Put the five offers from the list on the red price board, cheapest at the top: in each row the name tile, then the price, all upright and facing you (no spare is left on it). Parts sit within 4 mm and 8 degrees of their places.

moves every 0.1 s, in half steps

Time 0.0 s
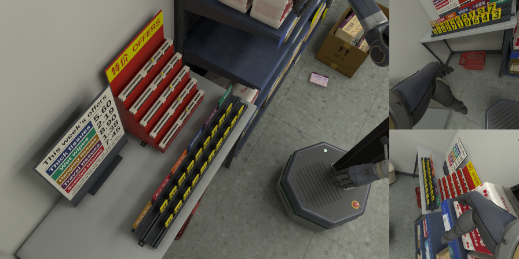C565 R611721472500600500406500467096t515488623i521606624m504606625r487607622l472604602e659732519 L663827358494598516598503518096t515512623i521394624m504394625r487393622l472395602e762809362

R504498497 L503500499
B501502497
B505506490
B511512480
B517517470
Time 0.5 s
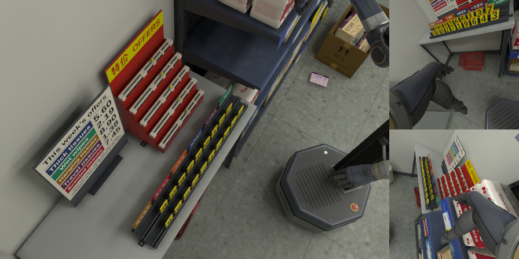C565 R612721473500600500404500471096t515488623i521606624m504606625r487607622l472604602e661732517 L660827357495599516599503513096t515512623i521394624m504394625r487393622l472395602e760809358

B523523460
B528528452
B532532444
B536535437
B540538431
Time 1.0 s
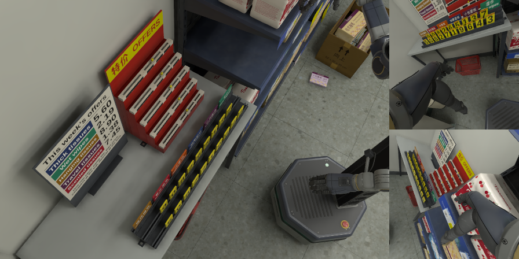C565 R616721473500600500400500491096t515488623i521606624m504606625r487607622l472604602e672732508 L639827350498599517600503493096t515512623i521394624m504394625r487393622l472395602e739809332

B543541426
B544543423
B546544421
B546544420
B546544421
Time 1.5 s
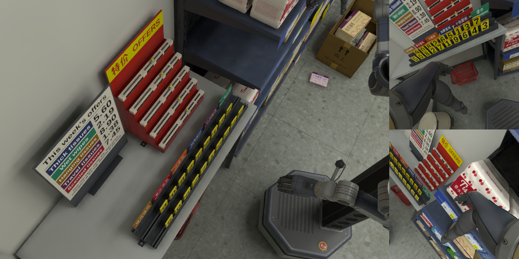C565 R622721472500600500402500521096t515488623i521606624m504606625r487607622l472604602e686732489 L608827348504598517593503464096t515512623i521394624m504394625r487393622l472395602e698809302

B545543423
B543541426
B540538430
B537536436
B533533442
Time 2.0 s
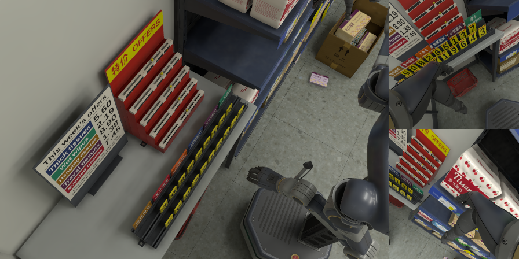C565 R626721470500600500411500546096t515488623i521606624m504606625r487607622l472604602e693732469 L580827354508598515580503440096t515512623i521394624m504394625r487393622l472395602e654810285

B528528450
B523523459
B518518468
B513513477
B507508487
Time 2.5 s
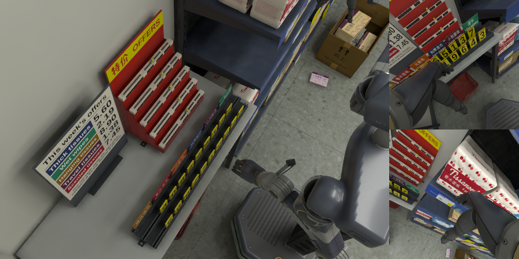C565 R628721469500600500418500557096t515488623i521606624m504606625r487607622l472604602e695732458 L567827360510598514572502431096t515512623i521394624m504394625r487393622l472395602e630809282

L503498499 B503505494
B503511493
B508523486
B514535478
B518545471
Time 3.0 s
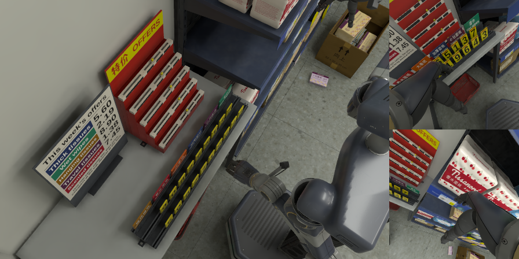C565 R627721463499600500421500562096t515488623i521606624m504606625r487607622l472604602e692732450 L559827357510599513568503427096t515512623i521394624m504394625r487393622l472395602e618809277

B521552466
B522556463
B523557463
B522554464
B519548468
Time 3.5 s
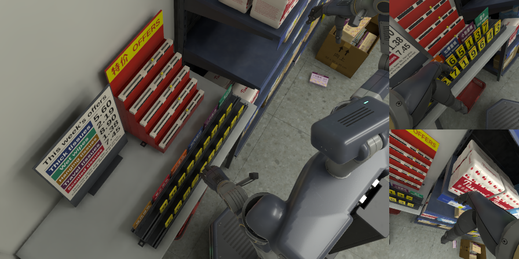C565 R614721447500600500430500572096t515488623i521606624m504606625r487607622l472604602e679732425 L534827351513598512557503418096t515512623i521394624m504394625r487393622l472395602e582810264

B515540474
B512529481
B507517488
hold
hold
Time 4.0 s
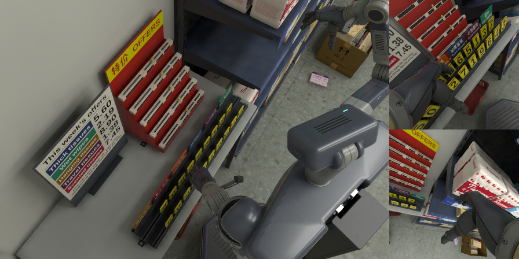C565 R609721441500600500434500575096t515488623i521606624m504606625r487607622l472604602e672732415 L524827350513598511553503415096t515512623i521394624m504394625r487393622l472395602e565810260

hold
hold
R493498496
hold
hold
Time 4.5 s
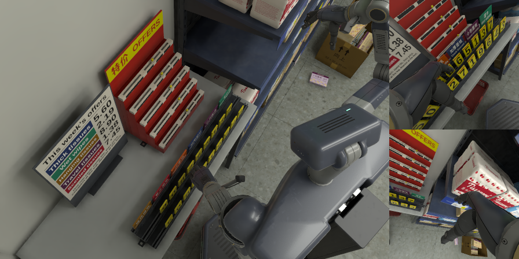C565 R610721442500600500434500575096t515488623i521606624m504606625r487607622l472604602e672732415 L525827350513598511553503415096t515512623i521394624m504394625r487393622l472395602e565810260

hold
hold
hold
hold
Ri501500500r500495501
Rm501500500r500472499l501485506
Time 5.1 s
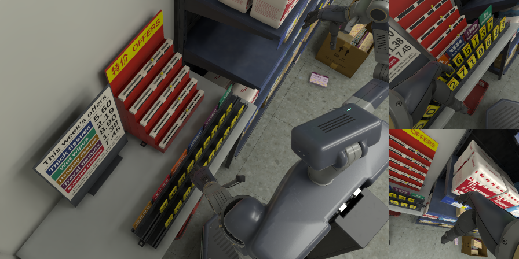C565 R611721442500600500434500575096t515488623i521606624m504606625r487606622l472604602e672732415 L525827351513599511553503415096t515512623i521394624m504394625r487393622l472395602e565810260

Ri502500500m502500500r501440477l505454502
Rr502441452l507436478
Rr504464447l506451454
Rr502491466l504479458
Rl501499476
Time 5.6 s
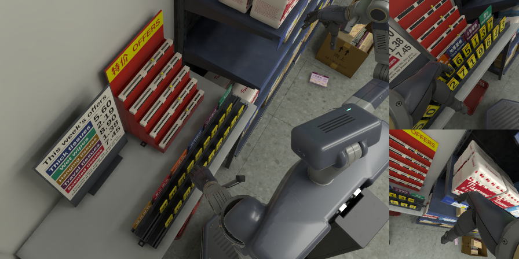C565 R611721442500600500434500575096t515488623i523606624m506606625r490540570l478537567e672732415 L525827351513599511553503415096t515512623i521394624m504394625r487393622l472395602e565810260

Rr500501497l501501495
Rt500506501i501490501m500493500r500500499l501501497 L493494496
Rt500512501i501485501m500488500r500500499 L476480494
Ri500486501m500488500 L456464489
Rt500513500i500489500m500488500 L438446484
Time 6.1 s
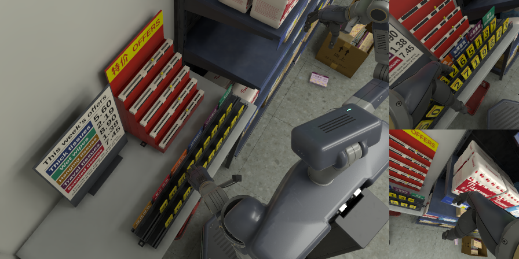C565 R611721442500600500434500575081t515498624i524592625m506596625r490540566l479539560e672732415 L520823350513599511553503415096t515512623i521394624m504394625r487393622l472395602e563813266

Rt500513500i500488500m500488500 L428434481
Rt500514500i500489500m500488500 L425430479
Rt500513500i500489500m501488500 L434440480
Rt500511500i500488500m501488500 L459462484
Rt500510500i500487500m500488500 L479480488
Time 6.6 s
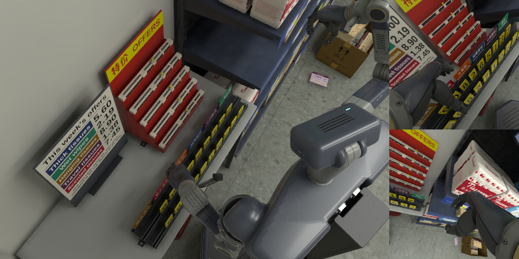C565 R610721442500600500434500575045t515516624i524575626m507578625r490540566l479539560e672732415 L503808345513598512553503415096t515512623i521394624m504394625r487393622l472395602e542823294

Rt500509500i500487500m500488500 L489484492
Rt500509500i500494500m500488500 L489484494502500501500e467498507
Rt500509500i500496500m500495500 L487486495500500500500e461500492
Rt500503500m500496500 L483488493500500500500e453496481
Rt500504500 L484486496502500501500e450494470
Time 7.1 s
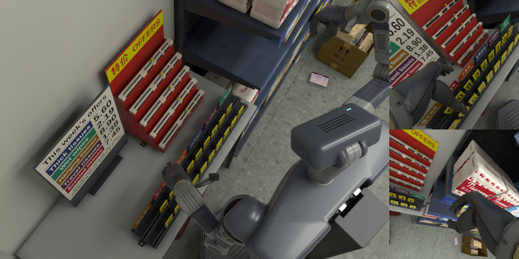C565 R611721442500600500434500575020t515529624i524563626m506564626r490540566l479539560e672732415 L500804344513598512553503415096t515512623i521394624m504394625r487393622l472395602e532822295

Rt500502499i500497499m500497499l500500499 L487488491500500500500e451492460
Rt500501500i500499500m500499500 L491490488498500499500e457490463
Rt500501500 L490490490e466490475
Ri500501500 L489488492e467490484
L469470485e430476473
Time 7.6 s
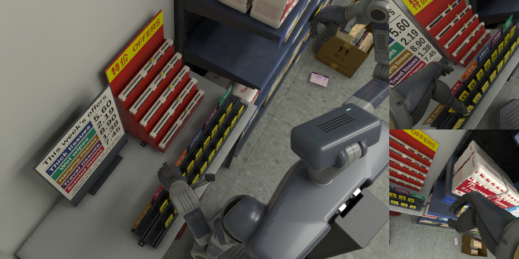C565 R610721442500600500434500575016t515531624i524562626m506562626r490540566l479539559e672732415 L496800343513599511553503415096t515512623i521394624m504394625r487393622l472395602e521820287

L445446475e387450452
L432432465e379430438
L432428463e397418430
L435426460e418410421
L439426458e439404416
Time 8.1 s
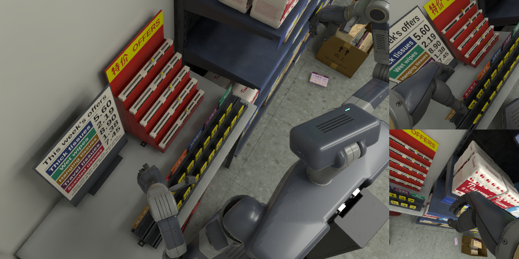C565 R610721442500600500434500575016t515531624i524562625m506562626r490540566l479539559e672733415 L479783334513599511553503415096t515512623i521394624m504394625r487393622l472395602e493801269

L442426457e458402418
L443426455e473400424
L442426452e487398424
L443428450e495402434
L446428448e495420459
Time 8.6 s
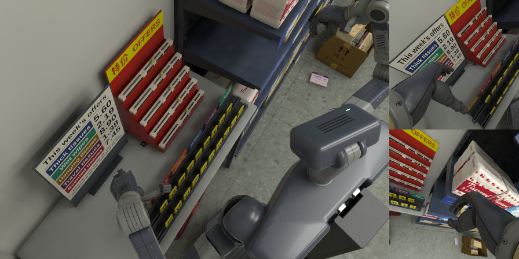C565 R610721442500600500434500575016t515531624i524562625m506562626r490540566l479539559e672733415 L463763322513598511553503415096t515512623i521394624m504394625r487393622l472395602e487773248

L449426447e499422468
L451426444e501424473
L453428440e496430486
L456428439e493436496
L457428440e505426487
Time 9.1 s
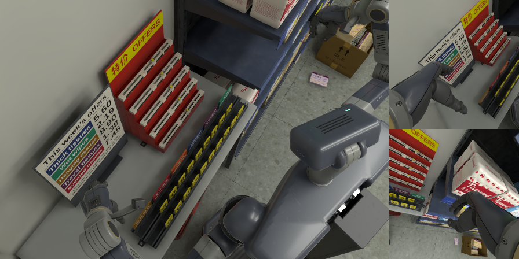C565 R610721442500600500434500575016t515531624i524562625m506562626r490540566l479539559e672732415 L449743307513598512553503415096t515512623i521394624m504394625r487393622l472395602e486754243

Re500500500 L467438448e510430485
L476452457e504452497
L488472473e499470502
L497490489
L501498498
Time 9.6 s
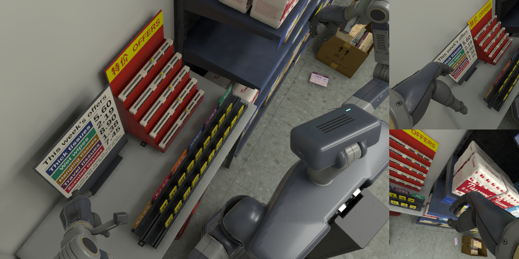C565 R610721442500600500434500575016t515531624i524562625m506562626r490540566l479539559e672732415 L443732298513598512553503415096t515512623i521394624m504394625r487393622l472395602e487742241

hold
hold
hold
hold
R505498496 L505498496
hold
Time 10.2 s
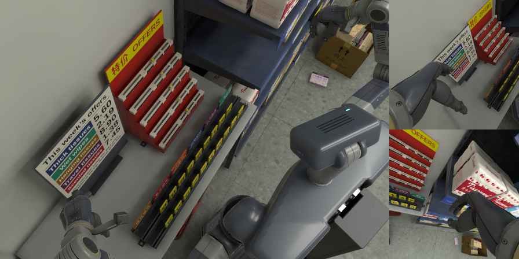C565 R610721441500600500434500575016t515531624i524562625m506562626r490540566l479539559e672732415 L443732297513598512553503415096t515512623i521394624m504394625r487393622l472395602e487742241

hold
hold
R474514477
R448528453
R437532445
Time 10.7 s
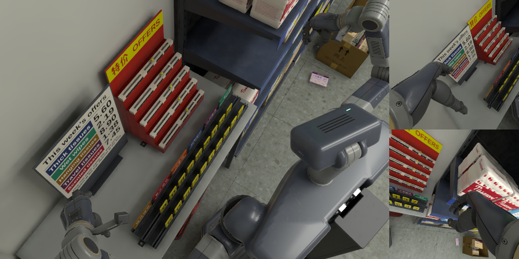C565 R603725435500600500434500575016t515531624i524562625m506562626r490540566l479539559e671733416 L444732297513598511553503415096t515512623i521394624m504394625r487393622l472395602e487742241

R435532444e469498527
R440530447e458502536
R463518464e467502527
R489506487
hold
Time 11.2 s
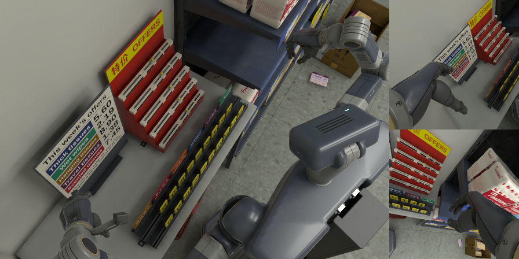C565 R592730426500600500434500575016t515531624i524562625m506562626r490540566l479539559e663733422 L443732297513598512553503415096t515512623i521394624m504394625r487393622l472395602e487742241

hold
hold
hold
R498500499
R493502501
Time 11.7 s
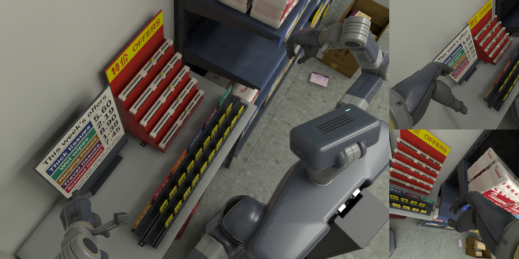C565 R592730426500600500434500575016t515531624i524562625m506562626r490540566l479539559e663733423 L443732297513598512553503415096t515512623i521394624m504394625r487393622l472395602e487742241

R485504503497500501500e487502511
R477508505e473504520
R467512507496500503500e466510525
R458514507496500503500e460512528
R447518505495502502500e449510531
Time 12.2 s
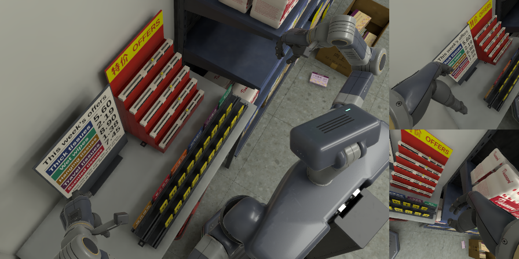C565 R582733428499600496434502575016t515531624i524562625m506562626r490540566l479539559e656734428 L443732297513598512553503415096t515512623i521394624m504394625r487393622l472395602e487743241

R437520502495502502500e439510533
R429524500496500503500e435512531
R421528494496500503500e425514529
R414532487497500501500e414514528
R407536479498500499500e405512523
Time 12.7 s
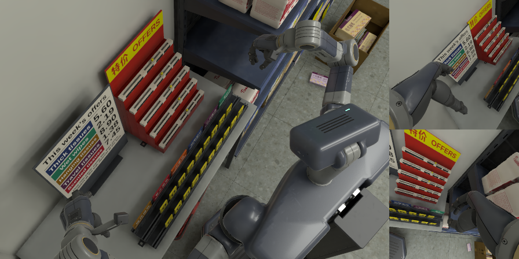C565 R560741427498600492434505575016t515531624i524562625m506562626r490540566l479539559e636737436 L443732297513598512553503415096t515512623i521394624m504394625r487393622l472395602e487742241

R403538470500498500500e400514516
R401540460e395516509
R403542449503498499500e394514502
R404544438504496500500e388516491
R405544428508494502500e389518483
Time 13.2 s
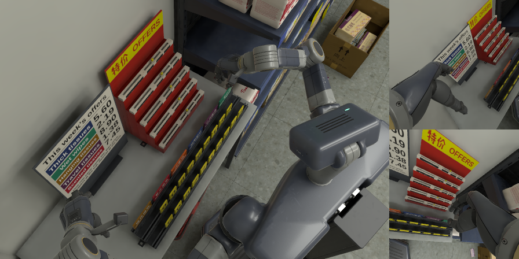C565 R532753413500600494432504573016t515531624i524562625m506562626r490540566l479539559e607741437 L443732297513598512553503415096t515512623i521394624m504394625r487393622l472395602e488742241

R411544417510494503500e394512474
R419544410509492505500e397514464
R426542405509492505500e400514457
R436542401510490508500e410516453
R446540398511488508500e417514448
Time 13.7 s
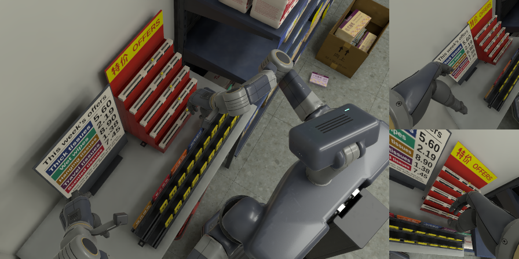C565 R511765388496600503427495568016t515531624i524562625m506562626r490540566l479539559e579745427 L443732297513598512553503415096t515512623i521394624m504394625r487393622l472395602e488742241

R455536398510488510500e425514445
R463532400510488510500e432514445
R470530404508488511500
R478526411508488511500
R487522420506490510500
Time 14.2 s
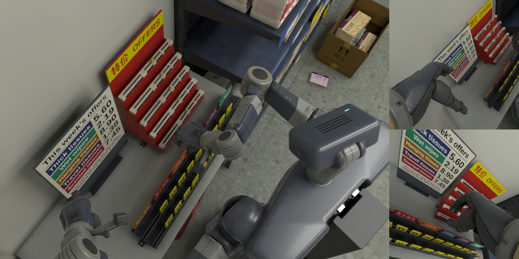C565 R501773362486598511421482558016t515531624i524562625m506562626r490540566l479539559e561748412 L443732297513598512553503415096t515512623i521394624m504394625r487393622l472395602e488742241

R493518430506490510500
R496516441505490507500
R499512452503492506500
R500506466502496505500
R502502480
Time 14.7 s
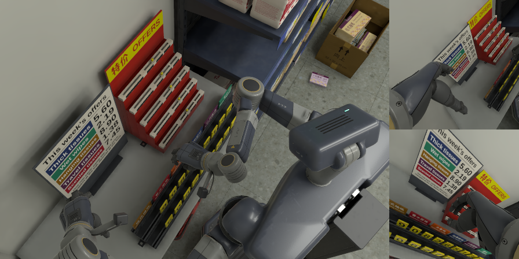C565 R499777349480597513418476552016t515531624i524562625m506562626r490540566l479539559e555749402 L443732297513598512553503415096t515512623i521394624m504394625r487393622l472395602e488742241

R504502493500498500500
hold
R504498500
hold
hold
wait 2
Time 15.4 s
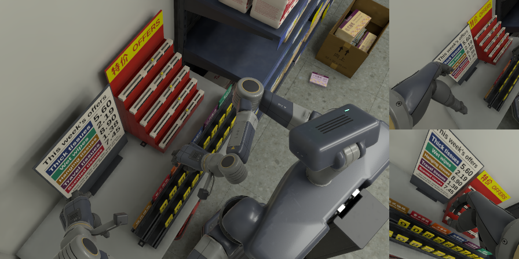C565 R499777348480597513418476552016t515531624i524562625m506562626r490540566l479539559e554750401 L443732297513598512553503415096t515512623i521394624m504394625r487393622l472395602e488742241

R504498502
hold
hold
hold
R491506491
R479514480
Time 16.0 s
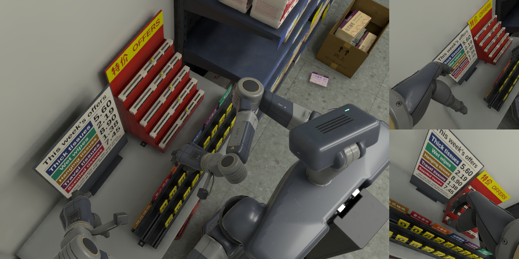C565 R498777348480597513418476552016t515531624i524562625m506562626r490540566l479539559e554750401 L443732297513598512553503415096t515512623i521394624m504394625r487393622l472395602e488742241

R467524468
R458532461e481510460
R448542453499500502500e477510446
R444548449e479518443
R445554450e481522439
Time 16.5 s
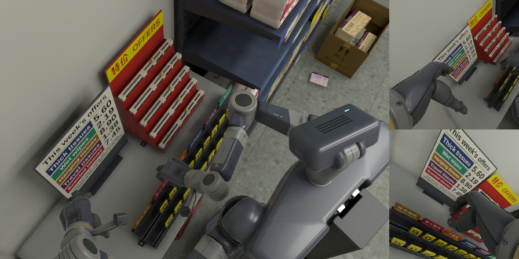C565 R485788337480597513418476552016t515531624i524562625m506562626r490540566l479539559e548753388 L443732297513598512553503415096t515512623i521394624m504394625r487393622l472395602e488742241

R447556451e483518436
R449560452
R450562454
R452568458
R458572461
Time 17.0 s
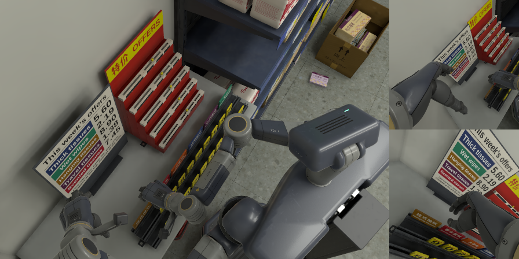C565 R470805324480597513418476552016t515531624i524562625m506562626r490540566l479539559e545760370 L443732297513598512553503415096t515512623i521394624m504394625r487393622l472395602e487742241

R466568470
R475560479
R484546487501500503500
R491534491
R497516496
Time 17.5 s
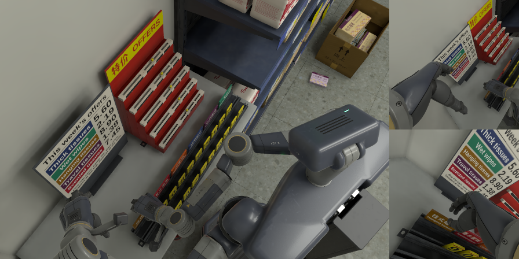C565 R463820319479597514418475552016t515531624i524562625m506562626r490540566l479539559e547766358 L443732297513598512553503415096t515512623i521394624m504394625r487393622l472395602e487742241

hold
hold
R504510502e501496498
R503520504t500504500i500496500m500495500
R503524504497498501500t500505500i500495500m500494500
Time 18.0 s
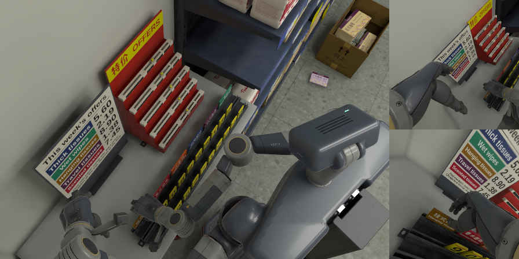C565 R463823319479597514418475552015t515531624i524562625m506562626r490540566l479539559e547766358 L443732297513598512553503415096t515512623i521394624m504394625r487393622l472395602e487742241

R504524502i500495500m500494500
R502518501500500500500t500504500i500495500m500494500
R503512499t500504500i500495500m500494500
Rt499500500i500495500
R504502500t500502499i499499499m500498498
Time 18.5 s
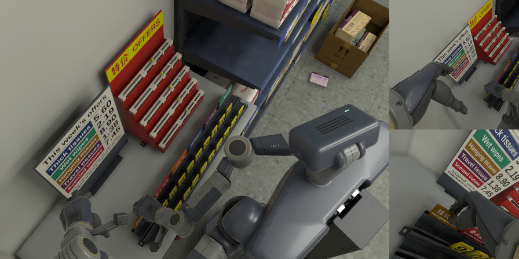C565 R463827319479597513418475551003t515536625i524555626m507554627r490540566l479539559e547768357 L443732297513598512553503415096t515512623i521394624m504394625r487393622l472395602e487742241

Rt501507498i499498499m499497498r500500499
Rt502512496i499497498m499496497r500500497l501500497
Rt501512496i499495498m499494497
R504496500m500493497r500500497
R504478500r500500497l501500497
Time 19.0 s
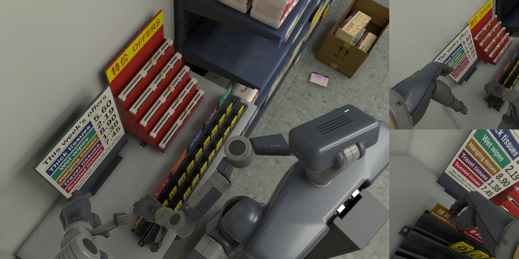C565 R463827319479597513418475551002t515537624i524554625m506554626r490540563l479539557e547769357 L443732297513598512553503415096t515512623i521394624m504394625r487393622l472395602e487742241

R503462504
R506458526r500500497
R510464553499500502500r500501497l500500498
R517470578
R528474591e510492599
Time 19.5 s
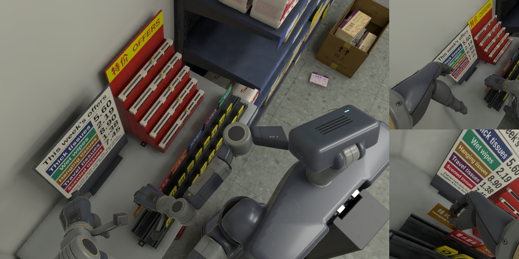C565 R464818329478597512418475552002t515537624i524554625m507553626r490540559l479539553e547766371 L443732297513598512553503415096t515512623i521394624m504394625r487393622l472395602e487742241

R533478593498500499500r500501498l500501499e518490601
R536482593e527496597
R536484593499500502500e534500592
R538486594r499501499l500501499e541500588
R538490594e547498585
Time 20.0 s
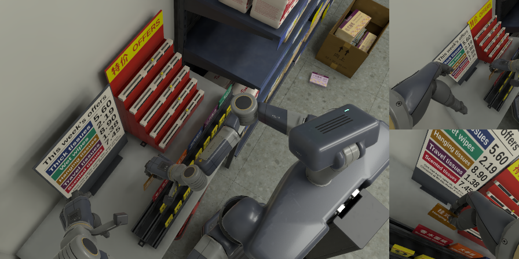C565 R473814355477597511418475552002t515537624i524554625m507553626r490541557l479540552e555765399 L443732297513598512553503415096t515512623i521394624m504394625r487393622l472395602e488742241

R538492594498500499500e553500579
R538494594r500501499l500501499e557500575
R539498596e562500570
R537502595499500502500e566500563
R535504594e570500559
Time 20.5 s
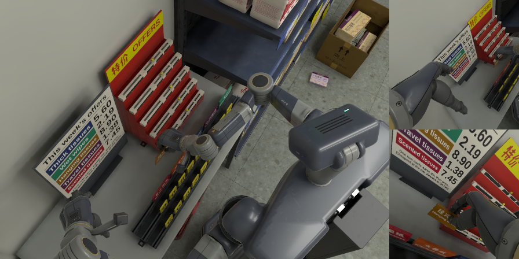C565 R483813381477597510418475552002t515537624i524554625m507553626r490542556l478542551e572765419 L443732297513598512553503415096t515512623i521394624m504394625r487393622l472395602e488742241

R536510593e571504550
R533516591498502499500e568506542
R525526580e559508530
R515534565497500501500e545514518
R507532542e526514507
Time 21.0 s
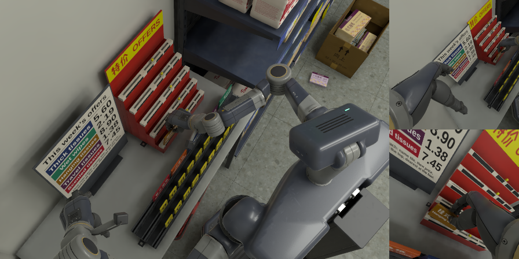C565 R489819404477597509419476553002t515537624i524554625m507553626r490542556l478542551e589767429 L443732297513598512553503415096t515512623i521394624m504394625r487393622l472395602e488742241

R502528522e509512500
R500516509
R501504503502500501500
hold
hold
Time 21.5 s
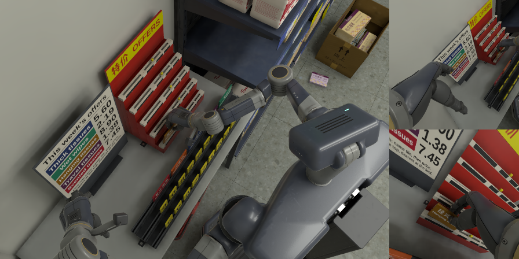C565 R489823407476597509419475552002t515537624i524554625m507553626r490542556l478542551e590769429 L443732297513598512553503415096t515512623i521394624m504394625r487393622l472395602e488742241

hold
R500498500504496502500
R498500499507494504500
R500504500505496503500
R502504501
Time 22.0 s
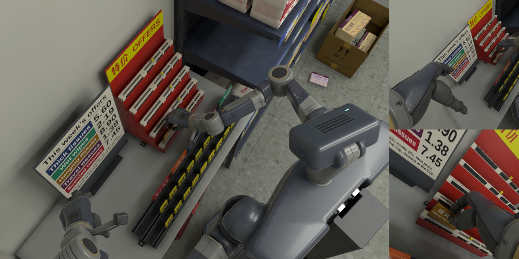C565 R488824407475596512417472549002t515537624i524554625m507553626r490542556l478542551e591769429 L443732297513598512553503415096t515512623i521394624m504394625r487393622l472395602e488742241

R501506503
R501506503
R503506504
R504504505
R504504502503500499500
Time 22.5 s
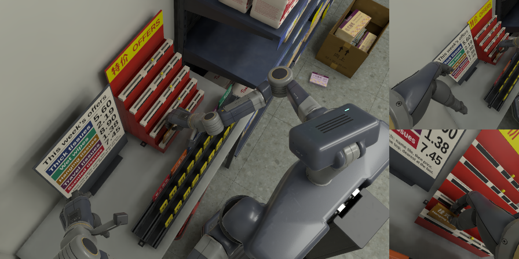C565 R488826408475596512417472549002t515537624i524554625m507553626r490542556l478542551e591771429 L443732297513598512553503415096t515512623i521394624m504394625r487393622l472395602e488742241

R499506497505500498500
R498508495505500498500
R499508497504500497500
R498508499504500497500
R497506501
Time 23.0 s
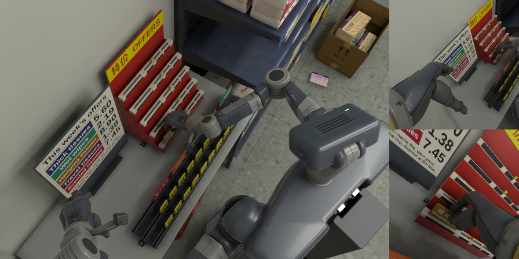C565 R487828408477596516417472548002t515537624i524554625m507553626r490542556l478542551e588771428 L443732297513598512553503415096t515512623i521394624m504394625r487393622l472395602e488742241

R500502500
hold
hold
R503502499t500506498i500498499m499497498
R502504501t499500500i500499500m500499500
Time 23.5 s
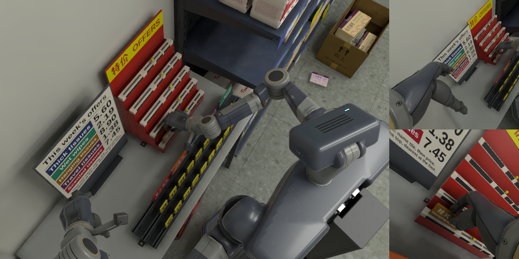C565 R487829408477596516417472548002t515537624i524555625m507554626r490542556l478542551e588772427 L443732297513598512553503415096t515512623i521394624m504394625r487393622l472395602e488742241

Rt500498500i500502500m500502500
Rt500497500i500503500m500503500
R503500499t500496500i500504500m500504500
R503496499t500495500i500506500m500508500r500499502l500499501
R503476499t500498500r500497503l501497503e493478505
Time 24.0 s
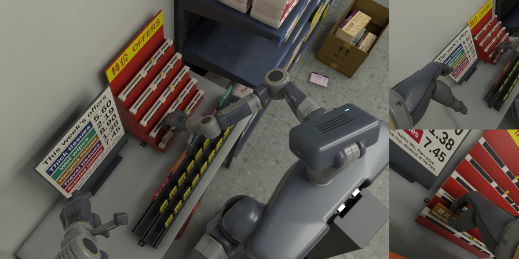C565 R487828408477596516417472548012t515531624i524560625m507558625r490542557l478541551e588772427 L443732297513598512553503415096t515512623i521394624m504394625r487393622l472395602e488742241

R504456497m500508500r500498506l500499504e493470508
R512452477498500499500r500499504l501499503
R523460453498502499500m499500500r500500503l501500506
R528472429r500500502e478496490
R528480411m500498500r500500502e465500481
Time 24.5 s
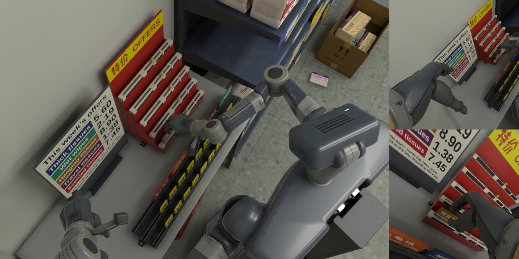C565 R491818396477596515417472549016t515532624i524562625m506563626r490540563l479539559e585767428 L443732297513598512553503415096t515512623i521394624m504394625r487393622l472395602e488742241

R525488404499502497500r500500502e455504473
R523494403r500500502e451514464
R521500402498502499500r500500502e448516458
R520504404r500500502e446514452
R520508404498500499500e447516446
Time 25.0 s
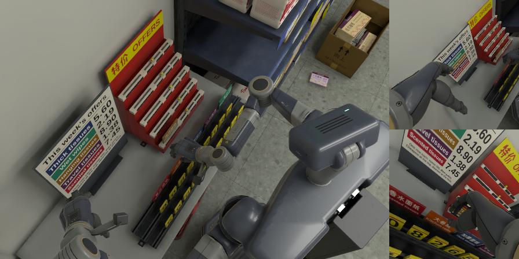C565 R497818369478597514418474550015t515532624i524562625m507562625r490540566l479539559e572770418 L443732297513598512553503415096t515512623i521394624m504394625r487393622l472395602e488742241

R522514405e450520441
R521522407498502499500e453524436
R523530412e459526432
R522536426498502499500e471526441
R522540444
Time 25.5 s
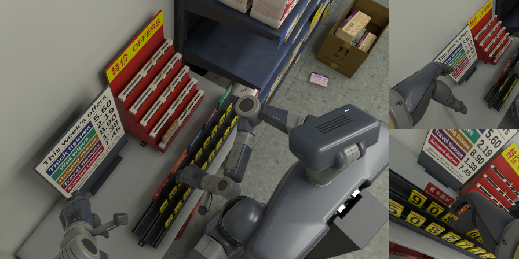C565 R502826346480597513418476552015t515532624i524562625m507562625r490540566l479539559e561777401 L443732297513598512553503415096t515512623i521394624m504394625r487393622l472395602e487742241

R519536465
R515530481
R508518493
R504504497
hold
hold
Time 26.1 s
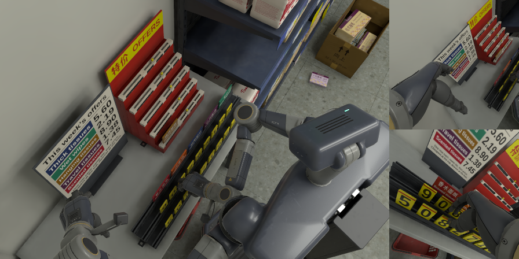C565 R504831343480597513418476552015t515532624i524562625m507562625r490540566l479539559e560781396 L443732297513598512553503415096t515512623i521394624m504394625r487393622l472395602e487742241

R504510502
R505520503t500503500i500496500m500495500
R505526503t500504500
R504524502t500504500i500495500m500495500e501504498
R504518500t500504500i500495500m500494500
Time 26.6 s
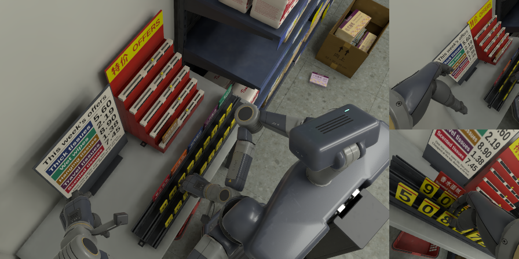C565 R505837343480597513418476552007t515535624i524558625m507557626r490540566l479539559e562783396 L443732297513598512553503415096t515512623i521394624m504394625r487393622l472395602e487742241

R503512499t500504500i500495500m500495500
R503506499i500495500m500494500
Rt500500499i500497500m500498499
Rt500505498i499498499m499497498
Rt501510497i498497498m499496497r500500497l500500498
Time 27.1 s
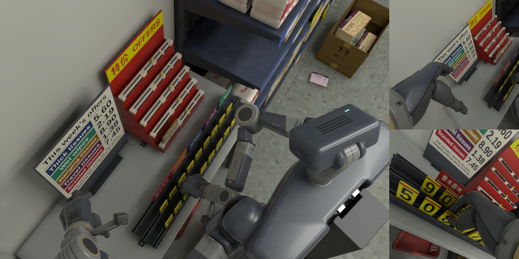C565 R505838343480597513418476552003t515536624i524554626m506554626r490540566l479539559e562783396 L443732297513598512553503415096t515512623i521394624m504394625r487393622l472395602e487742241

Rt501513496i498496498m499495497
R503496499r500500497l501500497
R503480499t501510497i499495498m500494497r500500497
R502460501r500500497l501501498
R503442504499500502500r500500497l500500498
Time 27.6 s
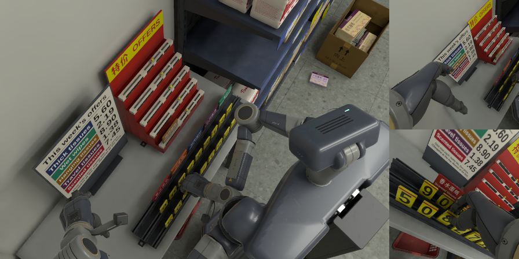C565 R505833343480597513418476552002t515537624i523554625m507554625r490540561l479540556e561782397 L443732297513598512553503415096t515512623i521394624m504394625r487393622l472395602e487742241

R502430508e493470517
R504418523497500501500r500501497l500500498e496462528
R505412537496500503500e506460540
R506418556e520464552
R506430572499500502500r500501498l500501498e533466561
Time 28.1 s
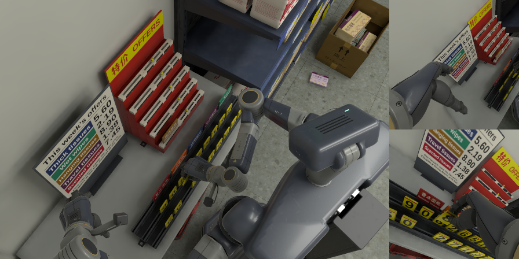C565 R505813351478597511418476552002t515537624i523554625m507554625r490541558l479540553e563773406 L443732297513598512553503415096t515512623i521394624m504394625r487393622l472395602e487742241

R506448585497500501500e550474571
R506462594497500501500e564480571
R505476599r499501499l500501499e573488567
R504486600498500504500e582490563
R506496601e587492557
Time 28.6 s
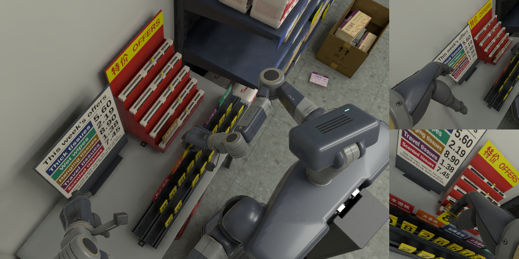C565 R506804377477597509419476553002t515537624i523554625m507554625r490542556l478542551e581768425 L443732297513598512553503415096t515512623i521394624m504394625r487393622l472395602e487743241

R506504601497500501500e589496546
R504512600497502501500e584502534
R502518601498502504500e580504525
R503524599498500504500e576506519
R501528598e568504514
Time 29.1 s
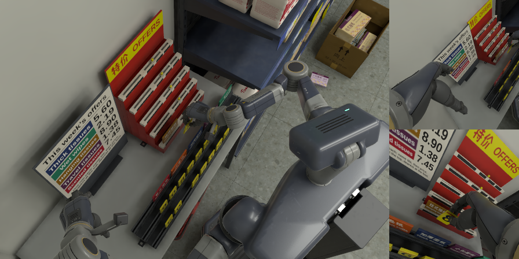C565 R506808407475597507419476554002t515537624i523554625m507554625r490542556l478542551e604768434 L443732297513598512553503415096t515512623i521394624m504394625r487393622l472395602e488742241

R498536595497500501500e557508508
R497540589496500503500e544508503
R495544577
R494542561499500502500
R494536540
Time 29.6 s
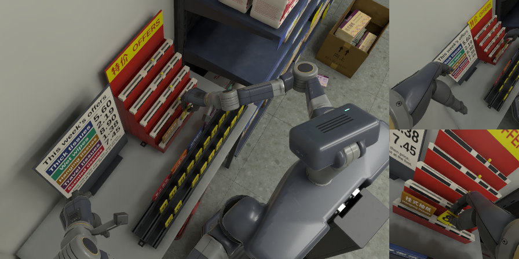C565 R504820428475597504419476554002t515537624i523554625m507554625r490542556l478542551e614770435 L443732297513598512553503415096t515512623i521394624m504394625r487393622l472395602e488742241

R494528524
R497516510
hold
hold
hold
R504500497501500503500
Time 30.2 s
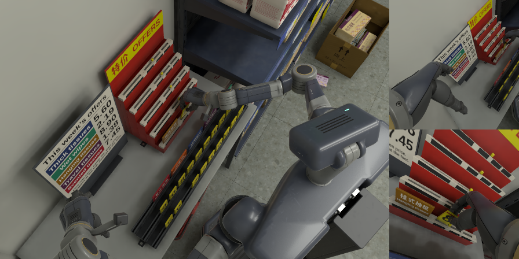C565 R503823430474597505419476554002t515537624i523554625m507554625r490542556l478542551e614773434 L443732297513598512553503415096t515512623i521394624m504394625r487393622l472395602e488742241

R503504495503498504500
R503508495504496502500
R503508499
R503506504
R503504506
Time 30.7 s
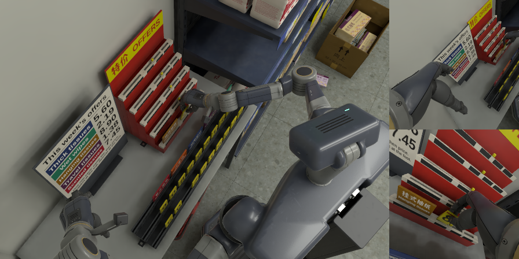C565 R503825429473596506419474552002t515537624i523554625m507554625r490542556l478542551e614774433 L443732297513598512553503415096t515512623i521394624m504394625r487393622l472395602e488742241

R504504502
R501506498504500497500e488496500
R497506494509502496500e479496500
R495506493509502496500
R496508495507502495500
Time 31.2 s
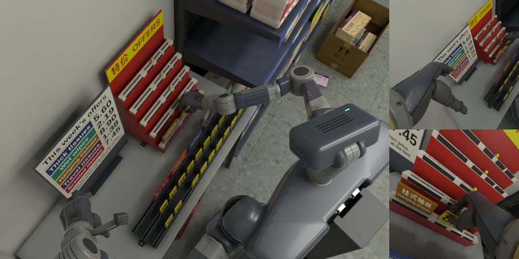C565 R502827429475596511419474552002t515537624i523554625m507554625r490542556l478542551e612774433 L443732297513598512553503415096t515512623i521394624m504394625r487393622l472395602e488743241

R496506500506502497500
R494504499505500498500
hold
R500500500503500499500
hold
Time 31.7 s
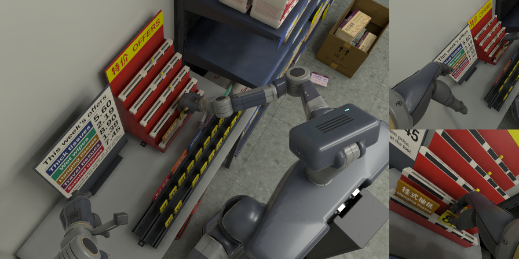C565 R500828429478596515418473551002t515537624i523554625m507554625r490542556l478542551e608775433 L443732297513598512553503415096t515512623i521394624m504394625r487393622l472395602e488742241

hold
R502502501t501509497i500497499m499496498r500501500
R502504501500500500500t500503499i500499499m500498499
R503504499t500499500i500501500m500501500r500499500
Rt500498500i499502500m500502500r500499500
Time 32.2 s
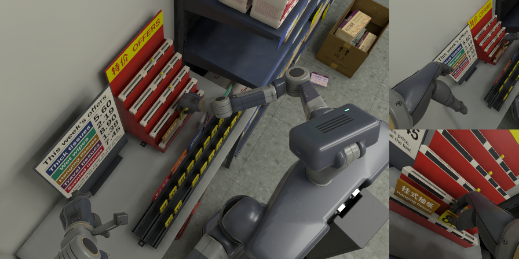C565 R500829429478596515418474551003t515537624i524555625m507555626r490543556l478542551e608775433 L443732297513598512553503415096t515512623i521394624m504394625r487393622l472395602e488742241

Rt500496500i500503500m500503500
R503496499t500496500i500504500m500504500
R502476501t500495500i500505500m500508500r500499504l500499501
R505454498t500498500i500504500m500508500l501498505
R525452484r500499507l500499504e514472512
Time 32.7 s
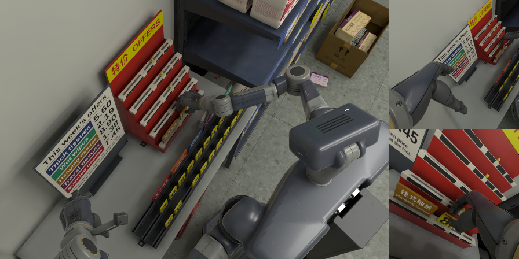C565 R500824429478596515418473551015t514531624i523561625m507562625r490541559l478541553e608773433 L443732297513598512553503415096t515512623i521394624m504394625r487393622l472395602e488742241

R547458464m500501500l501498504
R568470446498500499500m500499500r500500504l501498503
R578480436i500501500r500500502l501499503e543506501
R582494429m500499500r500500502l500500503e540512497
R582508429r500500502l500500501e539522492
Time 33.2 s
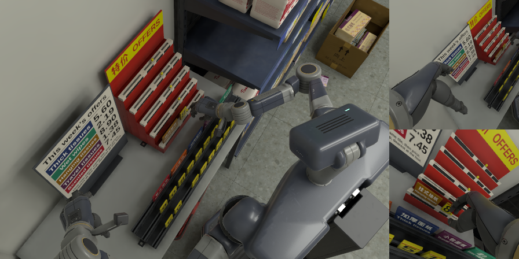C565 R518817415478596515418474551016t515531624i523562625m507563625r490540565l479539558e619772434 L443732297513598512553503415096t515512623i521394624m504394625r487393622l472395602e488742241

R580522429l500500501e536528488
R578534433499500497500e534534484
R566542445497502496500e530534482
R551546457e525532484
R534544471498500499500e518522487
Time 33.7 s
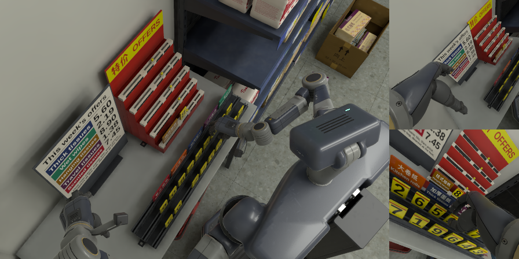C565 R536826399479597514418475552016t515531624i523563625m507563625r490540566l479539559e628781430 L443732297513598512553503415096t515512623i521394624m504394625r487393622l472395602e487742241

R520536484
R510520494
hold
hold
R503498499
R503500499
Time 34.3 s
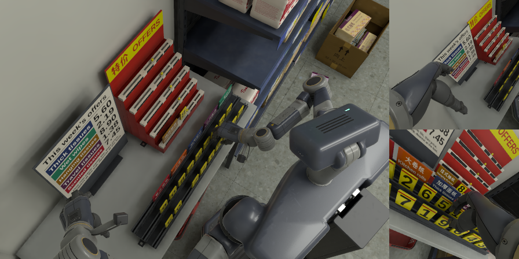C565 R538831397480597513418476552016t515531624i523563625m507563625r490540566l479539559e630783429 L443732297513598512553503415096t515512623i521394624m504394625r487393622l472395602e487742241

R506510501
R508520502t500503500i500497500m500496500
R505524503t500504500i500496500m500495500
R504522502m500495500
R504518500t500504500i500496500m500495500
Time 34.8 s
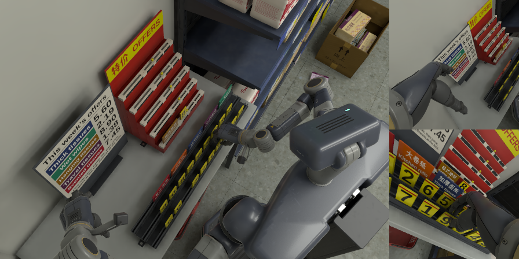C565 R539836397480597513418476552009t515535624i523559625m507558625r490540566l479539559e631784428 L443732297513598512553503415096t515512623i521394624m504394625r487393622l472395602e487742241

R503512499t500503500i500496500m500495500
R503506499t500503500i500496500m500495500
Rt500499500i500495500m500499500
Ri500495500
R502500501t501503500i500500499m499497499
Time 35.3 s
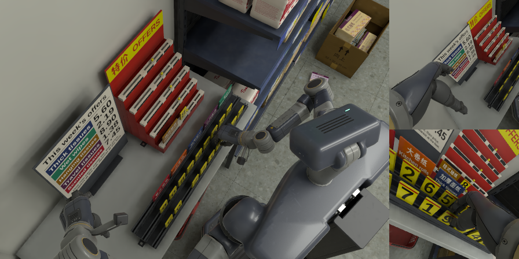C565 R539838397480597513418476552004t515535624i524554626m507555626r490540566l479539559e632785427 L443732297513598512553503415096t515512623i521394624m504394625r487393622l472395602e487742241

Rt501509498i499499499m499495498r500500499l500501499
R502496501t502513496i499498498m499494497r500500497l501500497
R503480499t501512496i499496499m500494497
R503460499i499494498m500493497r500500497l501501497e496482511
R502442501499498502500r500500497l501501497e497474514
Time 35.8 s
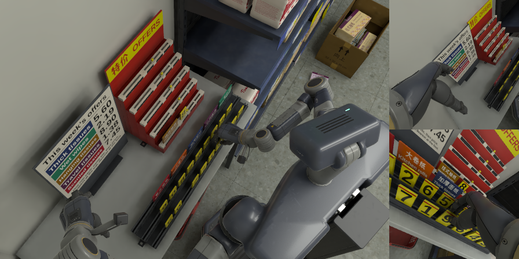C565 R539835397480597513418476552002t515538624i523555625m506554626r490540563l479539557e631783428 L443732297513598512553503415096t515512623i521394624m504394625r487393622l472395602e487742241

R500428504496498503500e500470516
R496412516496500503500i499495498r500500497l500500498e499462518
R490402526e495452522
R481408544496500503500r500501497l500500498e501448519
R471424562e507446517
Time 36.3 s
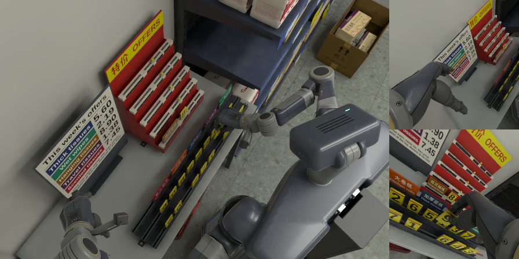C565 R536811403478597510418476552001t515537624i523554625m507554626r490540559l479540553e631772434 L443732297513598512553503415096t515512623i521394624m504394625r487393622l472395602e487743241

R462448577496500503500e509452512
R455476587r500501498l500501499e507466508
R452504592498502504500e503488504
R452524592497502505500e496502500
R453542586495500504500r499501499l500501499
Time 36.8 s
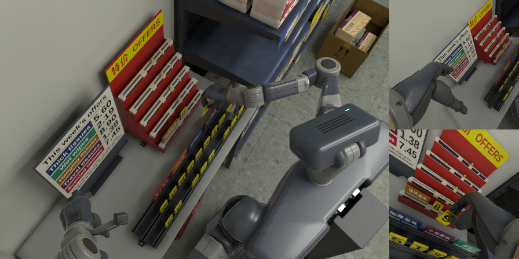C565 R524805424476597508419476553001t515537624i523554625m507553626r490541557l479541551e632765436 L443732297513598512553503415096t515512623i521394624m504394625r487393622l472395602e487742241

R455554578
R463560564498500504500
R469558549498500504500
R478548531e479518497
R487538516e483514498
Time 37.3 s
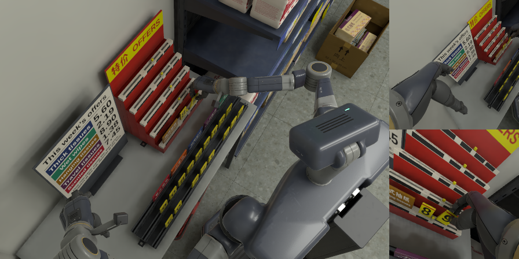C565 R512820442474596505419476554001t515537624i523554625m507553626r490542556l478542551e626770435 L443732297513598512553503415096t515512623i521394624m504394625r487393622l472395602e488743241

R494522506
hold
hold
hold
R504502497502498501500
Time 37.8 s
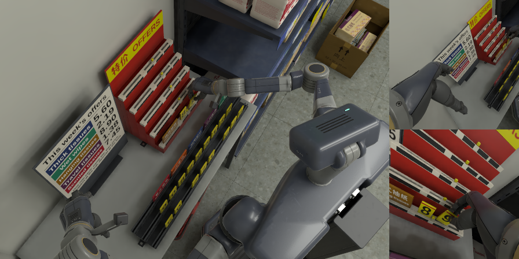C565 R511823443474596505419475554001t515537624i523554625m507553626r490542556l478542551e625771435 L443732297513598512553503415096t515512623i521394624m504394625r487393622l472395602e488742241

R505506496506494506500
R505508496508492507500
R505510498
R504510502
R503506504
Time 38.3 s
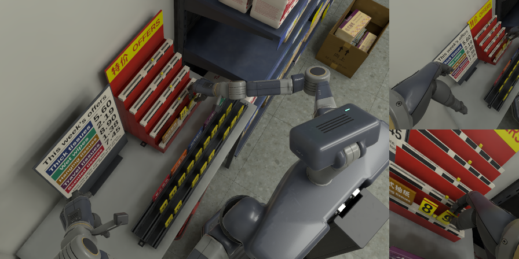C565 R511825443471595508418471549001t515537624i523554625m507553626r490542556l478542551e627774433 L443732297513598512553503415096t515512623i521394624m504394625r487393622l472395602e488742241

R503504504503500499500
R501506498506500497500t500511496i499496499r500501500
R498508495507500495500
R497506494507502495500
R496506495506502497500
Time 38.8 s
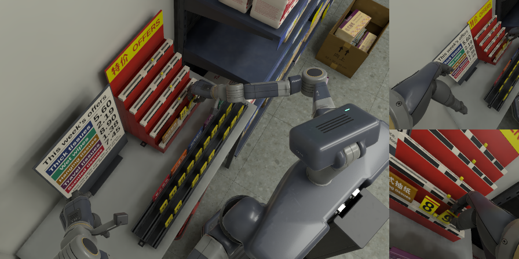C565 R511827443474596513417471548002t515537624i523554625m507553626r490543556l478542551e624776433 L443732297513598512553503415096t515512623i521394624m504394625r487393622l472395602e488742241

R495506497506500497500
R493506501506500497500
R496504500505502498500
hold
hold
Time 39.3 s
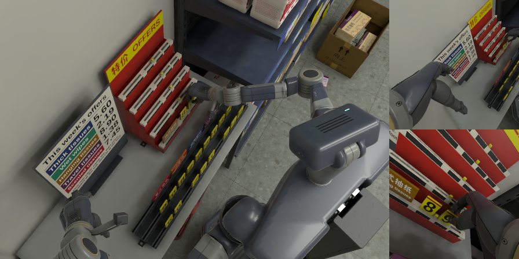C565 R509828443476596517417471548002t515537624i523555626m507554626r490543556l478542551e621777432 L443732297513598512553503415096t515512623i521394624m504394625r487393622l472395602e488742241

R502500501t500508498i500497499m499495498
R499502502t500502499i500499499m500499499
Rt500499500i500501500m500501500
Rt500498500i500502500m500502500
Rt500497500i500504500m500503500
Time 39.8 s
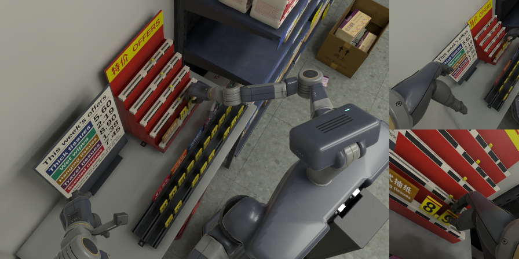C565 R509829443476596517417471548005t515535624i524556626m506556626r490543556l478542551e621777432 L443732297513598512553503415096t515512623i521394624m504394625r487393622l472395602e488742241

R503496499t500496500i500505500m500505500
R503476499t500494500i500506500m500509500r500500503l500499501
R504454497t500497500i500504500m500509500r500499504l500498505e497464514
R510450478r500498507l500499504e502468513
R516458450m500500499l501499506
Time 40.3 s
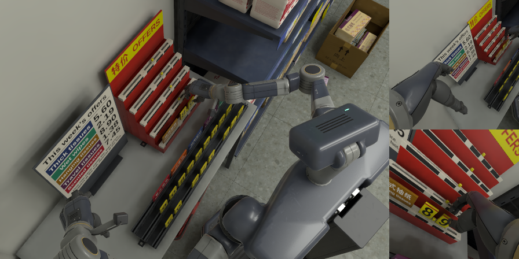C565 R509821441476596517417471548018t515531624i524562625m506564625r490542560l478540554e621773434 L443732297513598512553503415096t515512623i521394624m504394625r487393622l472395602e488743241

R513466425498500499500m500498500r500500503
R504474409r500500502l501499504
R496482400r500500502l500500502e453510495
R489488398499502497500e439508494
R487492399r500499501l500500501e432514488
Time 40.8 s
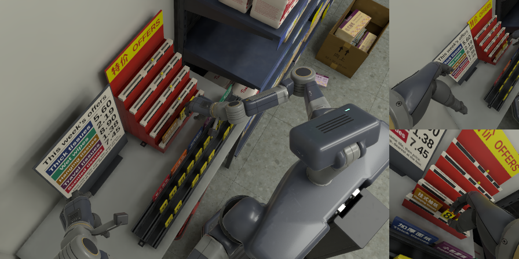C565 R509815414477596516417472549017t515531624i524563625m506563625r490541565l478539559e613775433 L443732297513598512553503415096t515512623i521394624m504394625r487393622l472395602e488742241

R487494399r500499501e428518481
R487498399498500499500e424518477
R485500398e419516469
R484502400e415514463
R484506400498502499500e416514454
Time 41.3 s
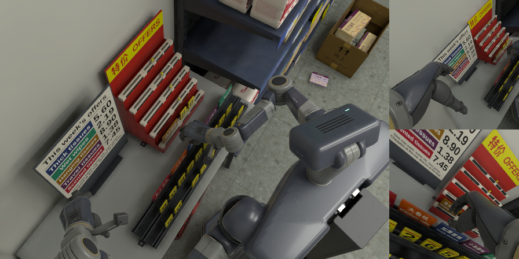C565 R505815389478596516417473549017t515531624i524563625m506563625r490540566l478539560e592780426 L443732297513598512553503415096t515512623i521394624m504394625r487393622l472395602e488742241

R484508400e417514448
R484508400e421512441
R484510400e426512435
R483512402e431508430
R483516402497502501500e437508427
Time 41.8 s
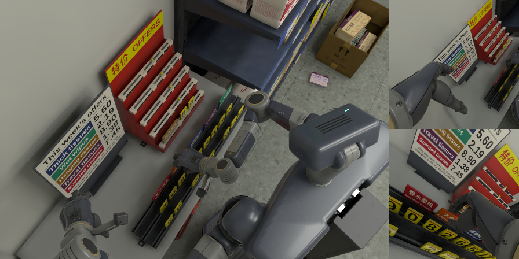C565 R499818359479597515418474550017t515531624i524563625m506563625r490540566l478539560e571783409 L443732297513598512553503415096t515512623i521394624m504394625r487393622l472395602e488742241

R485520403e443508421
R486524404e451508419
R488528405498500499500e460508419
R492532418e471508427
R499536436e482508442
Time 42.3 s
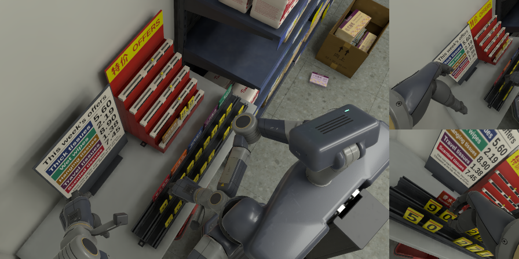C565 R495826334480597514418475552017t515531624i524563625m506563625r490540566l478539560e559785388 L443732297513598512553503415096t515512623i521394624m504394625r487393622l472395602e487742241

R505534457
R508528477
R505514491
R504504497
hold
hold
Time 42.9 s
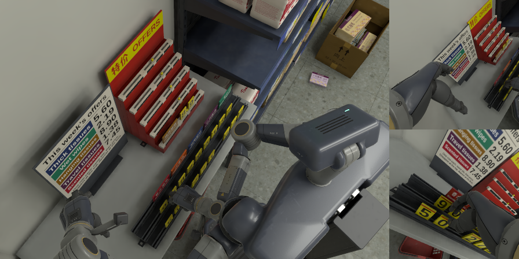C565 R496831330479597514418475552017t515531624i524563625m506563625r490540566l478539560e558787382 L443732297513598512553503415096t515512623i521394624m504394625r487393622l472395602e487742241

R503508499
R505520498t500504500i500496500m500495500
R505526498497502501500i500495500
R504524500t500504500i500495500m500494500
R502518501500500500500t500504500i500495500m500494500
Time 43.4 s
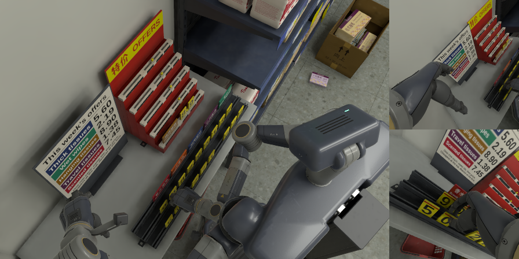C565 R496836329479597513419476553008t515534624i524558625m506558626r490540566l478539560e560790381 L443732297513598512553503415096t515512623i521394624m504394625r487393622l472395602e487742241

R503512499t500504500i500495500m500494500
R504506500t500504500i500495500m500494500
Rt500501500m500498499
Rt501505499i499498499m500497498r500500499l501500499
Rt501510497i499497498m499495497r500500497l501500497
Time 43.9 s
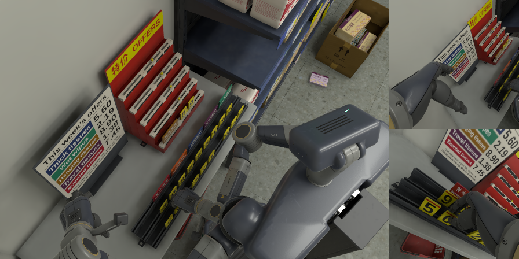C565 R496838329479597513418476552003t515536625i524554626m507554626r490540566l478539560e560790381 L443732297513598512553503415096t515512623i521394624m504394625r487393622l472395602e487742241

Rt501512496i499496498m499494497
R502496501i499495498r500500497
R502480501t501512496i499494498m500492496r500500497l501500497
R502460501e490482506
R506444510499500502500r500500497e490478515
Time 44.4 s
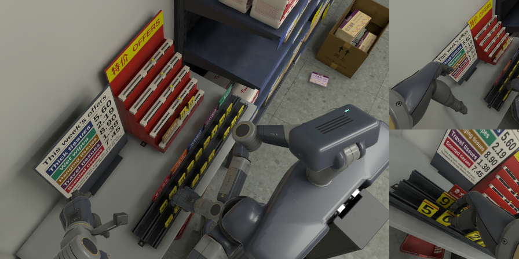C565 R496835330480597513418476552001t515537624i524554625m507554626r490540562l479539556e559789382 L443732297513598512553503415096t515512623i521394624m504394625r487393622l472395602e487742241

R513434523r500501497l500500498e495480529
R523432545e507482549
R531432565497500501500e519484565
R537440579m498493497r500501498l500501498e531488576
R539448587499500502500e539490578
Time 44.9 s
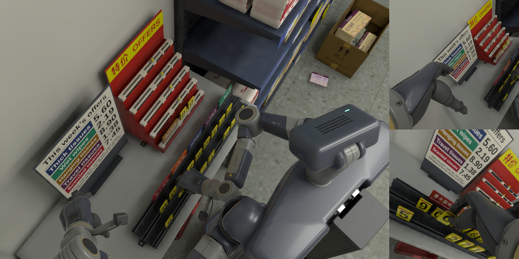C565 R502817343478597511418476553001t515537624i524554625m507553626r490541558l479540553e563784397 L443732297513598512553503415096t515512623i521394624m504394625r487393622l472395602e487742241

R540456590499500502500e551492578
R539462592r499501499l500501499e559492576
R538468594e569492574
R539472596497500501500e580490571
R538474598r500501499l500501500e591492568
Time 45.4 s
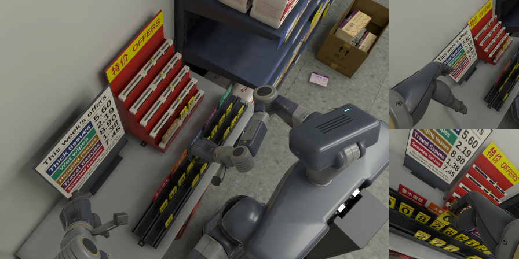C565 R511807366477597510419476553001t515537624i524554625m506553626r490542556l478541551e581782418 L443732297513598512553503415096t515512623i521394624m504394625r487393622l472395602e488742241

R537478600e597492560
R535482599499502502500e603490549
R534486601e610490540
R531490601499500502500e613490530
R530494603497500501500e611490517
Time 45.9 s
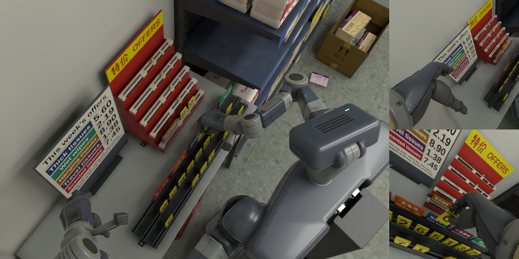C565 R521802397476597508419475553001t515537624i524554625m506553626r490543556l478542551e610780431 L443732297513598512553503415096t515512623i521394624m504394625r487393622l472395602e488743241

R528498604e605492507
R525502605499500502500e594490499
R521508603499500502500e580490496
R516514604e566492493
R510522603499500502500e549494493
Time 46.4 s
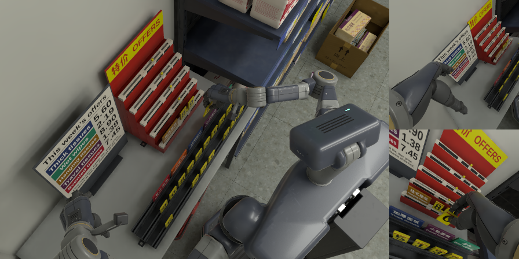C565 R526804425476597507419476554001t515537624i524554625m506553626r490543556l478542551e634777431 L443732297513598512553503415096t515512623i521394624m504394625r487393622l472395602e488742241

R504530600496500503500e533496493
R494540595e513500498
R484548587e493504501
R478554570499502502500e479510500
R475552550e472512501
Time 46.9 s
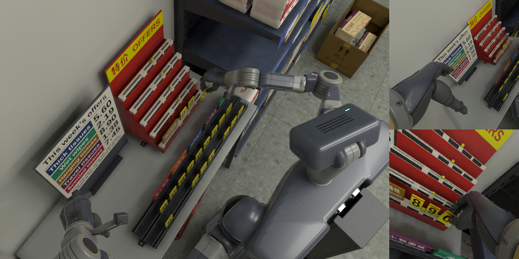C565 R523816450475597505420476555001t515537624i524554625m506553626r490543556l478542551e636777430 L443732297513598512553503415096t515512623i521394624m504394625r487393622l472395602e487742241

R477542530
R481530515
R490514506
hold
hold
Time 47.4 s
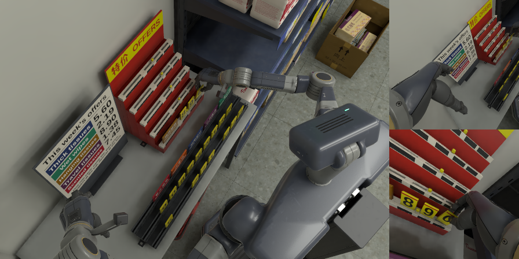C565 R519823455475597505420476555001t515537624i524554625m506553626r490543556l478542551e632779430 L443732297513598512553503415096t515512623i521394624m504394625r487393622l472395602e488742241

hold
hold
R503500499499498502500
R502504496501494503500
R502508496504492505500
R502510496504494505500
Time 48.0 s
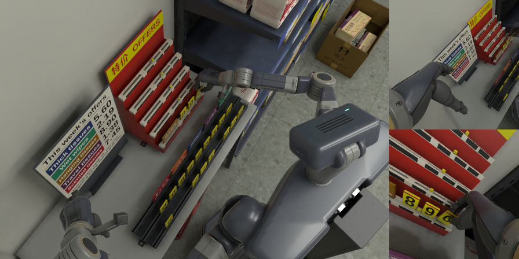C565 R518824454472596505418474552001t515537624i524554625m506553626r490543556l478542551e633780430 L443732297513598512553503415096t515512623i521394624m504394625r487393622l472395602e488742241

R500508500
R501506503
R503504504
R504506502503500499500
R502506496509500500500
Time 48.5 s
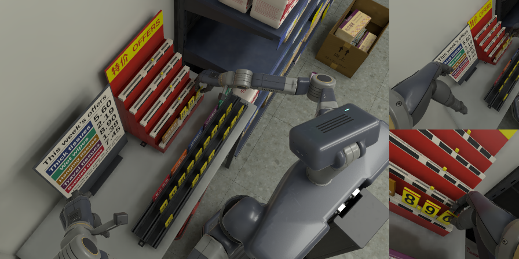C565 R518826455472596506418473550001t515537624i524554625m506553626r490543556l478542551e633781429 L443732297513598512553503415096t515512623i521394624m504394625r487393622l472395602e488742241

R498506492512502500500
R497506494512502500500
R494506494509502500500
R494506499508502502500
R494506499506500501500
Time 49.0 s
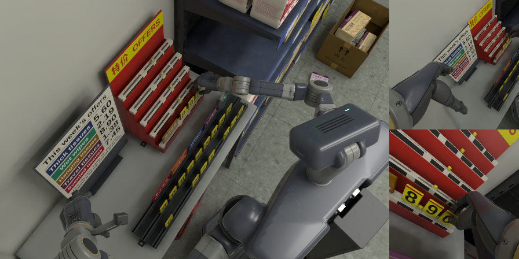C565 R517828454472595515419468549001t515537624i524554625m506553626r490543556l478542551e631787426 L443732297513598512553503415096t515512623i521394624m504394625r487393622l472395602e488742241

R498504499504500500500
hold
hold
hold
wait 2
R500500500
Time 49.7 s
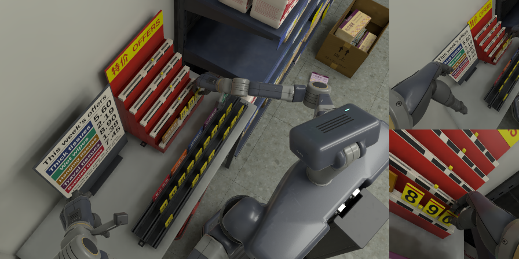C565 R516829454472594517419467548001t515537624i524554626m506553626r490543556l478542551e631788426 L443732297513598512553503415096t515512623i521394624m504394625r487393622l472395602e488742241

hold
R502500501
hold
hold
R502502501t500506498i499497499m500497498
R500504500503500499500t500499500i500499500m500499500
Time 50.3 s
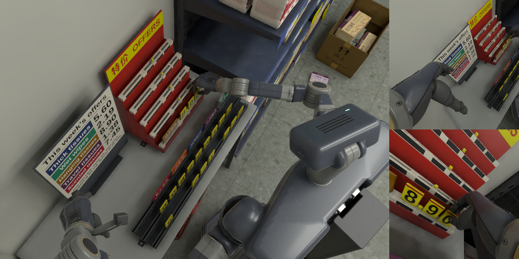C565 R516829454472594517419467548002t515537624i524555626m506554626r490543556l478542551e630788426 L443732297513598512553503415096t515512623i521394624m504394625r487393622l472395602e488742241

Rt500498500i500502500m500501500
Rt500497500i500503500m500503500
Rt500497500i500504500m500504500
Rt500494500i500507500m500508500r500499502l500499501
Ri500505500m500510500r500497503l501498505
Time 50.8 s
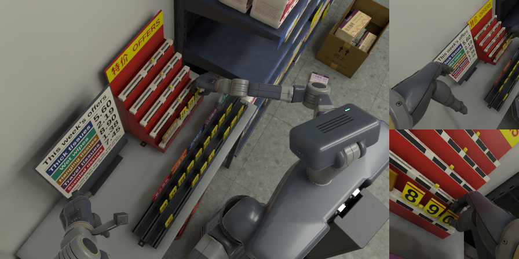C565 R516829454472594518419467548012t515531624i524560626m506556625r490542557l478541552e630788426 L443732297513598512553503415096t515512623i521394624m504394625r487393622l472395602e487743241

R502494501t500499500m500510500r500498506l500499503
R501474503m500511501r500499504l501499506e500480513
R500452500m501511502l501499504e499470518
R499446481498500499500m501505501r500500502e497476514
R498446458498500499500i499500500m500498500r500500502e492486510
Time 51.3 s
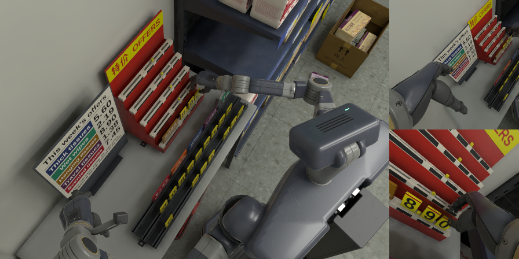C565 R515820451473595518419467548018t515531624i524562626m507567625r490540562l479539558e630784428 L443732298513598511553503415096t515512623i521394624m504394625r487393622l472395602e487742241

R488452434m500495500r500500502l500500501e478496506
R478460415498502499500r500500502l500500501e461502504
R468470408r500500502e446504503
R464478407499500497500r500500502
R464486407499500497500
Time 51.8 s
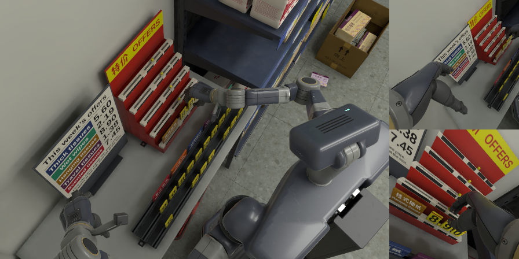C565 R507811428474595517418469549016t515531624i523562626m506562625r490540565l479539559e619785429 L443732297513598512553503415096t515512623i521394624m504394625r487393622l472395602e488742241

R465488406
R465490406498500499500e422500489
R463492405e416494486
R462496406499500497500e414498478
R462498406e414498469
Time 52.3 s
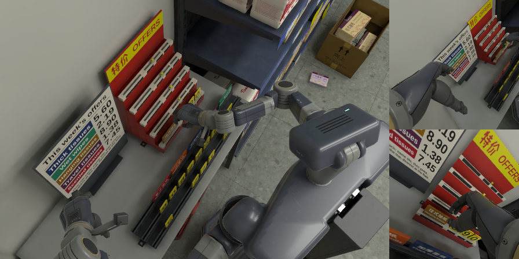C565 R497810402476596516418471550016t515531624i523562626m506562625r490540566l479539559e598786425 L443732297513598512553503415096t515512623i521394624m504394625r487393622l472395602e488743241

R465500406498502499500e417498464
R465502406498502499500e417496459
R465504406498500499500e420494454
R465506406498500499500e424494447
R468510405e430494441
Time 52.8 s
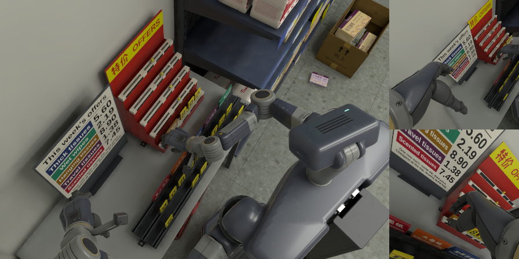C565 R486811376477596515418473551016t515531624i523562626m506562625r490540566l479539559e576784413 L443732297513598512553503415096t515512623i521394624m504394625r487393622l472395602e488742241

R470512404498500499500e434494437
R472516405e442496432
R476520407498500499500e447496430
R482524417
R490524431498500499500
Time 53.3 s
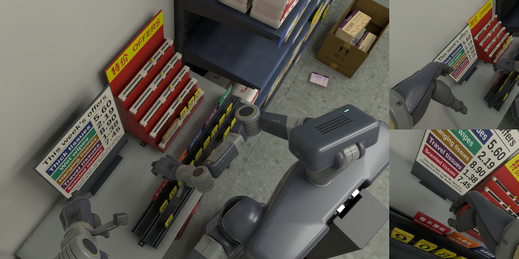C565 R479817352479597514418475552016t515531624i523562626m506562625r490540566l479539559e561783395 L443732297513598512553503415096t515512623i521394624m504394625r487393622l472395602e487742241

R498522449
R502518467500500500500
R504510484
hold
hold
hold
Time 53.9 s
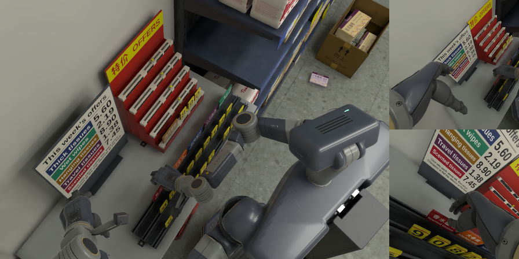C565 R479820345479597514418475552016t515531624i523562626m506562625r490540566l479539559e559784388 L443732297513598512553503415096t515512623i521394624m504394625r487393622l472395602e487742241

hold
hold
R504496500
hold
R503498499
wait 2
R504508500
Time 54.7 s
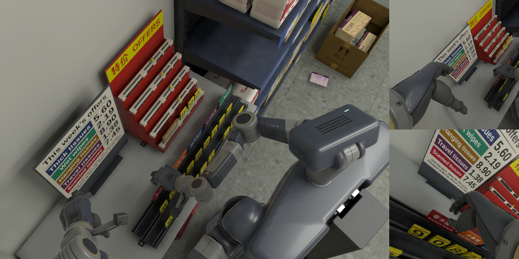C565 R479820345479597513418475552016t515531624i523562626m506562625r490540566l479539559e559784388 L443732297513598512553503415096t515512623i521394624m504394625r487393622l472395602e487742241

R506520501t500504500i500495500m500496500
R506526501t500505500i500494500m500495500
R504524500t500505500i500494500m500495500
R503518499t500505500i500493500m500495500
R503512499t500505500i500494500m500495500
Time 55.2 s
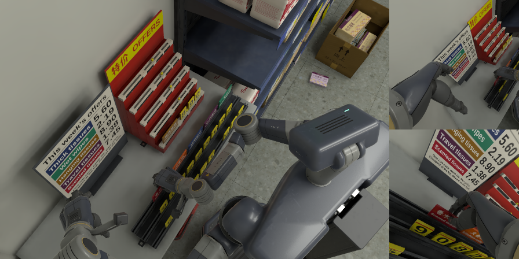C565 R480826345479597514418475552004t515537625i524555627m506556626r490540566l479539559e560787388 L443732297513598512553503415096t515512623i521394624m504394625r487393622l472395602e487742241

R503506499t501500500i500497499m500495500
Rt501503499i499496498m500499499
Rt501508497i499494498m499498498r500500499l500500499
Rt501514496i499493498m499497498r500500497l501500497
Rt501513496m499495498
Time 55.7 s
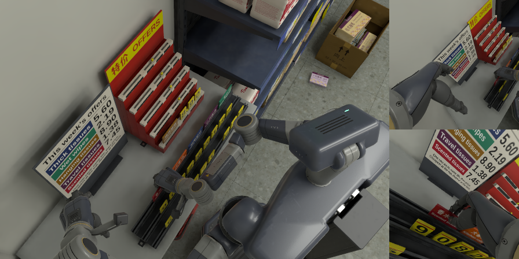C565 R480827345479597514418475552002t515538624i524554626m506555625r490540564l479539558e560787388 L443732297513598512553503415096t515512623i521394624m504394625r487393622l472395602e487742241

R503496499i498492497r500500497
R503480499m500495497r500500497l501500498e494486503
R501462503l501500498e492480507
R498454524499500502500e497482519
R495456547r500500497l500500498e507486533
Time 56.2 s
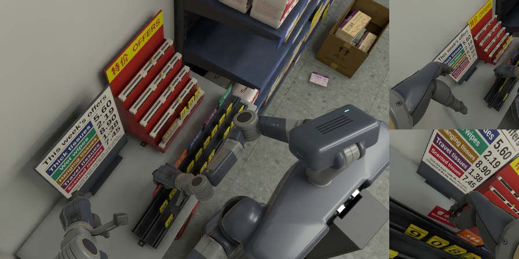C565 R479820349479597513418475552001t514538625i524553626m506555625r490540561l479539555e559784390 L443732297513598512553503415096t515512623i521394624m504394625r487393622l472395602e487742241

R497456569497500501500e515486547
R501456582e522486555
R505458591t502512496m500495498r500501498l500501498
R508464593499500502500
R509470592
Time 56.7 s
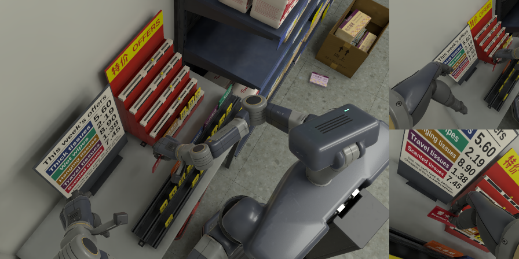C565 R479809372478597512418475552001t514538625i524553626m507555625r490540557l479540552e567782405 L443732297513598512553503415096t515512623i521394624m504394625r487393622l472395602e487742241

R511474593r499501499l500501499
R512476595497502501500e544492549
R513482598e547492548
R513488598499500502500r500502499l500501499e548496542
R509492596499500502500e545498534
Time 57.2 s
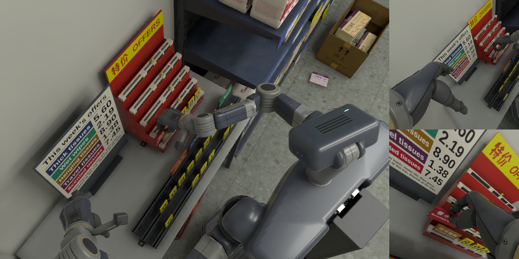C565 R481805398477597510419476553001t514538625i524553626m507555625r490542556l478542551e580781418 L443732297513598512553503415096t515512623i521394624m504394625r487393622l472395602e488743241

R506498585e537498525
R502508572499500502500e528502515
R496514550e517504507
R493516530
R495510513t503513496
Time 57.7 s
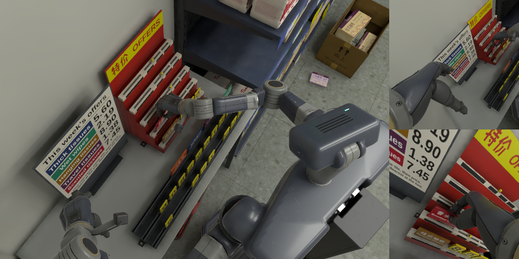C565 R480808413477597509419476553001t514538625i524553626m507555625r490543556l478542550e586781422 L443732297513598512553503415096t515512623i521394624m504394625r487393622l472395602e488742241

hold
hold
hold
R504498497500506500500
R503500495497516501500
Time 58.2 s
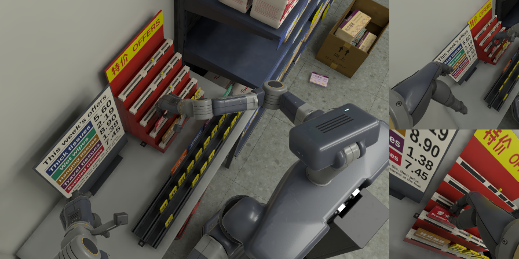C565 R480808413477597510421475556001t515538625i524553626m507555625r490543556l478542550e586781422 L443732297513598512553503415096t515512623i521394624m504394625r487393622l472395602e488742241

R501502494497516501500
R502504496498510499500
R502504501
R501506503
R503506504
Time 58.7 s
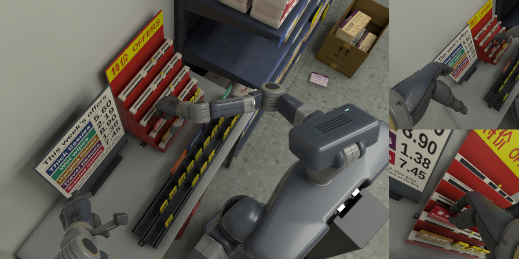C565 R479810413478597510424477561001t515538625i524553626m507555625r490543556l478542550e583782420 L443732297513598512553503415096t515512623i521394624m504394625r487393622l472395602e488742241

R504504505
R505504503503500499500
R503508499
R500510496504500497500
R497508496504500497500
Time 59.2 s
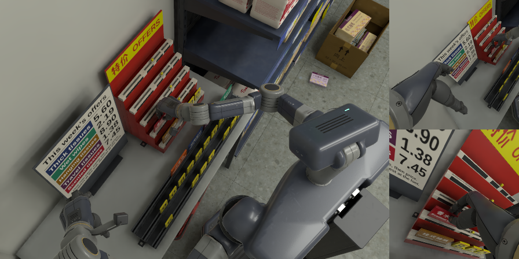C565 R479812413480597512424476561001t515538625i524553626m507555625r490543556l478542550e583783419 L443732297513598512553503415096t515512623i521394624m504394625r487393622l472395602e488742241

R496506500504500497500
R496506500503500499500
R500504500
R502500501502500501500
hold
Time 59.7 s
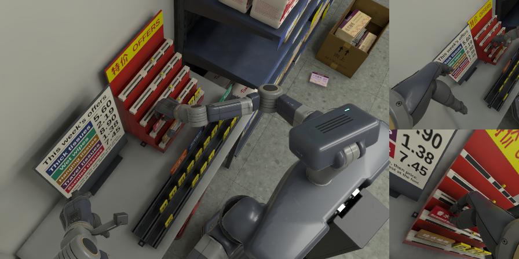C565 R478813413480597514424476560001t514538625i524553626m507555625r490543556l478542550e582783418 L443732297513598512553503415096t515512623i521394624m504394625r487393622l472395602e488742241

R503498499
Rt503511496i498494498m499495498
R503500499t501505499i499498499m500498499
R502502501500500500500t500499500i500501500m500501500
Rt500498500i500502500m500502500
R503502499t500497500i500503500m500503500
Rt500496500i500504500m500504500
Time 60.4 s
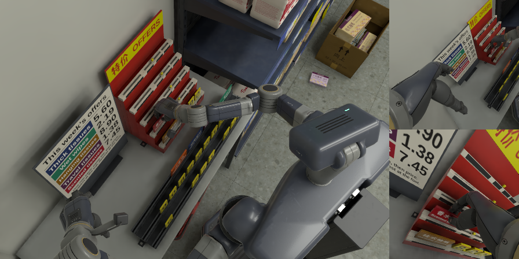C565 R478814413480597515424476560006t514535625i524555626m507557625r490543556l478542550e582783418 L443732297513598512553503415096t515512623i521394624m504394625r487393622l472395602e488742241

Rt501494500i500508500m500508500r500499504l500499503
Rt501497499m500509500
R502496501t501498500m500509501r500498507l501498506
R501478503i500501499m500510502l500499503e494484506
R500458504r500500504l501498504e490474510
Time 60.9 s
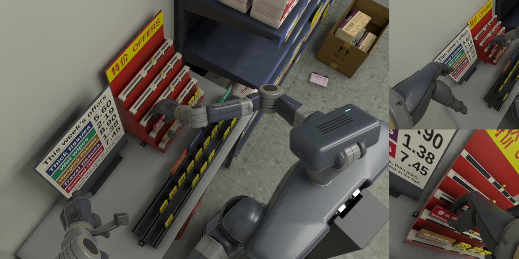C565 R478812413480597515424475560016t515531624i524563626m506562624r490541562l478540556e582782419 L443732297513598512553503415096t515512623i521394624m504394625r487393622l472395602e488742241

R520452502t500501500m500508502r500500502l501499503
R549456495500498500500m500498500r500500502
R576468503500496500500m500495500l500500502
R592484516500496500500r500500502
R596500525500496500500m500497500e587520525
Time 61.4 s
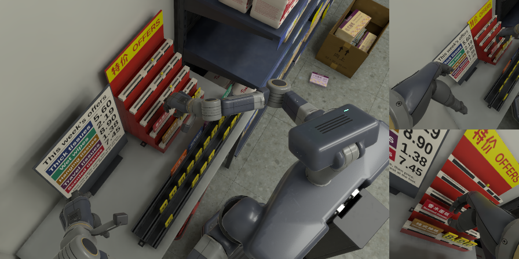C565 R492803414480597514423475558016t515531625i524562625m506564625r490541565l478539559e592782424 L443732297513598512553503415096t515512623i521394624m504394625r487393622l472395602e488742241

R596508529e592520519
R595516531499496497500e597526510
R594520533e602528501
R592522536500496500500r500499500e605526491
R590526535e608522482
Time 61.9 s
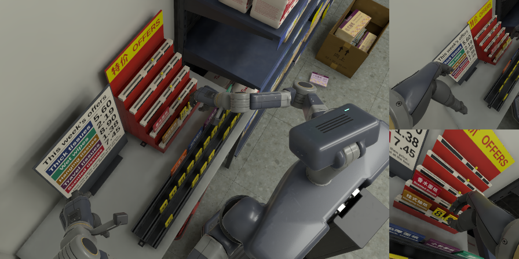C565 R517807423479597514421475556016t515531625i524562625m506563625r490541566l478539560e620789426 L443732297513598512553503415096t515512623i521394624m504394625r487393622l472395602e488742241

R590530535500496500500e607520472
R587532536e606516464
R586536535501496498500e602510460
R584538534e598502453
R575540530500498500500e585496453
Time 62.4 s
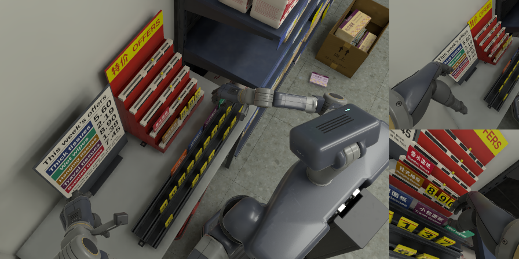C565 R540817433479597514419475553016t515531625i524562625m506563625r490540566l478539560e649793415 L443732297513598512553503415096t515512623i521394624m504394625r487393622l472395602e487742241

R564540521498496499500e569494458
R547536514e547496469
R528530506500500500500e528498479
R515518501e513500489
Re505500496
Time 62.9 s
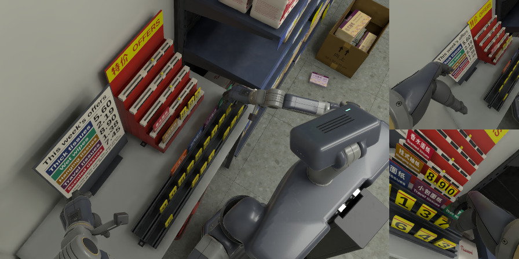C565 R550825437479597513418475552016t515531625i524562625m506563625r490540566l478539560e661793407 L443732297513598512553503415096t515512623i521394624m504394625r487393622l472395602e487742241

hold
hold
R504510502
R504520505t500505500i500497500m500496500
R505526503i500496500m500495500
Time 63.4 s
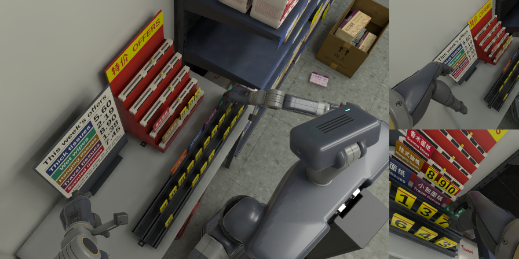C565 R551828437479597514418475552015t515532625i524562625m506562625r490540566l478539560e661793406 L443732297513598512553503415096t515512623i521394624m504394625r487393622l472395602e487742241

R503526499t500505500m500495500
R503520499t500505500i500496500m500495500
R503514499t500505500i500496500m500495500
Rt500503500i500496500m500497500
Ri500499500m500498499
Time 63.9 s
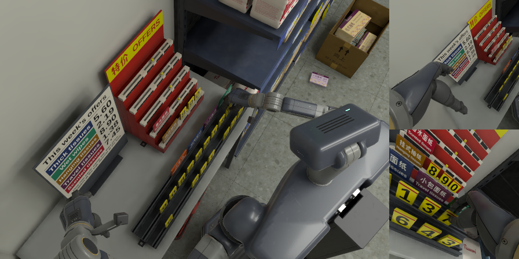C565 R551833437479597514418475552004t515538625i524557625m506556626r490540566l478539560e661795404 L443732297513598512553503415096t515512623i521394624m504394625r487393622l472395602e487742241

Rt501506498i499499499m500497498r500500499
Rt501511496i499497498m500495497r500500497l501501498
Rt501513495i499495498m499493497
R502496501r500500497l501501497
R502480501t501511496m499493497r500500497
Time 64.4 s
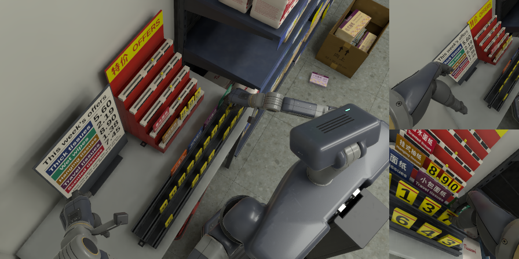C565 R551833437479597513418475552002t515539624i524557625m506556626r490540564l479540558e661795404 L443732297513598512553503415096t515512623i521394624m504394625r487393622l472395602e487742241

R501460498r500500497l500500498
R501442498498498499500r500500497l500500498
R496428500497500501500
R487412500496500503500r500501497l500501498
R476402498496500503500e469456561
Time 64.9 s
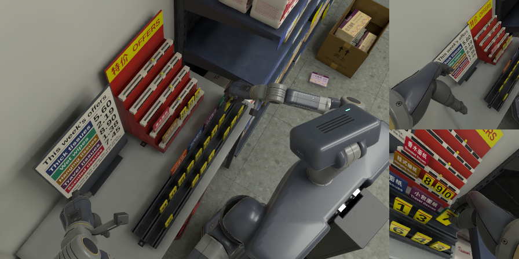C565 R550818437479597512418476552002t515539624i524556625m506556626r490540560l479540555e659788412 L443732297513598512553503415096t515512623i521394624m504394625r487393622l472395602e487742241

R462402499e452448572
R448410499497500501500r500501498l500501498e437450570
R432422499496500503500e419454565
R418434496e407456558
R407452495498500504500r499501499l500500499e400462546
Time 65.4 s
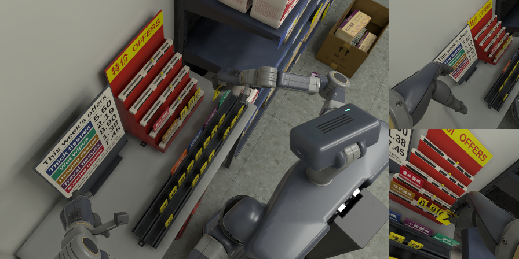C565 R533793437478597509418476553002t515539624i524556625m506556626r490541557l478542552e640775430 L443732297513598511553503415096t515512623i521394624m504394625r487393622l472395602e487743241

R402468496498500504500e396468532
R399488497498500504500e396482519
R399508497498500504500e405494507
R405532498498500504500e415504497
R414552499498502504500e429516488
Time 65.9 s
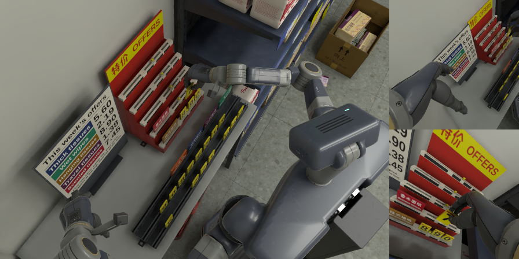C565 R507790436476597506419476553002t515539624i524556625m506556626r490542556l478542551e613770435 L443732297513598512553503415096t515512623i521394624m504394625r487393622l472395602e488742241

R437564498498502504500
R462566499498500504500
R483558502
R497544501
R504522500
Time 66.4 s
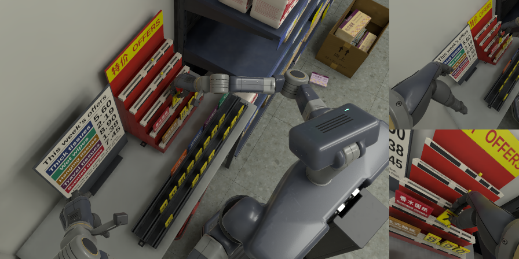C565 R494807435474597504419476554002t515539624i524556625m506556626r490542556l478542551e606778431 L443732297513598512553503415096t515512623i521394624m504394625r487393622l472395602e488742241

R504506500
hold
hold
R502502501500498500500
R504506502499492502500
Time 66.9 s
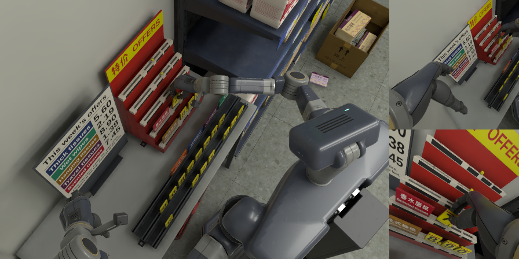C565 R494808435474596504419476553002t515539624i524556625m506556626r490542556l478542551e606778431 L443732297513598512553503415096t515512623i521394624m504394625r487393622l472395602e488742241

R503508504499490502500
R501508503
R501506503
R503504504
R504504502501500498500
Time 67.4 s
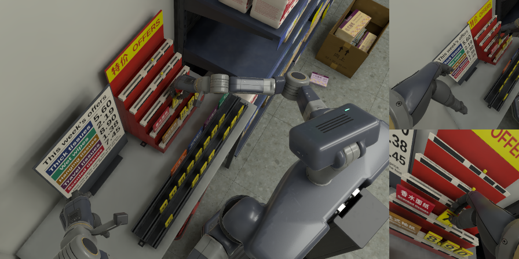C565 R493811436474596503417476550002t515539624i524556625m506556626r490542556l478542551e607779431 L443732297513598512553503415096t515512623i521394624m504394625r487393622l472395602e488742241

R502506496505500496500e492492502
R499506493507500495500e486492501
R497506494509502496500
R497508494509502496500
R498508495507500495500
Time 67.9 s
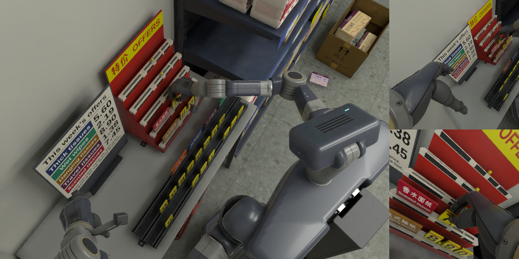C565 R492813435478597510416476549002t515539624i524556625m506556626r490542556l478542551e604778430 L443732297513598512553503415096t515512623i521394624m504394625r487393622l472395602e488742241

R502504496
hold
R503498499502500501500
hold
hold
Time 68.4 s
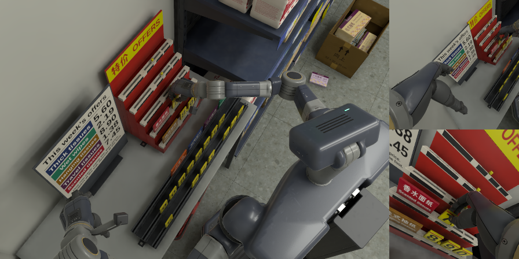C565 R492813435479597512416476548002t515539624i524556625m506556626r490542556l478542551e603778430 L443732297513598512553503415096t515512623i521394624m504394625r487393622l472395602e488742241

R503502499t500510497m500495498r500501500
Rt500504499i499498499m500498499
R503502499t500499500i500501500m500501500r500499500
Rt500498500i500502500m500502500r500499500
Rt500497500i500503500m500503500
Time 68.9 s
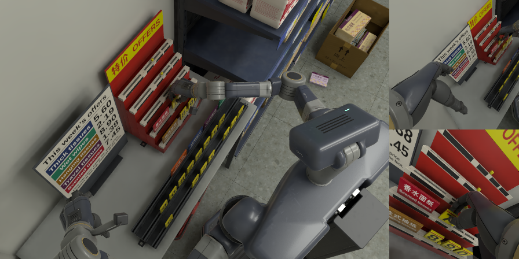C565 R492814435479597512416476548005t515537625i524558625m506557626r490542556l478542551e603778430 L443732297513598512553503415096t515512623i521394624m504394625r487393622l472395602e488742241

R502496501t500496500i500504500m500504500
R502474501t500495500i500505500m500505500r500499502l500499501
R507456499i500502500m500506500r500499506l501498505e499474511
R531462489t500497500l500499504
R558478482m500501500
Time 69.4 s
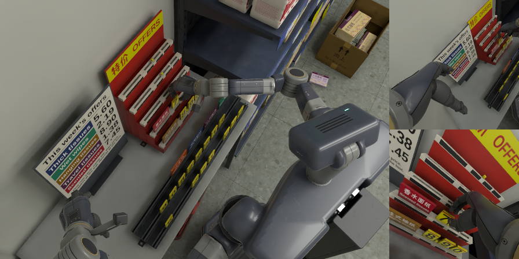C565 R496807434479597512416476548016t515532625i524562625m506563625r490541562l478540555e605775432 L443732297513598512553503415096t515512623i521394624m504394625r487393622l472395602e488742241

R581494481500502500500r500500502l500500502
R594504483m500499500r500500502l500500503e578520499
R597512485498502499500r500500502l501500502e585520494
R596518486r500500502l501500502e588524484
R596524486500502500500r500500502e591526475
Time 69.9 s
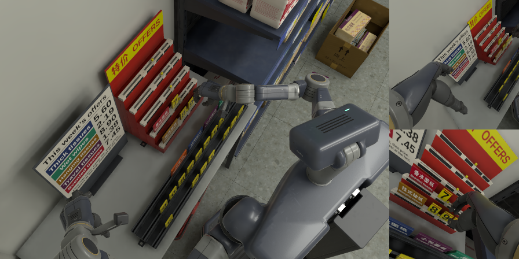C565 R521810429478597512417475550016t515531625i524562625m506563625r490540564l479540558e627781430 L443732297513598512553503415096t515512623i521394624m504394625r487393622l472395602e488742241

R595528488e593524467
R594532487l500499501e594522458
R591538488499502497500r500500501e593518451
R588544489e593514442
R582548488500502500500e590508435
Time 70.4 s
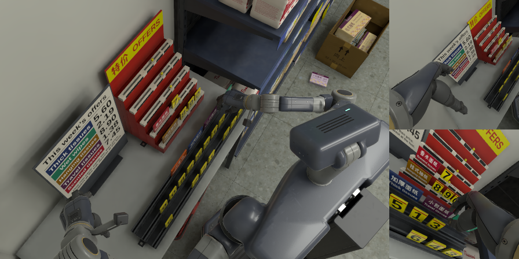C565 R545820426479597513418475551016t515531625i524562625m506563625r490540566l478539559e653787417 L443732297513598512553503415096t515512623i521394624m504394625r487393622l472395602e487742241

R568550487
R554550489
R535542490
R520532493
R511518497
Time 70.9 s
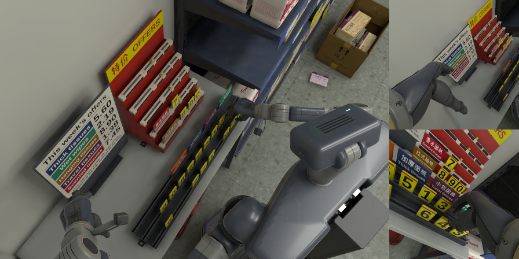C565 R555831424479597513418475551016t515531625i524562625m506562625r490540566l478539559e667789404 L443732297513598512553503415096t515512623i521394624m504394625r487393622l472395602e487742241

hold
hold
hold
R505510503501502498500
R506520506t500505500i500497501m500496500
R505524503m500495500
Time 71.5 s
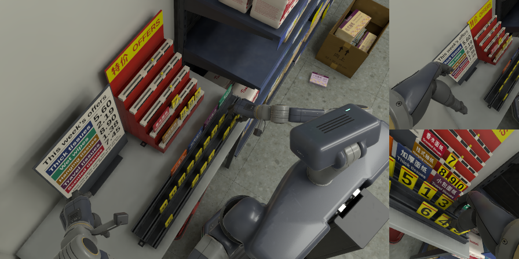C565 R556834424480597513418476552014t515532625i524561625m506562625r490540566l478539559e667790403 L443732297513598512553503415096t515512623i521394624m504394625r487393622l472395602e487742241

R504524500t500506500i500496500m500495500
R503520499t500505500i500493500m500495500
R502512501t500505500m500495500
R502506501t500500499i500494500m500497500
Rt500504499i499498499m500498499
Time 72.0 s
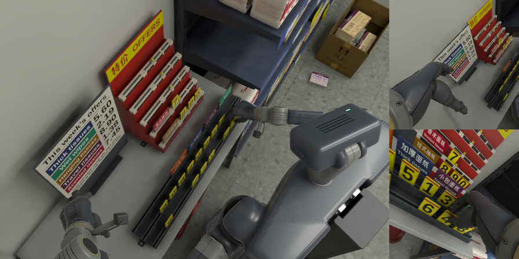C565 R556838425480597513418476552003t515537625i524555627m506556626r490540566l478539559e667791401 L443732297513598512553503415096t515512623i521394624m504394625r487393622l472395602e487742241

Rt501509497i499496498m500497498r500500498l501500499
Rt502514495i498495497m499496497r500500497l501500497
Rm499495497
R503498499t501511496r500500497
R503480499i499493497m500494497r500500497l501501497
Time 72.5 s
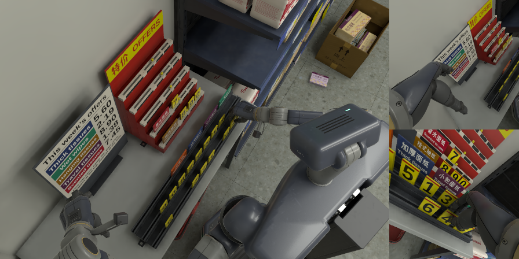C565 R556838425480597513418476552002t515539624i524556626m506556625r490540563l479539557e667791401 L443732297513598512553503415096t515512623i521394624m504394625r487393622l472395602e487742241

R501460498
R500444500499500502500r500500497
R498434504i498494498r500501497l500500498
R491420504496500503500e488464546
R482410508r500501497l500500498e477458558
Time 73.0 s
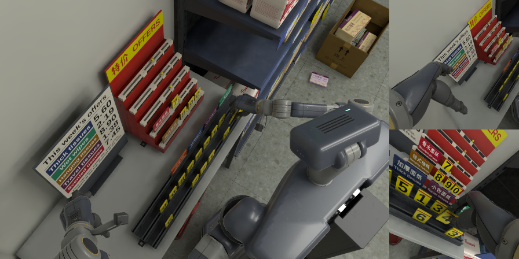C565 R555822425479597512418476553001t515539624i524555625m506556625r490541559l479540553e666785408 L443732297513598512553503415096t515512623i521394624m504394625r487393622l472395602e487742241

R469412515497500501500e459460567
R457418520496500503500e447462567
R443430526r499501499l500501499e435466565
R431444531499500502500e424468561
R423460533496500503500e417474552
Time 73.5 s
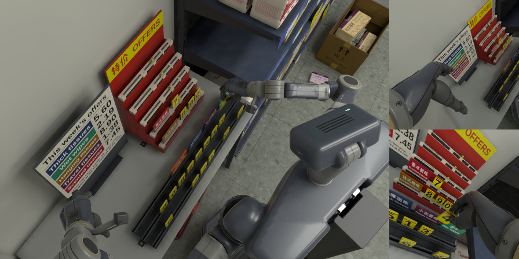C565 R543803430478597510419476553001t515539624i524555625m506556625r490542557l479541551e651774426 L443732297513598512553503415096t515512623i521394624m504394625r487393622l472395602e487742241

R418474537r500501499l500501499e418480542
R415490538498502504500e419488531
R414502540498502504500e421494523
R416514541498500504500e423500515
R421524541498500504500e427502508
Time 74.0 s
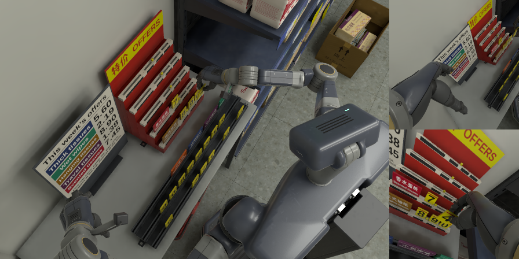C565 R517800442476597506419477554001t515539624i524555625m506556625r490543556l478542550e628771434 L443732297513598512553503415096t515512623i521394624m504394625r487393622l472395602e488743241

R431528535e439504503
R445530529500500504500
R462528523
R478524515
R492514507
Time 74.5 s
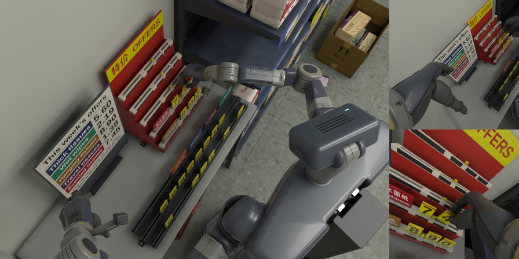C565 R503807449475597505420476554001t515539624i524555625m506556625r490543556l478542550e616772434 L443732297513598512553503415096t515512623i521394624m504394625r487393622l472395602e488743241

hold
R504500502
hold
hold
R505504498
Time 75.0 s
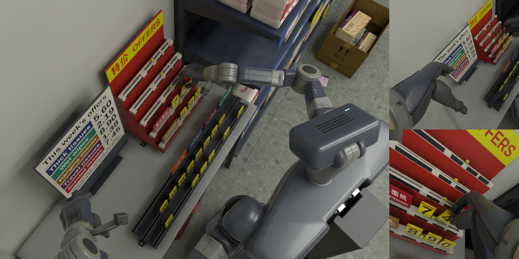C565 R502808449474596505420476554001t515539624i524555625m506556625r490543556l478542550e616773434 L443732297513598512553503415096t515512623i521394624m504394625r487393622l472395602e488743241

R505508498498502499500
R503508499
R502508501500500500500
R504508502
R504504505
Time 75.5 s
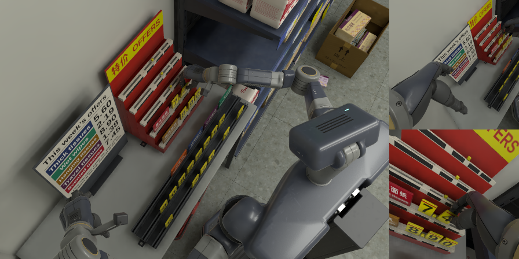C565 R502810449475597505420476555001t515539624i524555625m506556625r490543556l478542550e616774434 L443732297513598512553503415096t515512623i521394624m504394625r487393622l472395602e488743241

R504504502504500497500
R500506496506500497500
R498506492509502496500
R497506494507502495500
R495506497507500495500
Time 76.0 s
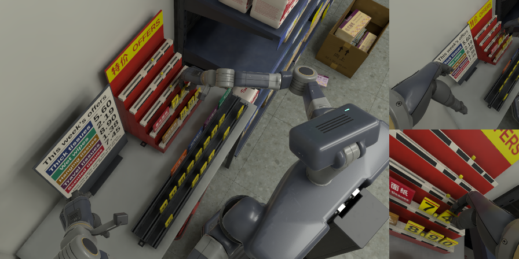C565 R502812449479597511419476554001t515539624i524555625m506556625r490543556l478542550e613774433 L443732297513598512553503415096t515512623i521394624m504394625r487393622l472395602e488743241

R494506499506500497500
R496504498505500498500
Re495494502
hold
hold
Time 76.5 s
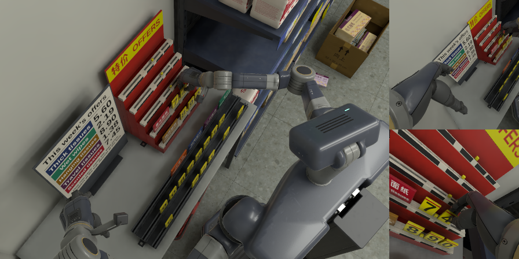C565 R501813449480597514419476553001t515539624i524555625m506556625r490543556l478542550e611774434 L443732297513598512553503415096t515512623i521394624m504394625r487393622l472395602e488742241

hold
R503502499t501505499i500497499m500498499
R502502501498502499500t500499500i500501500m500501500
R502502501t500498500i500502500m500502500
R503502499500500500500t500497500i500503500m500503500
Rt500496500i500504500m500504500
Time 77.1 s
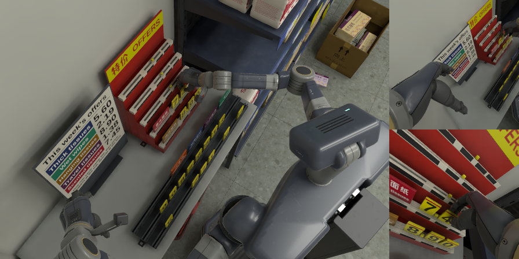C565 R500814449480597513419476554006t514536624i524557625m506557625r490543556l478542550e611774433 L443732297513598512553503415096t515512623i521394624m504394625r487393622l472395602e488743241

R504496502t500495500i500505500m500506500r500499502l500499502
R502476501m500507501r500499504l500499503
R504456497m500507501r500497505l501498506
R520462477r500499506l501499504
R538478452m500499500e528498504
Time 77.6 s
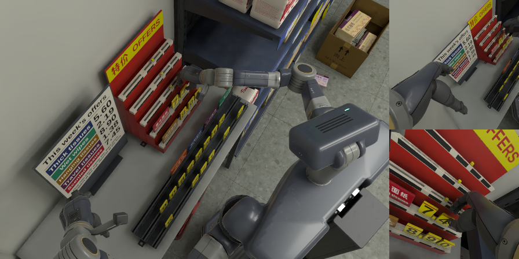C565 R502807447480597513419476554016t514532624i524562625m506564625r490540561l478540556e612772434 L443732297513598512553503415096t515512623i521394624m504394625r487393622l472395602e488742241

R547496430r500500504l500500502e530506500
R548506417500498500500r500500502
R542514411r500500502l500500502
R538522409r500500502l500500502
R535528410e505532487
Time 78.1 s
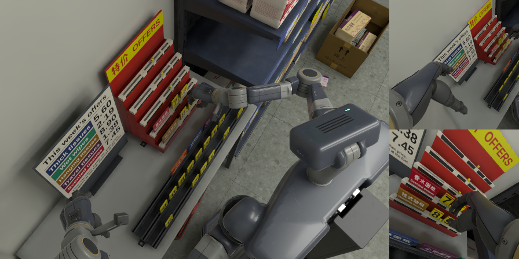C565 R513810425480597514419476553016t514531624i524562625m506562625r490540565l478540558e618778432 L443732297513598512553503415096t515512623i521394624m504394625r487393622l472395602e488742241

R537530411500498500500e501530485
R536534413l501499501e498534483
R534538416e494538481
R530540428e495536479
R525540441e499532481
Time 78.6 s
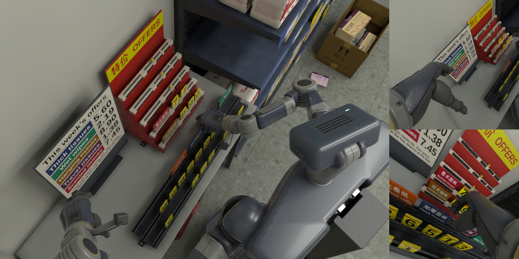C565 R522819402479597514419475552016t514531624i524562625m506562625r490540566l479539560e618787427 L443732297513598512553503415096t515512623i521394624m504394625r487393622l472395602e487742241

R521536461
R514528478
R509514491
hold
R503500499499498502500
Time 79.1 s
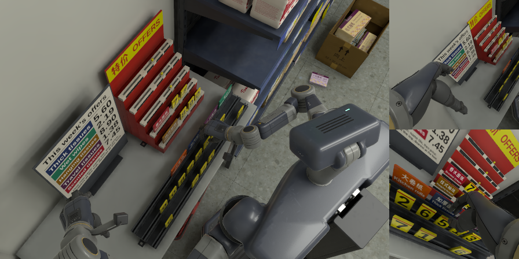C565 R525826396480597513418476552016t514531624i524562625m506562625r490540566l479539560e619791424 L443732297513598512553503415096t515512623i521394624m504394625r487393622l472395602e487742241

R503500499
R503500499500500500500
hold
hold
R504510502
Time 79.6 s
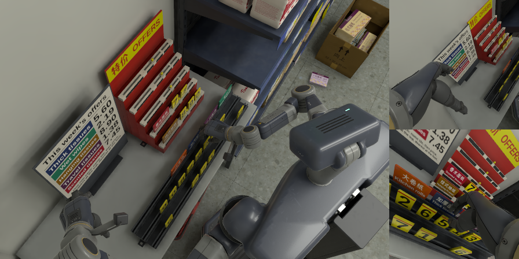C565 R525826396479597513418476552016t514531624i524562625m506562625r490540566l479539560e619791424 L443732297513598512553503415096t515512623i521394624m504394625r487393622l472395602e488742241

R505520503t501504500i500495500m500496500
R506524501
R504524500t500504500i500494500m500495500
R503520499t500504500i500494500m500495500
R502514501t500504500i500494500m500495500
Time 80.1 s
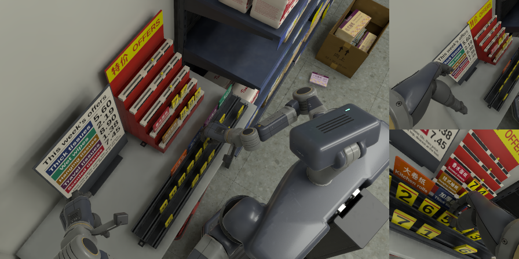C565 R525832396479597513418476552006t515536624i524556626m506557625r490540566l479539560e621793423 L443732297513598512553503415096t515512623i521394624m504394625r487393622l472395602e488742241

Rt500504500i500494499m500495500
Rt500501500i499497499m500499500
Rt501505498i499496498m500499499r500500499l500500499
Rt501510496i498495498m499497498r500500497l500500498
Rt501513495i498493497m499495497l501500497
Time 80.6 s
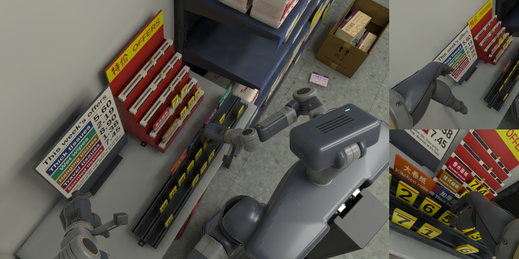C565 R525833397479597513418476552003t515537624i524554626m506555625r490540565l479539559e622793423 L443732297513598512553503415096t515512623i521394624m504394625r487393622l472395602e487742241

R503496499t501512496r500500497
R504480500r500500497l501501497e492490510
R504460500r500500497
R503444504r500500497l500500498
R502432508497500501500r500500497l500500498
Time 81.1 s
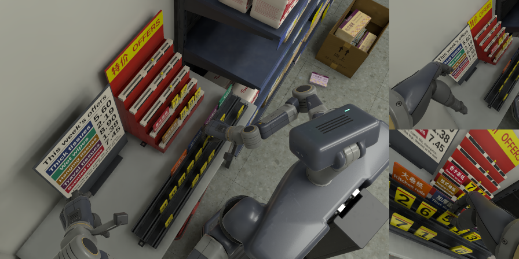C565 R525825397479597513418476552001t514537624i524553625m506554625r490540561l479540555e620791425 L443732297513598512553503415096t515512623i521394624m504394625r487393622l472395602e487742241

R505420521e497466521
R505412537496500503500i499494498r500501497l500501498e506456526
R505418557e522454526
R505432574496500503500e534458521
R503448586r500501499l500501499e541462516
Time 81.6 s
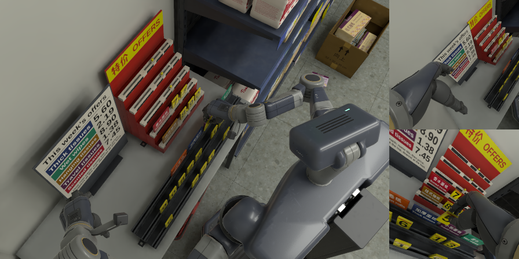C565 R526804409478597510419476553001t514537624i524553626m506554625r490541558l479540552e624780431 L443732297513598512553503415096t515512623i521394624m504394625r487393622l472395602e488743241

R499462593496500503500e543468510
R495474597
R493486601498500504500r499501499l500501499
R488498601498500504500
R481508597498500504500e503488504
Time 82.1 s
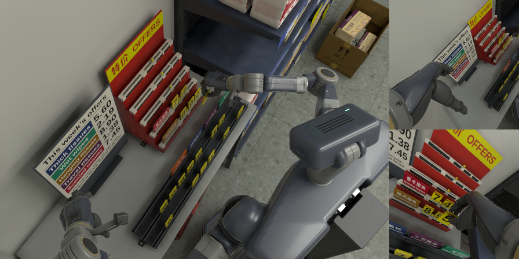C565 R523798436476597507419476553001t514537624i524553626m506554625r490542556l478542551e632775432 L443732297513598512553503415096t515512623i521394624m504394625r487393622l472395602e488742241

R473518595498500504500e485490506
R467526589e474496506
R462530573498502504500e466502504
R461530554496502503500
R467526535499500502500
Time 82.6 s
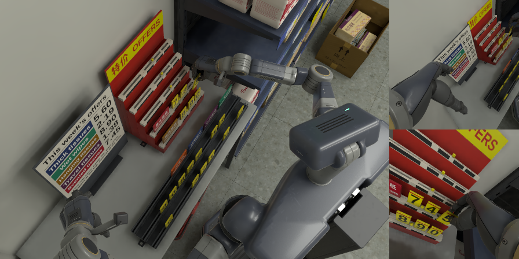C565 R514804456475597505420476554001t514537624i524553626m506554625r490542556l478542551e626773434 L443732297513598512553503415096t515512623i521394624m504394625r487393622l472395602e488742241

R476518519
R489510508
hold
hold
hold
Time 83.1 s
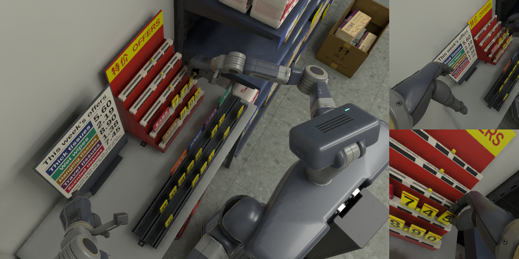C565 R510808460474596505420476554001t514537624i524553626m506554625r490542556l478542551e622774434 L443732297513598512553503415096t515512623i521394624m504394625r487393622l472395602e488743241

hold
hold
R501500498500502500500
R499500497497506501500
R497502496496508503500
R499504497
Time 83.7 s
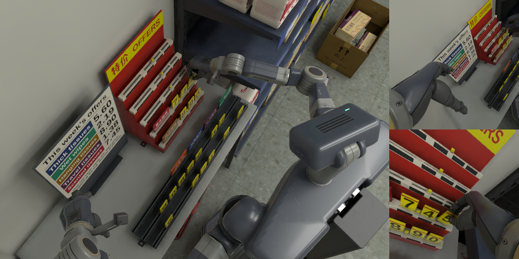C565 R509809460474596504422476558001t514537624i524553626m506554625r490542556l478542551e621775433 L443732297513598512553503415096t515512623i521394624m504394625r487393622l472395602e488742241

R500506500
R501508503
R503508504
R504506505
R504506502503500499500
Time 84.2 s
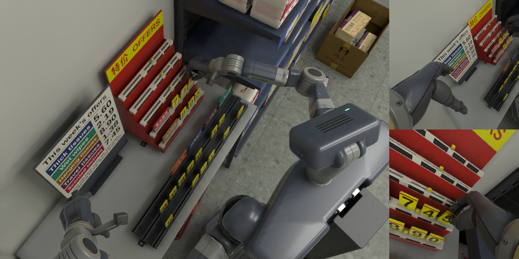C565 R509811461474596505422476558001t514537624i524553626m506554625r490542556l478542551e621776433 L443732297513598512553503415096t515512623i521394624m504394625r487393622l472395602e488742241

R502506496506500497500
R498506492508500493500
R495506493508502493500
R496506495506502497500e487494502
R496506495506500497500
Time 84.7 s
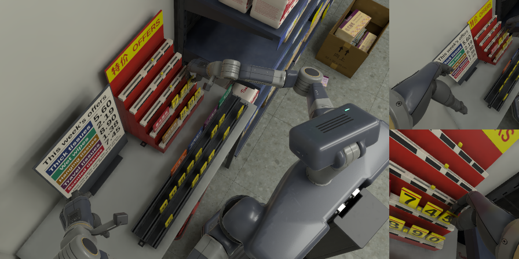C565 R508813460478597511421476557001t514537624i524553626m506555625r490542556l478542551e619776433 L443732297513598512553503415096t515512623i521394624m504394625r487393622l472395602e488742241

R496504498506500497500
hold
R503500499
hold
hold
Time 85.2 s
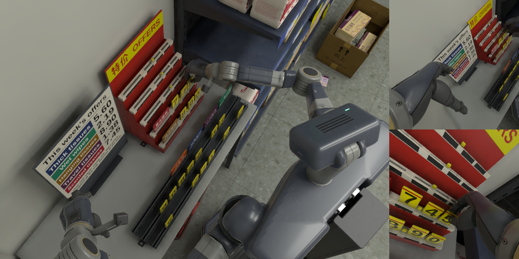C565 R507813460480597513421476556002t514537624i524553626m506555625r490542556l478542551e617775433 L443732297513598512553503415096t515512623i521394624m504394625r487393622l472395602e488742241

R503502499t501507498i499496499m500497499
R503504499501500503500t500501500i500499500m500499500
Rt500499500i500501500m500501500
Rt500497500i500503500m500503500
R503502499t500496500i500504500m500504500
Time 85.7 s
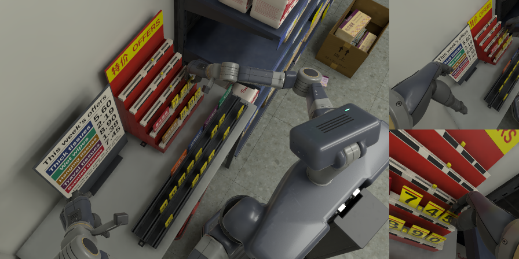C565 R507814460479597514421475556006t514535624i524555626m506556625r490542556l478542551e618776433 L443732297513598512553503415096t515512623i521394624m504394625r487393622l472395602e488742241

R503496499t500495500i500508500m500505500r500499501l500499501
R503476499t501496500m500507500r500498503l500500503
R504456497t501499500m500507501r500499506l500499504
R512456474500498500500r500499505l501498506
R521468445m500501500e516490504
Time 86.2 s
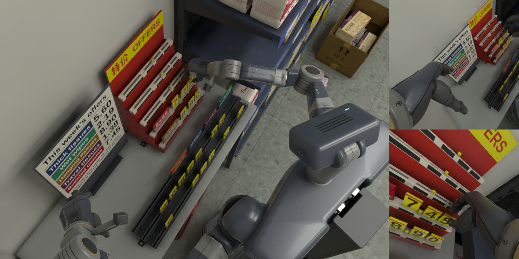C565 R508806456478597513421474556017t515531624i524563626m506564625r490540562l478540556e619774434 L443732297513598512553503415096t515512623i521394624m504394625r487393622l472395602e488742241

R521484420501498498500m500499500r500500502l500499502
R516500404i499500499r500500502l500500502
R509512396500498500500
R505518395500496500500r500500502e482522490
R504522397r500500502
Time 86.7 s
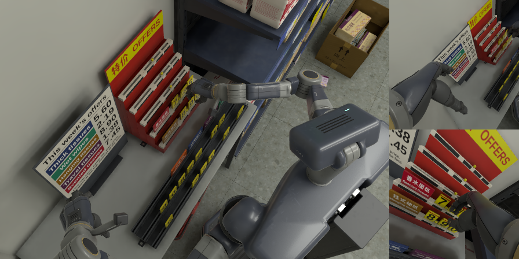C565 R511808429478597514420474554016t515532624i523563625m506563625r490540565l478540559e619778432 L443732297513598512553503415096t515512623i521394624m504394625r487393622l472395602e488742241

R505526400
R505530400498498499500l501499501
R505532403501496498500e464526483
R506532414e467522484
R504530429500498500500e473524483
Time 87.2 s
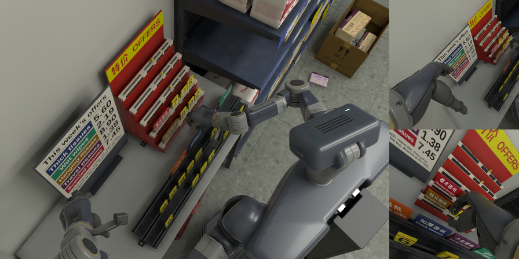C565 R512817404479597514419475552016t515532624i523563625m506563625r490540566l479539560e610786427 L443732297513598512553503415096t515512623i521394624m504394625r487393622l472395602e488742241

R505526448e482522483
R508520465e489516487
R505510482
hold
hold
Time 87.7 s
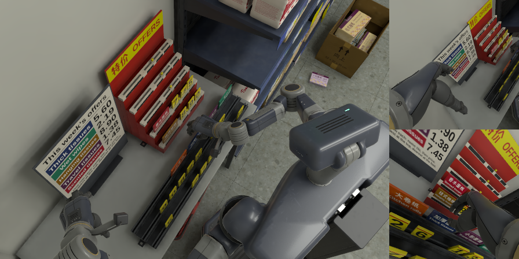C565 R512820397479597513418475552016t515532624i523563625m506563625r490540566l479539560e607790424 L443732297513598512553503415096t515512623i521394624m504394625r487393622l472395602e487742241

R505510503
R508520507498498499500t500504500i500497500m501496500
R508526507m501495500
R505524503t500504500i500497500m500495500
R503518499t500504500i500496500m500495500
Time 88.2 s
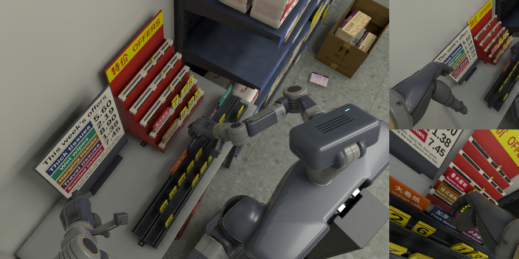C565 R513826398479597512418476551008t515536624i523560625m506558625r490540566l479539560e610792424 L443732297513598512553503415096t515512623i521394624m504394625r487393622l472395602e488742241

R503512499t500504500m500495500
R503506499t500504500i500496500m500495500
Rt500499500i500496500m500500499
Ri500496500
Rt500504499i500500499m500497499
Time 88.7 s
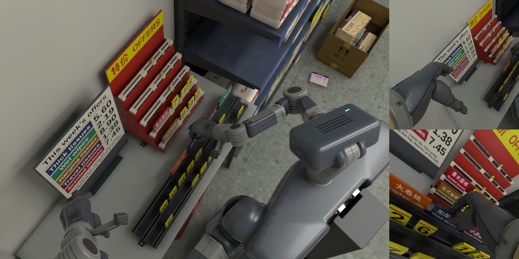C565 R513827398479597513418476551005t515536625i524555625m507556625r490540566l479539560e611792423 L443732297513598512553503415096t515512623i521394624m504394625r487393622l472395602e487742241

Rt501510497i500499499m499494498r500500499l500501498
R502496501t501514496i499498499m499493498r500500497l501500497
R503480499t501513496i499496499m499493497e491488509
R502460501i499495498m500492497r500500497l501500497
R490448506r500500497
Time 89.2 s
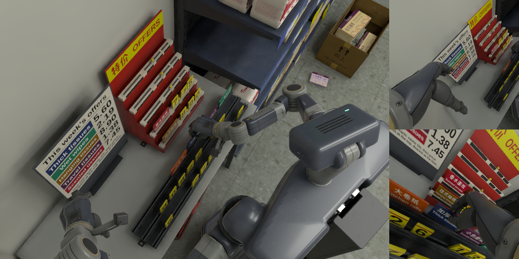C565 R513822399479597512418476552001t515538624i524556625m507554626r490540563l479539556e610790425 L443732297513598512553503415096t515512623i521394624m504394625r487393622l472395602e487743241

R477442513l500500497
R463436518499500502500r500500497l500500498e458464511
R453430524e452456513
R445428525497500501500i499496499r500501497l500501498e449454511
R440432526e448452508
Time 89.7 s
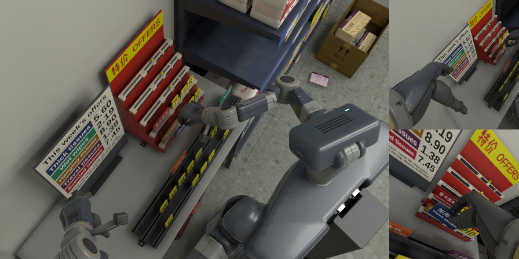C565 R500804404479597511418477552002t516538625i524556625m507554626r490540559l479540553e598781428 L443732297513598512553503415096t515512623i521394624m504394625r487393622l472395602e488742241

R436438529498500504500
R433444532r500501498l500501498
R431454535
R427462538499500502500e451462489
R432480536498500504500t500512496r500502499l500501499e458468489
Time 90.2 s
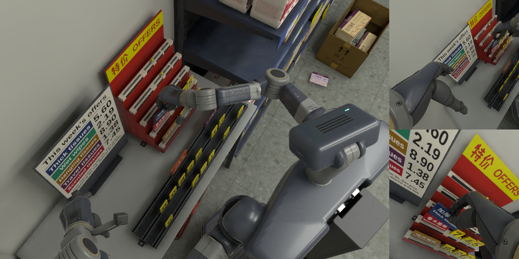C565 R482792413478597510418477552001t516538625i524556625m507554626r490541556l478541551e584769426 L443732297513598512553503415096t515512623i521394624m504394625r487393622l472395602e488742241

R443494533e466484486
R461504526e474496486
R474508518e483500489
R490506510
hold
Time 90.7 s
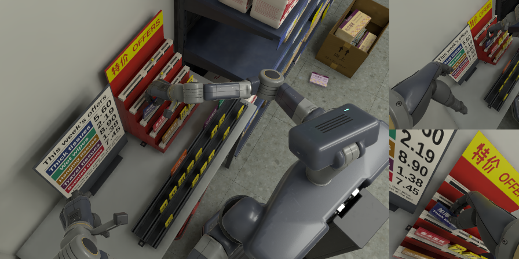C565 R471793419477597509418476552001t516538625i524556625m507554626r490543556l478542550e578767423 L443732297513598512553503415096t515512623i521394624m504394625r487393622l472395602e488742241

R504500500
hold
hold
R504500497504490502500
R506498497505480503500
R507498499504486502500
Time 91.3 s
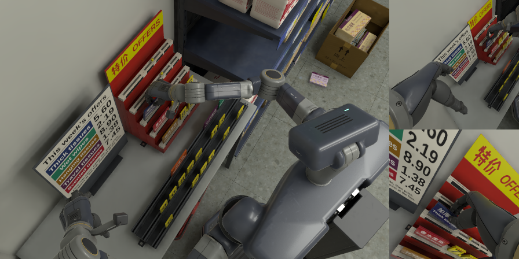C565 R471793418475596510415474546001t516538625i524556625m507554626r490543556l478542550e580768424 L443732297513598512553503415096t515512623i521394624m504394625r487393622l472395602e488742241

hold
hold
hold
hold
R501502498502500501500
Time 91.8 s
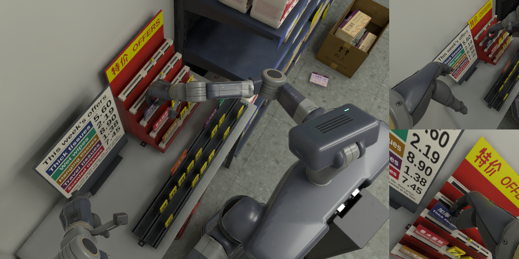C565 R471793418475596510414473544001t516538625i524556625m507554626r490543556l478542550e581768425 L443732297513598512553503415096t515512623i521394624m504394625r487393622l472395602e488742241

R501506498
R501508498m499493496
R502508501
R504506505
R506504506
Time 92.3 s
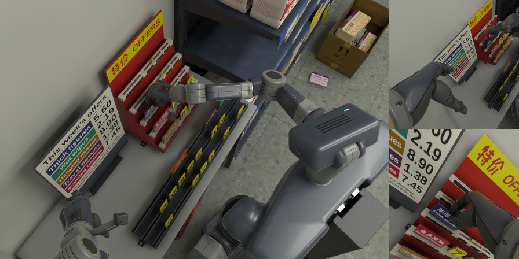C565 R471795419475596510414473544001t516538625i524556625m507553625r490543556l478542550e581769424 L443732297513598512553503415096t515512623i521394624m504394625r487393622l472395602e488742241

R504504502503500499500
R501508498504500497500
R497508496504500497500
R496508498504500497500
R496506500504500497500
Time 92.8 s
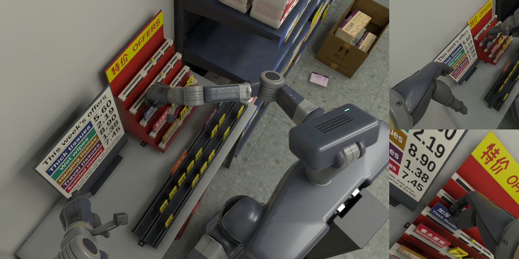C565 R470798419477596513414474543001t516538625i524556625m507554625r490543556l478542550e580770423 L443732297513598512553503415096t515512623i521394624m504394625r487393622l472395602e488742241

R497506501503500499500t499511496
R499502502
R502500501502500501500
hold
hold
R503500499t499509497i499497499m499494497
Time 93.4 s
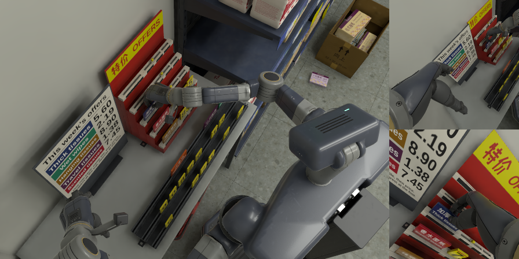C565 R469798419477596515414473542002t515538624i524556625m507554625r490543556l478542550e579770423 L443732297513598512553503415096t515512623i521394624m504394625r487393622l472395602e488742241

Rt500503499i500499500m500498499
R503500499500502500500t500499500i500501500m500501500
Rt500498500i500502500m500502500
Rt500497500i500504500m500503500
R503496499t500496500i500505500m500504500
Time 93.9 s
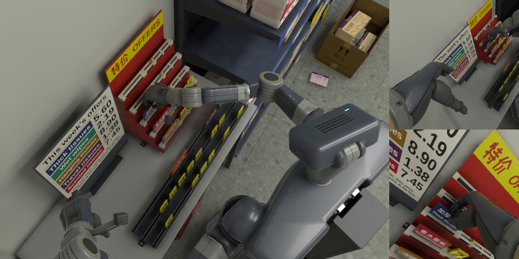C565 R469799419478596515414473543006t515535625i524558625m507556625r490543556l478542550e579770423 L443732297513598512553503415096t515512623i521394624m504394625r487393622l472395602e488742241

R503476499t500495500m500507500r500500503l500498504e498484504
R506456497t500497500m500507500r500499504l500499503e494472506
R521460475r500498507l501498506
R536476447499502502500m499501500r499499504l501499502
R540492419r499500504l501498503
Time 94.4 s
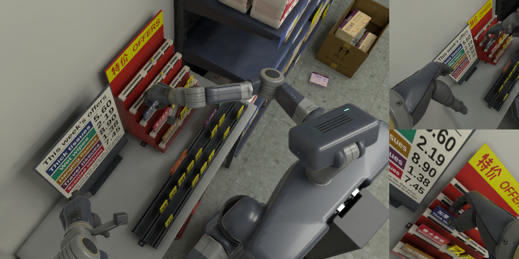C565 R473791413477596515414473544016t515531624i524562625m507563625r490541562l479540556e579767424 L443732297513598512553503415096t515512623i521394624m504394625r487393622l472395602e488742241

R533506402498502499500r500500502l501499503e483506486
R526516394r500500502
R522520393499502497500r500500502
R517524393498504499500
R516526395r500499501l500501501e456510455
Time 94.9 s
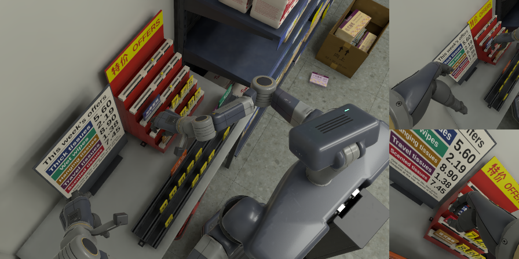C565 R479795388478596514415474546016t515531625i524562625m506563625r490541565l479538559e572771417 L443732297513598512553503415096t515512623i521394624m504394625r487393622l472395602e488742241

R515530397500502500500r500499501e457508454
R513532398500502500500e456514444
R513534398498502499500e455514437
R512536399498502499500e459512434
R512538399500502500500e461514429
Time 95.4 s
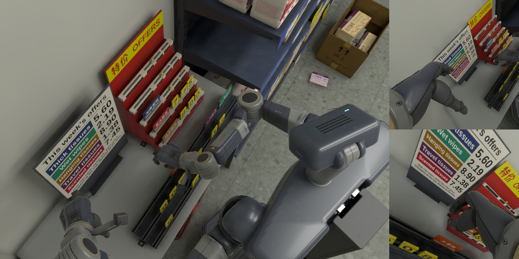C565 R482805357478597514416474548016t515531625i524562625m506563625r490540566l479539559e560774402 L443732297513598512553503415096t515512623i521394624m504394625r487393622l472395602e488742241

R512542399500502500500e464516424
R511542401498502499500e470516422
R510544403498502499500e476516419
R512550406500504500500e482514417
R513554409e488514418
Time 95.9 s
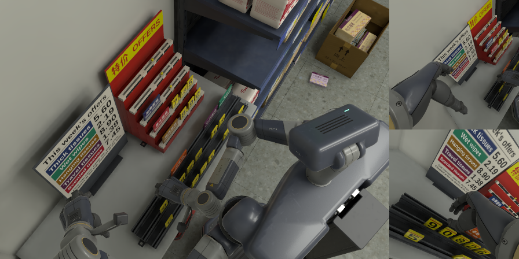C565 R484817330479597514417475551016t515531625i524562625m506563625r490540566l479539559e553778380 L443732297513598512553503415096t515512623i521394624m504394625r487393622l472395602e487742241

R514554424497502501500e495518429
R515550440497502501500e501516444
R512542461
R512532479
R508518490
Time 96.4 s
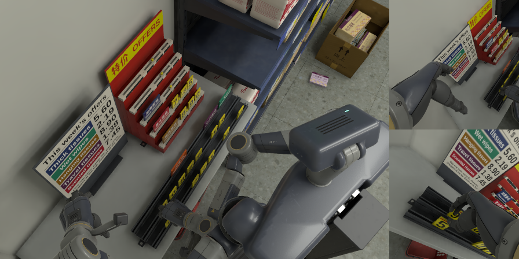C565 R487829316479597514418475552016t515531625i524562625m506563625r490540566l479539559e553782366 L443732297513598512553503415096t515512623i521394624m504394625r487393622l472395602e487742241

hold
hold
R504498502
R504500502
R504508505
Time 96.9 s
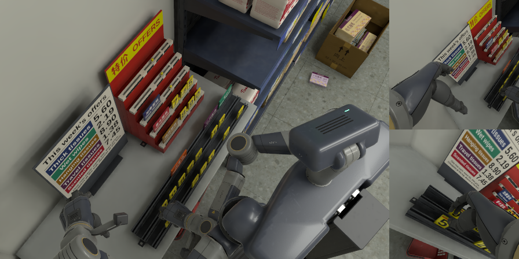C565 R487831315479597514418475552016t515531625i524562625m506563625r490540566l479539559e553783366 L443732297513598512553503415096t515512623i521394624m504394625r487393622l472395602e487742241

R505518507t500505500i500496500m500496500
R504526505i500495500m500495500
R502526501t500505500i500495500m500495500
R503520499t500505500i500495500m500495500
R503512499t500505500i500495500m500495500
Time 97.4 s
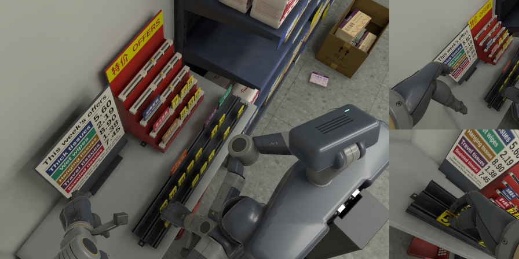C565 R487838316479597514418475552004t515537625i524556626m506557626r490540566l479539559e554785366 L443732297513598512553503415096t515512623i521394624m504394625r487393622l472395602e487742241

Rt499500500i500494500m500495500
R504502500t500503499i499498499m500498499
Rt501508497i499497498m500497498r500500498l500500499
Rt502514495i499496497m500497497r500500497l500500497
R502500501i499495498
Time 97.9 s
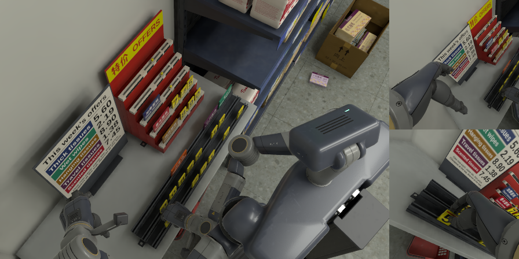C565 R488838316479597514418475552002t515538624i524555625m506556625r490540564l479539558e555786366 L443732297513598512553503415096t515512623i521394624m504394625r487393622l472395602e487742241

R502496501t501512496i498494498m500494497r500500497
R502480501i498493498r500500497l501501498
R504460502l501501498
R513442505499500502500r500500497l501501498e489478517
R522432514497500501500l500500498
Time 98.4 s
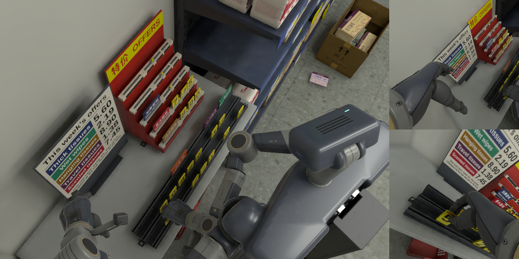C565 R489829317479597513418475552001t515538624i524555626m507555625r490540560l479540554e553783368 L443732297513598512553503415096t515512623i521394624m504394625r487393622l472395602e487742241

R524426540497500501500r500501497l500500498
R522424564
R518432583499500502500m499495498r500501498l500501498e510484578
R515440593e518484585
R513448598498500499500e526486585
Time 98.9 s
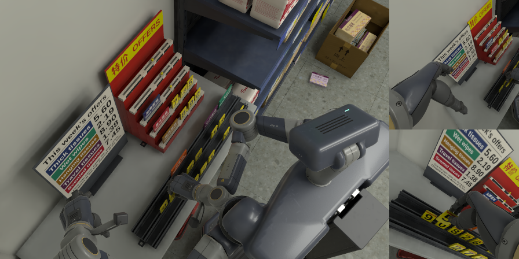C565 R493811337478597511418475552001t515538624i524555626m506555625r490541557l478541552e556779387 L443732297513598512553503415096t515512623i521394624m504394625r487393622l472395602e487742241

R509452601497500501500r500501499l500501499e534486584
R506456601
R506460601
R504462605499500502500t502511496r499501499
R502466606e556488569
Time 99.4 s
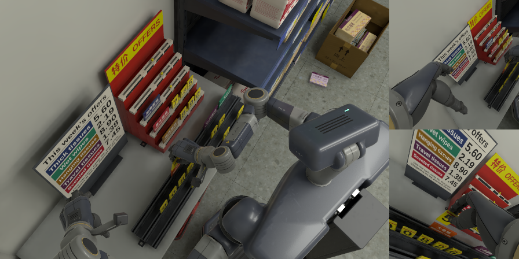C565 R494800366476597509419475552002t515538624i524555626m506555625r490542556l478542551e568777409 L443732297513598512553503415096t515512623i521394624m504394625r487393622l472395602e488742241

R502468606497502501500e557486563
R502470606e560488558
R502472606499500502500e560492549
R499474606499500502500e559494542
R496478607e556494535
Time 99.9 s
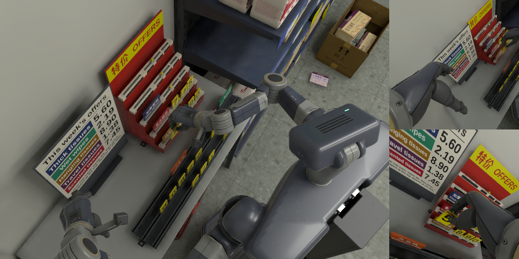C565 R493792395476597508419476553002t515538624i524555626m506555625r490542556l478542551e584774424 L443732297513598512553503415096t515512623i521394624m504394625r487393622l472395602e488742241

R495480609499500502500e552492531
R495484609498500504500e547490526
R492486610
R491490609497500501500
R488496605497500501500
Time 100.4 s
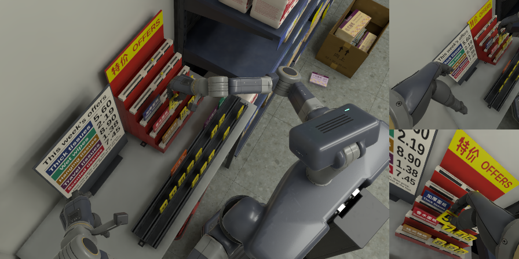C565 R490789425475597505419476554002t515538624i524555626m506555625r490542556l478542551e596772431 L443732297513598512553503415096t515512623i521394624m504394625r487393622l472395602e488742241

R485504594498502504500
R483510577e504496502
R484516555
R486516534
R493510512
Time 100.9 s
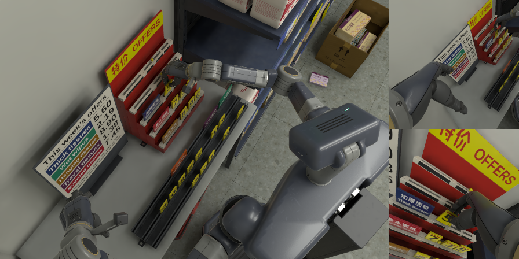C565 R485793441474597505420476554002t515538624i524555626m506555625r490542556l478542551e596771431 L443732297513598512553503415096t515512623i521394624m504394625r487393622l472395602e488742241

R501502503
hold
hold
R503500499499498502500
R500504500
R499508502497498501500
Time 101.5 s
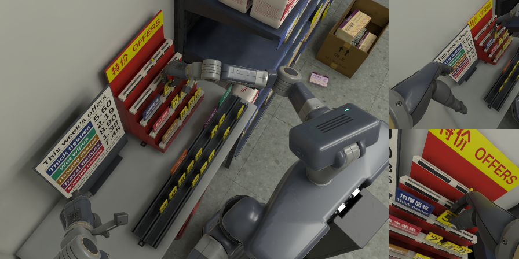C565 R485794441473596504419475554002t515538624i524555626m506555625r490542556l478542551e596772431 L443732297513598512553503415096t515512623i521394624m504394625r487393622l472395602e488742241

R499510502
R503508504
R504504505
R505504503503500499500
R502506496506500497500
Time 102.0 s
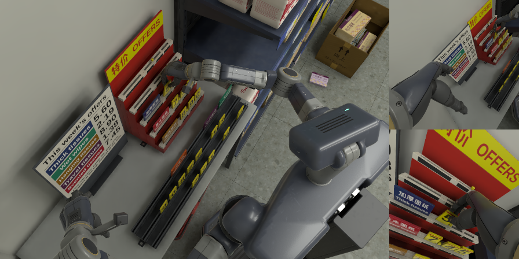C565 R485796442474596504419476553002t515538624i524555626m506555625r490542556l478542551e596773430 L443732297513598512553503415096t515512623i521394624m504394625r487393622l472395602e488742241

R498506492507500495500
R495506493509500496500
R496506495509500496500
R499508497507502495500
R502504496
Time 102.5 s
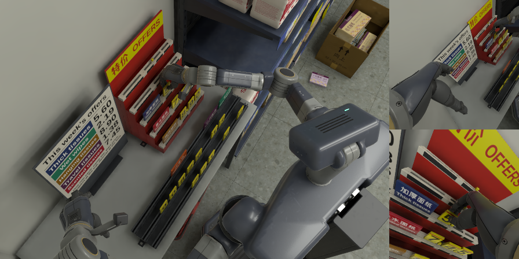C565 R483798441479597512418476552002t515538624i524555626m506555625r490542556l478542551e593772430 L443732297513598512553503415096t515512623i521394624m504394625r487393622l472395602e488742241

R502502496503500499500
R503500499
hold
Rt502511497r500501500
Rt501505499i500497499m500498499
R502502501t500499500i500501500m500501500r500499500
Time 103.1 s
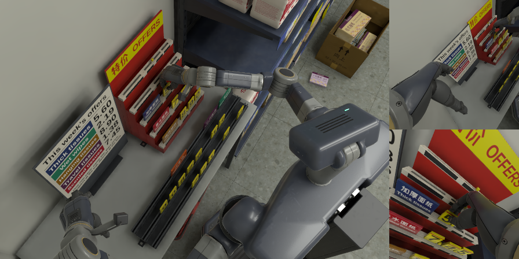C565 R483798441479597512418475552002t515538624i524555626m506555625r490543556l478542551e593772429 L443732297513598512553503415096t515512623i521394624m504394625r487393622l472395602e488742241

Rt500499500i500502500m500502500r500499500
Rt500497500i500503500m500503500
Rt500496500i500504500m500504500
Rt500494500i500506500m500506500r500499502l500499502
R502486501t500497500m500507501r500499503
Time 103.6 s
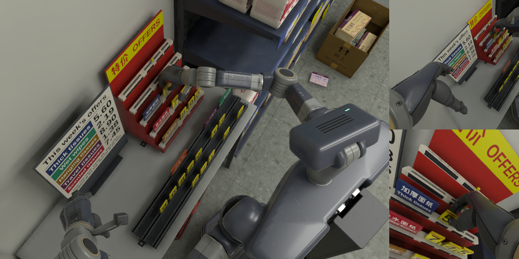C565 R483799441479597512418475552012t515532625i524561626m506557624r490541557l478542552e593772429 L443732297513598512553503415096t515512623i521394624m504394625r487393622l472395602e488742241

R502462501t500498500m500508501r500499507l501498506e492474507
R513458484m500508502r500499506l501499503
R535474462m500502501l501498504
R548496437m500498500r500499503l501499503
R552512421r500500502e523524499
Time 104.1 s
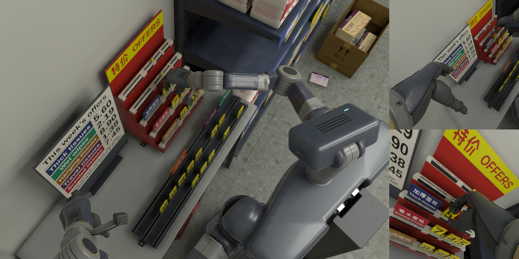C565 R490793431478597513418475552017t515531624i524563626m506564626r490540564l479539558e596771431 L443732297513598512553503415096t515512623i521394624m504394625r487393622l472395602e488742241

R550526413r500500502l500500502e516524495
R546534411e509528491
R543540412l500500501e505534487
R542544416e502536483
R542548418501500498500e501536482
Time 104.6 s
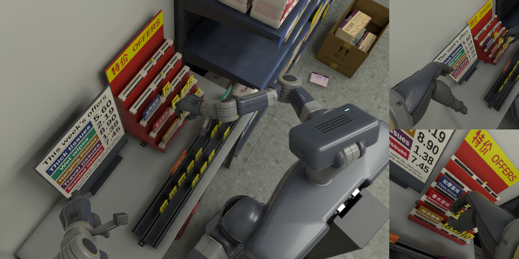C565 R501802410478597513418475552016t515531624i524563626m506563625r490540566l479539559e600780428 L443732297513598512553503415096t515512623i521394624m504394625r487393622l472395602e488742241

R542552418e498538478
R543556421e502540476
R543560425e503540474
R541558433e504538475
R537554445e507534479
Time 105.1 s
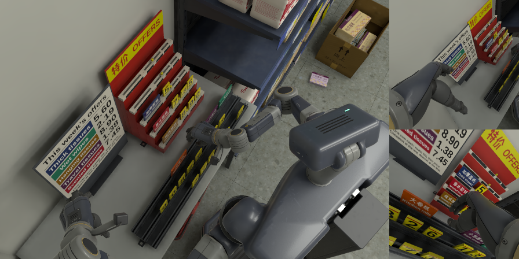C565 R512819388479597513418475552016t515531625i524563626m506563625r490540566l479539559e601791422 L443732297513598512553503415096t515512623i521394624m504394625r487393622l472395602e488743241

R531544460
R523532474
R515520485
hold
hold
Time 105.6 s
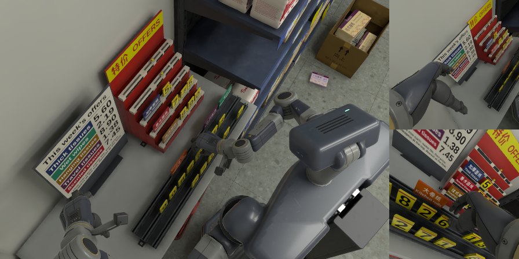C565 R516826383479597513418475552016t515531625i524563626m506563625r490540566l479539559e603796419 L443732297513598512553503415096t515512623i521394624m504394625r487393622l472395602e487742241

hold
hold
R504510502
R505520503t500504500i500495500m500496500
R504526502t500505500i500494500m500495500
R503526499t500505500i500494500m500495500
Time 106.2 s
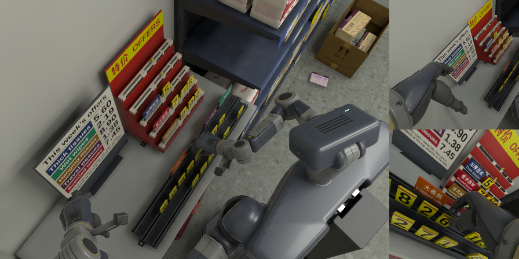C565 R516829383479597513418475551010t515534625i524559626m506560626r490540566l479539559e604797418 L443732297513598512553503415096t515512623i521394624m504394625r487393622l472395602e487742241

R503520499t500505500i500493500m500495500
R503512499t500505500i500494500m500495500
R503506499t500501500m500495500e496496503
Rt500503499i499496499m500499499e496494503
Rt501507497i498495498m500498498r500500499l500500499
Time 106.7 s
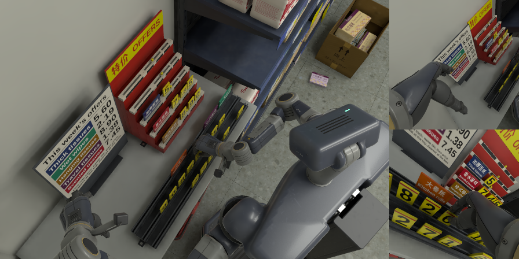C565 R516832383479597513418475552003t515536625i524554627m506555626r490540566l479539559e605797418 L443732297513598512553503415096t515512623i521394624m504394625r487393622l472395602e487742241

Rt501513495i498494497m500497497r500500497l501500497
Rt501514495i498493497m500495497
R504496502t501512496r500500497
R504480502r500500497l501500497
R500460504m499495498
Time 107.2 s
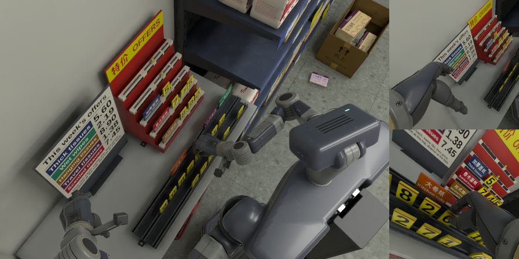C565 R517831383479597513418475552002t515538624i524554626m507555625r490540562l479539556e605797418 L443732297513598512553503415096t515512623i521394624m504394625r487393622l472395602e487742241

R492450519
R484448537497500501500r500501497l500500498
R478442556496500503500e503466529
R479436568e507458533
R483436577496500503500r500501498l500501499e513458530
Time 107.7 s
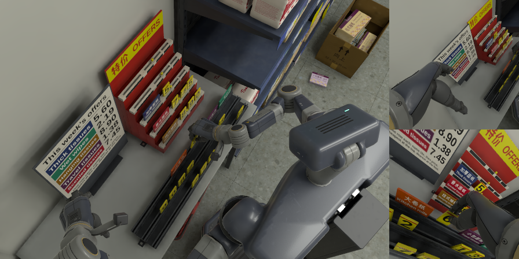C565 R512816394479597512418476552001t515538624i524554626m506555625r490540558l479539553e605789424 L443732297513598512553503415096t515512623i521394624m504394625r487393622l472395602e487742241

R484438583e519462528
R485442585498500504500e521464525
R485446585498500504500r499501499l500501499e520464522
R488450589496500503500e519466519
R488452589496500503500e515466518
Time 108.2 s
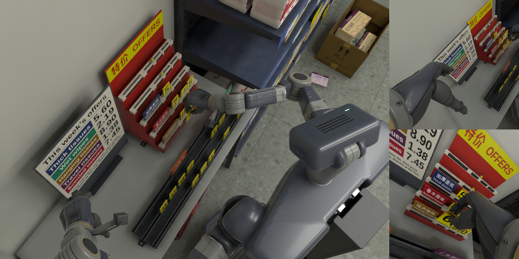C565 R507801418477597508419476553001t515538624i524554626m506555625r490542557l478541552e610779431 L443732297513598512553503415096t515512623i521394624m504394625r487393622l472395602e488742241

R487456591498500504500t502512497r500501499l500501499e510468515
R483460593498502504500e505472512
R480468594e497472510
R475474591498500504500e489474508
R471486582498500504500e477482504
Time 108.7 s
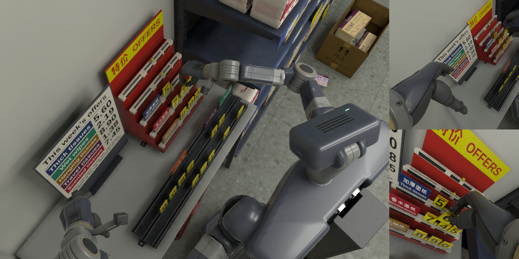C565 R501791443475597506419476554001t515538625i524554626m506555625r490542556l478542551e611771434 L443732297513598512553503415096t515512623i521394624m504394625r487393622l472395602e488742241

R470500568496500503500e472488501
R472508546
R478510527
R490506510
hold
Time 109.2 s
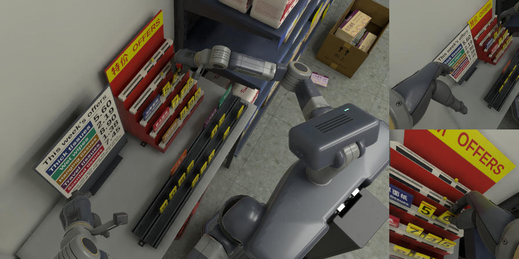C565 R493793455474597504419476554001t515538625i524554626m506555625r490542556l478542551e605769434 L443732297513598512553503415096t515512623i521394624m504394625r487393622l472395602e488743241

hold
hold
hold
R504500497500504500500
R503502495498508499500
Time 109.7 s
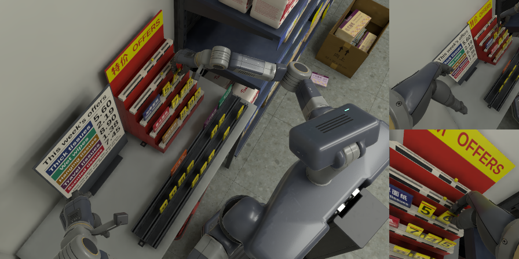C565 R494793454474597505420476555001t515538625i524554626m506555625r490542556l478542551e605769434 L443732297513598512553503415096t515512623i521394624m504394625r487393622l472395602e488743241

R503504495
R501506498498502499500
R502506501t503512496r500501500
R501508503
R504506505
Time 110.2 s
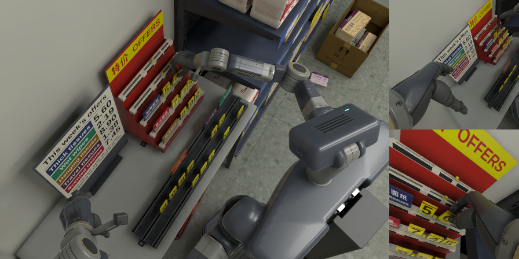C565 R493795454475597504421477557001t515538625i524554626m506555625r490543556l478542551e604770434 L443732297513598512553503415096t515512623i521394624m504394625r487393622l472395602e488743241

R505504503503500499500
R503504499504500497500
R498506495506500497500
R497506494509502496500
R496506495507502495500
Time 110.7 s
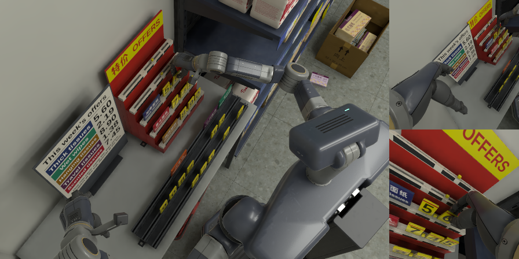C565 R493797454478597509421477557001t515538625i524554626m506555625r490543556l478542551e603770433 L443732297513598512553503415096t515512623i521394624m504394625r487393622l472395602e488743241

R495506497506502497500
R496506500506500497500
R497504501
R500502500503500499500
hold
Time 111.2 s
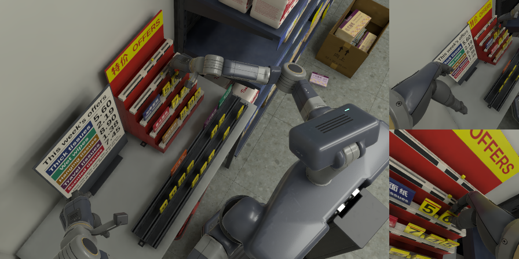C565 R491798454481597513421477556001t515538625i524554626m506555625r490543556l478542551e600770433 L443732297513598512553503415096t515512623i521394624m504394625r487393622l472395602e488743241

hold
R503498499
Rt501507498i499496499m500497499
R503500499498500499500t500501500i500499500m500499500
R503502499t500499500i500501500m500501500
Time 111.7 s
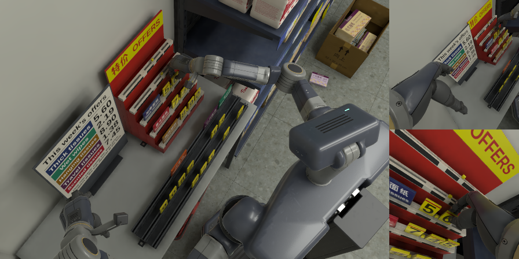C565 R491798454481597513420477556003t515537625i524555626m506556626r490543556l478542551e600769433 L443732297513598512553503415096t515512623i521394624m504394625r487393622l472395602e488743241

Rt500497500i500502500m500503500
Rt500496500i500505500m500504500
Rt500494500i500509500m500508500r500499502l500499501
Ri500507499m500509500r500498503l500499504
Rt500498499i500503499m500510500r500496505l500499503
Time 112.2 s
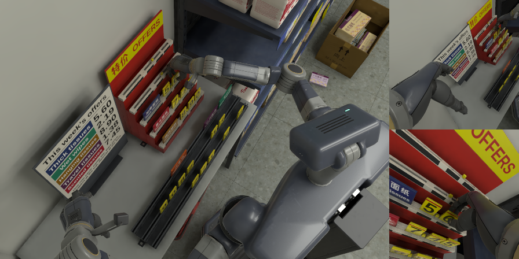C565 R491799453481597513420477556014t515531625i524563626m506558623r490542558l478541553e600770433 L443732297513598512553503415096t515512623i521394624m504394625r487393622l472395602e488743241

R501488503r500498506l501499505
R500466504m500511503r500500504e494474506
R506456489m501510503r500500503l500500503
R524466461m500501501r500500502l500500502
R531480430m500495500r500500502
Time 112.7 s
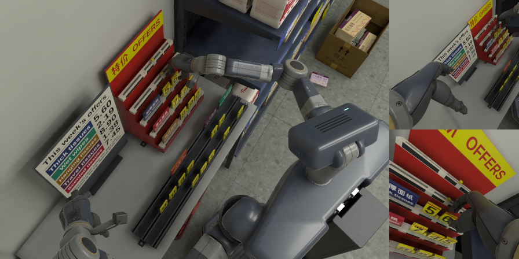C565 R494792448481597513420477556018t515531624i524562625m506567625r490540564l478540558e601766434 L443732297513598511553503415096t515512623i521394624m504394625r487393622l472395602e488742241

R526496407r500500502
R516508392500498500500m500496500l501500501e489510494
R507518387e480512491
R500522391500498500500e466514486
R496524391l500499501e458516481
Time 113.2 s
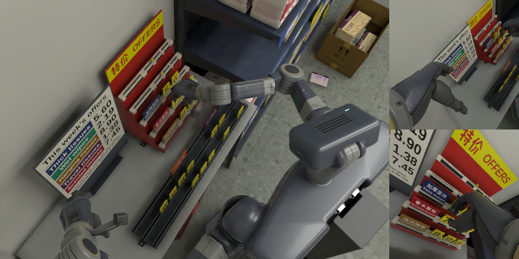C565 R496795419481597513420477555016t515531624i524562625m506562625r490540566l479540559e598770432 L443732297513598512553503415096t515512623i521394624m504394625r487393622l472395602e488743241

R496526391e451516478
R495528392500498500500e446514473
R495532392e443516467
R494532394500498500500e440518460
R491534395e438518455
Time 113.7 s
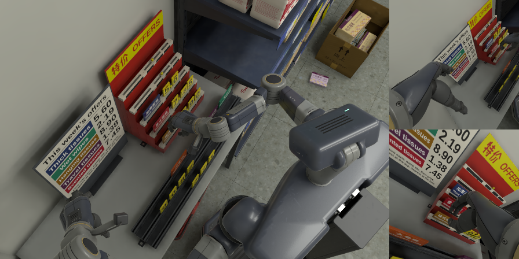C565 R494803393480597513419476554016t515531624i524562625m506562625r490540566l479539560e583775424 L443732297513598512553503415096t515512623i521394624m504394625r487393622l472395602e488742241

R491536395500498500500e439518449
R493536396e441516445
R493540396e442516439
R493542396e445516434
R497544398502498501500
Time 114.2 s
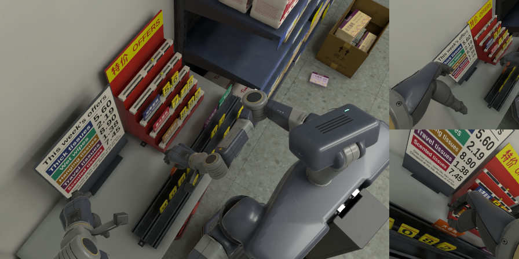C565 R491815361480597513419476553016t515531624i524562625m506562625r490540566l479539560e567779408 L443732297513598512553503415096t515512623i521394624m504394625r487393622l472395602e488742241

R497542405
R499540418
R503536436499498502500
R507528454
R506518472
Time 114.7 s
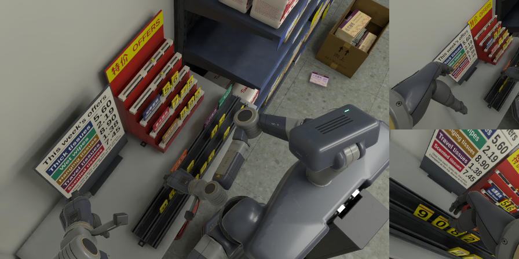C565 R491825343479597513418475552016t515531624i524562625m506562625r490540566l479539560e560784393 L443732297513598512553503415096t515512623i521394624m504394625r487393622l472395602e487742241

R504508489e492496489
hold
hold
hold
R504508502
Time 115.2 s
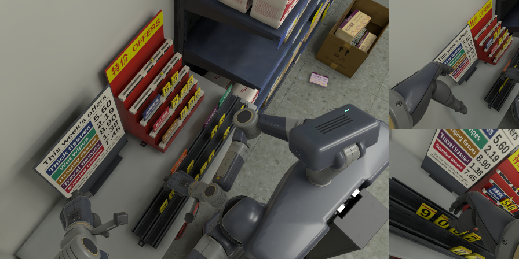C565 R491826342479597513418475552016t515531624i524562625m506562625r490540566l479539560e560784392 L443732297513598512553503415096t515512623i521394624m504394625r487393622l472395602e487742241

R505520503t500503500i500496500m500496500
R504526502i500495500m500495500
R502526501t500504501i500495500m500495500
R503520499t500503501i500495500m500494500
R504512500t500504500i500495500m500495500
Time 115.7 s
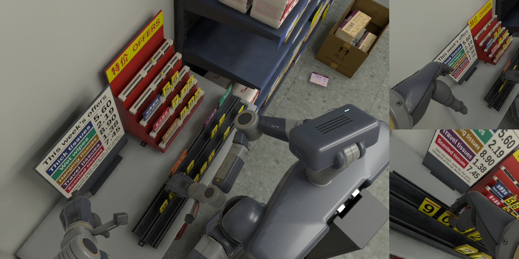C565 R491832342479597513418475552005t515535625i524556626m506556626r490540566l479539560e561786391 L443732297513598512553503415096t515512623i521394624m504394625r487393622l472395602e487742241

R504506500t500506500i500495500m500494500
Rt500503499i500499499m500499499
Rt501507498i499498499m500497498r500500499l500500499
R502500501501500498500t501511496i498496498m500495497r500500497l501500497
Rt501512496i498494498m499494497
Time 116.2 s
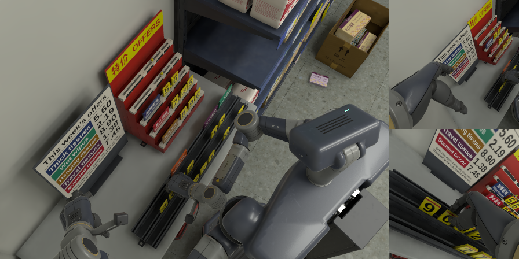C565 R491833342480597513418476552002t515538624i524555626m507555626r490540564l479539558e561787391 L443732297513598512553503415096t515512623i521394624m504394625r487393622l472395602e487742241

R502496501t501512496i499493497m499493496r500500497l501501497
R503480499r500500497l501501497
R502460501i499494498
R503440504499500502500m500493497r500500497l500500498e490476510
R506428510r500500497l500500498e490470518
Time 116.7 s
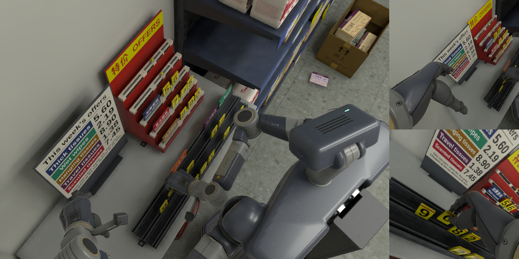C565 R491823343479597513418476552001t515538624i524554625m506554625r490540560l479540554e560784392 L443732297513598512553503415096t515512623i521394624m504394625r487393622l472395602e487742241

R511416522497500501500e495468527
R516408534r500501498l500501498e500466537
R519410549499500502500e508466543
R522416560e516470550
R523424570499500502500m499494497r499501499l500501499e525474555
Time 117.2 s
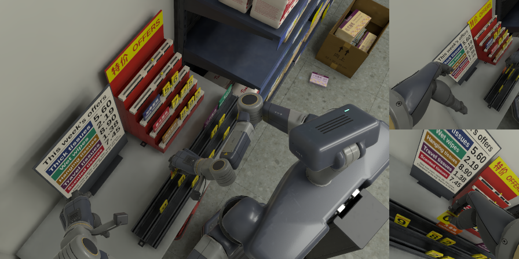C565 R495800355478597511418475552001t515538624i524554625m507554625r490541558l479541552e562775403 L443732297513598512553503415096t515512623i521394624m504394625r487393622l472395602e487742241

R525430575e534476559
R527436581498500499500e541480559
R528442586497500501500r500501499e549484556
R527450588e556488556
R527454592e562488554
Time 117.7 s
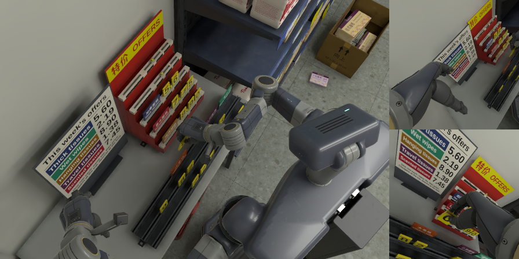C565 R501785376477597510419476553001t515538624i524554625m506554625r490542556l478542551e574770419 L443732297513598512553503415096t515512623i521394624m504394625r487393622l472395602e487742241

R526460594e566492550
R525464596497500501500e570498543
R524468598e574502540
R525474600499500502500e573502533
R521480603499502502500
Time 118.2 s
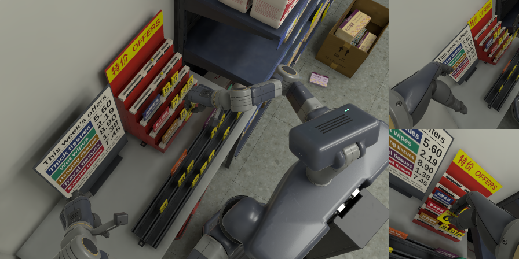C565 R508776406477597508419476553001t515538624i524554625m506554625r490542556l478542551e593770431 L443732297513598512553503415096t515512623i521394624m504394625r487393622l472395602e488743241

R519484604
R517490603499500502500
R516494604
R511502604499500502500e547508505
R507510604498500504500e539506503
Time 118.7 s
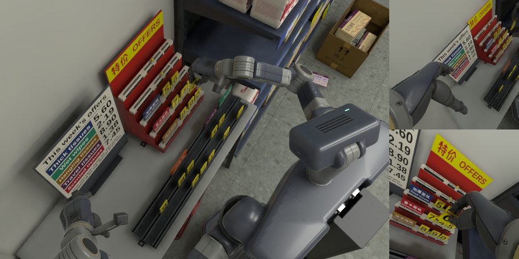C565 R510774431476597507419476553001t515538624i524554625m506554625r490542556l478542551e609772434 L443732297513598512553503415096t515512623i521394624m504394625r487393622l472395602e488742241

R501518603
R495526600499502502500
R488538594497502501500
R479548584
R473552567499500502500
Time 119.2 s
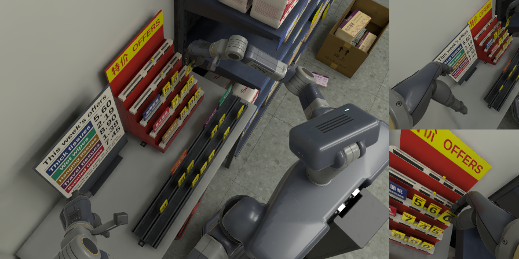C565 R507783458475597505419477554001t515538624i524554625m506554625r490542556l478542551e611775433 L443732297513598512553503415096t515512623i521394624m504394625r487393622l472395602e488743241

R471550548e481508494
R475540530501500503500e482504495
R482528515
R491516504
hold
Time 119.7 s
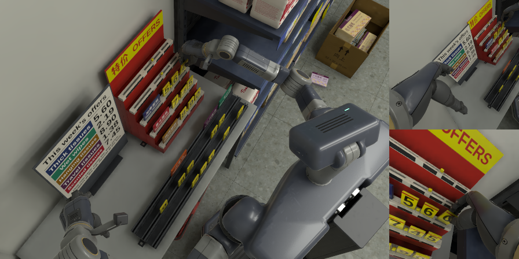C565 R501793466474597504419476554001t515538624i524554625m506554625r490542556l478542551e607777432 L443732297513598512553503415096t515512623i521394624m504394625r487393622l472395602e488743241

hold
R503498499
hold
R504500497499496502500
R505500496498492504500
R504502497
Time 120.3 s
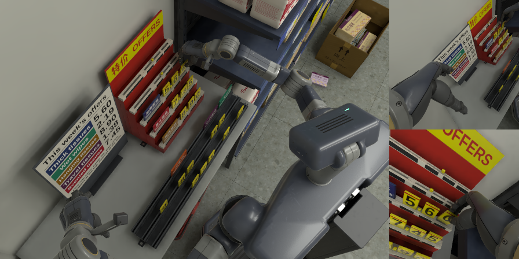C565 R501793466473596503418475552001t515538624i524554625m506554625r490542556l478542551e608777431 L443732297513598512553503415096t515512623i521394624m504394625r487393622l472395602e488742241

R503506499
R503508499
R502508501
R503506504
R504504505
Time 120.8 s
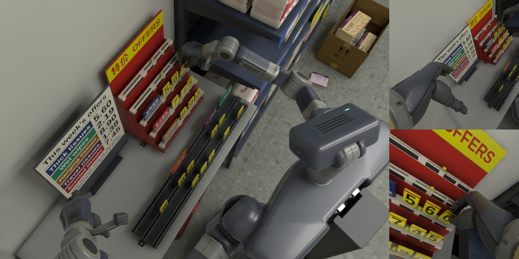C565 R501795466473596503418475552001t515538624i524554625m506554625r490542556l478542551e608778431 L443732297513598512553503415096t515512623i521394624m504394625r487393622l472395602e488742241

R504504502503500499500
R500506496508500498500
R498508492513502498500
R497506494510502499500
R495506497507500499500
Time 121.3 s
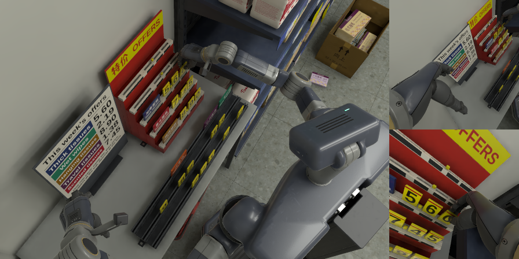C565 R500797465474596510418473550001t515538624i524554625m506554625r490542556l478542551e608779430 L443732297513598512553503415096t515512623i521394624m504394625r487393622l472395602e488742241

R494506499507500499500
R496506500t500512496r500501499
R498502499
R503500499502500501500
R503498499
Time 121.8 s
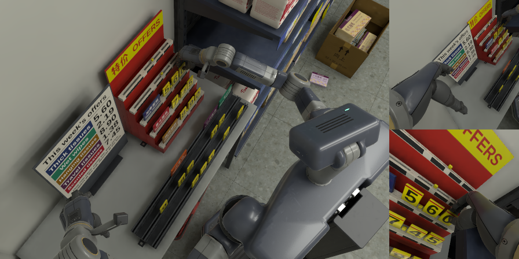C565 R498799465475596513418471549001t515538624i524554626m506554625r490543556l478542551e607780430 L443732297513598512553503415096t515512623i521394624m504394625r487393622l472395602e488742241

hold
Rt500506498i499497499m500497499
R503500499t500501500i500499500m500499500
R503502499502502501500t500499500i500501500m500501500
Rt500497500i500503500m500503500
R504500500500500500500t500496500i500504500m500504500
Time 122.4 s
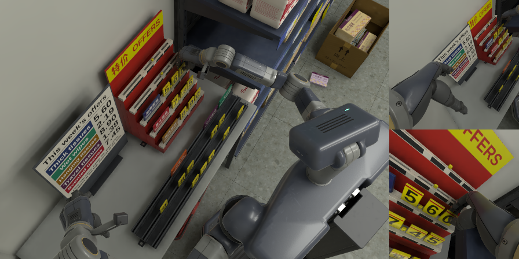C565 R498799465474596514418471550005t515536625i524556626m506556626r490543556l478542551e607780430 L443732297513598512553503415096t515512623i521394624m504394625r487393622l472395602e488742241

Rt500494500i500507500m500507500r500499502l500499501
Rt500496500i500505500m500507500r500499504l500499503
Rt500498500m500507500r500497504l500499503
R502488501m500508501r500499506l501499506
R499466502m500508501r500499503l500499503
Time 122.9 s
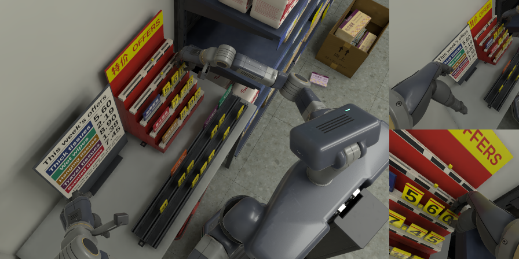C565 R499798465475596514418471550015t515531625i524562626m506559624r490540560l478540555e607780430 L443732297513598512553503415096t515512623i521394624m504394625r487393622l472395602e488742241

R512458495m500508502r500500503l500500503
R545474481m500501501r500500502l500500502e535498508
R575496471499502497500m500497500
R597520469r500500502
R602540471r500500502l501500501
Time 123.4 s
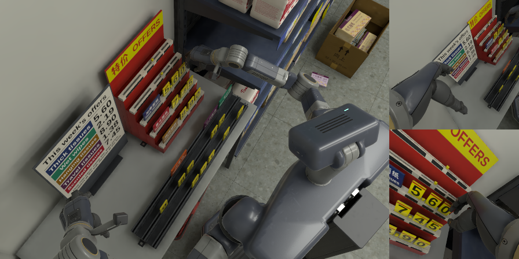C565 R512794460476596514418472550017t515531625i524562626m506564625r490540564l478540558e618783430 L443732297513598512553503415096t515512623i521394624m504394625r487393622l472395602e488742241

R600554475499500497500e583554461
R594560474l500499501e579550452
R590566476497502496500e576554441
R583566477497502496500e566552433
R572562478
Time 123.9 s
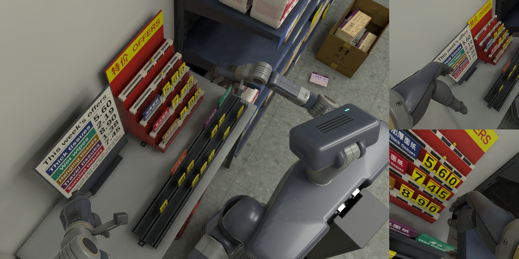C565 R537811454478596514419474552017t515531625i524562626m506563625r490540566l478539560e640798415 L443732297513598512553503415096t515512623i521394624m504394625r487393622l472395602e487743241

R556550481499500497500
R540538485
R523524492
R511510497
hold
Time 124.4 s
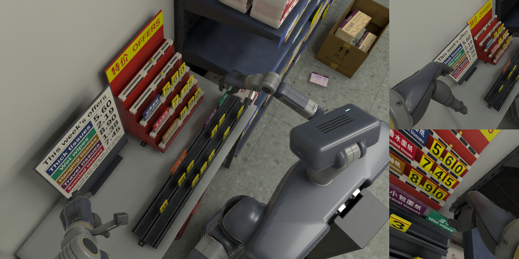C565 R546820451479597514418475552017t515531625i524562626m506563625r490540566l478539560e646805404 L443732297513598512553503415096t515512623i521394624m504394625r487393622l472395602e487742241

R503500499
hold
R504504502
R506514506501500498500
R506524506t500506500i500494500m500495500
R505528503
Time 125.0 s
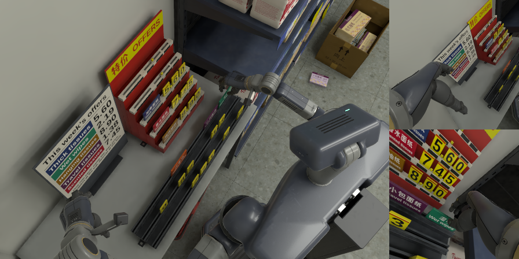C565 R547823452480597514418476552015t515532625i524562626m506562625r490540566l478539560e646806403 L443732297513598512553503415096t515512623i521394624m504394625r487393622l472395602e487742241

R503526499t500506500i500493500m500495500
R503518499t500506500i500493500m500495500
R503510499t500506500i500493500m500495500
Rt500501499i500498499m500495500
Rt501506498i499495498m500499499
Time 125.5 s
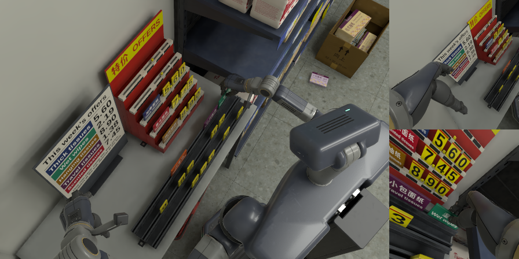C565 R547827452480597514418475552003t514536626i525555627m506555626r490540566l478539560e646807400 L443732297513598512553503415096t515512623i521394624m504394625r487393622l472395602e487742241

Rt501511496i498493497m500498498r500500499l501501499
Rt502518495m500498498r500500497l501501497
Rm500496498
R502494501t503517495r500500497
R502476501r500500497l500500498e504486518
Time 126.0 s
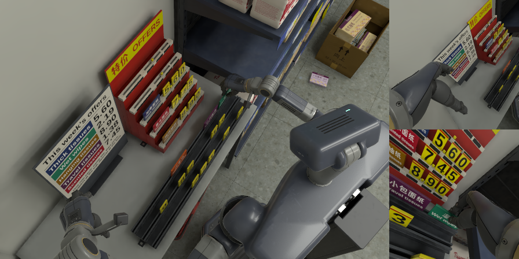C565 R547827451480597514418476552002t514536626i524552626m506554624r490540563l479540557e646807400 L443732297513598512553503415096t515512623i521394624m504394625r487393622l472395602e487743241

R491456500l500500498
R471446495499500502500r500500497l500500498
R447442489r500500497l501501498
R431438485
R423434478499500502500r500501497l500501498e433458568
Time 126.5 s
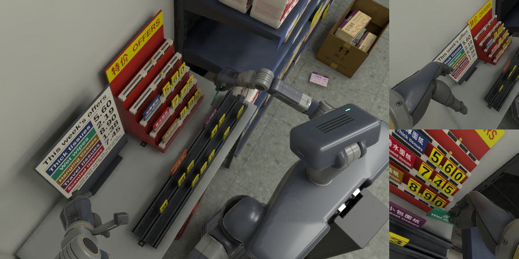C565 R536813450480597513418476552001t514536625i524551626m507554625r490540559l479541554e638800413 L443732297513598512553503415096t515512623i521394624m504394625r487393622l472395602e487742241

R421432473e427452563
R421432469e420452554
R421436466499500502500i499497499r499501499l500501498e414452544
R419438465e412452536
R417440464499500502500e409450525
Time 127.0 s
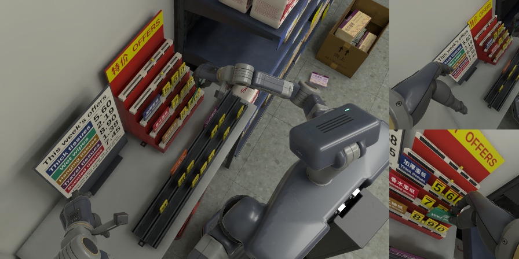C565 R513795441479597512418476552001t514536625i524551626m507554625r490541556l478542551e616787427 L443732297513598512553503415096t515512623i521394624m504394625r487393622l472395602e488743241

R416444461t504517495r500502499e409450516
R416446461499500502500e409448507
R416448461e410450499
R415450460e410450490
R414456462501500503500e415452481
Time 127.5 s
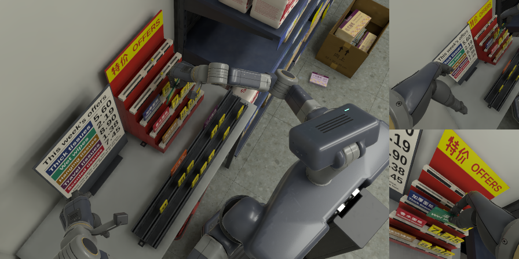C565 R489781431479597511418476553001t514537625i524552626m507555625r490543556l478542551e591773428 L443732297513598512553503415096t515512623i521394624m504394625r487393622l472395602e488743241

R410462465498500504500t505516494m499495497e413452471
R412472470e420460463
R418488478e430464462
R434502491e448478465
R456514501e470494475
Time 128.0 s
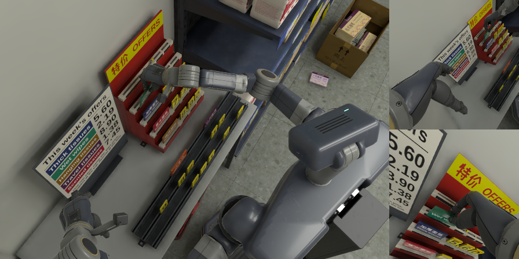C565 R466776423478597510419476553001t514537625i524552626m506555624r490543556l478542551e571762419 L443732297513598512553503415096t515512623i521394624m504394625r487393622l472395602e488742241

R478516506
R494510506
hold
hold
hold
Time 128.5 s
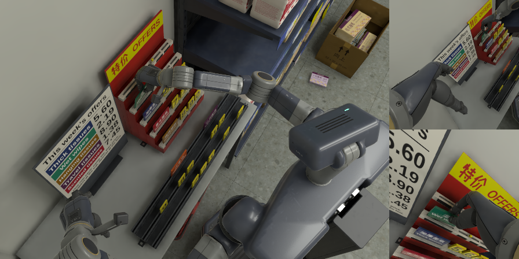C565 R462778424478597510419476553001t514537625i524552626m506555624r490543556l478542551e569762417 L443732297513598512553503415096t515512623i521394624m504394625r487393622l472395602e488742241

R505496498496510498500
R505496498493520496500
R504496497
R503498499498506499500
R504496500
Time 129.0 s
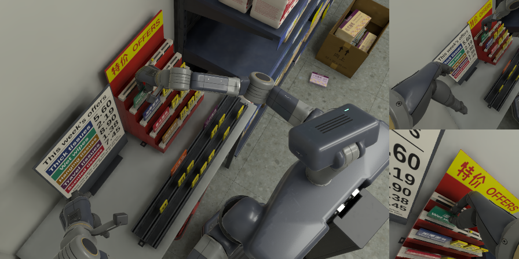C565 R462778424480598509424479561001t514537625i524552626m506555624r490543556l478542551e567761416 L443732297513598512553503415096t515512623i521394624m504394625r487393622l472395602e488742241

hold
R504498500
R504502502
R501508503500502500500
R500510504
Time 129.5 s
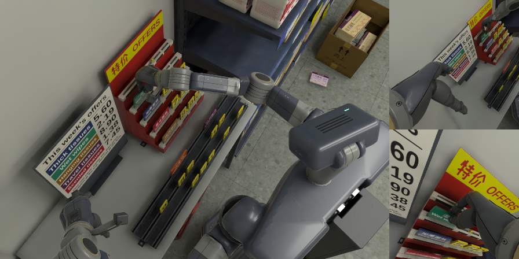C565 R462779424480598509424479562001t514537625i524552626m506555624r490543556l478542551e567761415 L443732297513598512553503415096t515512623i521394624m504394625r487393622l472395602e488742241

R501508503
R504506505
R506504506
R506504501504500502500
R502506496509500505500
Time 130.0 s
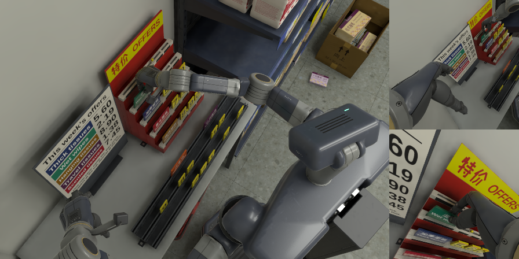C565 R462781425480597511425477562001t514537625i524552626m506555624r490543556l478542551e567762416 L443732297513598512553503415096t515512623i521394624m504394625r487393622l472395602e488742241

R500508496509500505500
R499508497507500504500
R496508500505500503500
R496506500505502503500
R497504501
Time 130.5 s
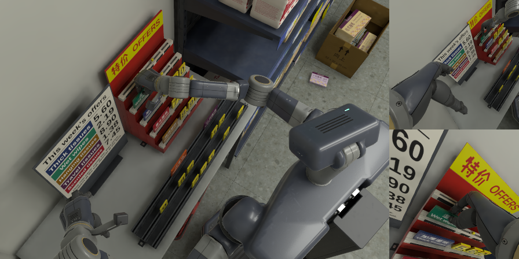C565 R461783425477596516426472561002t514537625i524553626m506555624r490543556l478542551e567764415 L443732297513598512553503415096t515512623i521394624m504394625r487393622l472395602e488742241

R500500500502500501500
hold
hold
R504500502t503510497i499497499m500497499
R504502502501498503500t500502500i500499500m500499500
Rt500499500i500501500m500501500
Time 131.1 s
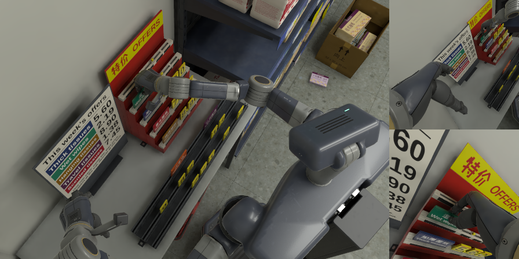C565 R460783425476596517425471560003t514536625i524553627m506555625r490543556l478542551e567764415 L443732297513598512553503415096t515512623i521394624m504394625r487393622l472395602e488742241

R504502502502500501500t500498500i500504501m500503500
Rt500497499i500505500m500504499
R503502499t501495499i500509500m500507500r500499501l500499501
Rt501494499i499510498m500510501r500499502
R502496501t501497500i500506498m500512502r500498506l501498505
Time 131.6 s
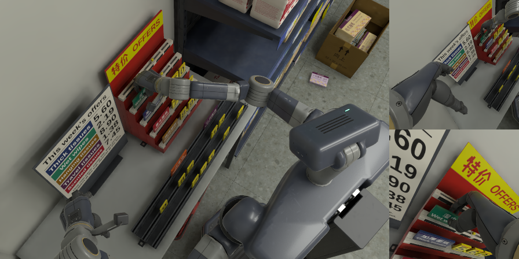C565 R461784425476596518426470560015t515530624i523561626m506558623r490542557l478541552e568765415 L443732297513598512553503415096t515512623i521394624m504394625r487393622l472395602e488742241

R501476503t501500500i500504499m500513503r500499504l500499504
R503456499t500502500m500513503r500497504l501499506
R522466480498498499500m500508502r500499505e506486510
R547488455498496499500t500501500m500496500l501499504e520508518
R561510438i500499500m500492500l500500502e527526517
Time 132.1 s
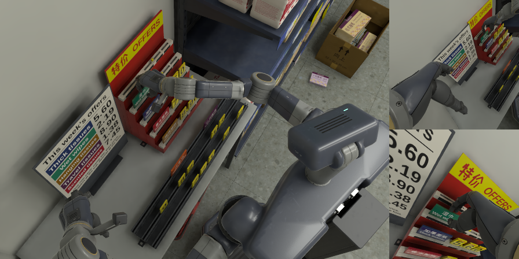C565 R466778419476596517425471559019t515531624i523563626m506568626r490540565l479539559e569764417 L443732297513598512553503415096t515512623i521394624m504394625r487393622l472395602e488742241

R565528426501496498500l500500501e525536509
R563542423499496497500r500500501e521540503
R560550423499496497500e519542499
R556556426499496497500e518544496
R555558428499496497500e516544491
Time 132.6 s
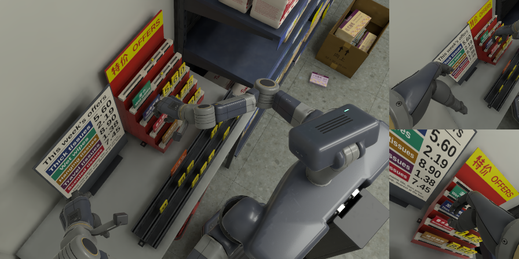C565 R482791399477596516422472556016t515531624i523562625m506563626r490540566l479539559e576775419 L443732297513598512553503415096t515512623i521394624m504394625r487393622l472395602e488743241

R556560430499496497500e517542489
R558562431e517542486
R556564435499496497500e518544485
R555566437497496496500e519544483
R553570440499496497500e521544482
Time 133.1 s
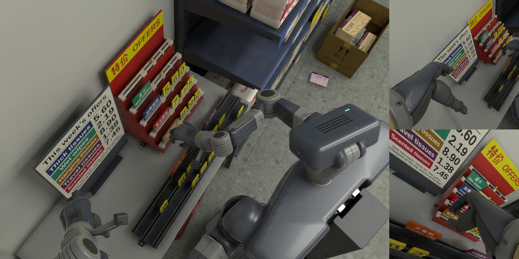C565 R497809381478596515420474554016t515531624i523562625m506563626r490540566l479539559e581787415 L443732297513598512553503415096t515512623i521394624m504394625r487393622l472395602e488742241

R551570444499496497500e521542482
R547564451498496499500e522536485
R542556461498496499500
R533542473
R524530481
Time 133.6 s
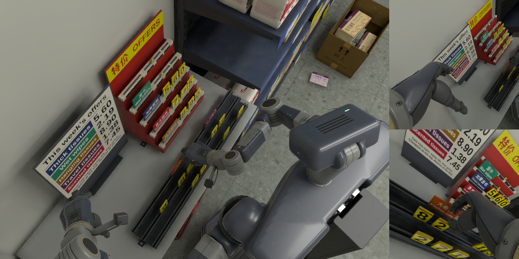C565 R507824370478597513418475551016t515531624i523562625m506563626r490540566l479539559e588796411 L443732297513598512553503415096t515512623i521394624m504394625r487393622l472395602e487742241

R512516491
hold
R503498499
hold
R503500499
R504510502
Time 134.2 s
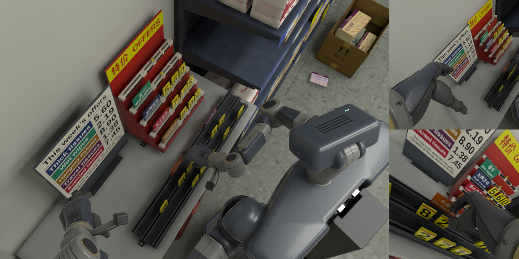C565 R508826369479597513418475551016t515531624i523562625m506563626r490540566l479539559e588798410 L443732297513598512553503415096t515512623i521394624m504394625r487393622l472395602e487742241

R504520502501502498500t500504500i500496500m500495500
R504524502t500505500i500495500m500494500
R503526499t500505500i500494500m500494500
R502522501t500505500i500494500m500494500e505500503
R503512499t500505500i500494500m500494500
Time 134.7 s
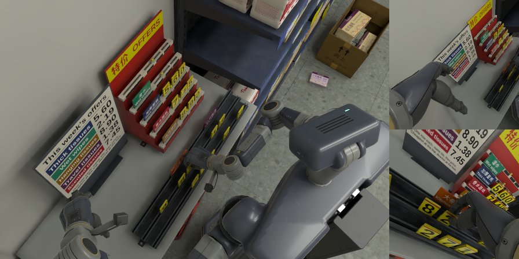C565 R508832370480597514418475552004t515536625i524556626m506556626r490540566l479539559e590799410 L443732297513598512553503415096t515512623i521394624m504394625r487393622l472395602e487742241

R504504500t500501500m500496500
Rt500505498i499498498m500498498r500500499
R502502501t501510496i499496497m500497496r500500497l500500498
R502502501t501513495i499496497m500496496l501500497
Ri499495498r500500497
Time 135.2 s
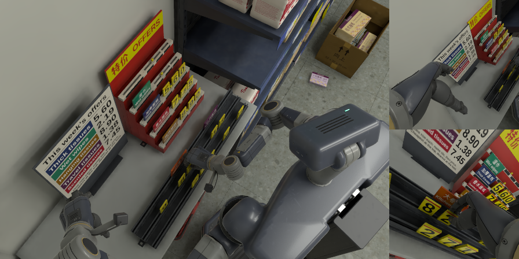C565 R508833370480597514418476552002t515538624i524555625m506555625r490540563l479540557e590799410 L443732297513598512553503415096t515512623i521394624m504394625r487393622l472395602e487742241

R503496499t501510497r500500497l501501498
R503480499i498494498m499494498r500500497l500500498
R502460501r500500497l500500498
R501442503499500502500
R502430505i499494498r500501497l500501498e480478512
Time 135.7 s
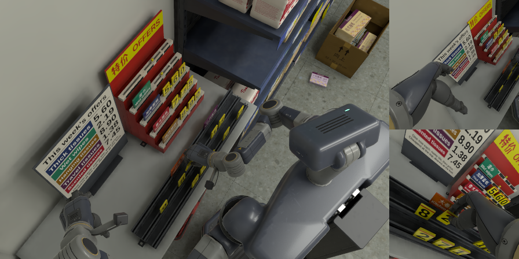C565 R508825370479597513418475552002t515538624i523555625m506554625r490540560l479540555e588797410 L443732297513598512553503415096t515512623i521394624m504394625r487393622l472395602e487742241

R499416515497500501500e477468517
R495408527497500501500e478464520
R490408540497500501500m500496498r499501498l500501498e485462524
R486412551499500502500e490460526
R483420561498500504500e500460530
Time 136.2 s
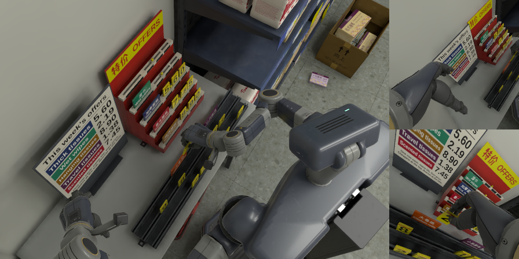C565 R504799380478597511419475552002t515538624i523554625m506554625r490541556l478542552e584788416 L443732297513598512553503415096t515512623i521394624m504394625r487393622l472395602e488742241

R480428569i499495498r500502499
R477436576497500501500
R474444581496500503500
R472452585
R472458589e514470524
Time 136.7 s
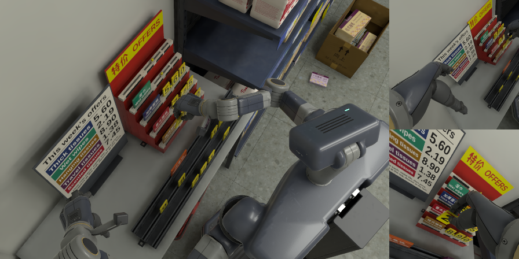C565 R497784402477597509419476553002t515538624i523554625m506554625r490543556l478542551e586779423 L443732297513598512553503415096t515512623i521394624m504394625r487393622l472395602e488742241

R471462591498500504500e514468524
R470468593
R467474594498500504500
R465480593
R464486594498500504500
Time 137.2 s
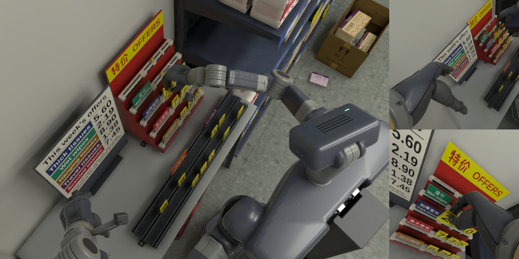C565 R488777425476597507419476553002t515538624i523554625m506554625r490543556l478542551e588773427 L443732297513598512553503415096t515512623i521394624m504394625r487393622l472395602e488742241

R464492592
R465498581498502504500e486476501
R468502567
R472506546
R480510528
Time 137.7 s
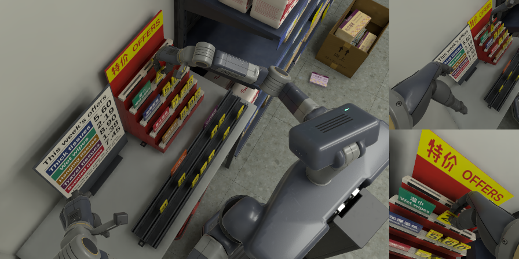C565 R478777445474597505420476554002t515538624i523554625m506554625r490543556l478542551e584767427 L443732297513598512553503415096t515512623i521394624m504394625r487393622l472395602e488742241

R492506511
R499500502
hold
hold
R504502500
R505506498500498500500
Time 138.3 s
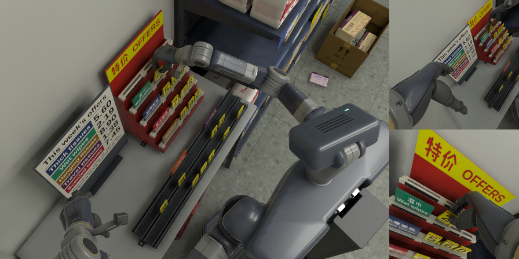C565 R476778447474596506420475554002t515538624i523554625m506554625r490543556l478542551e583767426 L443732297513598512553503415096t515512623i521394624m504394625r487393622l472395602e488742241

R505508498
R503508499500498500500
R502508501
R504506502
R504504505
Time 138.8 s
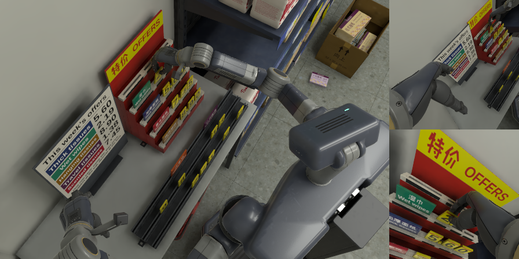C565 R476780447474596505419475553002t515538624i523554625m506554625r490543556l478542551e584769426 L443732297513598512553503415096t515512623i521394624m504394625r487393622l472395602e488742241

R504504502503500499500
R500506496507502499500
R498506492512502500500
R497506494510502499500
R496506495508500498500
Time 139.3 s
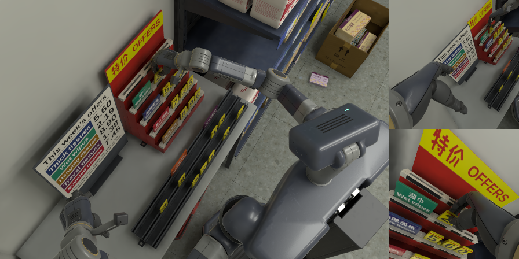C565 R475782446475596512419473552002t515538624i523554625m506555625r490543556l478542551e583769426 L443732297513598512553503415096t515512623i521394624m504394625r487393622l472395602e488742241

R496506498507500499500
R496504500507500499500
R498502499
hold
hold
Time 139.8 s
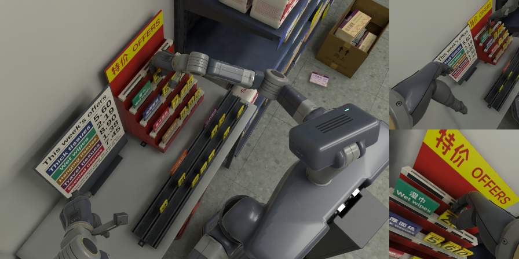C565 R474784446476596516419471551002t515538624i523555625m506555625r490543556l478542551e582769425 L443732297513598512553503415096t515512623i521394624m504394625r487393622l472395602e488742241

R502502501499502502500t501508498i500497499m500497499
Rt500502500i500499500m500499500
Rt500499500i500501500m500501500
Rt500497500i499502500m500502500
Rt500496499i500503499m500503499
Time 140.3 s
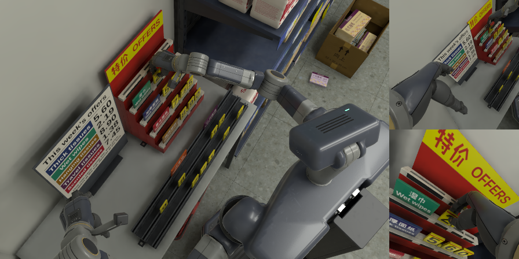C565 R474784446476596516420471552006t515536624i523557625m506556625r490543556l478542551e582769425 L443732297513598512553503415096t515512623i521394624m504394625r487393622l472395602e488742241

R503498499t500495500i500505500m500505500
R504476500t500495500i500505500m500508500r500499502l500498504
R507456499t500497501m500509501r500498506l500499503
R527464483i500502500r500499505l501498506e512488511
R554484468m500501500r500497504l501499504e534510516
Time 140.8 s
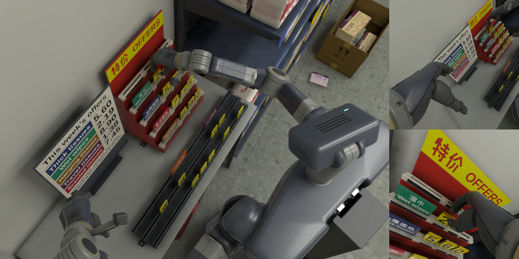C565 R477778444476596516420471552018t514531625i523562625m506565625r490541561l478540556e583767426 L443732297513598512553503415096t515512623i521394624m504394625r487393622l472395602e488742241

R576508457t501501500m500498500r500498503l501499504e550530516
R583526452498500499500r500499503
R583540452r500500502l500500502
R579550452499500497500r500500502
R576556453497500496500r500500502e558554490
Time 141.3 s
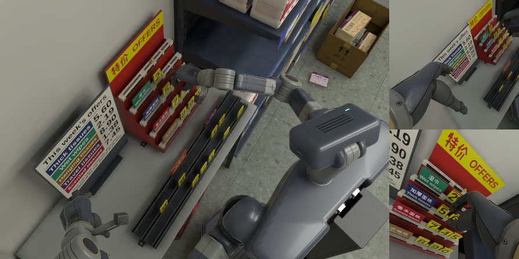C565 R498787431476596516420471552016t515531625i523562625m506563625r490539565l478539560e598780428 L443732297513598512553503415096t515512623i521394624m504394625r487393622l472395602e488742241

R575560454r500501501e560552487
R574564456r500501501
R571568457499500497500
R569568460
R567570461e568556455
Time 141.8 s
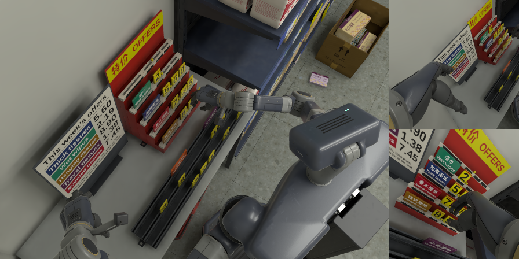C565 R515803421477596515419473552016t515531625i523562625m506563625r490540566l478539560e616796421 L443732297513598512553503415096t515512623i521394624m504394625r487393622l472395602e487742241

R564572462497500496500e572552448
R561572463e572548439
R555566466e568540439
R546556470498498499500
R535542478
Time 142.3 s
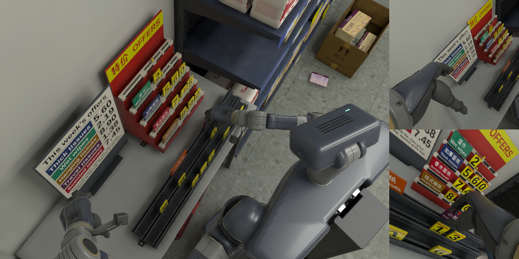C565 R531823411478597514419475552016t515531625i523562625m506563625r490540566l478539560e635808405 L443732297513598512553503415096t515512623i521394624m504394625r487393622l472395602e487742241

R524530486
R513516493
hold
hold
hold
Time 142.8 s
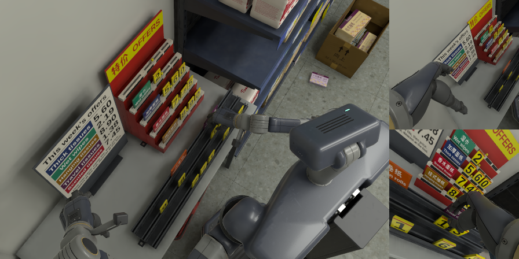C565 R533826410479597513418475552016t515531625i523562625m506563625r490540566l478539560e639809402 L443732297513598512553503415096t515512623i521394624m504394625r487393622l472395602e487742241

hold
hold
R506510501
R508520502501500498500t500505500i500496500m500496500
R506526501t500506500m500495500
R503526499t500506500i500495500m500495500
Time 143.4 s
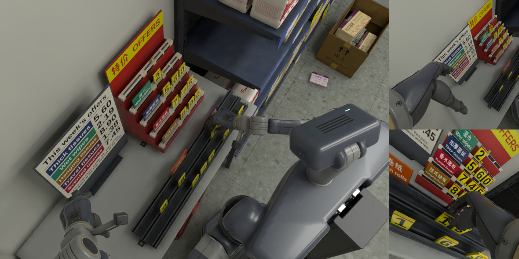C565 R534830410480597514418476552008t515536625i524559625m506559625r490540566l478539560e641809401 L443732297513598512553503415096t515512623i521394624m504394625r487393622l472395602e487742241

R503520499t500506500i500495500m500495500
R504512500t500505500i500495500m500495500
R504506500t500501500m500499500
Rt500505498i499498499m500498499
Rt501510496i499497498m500497497r500500497l500500498
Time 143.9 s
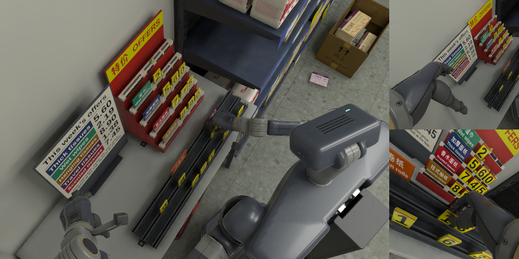C565 R534833410480597514418476552003t515538625i524556626m506556626r490540566l478539560e642809400 L443732297513598512553503415096t515512623i521394624m504394625r487393622l472395602e487742241

Rt501514495i499496498m500495497l501500497
Ri499495498r500500497
R503496499i499494498m499494498r500500497l501501497
R503480499r500500497
R502460501l501500498
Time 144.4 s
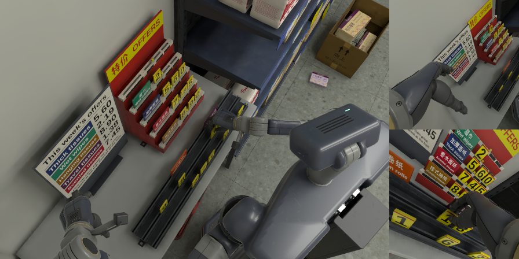C565 R534830410480597514418476552002t515539624i524556625m506556626r490540561l479540555e642809400 L443732297513598512553503415096t515512623i521394624m504394625r487393622l472395602e487742241

R499444502497500501500m500494497r500500497l500500498
R498432504
R494420511499500502500r500501497l500500498e461484542
R488410518498500504500e450468562
R478408527496500503500t502512496l500501498e441456570
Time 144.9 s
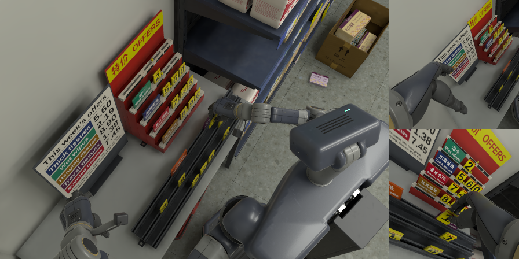C565 R531809413478597512419476553001t515539624i524556625m506556625r491541558l479540553e632805409 L443732297513598512553503415096t515512623i521394624m504394625r487393622l472395602e487743241

R469412536e438448568
R461418542497500501500r499501499e440442563
R455426548498500504500e446442553
R451434556498500504500e452444542
R446442562498500504500r500502499l500501499e454446534
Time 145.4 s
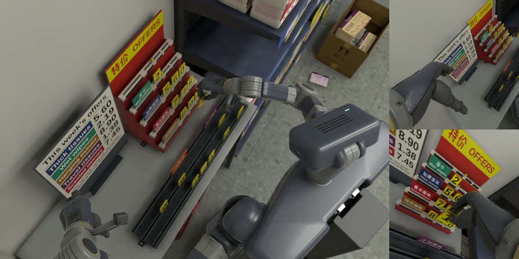C565 R518789426477597509419476553001t515539625i524556625m506556625r490542557l478541551e616790425 L443732297513598512553503415096t515512623i521394624m504394625r487393622l472395602e487743241

R442452564498500504500e456450526
R440460568498500504500
R439466569
R438472571498502504500
R436478572
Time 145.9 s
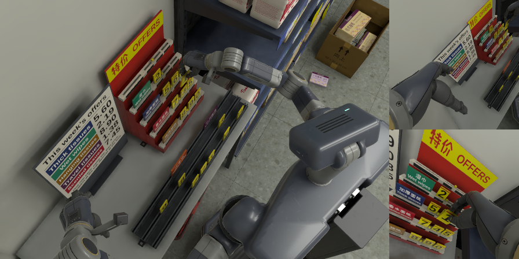C565 R501779444476597506419476554001t515539625i524556625m506556625r490543556l478542551e603777431 L443732297513598512553503415096t515512623i521394624m504394625r487393622l472395602e488742241

R436486572498500504500e452460504
R442492564e456462501
R451498556e459470496
R464504542501502503500
R477506529
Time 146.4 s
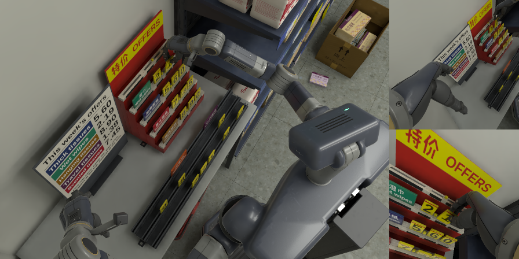C565 R486778459475597504419476554001t515539625i524556625m506556625r490543556l478542551e591768430 L443732297513598512553503415096t515512623i521394624m504394625r487393622l472395602e488742241

R491504516
hold
hold
hold
hold
hold
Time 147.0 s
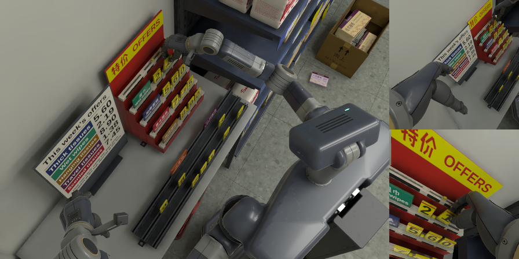C565 R485778460474596505420476554001t515539625i524556625m506556625r490543556l478542551e590768430 L443732297513598512553503415096t515512623i521394624m504394625r487393622l472395602e488742241

R503504499500494500500
R503508499500492500500
R503508499499494502500
R502508501
R503506504
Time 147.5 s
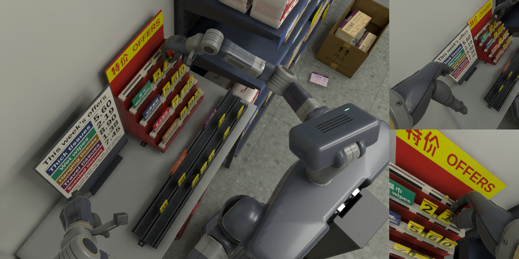C565 R485780460473596504418475551001t515539625i524556625m506556625r490543556l478542551e591769430 L443732297513598512553503415096t515512623i521394624m504394625r487393622l472395602e488742241

R505504503501500498500
R503504499504500497500
R498506495507500495500
R498508492510502494500
R497506494509502496500
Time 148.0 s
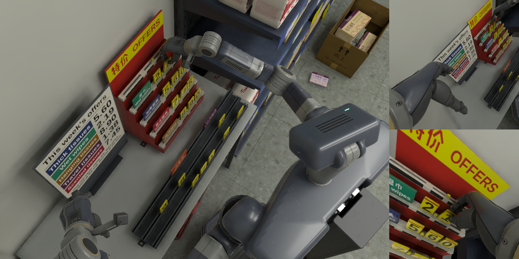C565 R484782460477597508417476550001t516539625i524556625m506556625r490543556l478542551e590769429 L443732297513598512553503415096t515512623i521394624m504394625r487393622l472395602e488742241

R496506495506500497500
R496506500505500496500
R498504499504500497500
hold
hold
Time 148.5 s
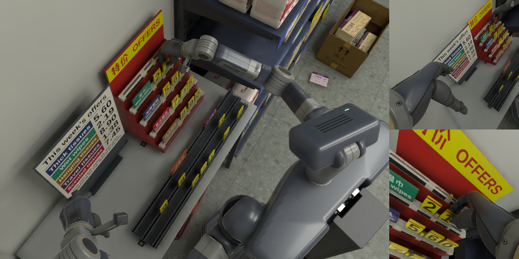C565 R483784459480597512416476549002t516539625i524556625m506556625r490543556l478542551e588768429 L443732297513598512553503415096t515512623i521394624m504394625r487393622l472395602e488742241

Rt501512496i499494498m500496499
Rt501510497i499495499m500497499
Rt500504499i500498499m500499499
R503502499499502502500t500499500i500501500m500500499
Rt500498500i500502500m500502500
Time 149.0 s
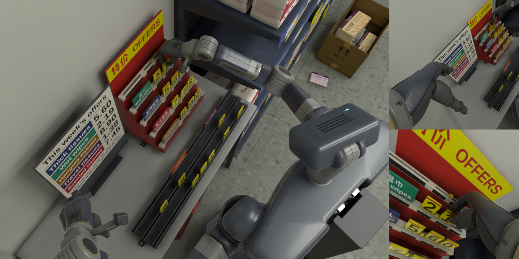C565 R483784459479597512417476550004t515538625i524557625m507557625r490543556l478542551e588769429 L443732297513598512553503415096t515512623i521394624m504394625r487393622l472395602e488742241

Rt500497500i500503500m500503500
Rt500496500i500504500m500504500
R504498500t500494500i500504500m500506500r500499502l500499501
R504478502m500507501r500498506l501498505
R503458499m499508501r500498504l500498504
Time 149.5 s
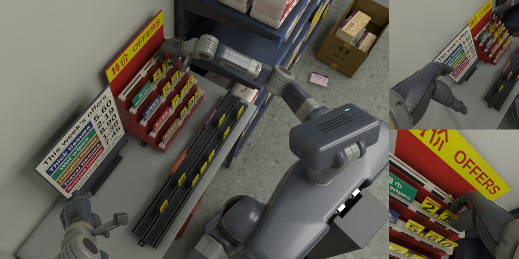C565 R483781460479597512417476550015t515532625i524562626m507563625r490542559l478540553e588768429 L443732297513598512553503415096t515512623i521394624m504394625r487393622l472395602e488742241

R514460474r500499507l501498506
R529478443m500499500r500499505e520504509
R529498418r500499505l501500504e520516504
R521512402r500500502l500500502e507524495
R511520392m500498500r500500501e495526488
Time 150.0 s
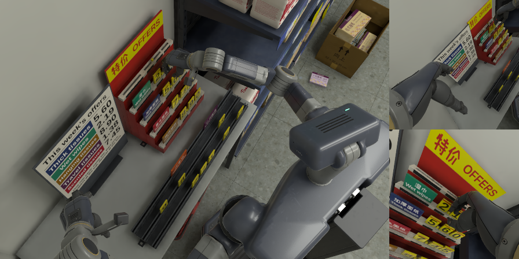C565 R488779440479597512417475550017t515531625i524562626m506563625r490540566l479539559e591770429 L444732297513598512553503415096t515512623i521394624m504394625r487393622l472395602e488742241

R505528391e485524485
R501530394500502500500e478524481
R500532395e473522478
R498534394e468518476
R498534396
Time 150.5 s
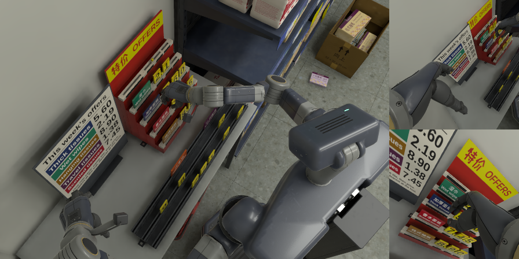C565 R487787414479597513418475551016t515531625i524562626m506562625r490540566l478539559e586777424 L443732297513598512553503415096t515512623i521394624m504394625r487393622l472395602e488743241

R496534395
R495538397
R495538397
R495538397e457510458
R494540399e456506455
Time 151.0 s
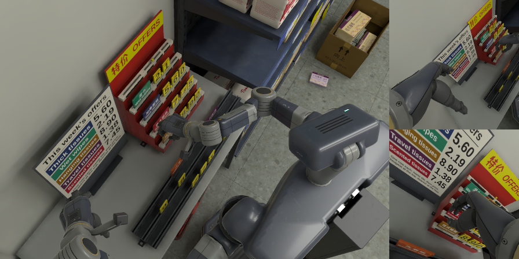C565 R485798383479597513418475551016t515531625i524562626m506562625r490540566l478539559e575781414 L443732297513598512553503415096t515512623i521394624m504394625r487393622l472395602e487742241

R495542401
R496542400500502500500
R494542399
R495544401
R495546401e463506434
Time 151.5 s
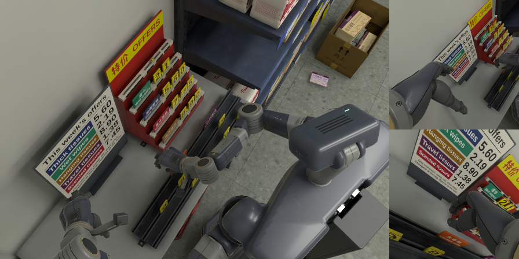C565 R483811355479597513418475552016t515531625i524562626m506562625r490540566l478539559e564785398 L443732297513598512553503415096t515512623i521394624m504394625r487393622l472395602e488742241

R496548402e467502432
R498546403
R501544414
R504540427
R505532446
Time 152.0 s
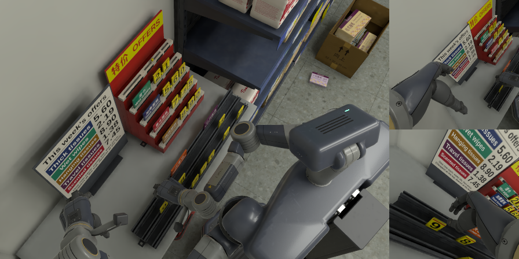C565 R482823332479597513418475552016t515531625i524562626m506562625r490540566l478539559e557787380 L443732297513598512553503415096t515512623i521394624m504394625r487393622l472395602e488742241

R506524464
R505512482
hold
hold
hold
R503510499
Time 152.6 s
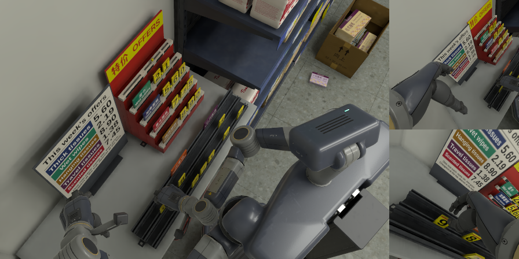C565 R482826329479597513418475552016t515531625i524562626m506562625r490540566l478539559e557787375 L443732297513598512553503415096t515512623i521394624m504394625r487393622l472395602e487742241

R503520499t500505500i500495500m500496500
R504526502t500506500i500494500m500495500
R504526502t500506500i500494500m500495500
R503520499t500506500i500494500m500495500
R503512499t500506500i500494500m500495500e496498495
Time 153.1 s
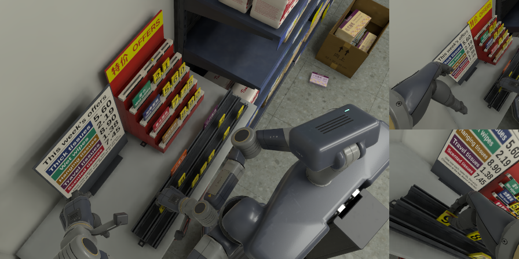C565 R482832329479597513418475552005t515537625i524556626m506557625r490540566l478539559e558790375 L443732297513598512553503415096t515512623i521394624m504394625r487393622l472395602e487742241

Rt500500499i499499500m500495500
Rt500505498i499496498m500498499
R502502501501500498500t501510496i498495497m500497497r500500498l501501498
Rt501515495i499493497m500496497r500500497
Rl501501497
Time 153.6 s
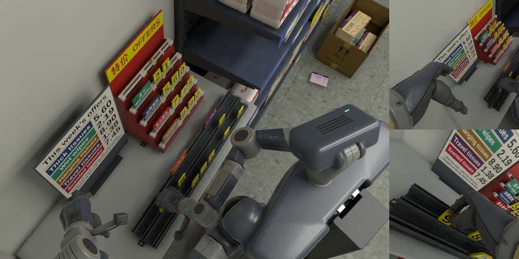C565 R482833329480597513418476552002t515538624i524555626m507555625r490540564l479540558e558789375 L443732297513598512553503415096t515512623i521394624m504394625r487393622l472395602e487742241

R504494500t501512496r500500497
R503478499i498493498r500500497l500500498
R501460503l500500498
R499446515499500502500m499495497r500500497l500500498
R497438530
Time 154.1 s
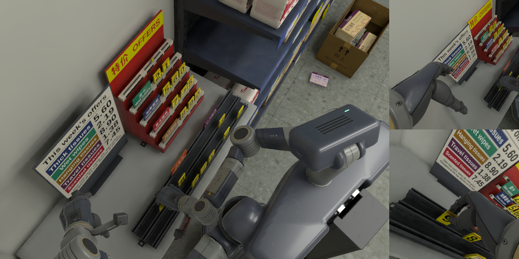C565 R482825330479597513418476552001t515538624i524554626m507555625r490540560l479540554e557787376 L443732297513598512553503415096t515512623i521394624m504394625r487393622l472395602e487742241

R500434555499500502500t502512496r500501497l500501498e498480545
R505432574e507480563
R511436584497500501500
R516442588r500501498l500501498
R518446592499502502500
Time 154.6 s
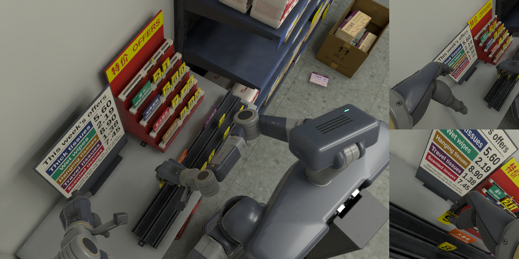C565 R483808350478597511418476552001t515538624i524554626m506555625r490541557l478541552e560784393 L443732297513598512553503415096t515512623i521394624m504394625r487393622l472395602e487742241

R518450592e533490566
R520454593497500501500r499501499e537488566
R522456594
R521458596
R521460596499500502500
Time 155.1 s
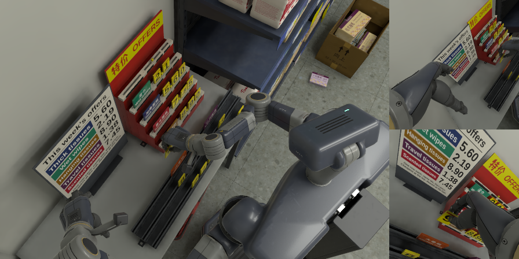C565 R488796375477597510419476553001t515538624i524554626m506555625r490542556l478542551e571782410 L443732297513598512553503415096t515512623i521394624m504394625r487393622l472395602e488742241

R522462597
R521464598e549488547
R521464598499502502500e549486543
R521466598e549492536
R519468599497500501500e546492532
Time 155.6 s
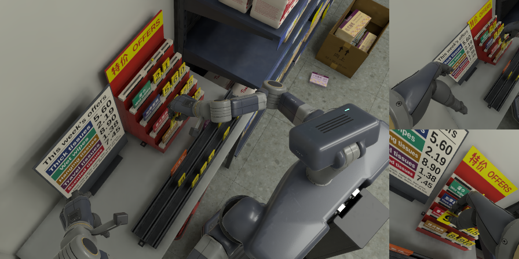C565 R493786402476597509419475554001t515538624i524554626m506555625r490542556l478542551e585780422 L443732297513598512553503415096t515512623i521394624m504394625r487393622l472395602e488742241

R519470599e545490529
R520472602499500502500e543488526
R518472601499500502500
R517474603
R515478602499500502500
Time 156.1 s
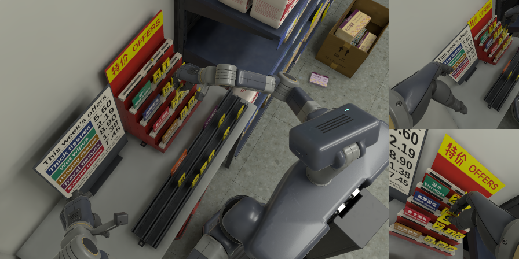C565 R497779430476597507419476553001t515538624i524554626m506555625r490542556l478542551e596777429 L443732297513598512553503415096t515512623i521394624m504394625r487393622l472395602e488743241

R511480604498500504500t503512496m499495498r500501500
R509482605
R504488605499502502500e507474513
R497492601499502502500
R490500590499500502500
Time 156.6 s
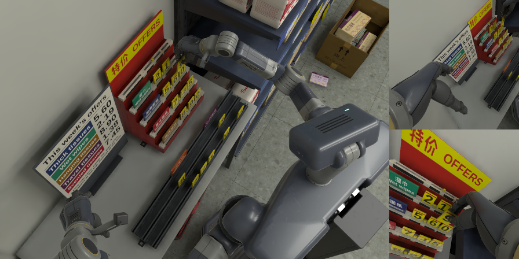C565 R497775459475597506420476554001t515538624i524554626m506555625r490543556l478542551e599771432 L443732297513598512553503415096t515512623i521394624m504394625r487393622l472395602e488743241

R483508573499500502500
R479512550
R480512528
R490506510
R499500502
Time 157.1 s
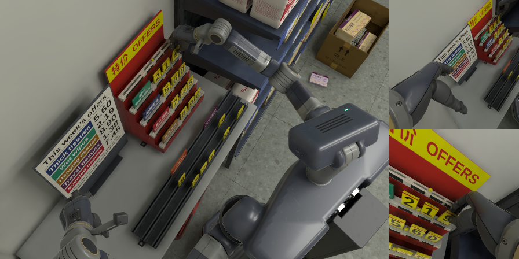C565 R492778471474596505420476554001t515538624i524554626m506555625r490543556l478542551e594768431 L443732297513598512553503415096t515512623i521394624m504394625r487393622l472395602e488743241

hold
hold
R503500499
R501500498496502503500
R502502496494504503500
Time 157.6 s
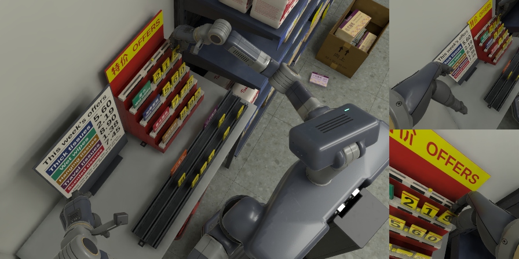C565 R492778471473596504420476555001t515538624i524554626m506555625r490543556l478542551e594768431 L443732297513598512553503415096t515512623i521394624m504394625r487393622l472395602e488743241

R502504496
R503506499499500502500
R502508501
R501508503
R503506504
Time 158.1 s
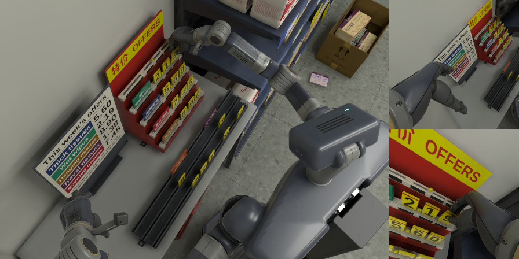C565 R491780471472596503421476556001t515538624i524554626m506555625r490543556l478542551e594770431 L443732297513598512553503415096t515512623i521394624m504394625r487393622l472395602e488743241

R505504503
R504504500504500497500
R500504496506502497500
R498506492507502495500
R497508494507500495500
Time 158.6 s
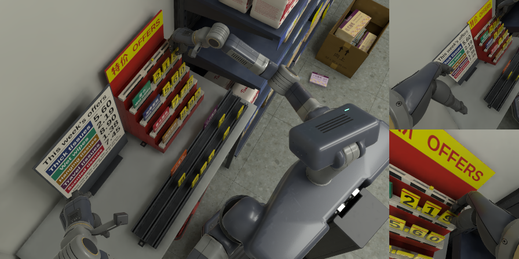C565 R491782471475597507421476556001t515538624i524554626m506555625r490543556l478542551e593770430 L443732297513598512553503415096t515512623i521394624m504394625r487393622l472395602e488743241

R496506495507500495500
R496506498506500497500i498493497m500496498
R499504497505500498500
R501502498
hold
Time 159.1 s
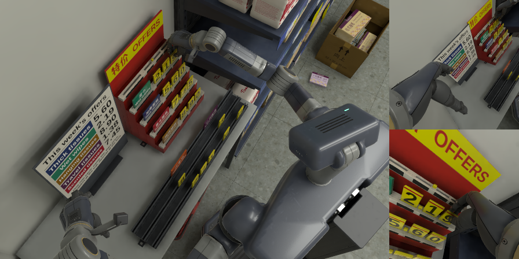C565 R490784471478597512420475555002t515538624i524554626m506555625r490543556l478542551e592770430 L443732297513598512553503415096t515512623i521394624m504394625r487393622l472395602e488743241

hold
R503500499t502510497i499494498m500497499
R503500499497502501500t501504499i499498499m500499499
Rt500499500i500501500m500501500
R503500499500500500500t500498500i500502500m500502500
Rt500497500i500503500m500503500
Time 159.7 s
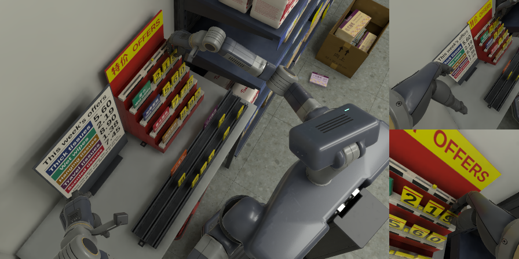C565 R490784471478597511421475556005t515537625i524556626m506557625r490543556l478542551e592770430 L443732297513598512553503415096t515512623i521394624m504394625r487393622l472395602e488743241

R504496500t500496500i500504500m500504500
R504476502t500495500i500506500m500507500r500498503l500499503e497480505
R505458498m500507501r500497504
R527464480r500498507l501498506
R550482459500498500500m500500501l500499504
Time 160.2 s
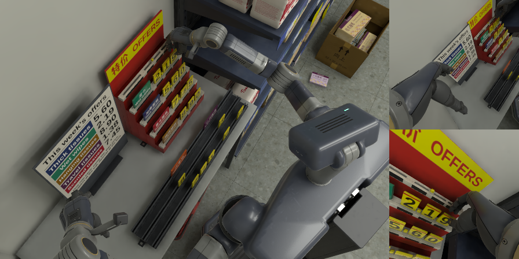C565 R491778469478597511420475555017t514531625i524562626m506564625r490540560l478540554e593767431 L443732297513598512553503415096t515512623i521394624m504394625r487393622l472395602e488743241

R566506442m500498500r500500504l500500503
R570526431501498498500r500500502l500500502e560550499
R567544427r500500502e559554491
R562554429r500500502e555558482
R556560430501498498500l501500501e550562475
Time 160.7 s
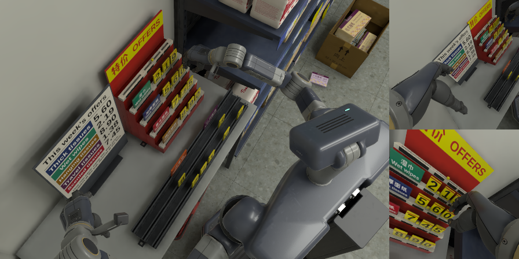C565 R508785451478597512420475554016t515531625i524562626m506562625r490540565l478540558e609781430 L443732297513598512553503415096t515512623i521394624m504394625r487393622l472395602e488742241

R553564433e548564467
R552568435e546564461
R551570437l500499501e547562455
R548574437501498498500
R544574440
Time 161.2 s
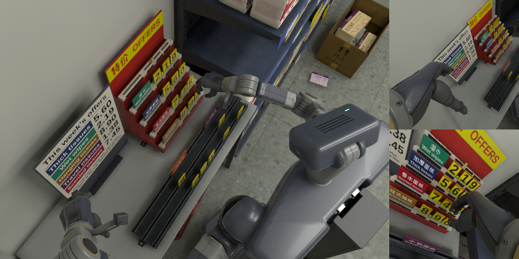C565 R522804434479597513419475553016t515531625i524562626m506562625r490540566l479539559e623799418 L443732297513598512553503415096t515512623i521394624m504394625r487393622l472395602e487742241

R538568450
R533560461499498497500
R524546472
R516532484e520516468
R508518493500500500500e513506484
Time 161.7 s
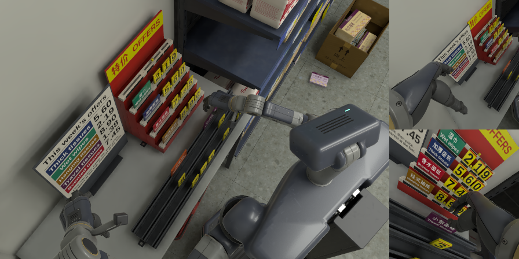C565 R529819424479597513418476552016t515531625i524562626m506562625r490540566l478539560e632810403 L443732297513598512553503415096t515512623i521394624m504394625r487393622l472395602e487742241

hold
hold
hold
R507502504
R510504508
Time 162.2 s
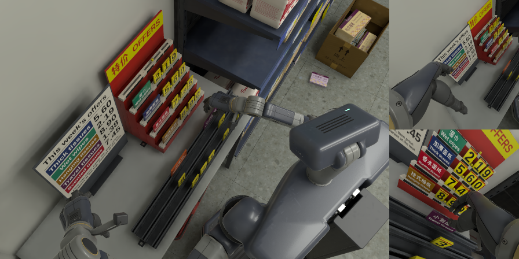C565 R530820425480597513418476552016t515531625i524562626m506562625r490540566l478539560e633811402 L443732297513598512553503415096t515512623i521394624m504394625r487393622l472395602e487742241

R506510506
R504518502t500505500i500495500m500496500
R503524499i500494500m500495500
R503526499t500506500i500493500m500495500
R503522499t500505500i500493500m500495500
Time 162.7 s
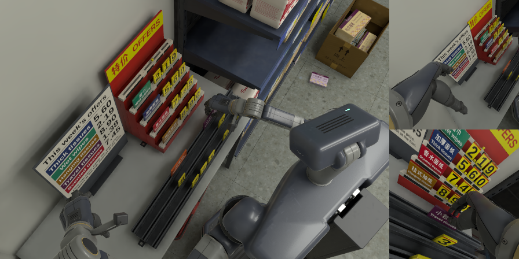C565 R530826425479597513418476552006t515536625i524556626m506557625r490540566l478539560e634812398 L443732297513598512553503415096t515512623i521394624m504394625r487393622l472395602e487742241

R504514502t500505500i500493500m500495500
Rt501500500i499498499m500495500
R503502499t501504499i499496498m500499499
Rt501509497i498494498m500498498r500500499l501501499
Rt501514495i498493498m500497497r500500497l501500497
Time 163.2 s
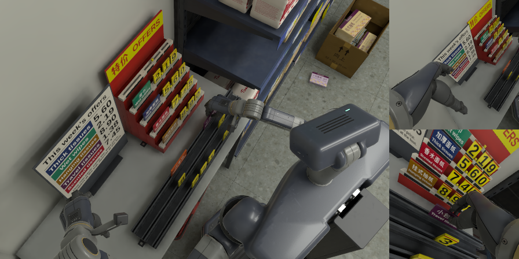C565 R530827425479597513418476552003t515537625i524554626m506555626r490540566l479539559e635813397 L443732297513598512553503415096t515512623i521394624m504394625r487393622l472395602e487742241

Ri498492497m500495497
R503496499r500500497l501500497
R502480501r500500497l501500497
R499460502
R488446500r500500497l500500498e478476549
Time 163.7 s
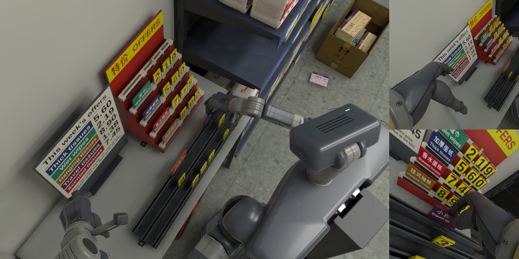C565 R529822425480597513418476552001t514538624i524553626m507555625r490540561l479539555e633812399 L443732297513598512553503415096t515512623i521394624m504394625r487393622l472395602e487742241

R472438501r500501497l500500498e461468563
R455426498501500503500e440458572
R445418497i498494498r500501497l500501498e426448573
R437416495e415440568
R433416493499500502500e413438555
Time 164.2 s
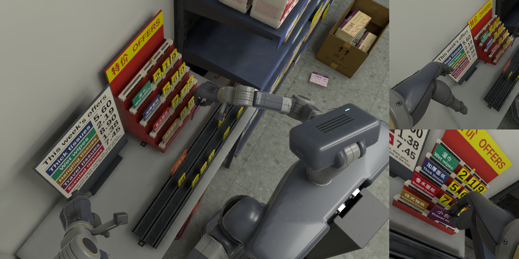C565 R514801425479597513418475552001t514538624i524553626m507555625r490541557l479540552e616799418 L443732297513598512553503415096t515512623i521394624m504394625r487393622l472395602e487742241

R433418493500500504500r500501499l500501499e413436542
R432420495
R429422496
R428424495499500502500r499501499l500501500
R424428497498500504500
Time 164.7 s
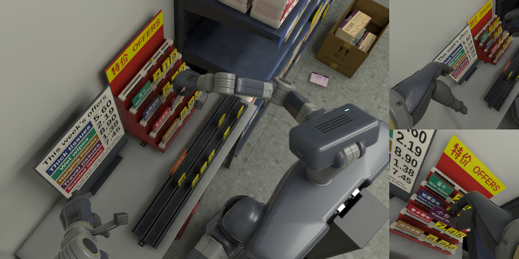C565 R494780423477597512419474552001t514538624i524553626m507555625r490542556l478541551e592781425 L443732297513598512553503415096t515512623i521394624m504394625r487393622l472395602e488742241

R423430499500500504500
R421434503e431430489
R417438505501500503500
R413446509
R411458513500500504500
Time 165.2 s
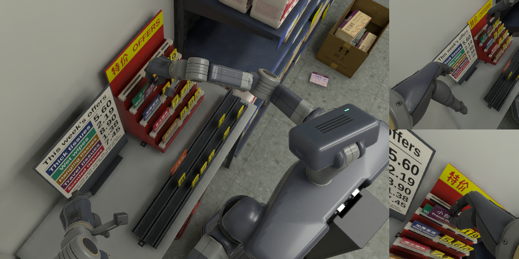C565 R470764424476596511419474552001t514538624i524553626m507555625r490543556l478542551e573763420 L443732297513598512553503415096t515512623i521394624m504394625r487393622l472395602e488742241

R419476519
R430492523
R450504525503500504500
R469510519
R488508514
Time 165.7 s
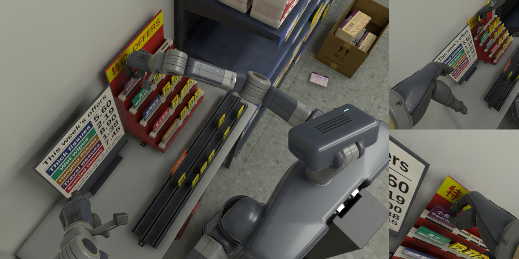C565 R454763429474596511419472552001t514538624i524553626m507555625r490543556l478542551e561754411 L443732297513598512553503415096t515512623i521394624m504394625r487393622l472395602e488742241

hold
hold
hold
R503500499
R503500499500502500500
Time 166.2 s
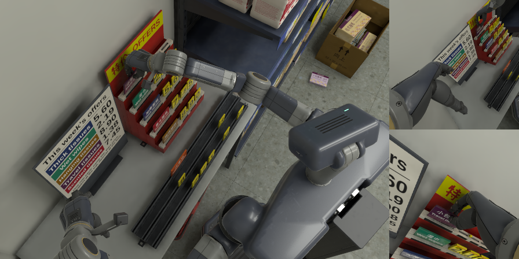C565 R454763429474596512420472552001t514538624i524553626m507555625r490543556l478542551e561754411 L443732297513598512553503415096t515512623i521394624m504394625r487393622l472395602e488742241

R503498499496508503500
R503498499493512505500
R503502499494508503500
R502506501
R501508503
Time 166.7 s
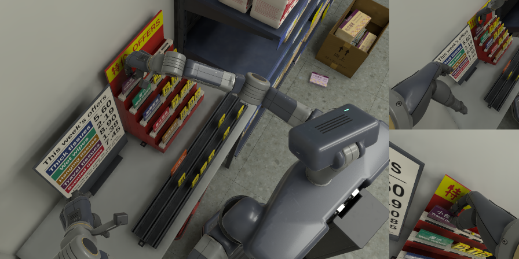C565 R453764430473596509424472558001t514538624i524553626m507555625r490543556l478542551e561754410 L443732297513598512553503415096t515512623i521394624m504394625r487393622l472395602e488742241

R502508501
R505506503
R506504506
R505504503504502502500t503513496i499494498m499495498
R502506496506502501500
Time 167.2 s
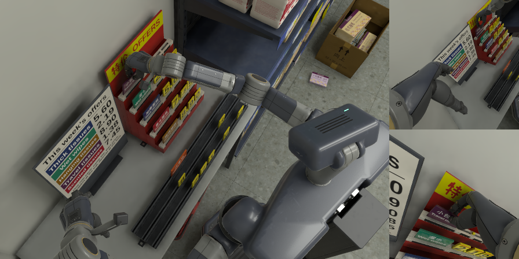C565 R453766430472595511424471558001t514538624i524553626m506555625r490543556l478542551e561755411 L443732297513598512553503415096t515512623i521394624m504394625r487393622l472395602e488742241

R500508496508500502500
R497508496505500503500
R497506501505500503500
R496506500
R498504499502500501500
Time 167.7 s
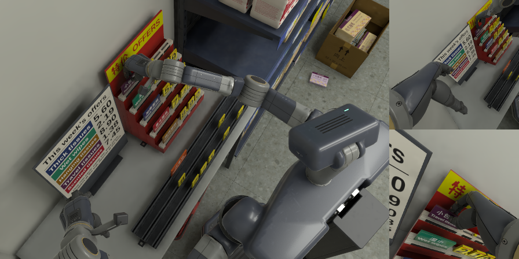C565 R452769430471594516424467557002t514538624i524554626m506555625r490543556l478542551e561757410 L443732297513598512553503415096t515512623i521394624m504394625r487393622l472395602e488742241

hold
hold
R503500499t501507498i499497499m500497499
R502502501502502501500t500501500i500499500m500499500
Rt500499500i500501500m500501500e498496499
Rt500497500i500503500m500503500
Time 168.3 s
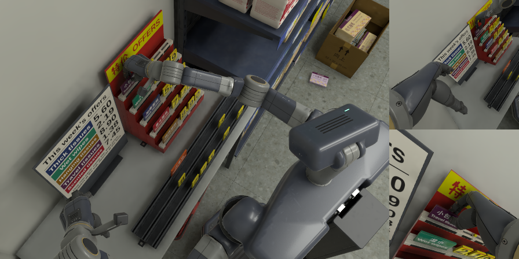C565 R451769430471594517425466557004t514536625i525555626m506557626r490543556l478542551e561757410 L443732297513598512553503415096t515512623i521394624m504394625r487393622l472395602e488742241

Rt501496500i500504500m500504500
Rt501494500i500509500m500507500r500499502l500499501
Ri499507500m500508500r500499504l501498503
R504494502t500498500i499504499m500508500l501497504
R501474503m501508500r500499506l501499505
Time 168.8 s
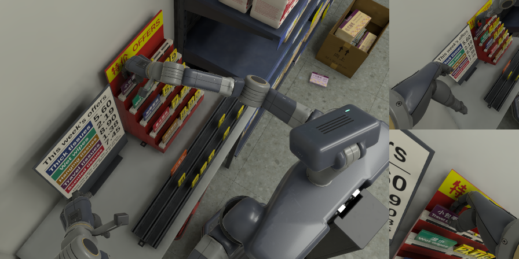C565 R452769430471594517425466557015t515531625i524563626m506559624r490541560l479539554e561757410 L444732297513598512553503415096t515512623i521394624m504394625r487393622l472395602e488742241

R504456502m501508501
R527462488500498500500m501510502r500499505l501499503
R555486471499498497500l500500502
R579514456498498495500m500499500l500500502e542540536
R589532450m500495500r500500501e547550535
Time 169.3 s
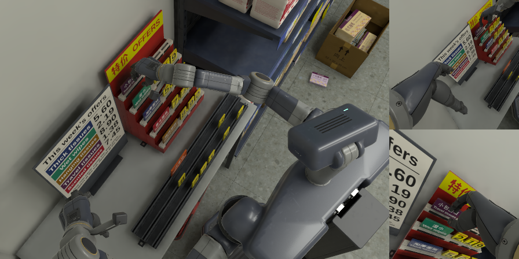C565 R464766423472594516424467556018t515531625i524563625m507567626r490540565l478539559e566760415 L443732297513598512553503415096t515512623i521394624m504394625r487393622l472395602e487742241

R590546449499498497500e550556530
R585554448500498496500m500497500e548556521
R581560451498498495500
R580562453498498495500
R580564455
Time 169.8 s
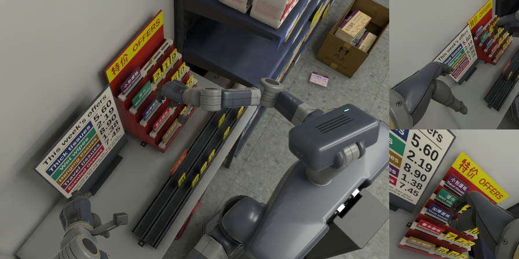C565 R485781410473595516422469555016t515531625i524563625m507563626r490540566l478539559e580776421 L443732297513598512553503415096t515512623i521394624m504394625r487393622l472395602e488742241

R577566455499498497500e550556500
R577568455498496495500
R577570455
R574572456
R573574458500498496500e561554481
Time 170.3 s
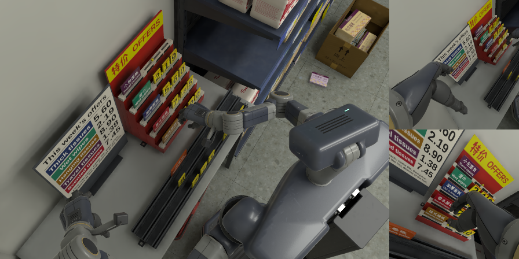C565 R505801398475596515421471554016t515531625i524563625m507563625r490540566l478539559e595793418 L443732297513598512553503415096t515512623i521394624m504394625r487393622l472395602e488742241

R572574460e563548480
R570574459499498497500e567548473
R569576460497498496500e570546468
R567574461e572538469
R558568465500498496500e564526475
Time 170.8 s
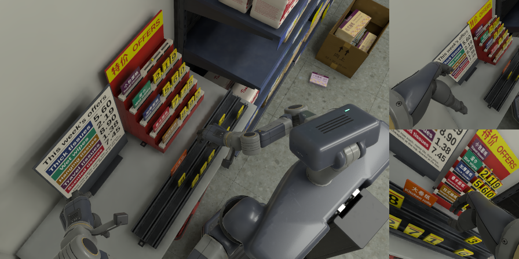C565 R523821387478596514419474553016t515531625i524563625m507563625r490540566l478539559e614806411 L443732297513598512553503415096t515512623i521394624m504394625r487393622l472395602e487742241

R548560471e552512485
R534550480
R523536487
R513518493
hold
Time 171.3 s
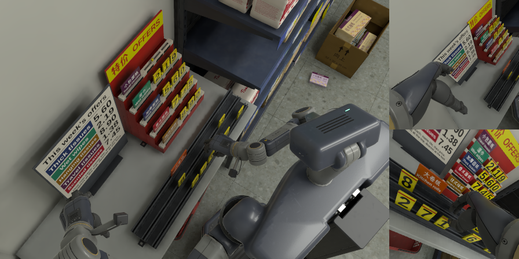C565 R530831383479597514419475552016t515531625i524563625m507563625r490540566l478539559e624807409 L443732297513598512553503415096t515512623i521394624m504394625r487393622l472395602e487742241

hold
hold
R505510503498498499500
R508522507t500505500i500496500m500495500
R508528507i500495500
R504526502t500505500i500495500m500494500
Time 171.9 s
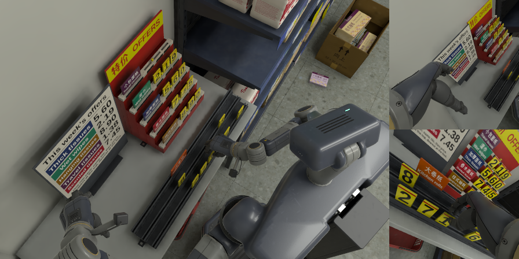C565 R531836384479597513418475552009t515535625i524559626m507559626r490540566l478539559e626806410 L443732297513598512553503415096t515512623i521394624m504394625r487393622l472395602e487742241

R502520501t500505500i500494500m500494500
R503514499t500505500i500495500m500494500
Rt500501500i500494500m500499500
Rt501503499i500498499m499497499
Rt501508497i499497498m499496497r500500499l501500499
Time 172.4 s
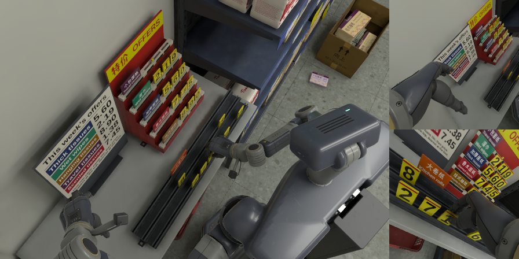C565 R531838384479597513418475552003t515537625i524555626m506555626r490540566l478539559e627806410 L443732297513598512553503415096t515512623i521394624m504394625r487393622l472395602e487742241

Rt502513496i498496498m499494497r500500497l501500497
Rt502513496i498494498m500494497
R502496501r500500497
R502480501r500500497l501500498
R501462503m499493497l501501498
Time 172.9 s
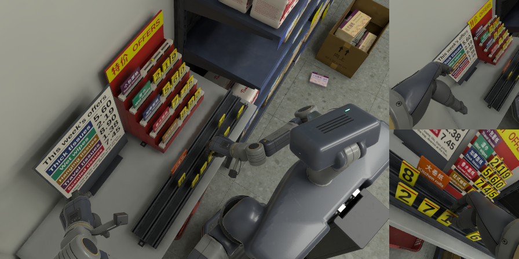C565 R530836384480597513418476552002t515538625i523555626m507555626r490540562l479539556e626806410 L443732297513598512553503415096t515512623i521394624m504394625r487393622l472395602e487742241

R491450513
R481442526499500502500r500501497l500500498
R472432539e468488517
R464426549498500504500t501512496l500500498e459478530
R460424553m500495498r500501498l500501498e454472534
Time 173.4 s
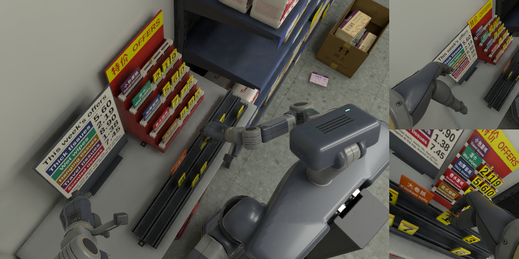C565 R523818394478597512418475552001t515538625i523555626m506554626r490541558l479540553e619804413 L443732297513598512553503415096t515512623i521394624m504394625r487393622l472395602e487742241

R460424553498500504500e454464534
R460424553e455456537
R459424555498500504500m499494497r500501499l500501499e458454536
R459424555e459452533
R458426557498500504500e463448530
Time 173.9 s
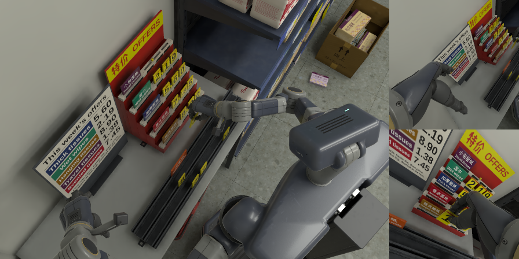C565 R510798408477597510419475552001t515538625i523555626m506554626r490542557l478541551e607792423 L443732297513598512553503415096t515512623i521394624m504394625r487393622l472395602e487742241

R458428557e465448526
R455430557500500504500e464448524
R455432557
R454432559498500504500
R451434560
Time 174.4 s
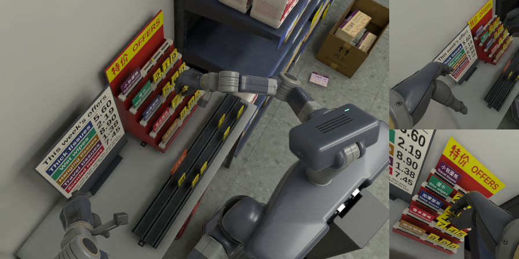C565 R497779424475596508419474553001t515538625i523555626m506554626r490542557l478542551e597778429 L443732297513598512553503415096t515512623i521394624m504394625r487393622l472395602e488743241

R449438561500502504500
R447440560500502504500e461446504
R446444562498500504500e461442501
R442450564
R439460565500500504500
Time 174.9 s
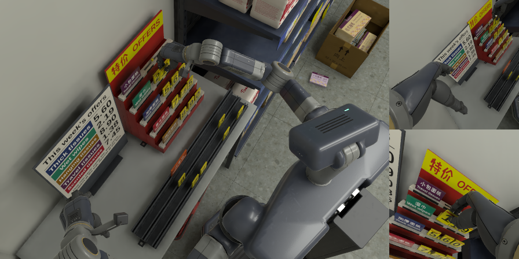C565 R480764441473596507420474553001t515538625i523555626m506554626r490542557l478542551e585763429 L443732297513598512553503415096t515512623i521394624m504394625r487393622l472395602e488743241

R442476557
R448492549500502504500
R459502537
R475508525
R490508510
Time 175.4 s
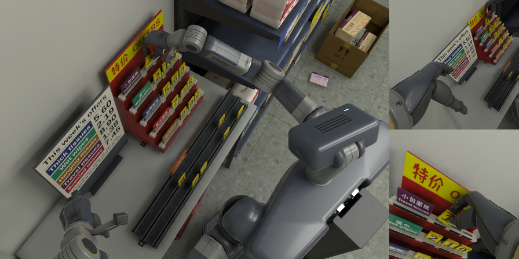C565 R468763452471596506420472554001t515538625i523555626m506554626r490542557l478542551e575755424 L443732297513598512553503415096t515512623i521394624m504394625r487393622l472395602e488743241

R501504503t500512496m500495498r499501499
hold
hold
hold
hold
R502500501500498500500
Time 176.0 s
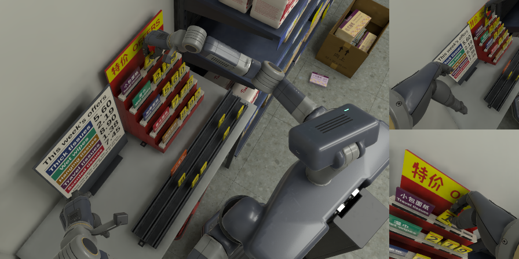C565 R468763452471595507420472554001t514538625i523555626m506555626r490543556l478542551e575756424 L443732297513598512553503415096t515512623i521394624m504394625r487393622l472395602e488743241

R502504501500496500500
R502506501500496500500
R501508503
R503506504500498500500
R505504503
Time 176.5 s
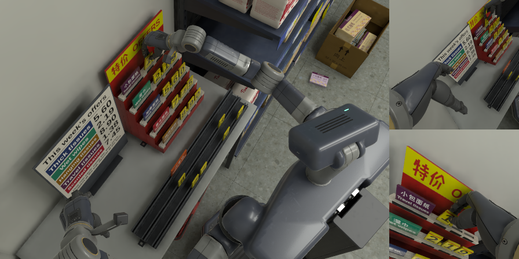C565 R467765452471596506419472551001t514538625i523555626m506555626r490543556l478542551e574756423 L443732297513598512553503415096t515512623i521394624m504394625r487393622l472395602e488743241

R506504501504500502500
R502504496508502502500
R499506493512502500500
R498506492512502500500
R496508495509502500500e498498499
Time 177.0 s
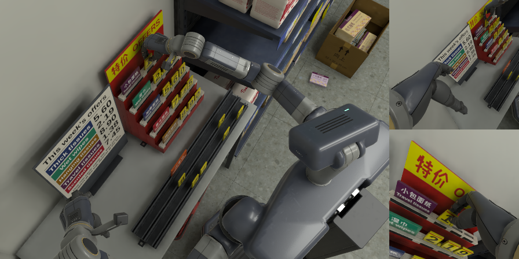C565 R467767452471595514420468550001t514538625i523555626m506555626r490543556l478542551e575758423 L443732297513598512553503415096t515512623i521394624m504394625r487393622l472395602e488743241

R494506499509500500500
R496504500509500500500
R498504499
hold
hold
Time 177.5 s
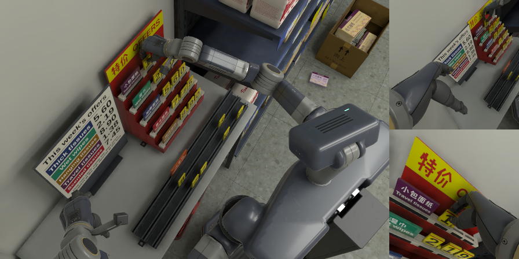C565 R465769452471594518420466549002t514538625i523555626m507555626r490543556l478542551e575758423 L443732297513598512553503415096t515512623i521394624m504394625r487393622l472395602e488742241

hold
R504500500499500502500t500506498i500497499m500497499
Rt500499500i500499500m500499500
R504500500t500498500i500502500m500501500
Rt500497500i500503500m500503500
Rt500497500i500504500m500504500
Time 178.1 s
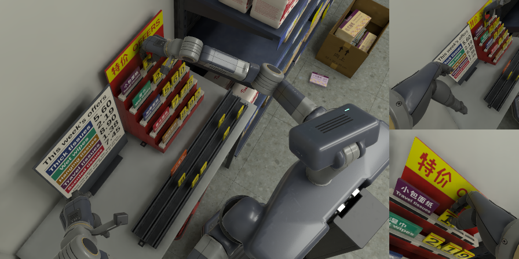C565 R465769452470594518420465549006t514536625i524557626m507556626r490543556l478542551e575758423 L443732297513598512553503415096t515512623i521394624m504394625r487393622l472395602e488742241

Rt500494500i500506500m500507500r500499502l500499501
Rt501496500m500505499r501497503l501497503
R503494499m500506499r500499505l501498505
R502474501r500499503
R504456500m500506500r500500502l500500503
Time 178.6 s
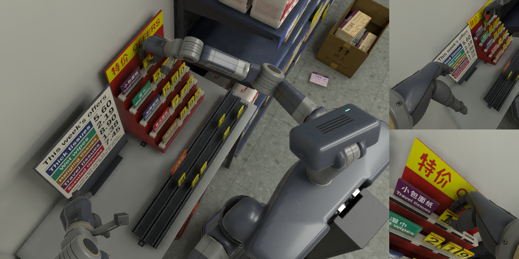C565 R466767452470594518420465549015t515531625i524563626m506559624r490541560l479539555e575758423 L444732297513598512553503415096t515512623i521394624m504394625r487393622l472395602e488742241

R530464487500502500500m500507501r500501504l500501503
R558488473498502499500r500501504
R583514465497500496500m500500501l500500502
R594534462i500499499m500498500r500500502e569546528
R595550463497500496500m500497500r500499501l500500501
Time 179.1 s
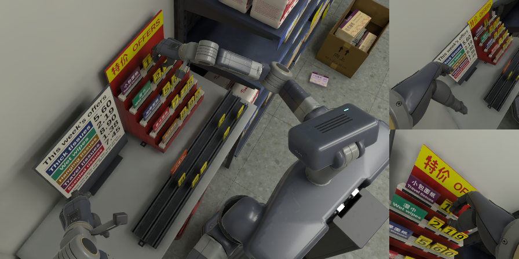C565 R481767445471594518420466550017t515531625i524563626m506564626r490542565l478539558e587764429 L443732297513598512553503415096t515512623i521394624m504394625r487393622l472395602e488742241

R593558464l501500501
R589564467497500496500
R585566469496500495500r500499501
R584570471e572560489
R583572473497500496500e576560482
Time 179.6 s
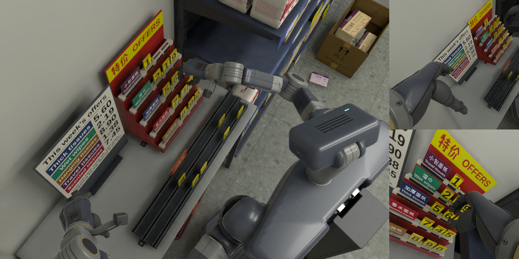C565 R504784436474595516419469551016t515531625i524562625m506563625r490540566l479539559e607782429 L443732297513598512553503415096t515512623i521394624m504394625r487393622l472395602e488743241

R583574473497500496500e575562471
R582574472497500496500e577564460
R579576472497500496500e577562451
R578576474498500495500
R575578475498500495500
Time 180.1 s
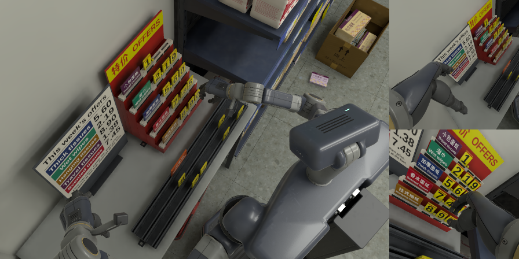C565 R526805429476596515419472551016t515531625i524562625m506563625r490540566l479539559e629800417 L443732297513598512553503415096t515512623i521394624m504394625r487393622l472395602e487743241

R572578478497500496500
R562572479497500496500e567540418
R551562482e555524432
R537548486e541512450
R524536490
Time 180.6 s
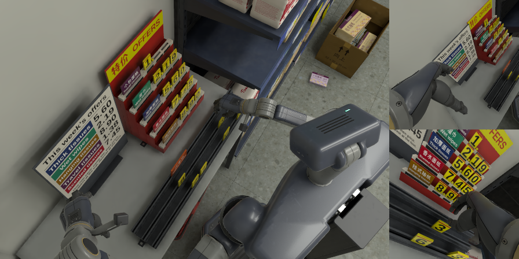C565 R541823424478597514418474552016t515531625i524562625m506563625r490540566l479539559e646810396 L443732297513598512553503415096t515512623i521394624m504394625r487393622l472395602e487742241

R512520495
hold
hold
hold
R505510503498500499500
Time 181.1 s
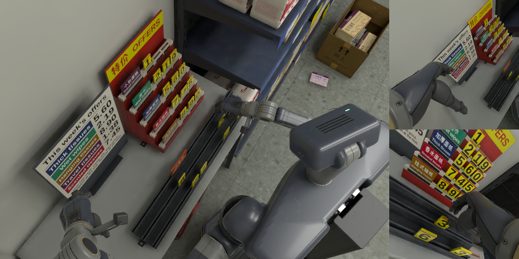C565 R542825423479597514418475552016t515531625i524562625m506563625r490540566l479539559e648810394 L443732297513598512553503415096t515512623i521394624m504394625r487393622l472395602e487742241

R509520505t500505500i500497500m500496500
R507526504t500506500i500496500m500495500
R506528501t500506500m500495500
R503522499t500506500i500496500m500495500
R502514501t500505500i500496500m500495500
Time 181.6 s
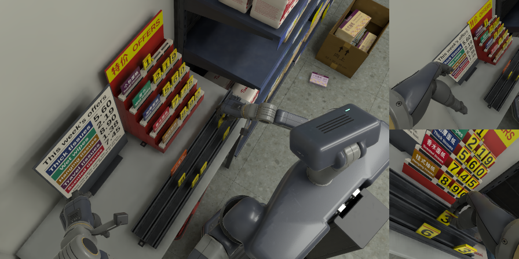C565 R543832424479597513418476552005t515537625i524558625m506557626r490540566l479539559e650810392 L443732297513598512553503415096t515512623i521394624m504394625r487393622l472395602e487742241

Rt500501500m500497500
Rt500504499i500499500m500498499
Rt501508497i499498499m499496498r500500499l500500499
Rt501513495i499496498m499495497r500500497l500500497
Rt501514495i499495498m499493497
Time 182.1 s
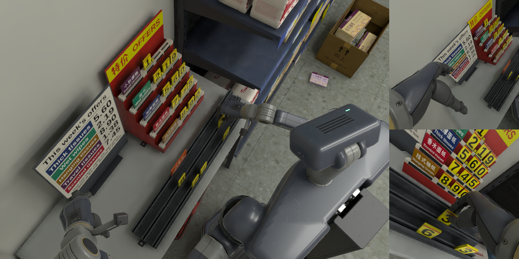C565 R542833424479597513418476552003t515538625i524557625m506556626r490540566l479539559e650810392 L443732297513598512553503415096t515512623i521394624m504394625r487393622l472395602e487742241

R503496499t501512496r500500497
R503480499r500500497l501501498
R500460500l501501498
R492444507r500500497l501501498
R480434516499500502500r500500497l500500498
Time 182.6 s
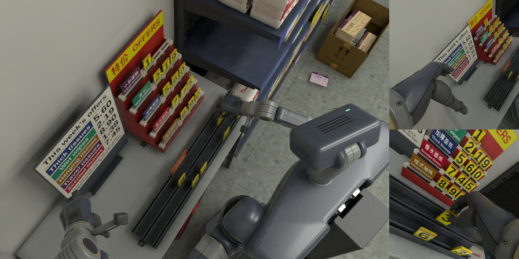C565 R542825424479597513418476552002t515539624i524556625m506555626r490540561l479540555e647810395 L443732297513598512553503415096t515512623i521394624m504394625r487393622l472395602e487742241

R466424525496500503500e448476574
R456414531r500501497l500500498e439458594
R449410536498500504500e434444596
R444412536e435438585
R441414536500502504500i499495498r500501499l500501499e433434573
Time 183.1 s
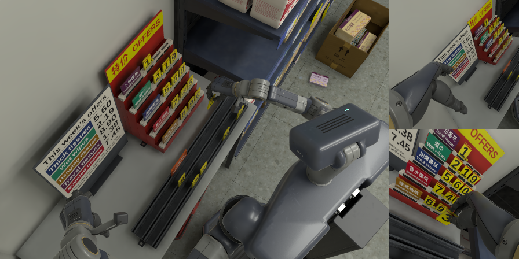C565 R529803433478597510418476552002t515539624i524556625m506555626r490541557l479541552e630798418 L443732297513598511553503415096t515512623i521394624m504394625r487393622l472395602e487742241

R440416538500502504500e433434559
R439420542498500504500e434434550
R436422542498500504500r499501499l500501499e432434541
R435424544499500506500e435436531
R432428545e436436522
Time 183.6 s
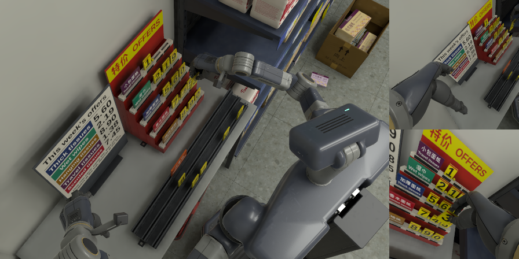C565 R512783443476597509419475553002t515539624i524556625m506555626r490542556l478542551e612779431 L443732297513598512553503415096t515512623i521394624m504394625r487393622l472395602e488743241

R431432547500500504500e433436514
R428436548498500504500e430434507
R426444553498502504500
R423452554500502504500
R429466550500500504500
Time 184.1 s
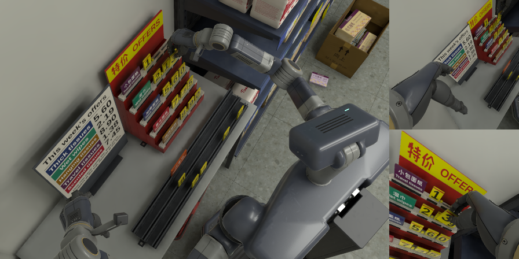C565 R489765457473596507420474554002t515539624i524556625m506555626r490542556l478542551e592761432 L443732297513598512553503415096t515512623i521394624m504394625r487393622l472395602e488743241

R439482544500500504500
R454498534
R470506525
R488508514
R501504507
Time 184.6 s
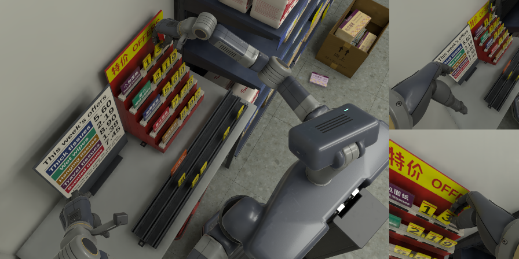C565 R476763465471596506420473554002t515539624i524556625m506555626r490542556l478542551e581755428 L443732297513598512553503415096t515512623i521394624m504394625r487393622l472395602e488743241

hold
hold
hold
hold
R504500497502498501500
R504504497506492501500
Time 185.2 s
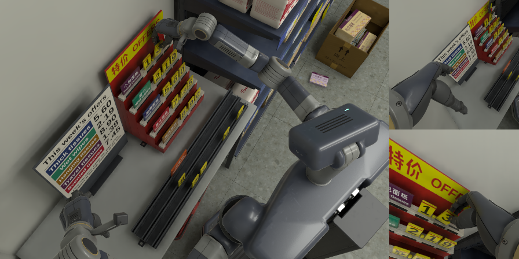C565 R477763465471595507420472553002t515539624i524556625m506555626r490542556l478542551e581755428 L443732297513598512553503415096t515512623i521394624m504394625r487393622l472395602e488743241

R503508499506492501500
R502508501
R503506504
R504506505
R504504502502500501500
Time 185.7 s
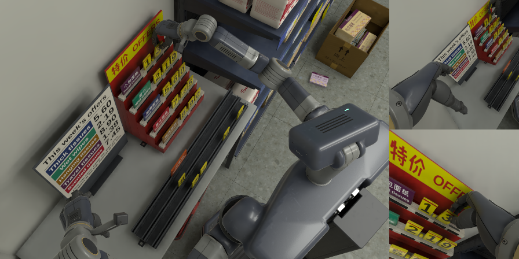C565 R476766466470595508419470550002t515539624i524556625m506555626r490542556l478542551e582757428 L443732297513598512553503415096t515512623i521394624m504394625r487393622l472395602e488743241

R502504496507500499500
R499506493510502499500
R497508494510502499500e500498500
R496506495510500499500
R496504498507500499500
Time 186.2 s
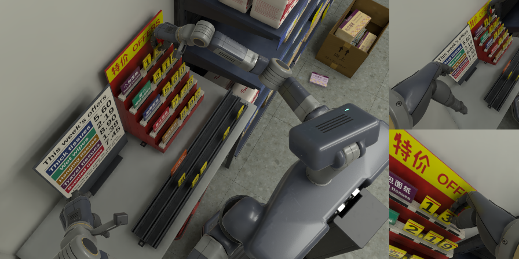C565 R475767465471595515419468548002t515539624i524556625m506555626r490542556l478542551e582757428 L443732297513598512553503415096t515512623i521394624m504394625r487393622l472395602e488742241

R496506500505500498500
R498504499504500500500
hold
hold
hold
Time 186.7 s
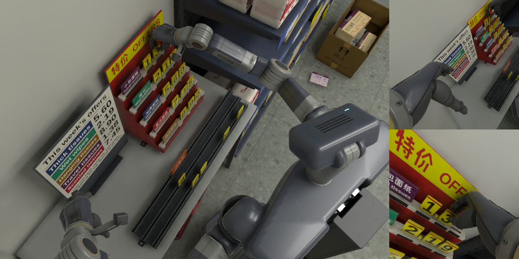C565 R474769465472594519418466547002t515539624i524556625m506555626r490542556l478542551e582758428 L443732297513598512553503415096t515512623i521394624m504394625r487393622l472395602e488742241

R502500501500502500500t500506498i499497499m500497498
Rt499500500i500499500m500499500
Rt500498500i500502500m500501500
Rt500497500i500503500m500503500
R504502500t500496500i500504500m500504500
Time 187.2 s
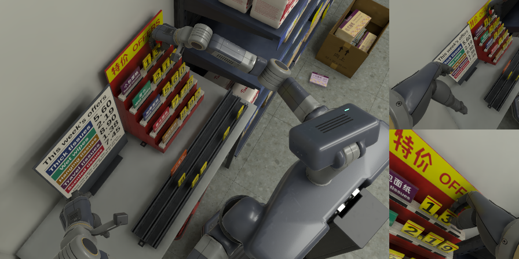C565 R474769465472594519419466548006t515537625i524558625m506557626r490542556l478542551e581758428 L443732297513598512553503415096t515512623i521394624m504394625r487393622l472395602e488742241

R504498500t500494500i500506500m500506500r500499502l500499501
R502476501i500503500m500507500r501497503l501498505
R505456496t500497500i500501500m500506499r500499506l500499503
R520460472498500499500m500507500r500499504l501498505
R534480446m501506500r500500503l500500503
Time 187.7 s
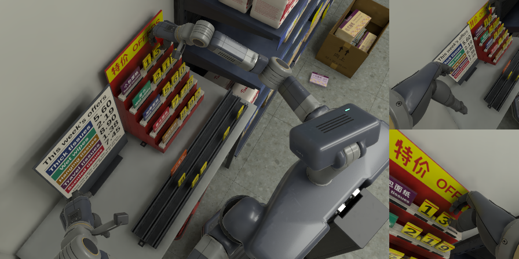C565 R476763463472594519419467548017t515531625i524562625m506564625r490540561l478541555e582756428 L443732297513598512553503415096t515512623i521394624m504394625r487393622l472395602e488742241

R539504421m501500500r500500502
R537520404498502499500m500498500r500500502l500500502e527532508
R530532395496502498500m500497500r500500502e515530501
R524540394497500496500r500500502e505530496
R518546396497500496500r500500502l500500501e500534491
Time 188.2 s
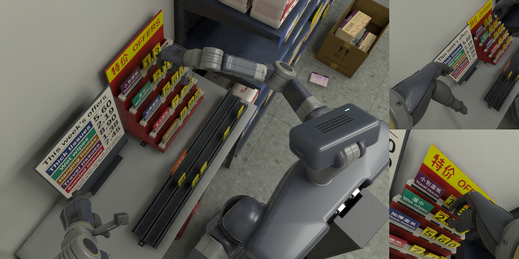C565 R483769438473595518419468549016t515531625i524562625m507563625r490540564l478540558e588764430 L443732297513598512553503415096t515512623i521394624m504394625r487393622l472395602e488742241

R517550398e492534486
R516550399497500496500e488532484
R517552402l501499501e482532479
R516554404496500498500e481534476
R516556404e479530475
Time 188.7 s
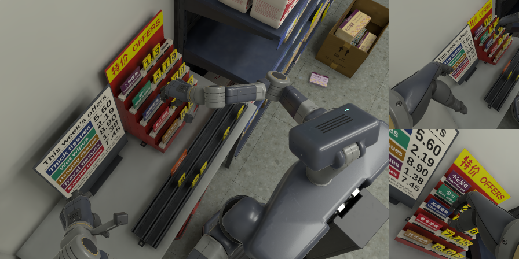C565 R487783411475596516419470550016t515531625i524562625m507563625r490540566l479539560e585774425 L443732297513598512553503415096t515512623i521394624m504394625r487393622l472395602e488742241

R515558406499502497500e476528473
R515560406499502497500e474530468
R516560408497500496500e474532465
R516562408e474532463
R518564409498500499500e476532460
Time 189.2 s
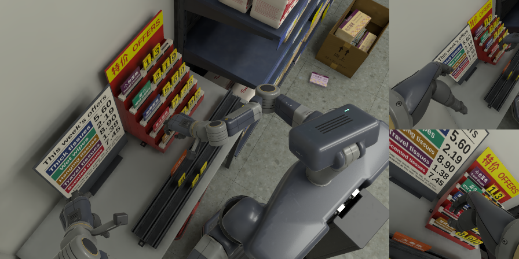C565 R491800385477596515418473551016t515531625i524562625m507563625r490540566l479539560e578782416 L443732297513598512553503415096t515512623i521394624m504394625r487393622l472395602e488743241

R521564411498500499500e478532456
R524568415e480532457
R524570419498502499500e483532456
R524564431497502496500e488528459
R523554442e493524467
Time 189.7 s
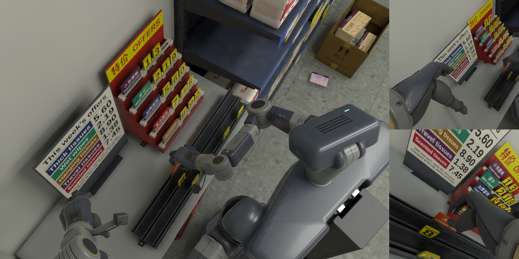C565 R496817364479597514419474552016t515531625i524562625m507563625r490540566l479539560e574791405 L443732297513598512553503415096t515512623i521394624m504394625r487393622l472395602e487742241

R520542459
R516530470
R510514485
R505504496
hold
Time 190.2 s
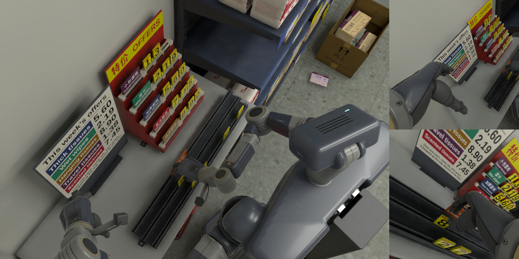C565 R499826356480597514418475552016t515531625i524562625m507563625r490540566l479539560e574794401 L443732297513598512553503415096t515512623i521394624m504394625r487393622l472395602e487742241

hold
R504510502
R504520502499498502500t500505499i500497500m500496500
R504526502t500506499i500496500
R504526500t500506500i500496500m500496500
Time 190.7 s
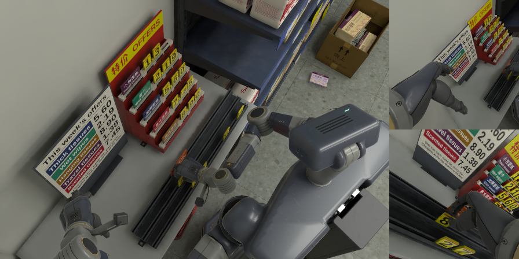C565 R499830356479597513418475552009t515535624i524559625m507559625r490540566l479539560e576796401 L443732297513598512553503415096t515512623i521394624m504394625r487393622l472395602e487742241

R503520499i500495500m500495500
R503512499t500503500i500495500
Rt500504500i500495500m500495500
Rt500502500i500499500m500499500
R502500501t501506498i499498499m499498499l500500499
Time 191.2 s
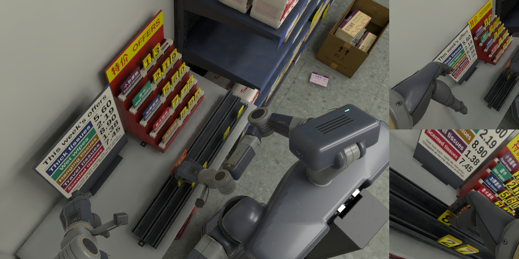C565 R499832356479597513418475552004t515537625i524556626m507556626r490540566l479539560e577797400 L443732297513598512553503415096t515512623i521394624m504394625r487393622l472395602e487742241

Rt501510496i498496498m499497498r500500497l500500497
Rt501512496i498494498m499495497l501500497
R503496499t501511496r500500497
R503480499i499494498m500494498r500500497l501501497e491488504
R504460500e485482506
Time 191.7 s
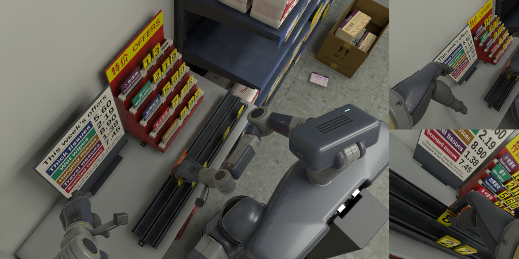C565 R499830356479597513418475552002t514538624i523555626m506556625r490540562l479540556e576796401 L443732297513598512553503415096t515512623i521394624m504394625r487393622l472395602e487742241

R511444504r500500497e488484509
R519432511499500502500r500500497l500500498e494484515
R522422530e503478527
R521416550499500502500r500501498l500500498e511474538
R515418568e521474546
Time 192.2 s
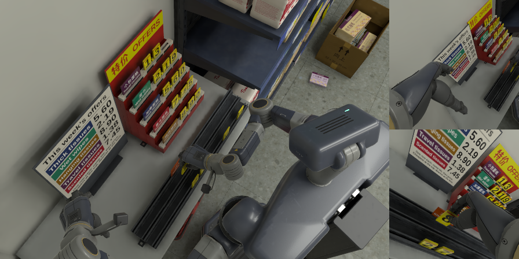C565 R503810364477597512418475552002t514538624i523555625m506555625r490540558l479540553e576791407 L443732297513598512553503415096t515512623i521394624m504394625r487393622l472395602e487742241

R511424576499500502500e527474547
R508430582r499501499l500501499e531474547
R506436585499500502500e534474546
R504438589e538476543
R501440590499500502500m499495497r500501499l500501499e538476539
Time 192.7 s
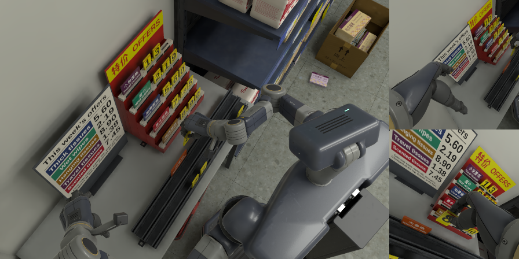C565 R504792387476597511419474552002t514538624i523555625m506555625r490541557l478541552e585784420 L443732297513598512553503415096t515512623i521394624m504394625r487393622l472395602e488742241

R500444591498500504500e538476535
R498446595e536478531
R496448596499502502500r500502499e531476526
R496450596498502504500e529476523
R494454595e527476522
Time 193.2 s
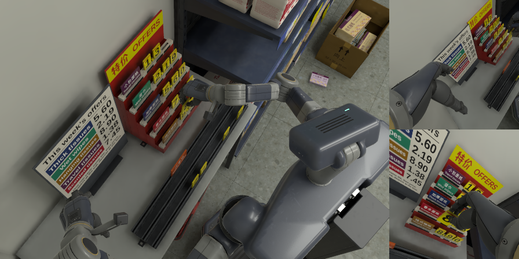C565 R502778413474596510420473553002t514538624i523555625m506555625r490543556l478542551e595778428 L443732297513598512553503415096t515512623i521394624m504394625r487393622l472395602e488742241

R493456596
R492456598499500502500
R489458599498500504500
R487462598
R485464599e499468511
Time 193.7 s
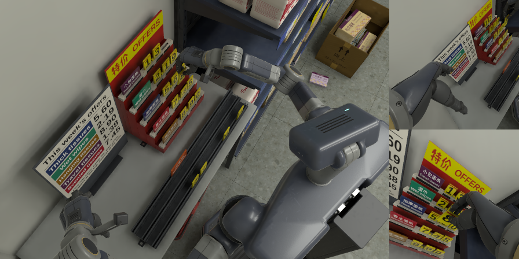C565 R498767440473596508420473553002t514538624i523555625m506555625r490543556l478542551e598771432 L443732297513598512553503415096t515512623i521394624m504394625r487393622l472395602e488742241

R482468600500500504500e492464510
R479470600e485464506
R475476600498502504500e475464500
R468484596e464462494
R464494583501500503500
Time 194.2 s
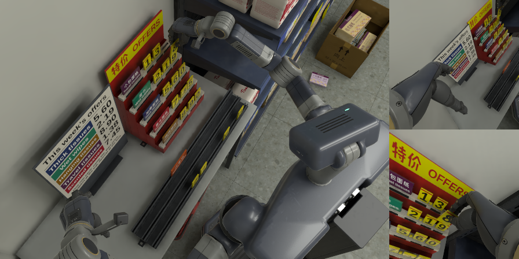C565 R490761467472596507420473554002t514538624i523555625m506555625r490543556l478542551e593760433 L443732297513598512553503415096t515512623i521394624m504394625r487393622l472395602e488742241

R464502567501500503500
R470510547
R477512526
R490508510
R499502502
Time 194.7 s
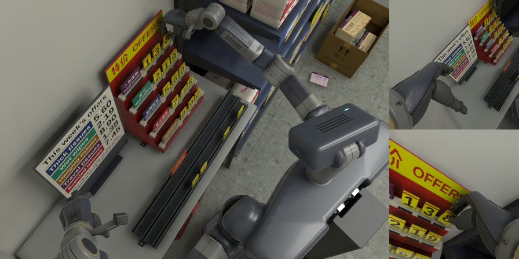C565 R484763477471595506420472554002t514538624i523555625m506555625r490543556l478542551e584755430 L443732297513598512553503415096t515512623i521394624m504394625r487393622l472395602e488743241

hold
hold
hold
R504500497500498504500t500511497m500496498
R502502496500494509500
R504504497
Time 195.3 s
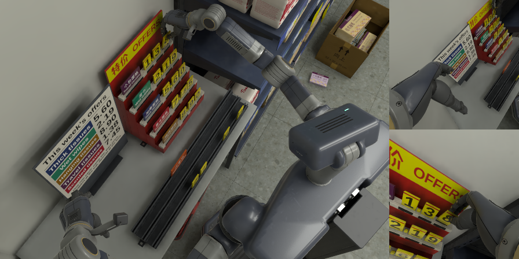C565 R483764476468594506420469552002t514538624i523555625m506555625r490543556l478542551e585757430 L443732297513598512553503415096t515512623i521394624m504394625r487393622l472395602e488742241

R503504499
R502504501
R502508501
R504506502
R506508506
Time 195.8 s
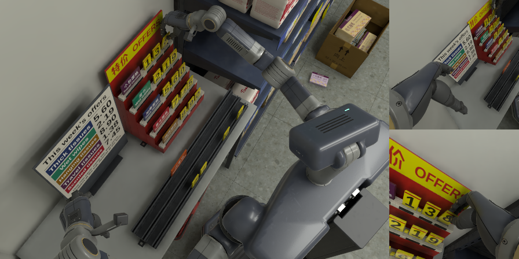C565 R483765476467594506420468552001t514538624i523555625m506555625r490543556l478542551e585758430 L443732297513598512553503415096t515512623i521394624m504394625r487393622l472395602e488742241

R504512505504500497500
R501514498508502498500
R498518495511502497500
R498520499509502496500
R496520503506502497500
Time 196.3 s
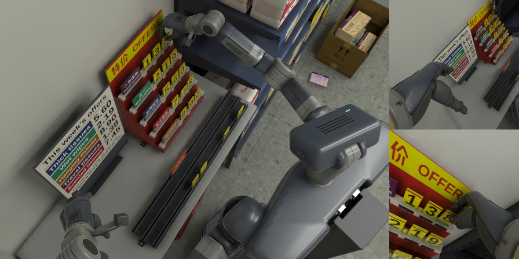C565 R482766476468594513420466550001t514539624i523555625m506556625r490543556l478542551e586759430 L443732297513598512553503415096t515512623i521394624m504394625r487393622l472395602e488742241

R494514503505500498500
R496510500505500498500
hold
hold
hold
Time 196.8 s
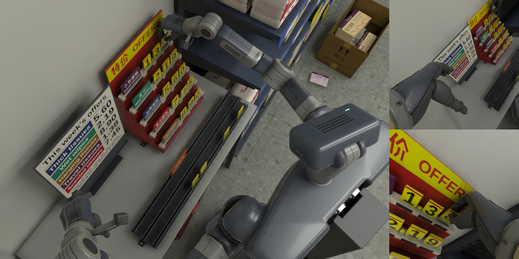C565 R481768476469594516420465549001t513539624i523555625m506556625r490543556l478542551e585760429 L443732297513598512553503415096t515512623i521394624m504394625r487393622l472395602e488742241

R501506498500500500500
Rt503510497i499494498m500494498
R503498499
R503486499
R501478498
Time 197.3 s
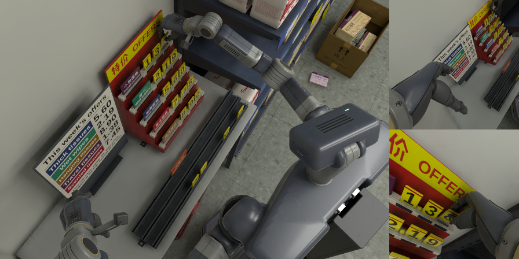C565 R481767476469594516420465549001t514538624i524555625m506556625r490543556l478542551e585759429 L443732297513598512553503415096t515512623i521394624m504394625r487393622l472395602e488743241

R503482499
hold
hold
hold
hold
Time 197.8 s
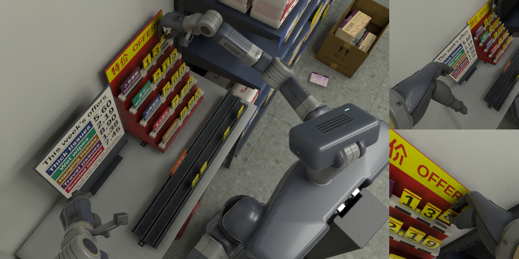C565 R481765476469594516420465549001t514538624i524555625m506555625r490543556l478542551e584758429 L443732297513598512553503415096t515512623i521394624m504394625r487393622l472395602e488742241

R507502499492502498500
R512502500483504498500
R513500500481504497500
R515502501481504497500
hold
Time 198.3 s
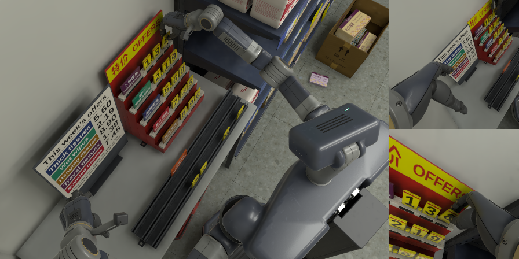C565 R483766476472596505421474556001t514538624i524555625m506555625r490543556l478542551e583755429 L443732297513598512553503415096t515512623i521394624m504394625r487393622l472395602e488742241

hold
hold
R504500500499500497500
R504500500500502496500
R503502499
R503504499
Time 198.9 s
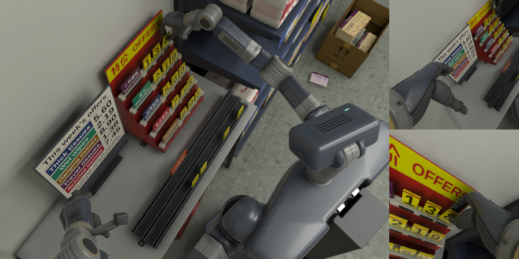C565 R483766476474596504421477557001t514538624i524555625m506555625r490543556l478542551e582754428 L443732297513598512553503415096t515512623i521394624m504394625r487393622l472395602e488742241

R502506501
R501508503
R503508504t503511496
R506504506
R507504504504502502500
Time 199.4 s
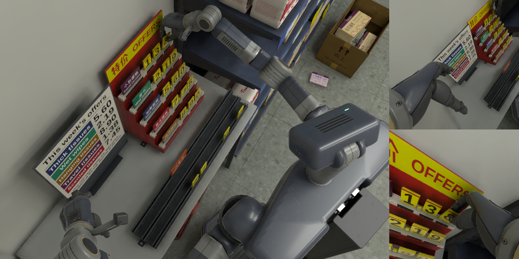C565 R483768477474597504421477557001t514538624i524555625m506555625r490543556l478542551e582755428 L443732297513598512553503415096t515512623i521394624m504394625r487393622l472395602e488742241

R504506497510502503500e512510507
R501508494514502503500
R499508493514502503500
R497508496511502504500
R495508497510502503500
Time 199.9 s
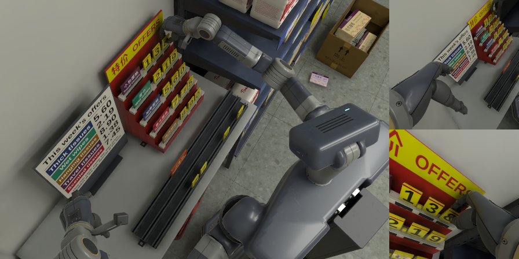C565 R482770477472595515423468555002t514538624i524555625m506556626r490543556l478542551e585759430 L443732297513598512553503415096t515512623i521394624m504394625r487393622l472395602e488742241

R496506498508500502500
hold
hold
R502502501502500501500t503508498i499495498m500495497
R502502501503500504500t501503499i499498499m500498499
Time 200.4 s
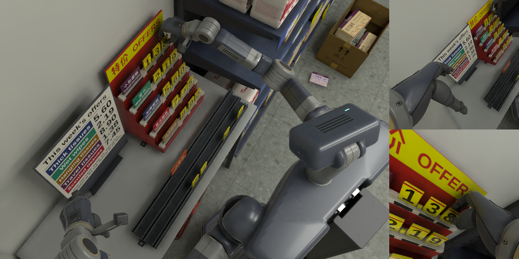C565 R481771477471594519423465554002t514539624i524555626m506556626r490543556l478542551e586761429 L443732297513598512553503415096t515512623i521394624m504394625r487393622l472395602e488742241

R502502501t500499500i500501500m500501500
Rt500498500i500502500m500502500
R502502501t500497500i500503500m500503500
R503498499t500496500i500504500m500504500
R503478499t501494500i500505500m500507500r500499502l500499501
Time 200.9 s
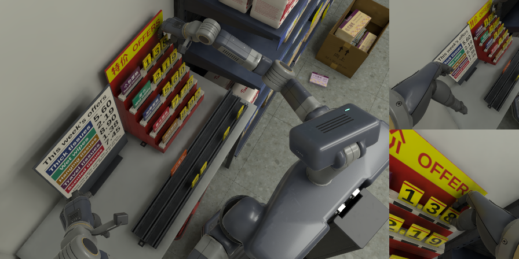C565 R481772477470593519424464554008t514535624i524558626m507558625r490543556l478542551e586762429 L443732297513598512553503415096t515512623i521394624m504394625r487393622l472395602e488742241

R505454498t501496500r500498506l501498505
R521446486499500497500m500508500r500498504l500498504
R543454471498498495500r500498506
R564464458498498495500m500501500r500499505l501498503
R579472447496498495500m500498500r500499505e559510521
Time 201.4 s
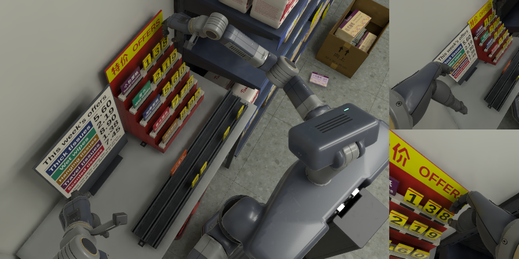C565 R489761471472594519422466553017t515531624i524562626m506565625r490540563l478539555e591759432 L443732297513598512553503415096t515512623i521394624m504394625r487393622l472395602e488742241

R585480444496496495500m500497500r500500502
R586490442497496494500r500500501l500500501
R582498442495496493500r500500501l500501501
R579502443495498493500
R573508449497498494500l500501501e545514504
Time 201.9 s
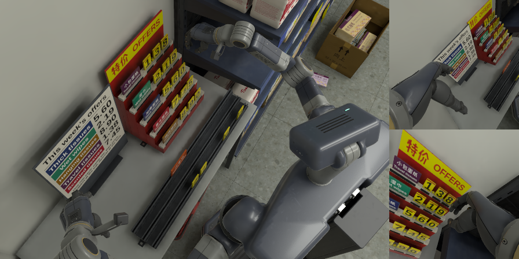C565 R510759456476596515420471552016t515531624i524562626m506562625r490540566l479538558e606765435 L443732297513598512553503415096t515512623i521394624m504394625r487393622l472395602e488742241

R565512456497496494500e542512502
R550512468l500500501
R533512477l500500501
R518508487
hold
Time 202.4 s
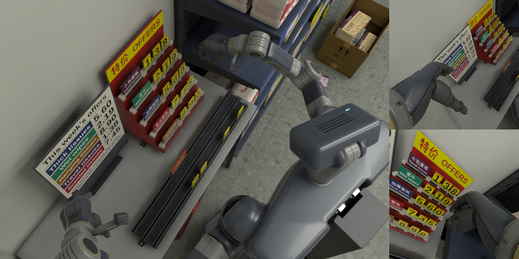C565 R522762448478597514418474551016t515531624i524562626m506562625r490540566l479539560e614769435 L443732297513598512553503415096t515512623i521394624m504394625r487393622l472395602e488742241

hold
hold
hold
hold
hold
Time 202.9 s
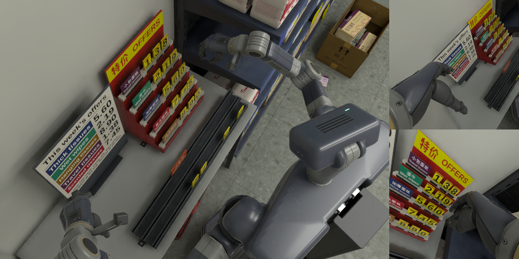C565 R522762448478597514418475551016t515531624i524562626m506562625r490540566l479539560e614769435 L443732297513598512553503415096t515512623i521394624m504394625r487393622l472395602e488742241

hold
hold
hold
hold
hold
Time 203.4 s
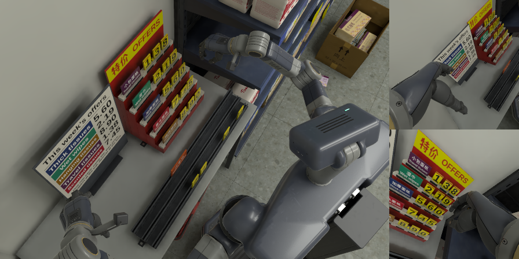C565 R522762448478597514418475551016t515531624i524562626m506562625r490540566l479539560e614769435 L443732297513598512553503415096t515512623i521394624m504394625r487393622l472395602e488742241

done
